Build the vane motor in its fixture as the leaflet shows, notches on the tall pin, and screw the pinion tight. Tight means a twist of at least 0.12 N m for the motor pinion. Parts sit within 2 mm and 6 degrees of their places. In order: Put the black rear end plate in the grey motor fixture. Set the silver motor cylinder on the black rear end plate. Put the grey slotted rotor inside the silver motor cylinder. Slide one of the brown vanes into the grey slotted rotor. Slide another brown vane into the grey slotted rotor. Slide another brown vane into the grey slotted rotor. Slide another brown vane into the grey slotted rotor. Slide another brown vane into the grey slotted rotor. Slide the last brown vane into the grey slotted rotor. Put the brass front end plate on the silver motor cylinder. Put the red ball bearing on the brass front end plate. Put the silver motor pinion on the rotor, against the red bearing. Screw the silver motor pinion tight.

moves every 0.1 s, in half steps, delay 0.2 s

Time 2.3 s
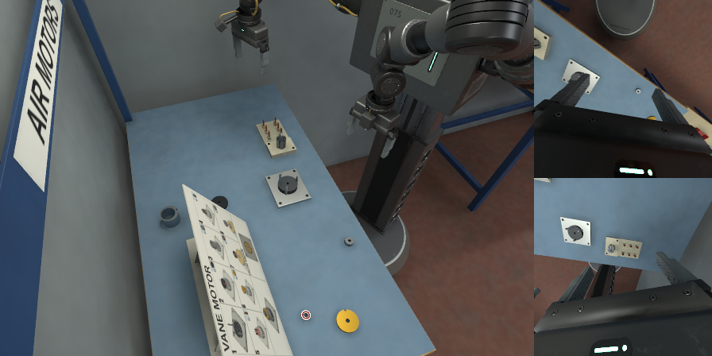C550 R489644481500600500434500575110e493547538 L572670421500600500566500425110e583559376

hold
B500500506
B500500521
R500500497 L502500499 B500500538
B500500546
B500500542
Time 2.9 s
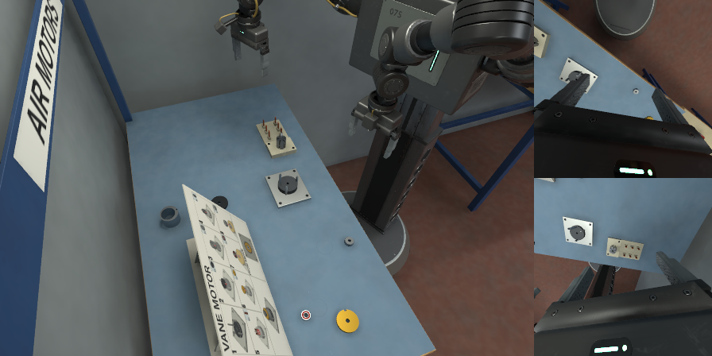C550 R489644474500600499430501571110e490547530 L575670418500600500570500429110e589559374

R503498497 B500500527
B503500510
R498500510 B512500500
B525500498
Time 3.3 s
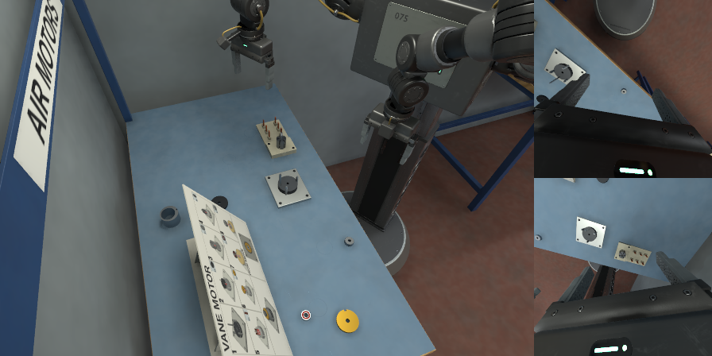C550 R491643460500600500424500565110e486547518 L581670413500600500576500435110e599559371

B538500500
B548500501
B556500501
B560500501
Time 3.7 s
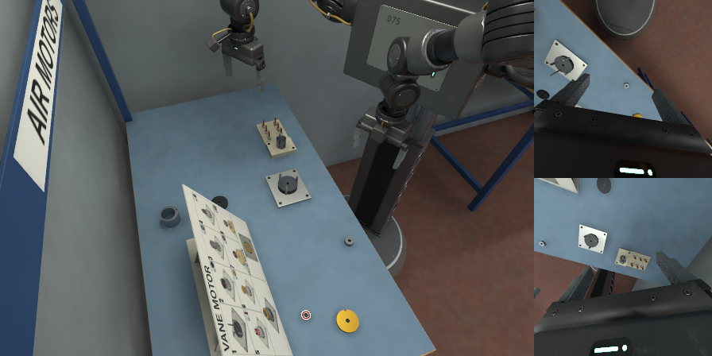C550 R481643451500600499424500565110e477547507 L571670403500600500576500435110e588559360

B561500501
B558500500
B550500500
B541500501
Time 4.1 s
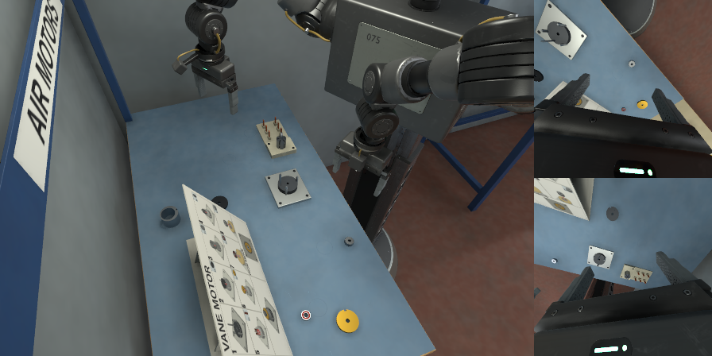C550 R464644430500600500424500565110e460547487 L554670382500600500576500435110e572559340

B530500501
B515500500
B504500497
B500500489
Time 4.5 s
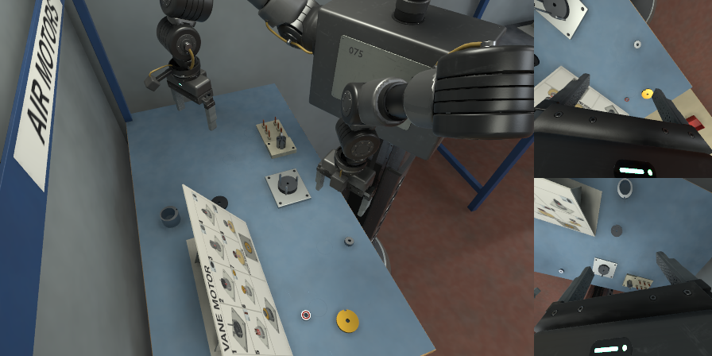C550 R455644419500600500424500565110e451547477 L545670371500600501576500436110e564559330

B499500478
B499500467
R493504498 L493502498 B500500458
B500500449
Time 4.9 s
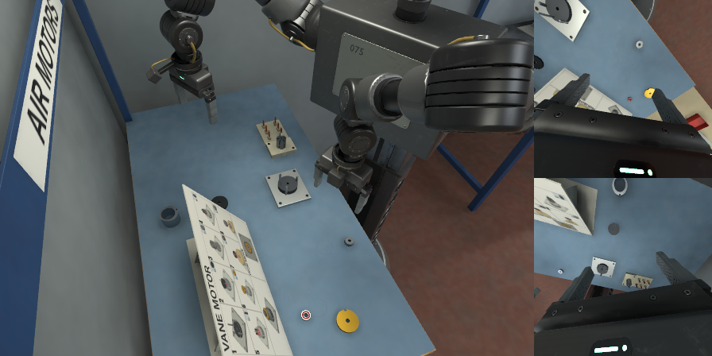C550 R455643428500600500428500569110e454547485 L543670375500600500573500431110e557559331

R500500503 B500500441
B500500433
B500500428
B500500423
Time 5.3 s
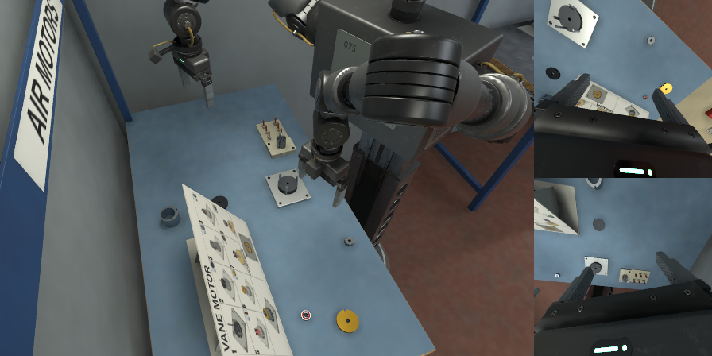C550 R454644450500600500441500581110e463547507 L531670383500600500560500420110e539559338

R498500501 B500500422
L499500498 B500500420
B500500422
B500500422
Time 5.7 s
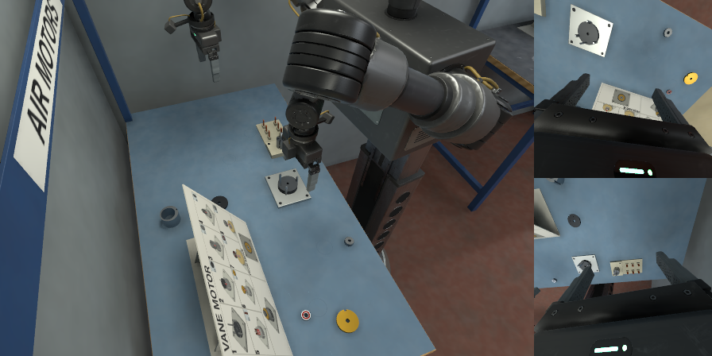C550 R460644481500600500461500592110e482547534 L519670398500600500539500408110e516559352

B500500426
B500500431
B500500437
B500500444
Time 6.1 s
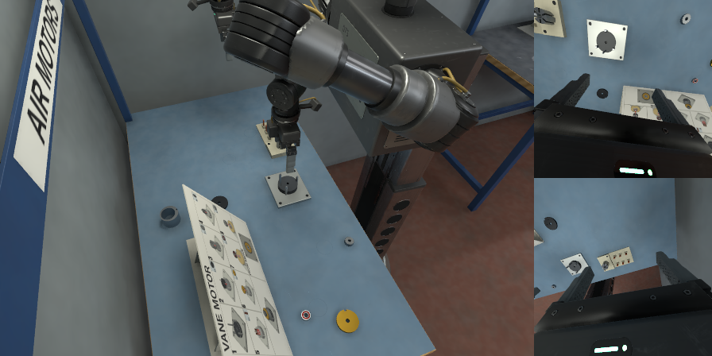C550 R472644509500600499483500599110e505547555 L511670414500600500518500402110e498559370

B500500454
B500500462
R500500497 B500500472
R499500496 L500500497 B500500483
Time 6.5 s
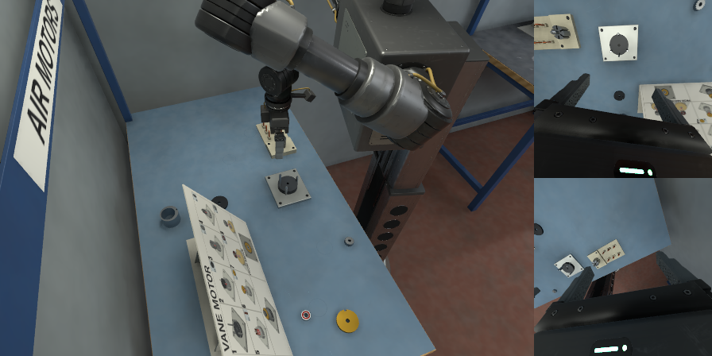C550 R483644524500600500497500600110e523547565 L508670425500600500503500400110e488559383

hold
hold
R499498496
hold
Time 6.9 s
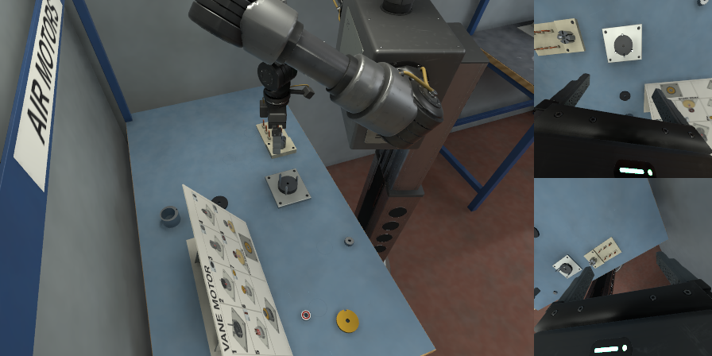C550 R486644527500600500500500600110e526547567 L508670428500600500500500400110e487559386

hold
hold
L497492500500496500466
L489486496500488500500
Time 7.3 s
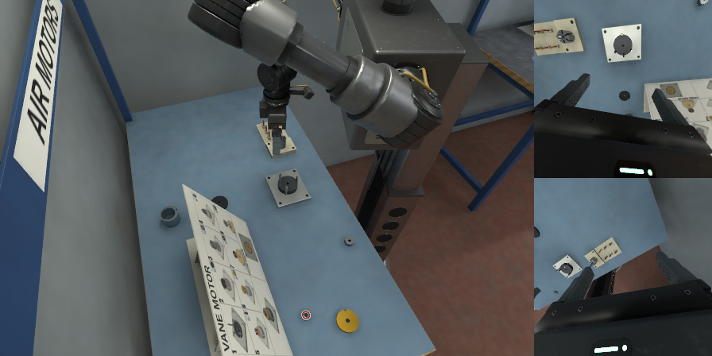C550 R486644527500600500500500600110e526547567 L508670427500600500501500400110e487559386

L474496491500474500500
L457516487500460500500
L443538484500446500500
L433554482500434500500
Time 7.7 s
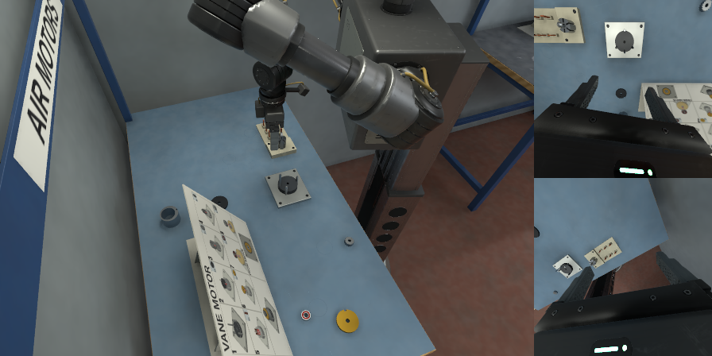C550 R486644527500600500500500600110e526547567 L502670426500600500518500402076e486560382

L430566481500428500500e472560477
L429572480500424500500e473564478
L430572481500422503500
L433574482500422503500
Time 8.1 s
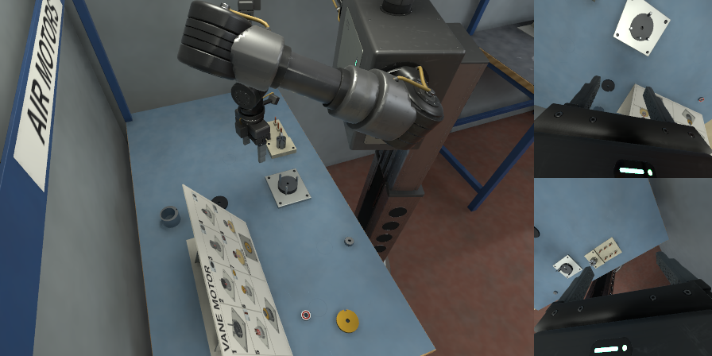C550 R485644527500600500500500600110e526547567 L488683422501600500565499424076e480572376

L433576482501420502500
L430576481501422502500
L434576483501424502500e486590475
L443574484498428501500e490590480
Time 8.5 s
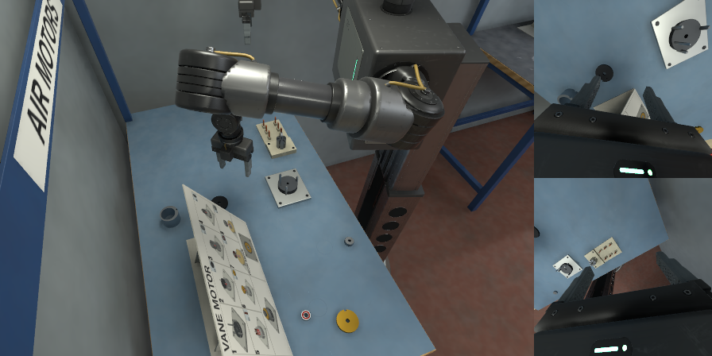C550 R486644527500600500500500600110e526547567 L473700418501600500596500474076e475589372

L454568487498436501500
L464560492501444502500
L476548494501460502500
L487538498500476503500e502544496
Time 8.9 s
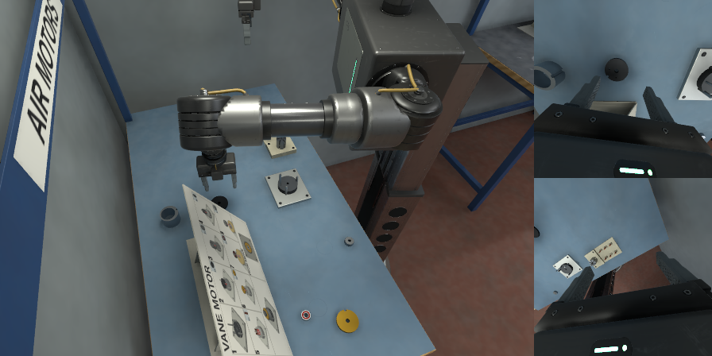C550 R486644527500600500500500600110e526547567 L462716415501600500597499526076e474606369

L496524501500488503500e502536496
L500514500e502524496
Le502510493
hold
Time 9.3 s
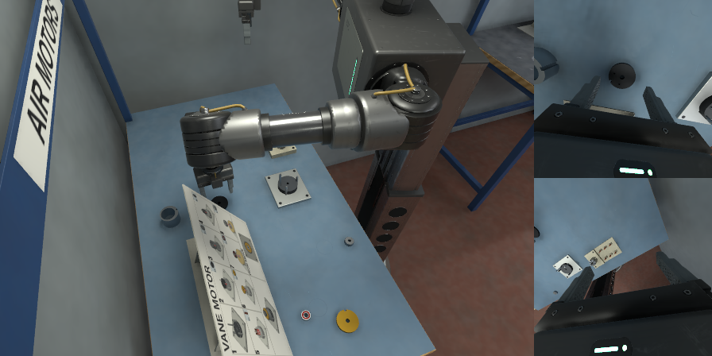C550 R486644527500600500500500600110e526547567 L461721414500600500594500534076e474613368

hold
hold
L500500500
hold
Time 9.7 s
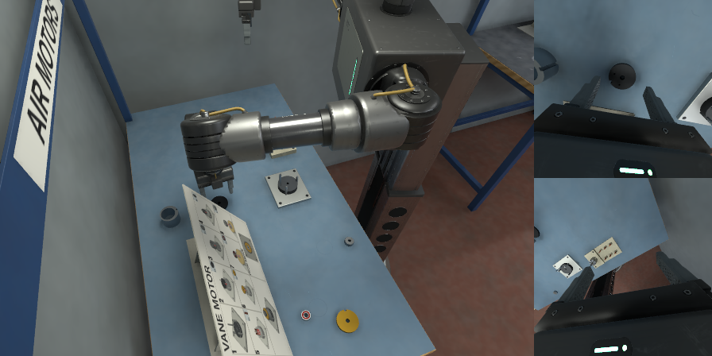C550 R486644527500600500500500600110e526547567 L461721414500600500594500533076e474614367

hold
L500512500500496500500
L499526498502492499500
L500540497502490499500
L500546497500488500500
L499540498
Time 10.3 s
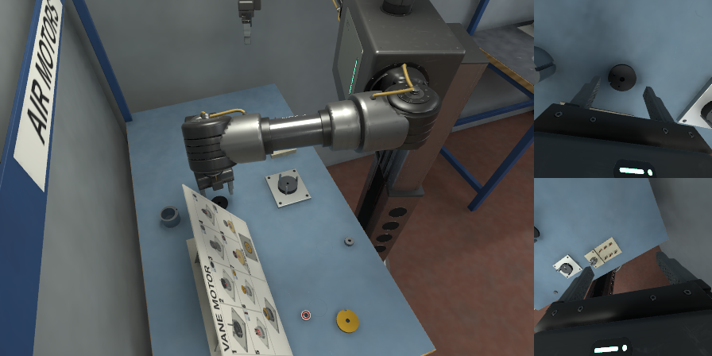C550 R486644527500600500500500600110e526547567 L460724414500600500593500537076e474618368

L500526500
L500512500
hold
hold
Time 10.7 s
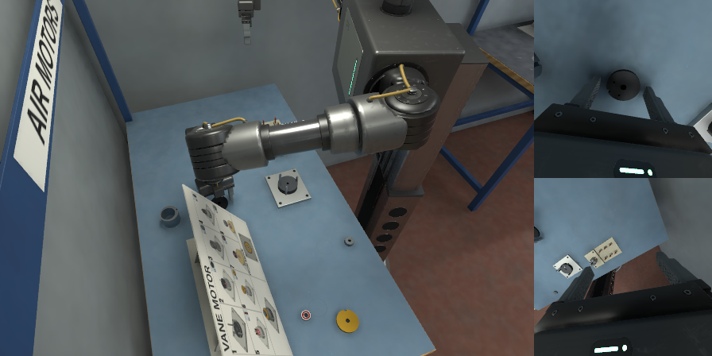C550 R486644527500600500500500600110e526547567 L461732414500600500591500541076e475623369

hold
L500500500500500500460
L500500500500500500460
L502500499500500500460
L502500499500500500460
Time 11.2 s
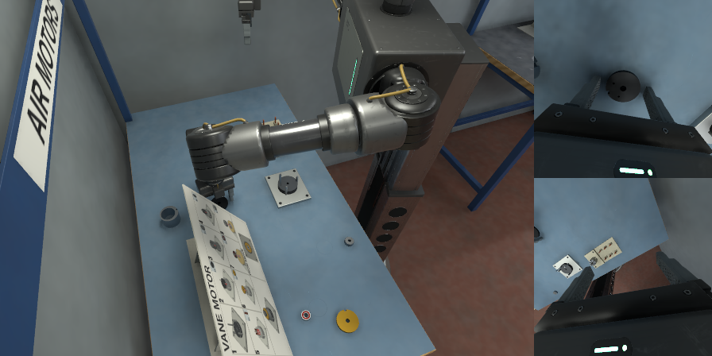C550 R486644527500600500500500600110e526547567 L460732414500600500591500541069e475623369

L500500500500500500460
L500500500500500500490
L500492500500500500490
L500480500500500500490
L504458502500504500500
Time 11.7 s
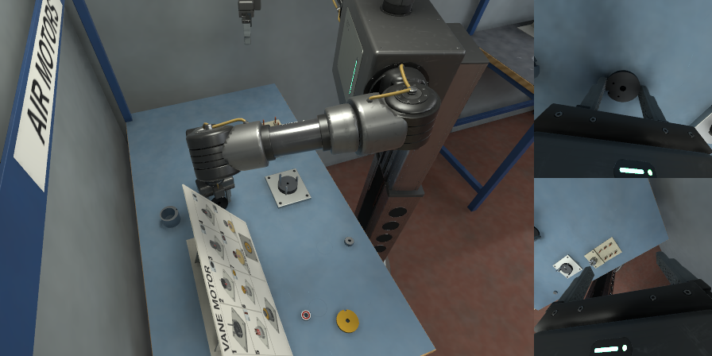C550 R486644527500600500500500600110e526547567 L461732414500600500591500541057e475623369

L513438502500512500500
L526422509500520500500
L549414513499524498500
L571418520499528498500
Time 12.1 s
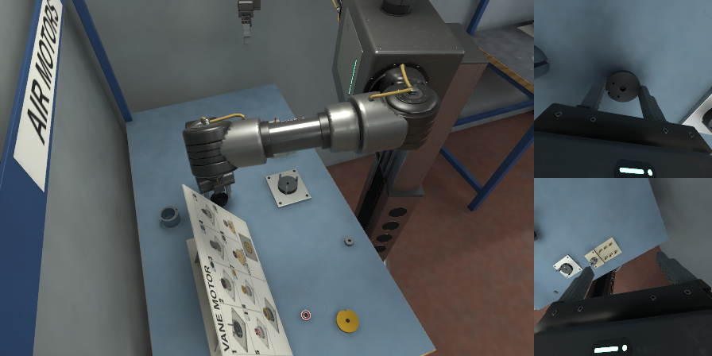C550 R485644527500600500500500600110e526547567 L462722414500600500593500536057e474614367

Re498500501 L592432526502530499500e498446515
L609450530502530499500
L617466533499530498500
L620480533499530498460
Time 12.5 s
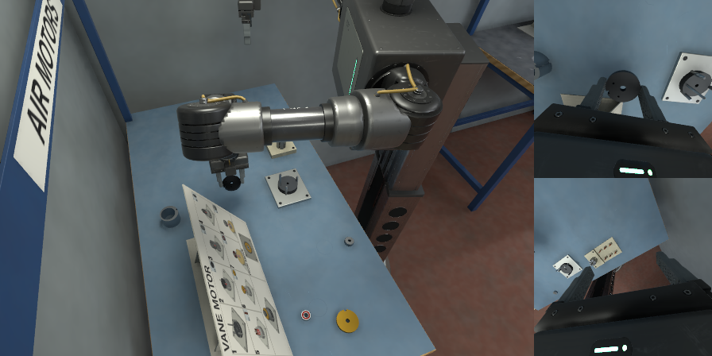C550 R486644527500600500500500600110e526547567 L478706419500600501599500516056e474602369

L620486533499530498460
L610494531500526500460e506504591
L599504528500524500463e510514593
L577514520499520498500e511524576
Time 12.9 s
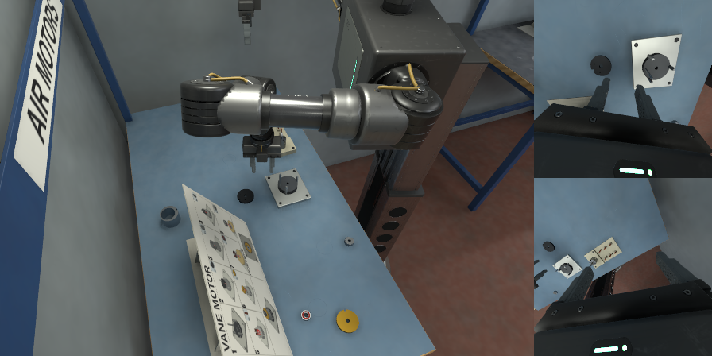C550 R486644527500600500500500600110e526547567 L504702426500600500600500493030e474602386

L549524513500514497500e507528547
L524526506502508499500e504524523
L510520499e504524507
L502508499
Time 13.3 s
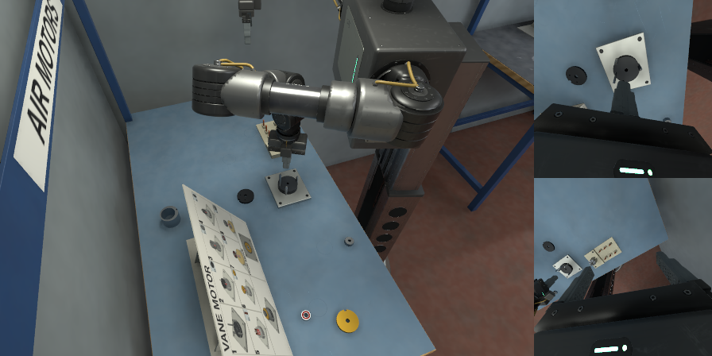C550 R486644527500600500500500600110e526547567 L518705430500600500598500481000e476607397

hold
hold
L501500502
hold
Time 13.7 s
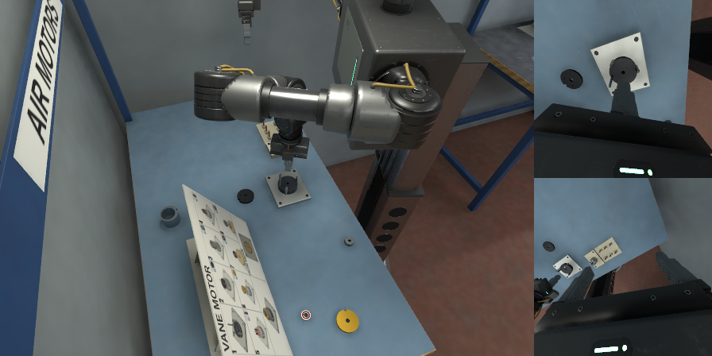C550 R486644527500600500500500600110e526547567 L518707430500600501598500480000e476609397

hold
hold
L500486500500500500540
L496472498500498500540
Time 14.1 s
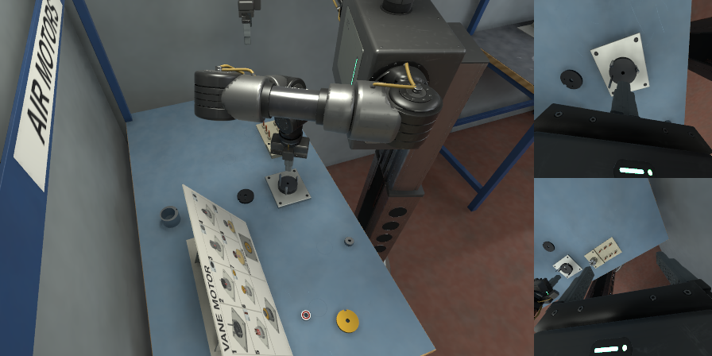C550 R486644527500600500500500600110e526547567 L518707430500600501598500480000e476609397

L478464493500494500540
L455464489500488500540
L423482480500482500540
L400506474499478498540
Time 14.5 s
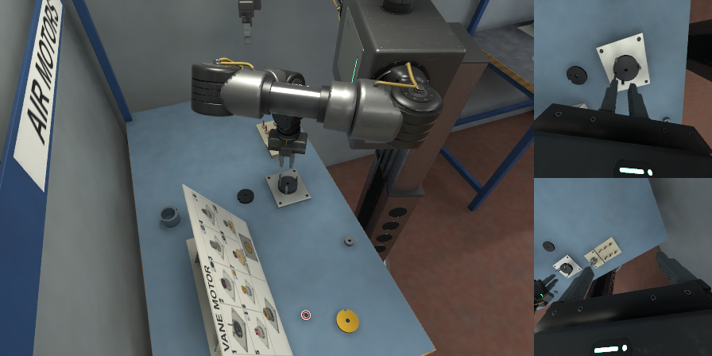C550 R486644527500600500500500600110e526547567 L514700429500600501599500485033e475602392

L387530472499476498528e494512417
L391546473500476500500e497522436
L415562479500476503500
L443572486500480503500
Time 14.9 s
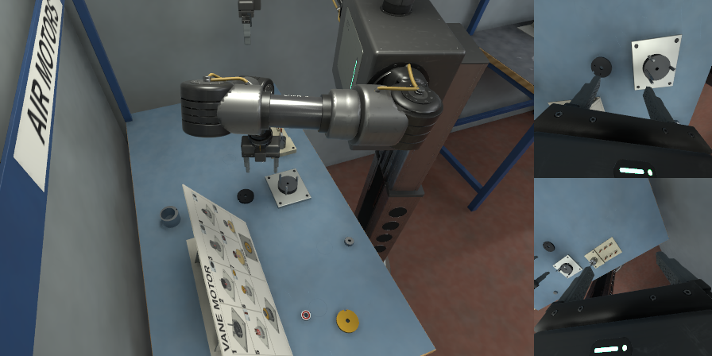C550 R486644526500600500500500600110e526547567 L491706424501600500600499502076e473603375

L471568491500484500500
L488552495501490502500
L497532500
L501516502
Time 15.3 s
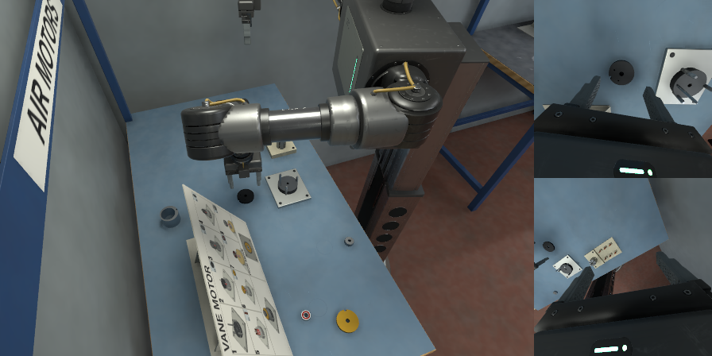C550 R486644527500600500500500600110e526547567 L483719421501600500599499514076e474614372

L501506502
hold
L500500500
hold
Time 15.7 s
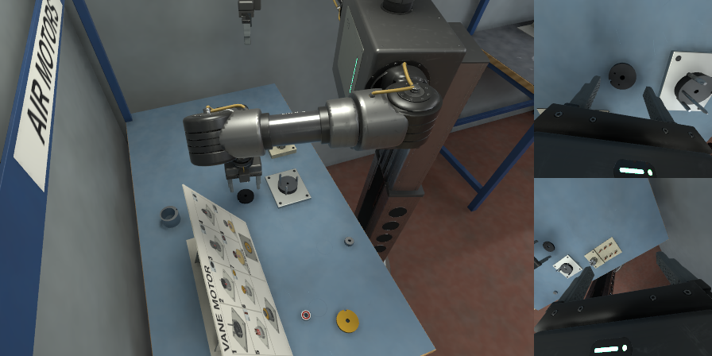C550 R486644527500600500500500600110e526547567 L483721422500600500599500514076e474616372

hold
L500512500
L500526500
L500538500
L500544500500498500500
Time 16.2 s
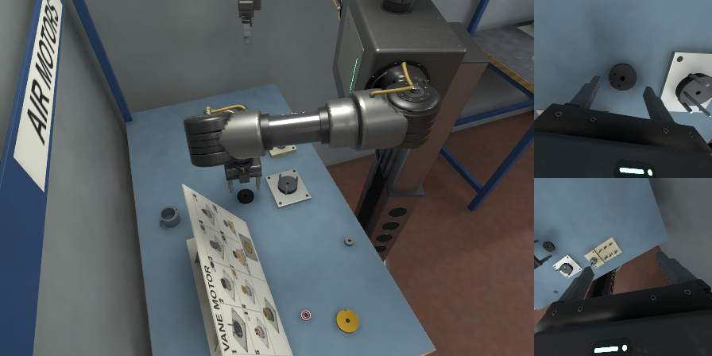C550 R486644527500600500500500600110e526547567 L483724421500600500599500514076e474618373

L500536500
L500524500
L500512500
hold
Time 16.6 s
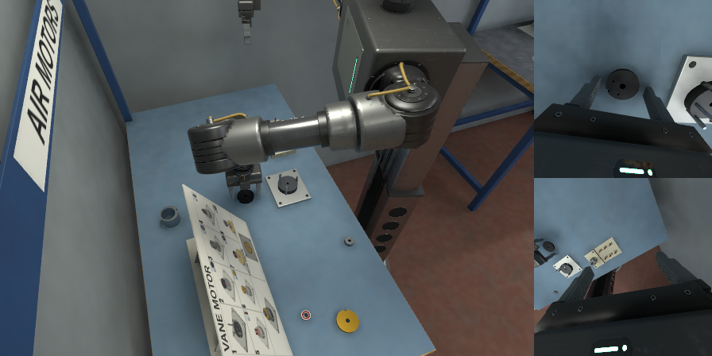C550 R486644527500600500500500600110e526547567 L482732421500600500599500515076e475624374

hold
L500500500500500500460
L500500500500500500460
L500500500500500500460
L500498500500500500460
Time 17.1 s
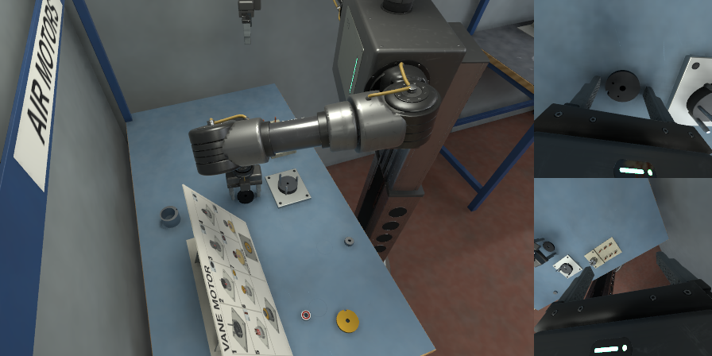C550 R486644527500600500500500600110e526547567 L482732421500600500599500515057e475625374

L500496500500500500490
L500486500500500500490
L502470499500502500490
L503446500500508500500
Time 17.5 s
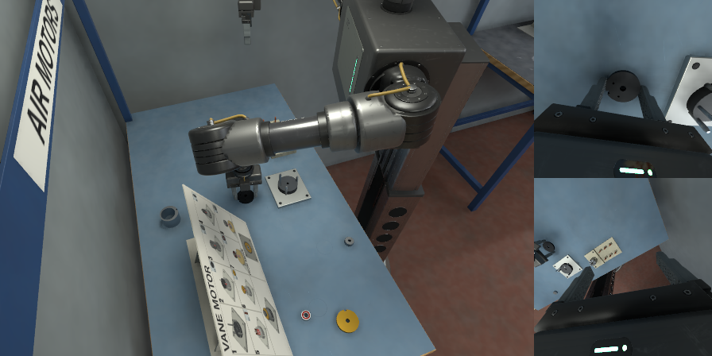C550 R486644527500600500500500600110e526547567 L482731421500600500599500515057e475624373

L507424502500512500500
L520408504500514500500
L534400508499518498500e494418511
L553408512499518498500e499422523
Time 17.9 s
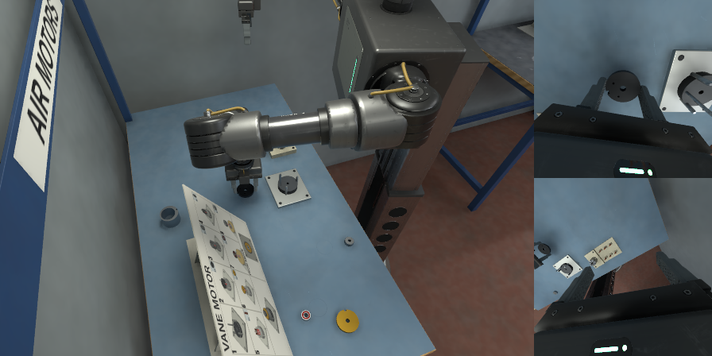C550 R486644527500600500500500600110e526547567 L484719422500600500600500509057e474612372

L574428517499518498500
L591454521500518500500
L599480525500518500500
L595504523499516498500
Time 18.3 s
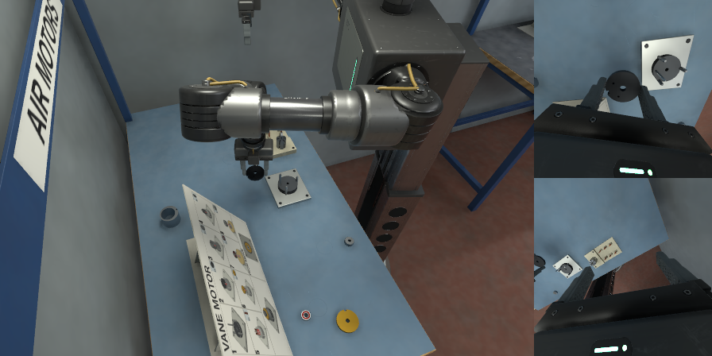C550 R486644527500600500500500600110e526547567 L496701425500600500600500495057e474600380

L585518521499516498500
L560528514500512500500
L534530508500508500500
L515524502
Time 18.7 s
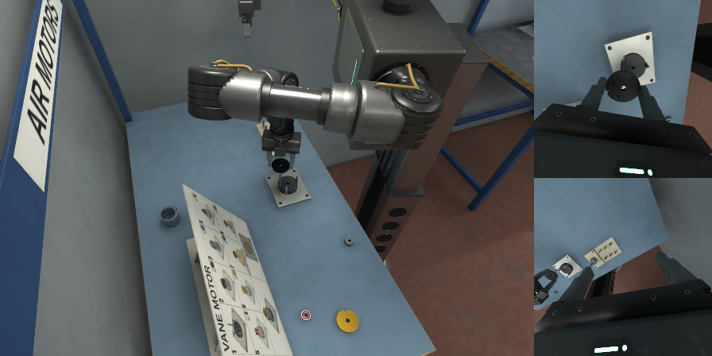C550 R486644527500600500500500600110e526547567 L516703430500600500599500483057e475606396

L504514499
L500506497e500502500
L500502500e497496500
Le500496503
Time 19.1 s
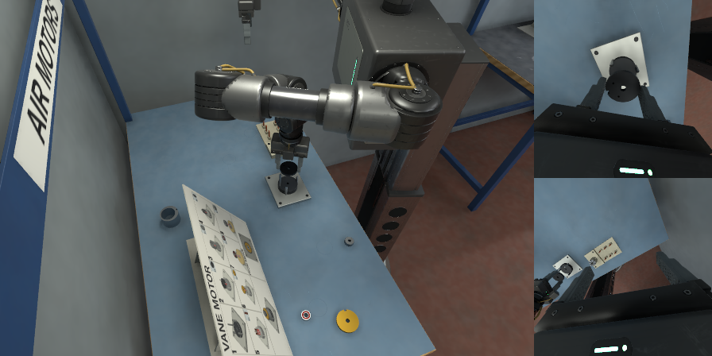C550 R486644527500600500500500600110e526547567 L518707430500600500598500481057e476609398

hold
hold
hold
hold
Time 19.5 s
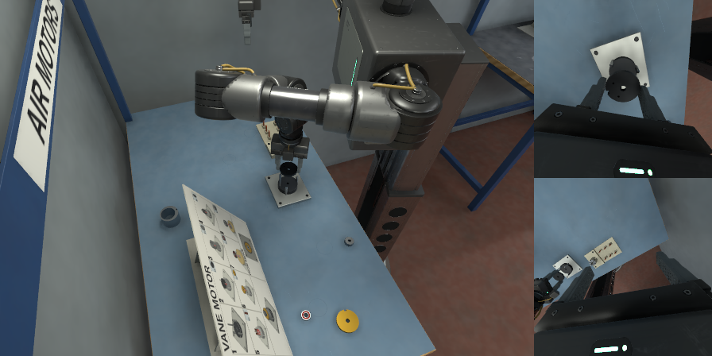C550 R486644527500600500500500600110e526547567 L518707430500600500598500481057e476609398

L502500499500498500500
L502504499
L502514499500498500500
L500524500
L500534500
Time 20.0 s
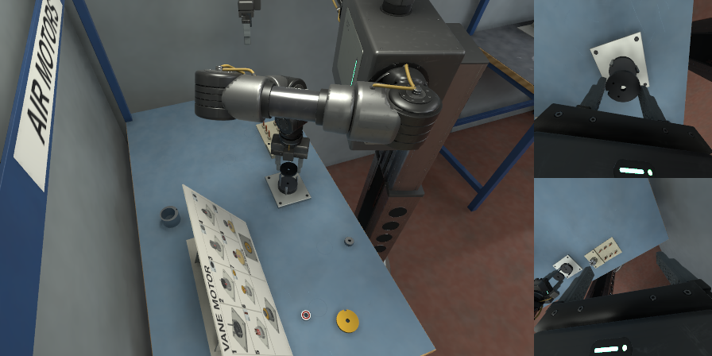C550 R486644527500600500500500600110e526547567 L519709430500600500598500482057e476611398

L500538497
L502540499
L500540500
L500538500
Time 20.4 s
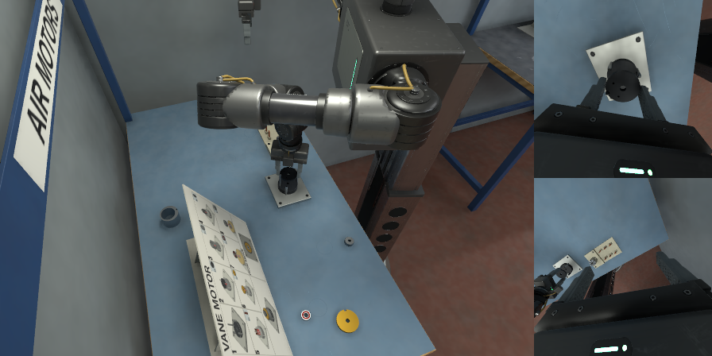C550 R486644527500600500500500600110e526547567 L519716430500600500598500482057e476619397

L500532500
L502520499
L502510499e502518490
hold
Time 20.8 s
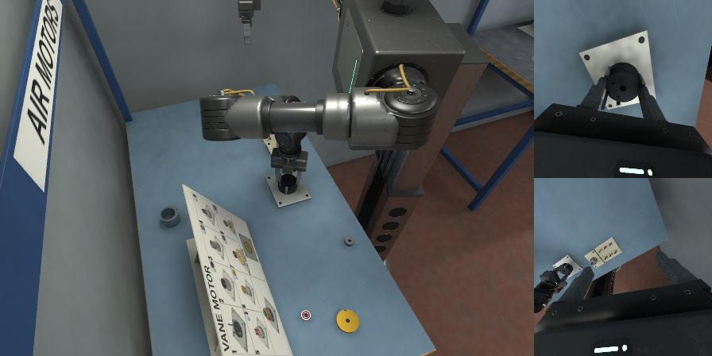C550 R486644527500600500500500600110e526547567 L519724430500600500598500482057e477625396

L500500500
hold
hold
L500500500500500500519
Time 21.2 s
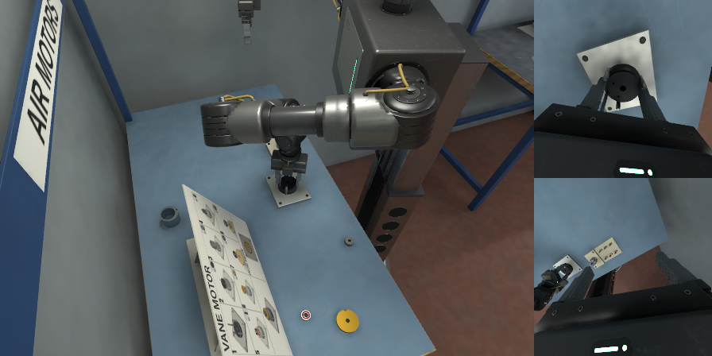C550 R486644527500600500500500600110e526547567 L519725430500600500598500482057e478627395

hold
hold
hold
L500492500
L500480500
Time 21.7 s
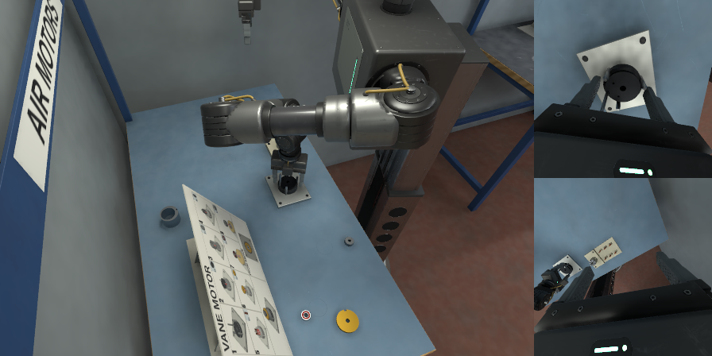C550 R486644527500600500500500600110e526547567 L519725430500600500598500482076e478627395

L500464500
L502448499
L499434498
L493426498
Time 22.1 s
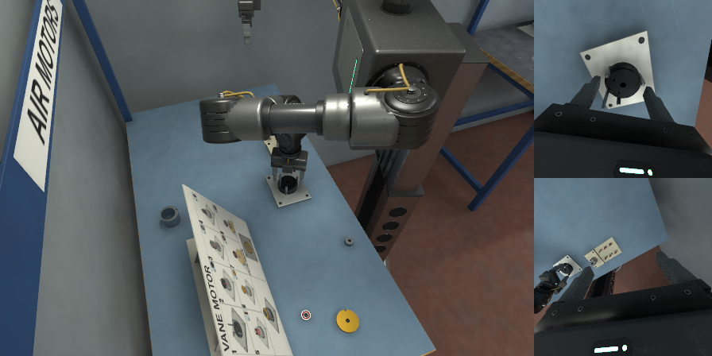C550 R486644527500600500500500600110e526547567 L519719430500600500598500482076e477620396

L472434490500498500500
L442452479500494500500
L414472472500492500500
L395488465499492498500
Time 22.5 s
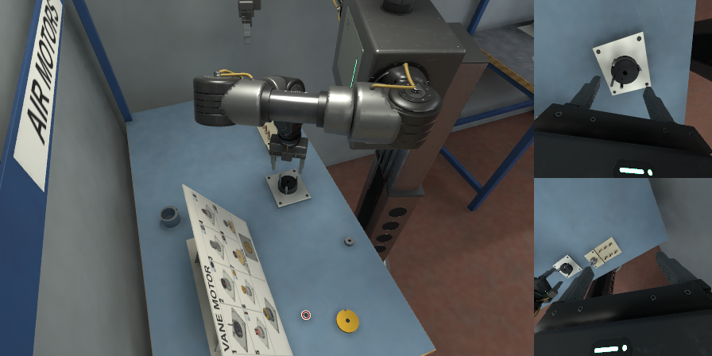C550 R486644527500600500500500600110e526547567 L514705429500600500599500483076e474607389

L386500462500494500500e499482411
L382506463500492500500e501484419
L383510464500492500500
L382510463500492500500
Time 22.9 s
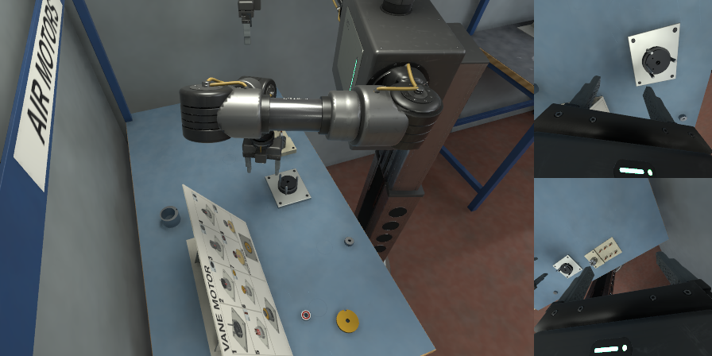C550 R486644526500600500500500600110e526547567 L492703421500600500599500488076e474602370

L382512460501492502500
L383512461501492502500
L383512461498492501500
L382512463498490501500
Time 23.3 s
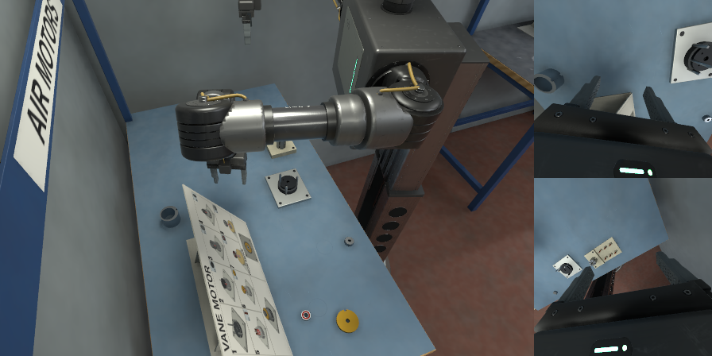C550 R486644527500600500500500600110e526547567 L466705413501600500600499495076e475603361

L383514464501490502500
L387516466501492502500
L400520468500494503500
L415528473498494501500
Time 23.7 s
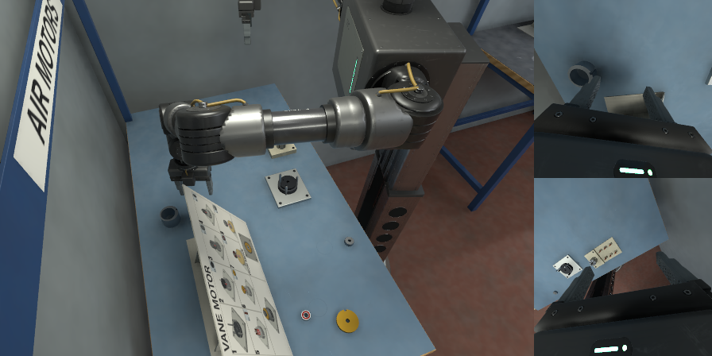C550 R486644527500600500500500600110e526547567 L441708405501600500600499501076e474607365

L437532480498494501500
L462532491
L482528497
L494520500
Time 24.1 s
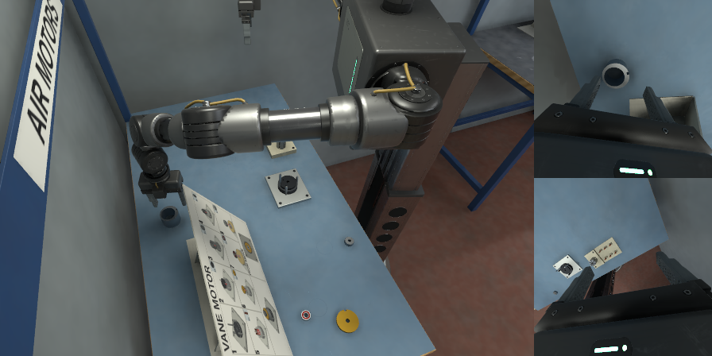C550 R485644527500600500500500600110e526547567 L424713399501600500600499506076e474615376

L501510502
hold
L500502500
hold
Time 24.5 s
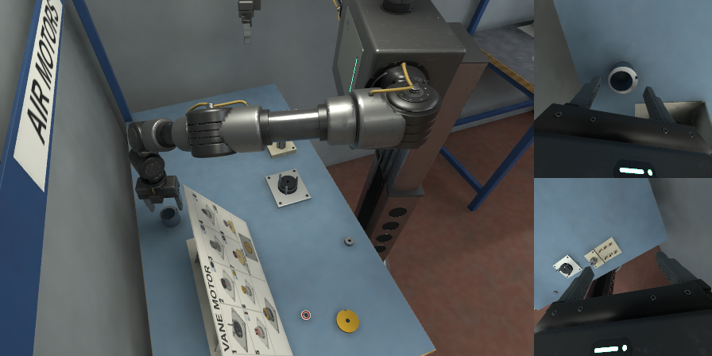C550 R486644527500600500500500600110e526547567 L423717399500600500600500506076e474618378

hold
hold
L502510499
L500522497
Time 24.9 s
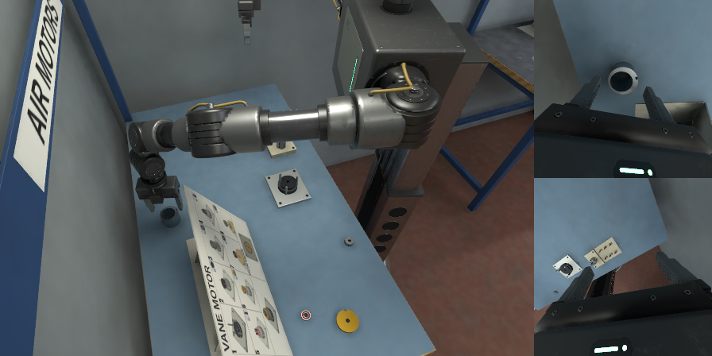C550 R486644527500600500500500600110e526547567 L423717399500600500600500506076e474618378

L500538497
L499544498e509544516
L500536500e509540513
L500524500e509528511
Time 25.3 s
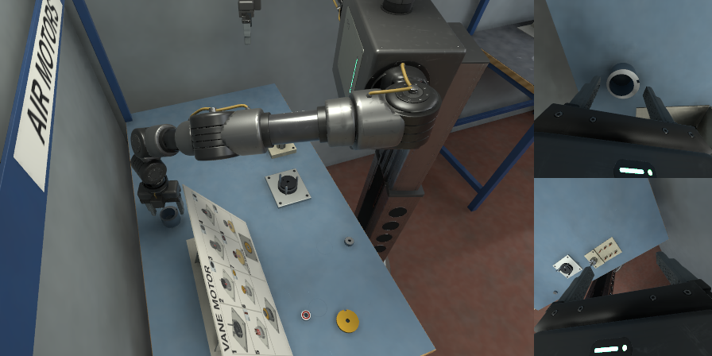C550 R486644527500600500500500600110e526547567 L423725398501600500600499506076e475624381

L500510500e507514508
Le504506502
hold
hold
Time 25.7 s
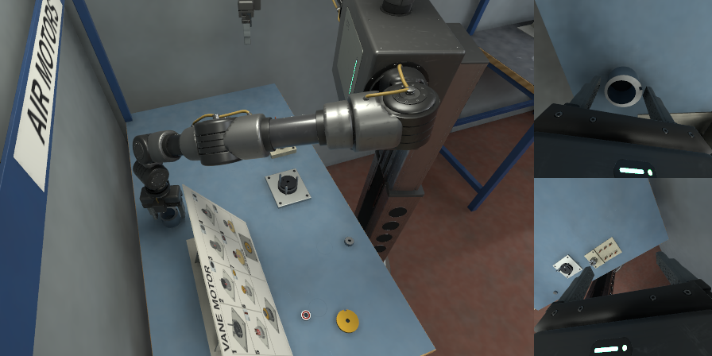C550 R486644527500600500500500600110e526547567 L423727398500600500600500506076e476628382

L500500500500500500460
L500500500500500500460
L500500500500500500460
L500500500500500500460
L500500500500500500460
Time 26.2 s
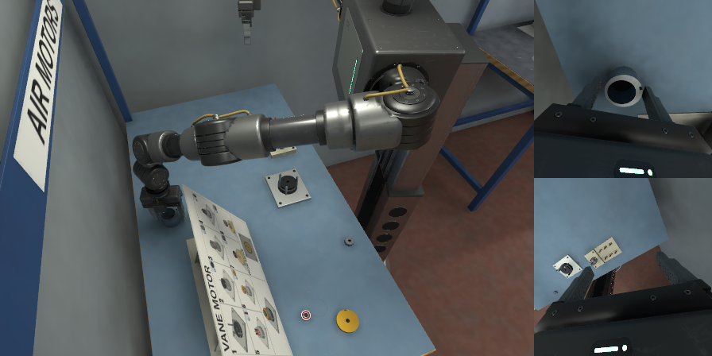C550 R486644527500600500500500600110e526547567 L423727398500600500600500506057e476628382

L500498500500500500490
L500492500500498500490
L500480500500496500490
L502458499501486502500
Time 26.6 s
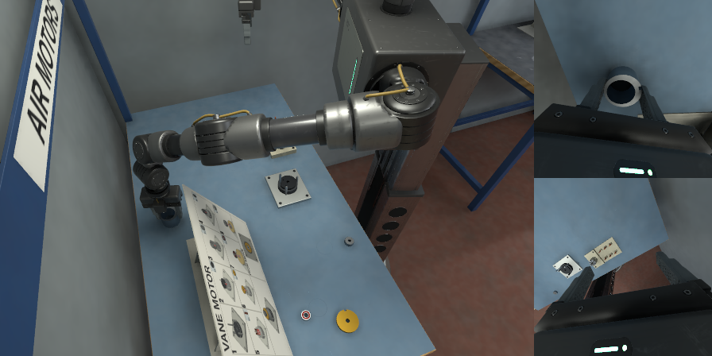C550 R485644527500600500500500600110e526547567 L423727398500600500600500506057e476628382

L503434500501468502500
L508410501500450500500
L514394504499438498500
L522388507500432500500
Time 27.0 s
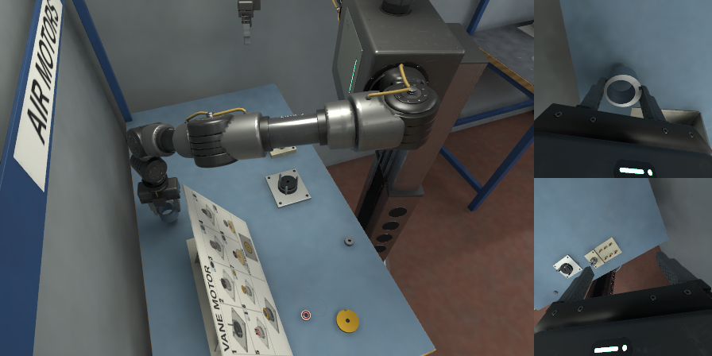C550 R485644527500600500500500600110e526547567 L424715399500600500596500528057e474619374

L532390512502430499500e500422452
L546400516502432499500e506418458
L560416519499436498500e508422466
L574436523499438498500e510430469
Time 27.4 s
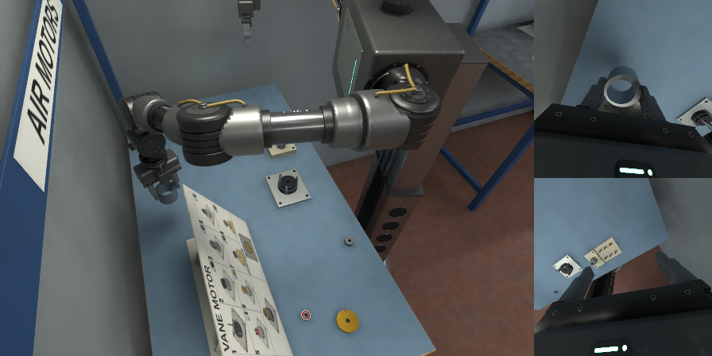C550 R485644527500600500500500600110e526547567 L430692401499600500570500571057e474603364

L583458525502440499500e512440474
L593482527502438499500e510460481
L603498532500434497500e505486488
L608510535500428497500e500502497
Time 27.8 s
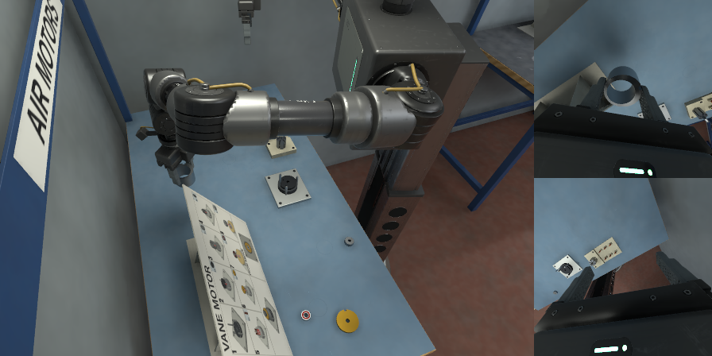C550 R486644527500600500500500600110e526547567 L447683406499600500531500595057e477590358

L615518537500424497500e498500513
L624520541500422497500e494510527
L622520539499422498500e491524538
L622522539500422500500e488528547
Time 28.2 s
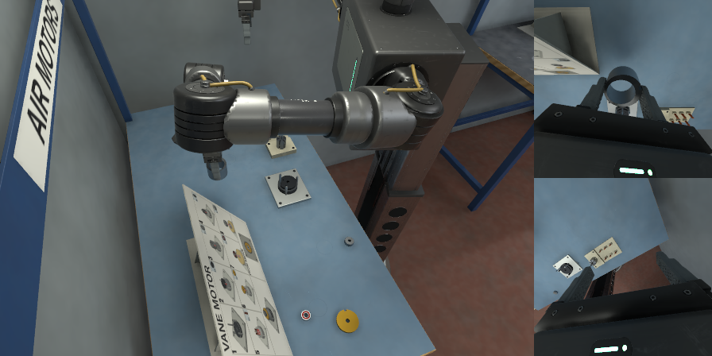C550 R486644527500600500500500600110e526547567 L474686415500600500470500595057e476591360

L624522541502420499500e492508573
L619522539500422497500e494504588
L615522537500422497500e499518599
L605528535500428497500e501532595
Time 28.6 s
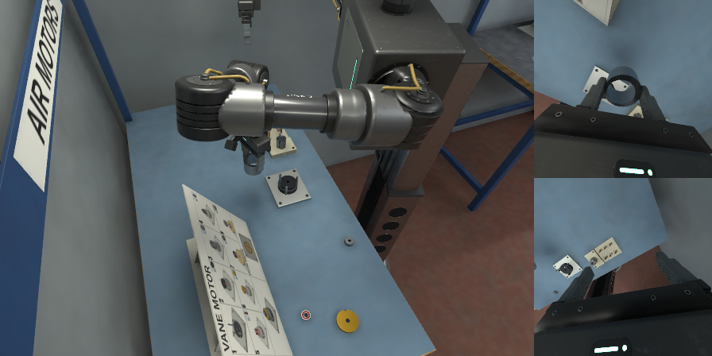C550 R486644526500600500500500600110e526547567 L497691423499600500427500568057e474594374

L590532530500436500500e505540594
L567534518500450500500e509538577
L542534511500466500500
L521526506502480499500
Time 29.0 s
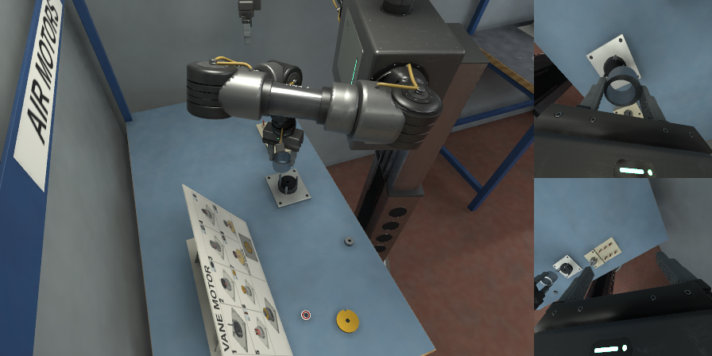C550 R486644527500600500500500600110e526547567 L516698429499600500404499528057e475603394

L508518501
L502508499500498500500
hold
hold
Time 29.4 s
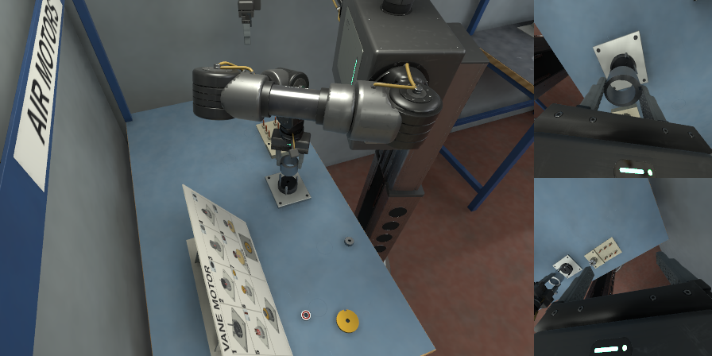C550 R485644527500600500500500600110e526547567 L519703430500600500402500519057e476607396

hold
hold
hold
L500500500
L500502500
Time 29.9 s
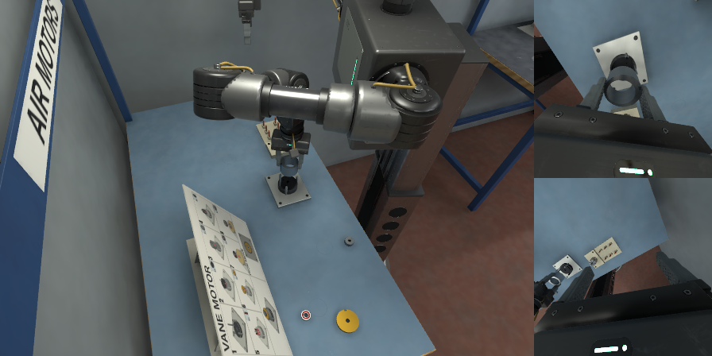C550 R486644527500600500500500600110e526547567 L519703430500600500402500519057e476607397

L500510500500498500500
L500520500
L500528500
L502532499
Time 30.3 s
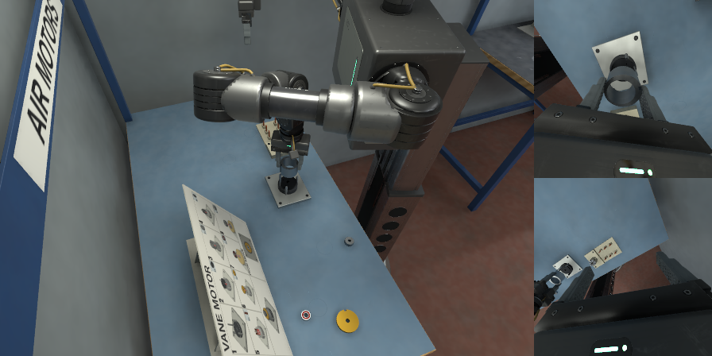C550 R486644527500600500500500600110e526547567 L519706430500600500402500519057e476610396

L502536499
L500534500
L500532500
L500528500
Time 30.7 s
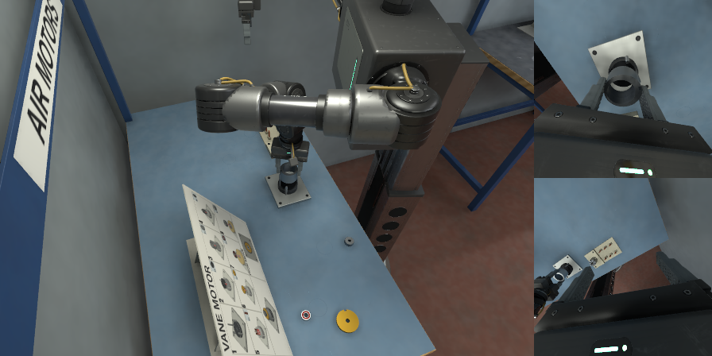C550 R486644527500600500500500600110e526547567 L519713430500600500402500519057e476618396

L502518499
L502508499
hold
hold
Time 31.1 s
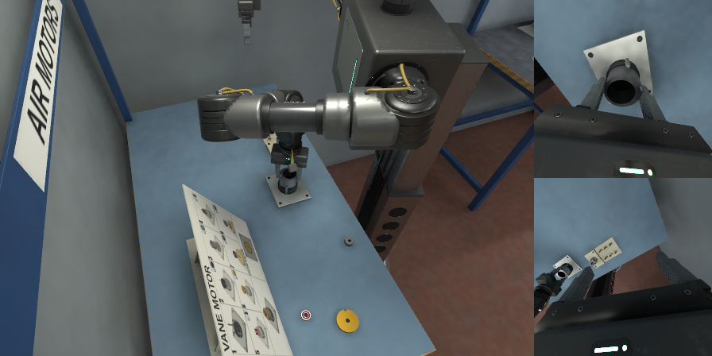C550 R486644527500600500500500600110e526547567 L519718430500600500402500519057e477622395

hold
L500500500499500498519
hold
L501500502500500500500
hold
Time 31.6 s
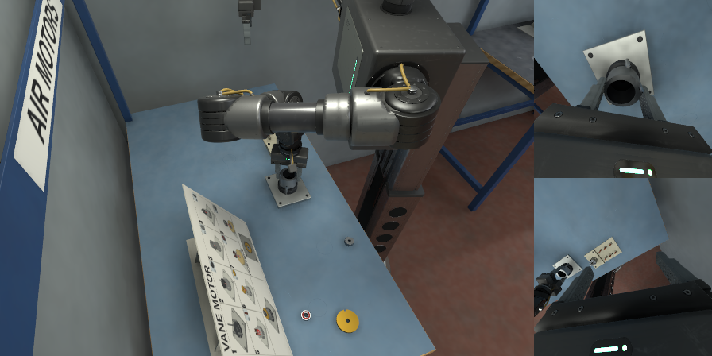C550 R486644527500600500500500600110e526547567 L519718430500600500402500519057e477622395

hold
hold
hold
hold
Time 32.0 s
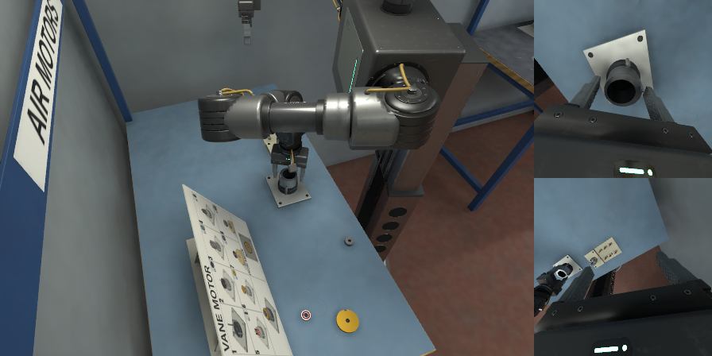C550 R486644527500600500500500600110e526547567 L519718430500600500402500519076e477622395

L499492498
L499478498
L499460498
L500440497
L490424485e492420488
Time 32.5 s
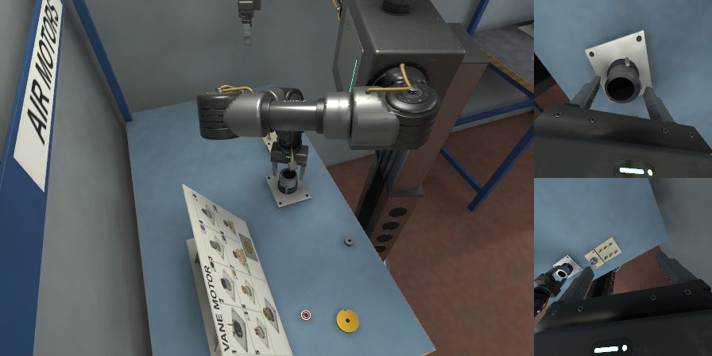C550 R486644527500600500500500600110e526547567 L518713430500600500402500519076e476618395

L471416464
L453418440
L438428421
L431432409
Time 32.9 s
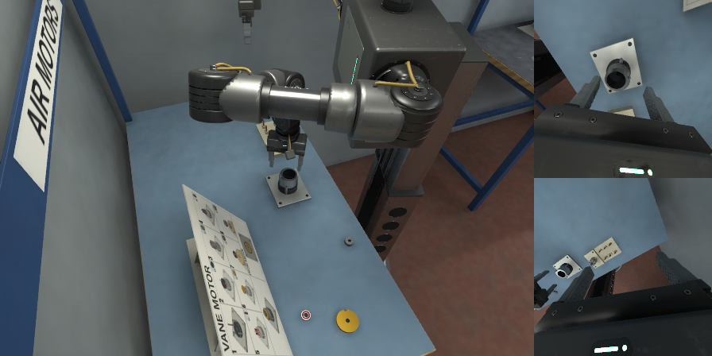C550 R486644527500600500500500600110e526547567 L511694421500600500402500519076e474600385

L434438404
L440440398
L447444395
L449444390e569452357
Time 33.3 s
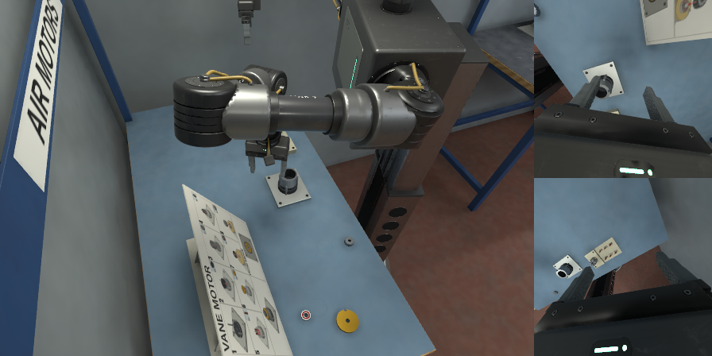C550 R485644526500600500500500600110e526547567 L499682403500600500402500519076e478586352

L453446389
L456444387
L461446386e590460399
L462448387e589460416
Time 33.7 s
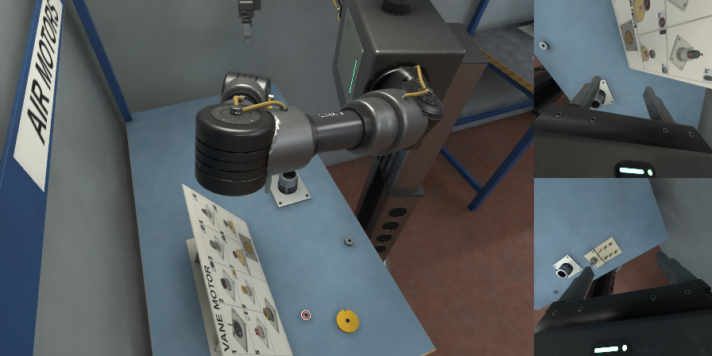C550 R486644527500600500500500600110e526547567 L488670379500600501402500519076e495578322

L463446391e582478430
L464450398e571480448
L466456407e557476465
L472466426e540482478
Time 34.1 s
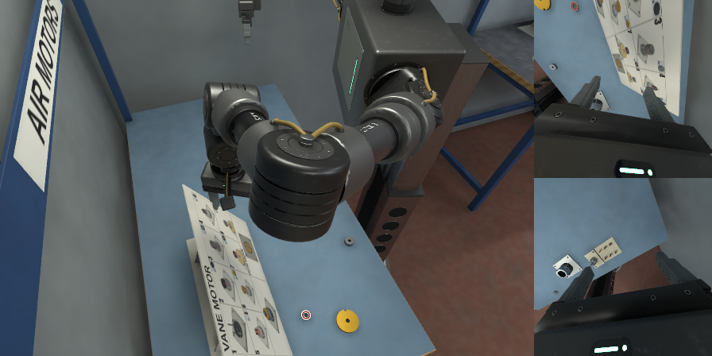C550 R486644527500600500500500600110e526547567 L481659355500600501402500519076e514572306

L480474443
L487484464
L491490481
L496496493
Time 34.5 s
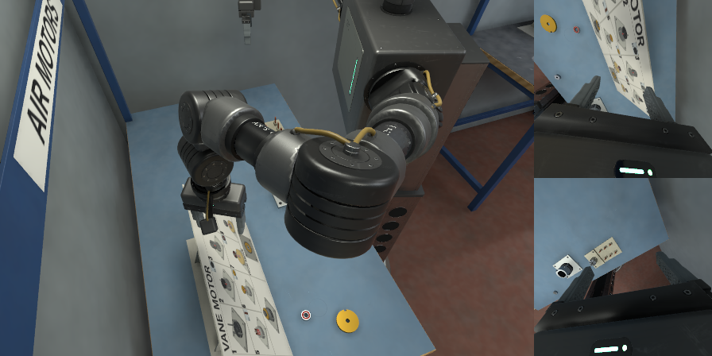C550 R486644526500600500500500600110e526547567 L476653342500600501402500519076e520570302

L499498496
hold
L500500500
hold
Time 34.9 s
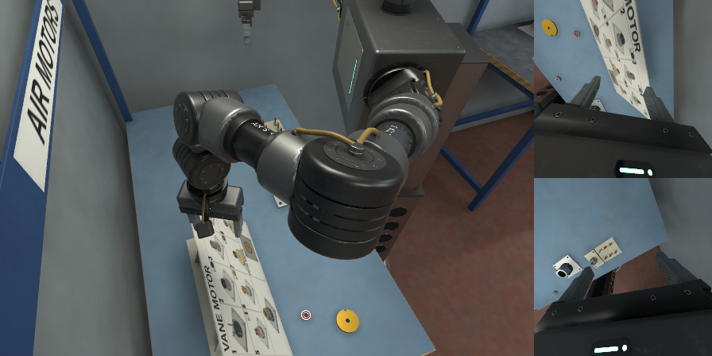C550 R486644527500600500500500600110e526547567 L476652341500600500402500519076e521570302

hold
B500500501
B500500511
B500500528
L502500496 B500500545
R499498493 B500500553
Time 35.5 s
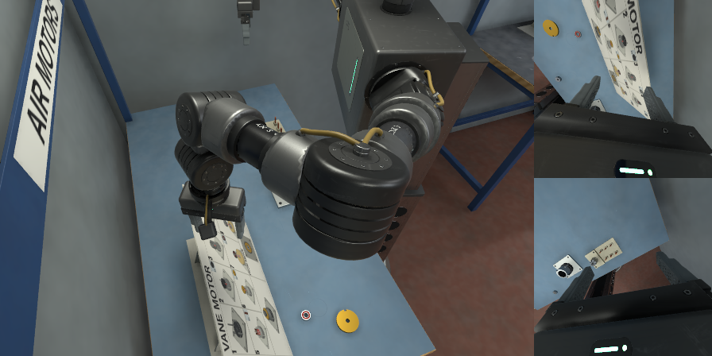C550 R483644524500600499497501600110e522547565 L479652338500600500401500515076e526570300

B500500551
B500500539
B500500519
B495500504
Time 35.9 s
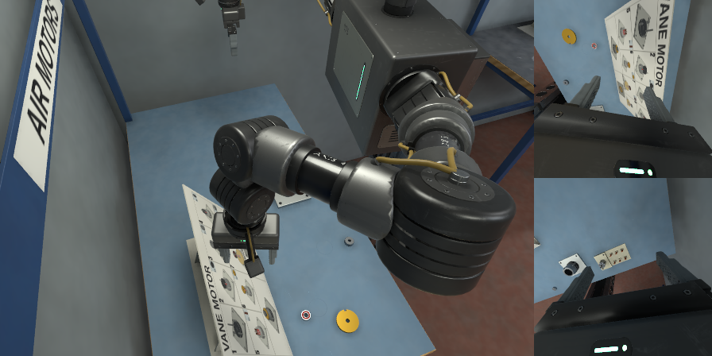C550 R472643506500600500482500598110e504547554 L496653322500600500400500501076e547570293

R501502510 L498496510 B484500499
B471500499
L511496501 B459500499
B449500499
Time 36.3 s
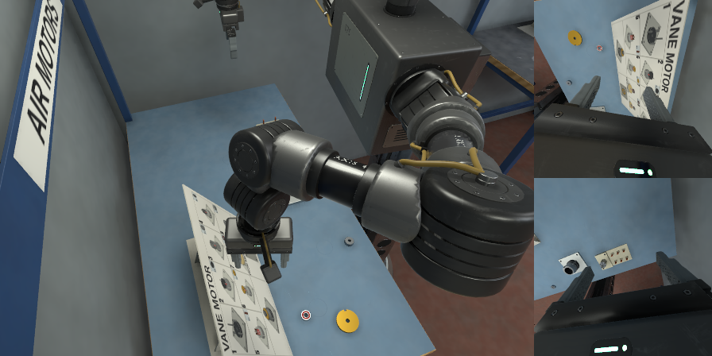C550 R476645508501600500482500598110e510547555 L501653324501600500400501500076e554570294

B442500499
B439500500
B437500500
B439500499
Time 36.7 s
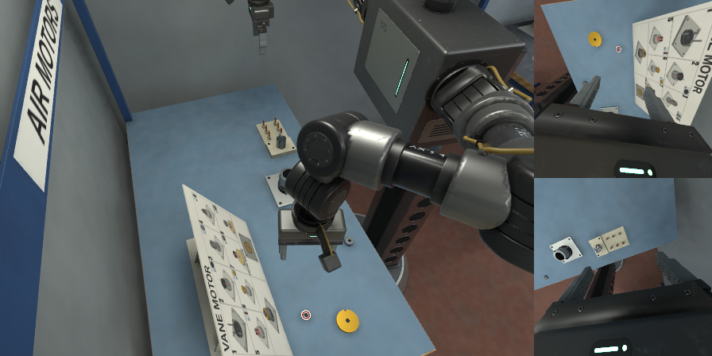C550 R502643512499600500482500598110e534547559 L527652328500600500400500500076e578570298

B443500499
B451500500
B461500500
B474500500
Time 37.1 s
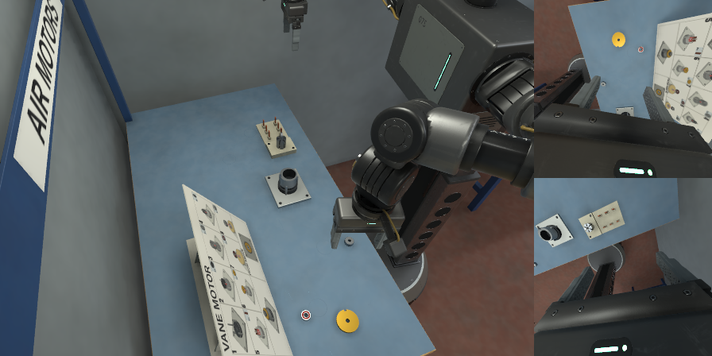C550 R527643517499600500482500598110e558547564 L551652333500600500400500500076e602570303

B487500500
hold
R489504499
hold
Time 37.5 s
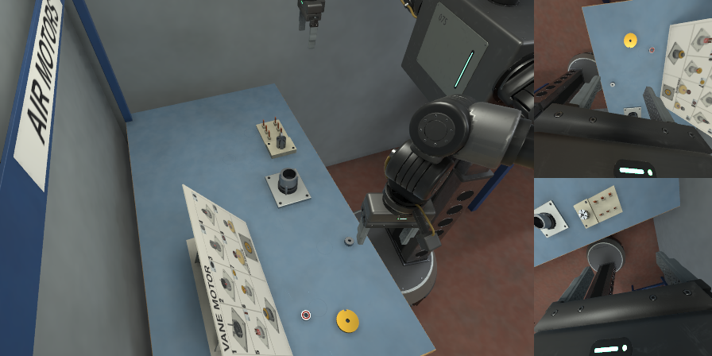C550 R534643518499600500482500598110e565547565 L558652334500600500400500500076e609570304

hold
hold
hold
hold
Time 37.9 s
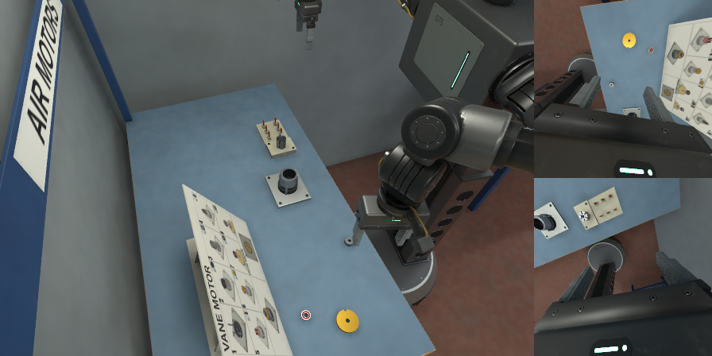C550 R533643518500600500482500598110e565547565 L557652334500600500400500500076e608570304

hold
hold
R500498503
R499496511498502501500
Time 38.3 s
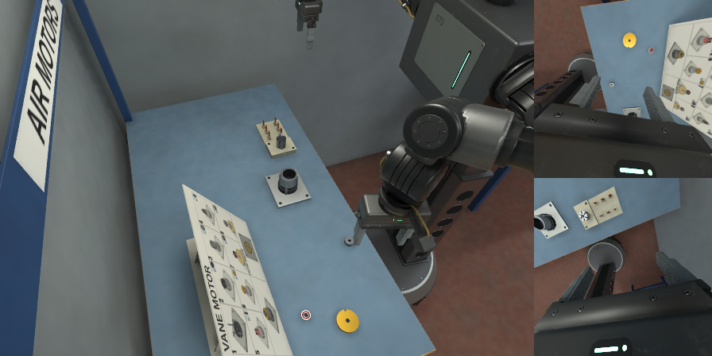C550 R532644518500600500482500598110e565547565 L557653334500600500400500500076e608570304

R497496521497504503500
R494496532495504504500e525504529
R490496540494504505500e535504533
R491496548494506505500e540512542
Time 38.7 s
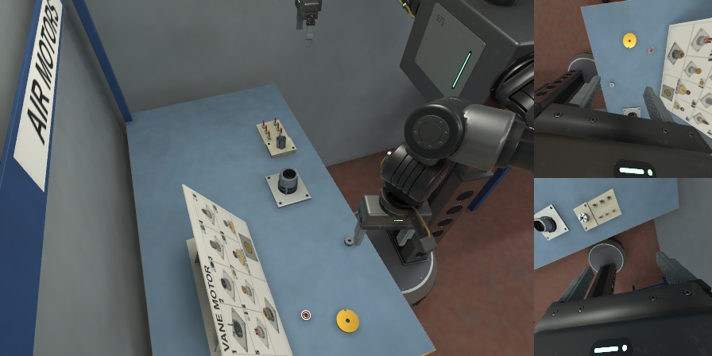C550 R532643522498600498484502599110e568548569 L557652334500600500400500500076e608570304

R495496555492506507500e545520551
R498500558491506508500e550526557
R500506561488506508500e554534559
R500514561485504508500e557546562
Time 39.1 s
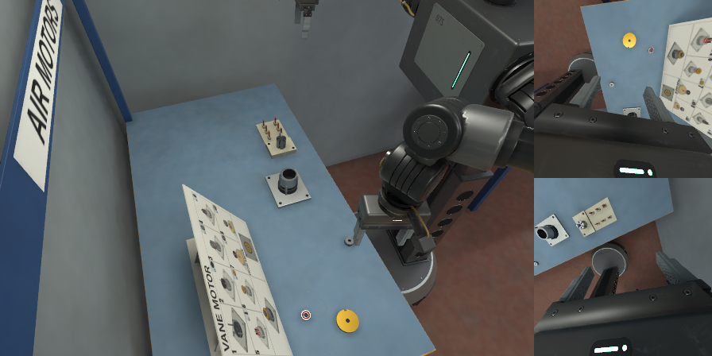C550 R530642533493599492488508599110e578552580 L557652334500600500400500500076e608570304

R503524558484502506500e555558563
R505534551481500506500e553568560
R506544540480498507500e547580557
R508554525480494507500e541590552
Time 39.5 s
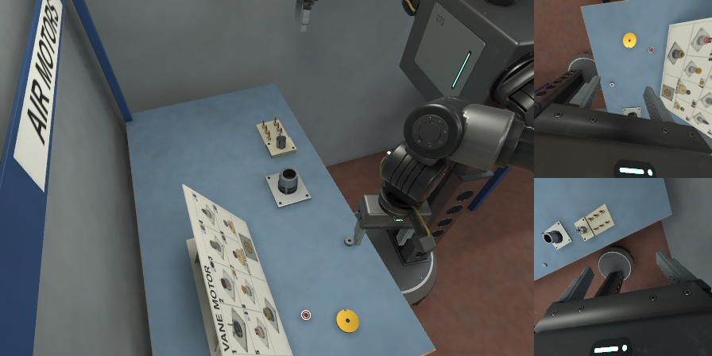C550 R531647546488597479489520597110e590564594 L557652334500600500400500500076e608570304

R508564509478490506500e528602544
R505572490477486504500e516610536
R500576470477480507500e501618526
R496578447477474507500e483620515
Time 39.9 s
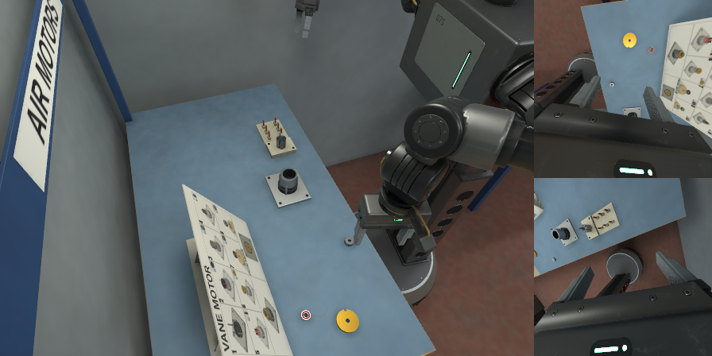C550 R532660548486591462481535592110e596586604 L557652334500600500400500500076e609570304

R495574427478468509500
R493570410480464510500e455610489
R490560394481460512500e441598475
R488554377482452516500e420592461
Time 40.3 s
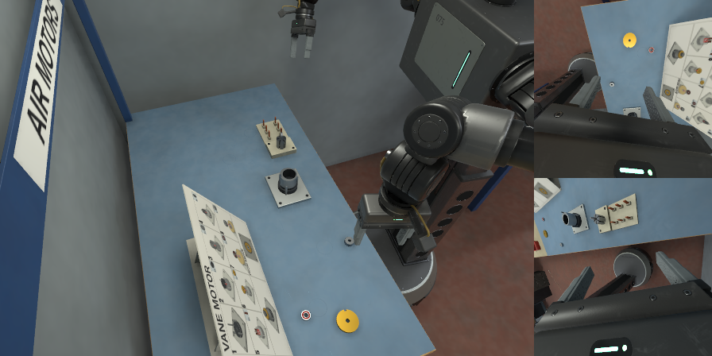C550 R531677535491583445459548578110e591611604 L557652334500600500400500500076e608570304

R493548373485450516500e414578451
R493536381490450516500e414556445
R498526382493448519500e406540436
R501520390496448520500e409524433
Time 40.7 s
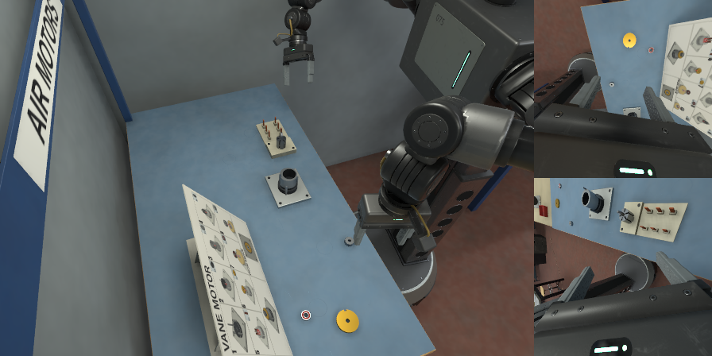C550 R529687508505576435429549551110e573628594 L557652334500600500400500500076e608570304

R505514400499448520500e411510429
R504510408501450523500e414496426
R504508422504452523500e424486429
R503508436506454522500e429476429
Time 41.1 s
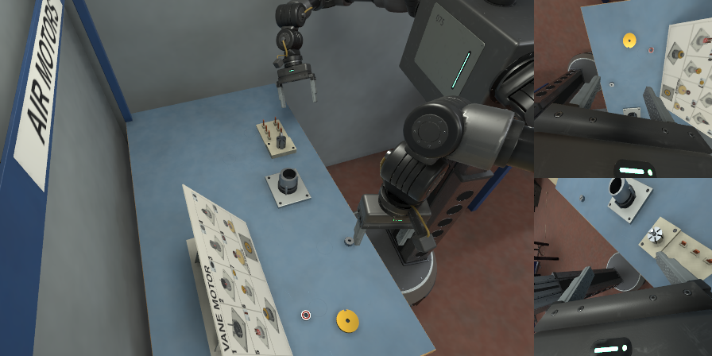C550 R530690486518576438409536518110e553631579 L557652334500600500400500500076e608570304

R500506449507458520500e438470432
R500504457510460520500e445468434
R499502469509464519500e454464442
R496502477509470516500e465466451
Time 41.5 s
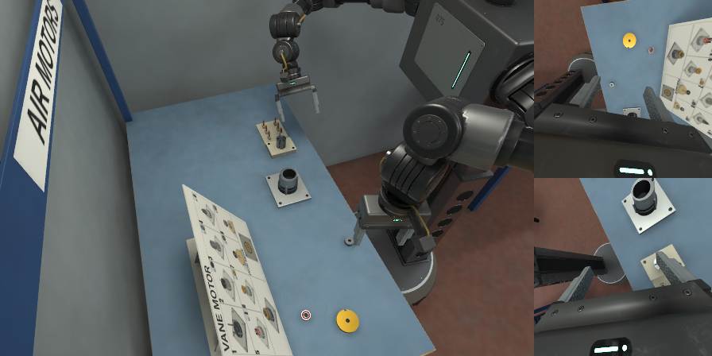C550 R530692474524583450403521488110e539625564 L557652334500600500400500500076e608570304

R494502484508474515500e470466457
R495500488508480512500e478472466
R496500493506486510500e483480472
R497500497505490506500e490484482
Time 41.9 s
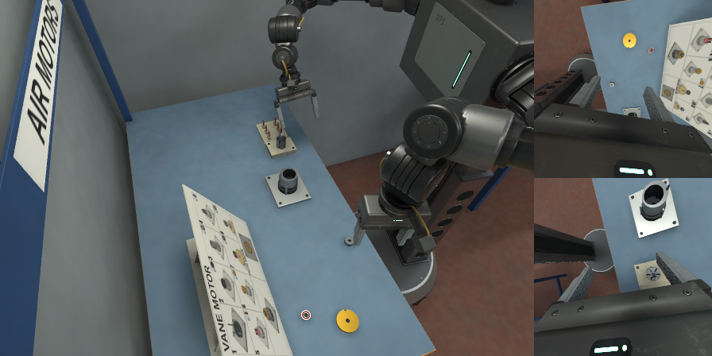C550 R529692470524588460405512470110e533618554 L557653334500600500400500500076e608570304

R497500500503494503500
hold
hold
hold
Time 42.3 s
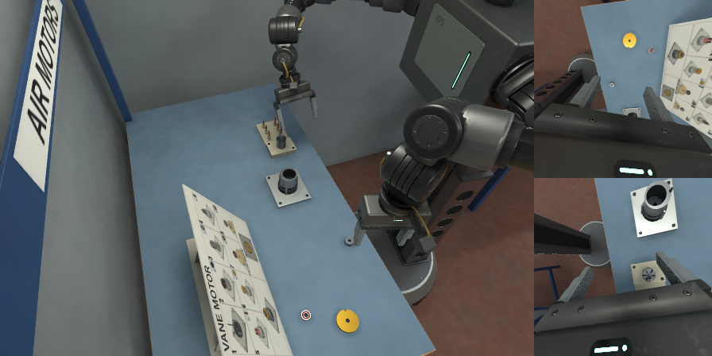C550 R529692469523590463407510465110e531616552 L557652334500600500400500500076e609570304

R496502501501496502460
R489506502503492503460
R484508503508482506460
R481510506512472508460
R477512507515464514460
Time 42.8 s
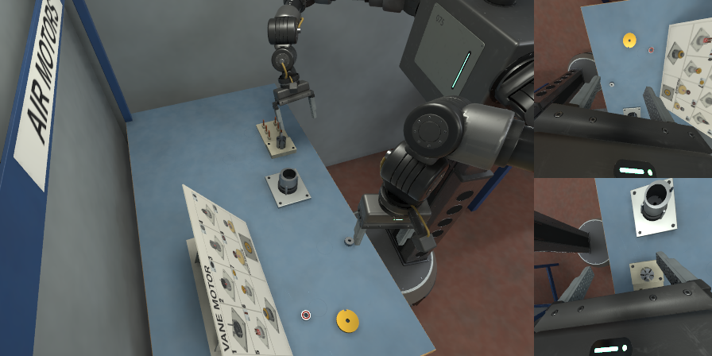C550 R527693470523591465408509461098e530615549 L557652334500600500400500500076e608570304

R474516510517458517473
R471518509517452520500
R470520508516450521500
R470522508513452523500
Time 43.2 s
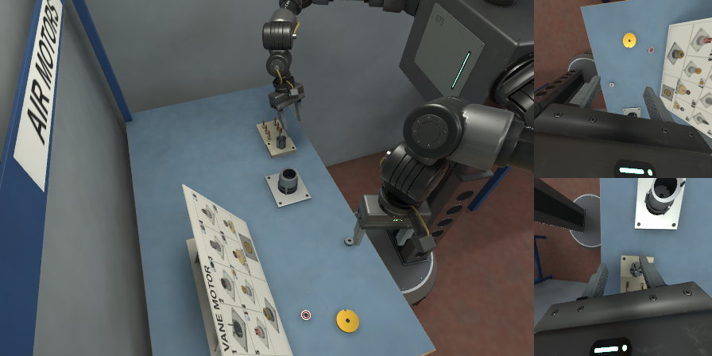C550 R522696471521596483422506438050e526611537 L557652334500600500400500500076e608570304

R474522507510454523500
R478520506507458520500e493488471
R483520505506466519500
R489518502505476514500
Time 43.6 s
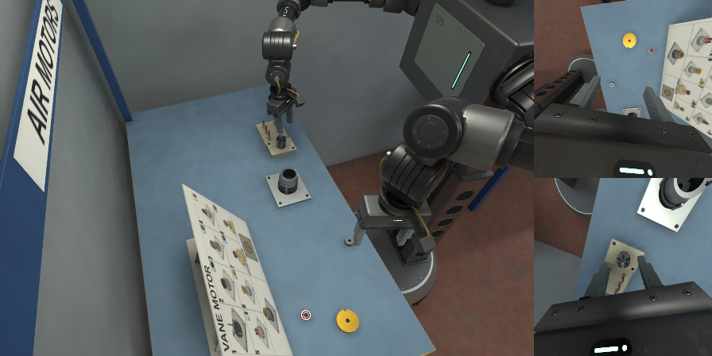C550 R516701473509600497449501414050e524609529 L557652334500600500400500500076e608570304

R496518501502484509500
R497514500
R498510501
R498506501
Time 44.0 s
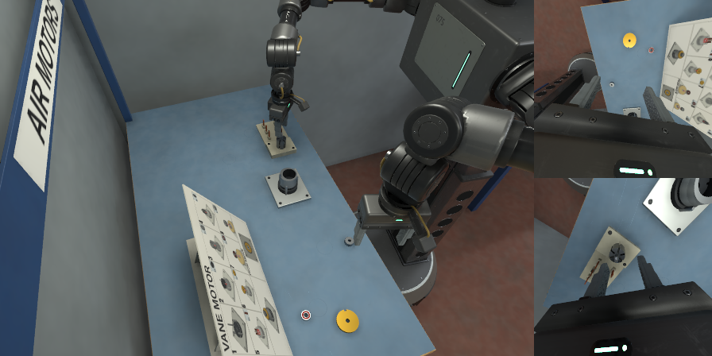C550 R514705473500600500463500407050e524610527 L557653334500600500400500500076e608570304

hold
hold
hold
hold
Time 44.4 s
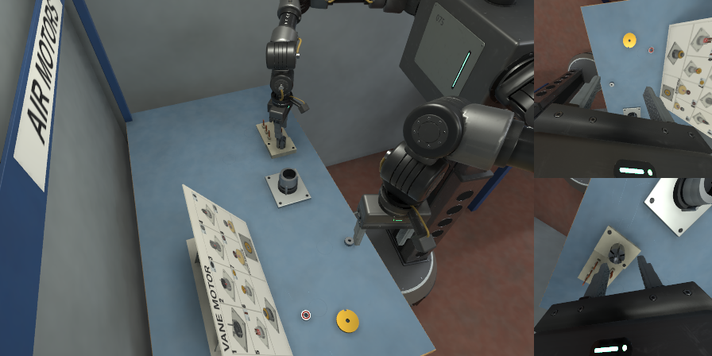C550 R513706473500600500463500407050e524610527 L557652334500600500400500500076e608570304

R502510509500498500478
R503522516
R505536517
R505542517
R502538511
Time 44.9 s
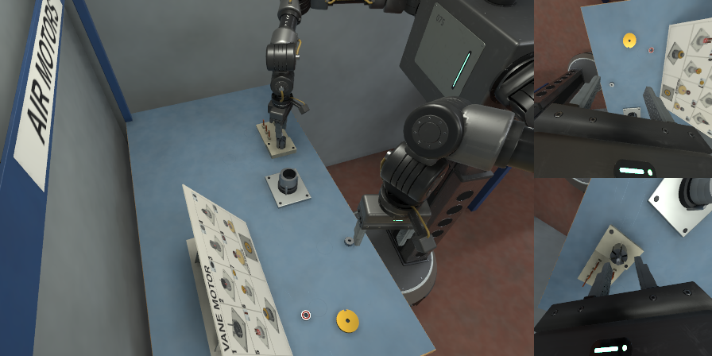C550 R514710475500600500464500407028e524613528 L557652334500600500400500500076e608570304

R500526503
R500512500
hold
R500500500
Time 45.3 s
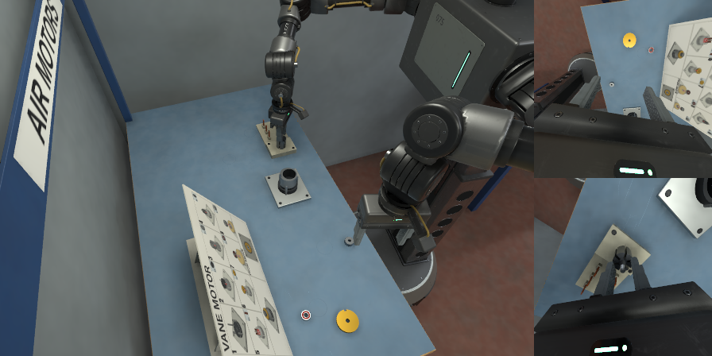C550 R514716477500600500464500407028e525617529 L557652334500600500400500500076e608570304

hold
R500500500500500500472
hold
hold
hold
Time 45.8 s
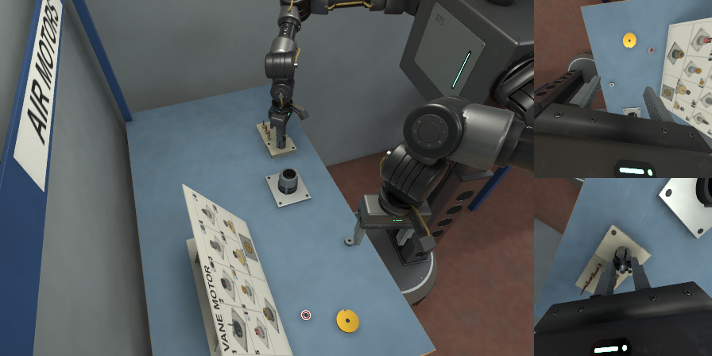C550 R514717477500600500464500407022e525617529 L557652334500600500400500500076e608570304

hold
hold
R500498500
R500486500
R502470499
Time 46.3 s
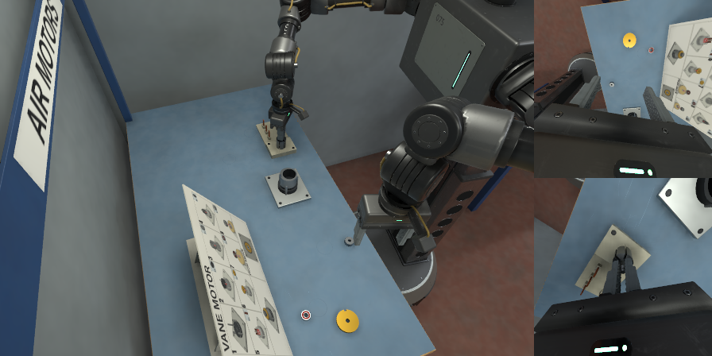C550 R514717477500600500464500407009e525617529 L557652334500600500400500500076e608570304

R502446496501494502500
R502426487500486500500
R505418466500474500500
R507418441500466500500e493432450
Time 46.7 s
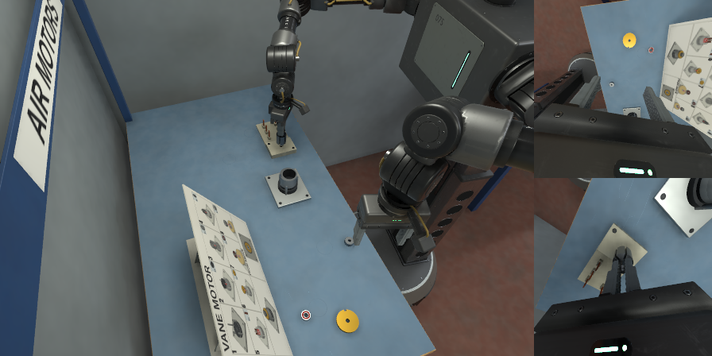C550 R514706476500600500468500405009e524610529 L557652334500600500400500500076e608570304

R508428413500460500500e494424417
R513442393500458500500e500436397
R513456382500456500500e506460386
R515468380500458500500e512478386
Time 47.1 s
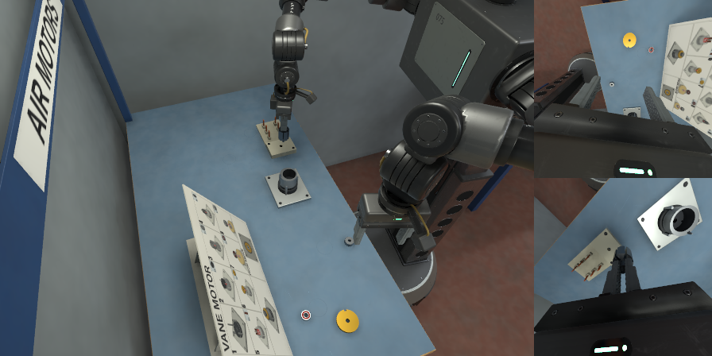C550 R516690456500600500500500400009e523596513 L557653334500600500400500500076e608570304

R511480389498460501500e515488396
R512496407498466501500e519498406
R507512435498476501500
R504522459498484501500
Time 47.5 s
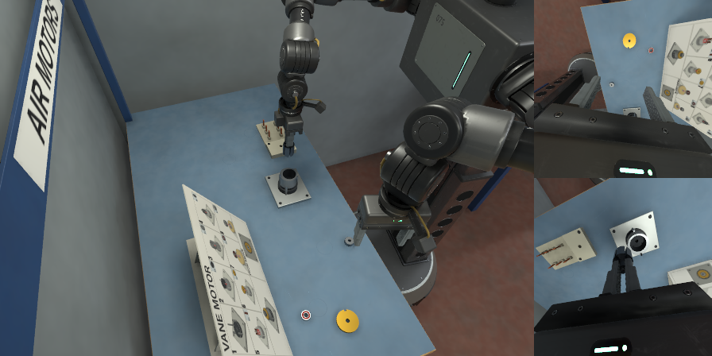C550 R519687435500600500525500403009e526593491 L557653334500600500400500500076e608570304

R501520483500492500500
R500512497500496500500
R500504503
hold
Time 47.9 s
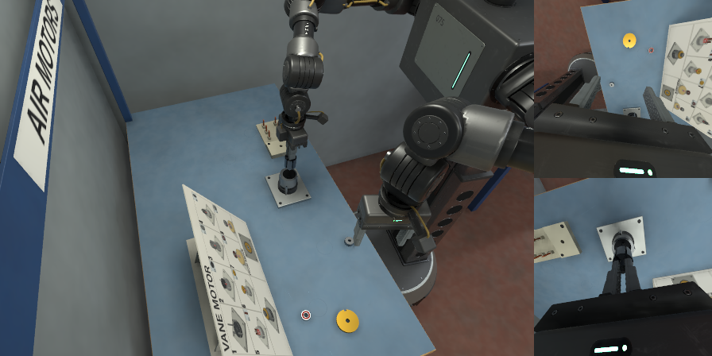C550 R519692430500600500533500406009e528596485 L557653334500600500400500500076e608570304

hold
hold
hold
hold
hold
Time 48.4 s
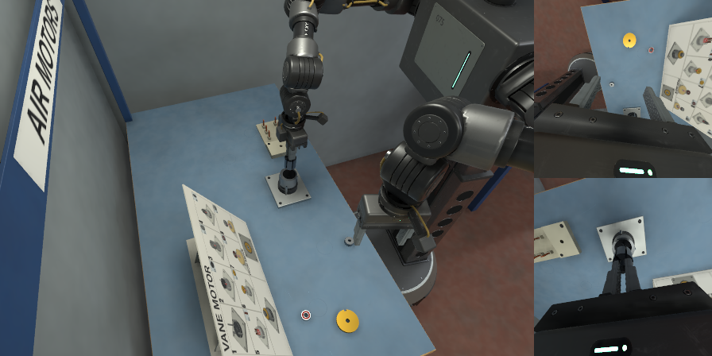C550 R519692430499600500533500406009e528597485 L557653334500600500400500500076e608570304

R500512500
R499526498
R497536497500502500500
R496538498
R497540500
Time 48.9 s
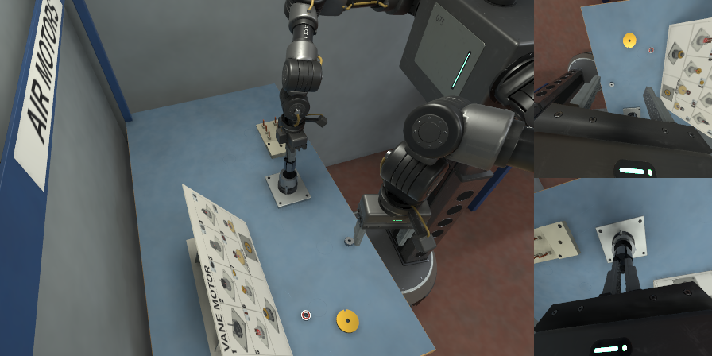C550 R519696430500600500533500406009e528600484 L557652334500600500400500500076e608570304

R500540500
R500540500
R500540500
R500534500
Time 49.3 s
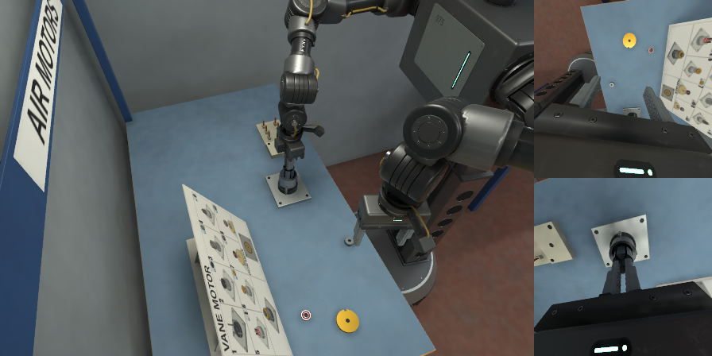C550 R518705429500600500532500405009e528607482 L557652334500600500400500500076e608570304

R500526500
hold
R500502500
hold
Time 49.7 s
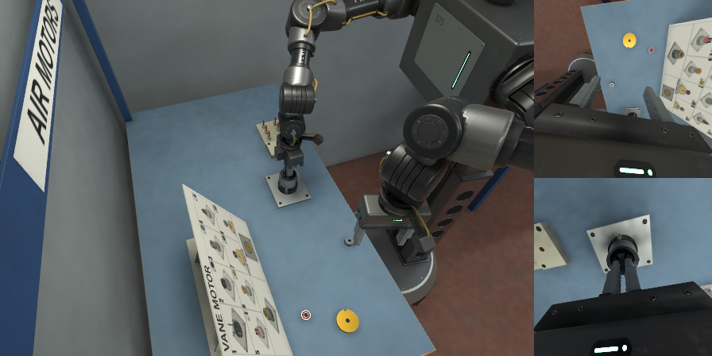C550 R518712429500600500532500405009e528611481 L557652334500600500400500500076e608570304

hold
R500500500500500500519
hold
hold
hold
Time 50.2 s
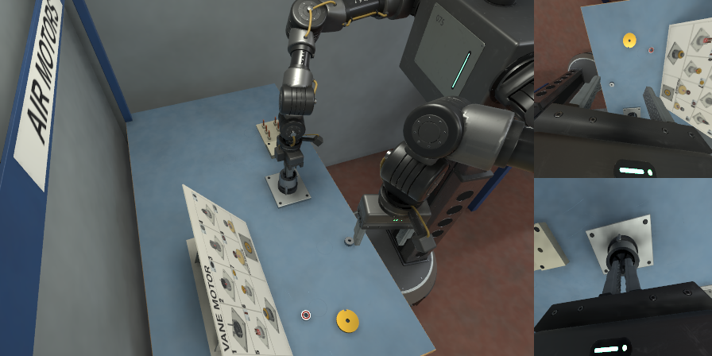C550 R518712429500600500532500405028e528612481 L557652334500600500400500500076e608570304

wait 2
R501494502
R500482500
R500466500500498500500
R500452503500496500500
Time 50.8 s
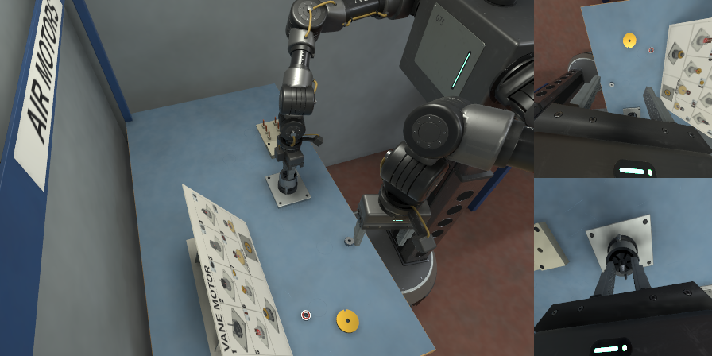C550 R518711429500600500532500405028e528610481 L557652334500600500400500500076e608570304

R496448522500484500500
R488456553500464500500e487448549
R481470581500446497500
R474486603500434497500
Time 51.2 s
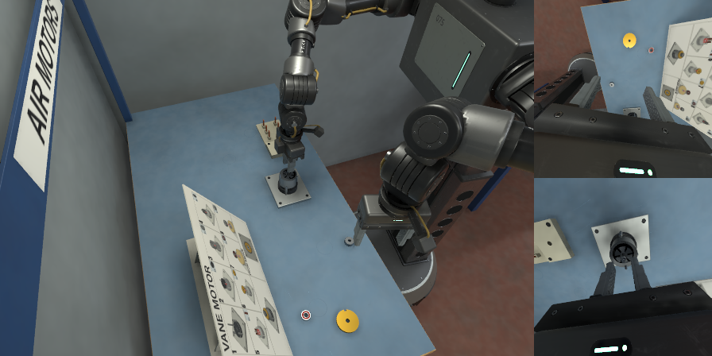C550 R518701432499600500541500409028e526601487 L557653334500600500400500500076e608570304

R470500614499428498500
R469510623500424500500
R471514621500422500500e495494597
R471518621500422500500e499510602
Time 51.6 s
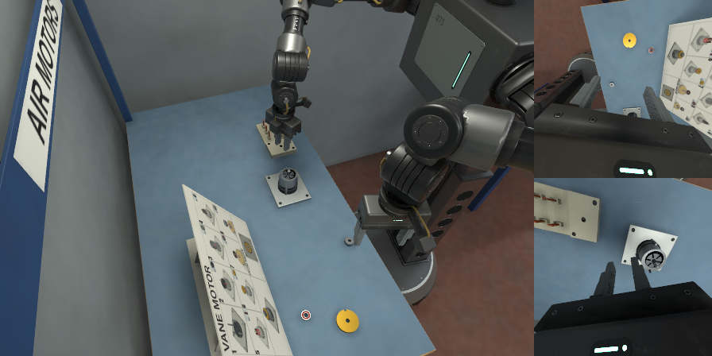C550 R512699455500600500579500439028e524595507 L557652334500600500400500500076e608570304

R471528616500422500500e503526601
R475542605500428500500e507540590
R479554588502434499500e507552571
R483564560500442500500e506558543
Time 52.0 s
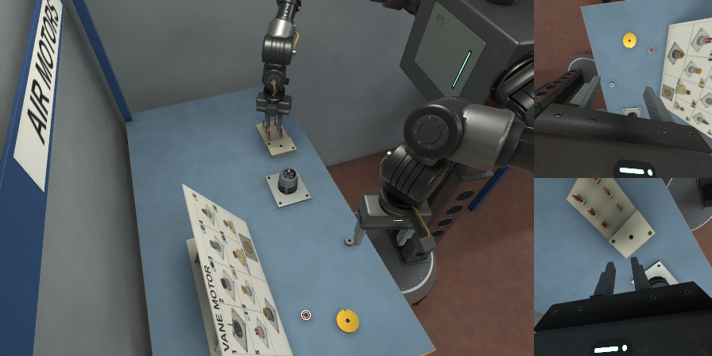C550 R505705480500600500600500492028e524600528 L557653334500600500400500500076e608570304

R492562534500456500500
R498550513500474500500
R500536503501488502500
R499520498
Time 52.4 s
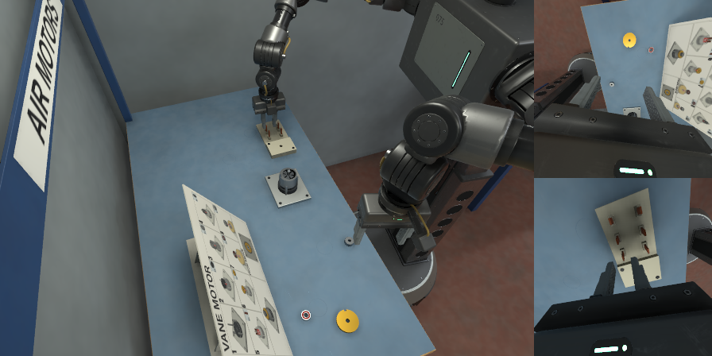C550 R502717492500600500596500529028e525610534 L557652334500600500400500500076e608570304

R500510500500500500500
hold
hold
hold
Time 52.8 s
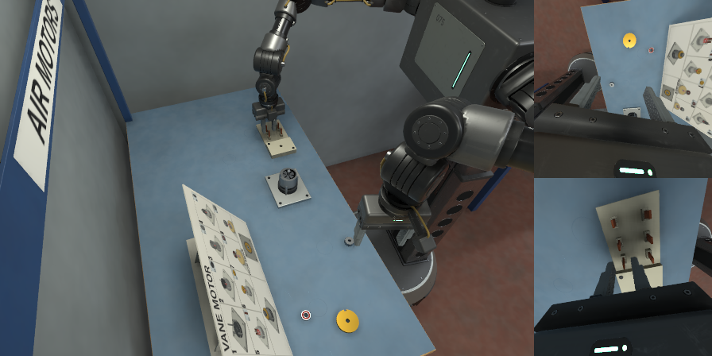C550 R502722492500600500595500532028e525612533 L557652334500600500400500500076e608570304

hold
hold
hold
hold
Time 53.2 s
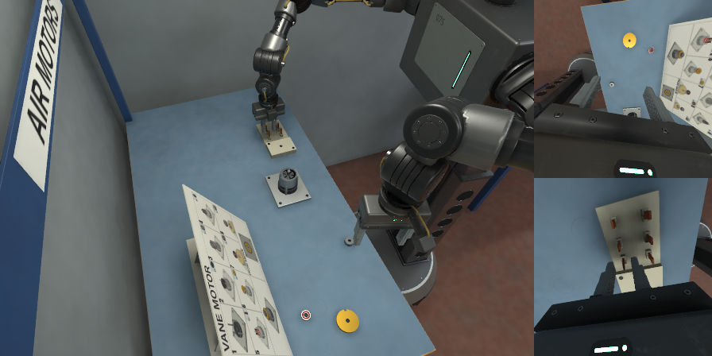C550 R502722491500600500595500532028e525612533 L557652334500600500400500500076e608570304

R500500500500500500472
hold
hold
hold
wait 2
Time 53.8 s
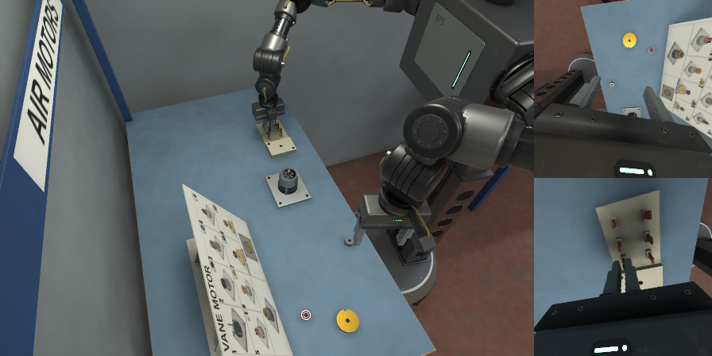C550 R502722491500600500595500532002e525612532 L557652334500600500400500500076e608570304

R501492502
R501482502
R500464497500496500500
R502444493500486500500
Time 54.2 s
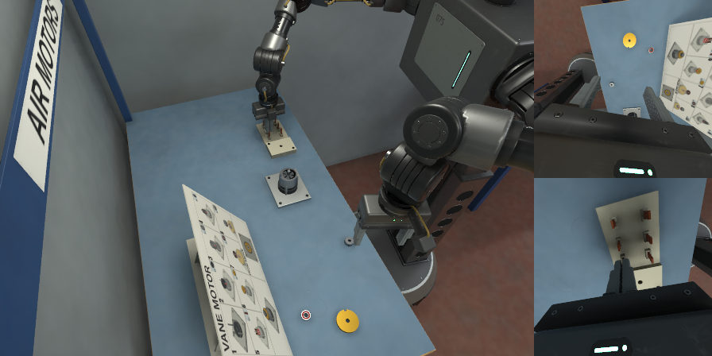C550 R502720492500600500595500532001e525610533 L557652334500600500400500500076e608570304

R504428483499474498500
R508418466499466498500
R511418443499460498500
R514428422499456498500
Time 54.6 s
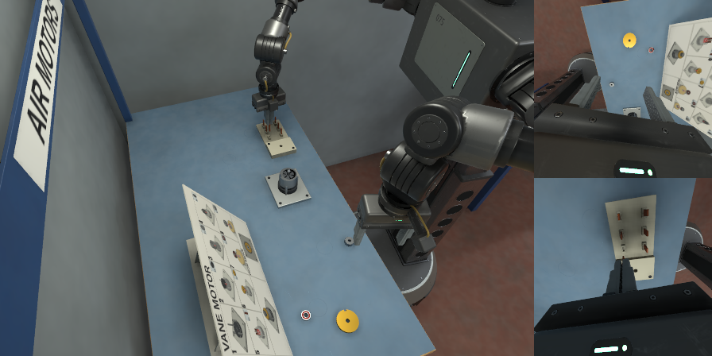C550 R503705488500600499588501548001e525600533 L557652334500600500400500500076e608570304

R516444403499454498500
R518460391499454498500
R519474385500454497500
R519482382499454498500
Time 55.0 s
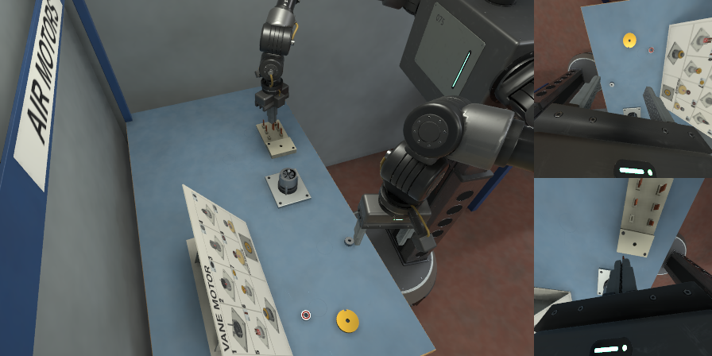C550 R507693468501600498567500574001e524591518 L557652334500600500400500500076e608570304

R520490384499454498500
R518496391499456498500
R518506402499460498500
R514518419499466498500
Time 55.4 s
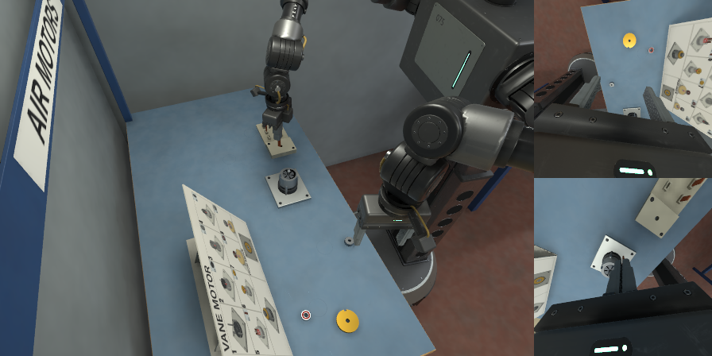C550 R511690443504600499538500592001e526590495 L557652334500600500400500500076e608570304

R509528444499476498500
R505534472497486500500
R502530493
R498518501
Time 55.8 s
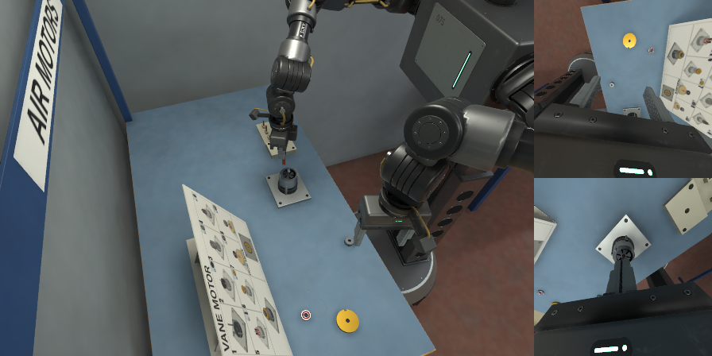C550 R513696430505600499520500598001e529594482 L557653334500600500400500500076e608570304

R498508501
hold
R502500499
hold
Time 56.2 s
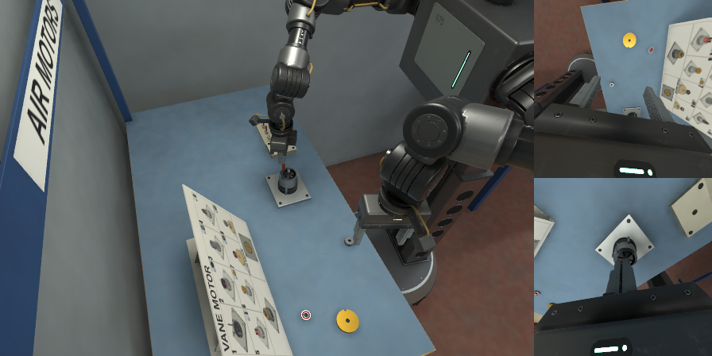C550 R513698430505600499520501598001e529596481 L557652334500600500400500500076e608570304

hold
hold
hold
hold
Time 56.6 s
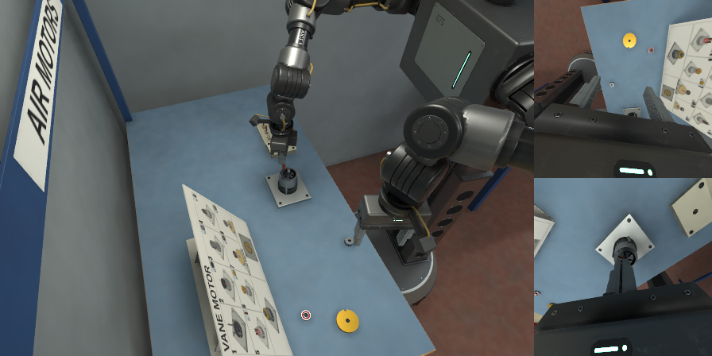C550 R513698430505600499520501598001e529596481 L557652334500600500400500500076e608570304

hold
R501510502
R503520503
R503528503501498502500
R501528502
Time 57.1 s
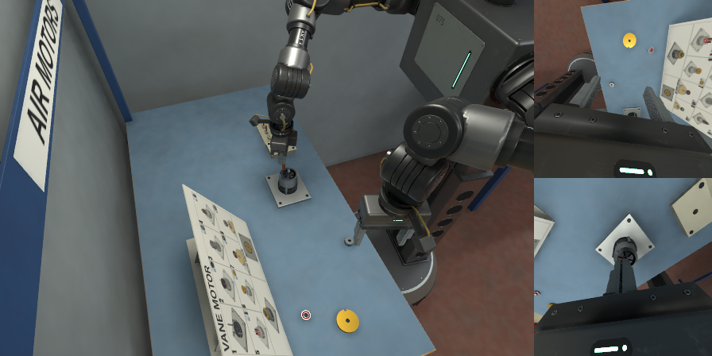C550 R513700430505600499520500598001e529598481 L557652334500600500400500500076e608570304

R500522500
R500512500
R500506500
hold
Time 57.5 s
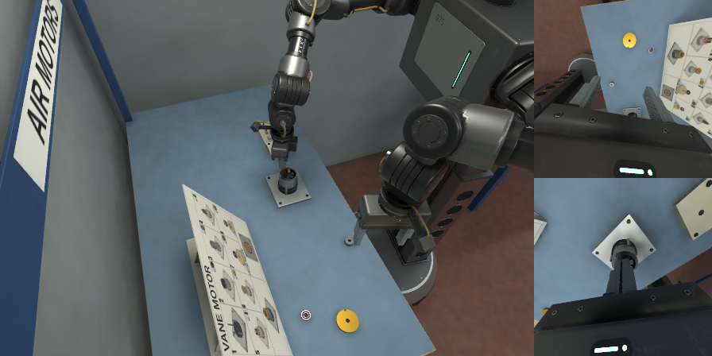C550 R513705430504600499519500598001e529601480 L557652334500600500400500500076e608570304

hold
hold
R503510503500510500509
R503520503500516500500
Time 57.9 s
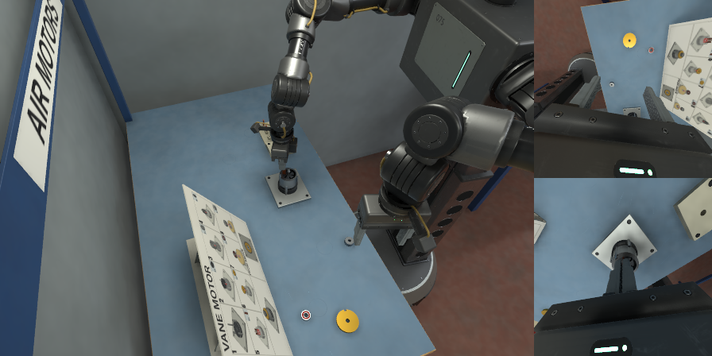C550 R513705430504600499519500598001e529601480 L557652334500600500400500500076e608570304

R503528503500512500500
R501530502
R501524502500502500509
R500514500
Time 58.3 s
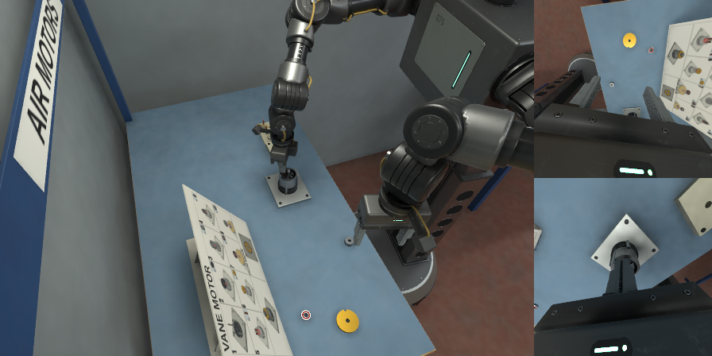C550 R514712431504600499527500596002e529606480 L557652334500600500400500500076e608570304

R500506500
hold
hold
R500500500500500500514
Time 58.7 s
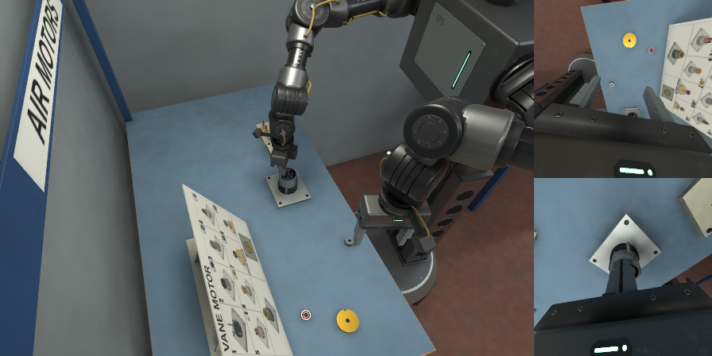C550 R514713431504600499527500596002e529608480 L557652334500600500400500500076e608570304

R500500500500500500505
R498500491497498500497
hold
R499498498500500500500
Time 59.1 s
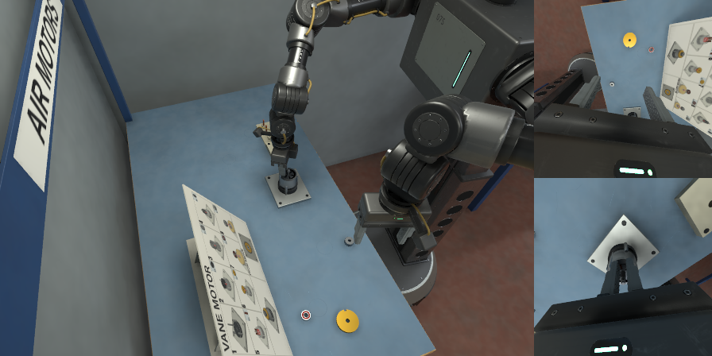C550 R514713431504600499527500596005e529608480 L557652334500600500400500500076e608570304

R499492496498500501497
R499482496
R498476494
R499482498
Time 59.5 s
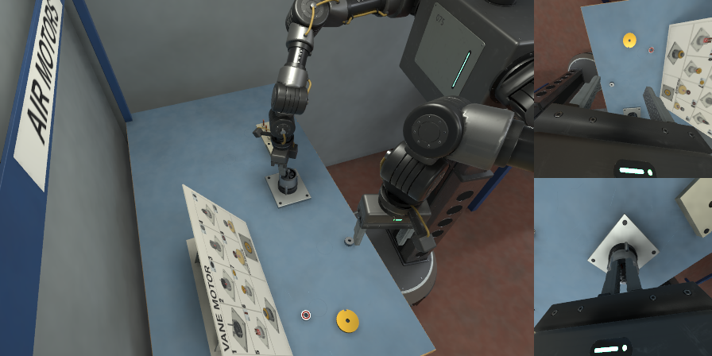C550 R514711431504600499527500596006e529606480 L557652334500600500400500500076e608570304

R500490500
hold
hold
hold
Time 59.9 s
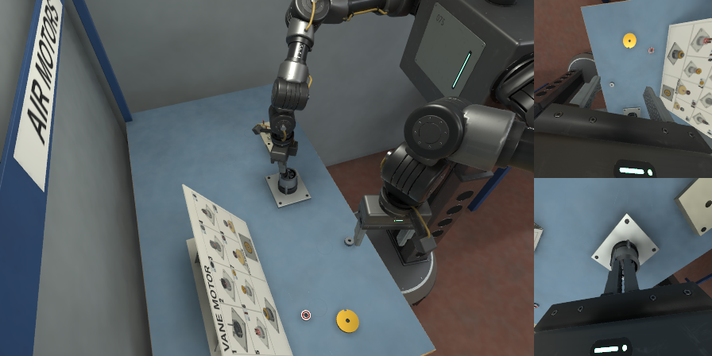C550 R514709431504600499527500596006e529604481 L557652334500600500400500500076e608570304

R501488502500500500510
R503476503500502500500
R500462516500508500500
R499458535500518500500
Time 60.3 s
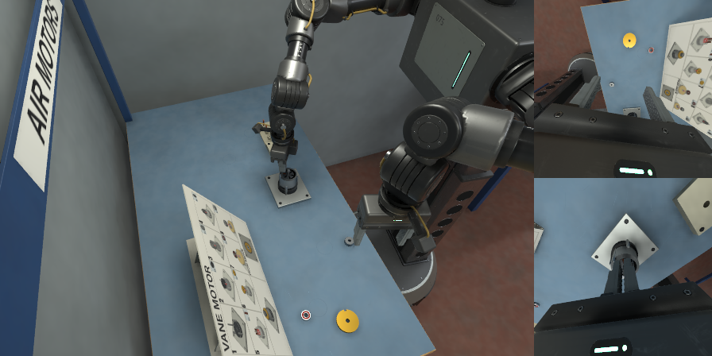C550 R514706431504600499527500596007e528602481 L557653334500600500400500500076e608570304

R500472567501530502500
R499492596501538502500
R501510616501546502500
R502520623501550502500e487504615
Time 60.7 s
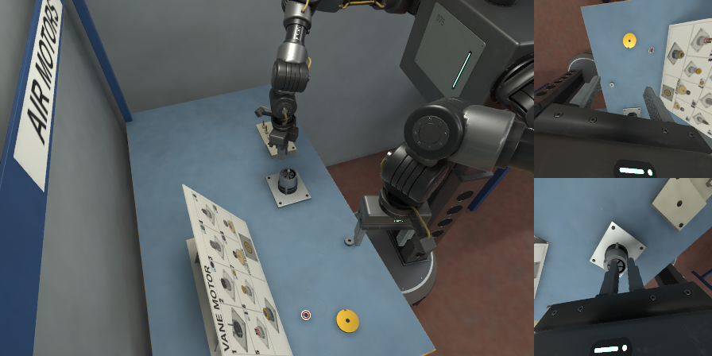C550 R514700444503600498546500589016e525598496 L557653334500600500400500500076e608570304

R503526628501552502500
R502530626503550500500
R502534621503550500500
R501538616503550500500e513534609
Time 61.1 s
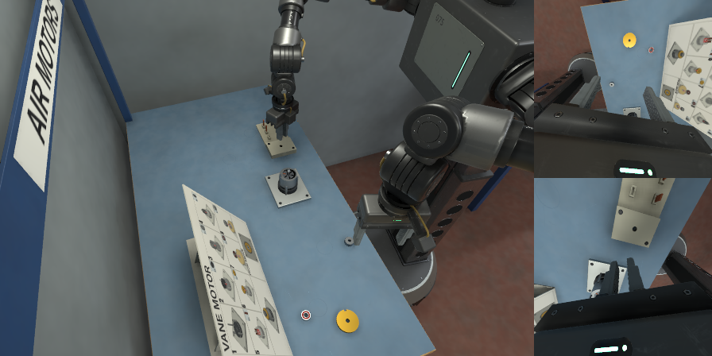C550 R514706471501600499576500566016e523600521 L557652334500600500400500500076e608570304

R502542599501544502500e518546593
R503548580501536502500e517548568
R501548550501524502500
R499540520501512502500
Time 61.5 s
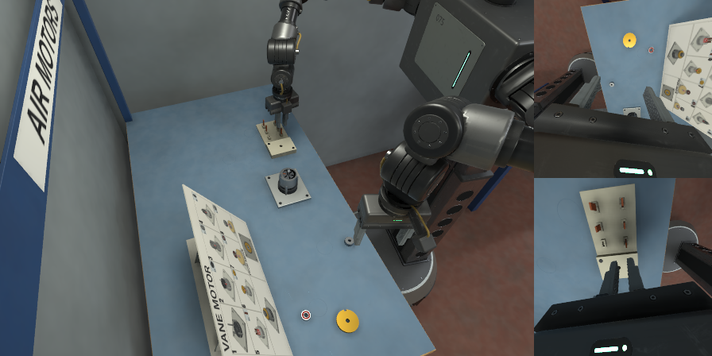C550 R515715493500600500593500537016e527609541 L557652334500600500400500500076e609570304

R500526503
R500514497
hold
R501502502
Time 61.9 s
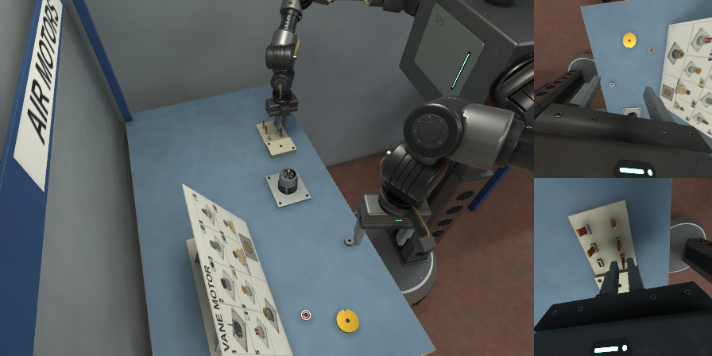C550 R514721495500600500595500532016e527614542 L557653334500600500400500500076e609570304

hold
hold
hold
hold
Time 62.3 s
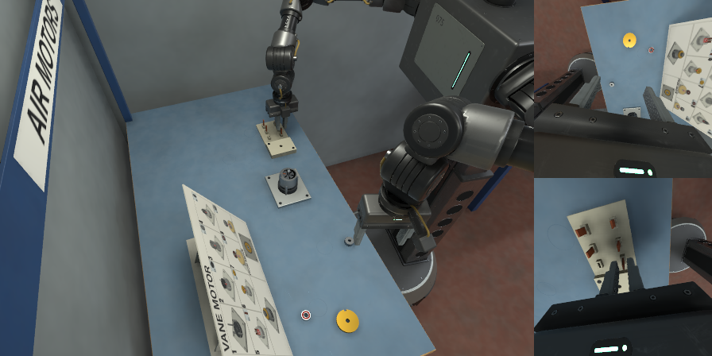C550 R514722495499600500595501532016e527614542 L557652334500600500400500500076e609570304

hold
hold
R500500500500500500484
hold
hold
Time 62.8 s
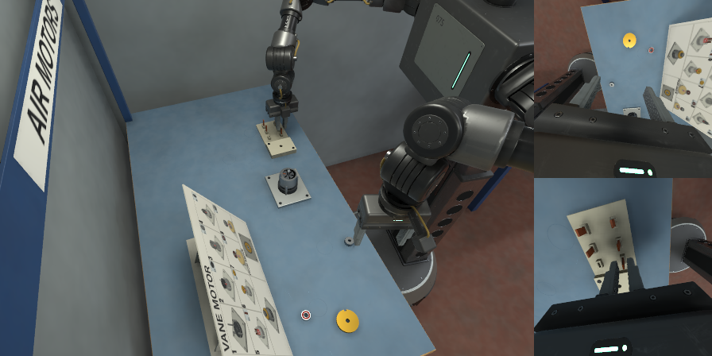C550 R514721495499600500595500532016e527614542 L557652334500600500400500500076e608570304

hold
R500498500
R500488500
R500474500
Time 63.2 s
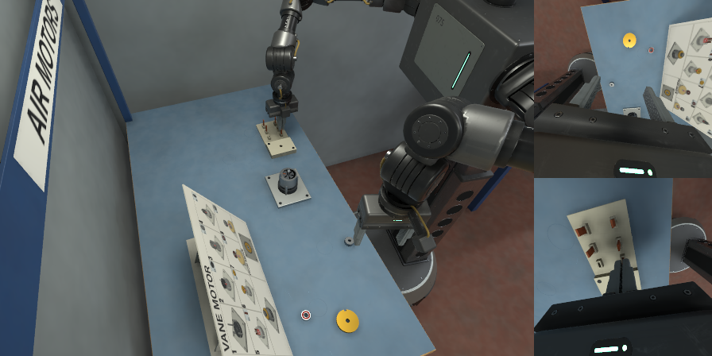C550 R514721495500600500595500532001e527614541 L557652334500600500400500500076e609570304

R500454497
R501438492499502498500
R503426476
R504418459
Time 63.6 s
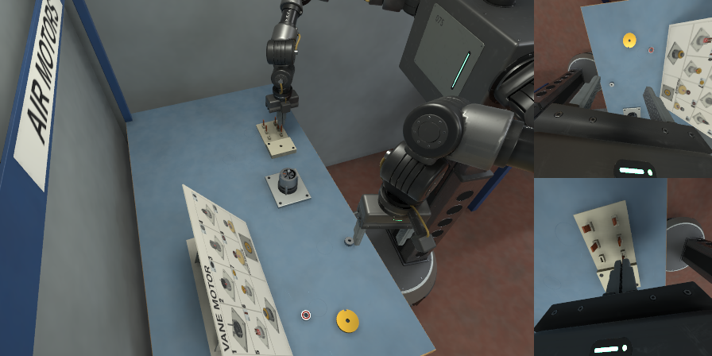C550 R514712494499600499595501532001e527608543 L557652334500600500400500500076e608570304

R501422435499502498500
R501434414
R504452398499502498500
R504466387499502498500e485478401
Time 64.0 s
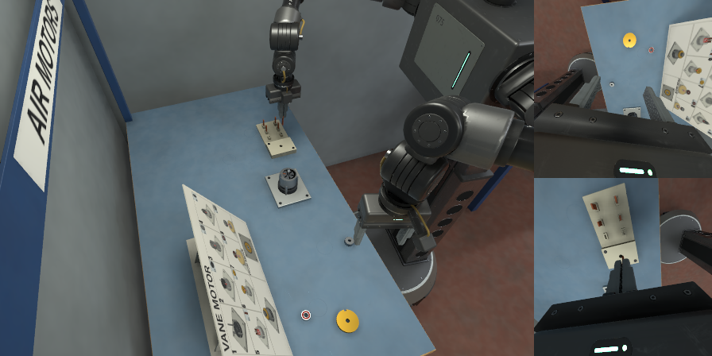C550 R515696481500600498595500530001e526598535 L557652334500600500400500500076e608570304

R505478384499502498500
R505486381497502500500
R506494386
R505500394497502500500
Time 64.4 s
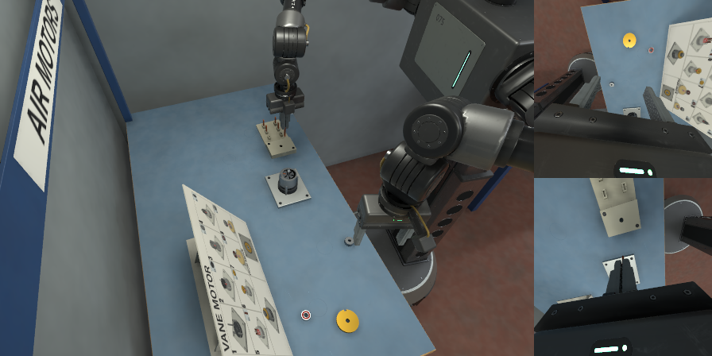C550 R516691453501600497596499529001e523595513 L557653334500600500400500500076e608570304

R506512410497502500500
R503524431
R501532459498502501500
R500532484
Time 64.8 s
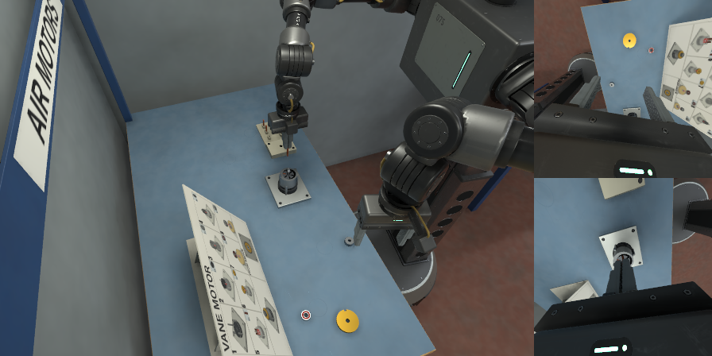C550 R517694435502600496596499528001e525599495 L557653334500600500400500500076e608570304

R500524500
R500512503
hold
hold
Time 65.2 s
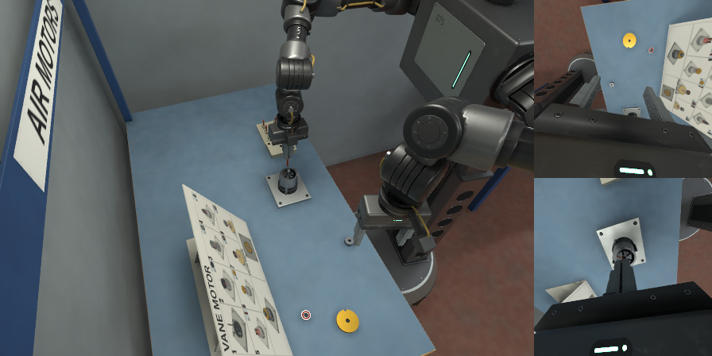C550 R517698435501600496596500527001e525603492 L557652334500600500400500500076e608570304

R502500499
hold
hold
hold
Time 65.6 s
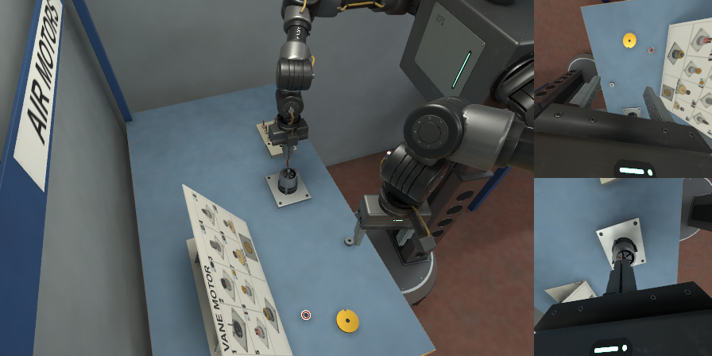C550 R517698434501600496596500527001e525603492 L557652334500600500400500500076e608570304

hold
hold
R500510500500500500509
R498522501
R497530500
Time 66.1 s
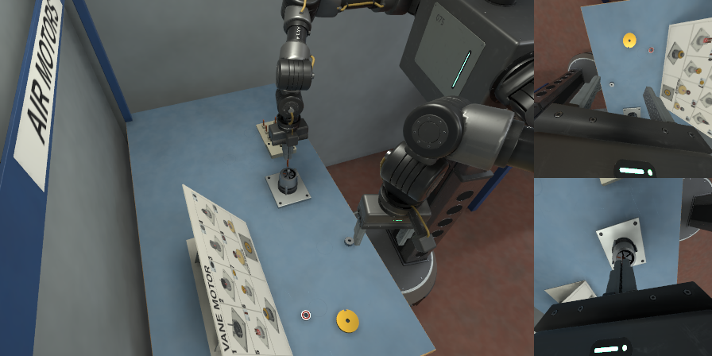C550 R517698435501600496596500527001e525603492 L557652334500600500400500500076e608570304

R497532500
R502536499498500501509
R502536496
R500532497
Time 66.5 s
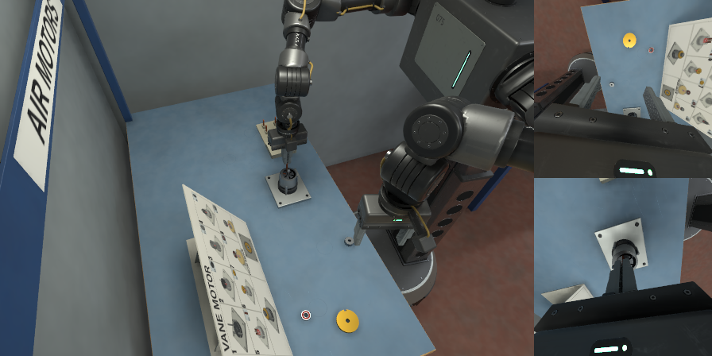C550 R517705435501600496596500527002e525608491 L557652334500600500400500500076e608570304

R500528500
R498518501
R501510502
hold
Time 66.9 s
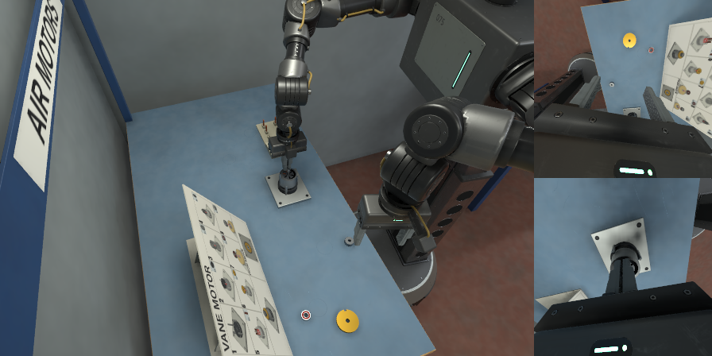C550 R517712434501600495596500527002e526613490 L557652334500600500400500500076e608570304

hold
R500500500
hold
R500500500502500499515
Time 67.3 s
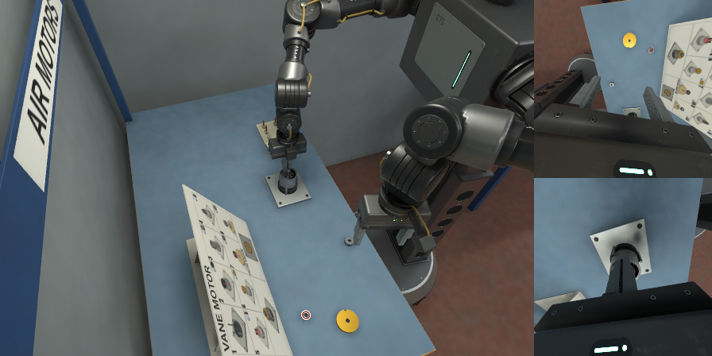C550 R517713434501600495596500527002e526613490 L557652334500600500400500500076e608570304

R500500500502500499513
hold
hold
R500498500
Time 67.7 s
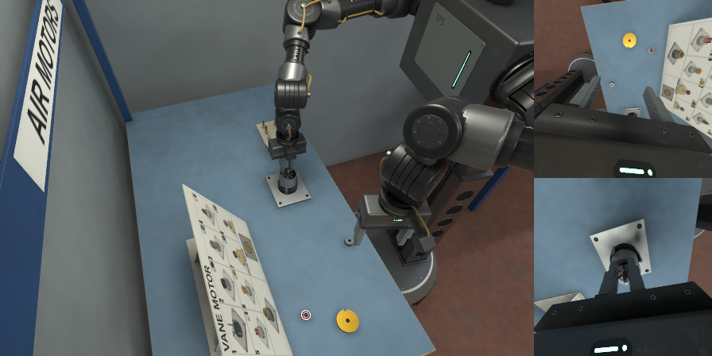C550 R517713434502600496596500527015e526613489 L557652334500600500400500500076e608570304

R500486500
R500474500
R501460502
R499450508
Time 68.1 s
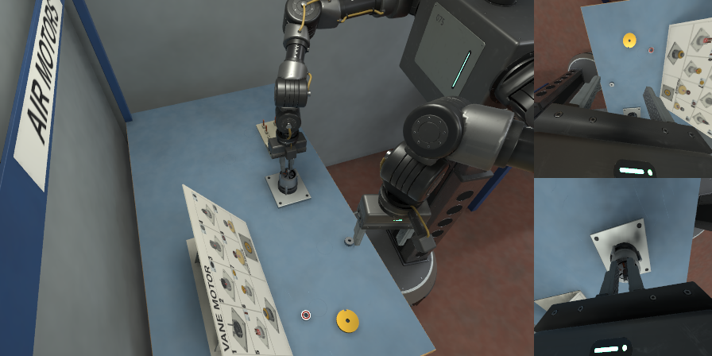C550 R517710434501600496596500527015e526611490 L557652334500600500400500500076e608570304

R491452535
R485464564
R476486591501498502500
R472504607503496500500
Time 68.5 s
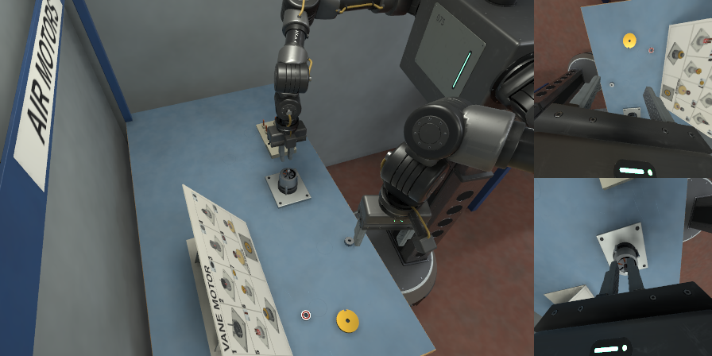C550 R515701441501600496596500527015e524604498 L557653334500600500400500500076e608570304

R471518616e496492589
R468524618503498500500e500498591
R468526618
R471528616503498500500
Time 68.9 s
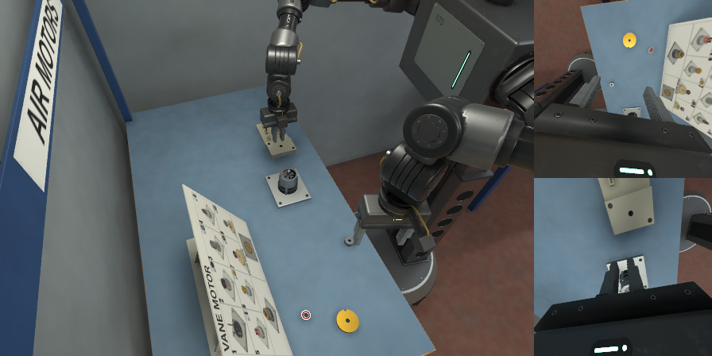C550 R509703465501600498596500529015e523603517 L557653334500600500400500500076e609570304

R471532616503496500500
R473536606
R477542589501498502500
R483546568
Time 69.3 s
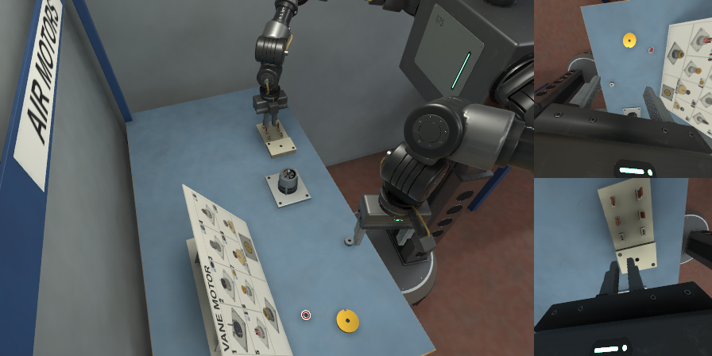C550 R502710489501600499595500531015e525606535 L557652334500600500400500500076e609570304

R489542539
R496538517
R498526504
R500514500
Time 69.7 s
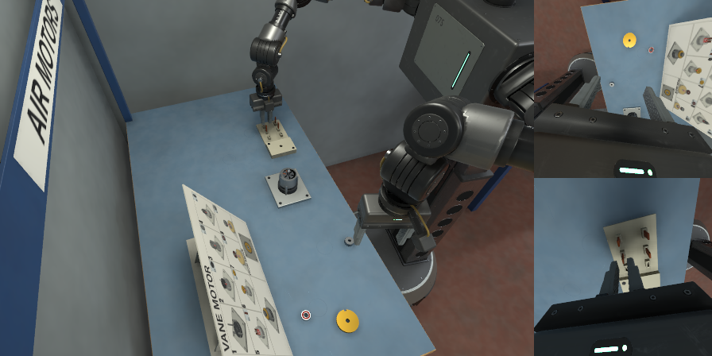C550 R500719499500600500595500532015e527612540 L557652334500600500400500500076e609570304

R502506499
hold
R500500500
hold
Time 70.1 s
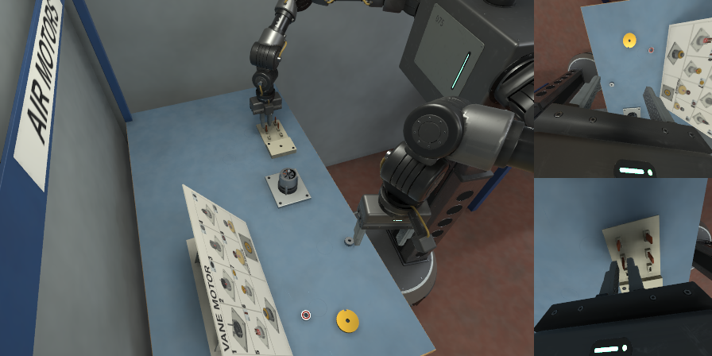C550 R500722499500600500595500532015e527613539 L557652334500600500400500500076e609570304

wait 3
R500500500502498499484
hold
R500498500500500500500
hold
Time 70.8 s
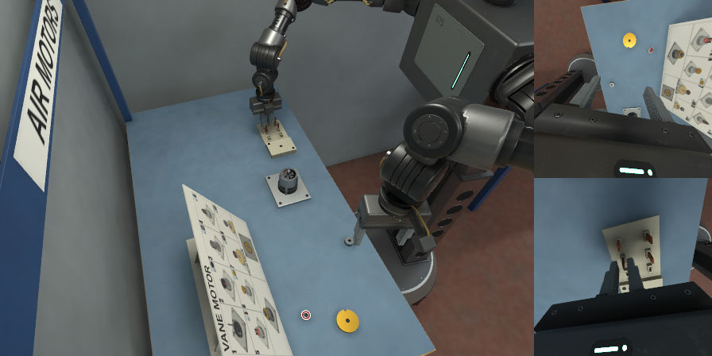C550 R500722499500600500595500532004e526613538 L557652334500600500400500500076e609570304

R500492500
R500480500
R502460499500506500500
R505440493500516500500
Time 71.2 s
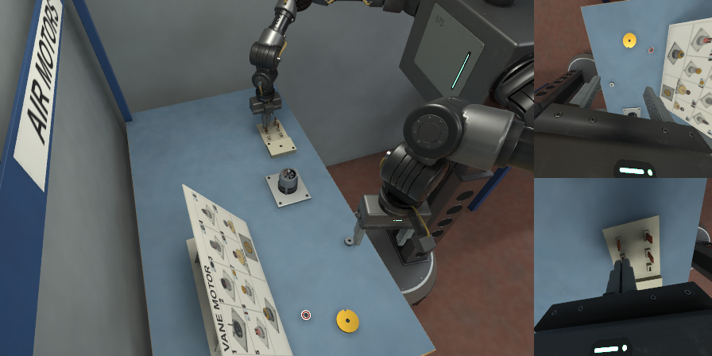C550 R500720499500600500595500532001e526612539 L557652334500600500400500500076e609570304

R508424479500526500500
R514416461499534498500e499448493
R520418437499542498500
R527432415499544498500
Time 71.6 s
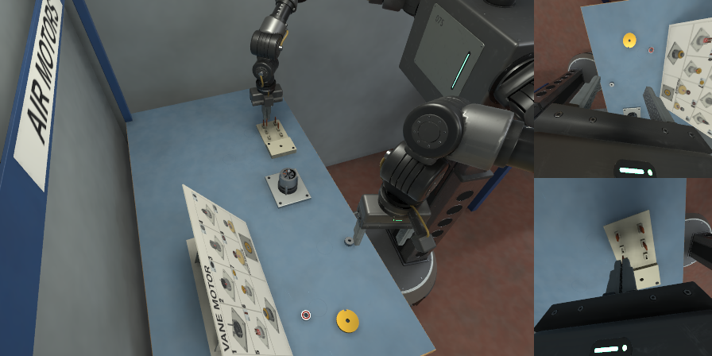C550 R501707496500600499598500518001e527602541 L557652334500600500400500500076e608570304

R535450397500546500500
R537466388500546500500
R539478381498548501500
R540484379497550500500
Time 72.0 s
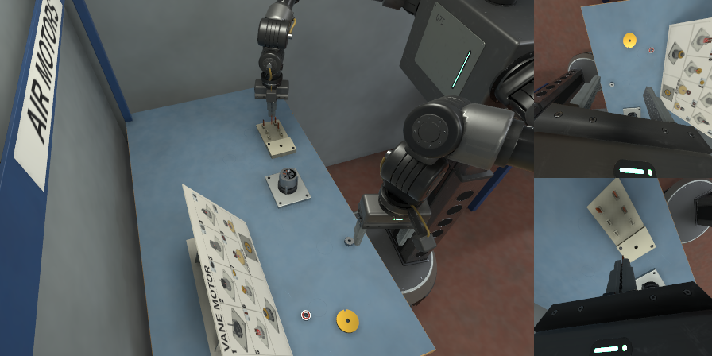C550 R507693477500600498599500485001e524597528 L557652334500600500400500500076e608570304

R542490378497548500500e497502394
R540496382498546501500e503496391
R535504392497544503500e510494396
R530514407497538503500
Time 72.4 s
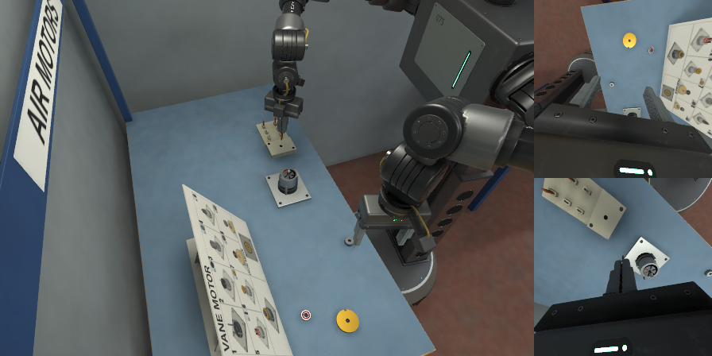C550 R516690451499600497587500452001e523598506 L557653334500600500400500500076e608570304

R521526436498528501500
R511534467498516501500
R503532492
R500522500500502500500
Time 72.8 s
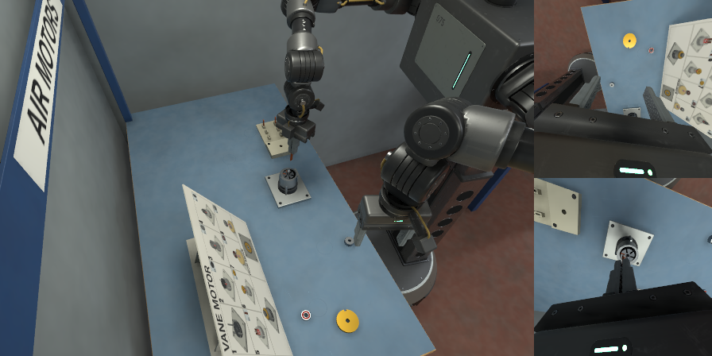C550 R522694433497600497573500431001e525602491 L557653334500600500400500500076e608570304

R501510502
hold
R500500500
hold
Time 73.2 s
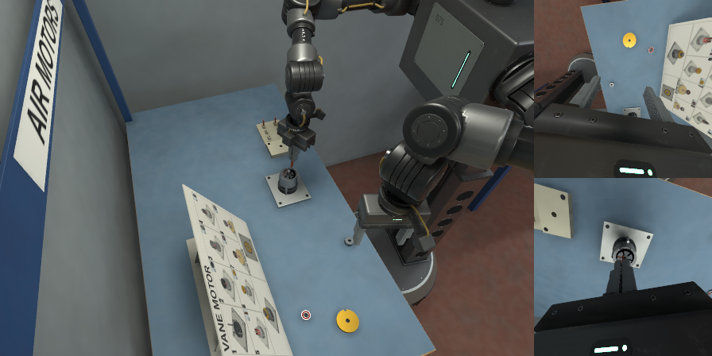C550 R522698433497600497571500430001e526604490 L557652334500600500400500500076e608570304

hold
hold
hold
hold
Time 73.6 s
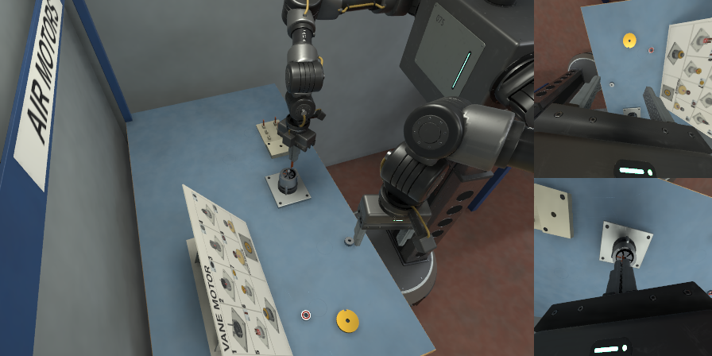C550 R522698433497600497571500430001e526604490 L557652334500600500400500500076e608570304

R500510500500500500509
R500520500
R500530500
R498534501500500500509
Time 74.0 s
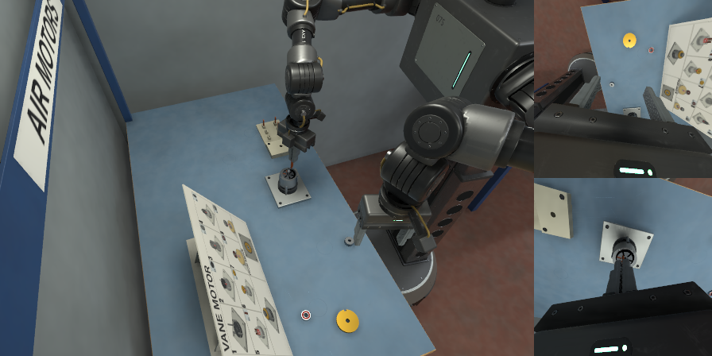C550 R522701433497600497571500430002e526606490 L557652334500600500400500500076e608570304

R497536500
R497534497
R500532497
R500528500
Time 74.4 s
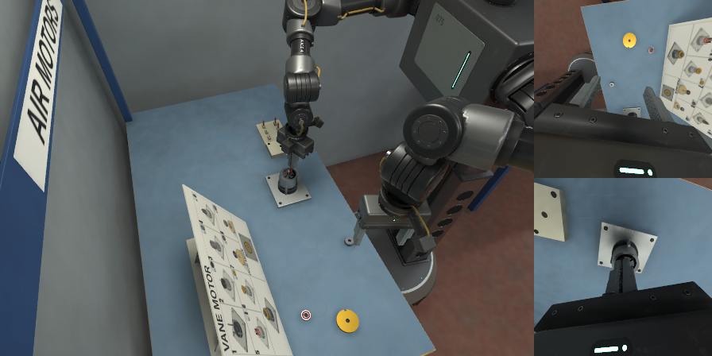C550 R521708433497600497571500430002e526611489 L557652334500600500400500500076e608570304

R500520500
R500512500
hold
hold
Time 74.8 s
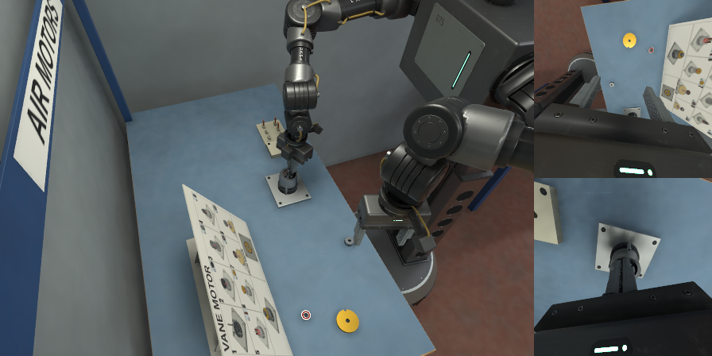C550 R521713433497600497571500430002e526614488 L557652334500600500400500500076e608570304

hold
hold
R500500500500500500514
hold
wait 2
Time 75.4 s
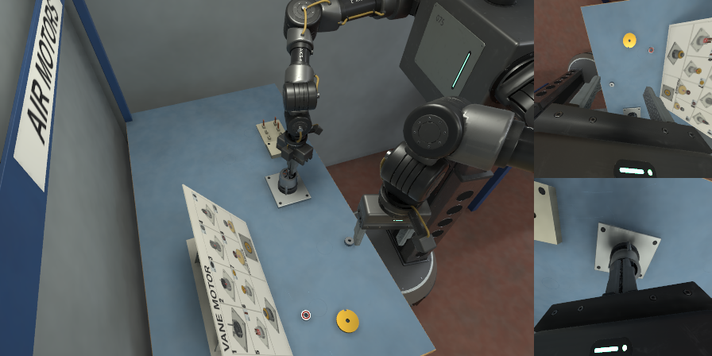C550 R521713433497600497571500430003e527614488 L557652334500600500400500500076e608570304

R501496502
R501488502
R498476501
R498460501
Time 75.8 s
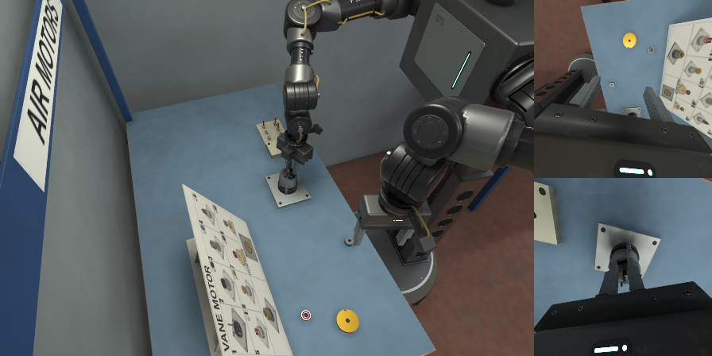C550 R521712433497600497571500430016e526614488 L557652334500600500400500500076e608570304

R500448506500506500500
R498452528500526500500
R492464552500546500500
R490482573500562497500
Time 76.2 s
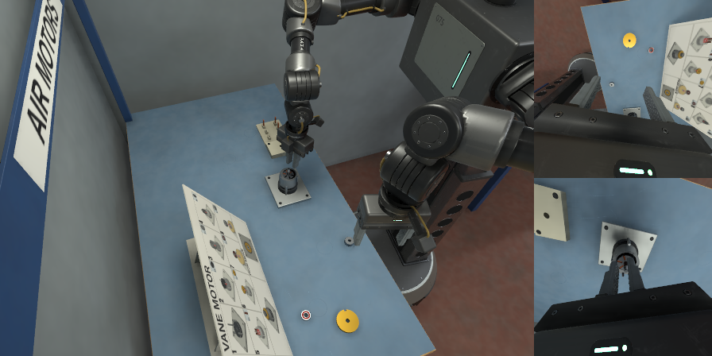C550 R521702435496600497566500425016e525608492 L557653334500600500400500500076e608570304

R487498586500568497500e488500574
R489510590502572499500
R490514591502572499500e496504578
R490518591500574497500e499500578
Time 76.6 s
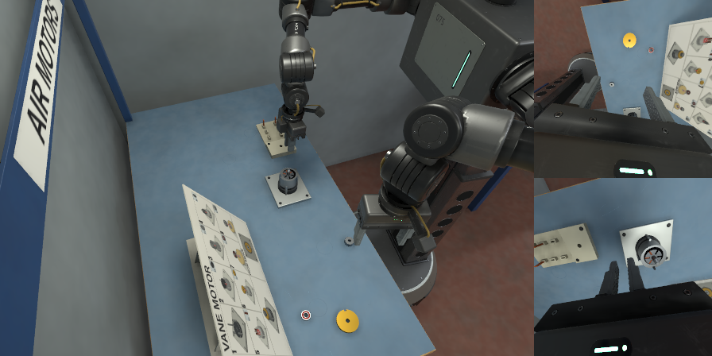C550 R518701452497600499522500402016e523607508 L557652334500600500400500500076e608570304

R490518591500574497500e503504580
R490520591500574497500
R490522591502574499500
R489522590500572500500
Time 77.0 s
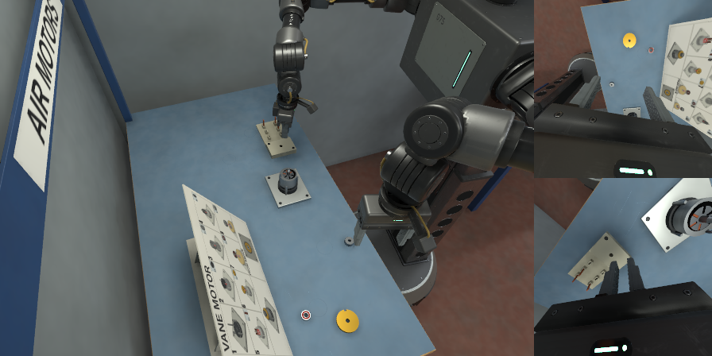C550 R516705472498600500467500406016e524609526 L557653334500600500400500500076e608570304

R489524587499572498500
R489528581499570498500
R491532575500566500500
R493536562500558500500
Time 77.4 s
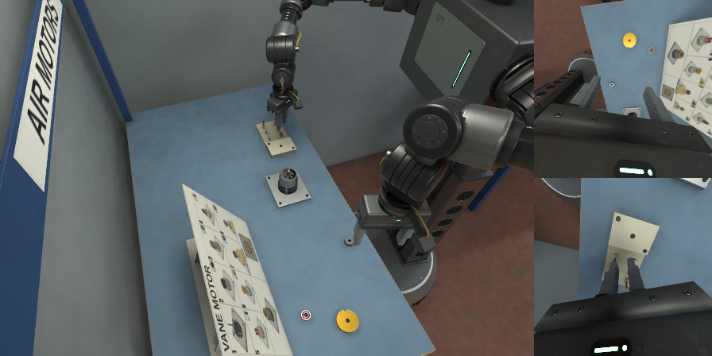C550 R514710490500600500423500436016e528614543 L557652334500600500400500500076e608570304

R494536545500548500500e515520532
R496536525500530500500
R499534508500512500500
R500524500e505522503
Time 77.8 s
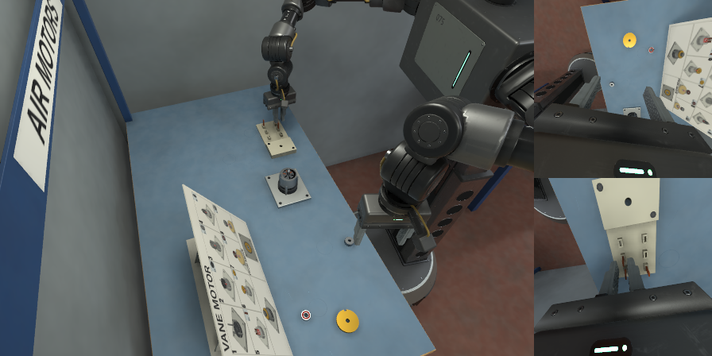C550 R512718501500600500406500467016e531620550 L557652334500600500400500500076e608570304

R500512500500500500500e504518502
Re503508503
R501502502
hold
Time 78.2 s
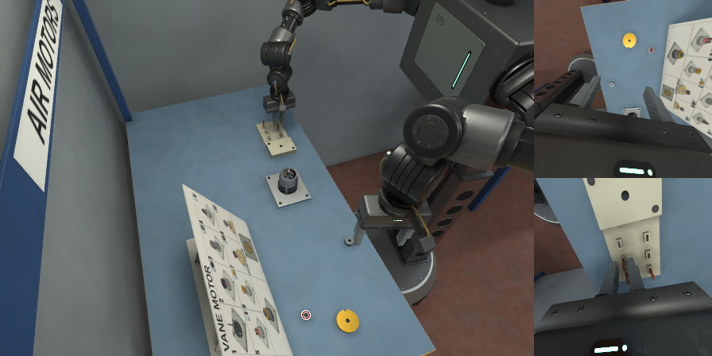C550 R512721501500600500405500468016e532623550 L557652334500600500400500500076e608570304

hold
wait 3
R500500500500500500483
hold
hold
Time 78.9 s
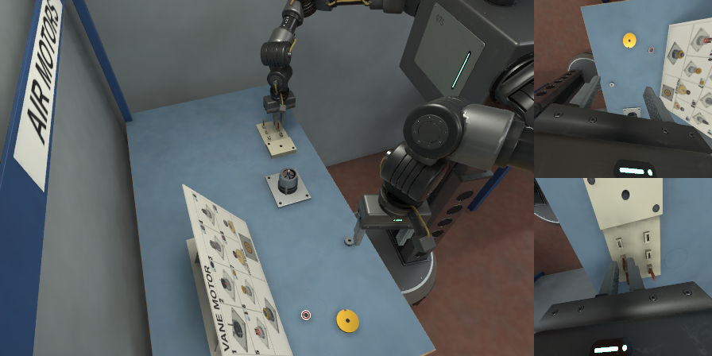C550 R512722501500600500405500468016e532623551 L557652334500600500400500500076e608570304

hold
R500492500
R500480500
R499464498500496500500
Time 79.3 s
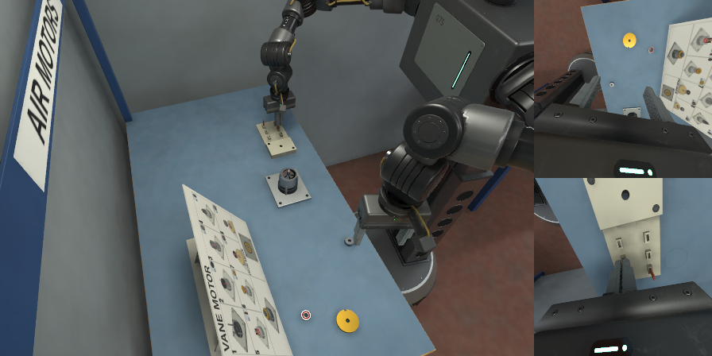C550 R512722501500600500405500468001e532623551 L557652334500600500400500500076e608570304

R502446496500490500500
R502432485500482500500
R505420469503474500500e483436475
R508422448503468500500e473420452
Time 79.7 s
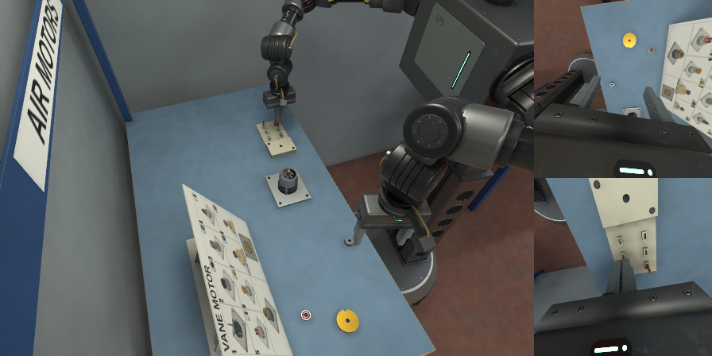C550 R513712500500600500407500463001e531617552 L557652334500600500400500500076e608570304

R511428424503464500500e472414429
R514444407502464499500e475438411
R517458395500462500500e479462404
R517474386500460500500e481480397
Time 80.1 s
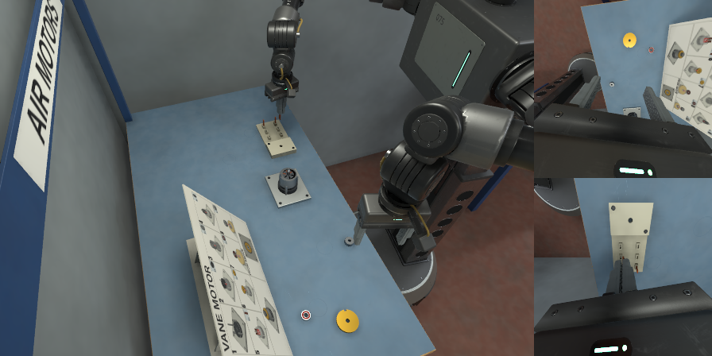C550 R514696488499600501419500442001e526600538 L557652334500600500400500500076e608570304

R519482382501460502500e488470380
R518488381501462502500e495468376
R519492379501462502500e503482383
R518492381500462503500e510492387
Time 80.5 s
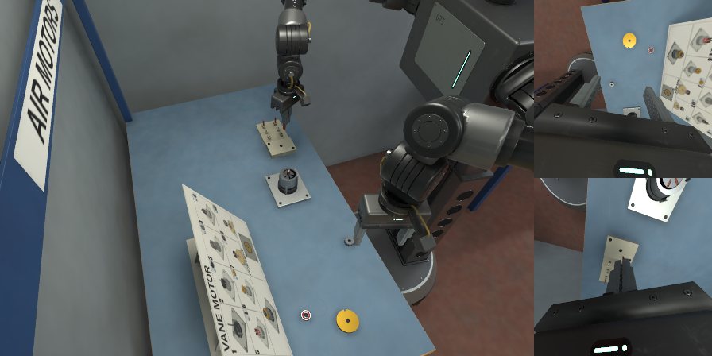C550 R518691463498600502439500420001e523595512 L557652334500600500400500500076e608570304

R517500389500464503500e515500396
R513508403498468501500e519506406
R512520420498472501500
R509528447498480501500
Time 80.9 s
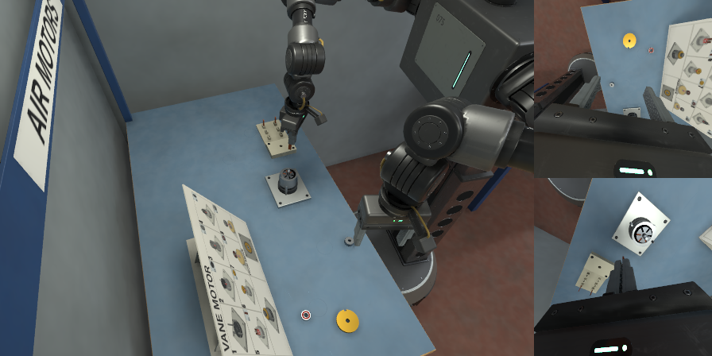C550 R522691438496600502463500407001e527594489 L557653334500600500400500500076e608570304

R506534473500488500500
R500528494
R498518501
R498508501
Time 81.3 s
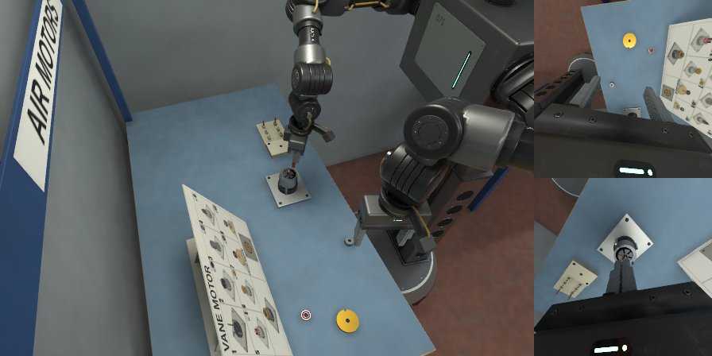C550 R524697428496600502476501403001e529599481 L557653334500600500400500500076e608570304

hold
hold
hold
hold
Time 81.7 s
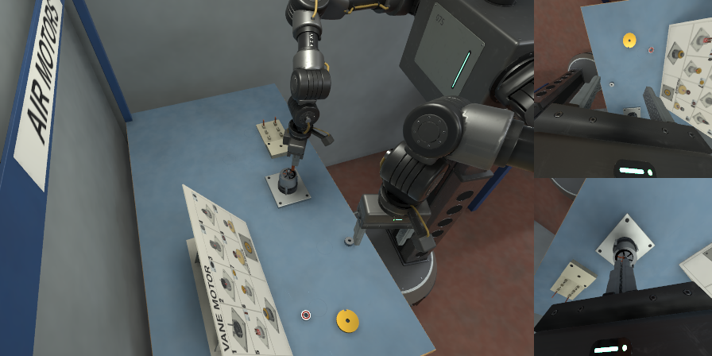C550 R523698428496600501476500403001e529600481 L557652334500600500400500500076e608570304

hold
hold
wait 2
R500510500500500500509
R500522500
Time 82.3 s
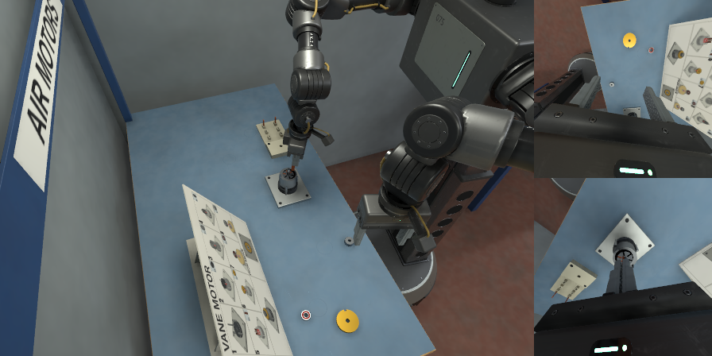C550 R523698428496600501476500403001e529600481 L557652334500600500400500500076e608570304

R501530502
R501532502498502501500
R498536501498502501509
R496536501
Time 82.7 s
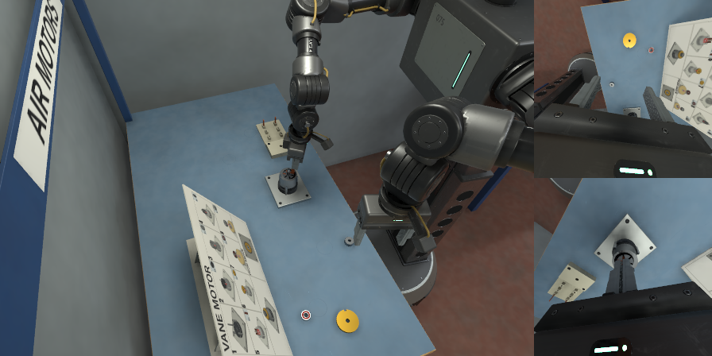C550 R523704428496600501475500403002e529604480 L557652334500600500400500500076e608570304

R497532500
R500528500
R500520500
R500510500
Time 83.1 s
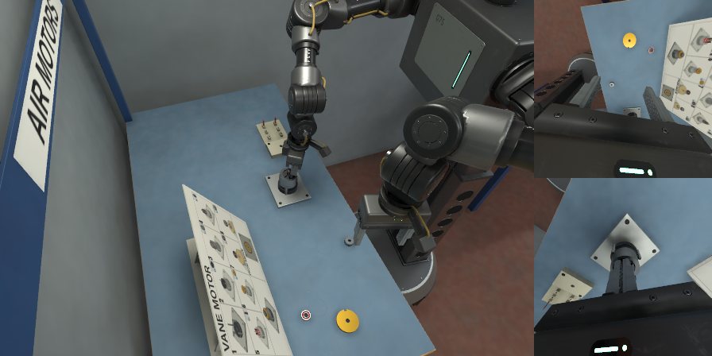C550 R523711428496600501475500403002e529610480 L557652334500600500400500500076e608570304

R500504500
hold
hold
R500500500500500500515
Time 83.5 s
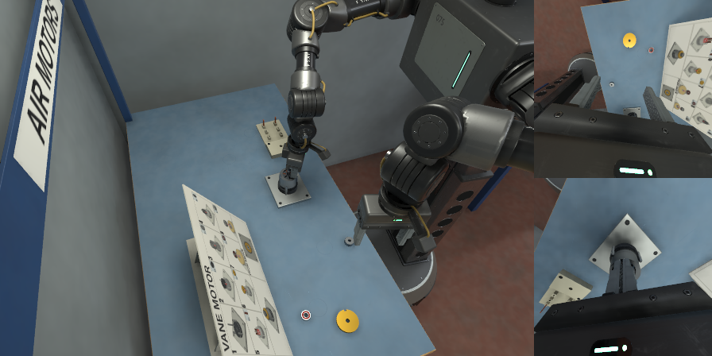C550 R523713428495600501475500403002e529611479 L557652334500600500400500500076e608570304

R500500500500500500513
hold
hold
R500496503
R500486503
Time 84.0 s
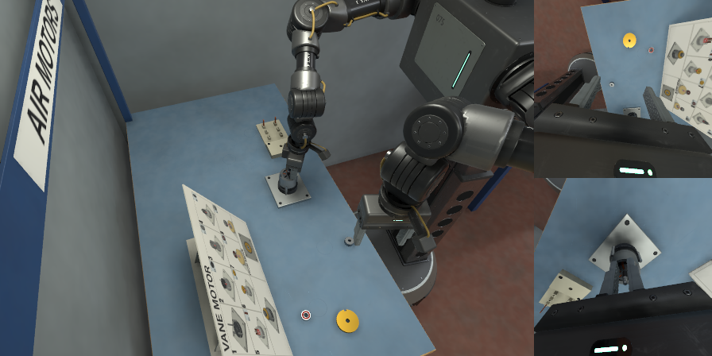C550 R523713428496600501475500403015e529611479 L557652334500600500400500500076e608570304

R500474500
R500460500
R498450507502502499500
R491450532500512500500e491458532
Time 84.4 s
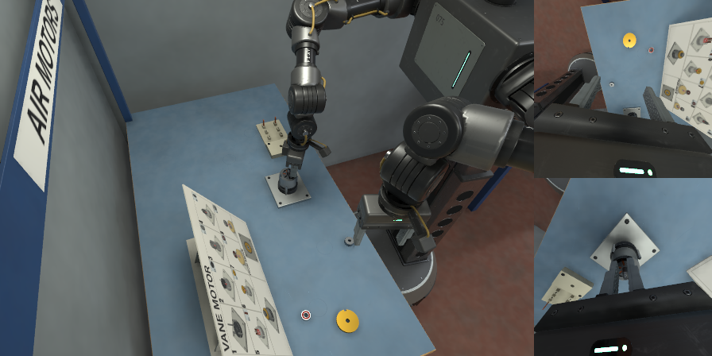C550 R523708428495600501475500403015e529607480 L557652334500600500400500500076e608570304

R480462563500524500500
R472482589500532497500
R466500604499536496500
R464514614499540498500
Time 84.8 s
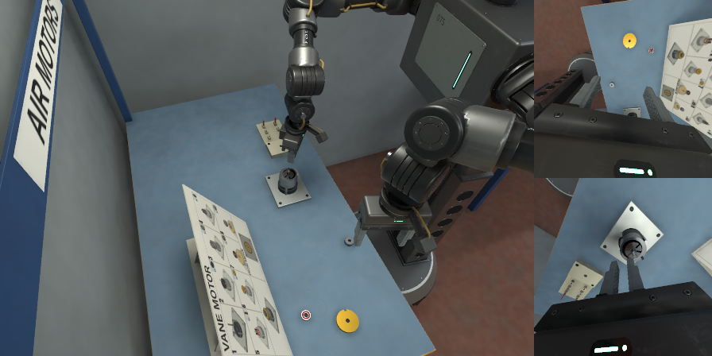C550 R519699440496600502460500408015e525601492 L557653334500600500400500500076e608570304

R463518618499542498500
R463522618499542498500e498508603
R463524618500542497500e502508599
R463522618500542497500
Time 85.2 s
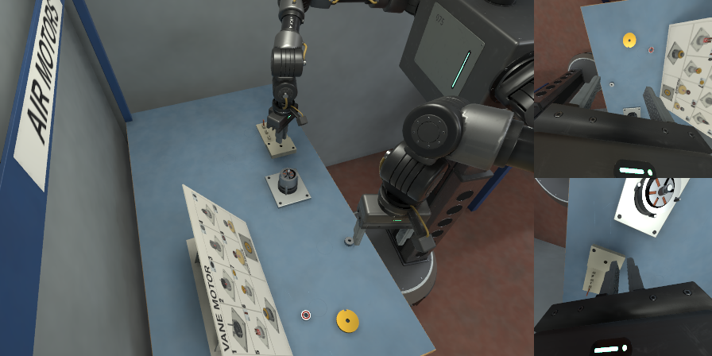C550 R511703465498600501434499425015e523603516 L557653334500600500400500500076e609570304

R463524615499540498500
R465530611500538500500
R466532604500538500500
R472538589500534500500
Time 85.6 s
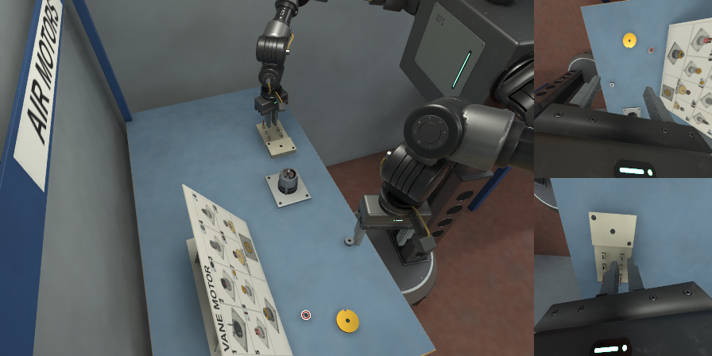C550 R503709490500600501415500448015e525607536 L557652334500600500400500500076e608570304

R477542571498528501500
R487542540498518501500
R495538518500510500500
R497526503e499514493
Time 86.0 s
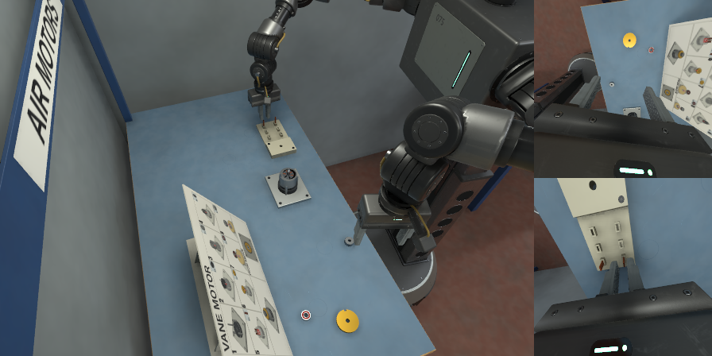C550 R498717505500600500406500466015e529613545 L557652334500600500400500500076e608570304

R499514498e496500490
R500504497e498498494
hold
hold
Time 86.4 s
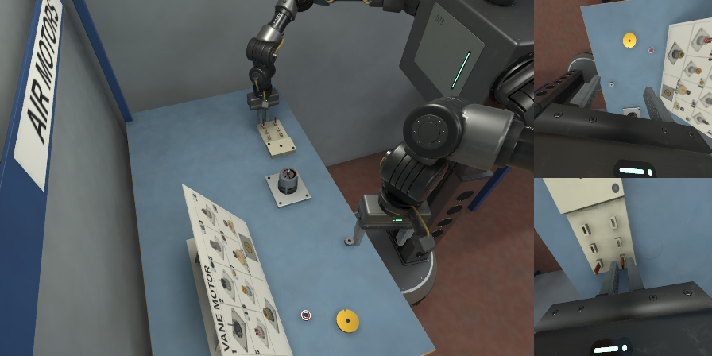C550 R497721505500600500405500468015e528615544 L557652334500600500400500500076e608570304

R501500502
hold
hold
hold
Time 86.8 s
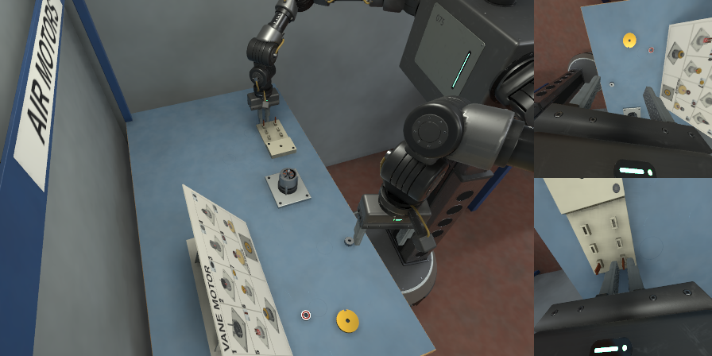C550 R498721505500600500405500468015e528615544 L557652334500600500400500500076e608570304

R500500500500500500484
hold
hold
hold
R500492500
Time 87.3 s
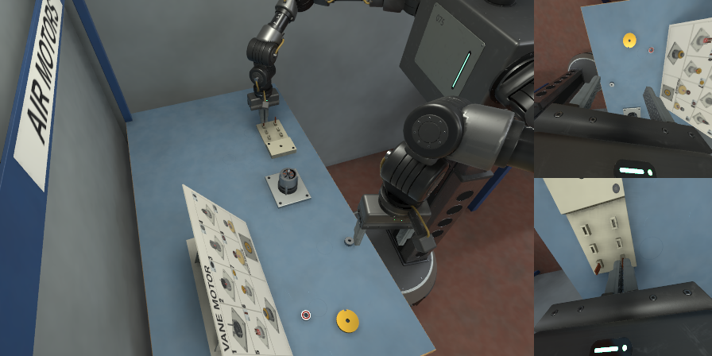C550 R498721505500600500405500468002e528615544 L557652334500600500400500500076e608570304

R500480500
R502460499
R502438493
R506422479
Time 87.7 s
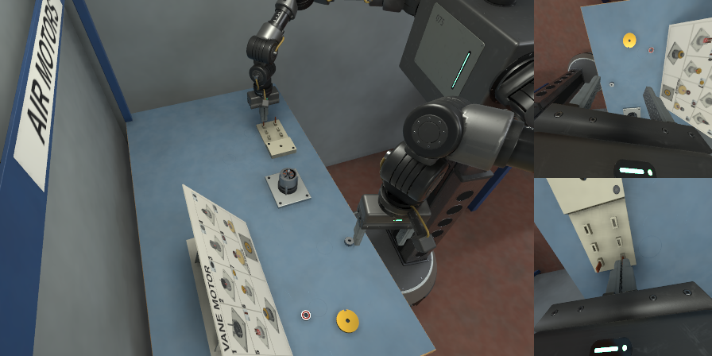C550 R498715505500600500405500468001e528612545 L557652334500600500400500500076e608570304

R511414458502502499500
R518418433503502500500
R523432411503502500500e484456442
R528452396503502500500e481468424
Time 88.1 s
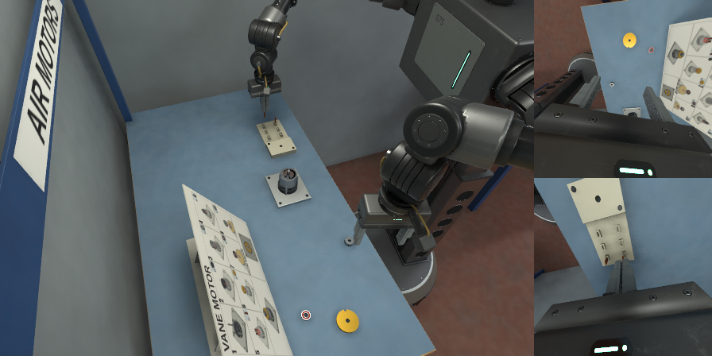C550 R500700497499600501405500469001e528602543 L557652334500600500400500500076e608570304

R531468384e480482408
R533480377502502499500e484490397
R532488376502504499500e490486386
R534490375e498484379
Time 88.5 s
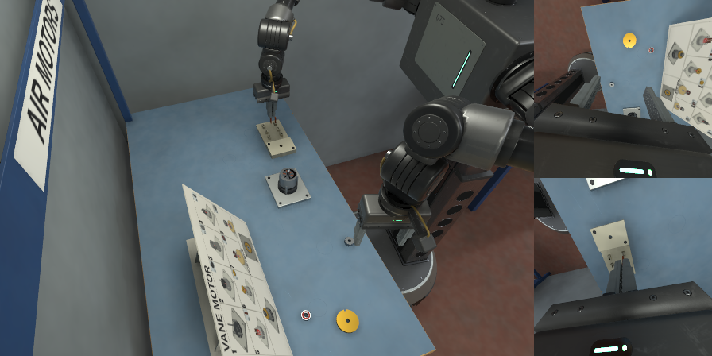C550 R506692473499600502405500470001e524597524 L557652334500600500400500500076e608570304

R534490375501502502500e506486377
R533494377
R533496380501502502500
R530504391
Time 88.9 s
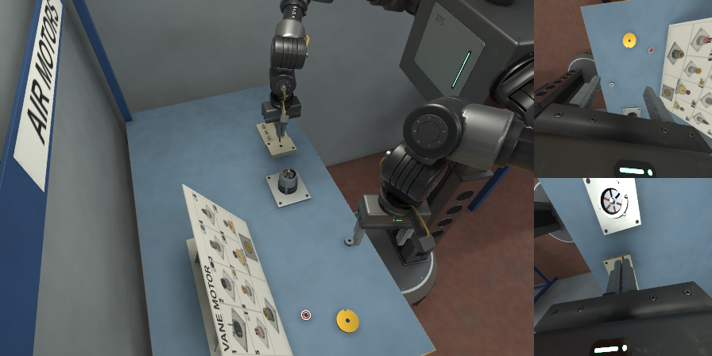C550 R514690446499600504404500472001e525595498 L557653334500600500400500500076e608570304

R524518409
R517528434500502500500
R509534468
R502532490498500501500
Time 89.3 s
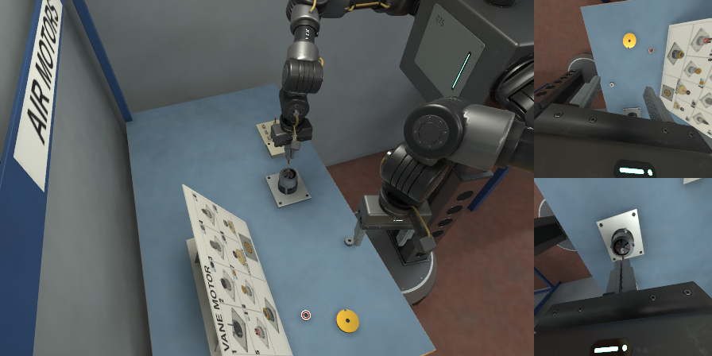C550 R519693426499600505404501473001e530600478 L557653334500600500400500500076e608570304

R500522500
R498510501
hold
hold
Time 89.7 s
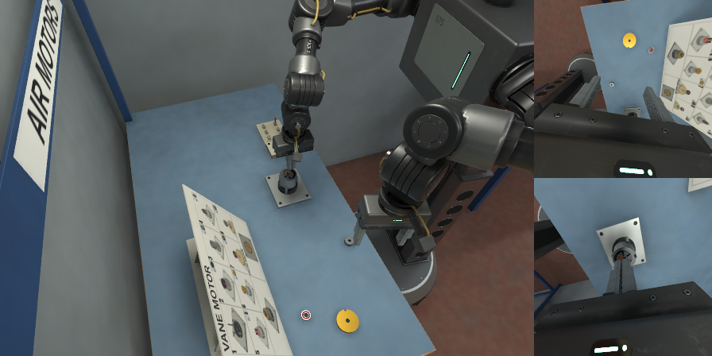C550 R519698424499600504404500473001e530603476 L557652334500600500400500500076e609570304

hold
hold
hold
hold
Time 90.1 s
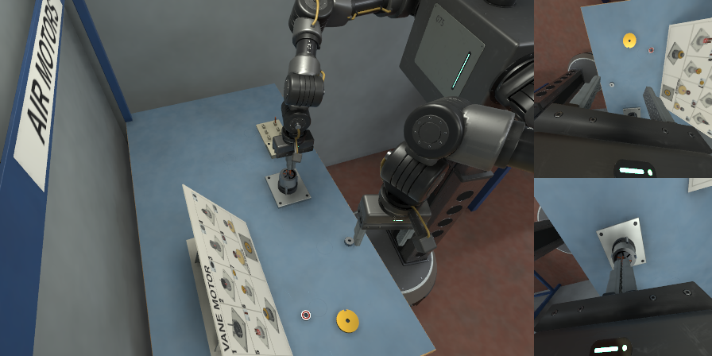C550 R519698424499600504404500473001e530604476 L557653334500600500400500500076e609570304

hold
hold
R501510502500500500509
R501522502
R500530503
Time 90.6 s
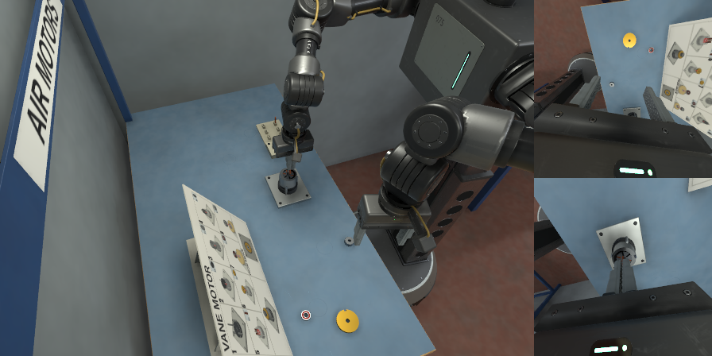C550 R519698424499600504404500473001e530604476 L557652334500600500400500500076e609570304

R500532503500500500509
R501534504
R500536503e503518495
R500534503
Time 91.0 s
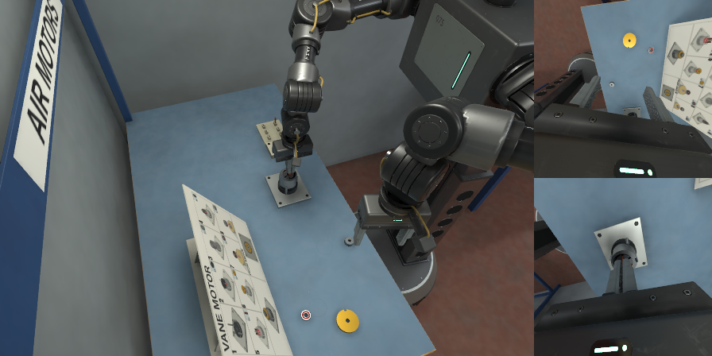C550 R519706425499600504404500473002e531609476 L557652334500600500400500500076e609570304

R501528502
R500520500
R500510500
hold
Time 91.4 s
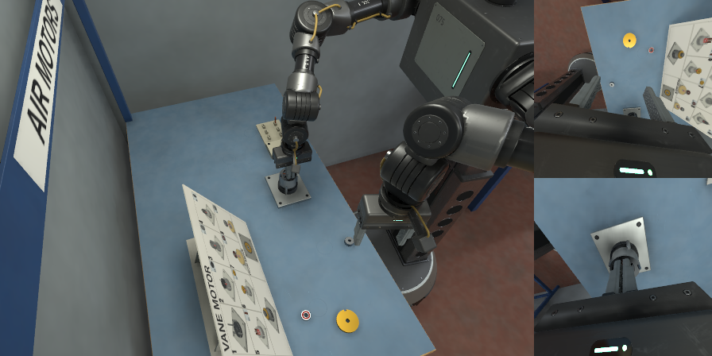C550 R519712425499600504404500473002e531613474 L557653334500600500400500500076e608570304

hold
hold
R500500500500500500514
hold
hold
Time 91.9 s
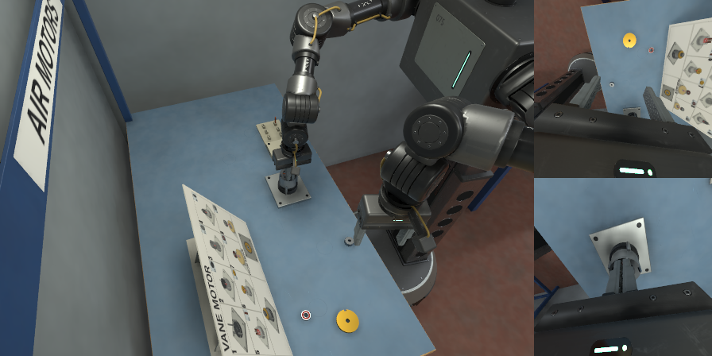C550 R519713425499600504404500473002e531613474 L557652334500600500400500500076e608570304

hold
R501492502
R501480502
R500464503
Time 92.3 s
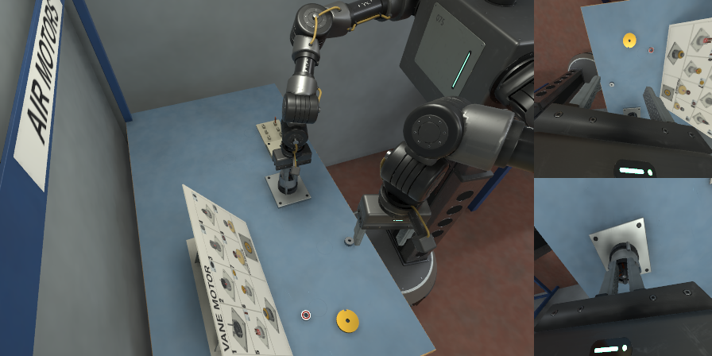C550 R519713425499600504404500473016e531613475 L557652334500600500400500500076e608570304

R500452503
R497448521
R494456553
R489474587
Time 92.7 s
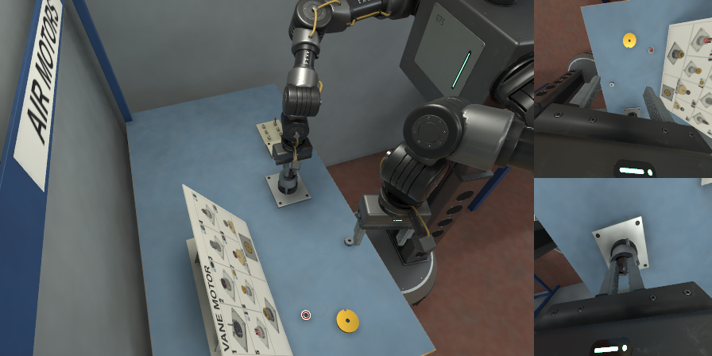C550 R519704426499600504404500473016e530606478 L557652334500600500400500500076e608570304

R487494610499498498500e472480604
R485508620499496498500
R486516624499496498500
R486522627499498498500
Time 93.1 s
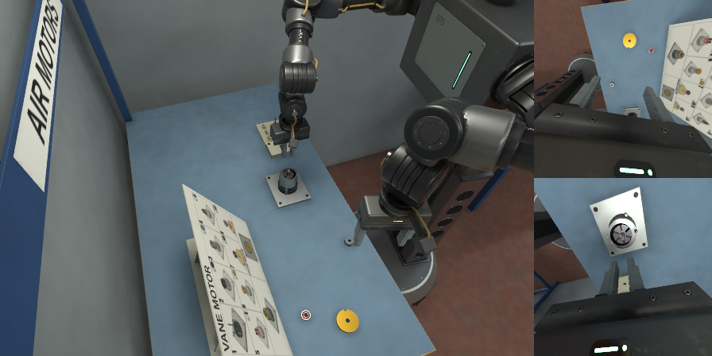C550 R517700448499600503404500472016e524602499 L557652334500600500400500500076e608570304

R486524624497498500500
R488524625e508506615
R486524627499498498500e514500613
R487524621499498498500
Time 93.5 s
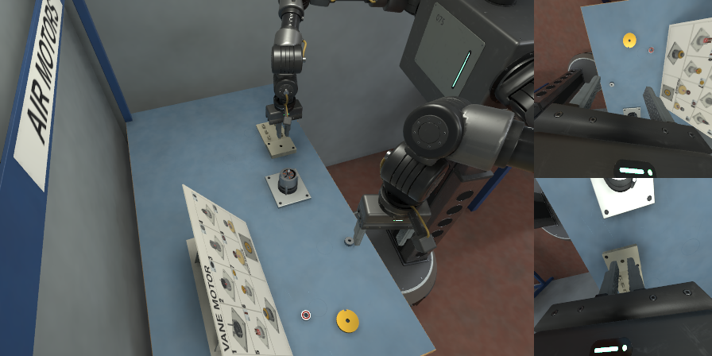C550 R514705472499600502405499470016e524604525 L557653334500600500400500500076e609570304

R487526618499498498500
R490534607499498498500
R489540590
R492544563500498500500e522540550
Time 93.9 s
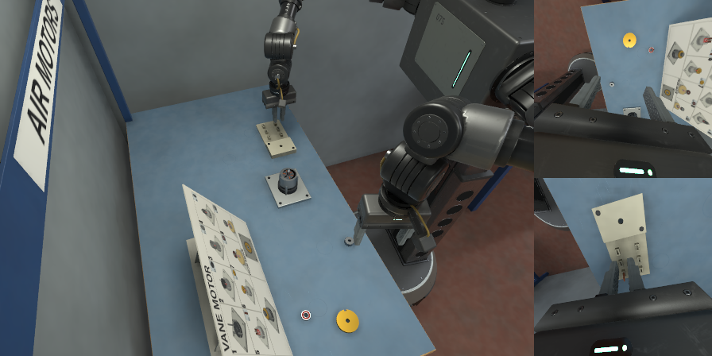C550 R511710498500600501405500469016e529606547 L557652334500600500400500500076e608570304

R497542532e513540523
R499534511
R500520500
R502510499
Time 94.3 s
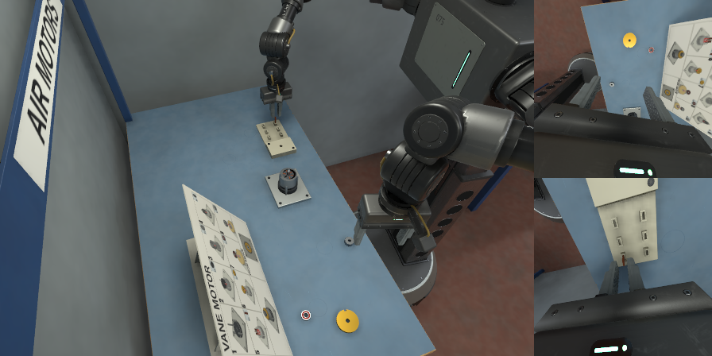C550 R510719510500600500405500468016e532613553 L557652334500600500400500500076e608570304

hold
R500500500
hold
hold
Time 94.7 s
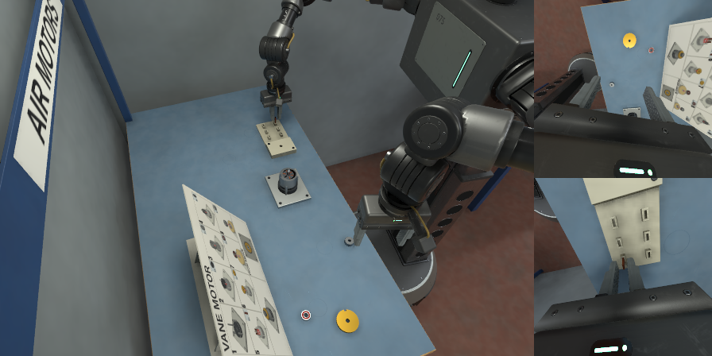C550 R510721510500600501405500468016e532614552 L557652334500600500400500500076e608570304

R500500500
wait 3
R500500500500500500483
R500500500
hold
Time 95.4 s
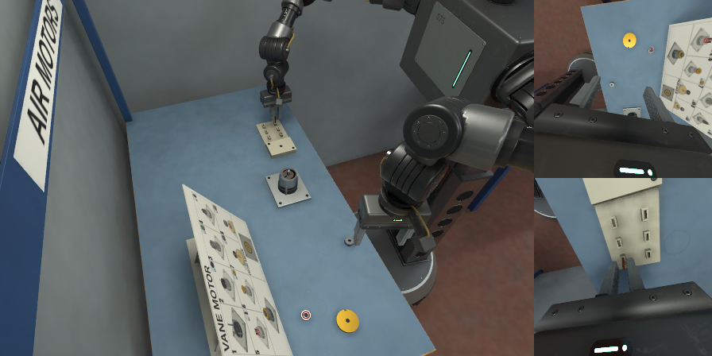C550 R509721510500600500405500468016e532614552 L557652334500600500400500500076e608570304

hold
R500492500
R501480502
R502460499500504500500
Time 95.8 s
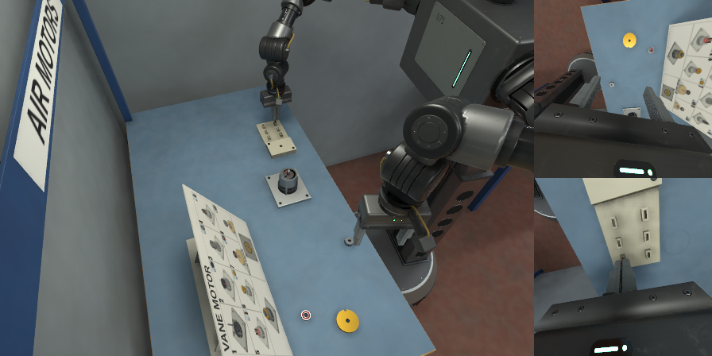C550 R509721509500600501405500468001e532614552 L557652334500600500400500500076e608570304

R501440492500514500500
R500424479500524500500
R503414460500530500500e491448481 Le501500502
R504418435503534500500
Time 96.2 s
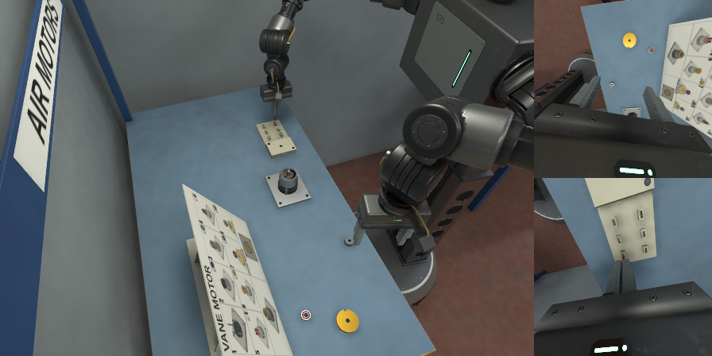C550 R509711508500600500403500475001e532608554 L557652334500600500400500500076e608570304

R504432411503538500500
R506450391502540499500
R506468380502540499500e470484390
R507480374502540499500e475474378
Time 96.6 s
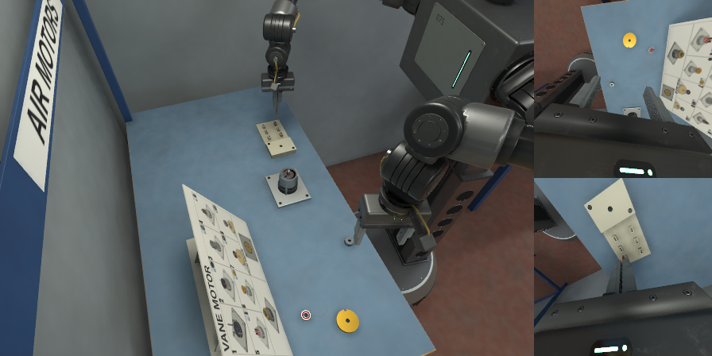C550 R510695493499600501400499501001e527599541 L557652334500600500400500500076e608570304

R508486370502542499500e483484371
R510490372502542499500e491494375
R510490372501542502500e501488374
R510494372501542502500e509494374
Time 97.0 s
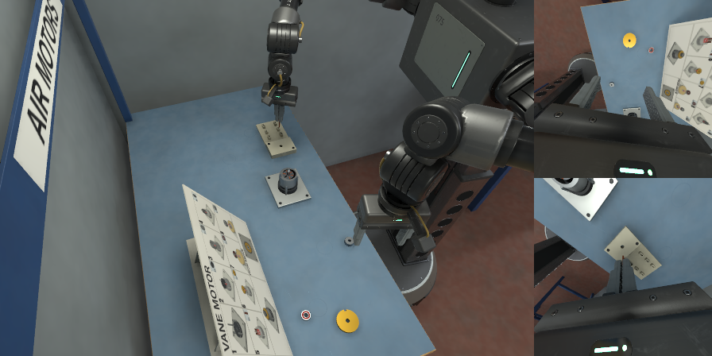C550 R512691466501600503405500531001e523596514 L557652334500600500400500500076e608570304

R506496377500540500500e518508378
R506504388500536500500
R506516407500532500500
R506528434500524500500
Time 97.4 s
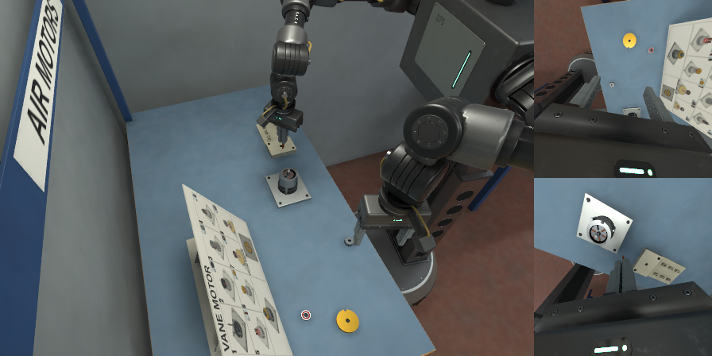C550 R514690438502600503419500559001e527597488 L557653334500600500400500500076e608570304

R502536466500514500500
R501532489
R499520498
R498510501
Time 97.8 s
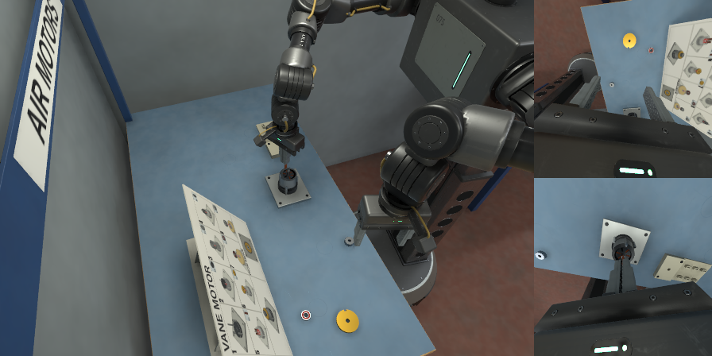C550 R515696426504600504429500570001e530604477 L557653334500600500400500500076e608570304

hold
hold
R501500502
hold
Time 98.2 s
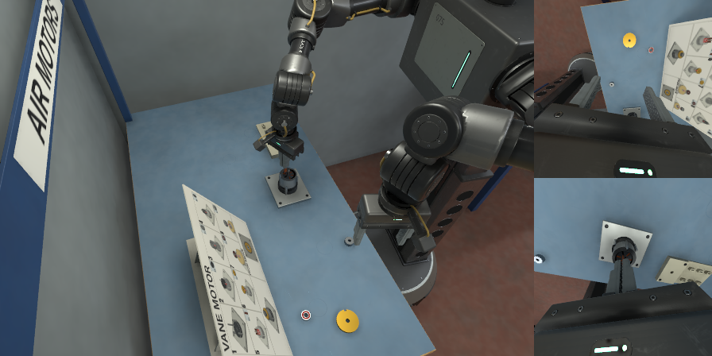C550 R515698426503600503429500570001e530605477 L557652334500600500400500500076e608570304

hold
hold
hold
hold
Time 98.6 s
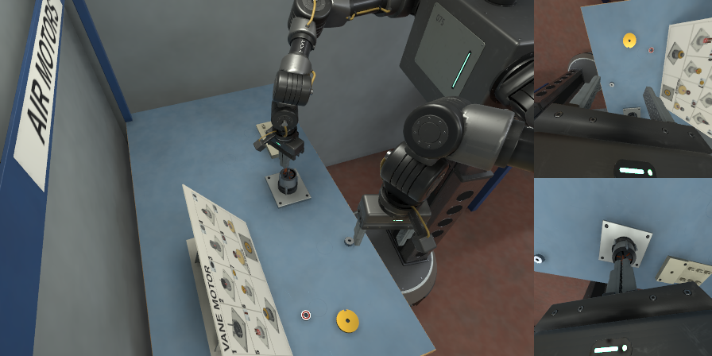C550 R515698426503600503429500570001e530605477 L557652334500600500400500500076e608570304

R500510500500502500500
R500520500
R502526499
R500528500
R500522500
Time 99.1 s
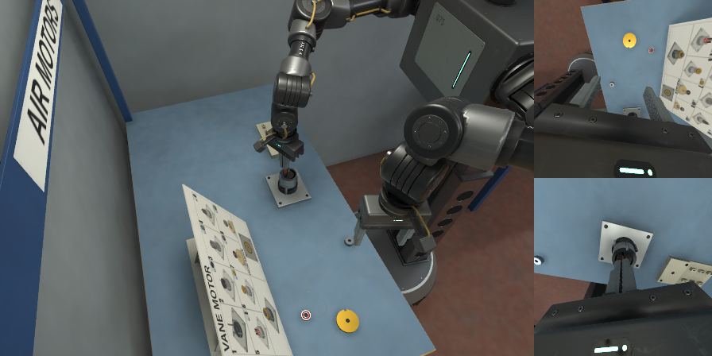C550 R515701426503600503429500571001e530608477 L557652334500600500400500500076e608570304

R501514502
hold
hold
hold
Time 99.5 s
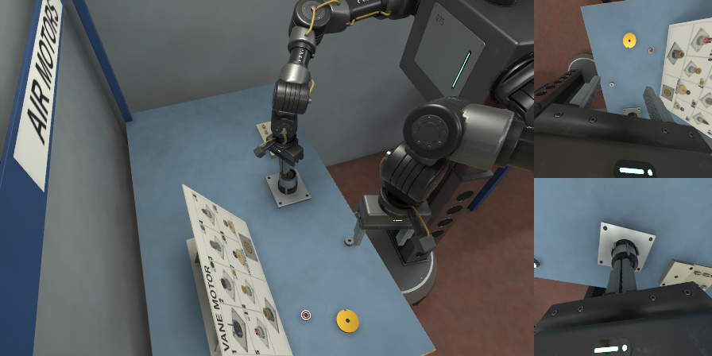C550 R515705426503600503429500571001e530610476 L557652334500600500400500500076e608570304

hold
R502510499500486500509
R504520499500472500500
R504528499500478500500
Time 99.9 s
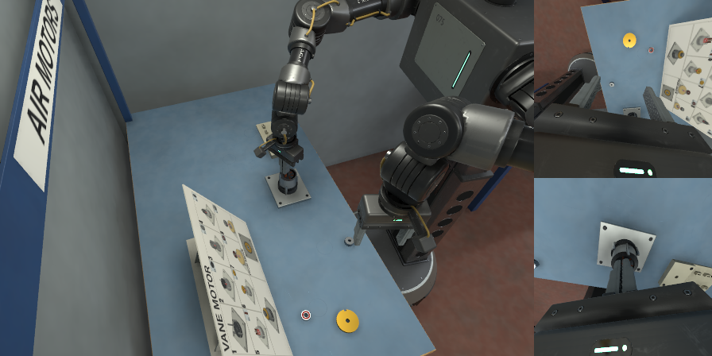C550 R515706426503600503427500568001e530610476 L557652334500600500400500500076e608570304

R503530500500490500500
R503524500500498500509
R501516502
R500506500
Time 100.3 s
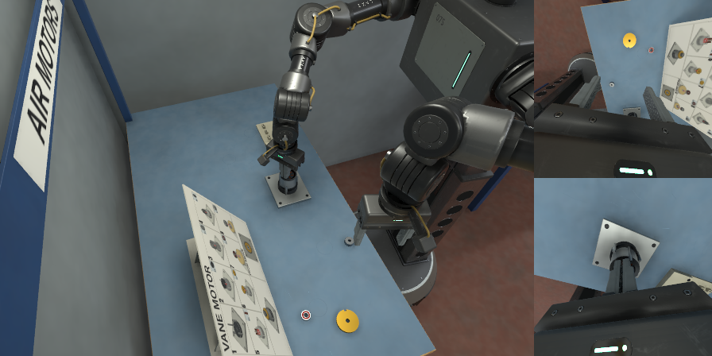C550 R516712426503600504420500560002e531614475 L557652334500600500400500500076e608570304

hold
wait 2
R500500500500500500514
R500500500500500500505
R501492502 L500506500500502500500
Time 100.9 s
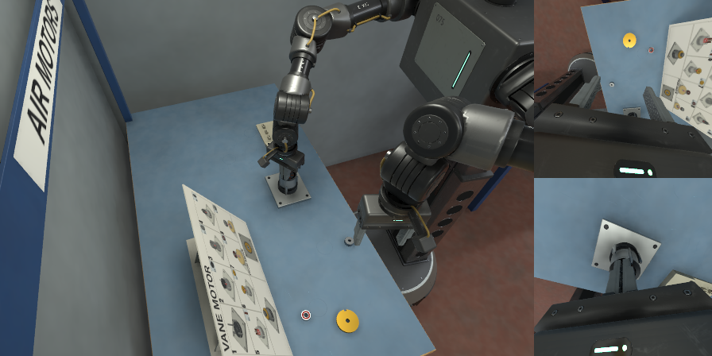C550 R516713426503600504420500560002e531615474 L557652334500600500400500500076e608570304

R501480502e497478503 L499520496500506500500
R497462503 L498542491500514500500
R500448503 L497564484500524500500
R506442522 L496588477500536500500
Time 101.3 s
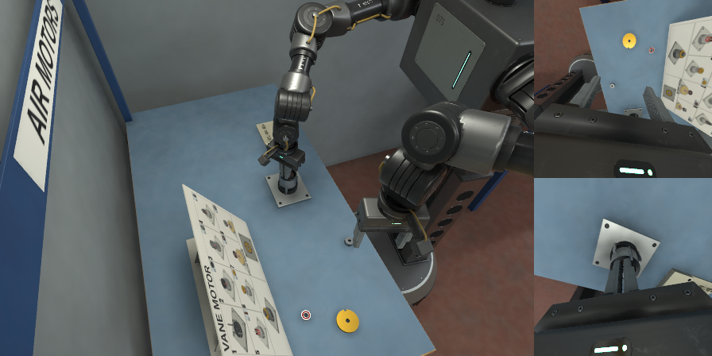C550 R516708426503600504420500560005e531611475 L557657333500600500400500506076e608572304

R515444553498500501500 L493608474500544500500
R521454585 L492620473498550501500e482574486
R526468608 L492622475500552503500e487590485
R529478621499500498500 L493624474500552503500e489596488
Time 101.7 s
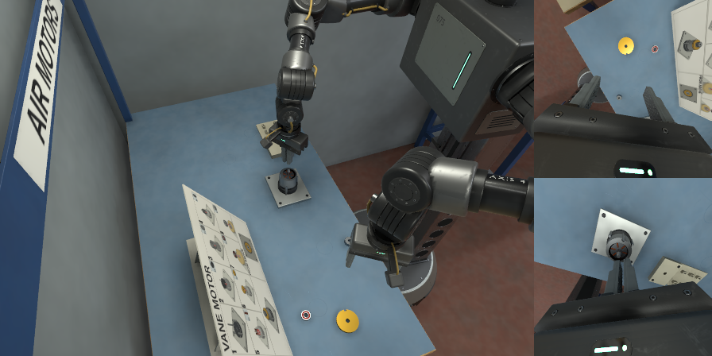C550 R518697436501600503420499560005e526602489 L555679327501600500407501536076e604585301

R533484625497500500500e488478628 L493624471500550503500e490588495
R535490624e498482625 L495616473500548503500e492582499
R536490626500500500500 L496604480501544502500e488568505
R534492627500500500500 L497584487500534500500e484550509
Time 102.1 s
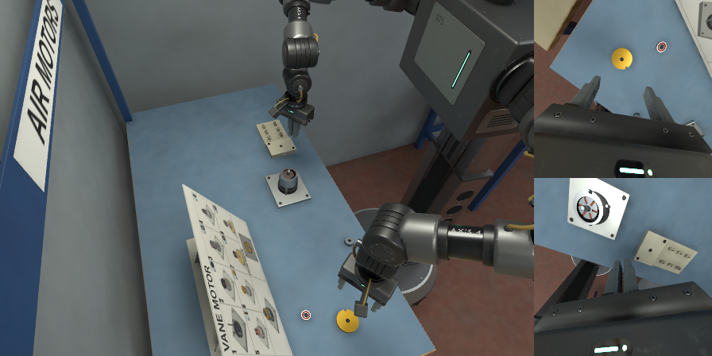C550 R525693462501600501420500560005e523597516 L554706321501600500426500568076e601604300

R532492624 L496560493498524501500
R529494615500500500500 L497540497500514503500
R528494601 L500522500
R525494580500500500500 L500510500
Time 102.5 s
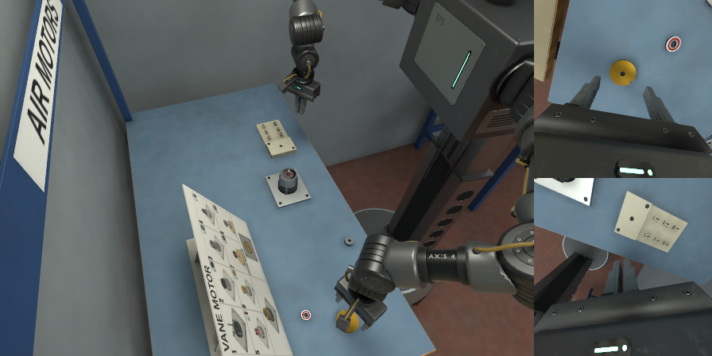C550 R531691488500600500420500560005e528595542 L553720319501600500441500581076e598612302

R518494556
R510498536
R504500520
R502500511
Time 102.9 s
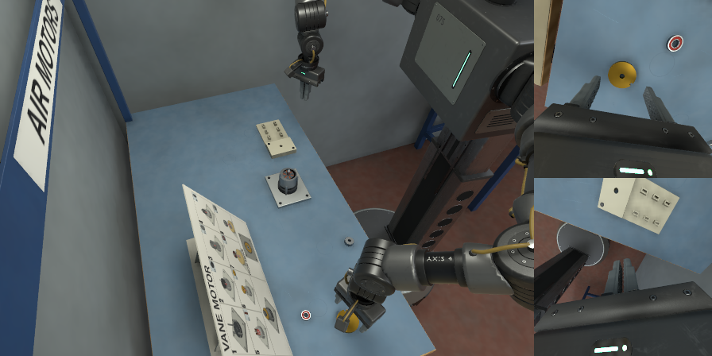C550 R535690501500600500420500560005e534596556 L554721319500600500441500581076e598613302

hold
hold
hold
hold
hold
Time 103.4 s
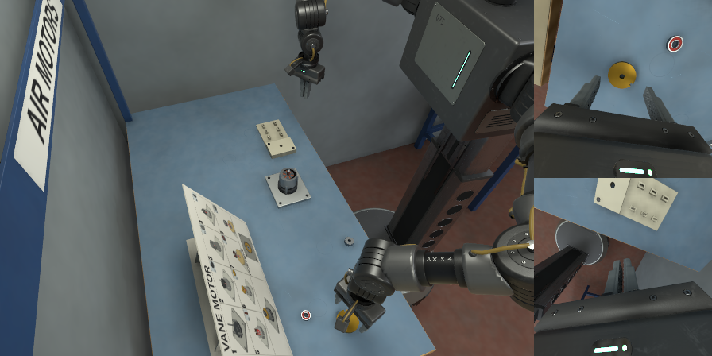C550 R536690503500600501420500560005e534596557 L553721319500600500441500581076e598613302

L500512497
L502526496500502500500
L502538496500504500500
L500544497498504501500
L499538498
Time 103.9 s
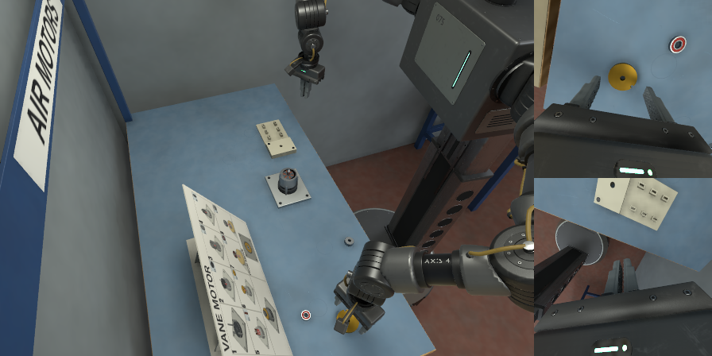C550 R536690503500600501420500560005e534596557 L554725319500600500442500581076e597616302

L500524500
L500510500500500500500
hold
L500500500
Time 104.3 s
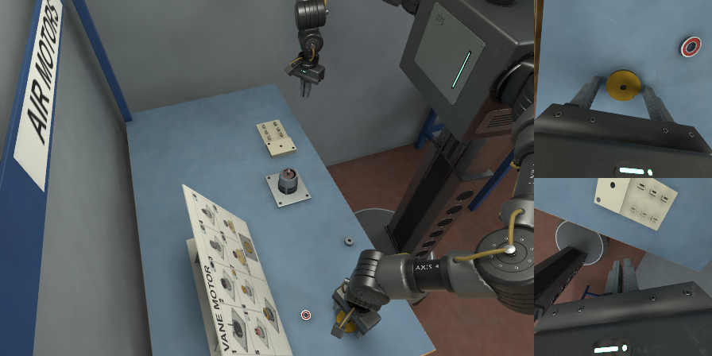C550 R535690503500600501420500560005e534596557 L554732318500600500443500582076e595620304

hold
L500500500500500500460
L500500500500500500460
L500500500500500500460
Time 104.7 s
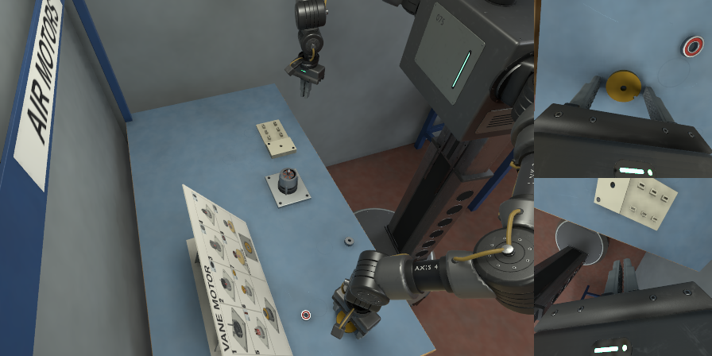C550 R536690503500600501420500560005e534596557 L554732318500600500443500582070e595620304

L500500500500500500460
L500498500500500500490
L500486500500498500490
L500472503500496500490
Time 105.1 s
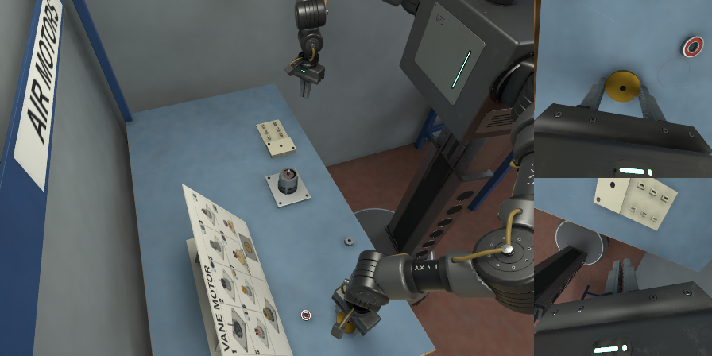C550 R536690503500600501420500560005e534596557 L554732318500600500443500582057e595620304

L498454513500486500500
L493438525500476500500
L484432549500466500500e487466503
L478436572500460500500e468470515
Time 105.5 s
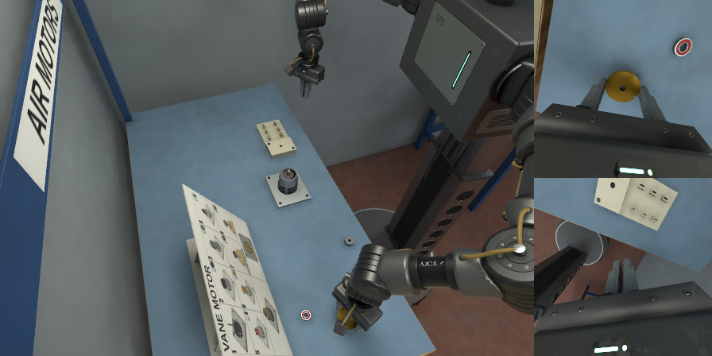C550 R536690503500600501420500560005e534596557 L552722322500600500432500574057e597615302

Re500492500 L471446595500454500500e454480527
L465456608500450500500e437490540
L463466615500448500500e424494553
L464474617502448499500
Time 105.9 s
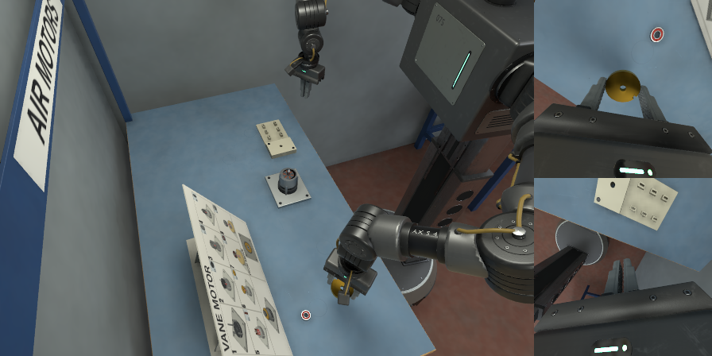C550 R536690503500600500420499560005e534595557 L547712340499600500414500550057e588611308

L462478621502448499500
L465482621500448500500
L463478618500450500500
L462478621500448500500e429494592
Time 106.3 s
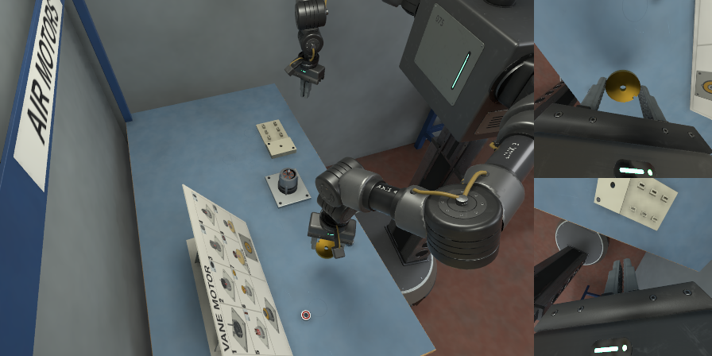C550 R536690503500600501420500560005e534595557 L539707365500600499401500514057e571611322

L462480621500448500500e430480602
L464480622500448500500e439480607
L465478618500448500500e449478606
L463478618501448502500e455476609
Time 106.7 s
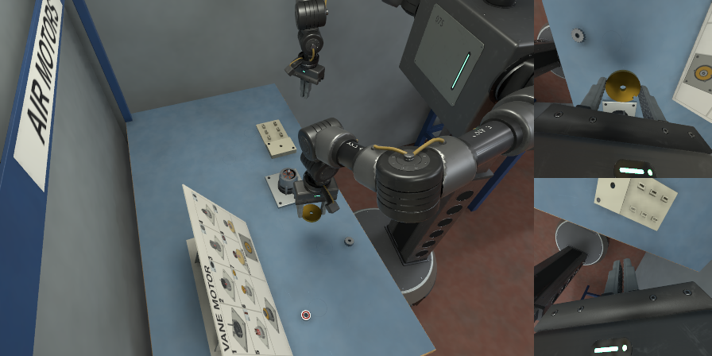C550 R535690503500600501420500560005e534595557 L530702394501600499404500471057e557609343

Re501502502 L466484615501450502500e463478615
L466484610501454502500e473482609
L471494600500458500500e479502601
L473504582500464500500e487514586
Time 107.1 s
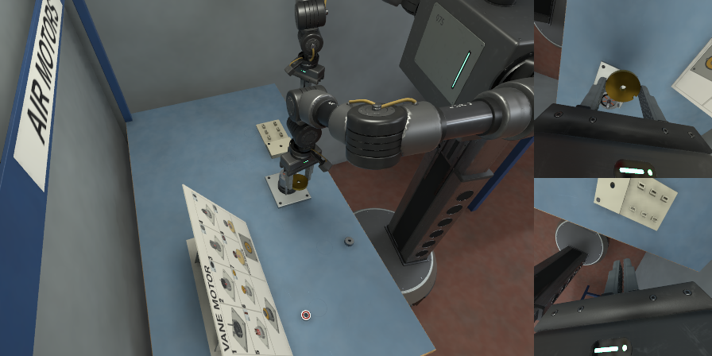C550 R536690503500600501420500560005e534594557 L523699416500600500419500442057e548604368

L482518558501472502500
L489520533501482502500
L496520511
L500512503500498500500
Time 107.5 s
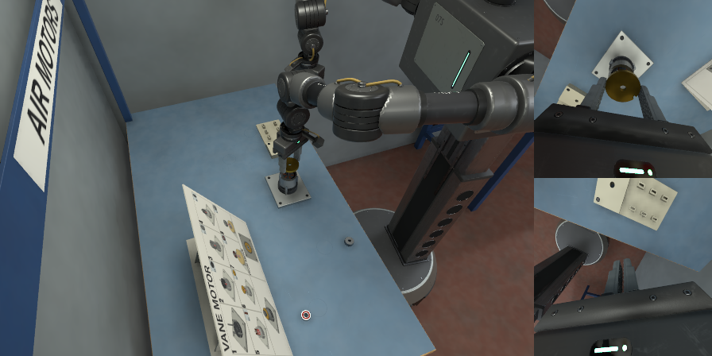C550 R535690503500600500420500560005e534595557 L519702430500600500433500426057e547609382

L500504500
L500500500
hold
hold
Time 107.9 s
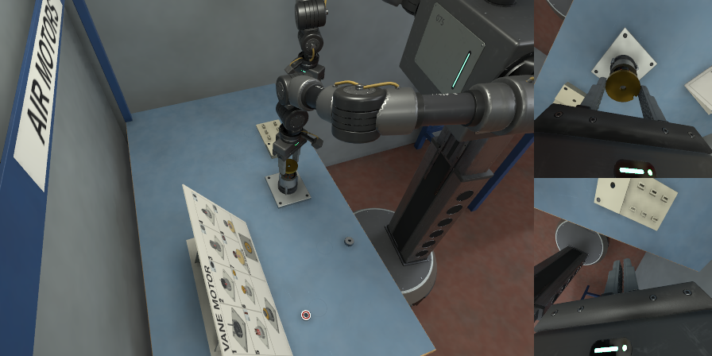C550 R536690503500600501420500560005e534595557 L518704430500600500433500425057e547610383

hold
hold
hold
hold
L502500499500498500500
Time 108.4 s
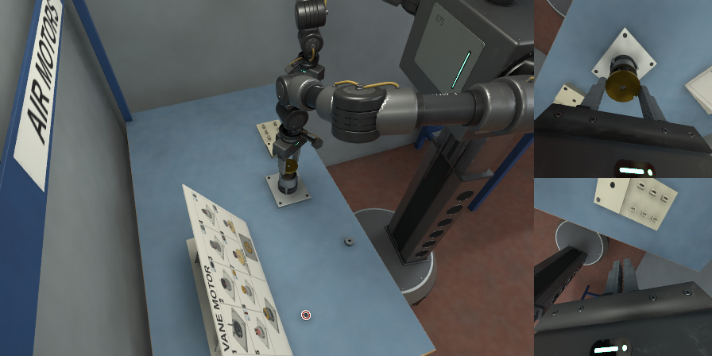C550 R536690503500600501420500560005e534595557 L518704430500600500433500425057e547610383

L500504497
L500514497
L500524497501500502500
L502530499
L502532499
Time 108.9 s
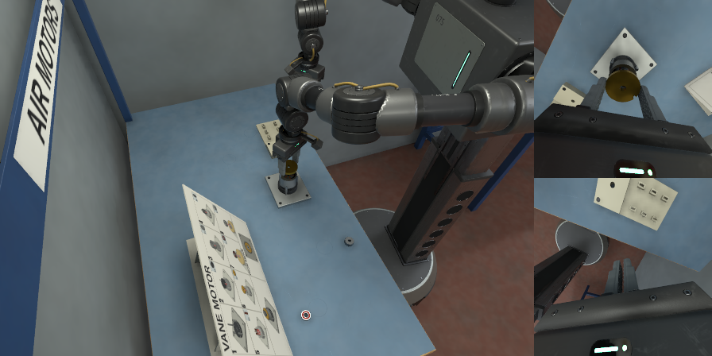C550 R536690503500600501420500560005e534595557 L518706430500600500434500425057e547612382

L500526500
L500516500
hold
L502500499
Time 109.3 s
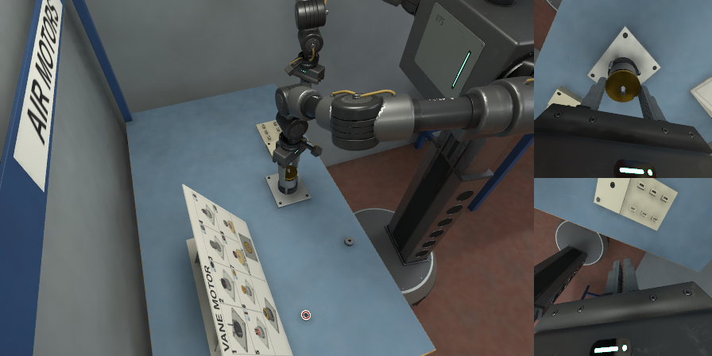C550 R536690503500600500420500560005e534595557 L518712430500600500434500425057e547616383

hold
hold
L502500499500500500519
hold
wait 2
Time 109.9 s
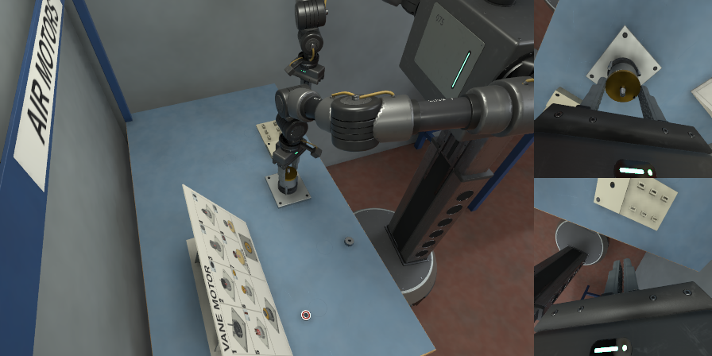C550 R536690503500600500420500560005e534595557 L518713430500600500434500425058e547616383

hold
hold
L500494500
L500482500
L500466500
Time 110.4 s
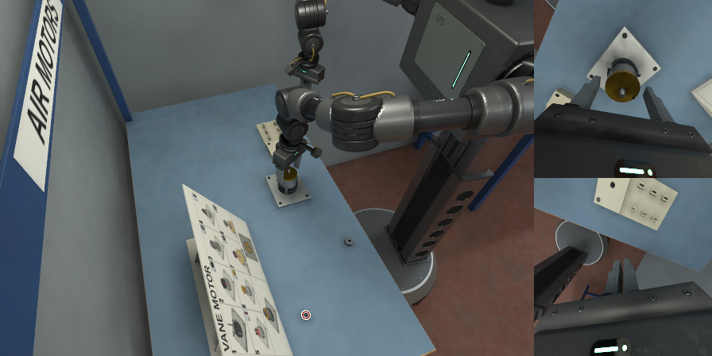C550 R536690503500600500420500560005e534595557 L518713429500600500434500425076e547616383

L500452500
L503450482500494500500
L504454454500484500500e500458452
Re500498500 L505468424499478498500e506456434
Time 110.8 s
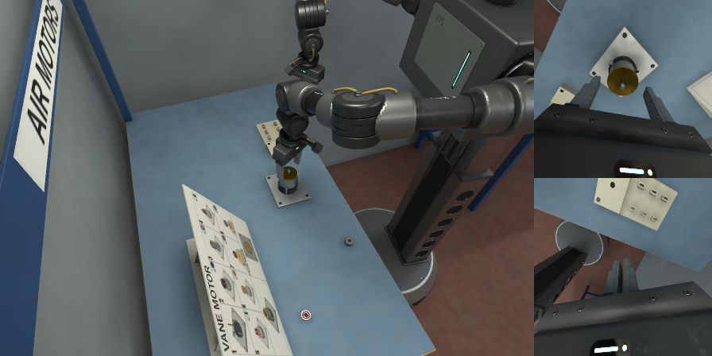C550 R536690503500600500420500560005e534595557 L518705429499600500434500425076e547610380

L506486401499474498500e511470419
L509504389502470499500e520494402
L508512381502468499500e526506397
L511518379500466500500e531510399
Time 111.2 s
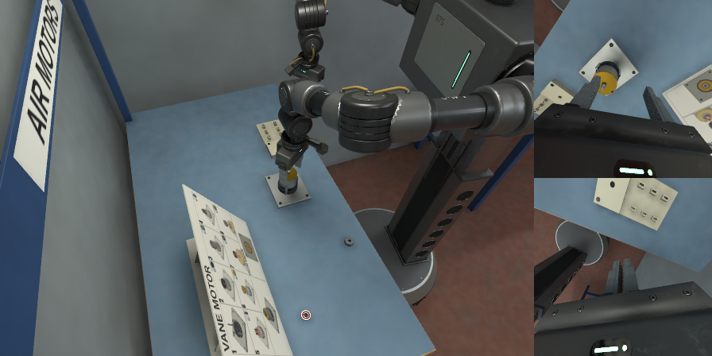C550 R536690503500600500420500560005e534594557 L520700412500600500448500414076e550604362

L511518379500466500500
L511520379500468500500
L509522377500468500500
L509520377500466500500e546508422
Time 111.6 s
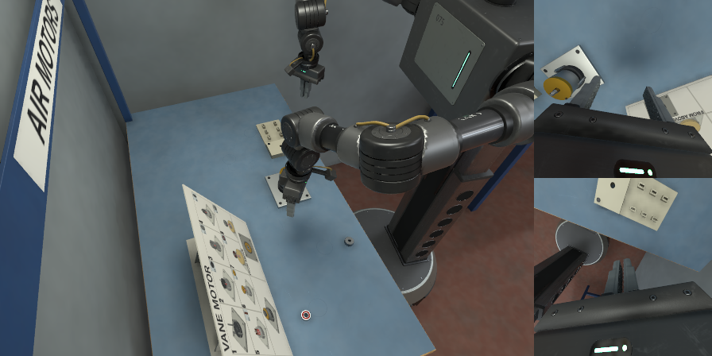C550 R536690503500600500420500560005e534594557 L522703386500600500471500404076e558607341

L508520379500466500500e544506432
L508520381499468498500e549520438
L509520380499468498500e550522442
R500500500 L510522382498468501500e546514449
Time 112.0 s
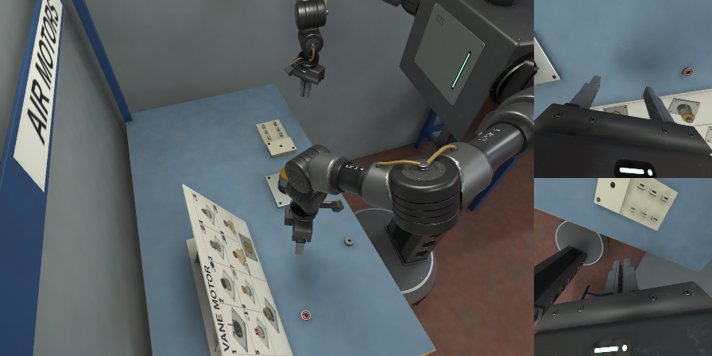C550 R536690503500600501420500560005e534594557 L523708359500600500496500400076e568610326

L509526386498468501500
L507530398500472500500
L505532415500476500500
L505534439500480500500
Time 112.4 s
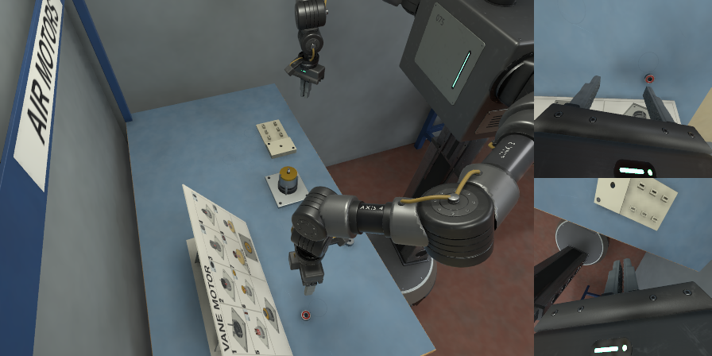C550 R536690503500600501420500560005e534594557 L526713335500600500520500402076e576614317

L501532465498486501500
L501528483
L500518494498498501500
L500508500
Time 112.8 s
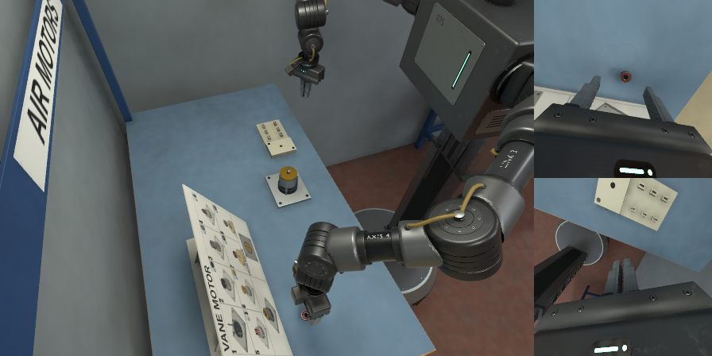C550 R536690503500600501420500560005e534594557 L526720323500600500532500405076e578619316

hold
hold
L500500500
hold
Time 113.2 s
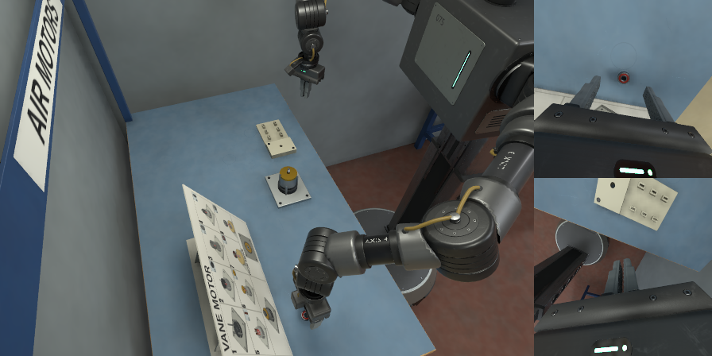C550 R536690503500600501420500560005e534594557 L526722323500600500532500405076e578620316

hold
L502510499500500500468
L502522499
L502536499
L502542499
L500534500
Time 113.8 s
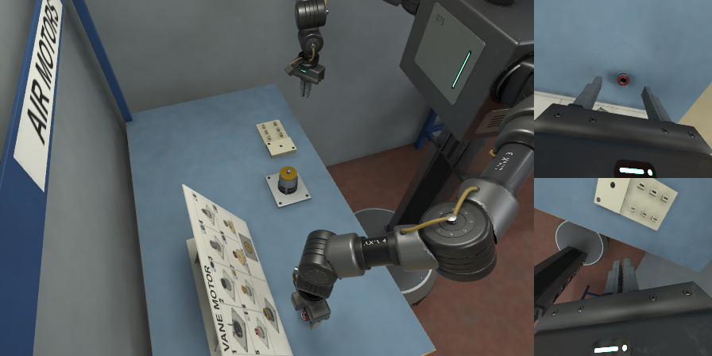C550 R536690503500600501420500560005e534594557 L526727322500600500532500405056e577623318

L500522500
L500510500500500500500
hold
L500500500
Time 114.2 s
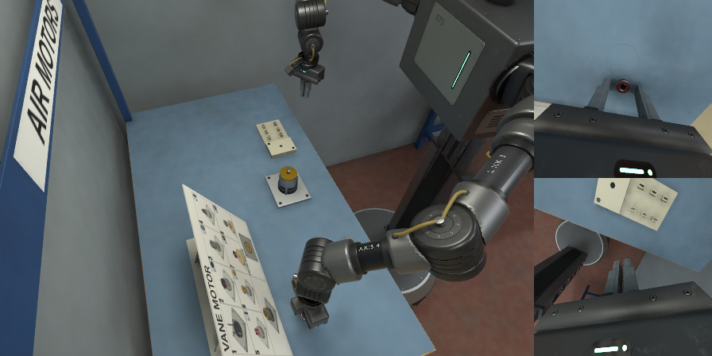C550 R536690503500600501420500560005e534594557 L526732322500600500532500405044e577627319

hold
L500500500500500500460
L500500500500500500460
L500500500500500500460
L500498500500500500460
hold
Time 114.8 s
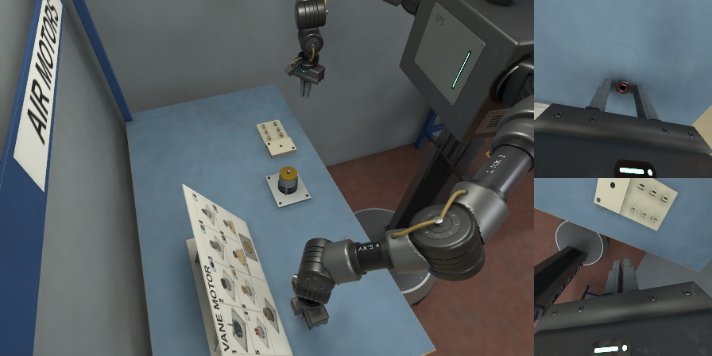C550 R536690503500600501420500560005e534594557 L526732322500600500532500405027e577627320

hold
L500498500
L501488502e497484497
L501472504500502500500
L501452513500506500500
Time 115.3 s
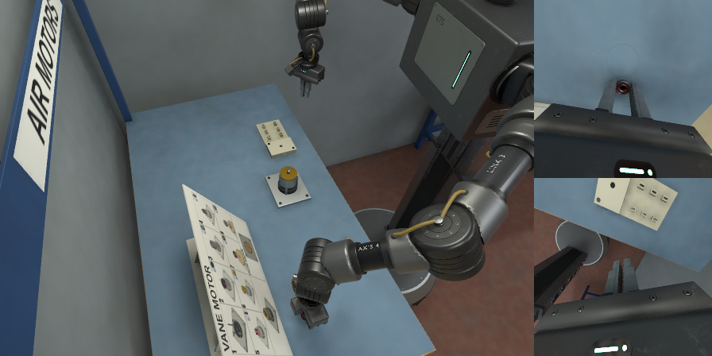C550 R535690503500600501420500560005e534594557 L526731322500600500532500405024e576625319

L500438527500510500500
L497432554500514500500
L493436580502518499500
L492446603502520499500
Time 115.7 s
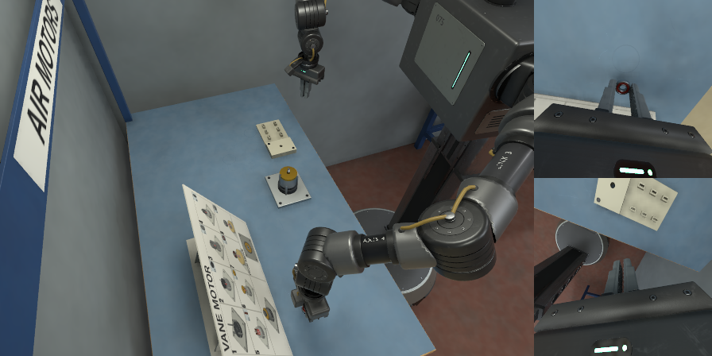C550 R536690503500600501420500560005e534594557 L526721327499600500527500404024e577617317

L491456617499522498500e459474538
L491466623499522498500e451478551
L492474627502522499500e450484558
L492478630502522499500e449492566
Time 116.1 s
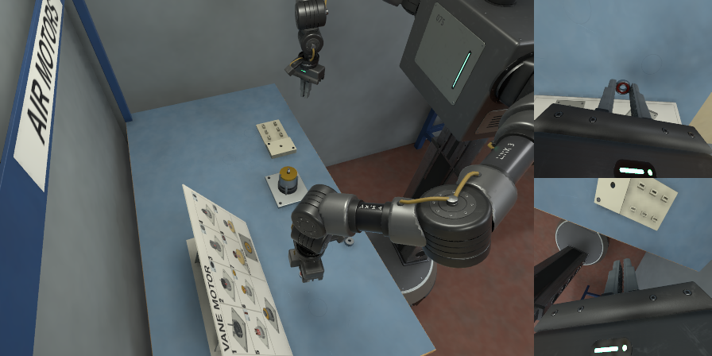C550 R536690503500600501420500560005e534594557 L524710349500600499512499401024e570611324

L492478630500522500500e448490575
L490476628500522500500
L490476628500522500500
L492476630502522499500
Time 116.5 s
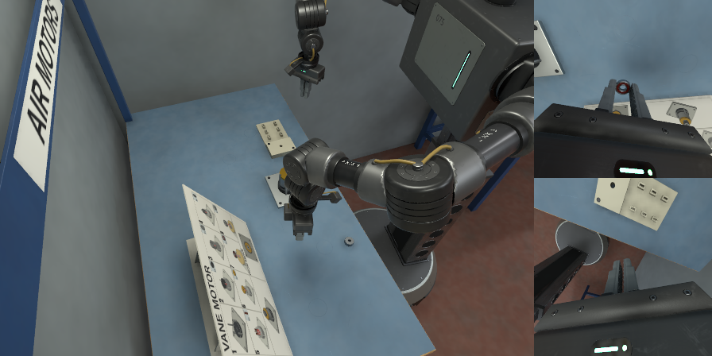C550 R536690503500600501420500560005e534594557 L522705377500600500495500400024e559609339

L492478627502522499500e461488598
L491480626501522502500e465482603
Re501500502 L492484621501522502500e472474610
L493494607500518500500e479484601
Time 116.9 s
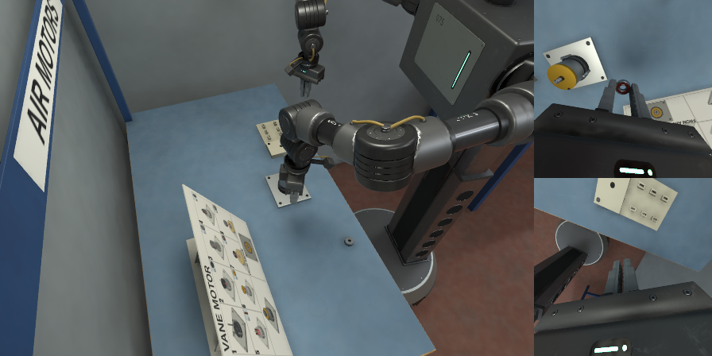C550 R535690503500600501420500560005e534594557 L520700404500600500479500402024e550607361

L493502592500516500500e487498588
L496514562500512500500e492508563
L498522537501508502500
L499520517
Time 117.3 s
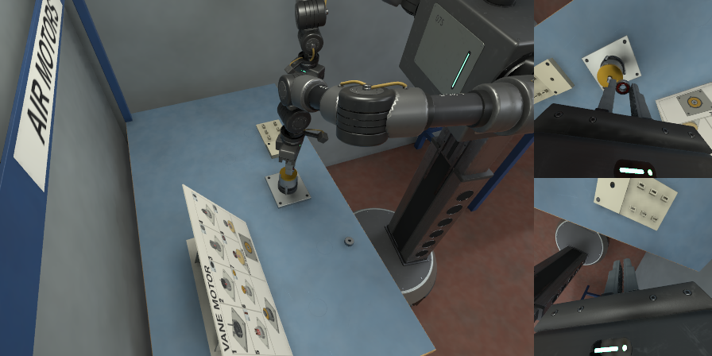C550 R536690503500600500420500560005e534594557 L519699426500600500466500406024e547605380

L501516504
L499506498500500500500
hold
hold
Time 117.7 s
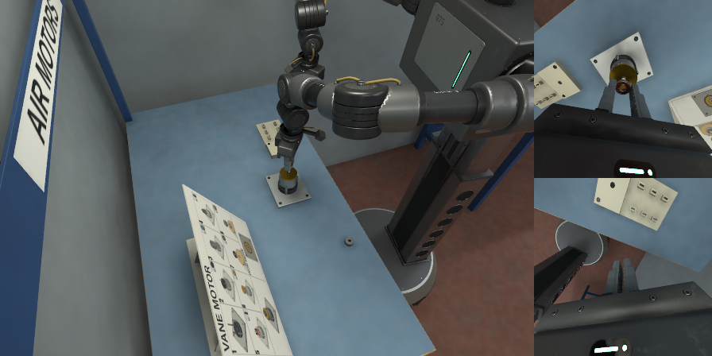C550 R535690503500600501420500560005e534594557 L519703430500600500464500407024e547608382

hold
hold
L502502499
L501504502
L501512502
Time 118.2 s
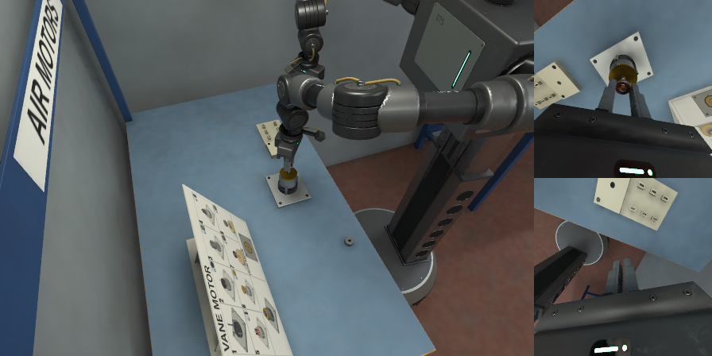C550 R536690503500600501420500560005e534594557 L518703430500600500464500407024e547608382

L500518500
L500526500
L500528500
L502522499
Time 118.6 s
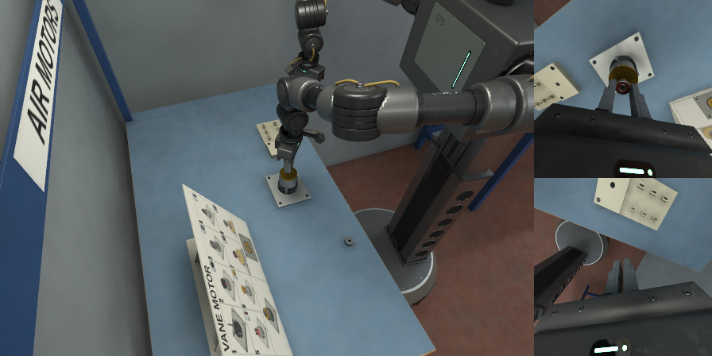C550 R536690503500600500420500560005e534594557 L518706430500600500464500407024e547611383

L503514500
hold
L500500500
hold
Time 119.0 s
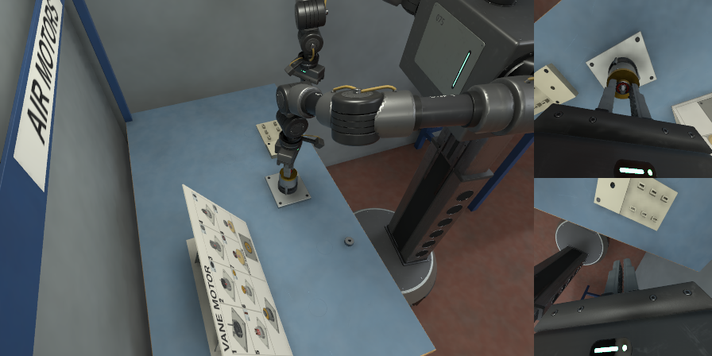C550 R535690503500600501420500560005e534594557 L519711430500600500464500407024e547613383

hold
L500500500500500500519
hold
hold
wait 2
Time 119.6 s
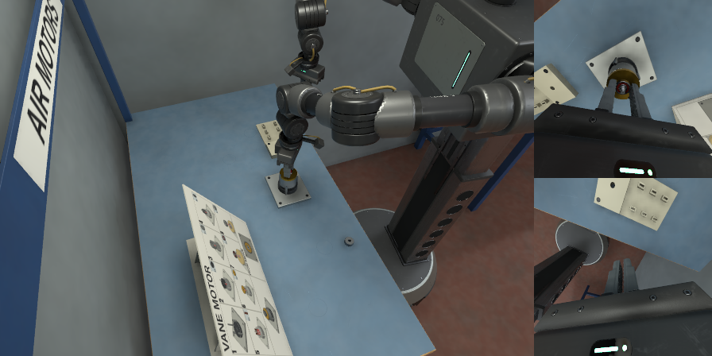C550 R536690503500600501420500560005e534594557 L519711430500600500464500407043e547613383

hold
L500494500
L500482500
L503466497
L508452493
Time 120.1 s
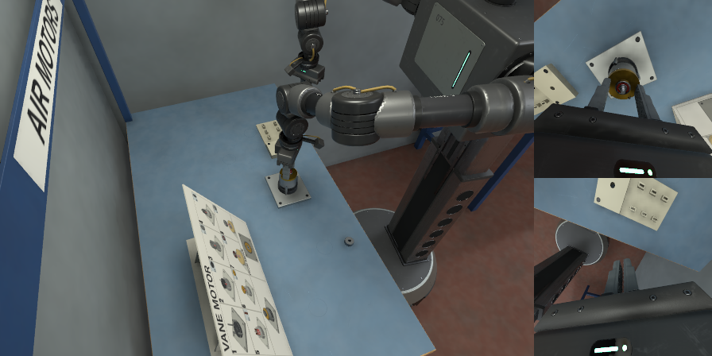C550 R536690503500600501420500560005e534594557 L519710430500600500464500407043e547612383

L520454474500502500500
Re500498500 L541464450e506464434
L561480427500502500500
L572494413500504500500
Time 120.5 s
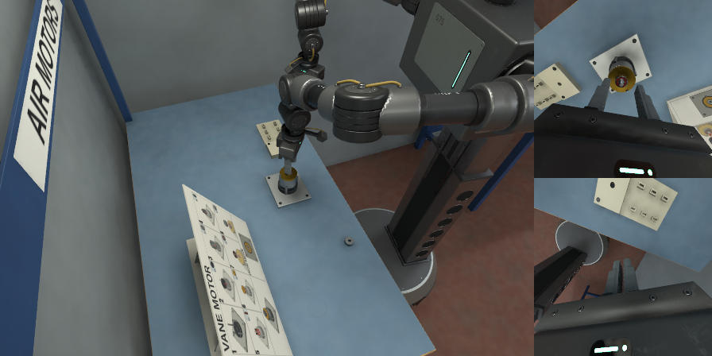C550 R535690503500600500420500560005e534594557 L522701426500600500463500407043e547605374

L577506406
L581514405500504497500
L583518403500504497500e539504402
L581522405499504498500
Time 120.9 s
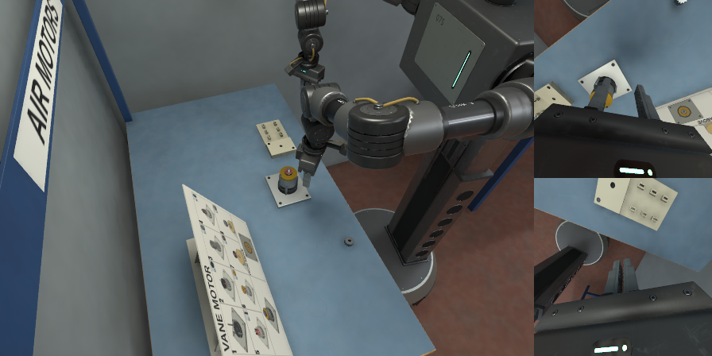C550 R536690503500600500420500560005e534594557 L539700405499600500461500408043e553605352

L580528409499504498500
L575536416499504498500
L561548427500504500500
L546560446500504500500
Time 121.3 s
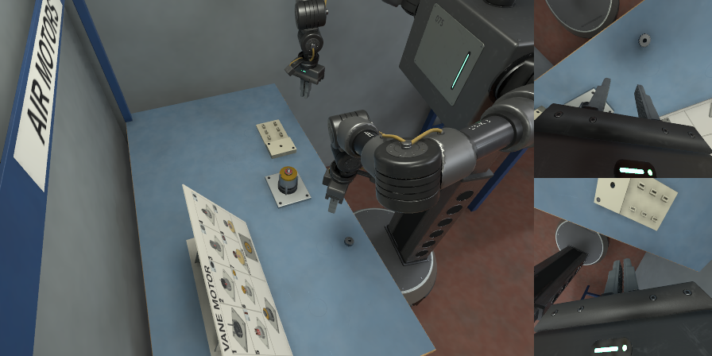C550 R536690503500600500420500560005e534594557 L554705388500600500458500409043e563609333

L529560466
L512550484
L505534496e504522499
L502520499e500510503
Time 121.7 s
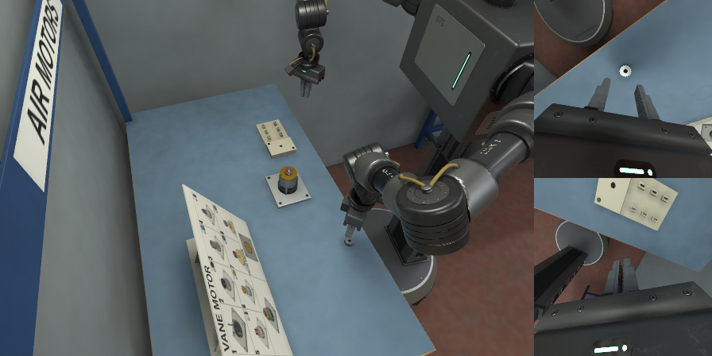C550 R536690503500600501420500560005e534594557 L563717377500600500456500410043e569619325

L498508501
L500504500
hold
hold
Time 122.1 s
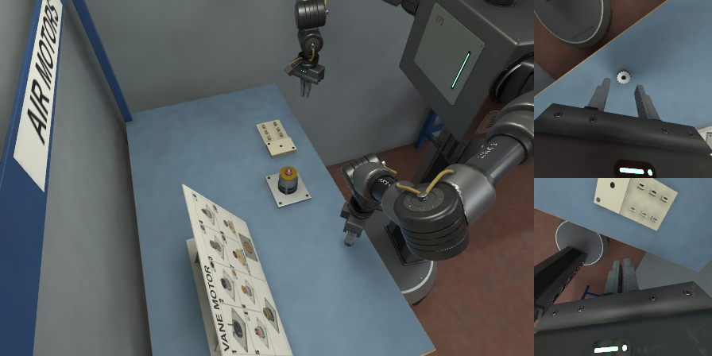C550 R536690503500600501420500560005e534594557 L563721377500600500456500410043e569620326

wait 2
L502512499
L503524497
L503536497
L500542497
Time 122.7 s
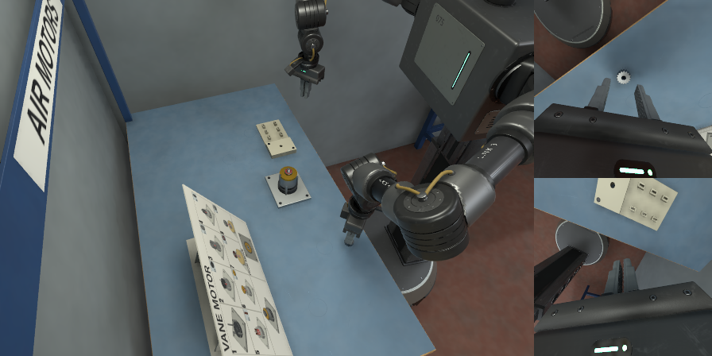C550 R536690503500600500420500560005e534594557 L563723377500600500456500410043e570622326

L502538499
L500524500
L500510500
hold
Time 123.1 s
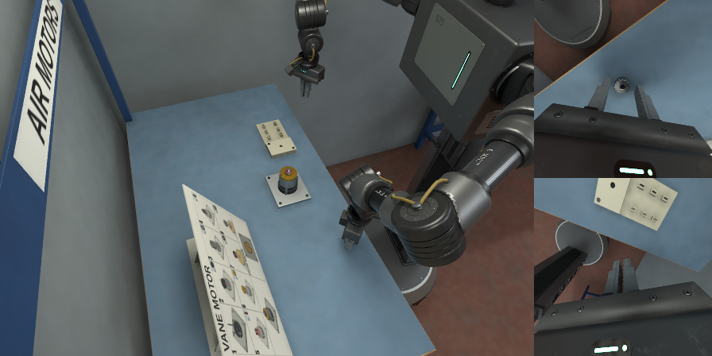C550 R535690503500600501420500560005e534594557 L564731377500600500456500410043e571628326

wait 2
L500500500500500500460
L500500500500500500460
L500500500500500500460
L501500502500500500460
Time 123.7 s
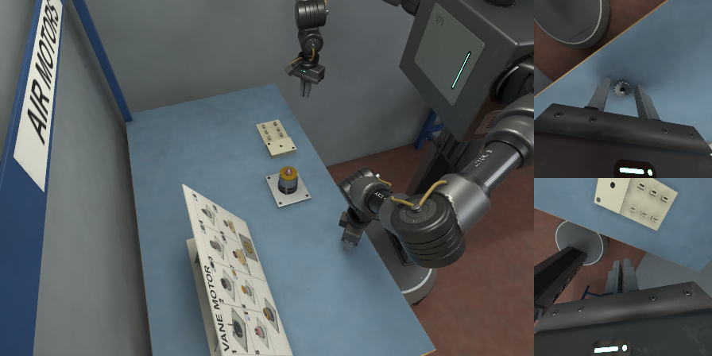C550 R536690503500600501420500560005e534594557 L564732377500600500456500410043e571628326

L501500502500500500472
hold
L500498500
L498488501
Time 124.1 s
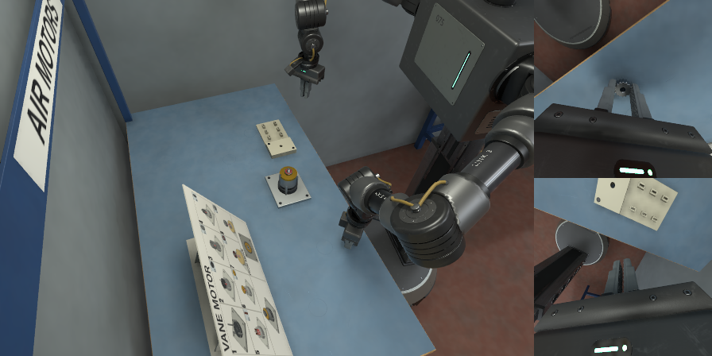C550 R536690503500600501420500560005e534594557 L564732377500600500456500410026e571628326

L495474504
L486456515500498500500e482464510
L474442531500494500500e468454528
L459436550499492498500
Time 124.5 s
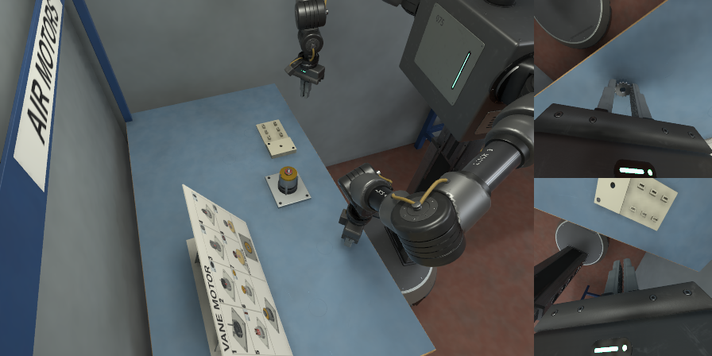C550 R536690503500600501420499560005e534594557 L562725379499600500457500410026e569624327

L445434567500490497500
L434436579500490500500
L429440583500490500500
L429442586500488500500e456458584
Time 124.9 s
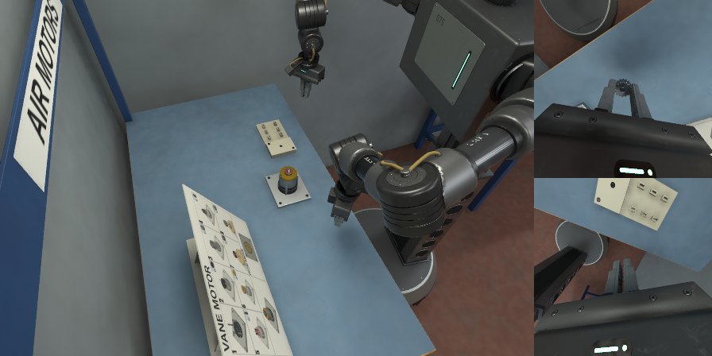C550 R535690503500600501420500560005e534594557 L551713391500600500463500407026e560614339

L429444586500488500500e462458587
L429446586501490502500e468462584
Re502510506 L428448585501490502500e470468587
L429458583501490502500e479474588
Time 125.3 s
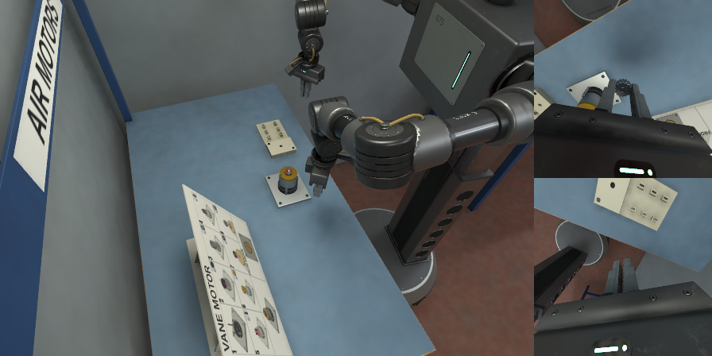C550 R536690503500600501420500560005e534594557 L536701410501600500471500404026e551606357

L437476577500490500500
L445498564498492501500
L460524548498494501500
L478536527501496502500
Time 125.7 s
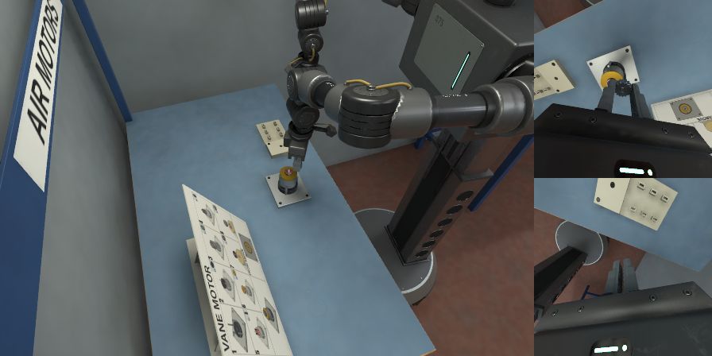C550 R536690503500600501420500560005e534595557 L522695426501600500478500402026e547603376

L489536509501496502500
L497528500
L500516497
L502506499
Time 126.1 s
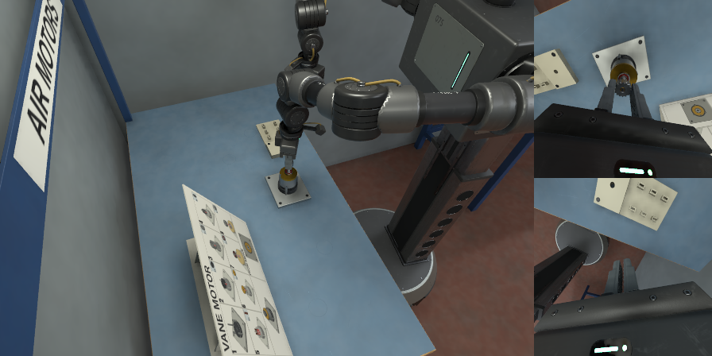C550 R535690503500600501420500560005e534595557 L519702430500600500481500402026e547609382

hold
hold
hold
hold
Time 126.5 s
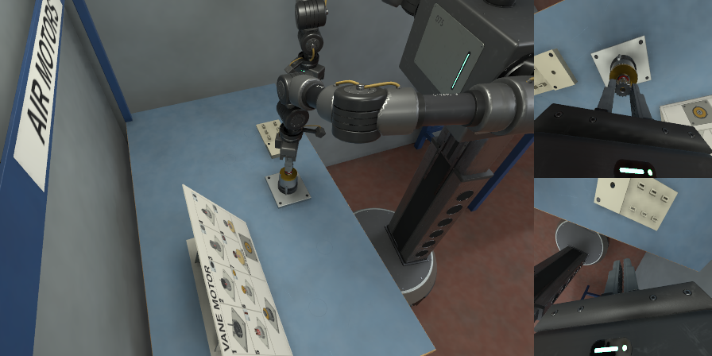C550 R535690503500600500420500560005e534595557 L519703430500600500481500402026e547609382

L500502500
L500504500
L500510500
L500514500
L500516500
L502514499
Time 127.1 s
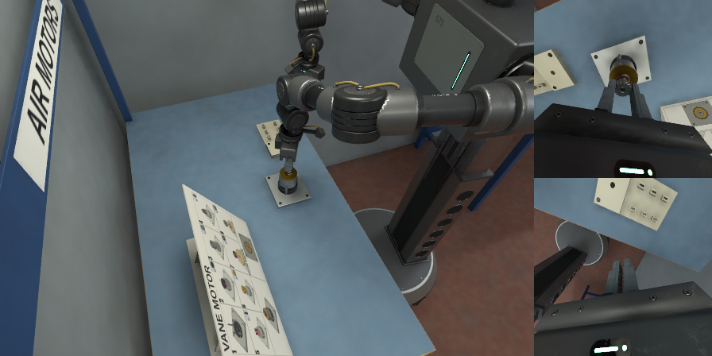C550 R536690503500600500420500560005e534595557 L519705430500600500481500402026e547611382

hold
L500502500
hold
hold
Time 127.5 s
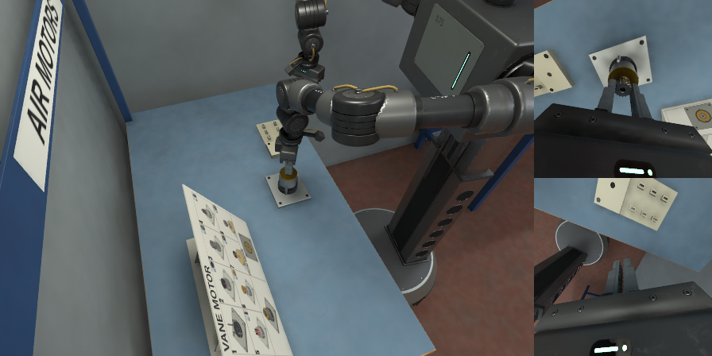C550 R536690503500600501420500560005e534595557 L519707430500600500481500402026e547612382

L500502500500528500500
L500502500500558500500e498480510
L500502500500582500500
L500502500500596500500
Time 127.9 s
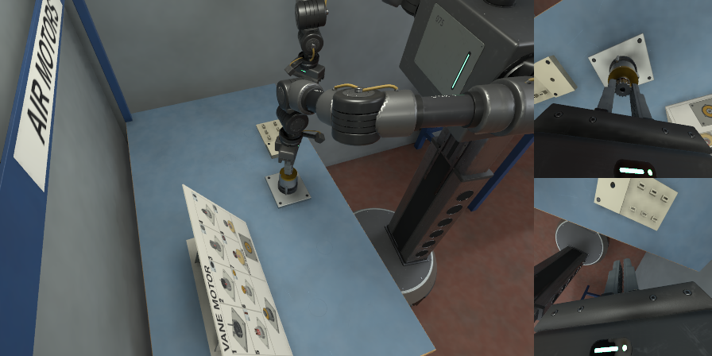C550 R536690503500600501420500560005e534595557 L519707430500600500461500408026e547610383

L500502500500604500500
L500502500500606500500e499472514
L500502500500604500500
L501502502500604500500e499486508
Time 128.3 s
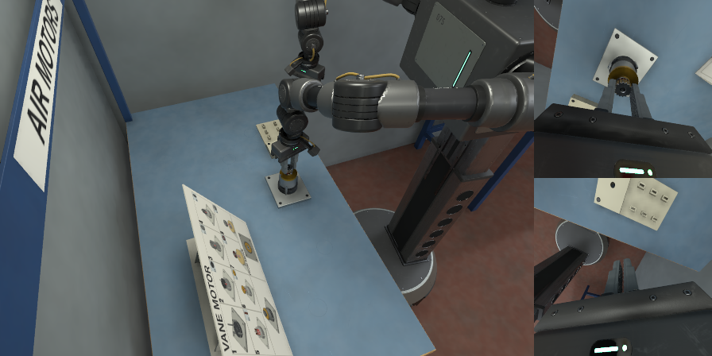C550 R536690503500600501420500560005e534595557 L518707430500600500409500459026e547605386

L501502502500606500500e498496501
L500502500500606500500e499502498
L501502502500606500500e500500503
L501502502500604500500e500500503
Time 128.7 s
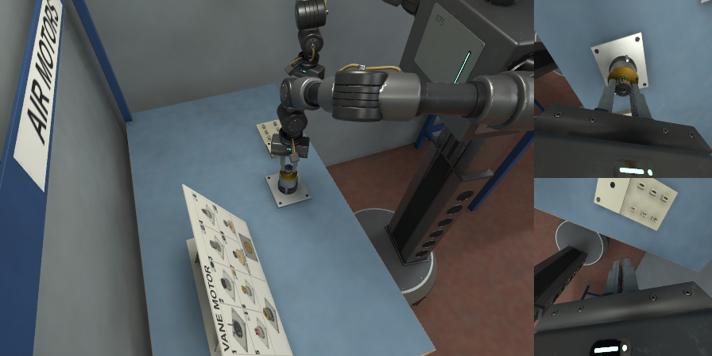C550 R535690503500600501420500560005e534595557 L518707430500600500406500535026e547603387

L501502502500604500500e499502498
L501502502500606500500e499500498
L501502502502606499500e499504496
L501502502502604499500e499504496
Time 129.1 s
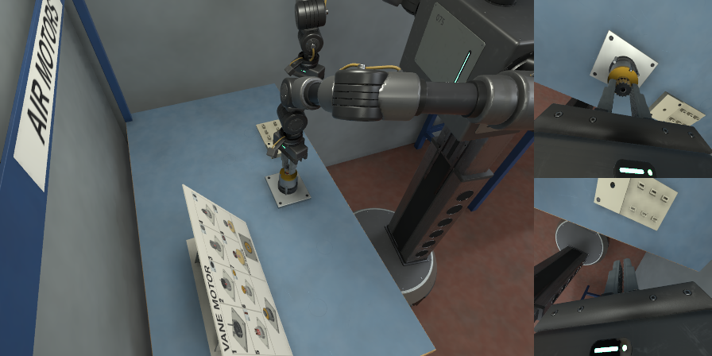C550 R536690503500600501420500560005e534595557 L518707430500600500458500591026e547602387

L501502502500604500500e499502498
L501502502500606500500e500500503
L502502499500604500500e500498500
L502502499502604499500e499498496
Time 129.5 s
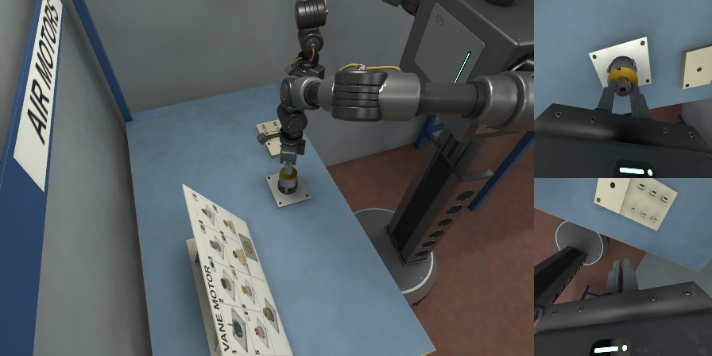C550 R536690503500600501420500560005e534595557 L518707430500600500534500594026e547603387

L502502499502604499500e500502497
L502502499500606500500e500502500
L502502499500606500500e500502500
L500502500500604500500e499506496
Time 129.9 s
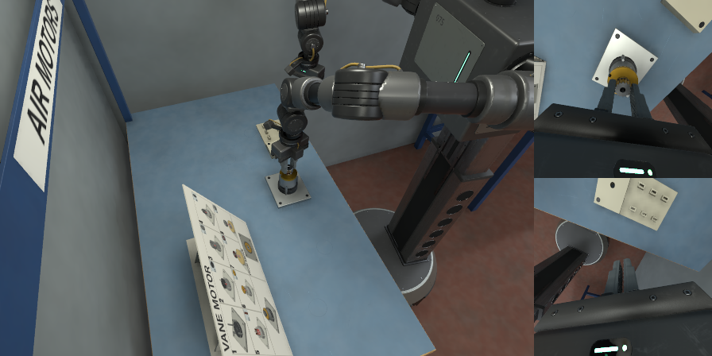C550 R535690503500600500420500560005e534595557 L518707430500600500594500533026e547602387

L500502500500604500500e500502500
L500502500500604500500e500502500
L500502500500604500500
L500502500500602500500
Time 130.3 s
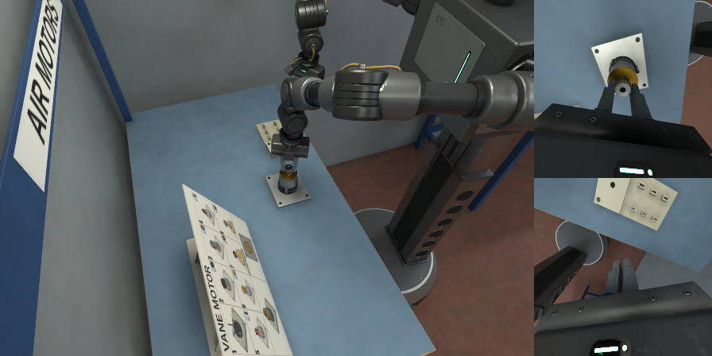C550 R536690503500600501420500560005e534595557 L519707430500600500594500467026e547602387

L500502500500584500500
L500502500500560500500
L500502500500532500500
L500502500500512500500
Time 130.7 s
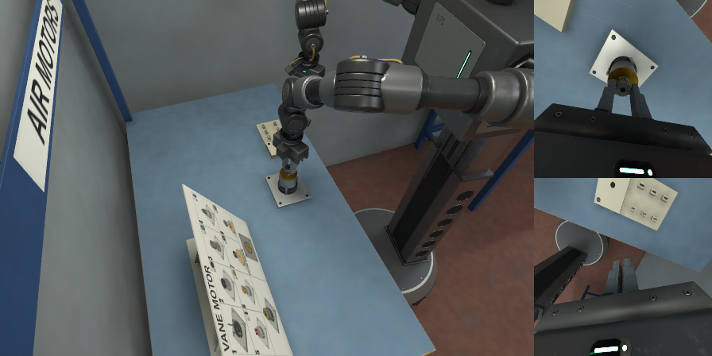C550 R536690503500600500420500560005e534595557 L519707430500600500557500418026e547599390

hold
hold
L500502500500498500514
L500502500500498500509
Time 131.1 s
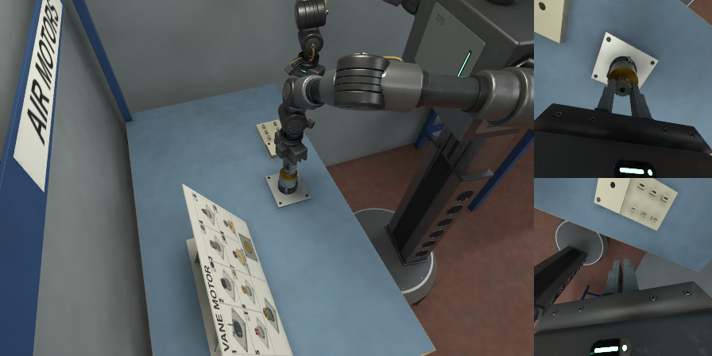C550 R536690503500600501420500560005e534595557 L519707430500600500552500415026e547598390

hold
hold
hold
hold
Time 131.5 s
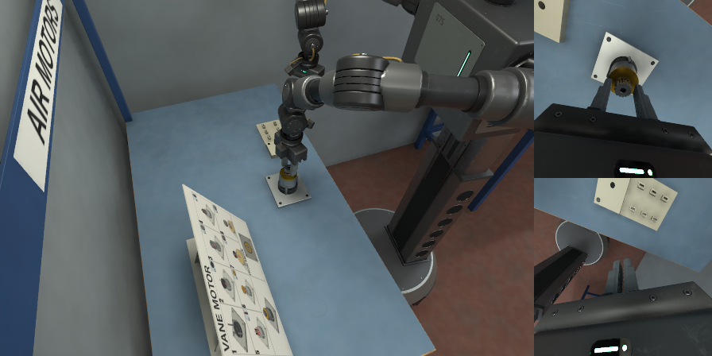C550 R535690503500600501420500560005e534595557 L519708430500600500553500415035e547598390

L500500500500496500500
L500500500500472500500
L500500500500444500500
L500500500500420500500
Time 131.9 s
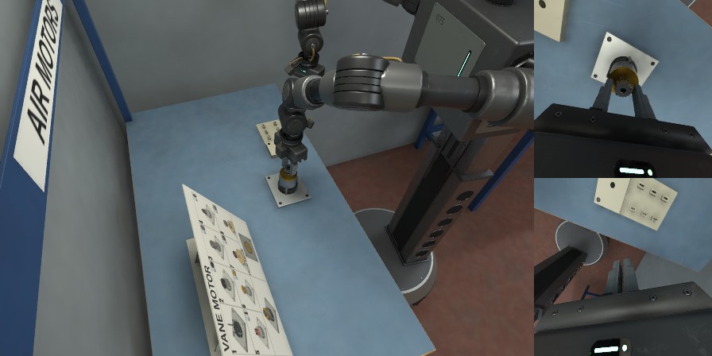C550 R536690503500600500420500560005e534595557 L519707430500600500560500420035e547599390

L499500498500404500500
L500500500500398500500
L502500499500396500500
L502500499500396500500
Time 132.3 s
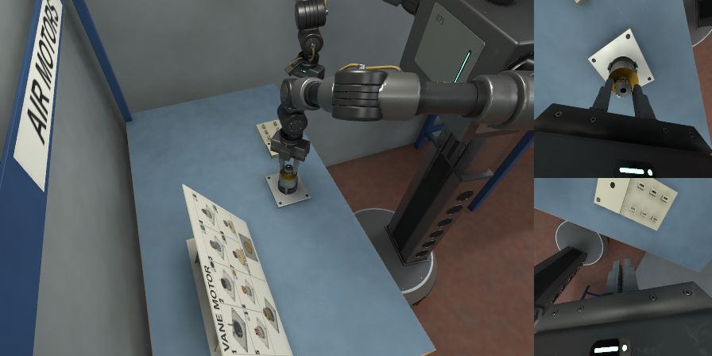C550 R536690503500600500420500560005e534595557 L518707430500600500597500475035e547604386

L499500498500396500500
L500500500500398500500
L500500500500396500500
L500500500500398500500
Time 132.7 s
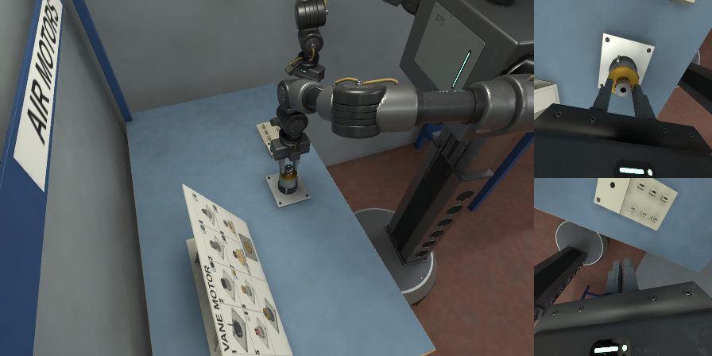C550 R536690503500600500420500560005e534595557 L518707430500600500587500550035e547610383

L500500500500396500500e502508496
L500500500500396500500e500500500
L500500500500396500500e500498500
L502500499500396500500
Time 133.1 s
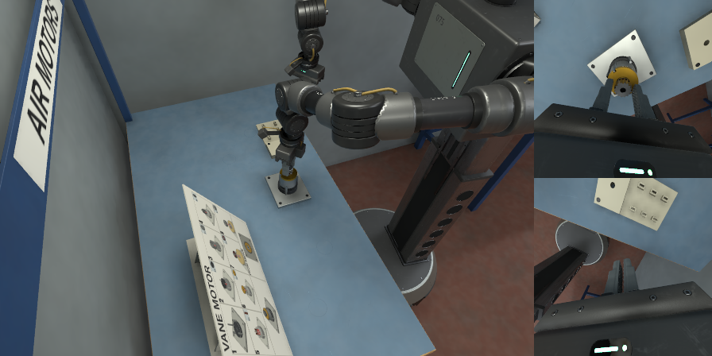C550 R536690503500600501420500560005e534595557 L518708430500600500527500596035e547613382

L502500499499396498500e501500502
L500500500500398500500e500494503
L500498500500398500500e498500501
L502500499500396500500e498496501
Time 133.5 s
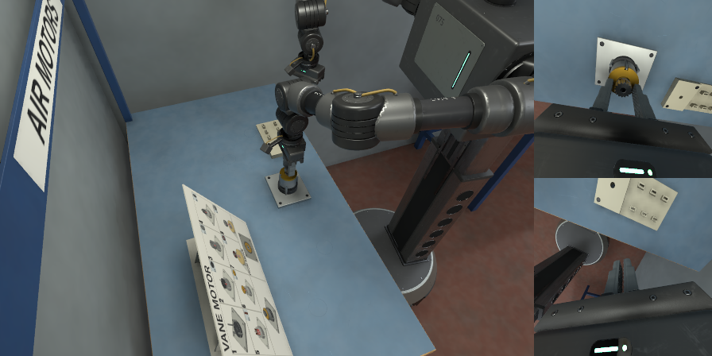C550 R535690503500600501420500560005e534595557 L518707430500600500453500588035e547613382

L500500500500396500500
L500500500500396500500e498498504
L500500500500396500500e500494503
L500498500500396500500e500500500
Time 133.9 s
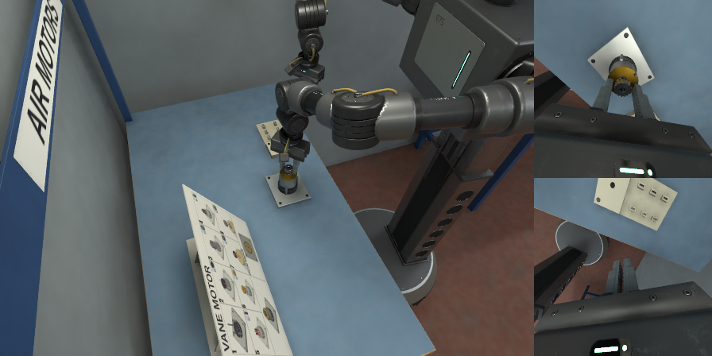C550 R536690503500600501420500560005e534595557 L518708430500600500405500530035e547614382

L500500500500398500500e502502499
L500500500500398500500e502502499
L502500499500400500500e500498500
L502500499502416499500
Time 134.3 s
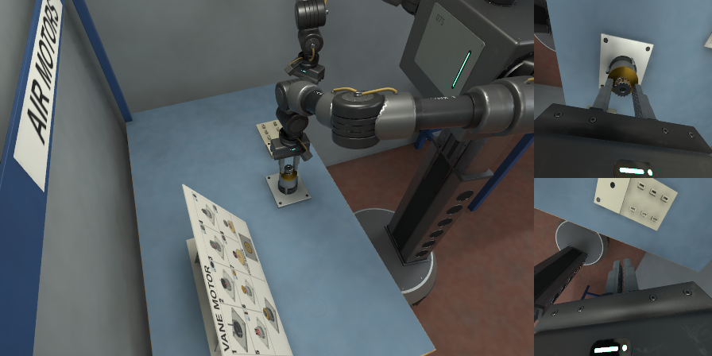C550 R536690503500600501420500560005e534595557 L518707430500600500411500454035e547614382

L500500500502440499500
L500500500500468500500
hold
hold
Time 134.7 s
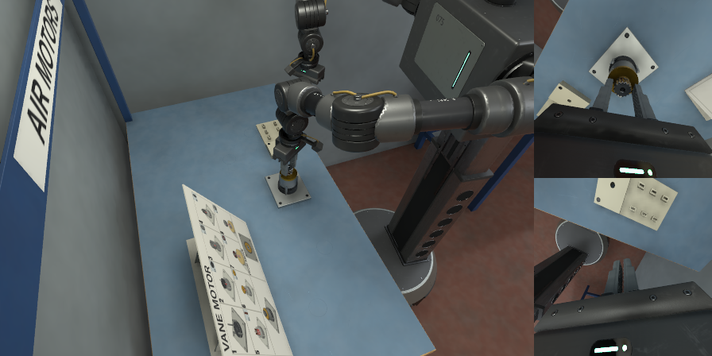C550 R536690503500600501420500560005e534595557 L518708430500600500441500419035e547615382

L500500500500500500465
hold
hold
hold
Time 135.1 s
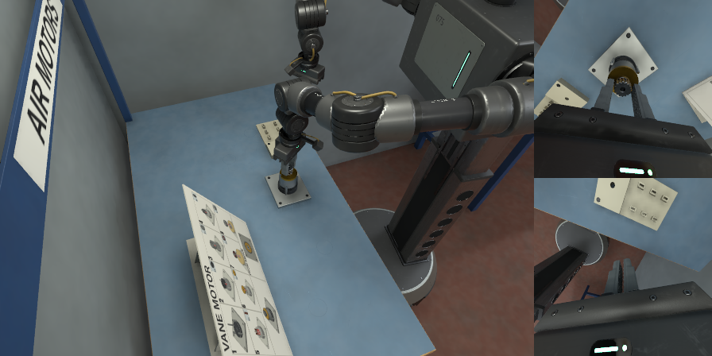C550 R536690503500600500420500560005e534595557 L518708430500600500442500419026e547615382

L502500499500506500500
L502500499500528500500e497486505
L500500500500556500500
L500500500500580500500
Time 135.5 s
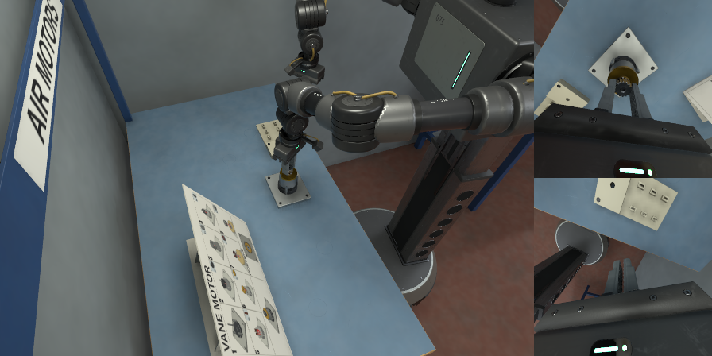C550 R536690503500600501420500560005e534595557 L518708430500600500435500424025e547614382

L500500500500594500500
L500500500500600500500
L500500500500602500500e499468514
L500500500500602500500
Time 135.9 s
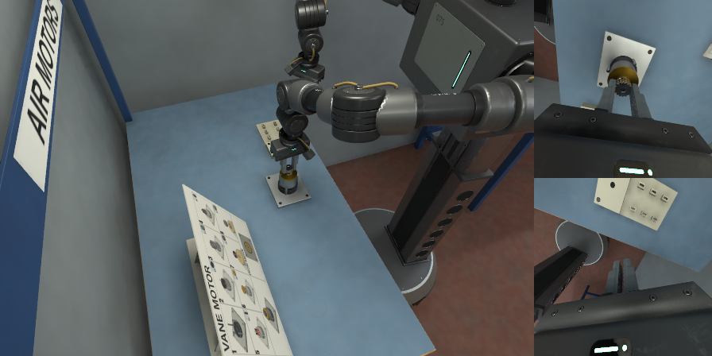C550 R536690503500600501420500560005e534595557 L518708430500600500402500481025e547610384

L502500499500602500500
L502500499500604500500
L500500500500602500500e499484508
L500500500500604500500e500500503
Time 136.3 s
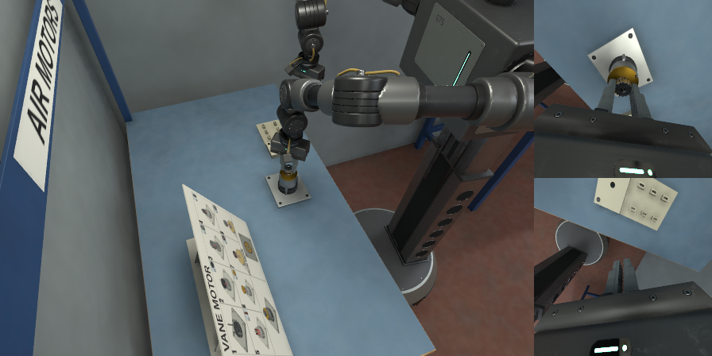C550 R536690503500600500420500560005e534595557 L518708430500600500416500554025e547604386

L500500500500602500500
L499500498500602500500e499500498
L500500500500602500500e499500498
L500500500500602500500e499500498
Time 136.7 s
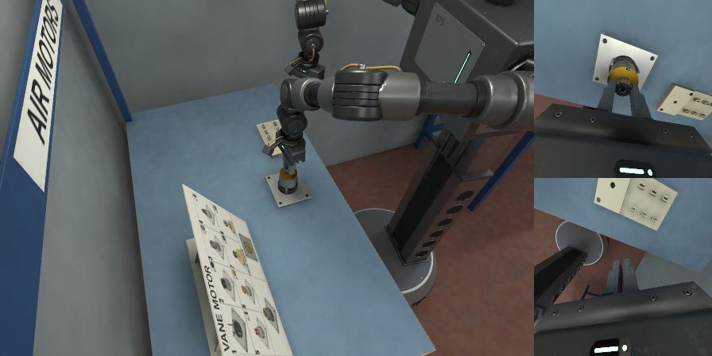C550 R536690503500600501420500560005e534595557 L519708430500600500487500599025e547603387

L500500500501602502500e500500497
L500500500501604502500e500500497
L500500500500602500500e499502498
L500500500500602500500e499500498
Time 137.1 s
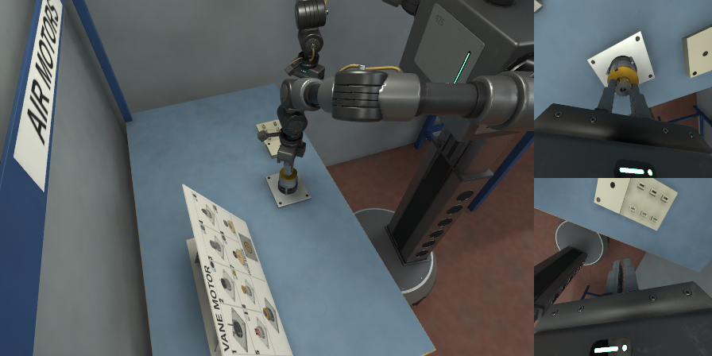C550 R536690503500600501420500560005e534595557 L519708430500600500551500586025e547603387

L500500500500604500500e499500498
L500500500500604500500e499500498
L500500500500602500500e499500498
L500500500500602500500e499500498
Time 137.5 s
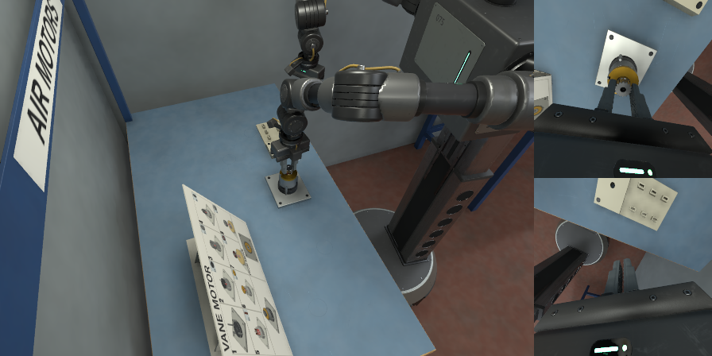C550 R536690503500600501420500560005e534595557 L518708430500600500596500526025e547603387

L500500500500604500500e499500498
L501500502500602500500e499500498
L501500502500598500500
L501500502500584500500
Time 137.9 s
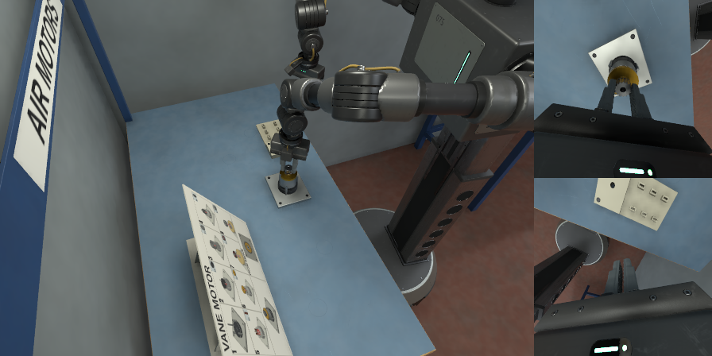C550 R535690503500600501420500560005e534595557 L518708430500600500588500452025e547603387

L501500502500562500500
L501500502500532500500
hold
L500500500502502499500
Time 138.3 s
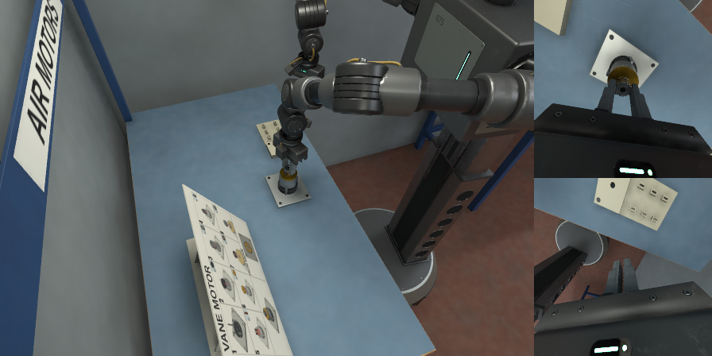C550 R536690503500600501420500560005e534595557 L518708430500600500557500418025e547600389

hold
hold
L501500502500510500500
L501500502500522500500
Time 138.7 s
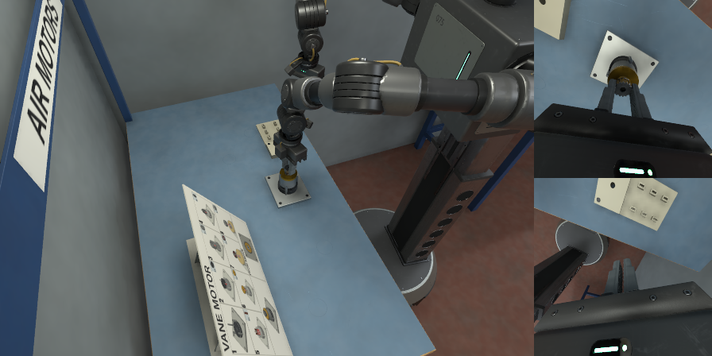C550 R536690503500600501420500560005e534595557 L518708430500600500556500417025e547600389

L501500502500528500500
L501500502500526500500
L501500502500516500500
hold
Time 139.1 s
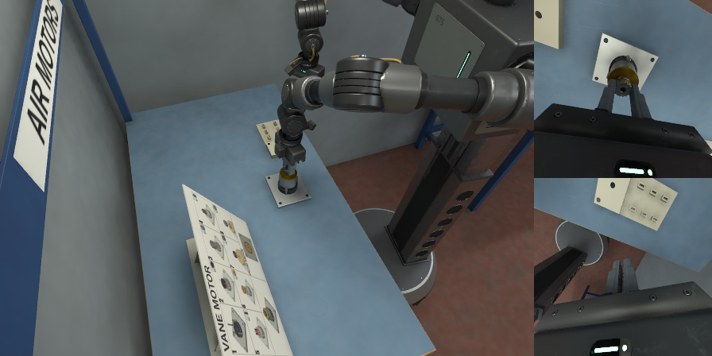C550 R535690503500600501420500560005e534595557 L518708430500600500540500409025e547599390

hold
L502500499500500500514
L502500499500500500509
hold
hold
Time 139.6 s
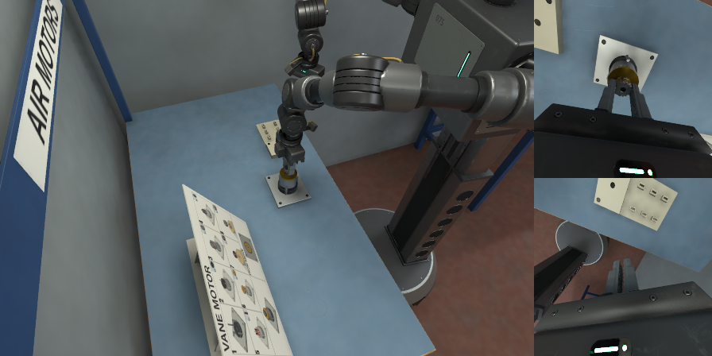C550 R535690503500600501420500560005e534595557 L518708430500600500538500407028e547599390

L500500500500494500500
L500500500500472500500
L500500500500444500500
L499500498500418500500
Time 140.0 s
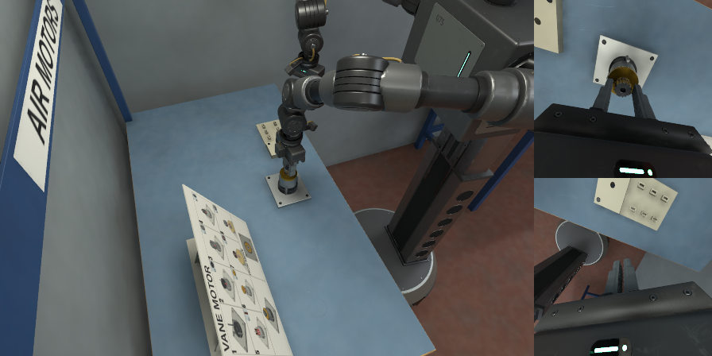C550 R536690503500600501420500560005e534595557 L518708430500600500546500411034e547599390

L500500500500402500500
L500500500500396500500
L502500499500394500500
L500500500500394500500
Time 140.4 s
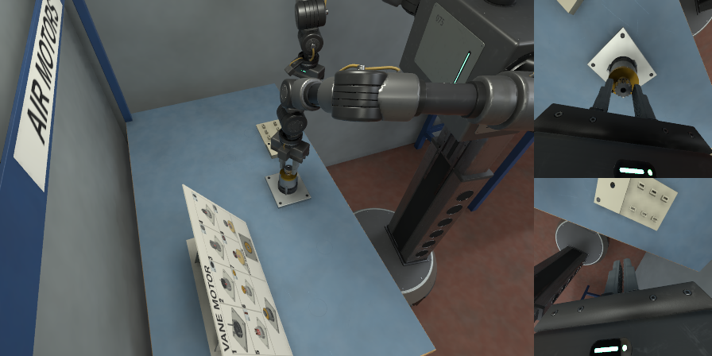C550 R536690503500600500420500560005e534595557 L518708430500600500592500461034e547605386

L500500500500394500500
L500500500500392500500
L500500500500392500500
L500500500498394501500
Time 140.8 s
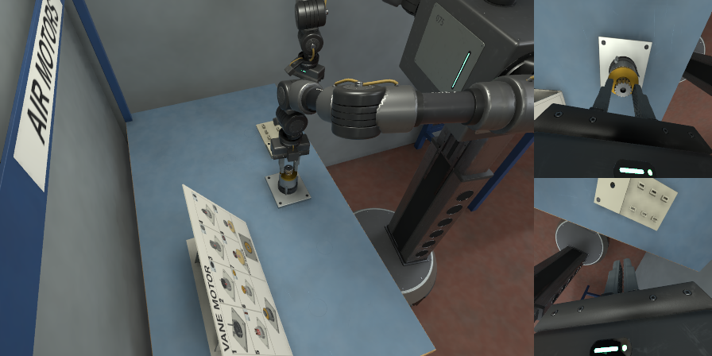C550 R536690503500600500420500560005e534595557 L518708430500600500592500538034e547611383

L502500499500394500500e499508498
L500500500500392500500e498496504
L500500500500394500500e500500500
L501500502500394500500e500502500
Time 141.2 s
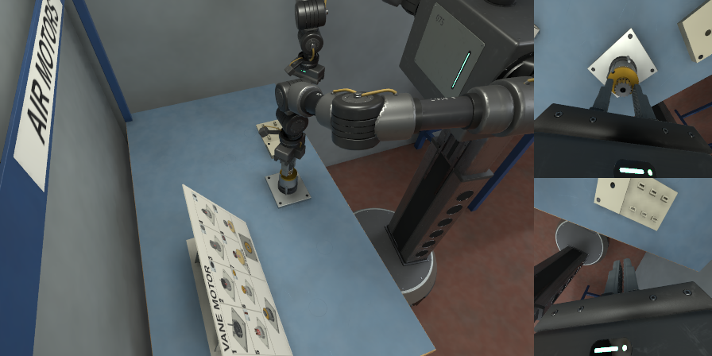C550 R535690503500600501420500560005e534595557 L518708430500600500537500593034e547614382

L502500499500392500500e498498501
L502498499500394500500e498498501
L500500500500392500500e502500499
L500500500500394500500e500504500
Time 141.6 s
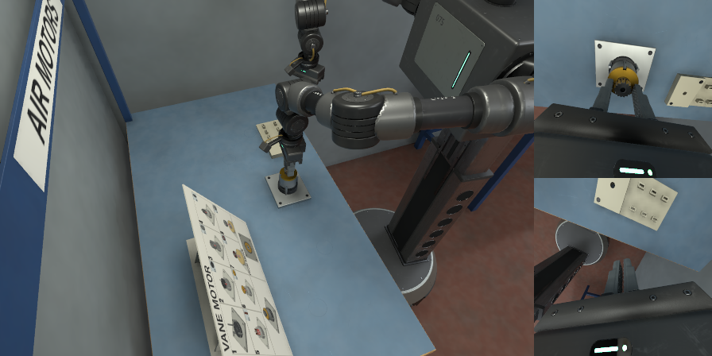C550 R535690503500600501420500560005e534595557 L518708430500600500459500591034e547614382

L500500500500392500500e498498504
L500500500500392500500e502500499
L500500500500392500500e502502499
L502500499502392499500e500498497
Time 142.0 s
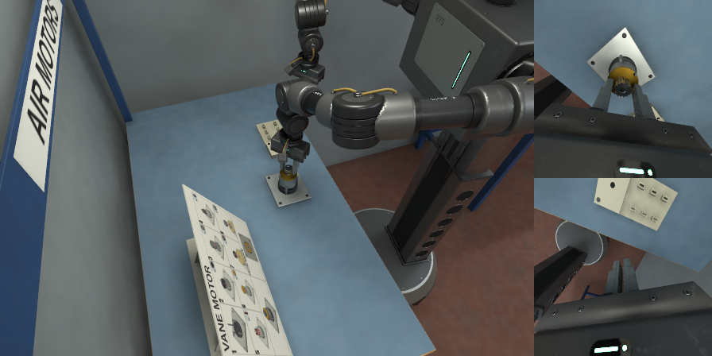C550 R535690503500600500420500560005e534595557 L518708430499600500406500534034e547614382

L500498500502392499500e498500501
L500500500500392500500e498500504
L500500500500398500500e500502500
L502500499500418500500e498496501
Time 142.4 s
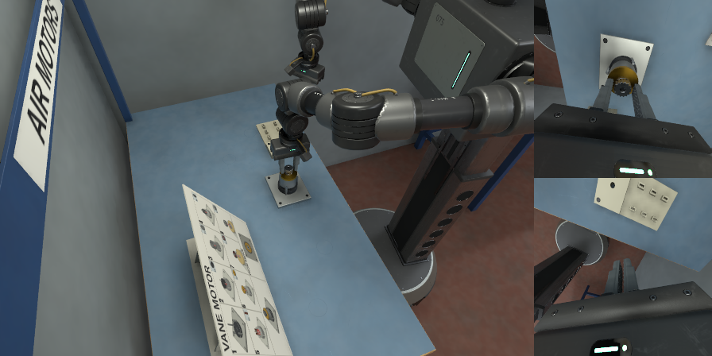C550 R536690503500600501420500560005e534595557 L518708430500600500411500455034e547614382

L502500499500440500500
L500498500500466500500
L500498500
hold
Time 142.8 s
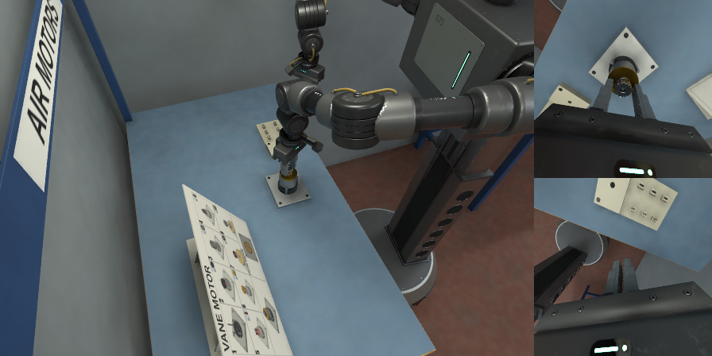C550 R536690503500600501420500560005e534595557 L518708430500600500440500420034e547614382

hold
L500500500500500500466
hold
hold
hold
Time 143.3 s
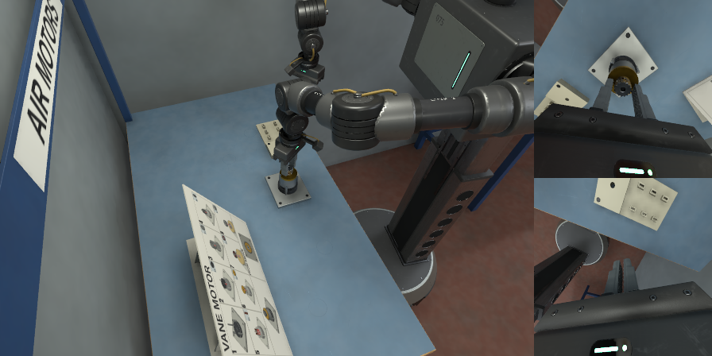C550 R536690503500600500420500560005e534595557 L518708430500600500441500419030e547614382

hold
hold
L502500499500506500500
L502500499500528500500
L502500499500554500500e497478508
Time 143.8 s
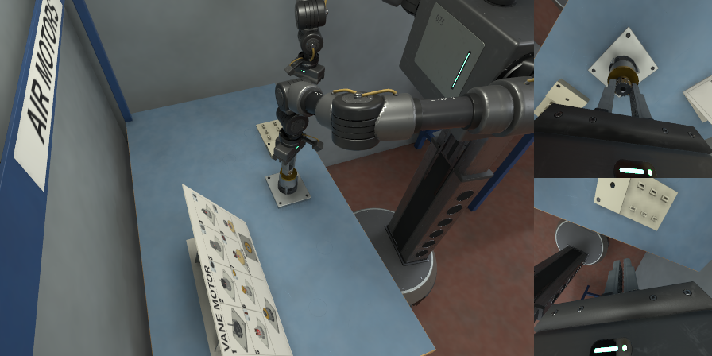C550 R536690503500600500420500560005e534595557 L518708430500600500439500420025e547614382

L500500500499580498500
L500500500499596498500
L502500499500602500500
L502500499500604500500
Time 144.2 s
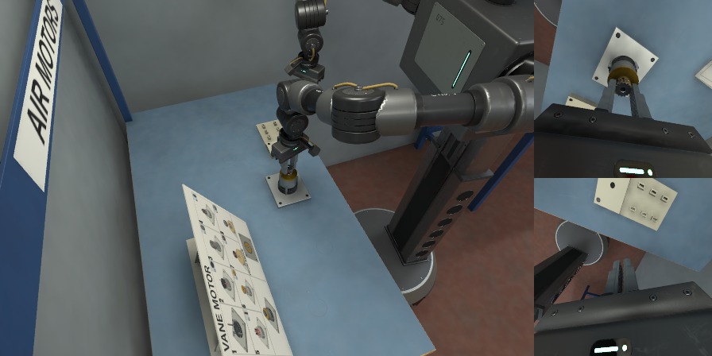C550 R536690503500600501420500560005e534595557 L518708430500600500411500454025e547609384

L500500500500602500500e499472514
L500500500500602500500
L500500500500602500500e499484508
L500500500500602500500e498494501
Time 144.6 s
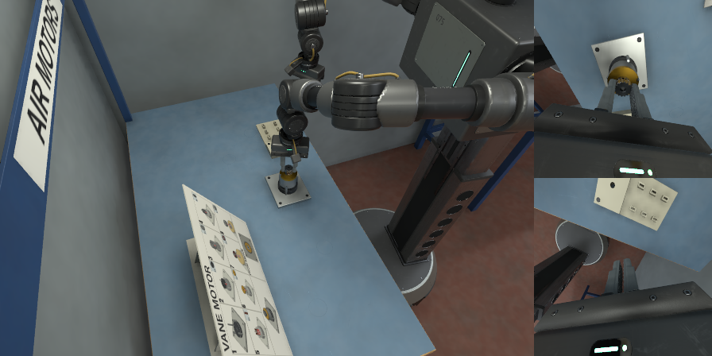C550 R536690503500600501420500560005e534595557 L518708430500600500408500538025e547604387

L500500500500604500500e500496503
L500500500500602500500e499502498
L500500500500604500500e499502498
L500500500500604500500e499500498
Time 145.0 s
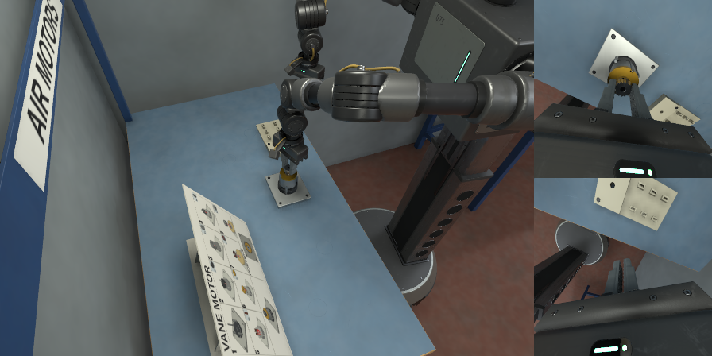C550 R535690503500600501420500560005e534595557 L519708430500600500452500587025e547603387

L500500500500604500500e499500498
L500500500500602500500e499500498
L500500500500604500500e499500498
L500500500500602500500e499500498
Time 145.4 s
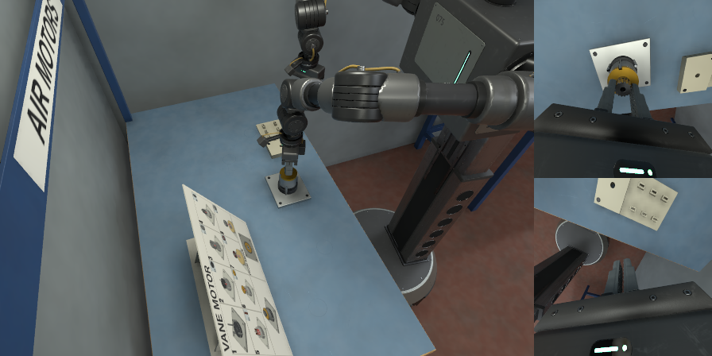C550 R536690503500600501420500560005e534595557 L519708430500600500526500597025e547603387

L500500500500602500500e499500498
L500500500500604500500
L500500500500604500500e499498498
L500502500500604500500e499506496
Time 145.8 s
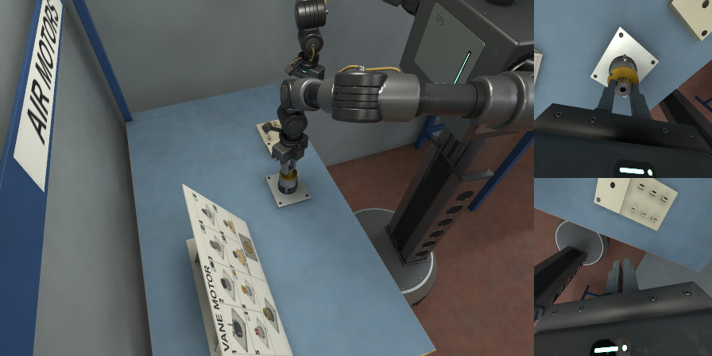C550 R536690503500600501420500560005e534595557 L518708430500600500590500543025e547603388

L500502500502602499500e500500500
L500502500500602500500e499502498
L501502502500604500500
L500502500500600500500
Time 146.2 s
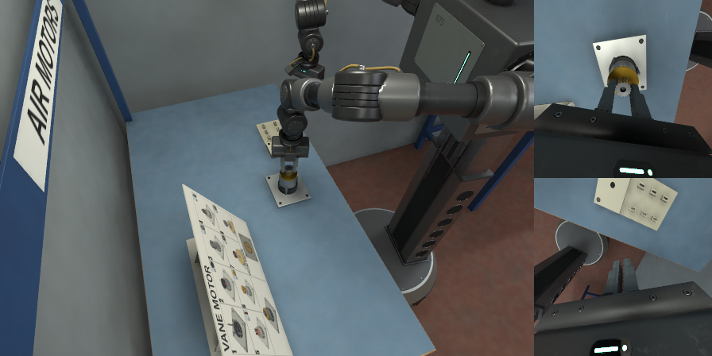C550 R536690503500600501420500560005e534595557 L518708430500600500597500477025e547603387

L501502502500584500500
L501502502500560500500
L501500502500534500500
hold
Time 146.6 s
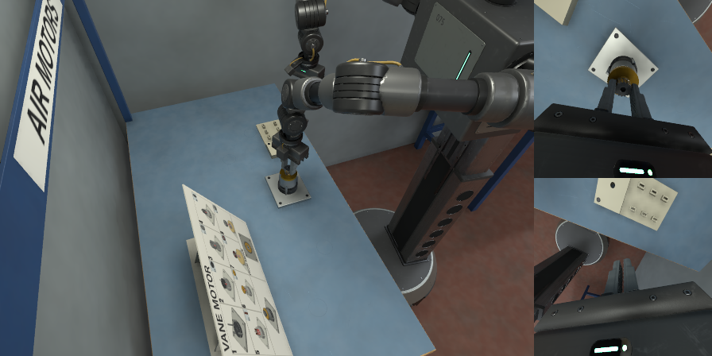C550 R536690503500600501420500560005e534595557 L518708430500600500562500422025e547599390

hold
hold
L500500500500512500500
L500500500500524500500
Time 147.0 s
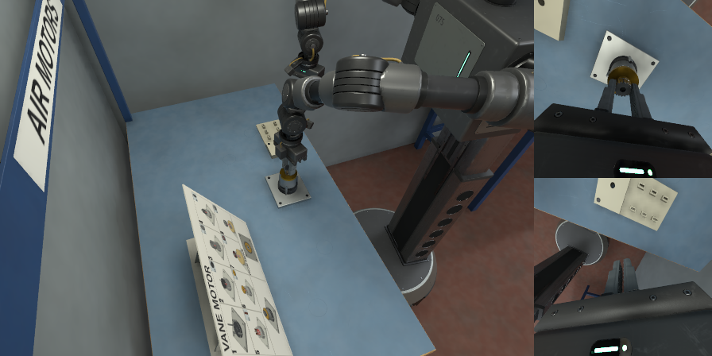C550 R535690503500600501420500560005e534595557 L518708430500600500555500416025e547599390

L500500500500528500500
L500500500500528500500
L500500500500518500500
hold
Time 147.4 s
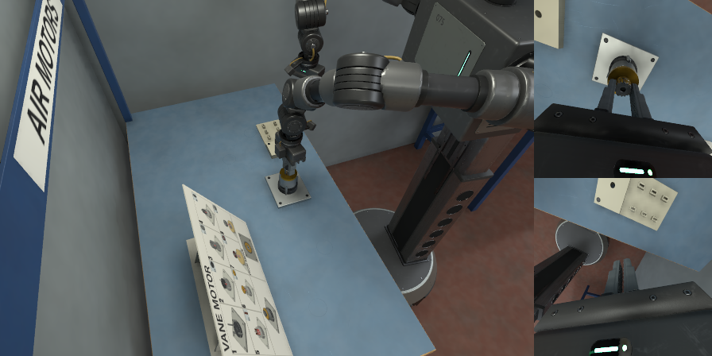C550 R536690503500600501420500560005e534595557 L518708430500600500540500408025e547598391

hold
L503500500500500500515
L503500500500500500509
hold
hold
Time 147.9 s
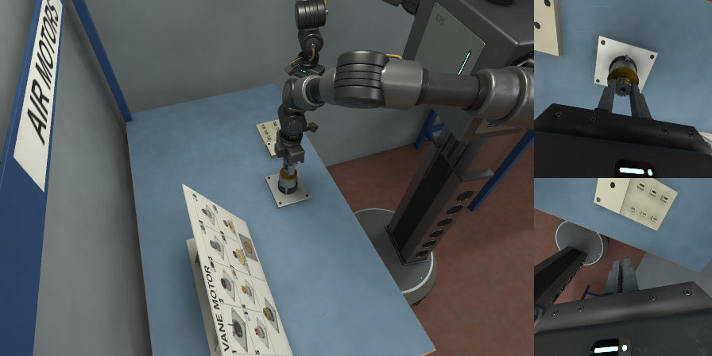C550 R535690503500600501420500560005e534595557 L518708430500600500535500406025e547597392

L500500500500494500500
L499500498500472500500
L499500498500444500500
L500500500500418500500
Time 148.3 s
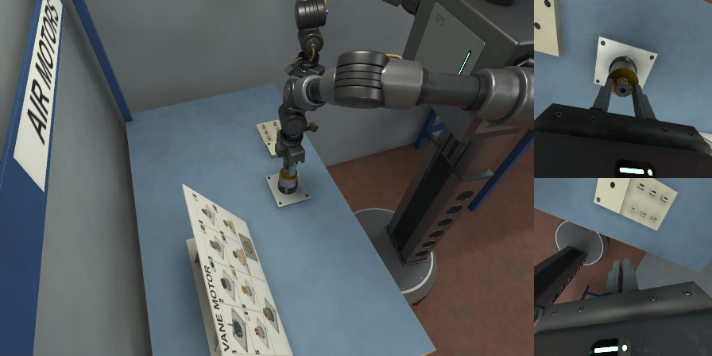C550 R536690503500600500420500560005e534595557 L519708430500600500539500408034e547598391

L500500500500404500500
L500500500500396500500
L500500500500394500500
L500500500500394500500
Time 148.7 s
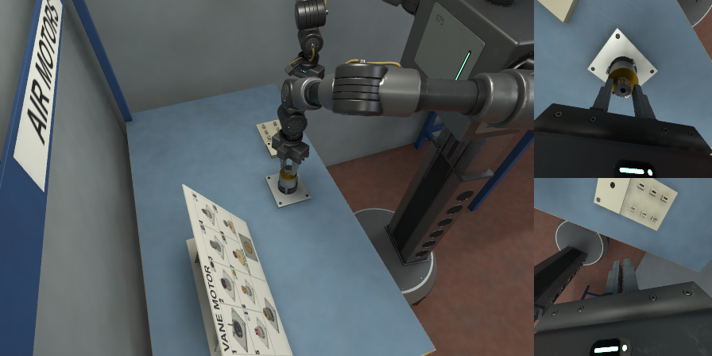C550 R536690503500600500420500560005e534595557 L518708430500600500590500457034e547603387

L500500500500394500500
L500500500500394500500
L500500497500394500500
L502500499500394500500
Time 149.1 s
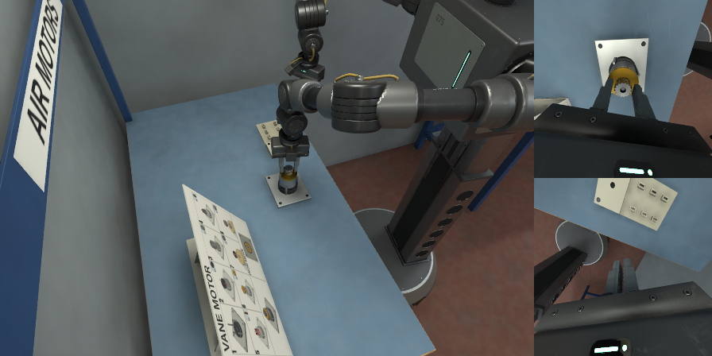C550 R536690503500600500420500560005e534595557 L518708430500600500597500526034e547610384

L500500500500394500500
L500500500500394500500e500510497
L500502500500394500500e497496505
L501500502500394500500
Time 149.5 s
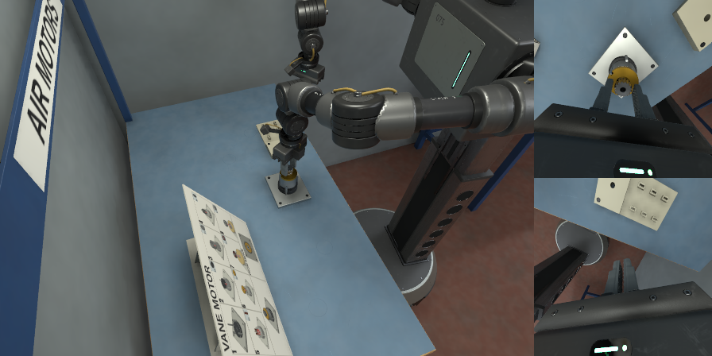C550 R536690503500600501420500560005e534595557 L518708430500600501550499587034e547614382

L501500502499394498500e500500506
L502500499499394498500e498496507
L500498500500394500500e498496501
L500500500500394500500e498502501
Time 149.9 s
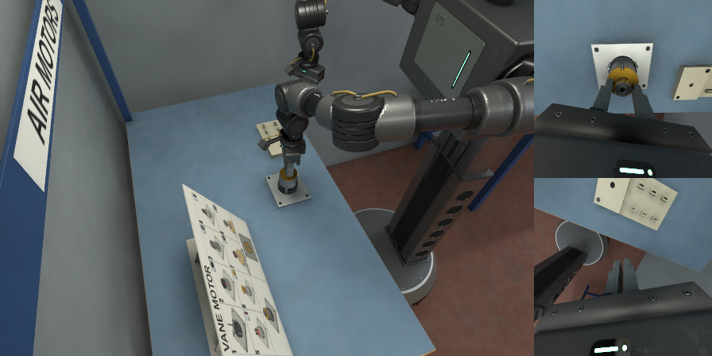C550 R536690503500600501420500560005e534595557 L518708430500600500473500596034e547614383

L499500498500394500500e498504501
L500500500500392500500e500500500
L502500499500392500500e498496501
L500500500500394500500e500498500
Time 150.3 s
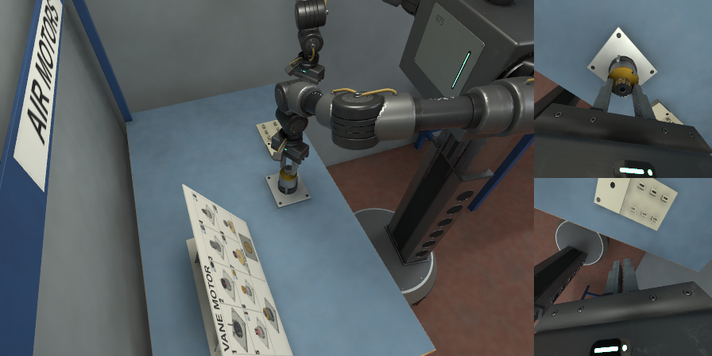C550 R536690503500600500420500560005e534595557 L518708430500600500412500548034e547614382

L500500500500394500500e500500500
L500498500500394500500e498504501
L502498499500398500500e498496501
L502500499500414500500
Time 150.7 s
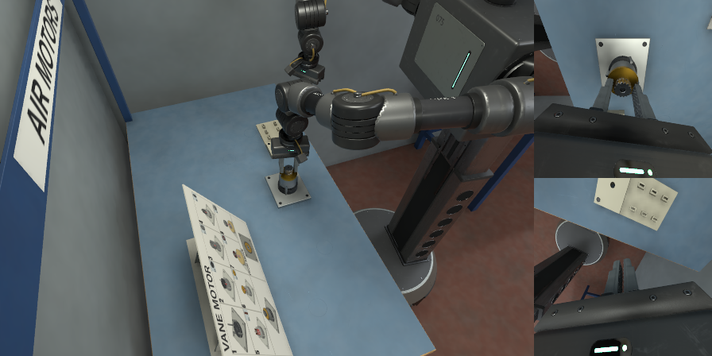C550 R536690503500600501420500560005e534595557 L518708430500600500404500471034e547614382

L500500500500438500500
L500502500500466500500
L500500500
hold
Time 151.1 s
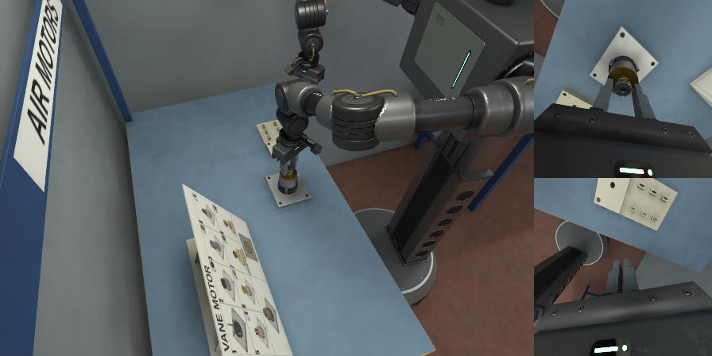C550 R536690503500600500420500560005e534595557 L518708430500600500435500424034e547616382

hold
L500498500500500500465
hold
L500500500
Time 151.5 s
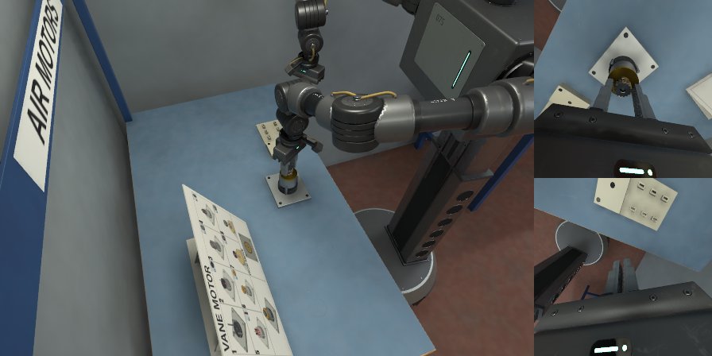C550 R536690503500600501420500560005e534595557 L518708430500600500436500423029e547616382

hold
L500500500500516500500
L500500500500542500500e498484504
L500500500500570500500
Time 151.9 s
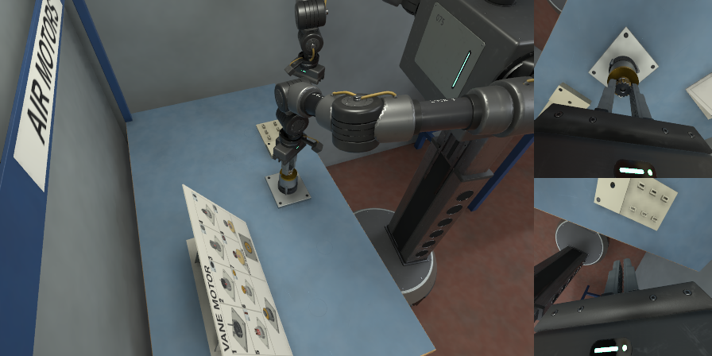C550 R536690503500600501420500560005e534595557 L518708430500600500433500426025e547615382

L500500500500592500500
L500500500500606500500
L500500500500612500500e499466514
L500500500500610500500
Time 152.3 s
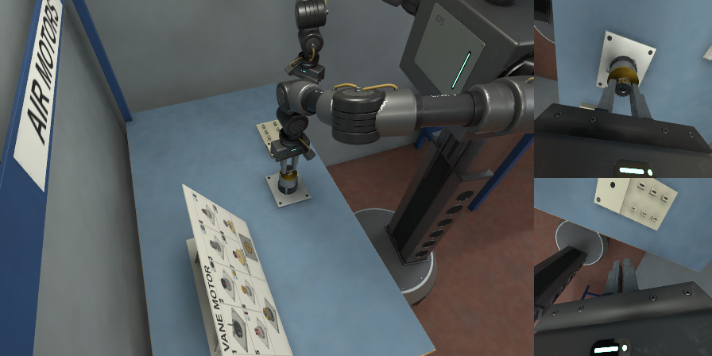C550 R536690503500600501420500560005e534595557 L518708430500600500402500481025e547610383

L500500500500610500500
L500500500500610500500
L500500500500608500500e501486510
L500500500500610500500e498496501
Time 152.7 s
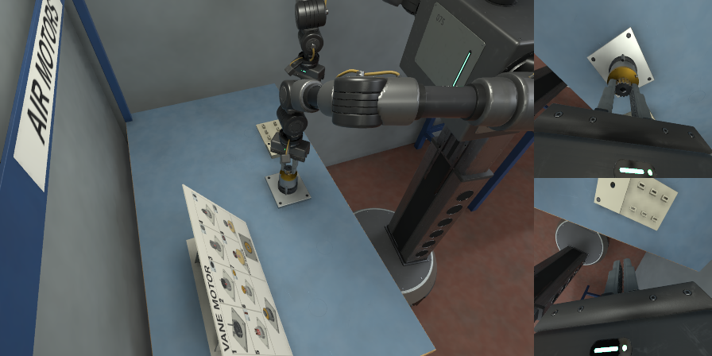C550 R536690503500600501420500560005e534595557 L518708430500600500420500560025e547604387

L500500500500610500500e499502498
L500500500500610500500e500498503
L500500500500612500500e498498501
L500500500501610502500e500500497
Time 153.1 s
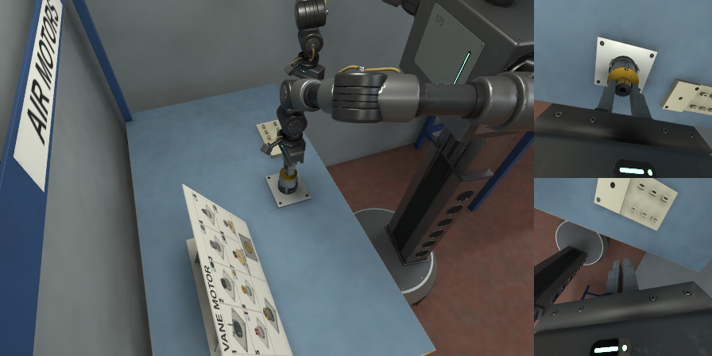C550 R536690503500600501420500560005e534595557 L518708430500600500489500599025e547603387

L500500500501610502500e500500497
L500500500500612500500e499502498
L500500500500610500500e499506496
L500500500500610500500
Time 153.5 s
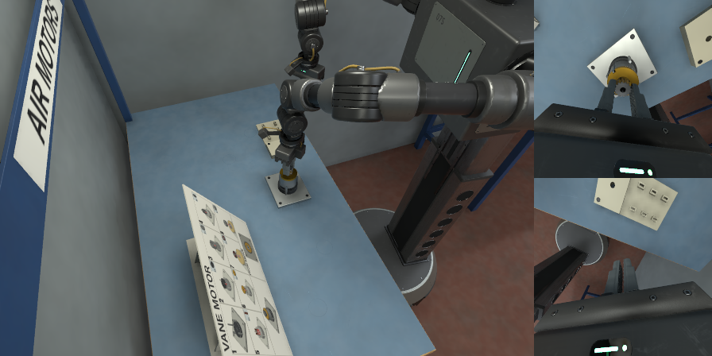C550 R535690503500600501420500560005e534595557 L518708430500600500566500575025e547603387

L500500500500610500500e498494501
L500500500500610500500e499500498
L500500500500610500500e498504494
L500500500500610500500e499506496
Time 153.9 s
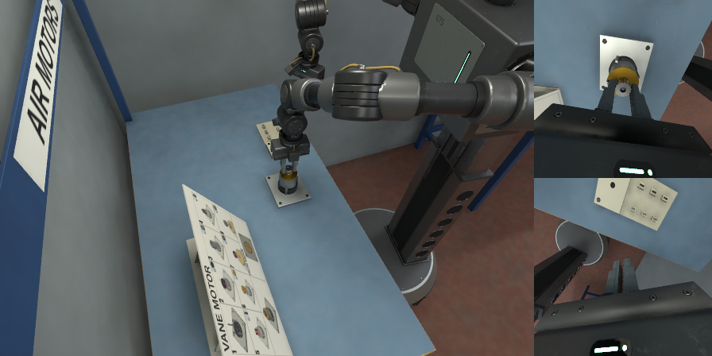C550 R536690503500600500420500560005e534595557 L518708430500600500600500503025e547603388

L500500500500610500500
L500500500500598500500e500488506
L500500500500576500500
L500500500500548500500
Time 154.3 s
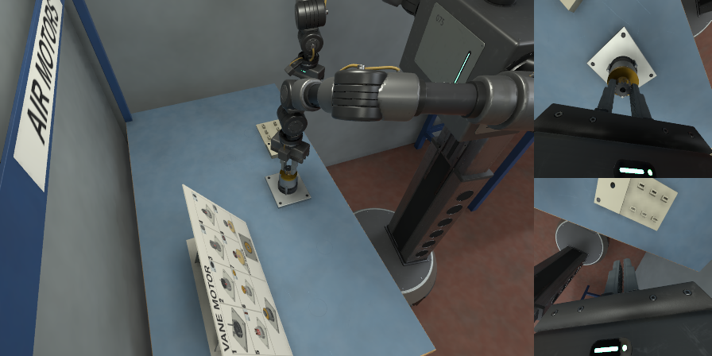C550 R536690503500600501420500560005e534595557 L518708430500600500573500431025e547602388

L500500500500522500500
hold
hold
L500500500500500500514
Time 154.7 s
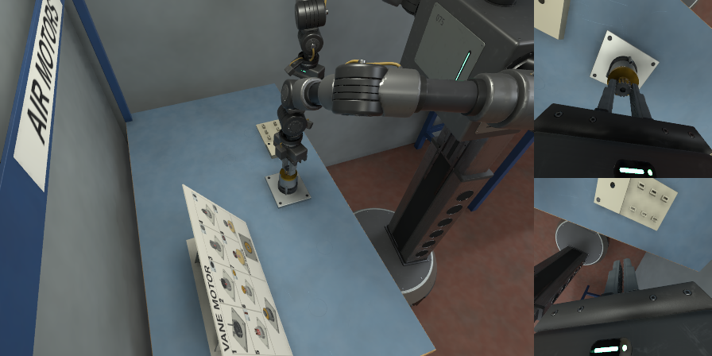C550 R536690503500600501420500560005e534595557 L518708430500600500556500417025e547601389

L500500500500500500510
hold
hold
L500500500500494500500
L502500499500472500500
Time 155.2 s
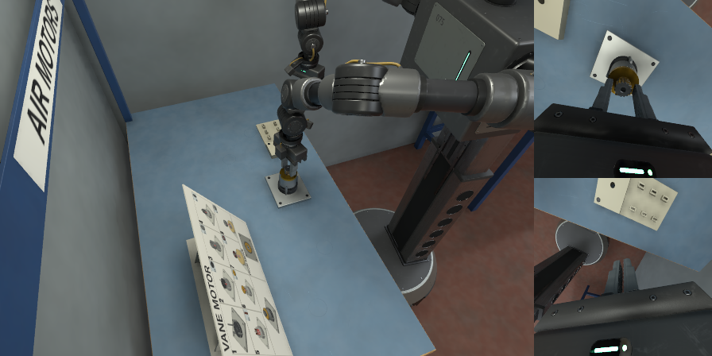C550 R536690503500600501420500560005e534595557 L518708430500600500556500417035e547601389

L502500499500444500500
L502500499500418500500
L500500500500402500500
L500500500500396500500
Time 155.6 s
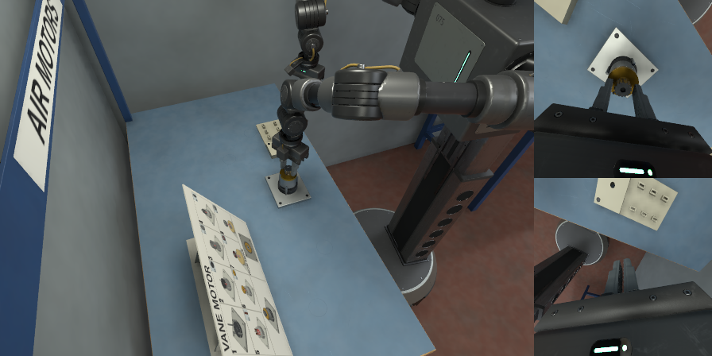C550 R536690503500600500420500560005e534595557 L518708430500600500583500444035e547604387

L500500500500394500500
L500500500500392500500
L500500500500392500500
L500500500500394500500
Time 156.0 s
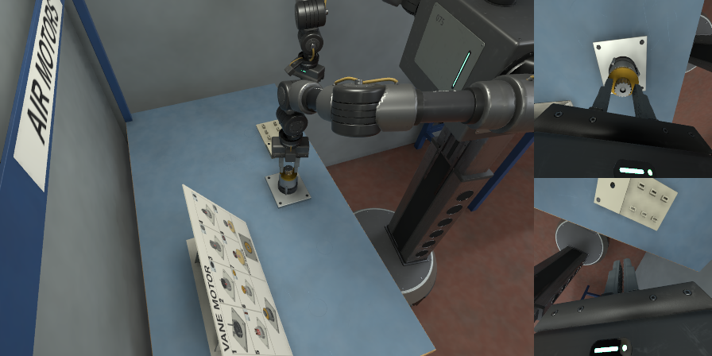C550 R536690503500600500420500560005e534595557 L518708430500600500598500520035e547610384

L502500499500394500500e500518494
L500500500500392500500e502506496
L500500500500392500500e498500501
L500500500500394500500
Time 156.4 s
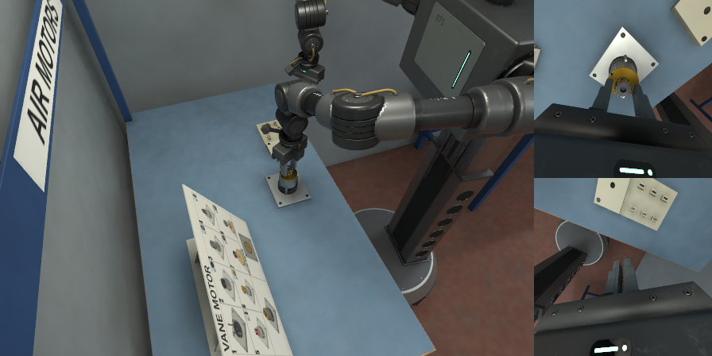C550 R535690503500600501420500560005e534595557 L518708430500600500554500584035e547614382

L500500500498392501500e500500503
L502500499500392500500e498496501
L500498500500394500500e500496500
L500500500500394500500e498498504
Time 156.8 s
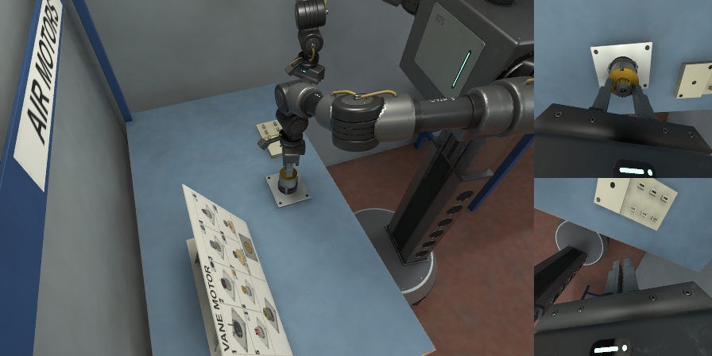C550 R536690503500600501420500560005e534595557 L518708430500600500468500595035e547615382

L501500502500392500500e500500503
L503500500500394500500e500500500
L502500499502394499500e499504498
L500498500500394500500e502500499
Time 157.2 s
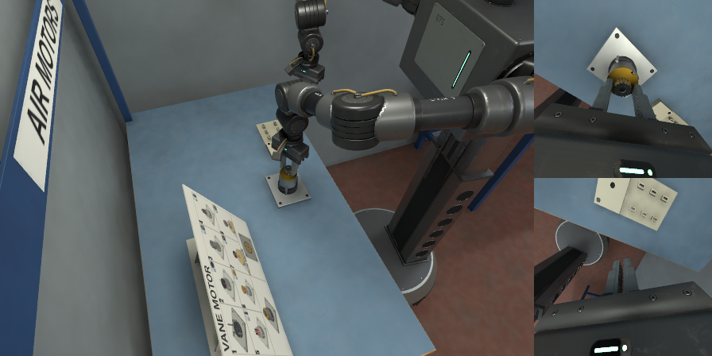C550 R536690503500600500420500560005e534595557 L519708430500600500410500544035e547615382

L500500500500392500500e498500504
L500500500500392500500e498500504
L500500500500394500500e502500499
L500500500502394499500e498498501
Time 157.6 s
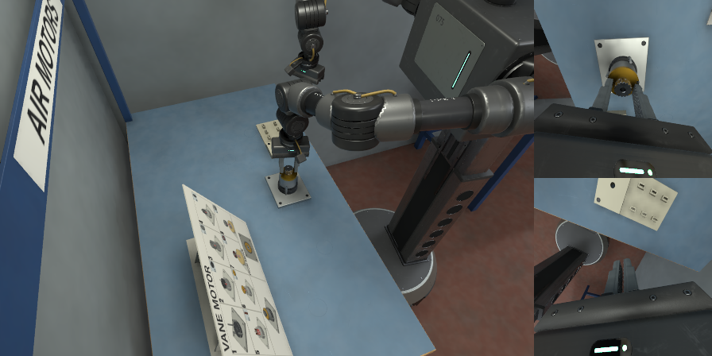C550 R536690503500600501420500560005e534595557 L518708430500600500403500475035e547615382

L502500499502398499500e500498497
L502498499500414500500
L500500500500438500500e500502500
L500500500500466500500
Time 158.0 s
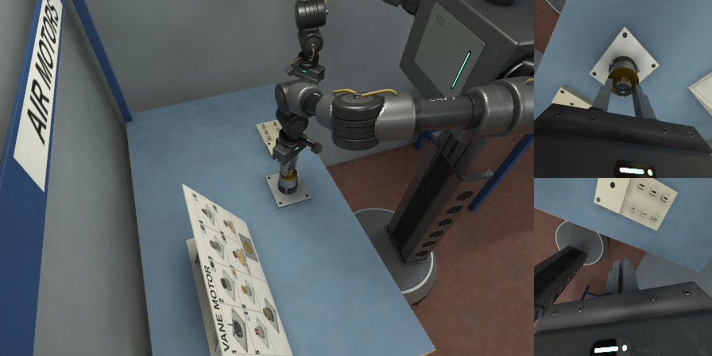C550 R536690503500600501420500560005e534595557 L518708430500600500445500417035e547615382

hold
hold
hold
L500500500500500500493
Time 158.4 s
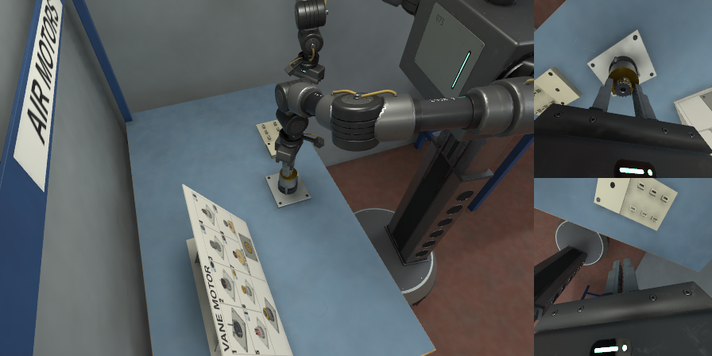C550 R536690503500600500420500560005e534595557 L518708430500600500458500409035e547615382

hold
hold
L502500499500502500493
hold
hold
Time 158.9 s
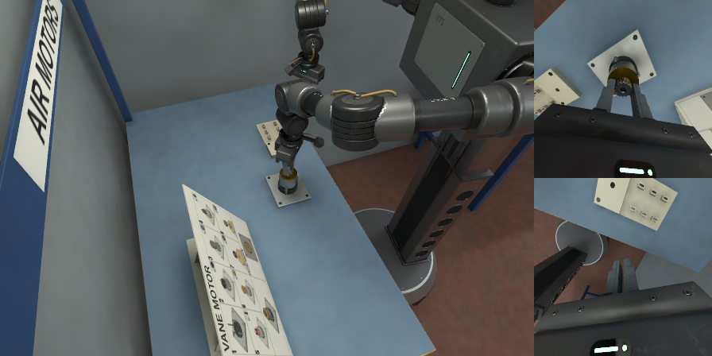C550 R536690503500600500420500560005e534595557 L518708430500600500458500409026e547615382

L500500500500514500493
L500500500500540500500
L500500500500568500500
L502500499500592500500e496470511
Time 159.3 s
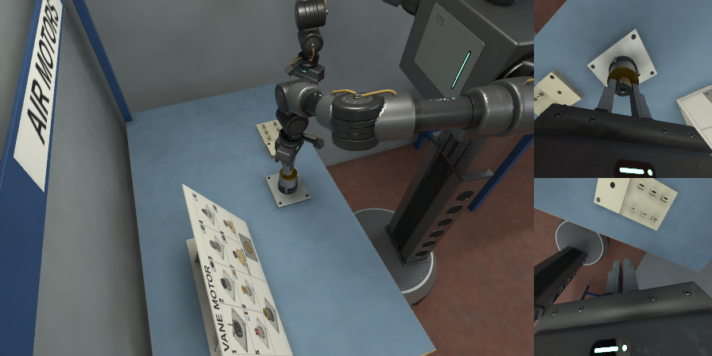C550 R536690503500600501420500560005e534595557 L518708430500600500446500416026e547614382

L502500499500604500500
L500500500500606500500
L500500500500606500500
L502500499500606500500
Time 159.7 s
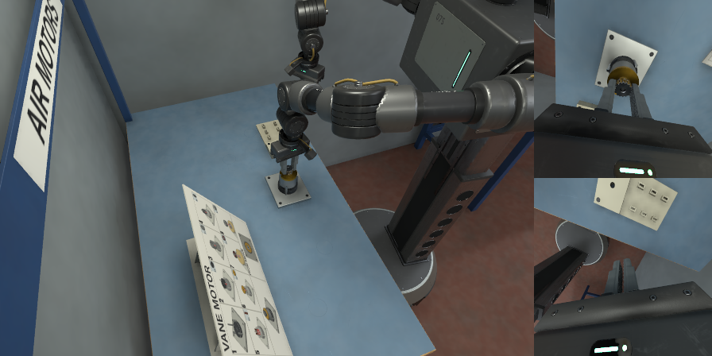C550 R536690503500600501420500560005e534595557 L518708430500600500401500484026e547608385

L502500499500608500500
L500500500498608501500e499482511
L500500500498606501500e498496504
L500500500500608500500e498498501
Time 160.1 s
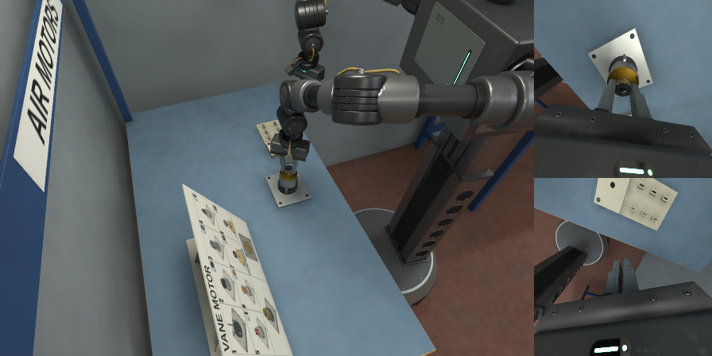C550 R536690503500600501420500560005e534595557 L518708430500600500414500551026e547604387

L500500500500608500500e498496501
L500500500500608500500e499502498
L500500500500608500500e498506494
L500500500500606500500
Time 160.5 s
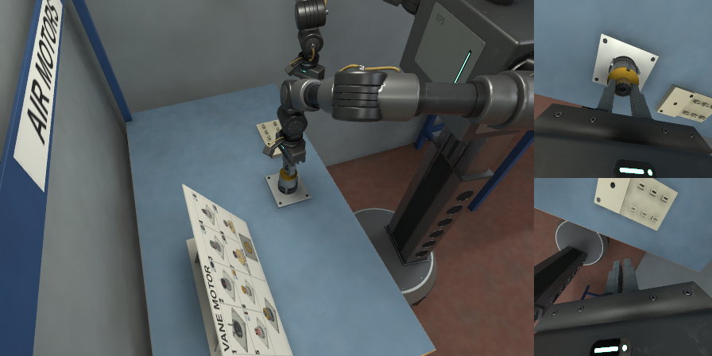C550 R536690503500600501420500560005e534595557 L519709430500600500477500597026e547604388

L500500500500606500500e498494501
L500500500500608500500e498506494
L500500500500606500500e499504496
L500500500502608499500e499496498
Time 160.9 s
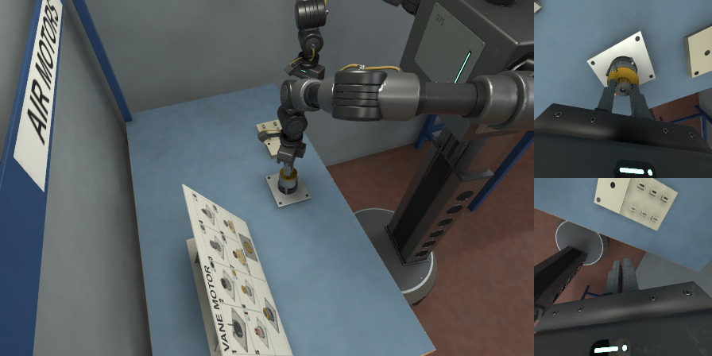C550 R536690503500600501420500560005e534595557 L519709430500600500553500585026e547604387

L500500500500606500500e499500498
L500500500500606500500e497500497
L500500500500608500500e499498498
L500500500500608500500e499500498
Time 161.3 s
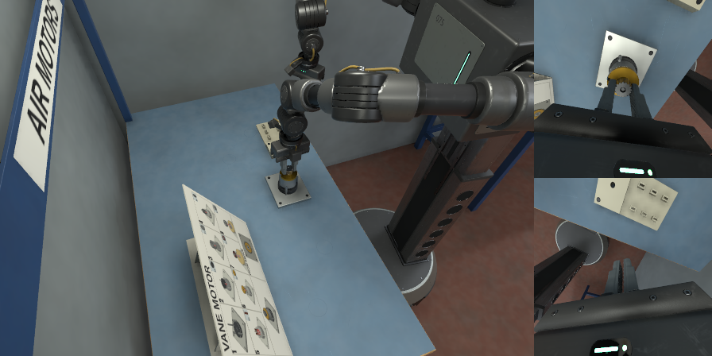C550 R536690503500600500420500560005e534595557 L518709430500600500598500522025e547604387

L500500500500602500500e499500498
L500500500500592500500e499500498
L500500500500580500500
L500500500500566500500
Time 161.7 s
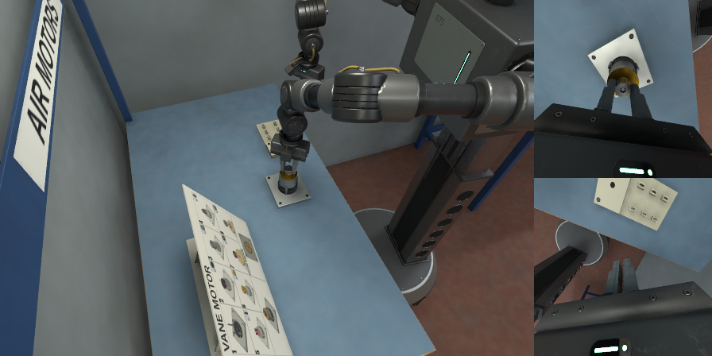C550 R536690503500600501420500560005e534595557 L518709430500600500587500450026e547604387

L500500500500552500500
L501500502500542500500
L500500500500528500500
L500500500500514500500
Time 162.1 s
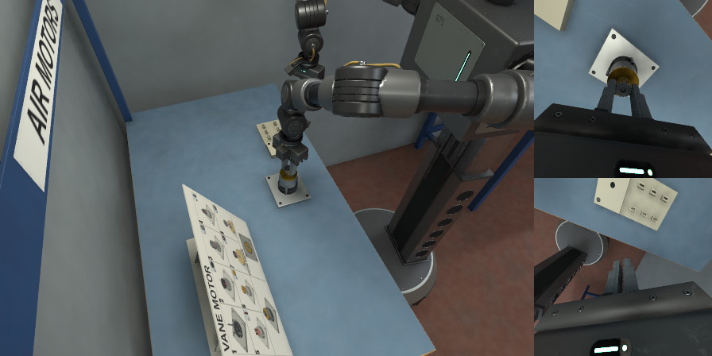C550 R536690503500600501420500560005e534595557 L518709430500600500560500420026e547601389

hold
hold
hold
hold
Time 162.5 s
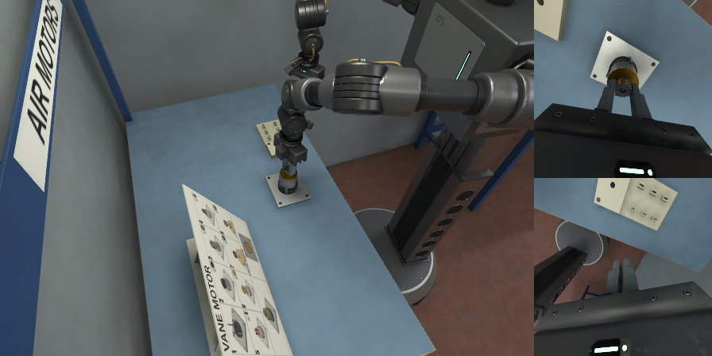C550 R536690503500600501420500560005e534595557 L518709430500600500555500417026e547601389

L500500500500512500500
L500500500500522500500
L500500500500526500500
L500500500500524500500
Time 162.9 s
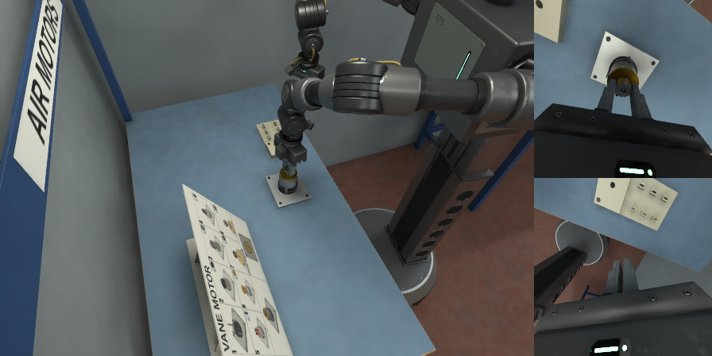C550 R536690503500600501420500560005e534595557 L518709430500600500549500413026e547600390

L500500500500516500500
hold
hold
L500500500500486500500
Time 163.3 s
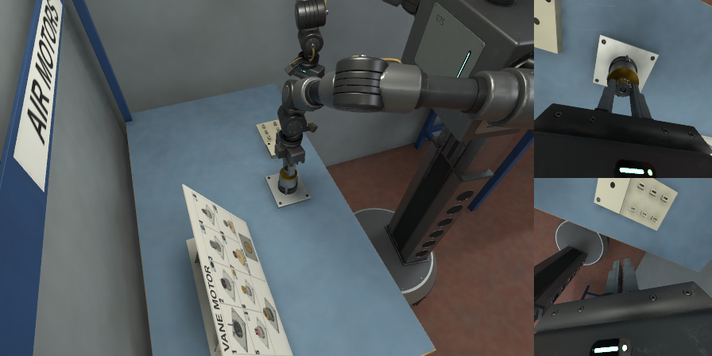C550 R536690503500600501420500560005e534595557 L518709430500600500538500408025e547599390

L500500500500470500500
L500500500500464500500
L500500500500466500500
L500500500500478500500
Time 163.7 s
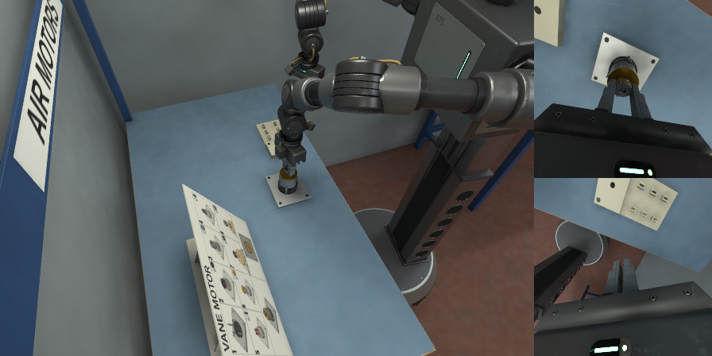C550 R536690503500600501420500560005e534595557 L518709430500600500554500416025e547601390

hold
hold
L500500500500500500540
L500500500500500500540
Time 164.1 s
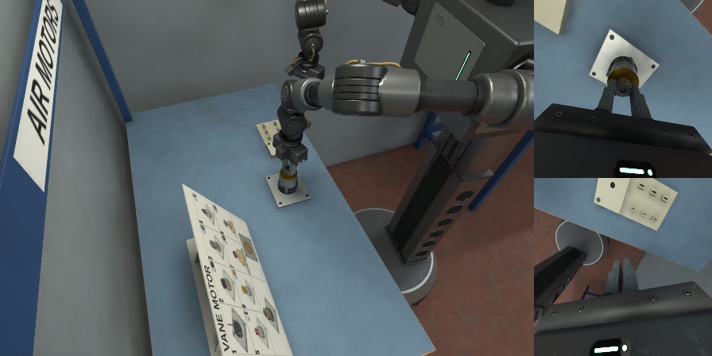C550 R536690503500600501420500560005e534595557 L518709430500600500562500421025e547601389

L500500500500500500540
L502500499500500500527
hold
hold
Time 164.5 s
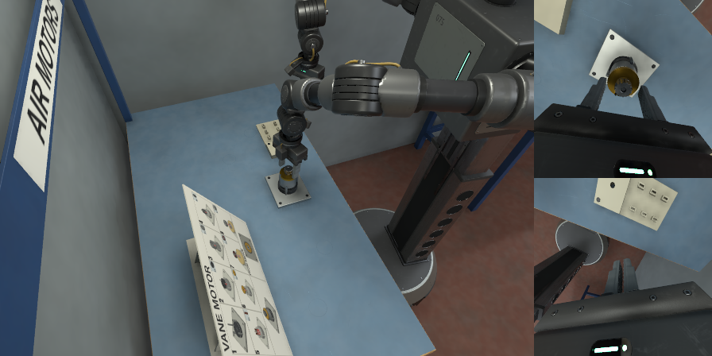C550 R535690503500600500420500560005e534595557 L518709430500600500562500421069e547601389

L500496500
L500488500
L502476499
L506462492
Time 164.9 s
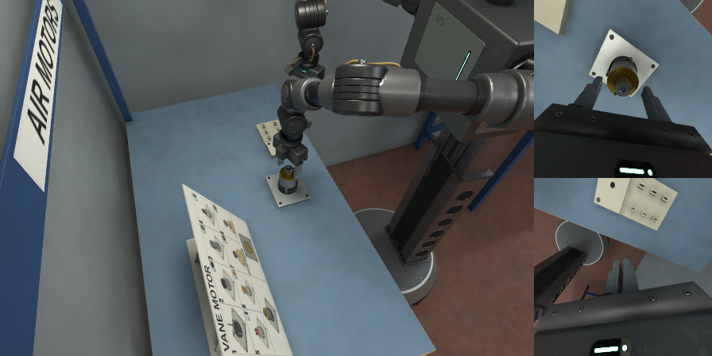C550 R535690503500600501420500560005e534595557 L518708430500600500562500421069e547601389

L516454478
L530456452
L547462429
L558470412502498499500
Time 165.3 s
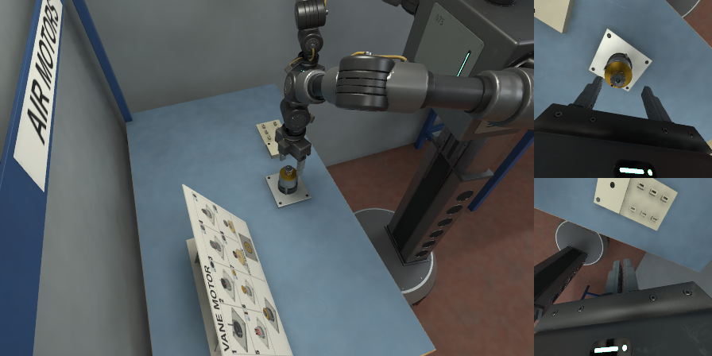C550 R535690503500600500420500560005e534595557 L522699425500600500562500421069e548593382

L561478403
L566486399
L567490398499498498500
L567490398
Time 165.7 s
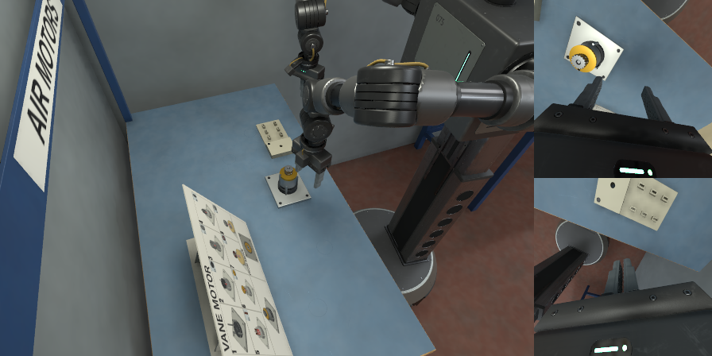C550 R536690503500600500420500560005e534595557 L535694405500600501562501422069e553586360

L567490401e550500390
L566492402499498498500e555512390
L561494406e562522392
L552494420500498500500
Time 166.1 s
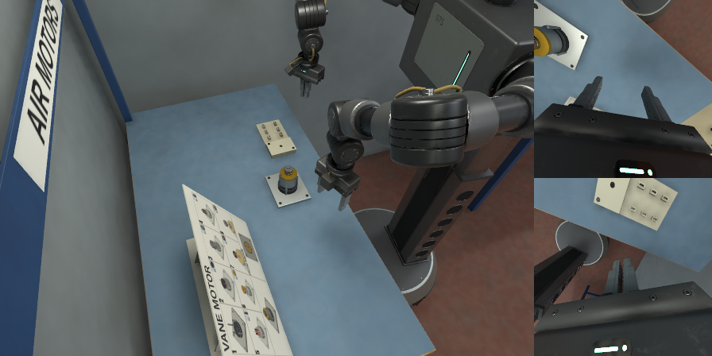C550 R536690503500600500420500560005e534595557 L549692383500600500563500423069e563585336

L545496433
L533494450e547510445
L523496466e535520458
L514498480e521514476
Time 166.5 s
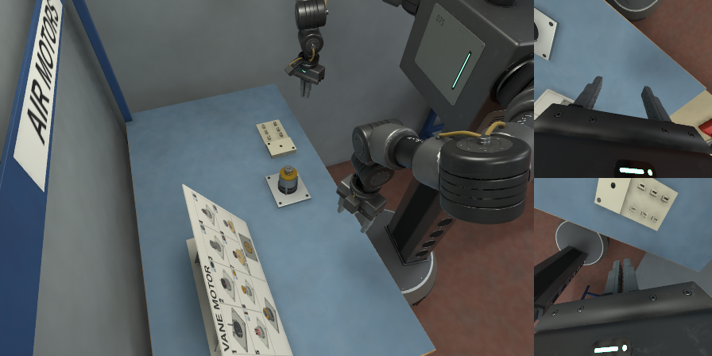C550 R536690503500600501420500560005e534595557 L559691368499600500564501423069e576588320

L508500488
hold
hold
hold
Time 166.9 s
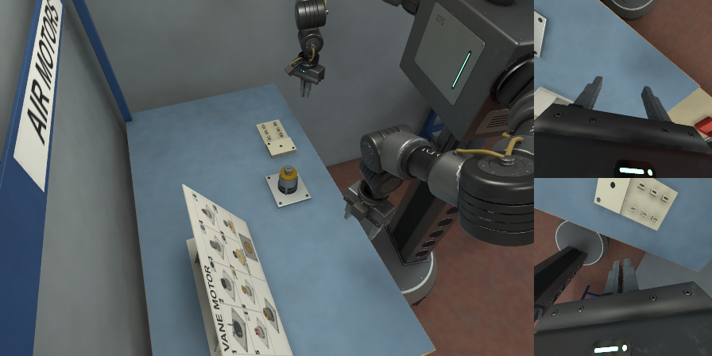C550 R536690503500600501420500560005e534595557 L561690365500600500564500423069e579590316

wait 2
R500500500500500500540
R500500500500500500540
R500500500500500500540
R500500500500500500540
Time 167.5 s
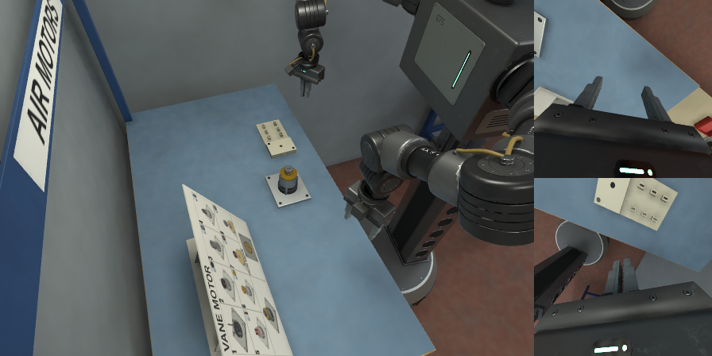C550 R535690503500600501420500560005e534595557 L561690365500600500564500423069e579590316

R500500500500500500540
R502500499500500500536
hold
hold
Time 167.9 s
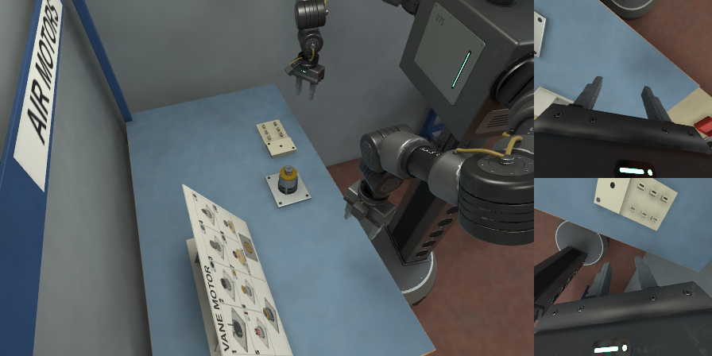C550 R535690503500600501420500560049e534595557 L561690365500600500564500423069e579590316

hold
hold
hold
hold
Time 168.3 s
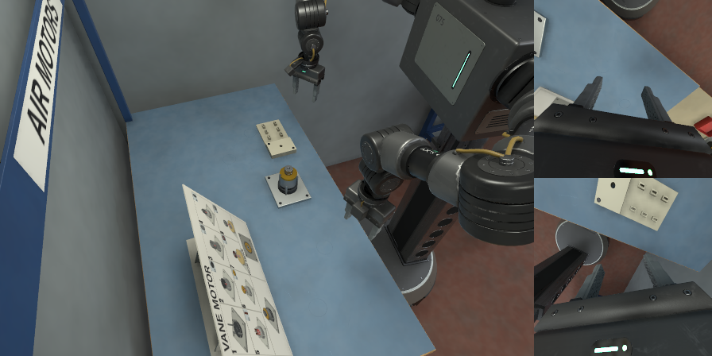C550 R536690503500600501420500560070e534595557 L561690365500600500564500423069e579590316

hold
hold
hold
hold
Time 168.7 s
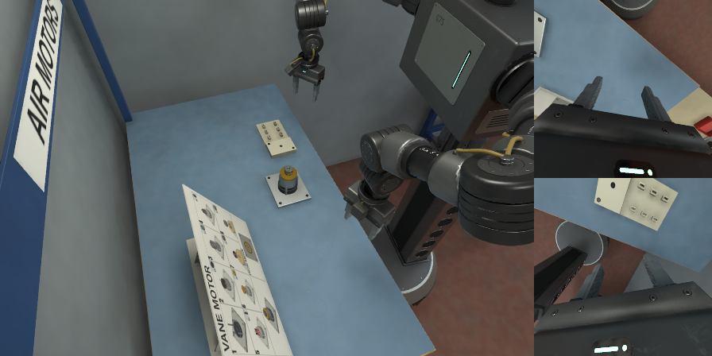C550 R536690503500600501420500560070e534595557 L561690365500600500564500423069e579590316

hold
hold
hold
hold
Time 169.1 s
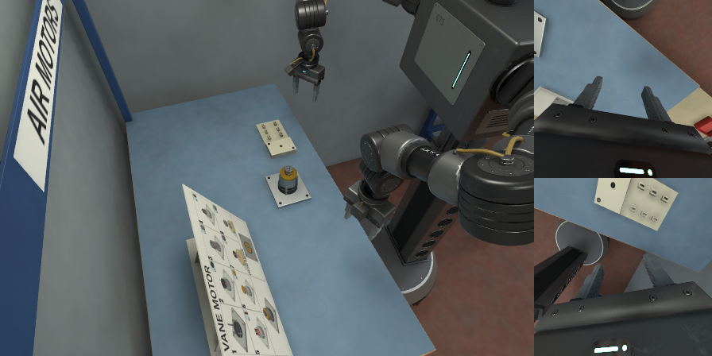C550 R536690503500600501420500560070e534595557 L561690365500600500564500423069e579590316

done
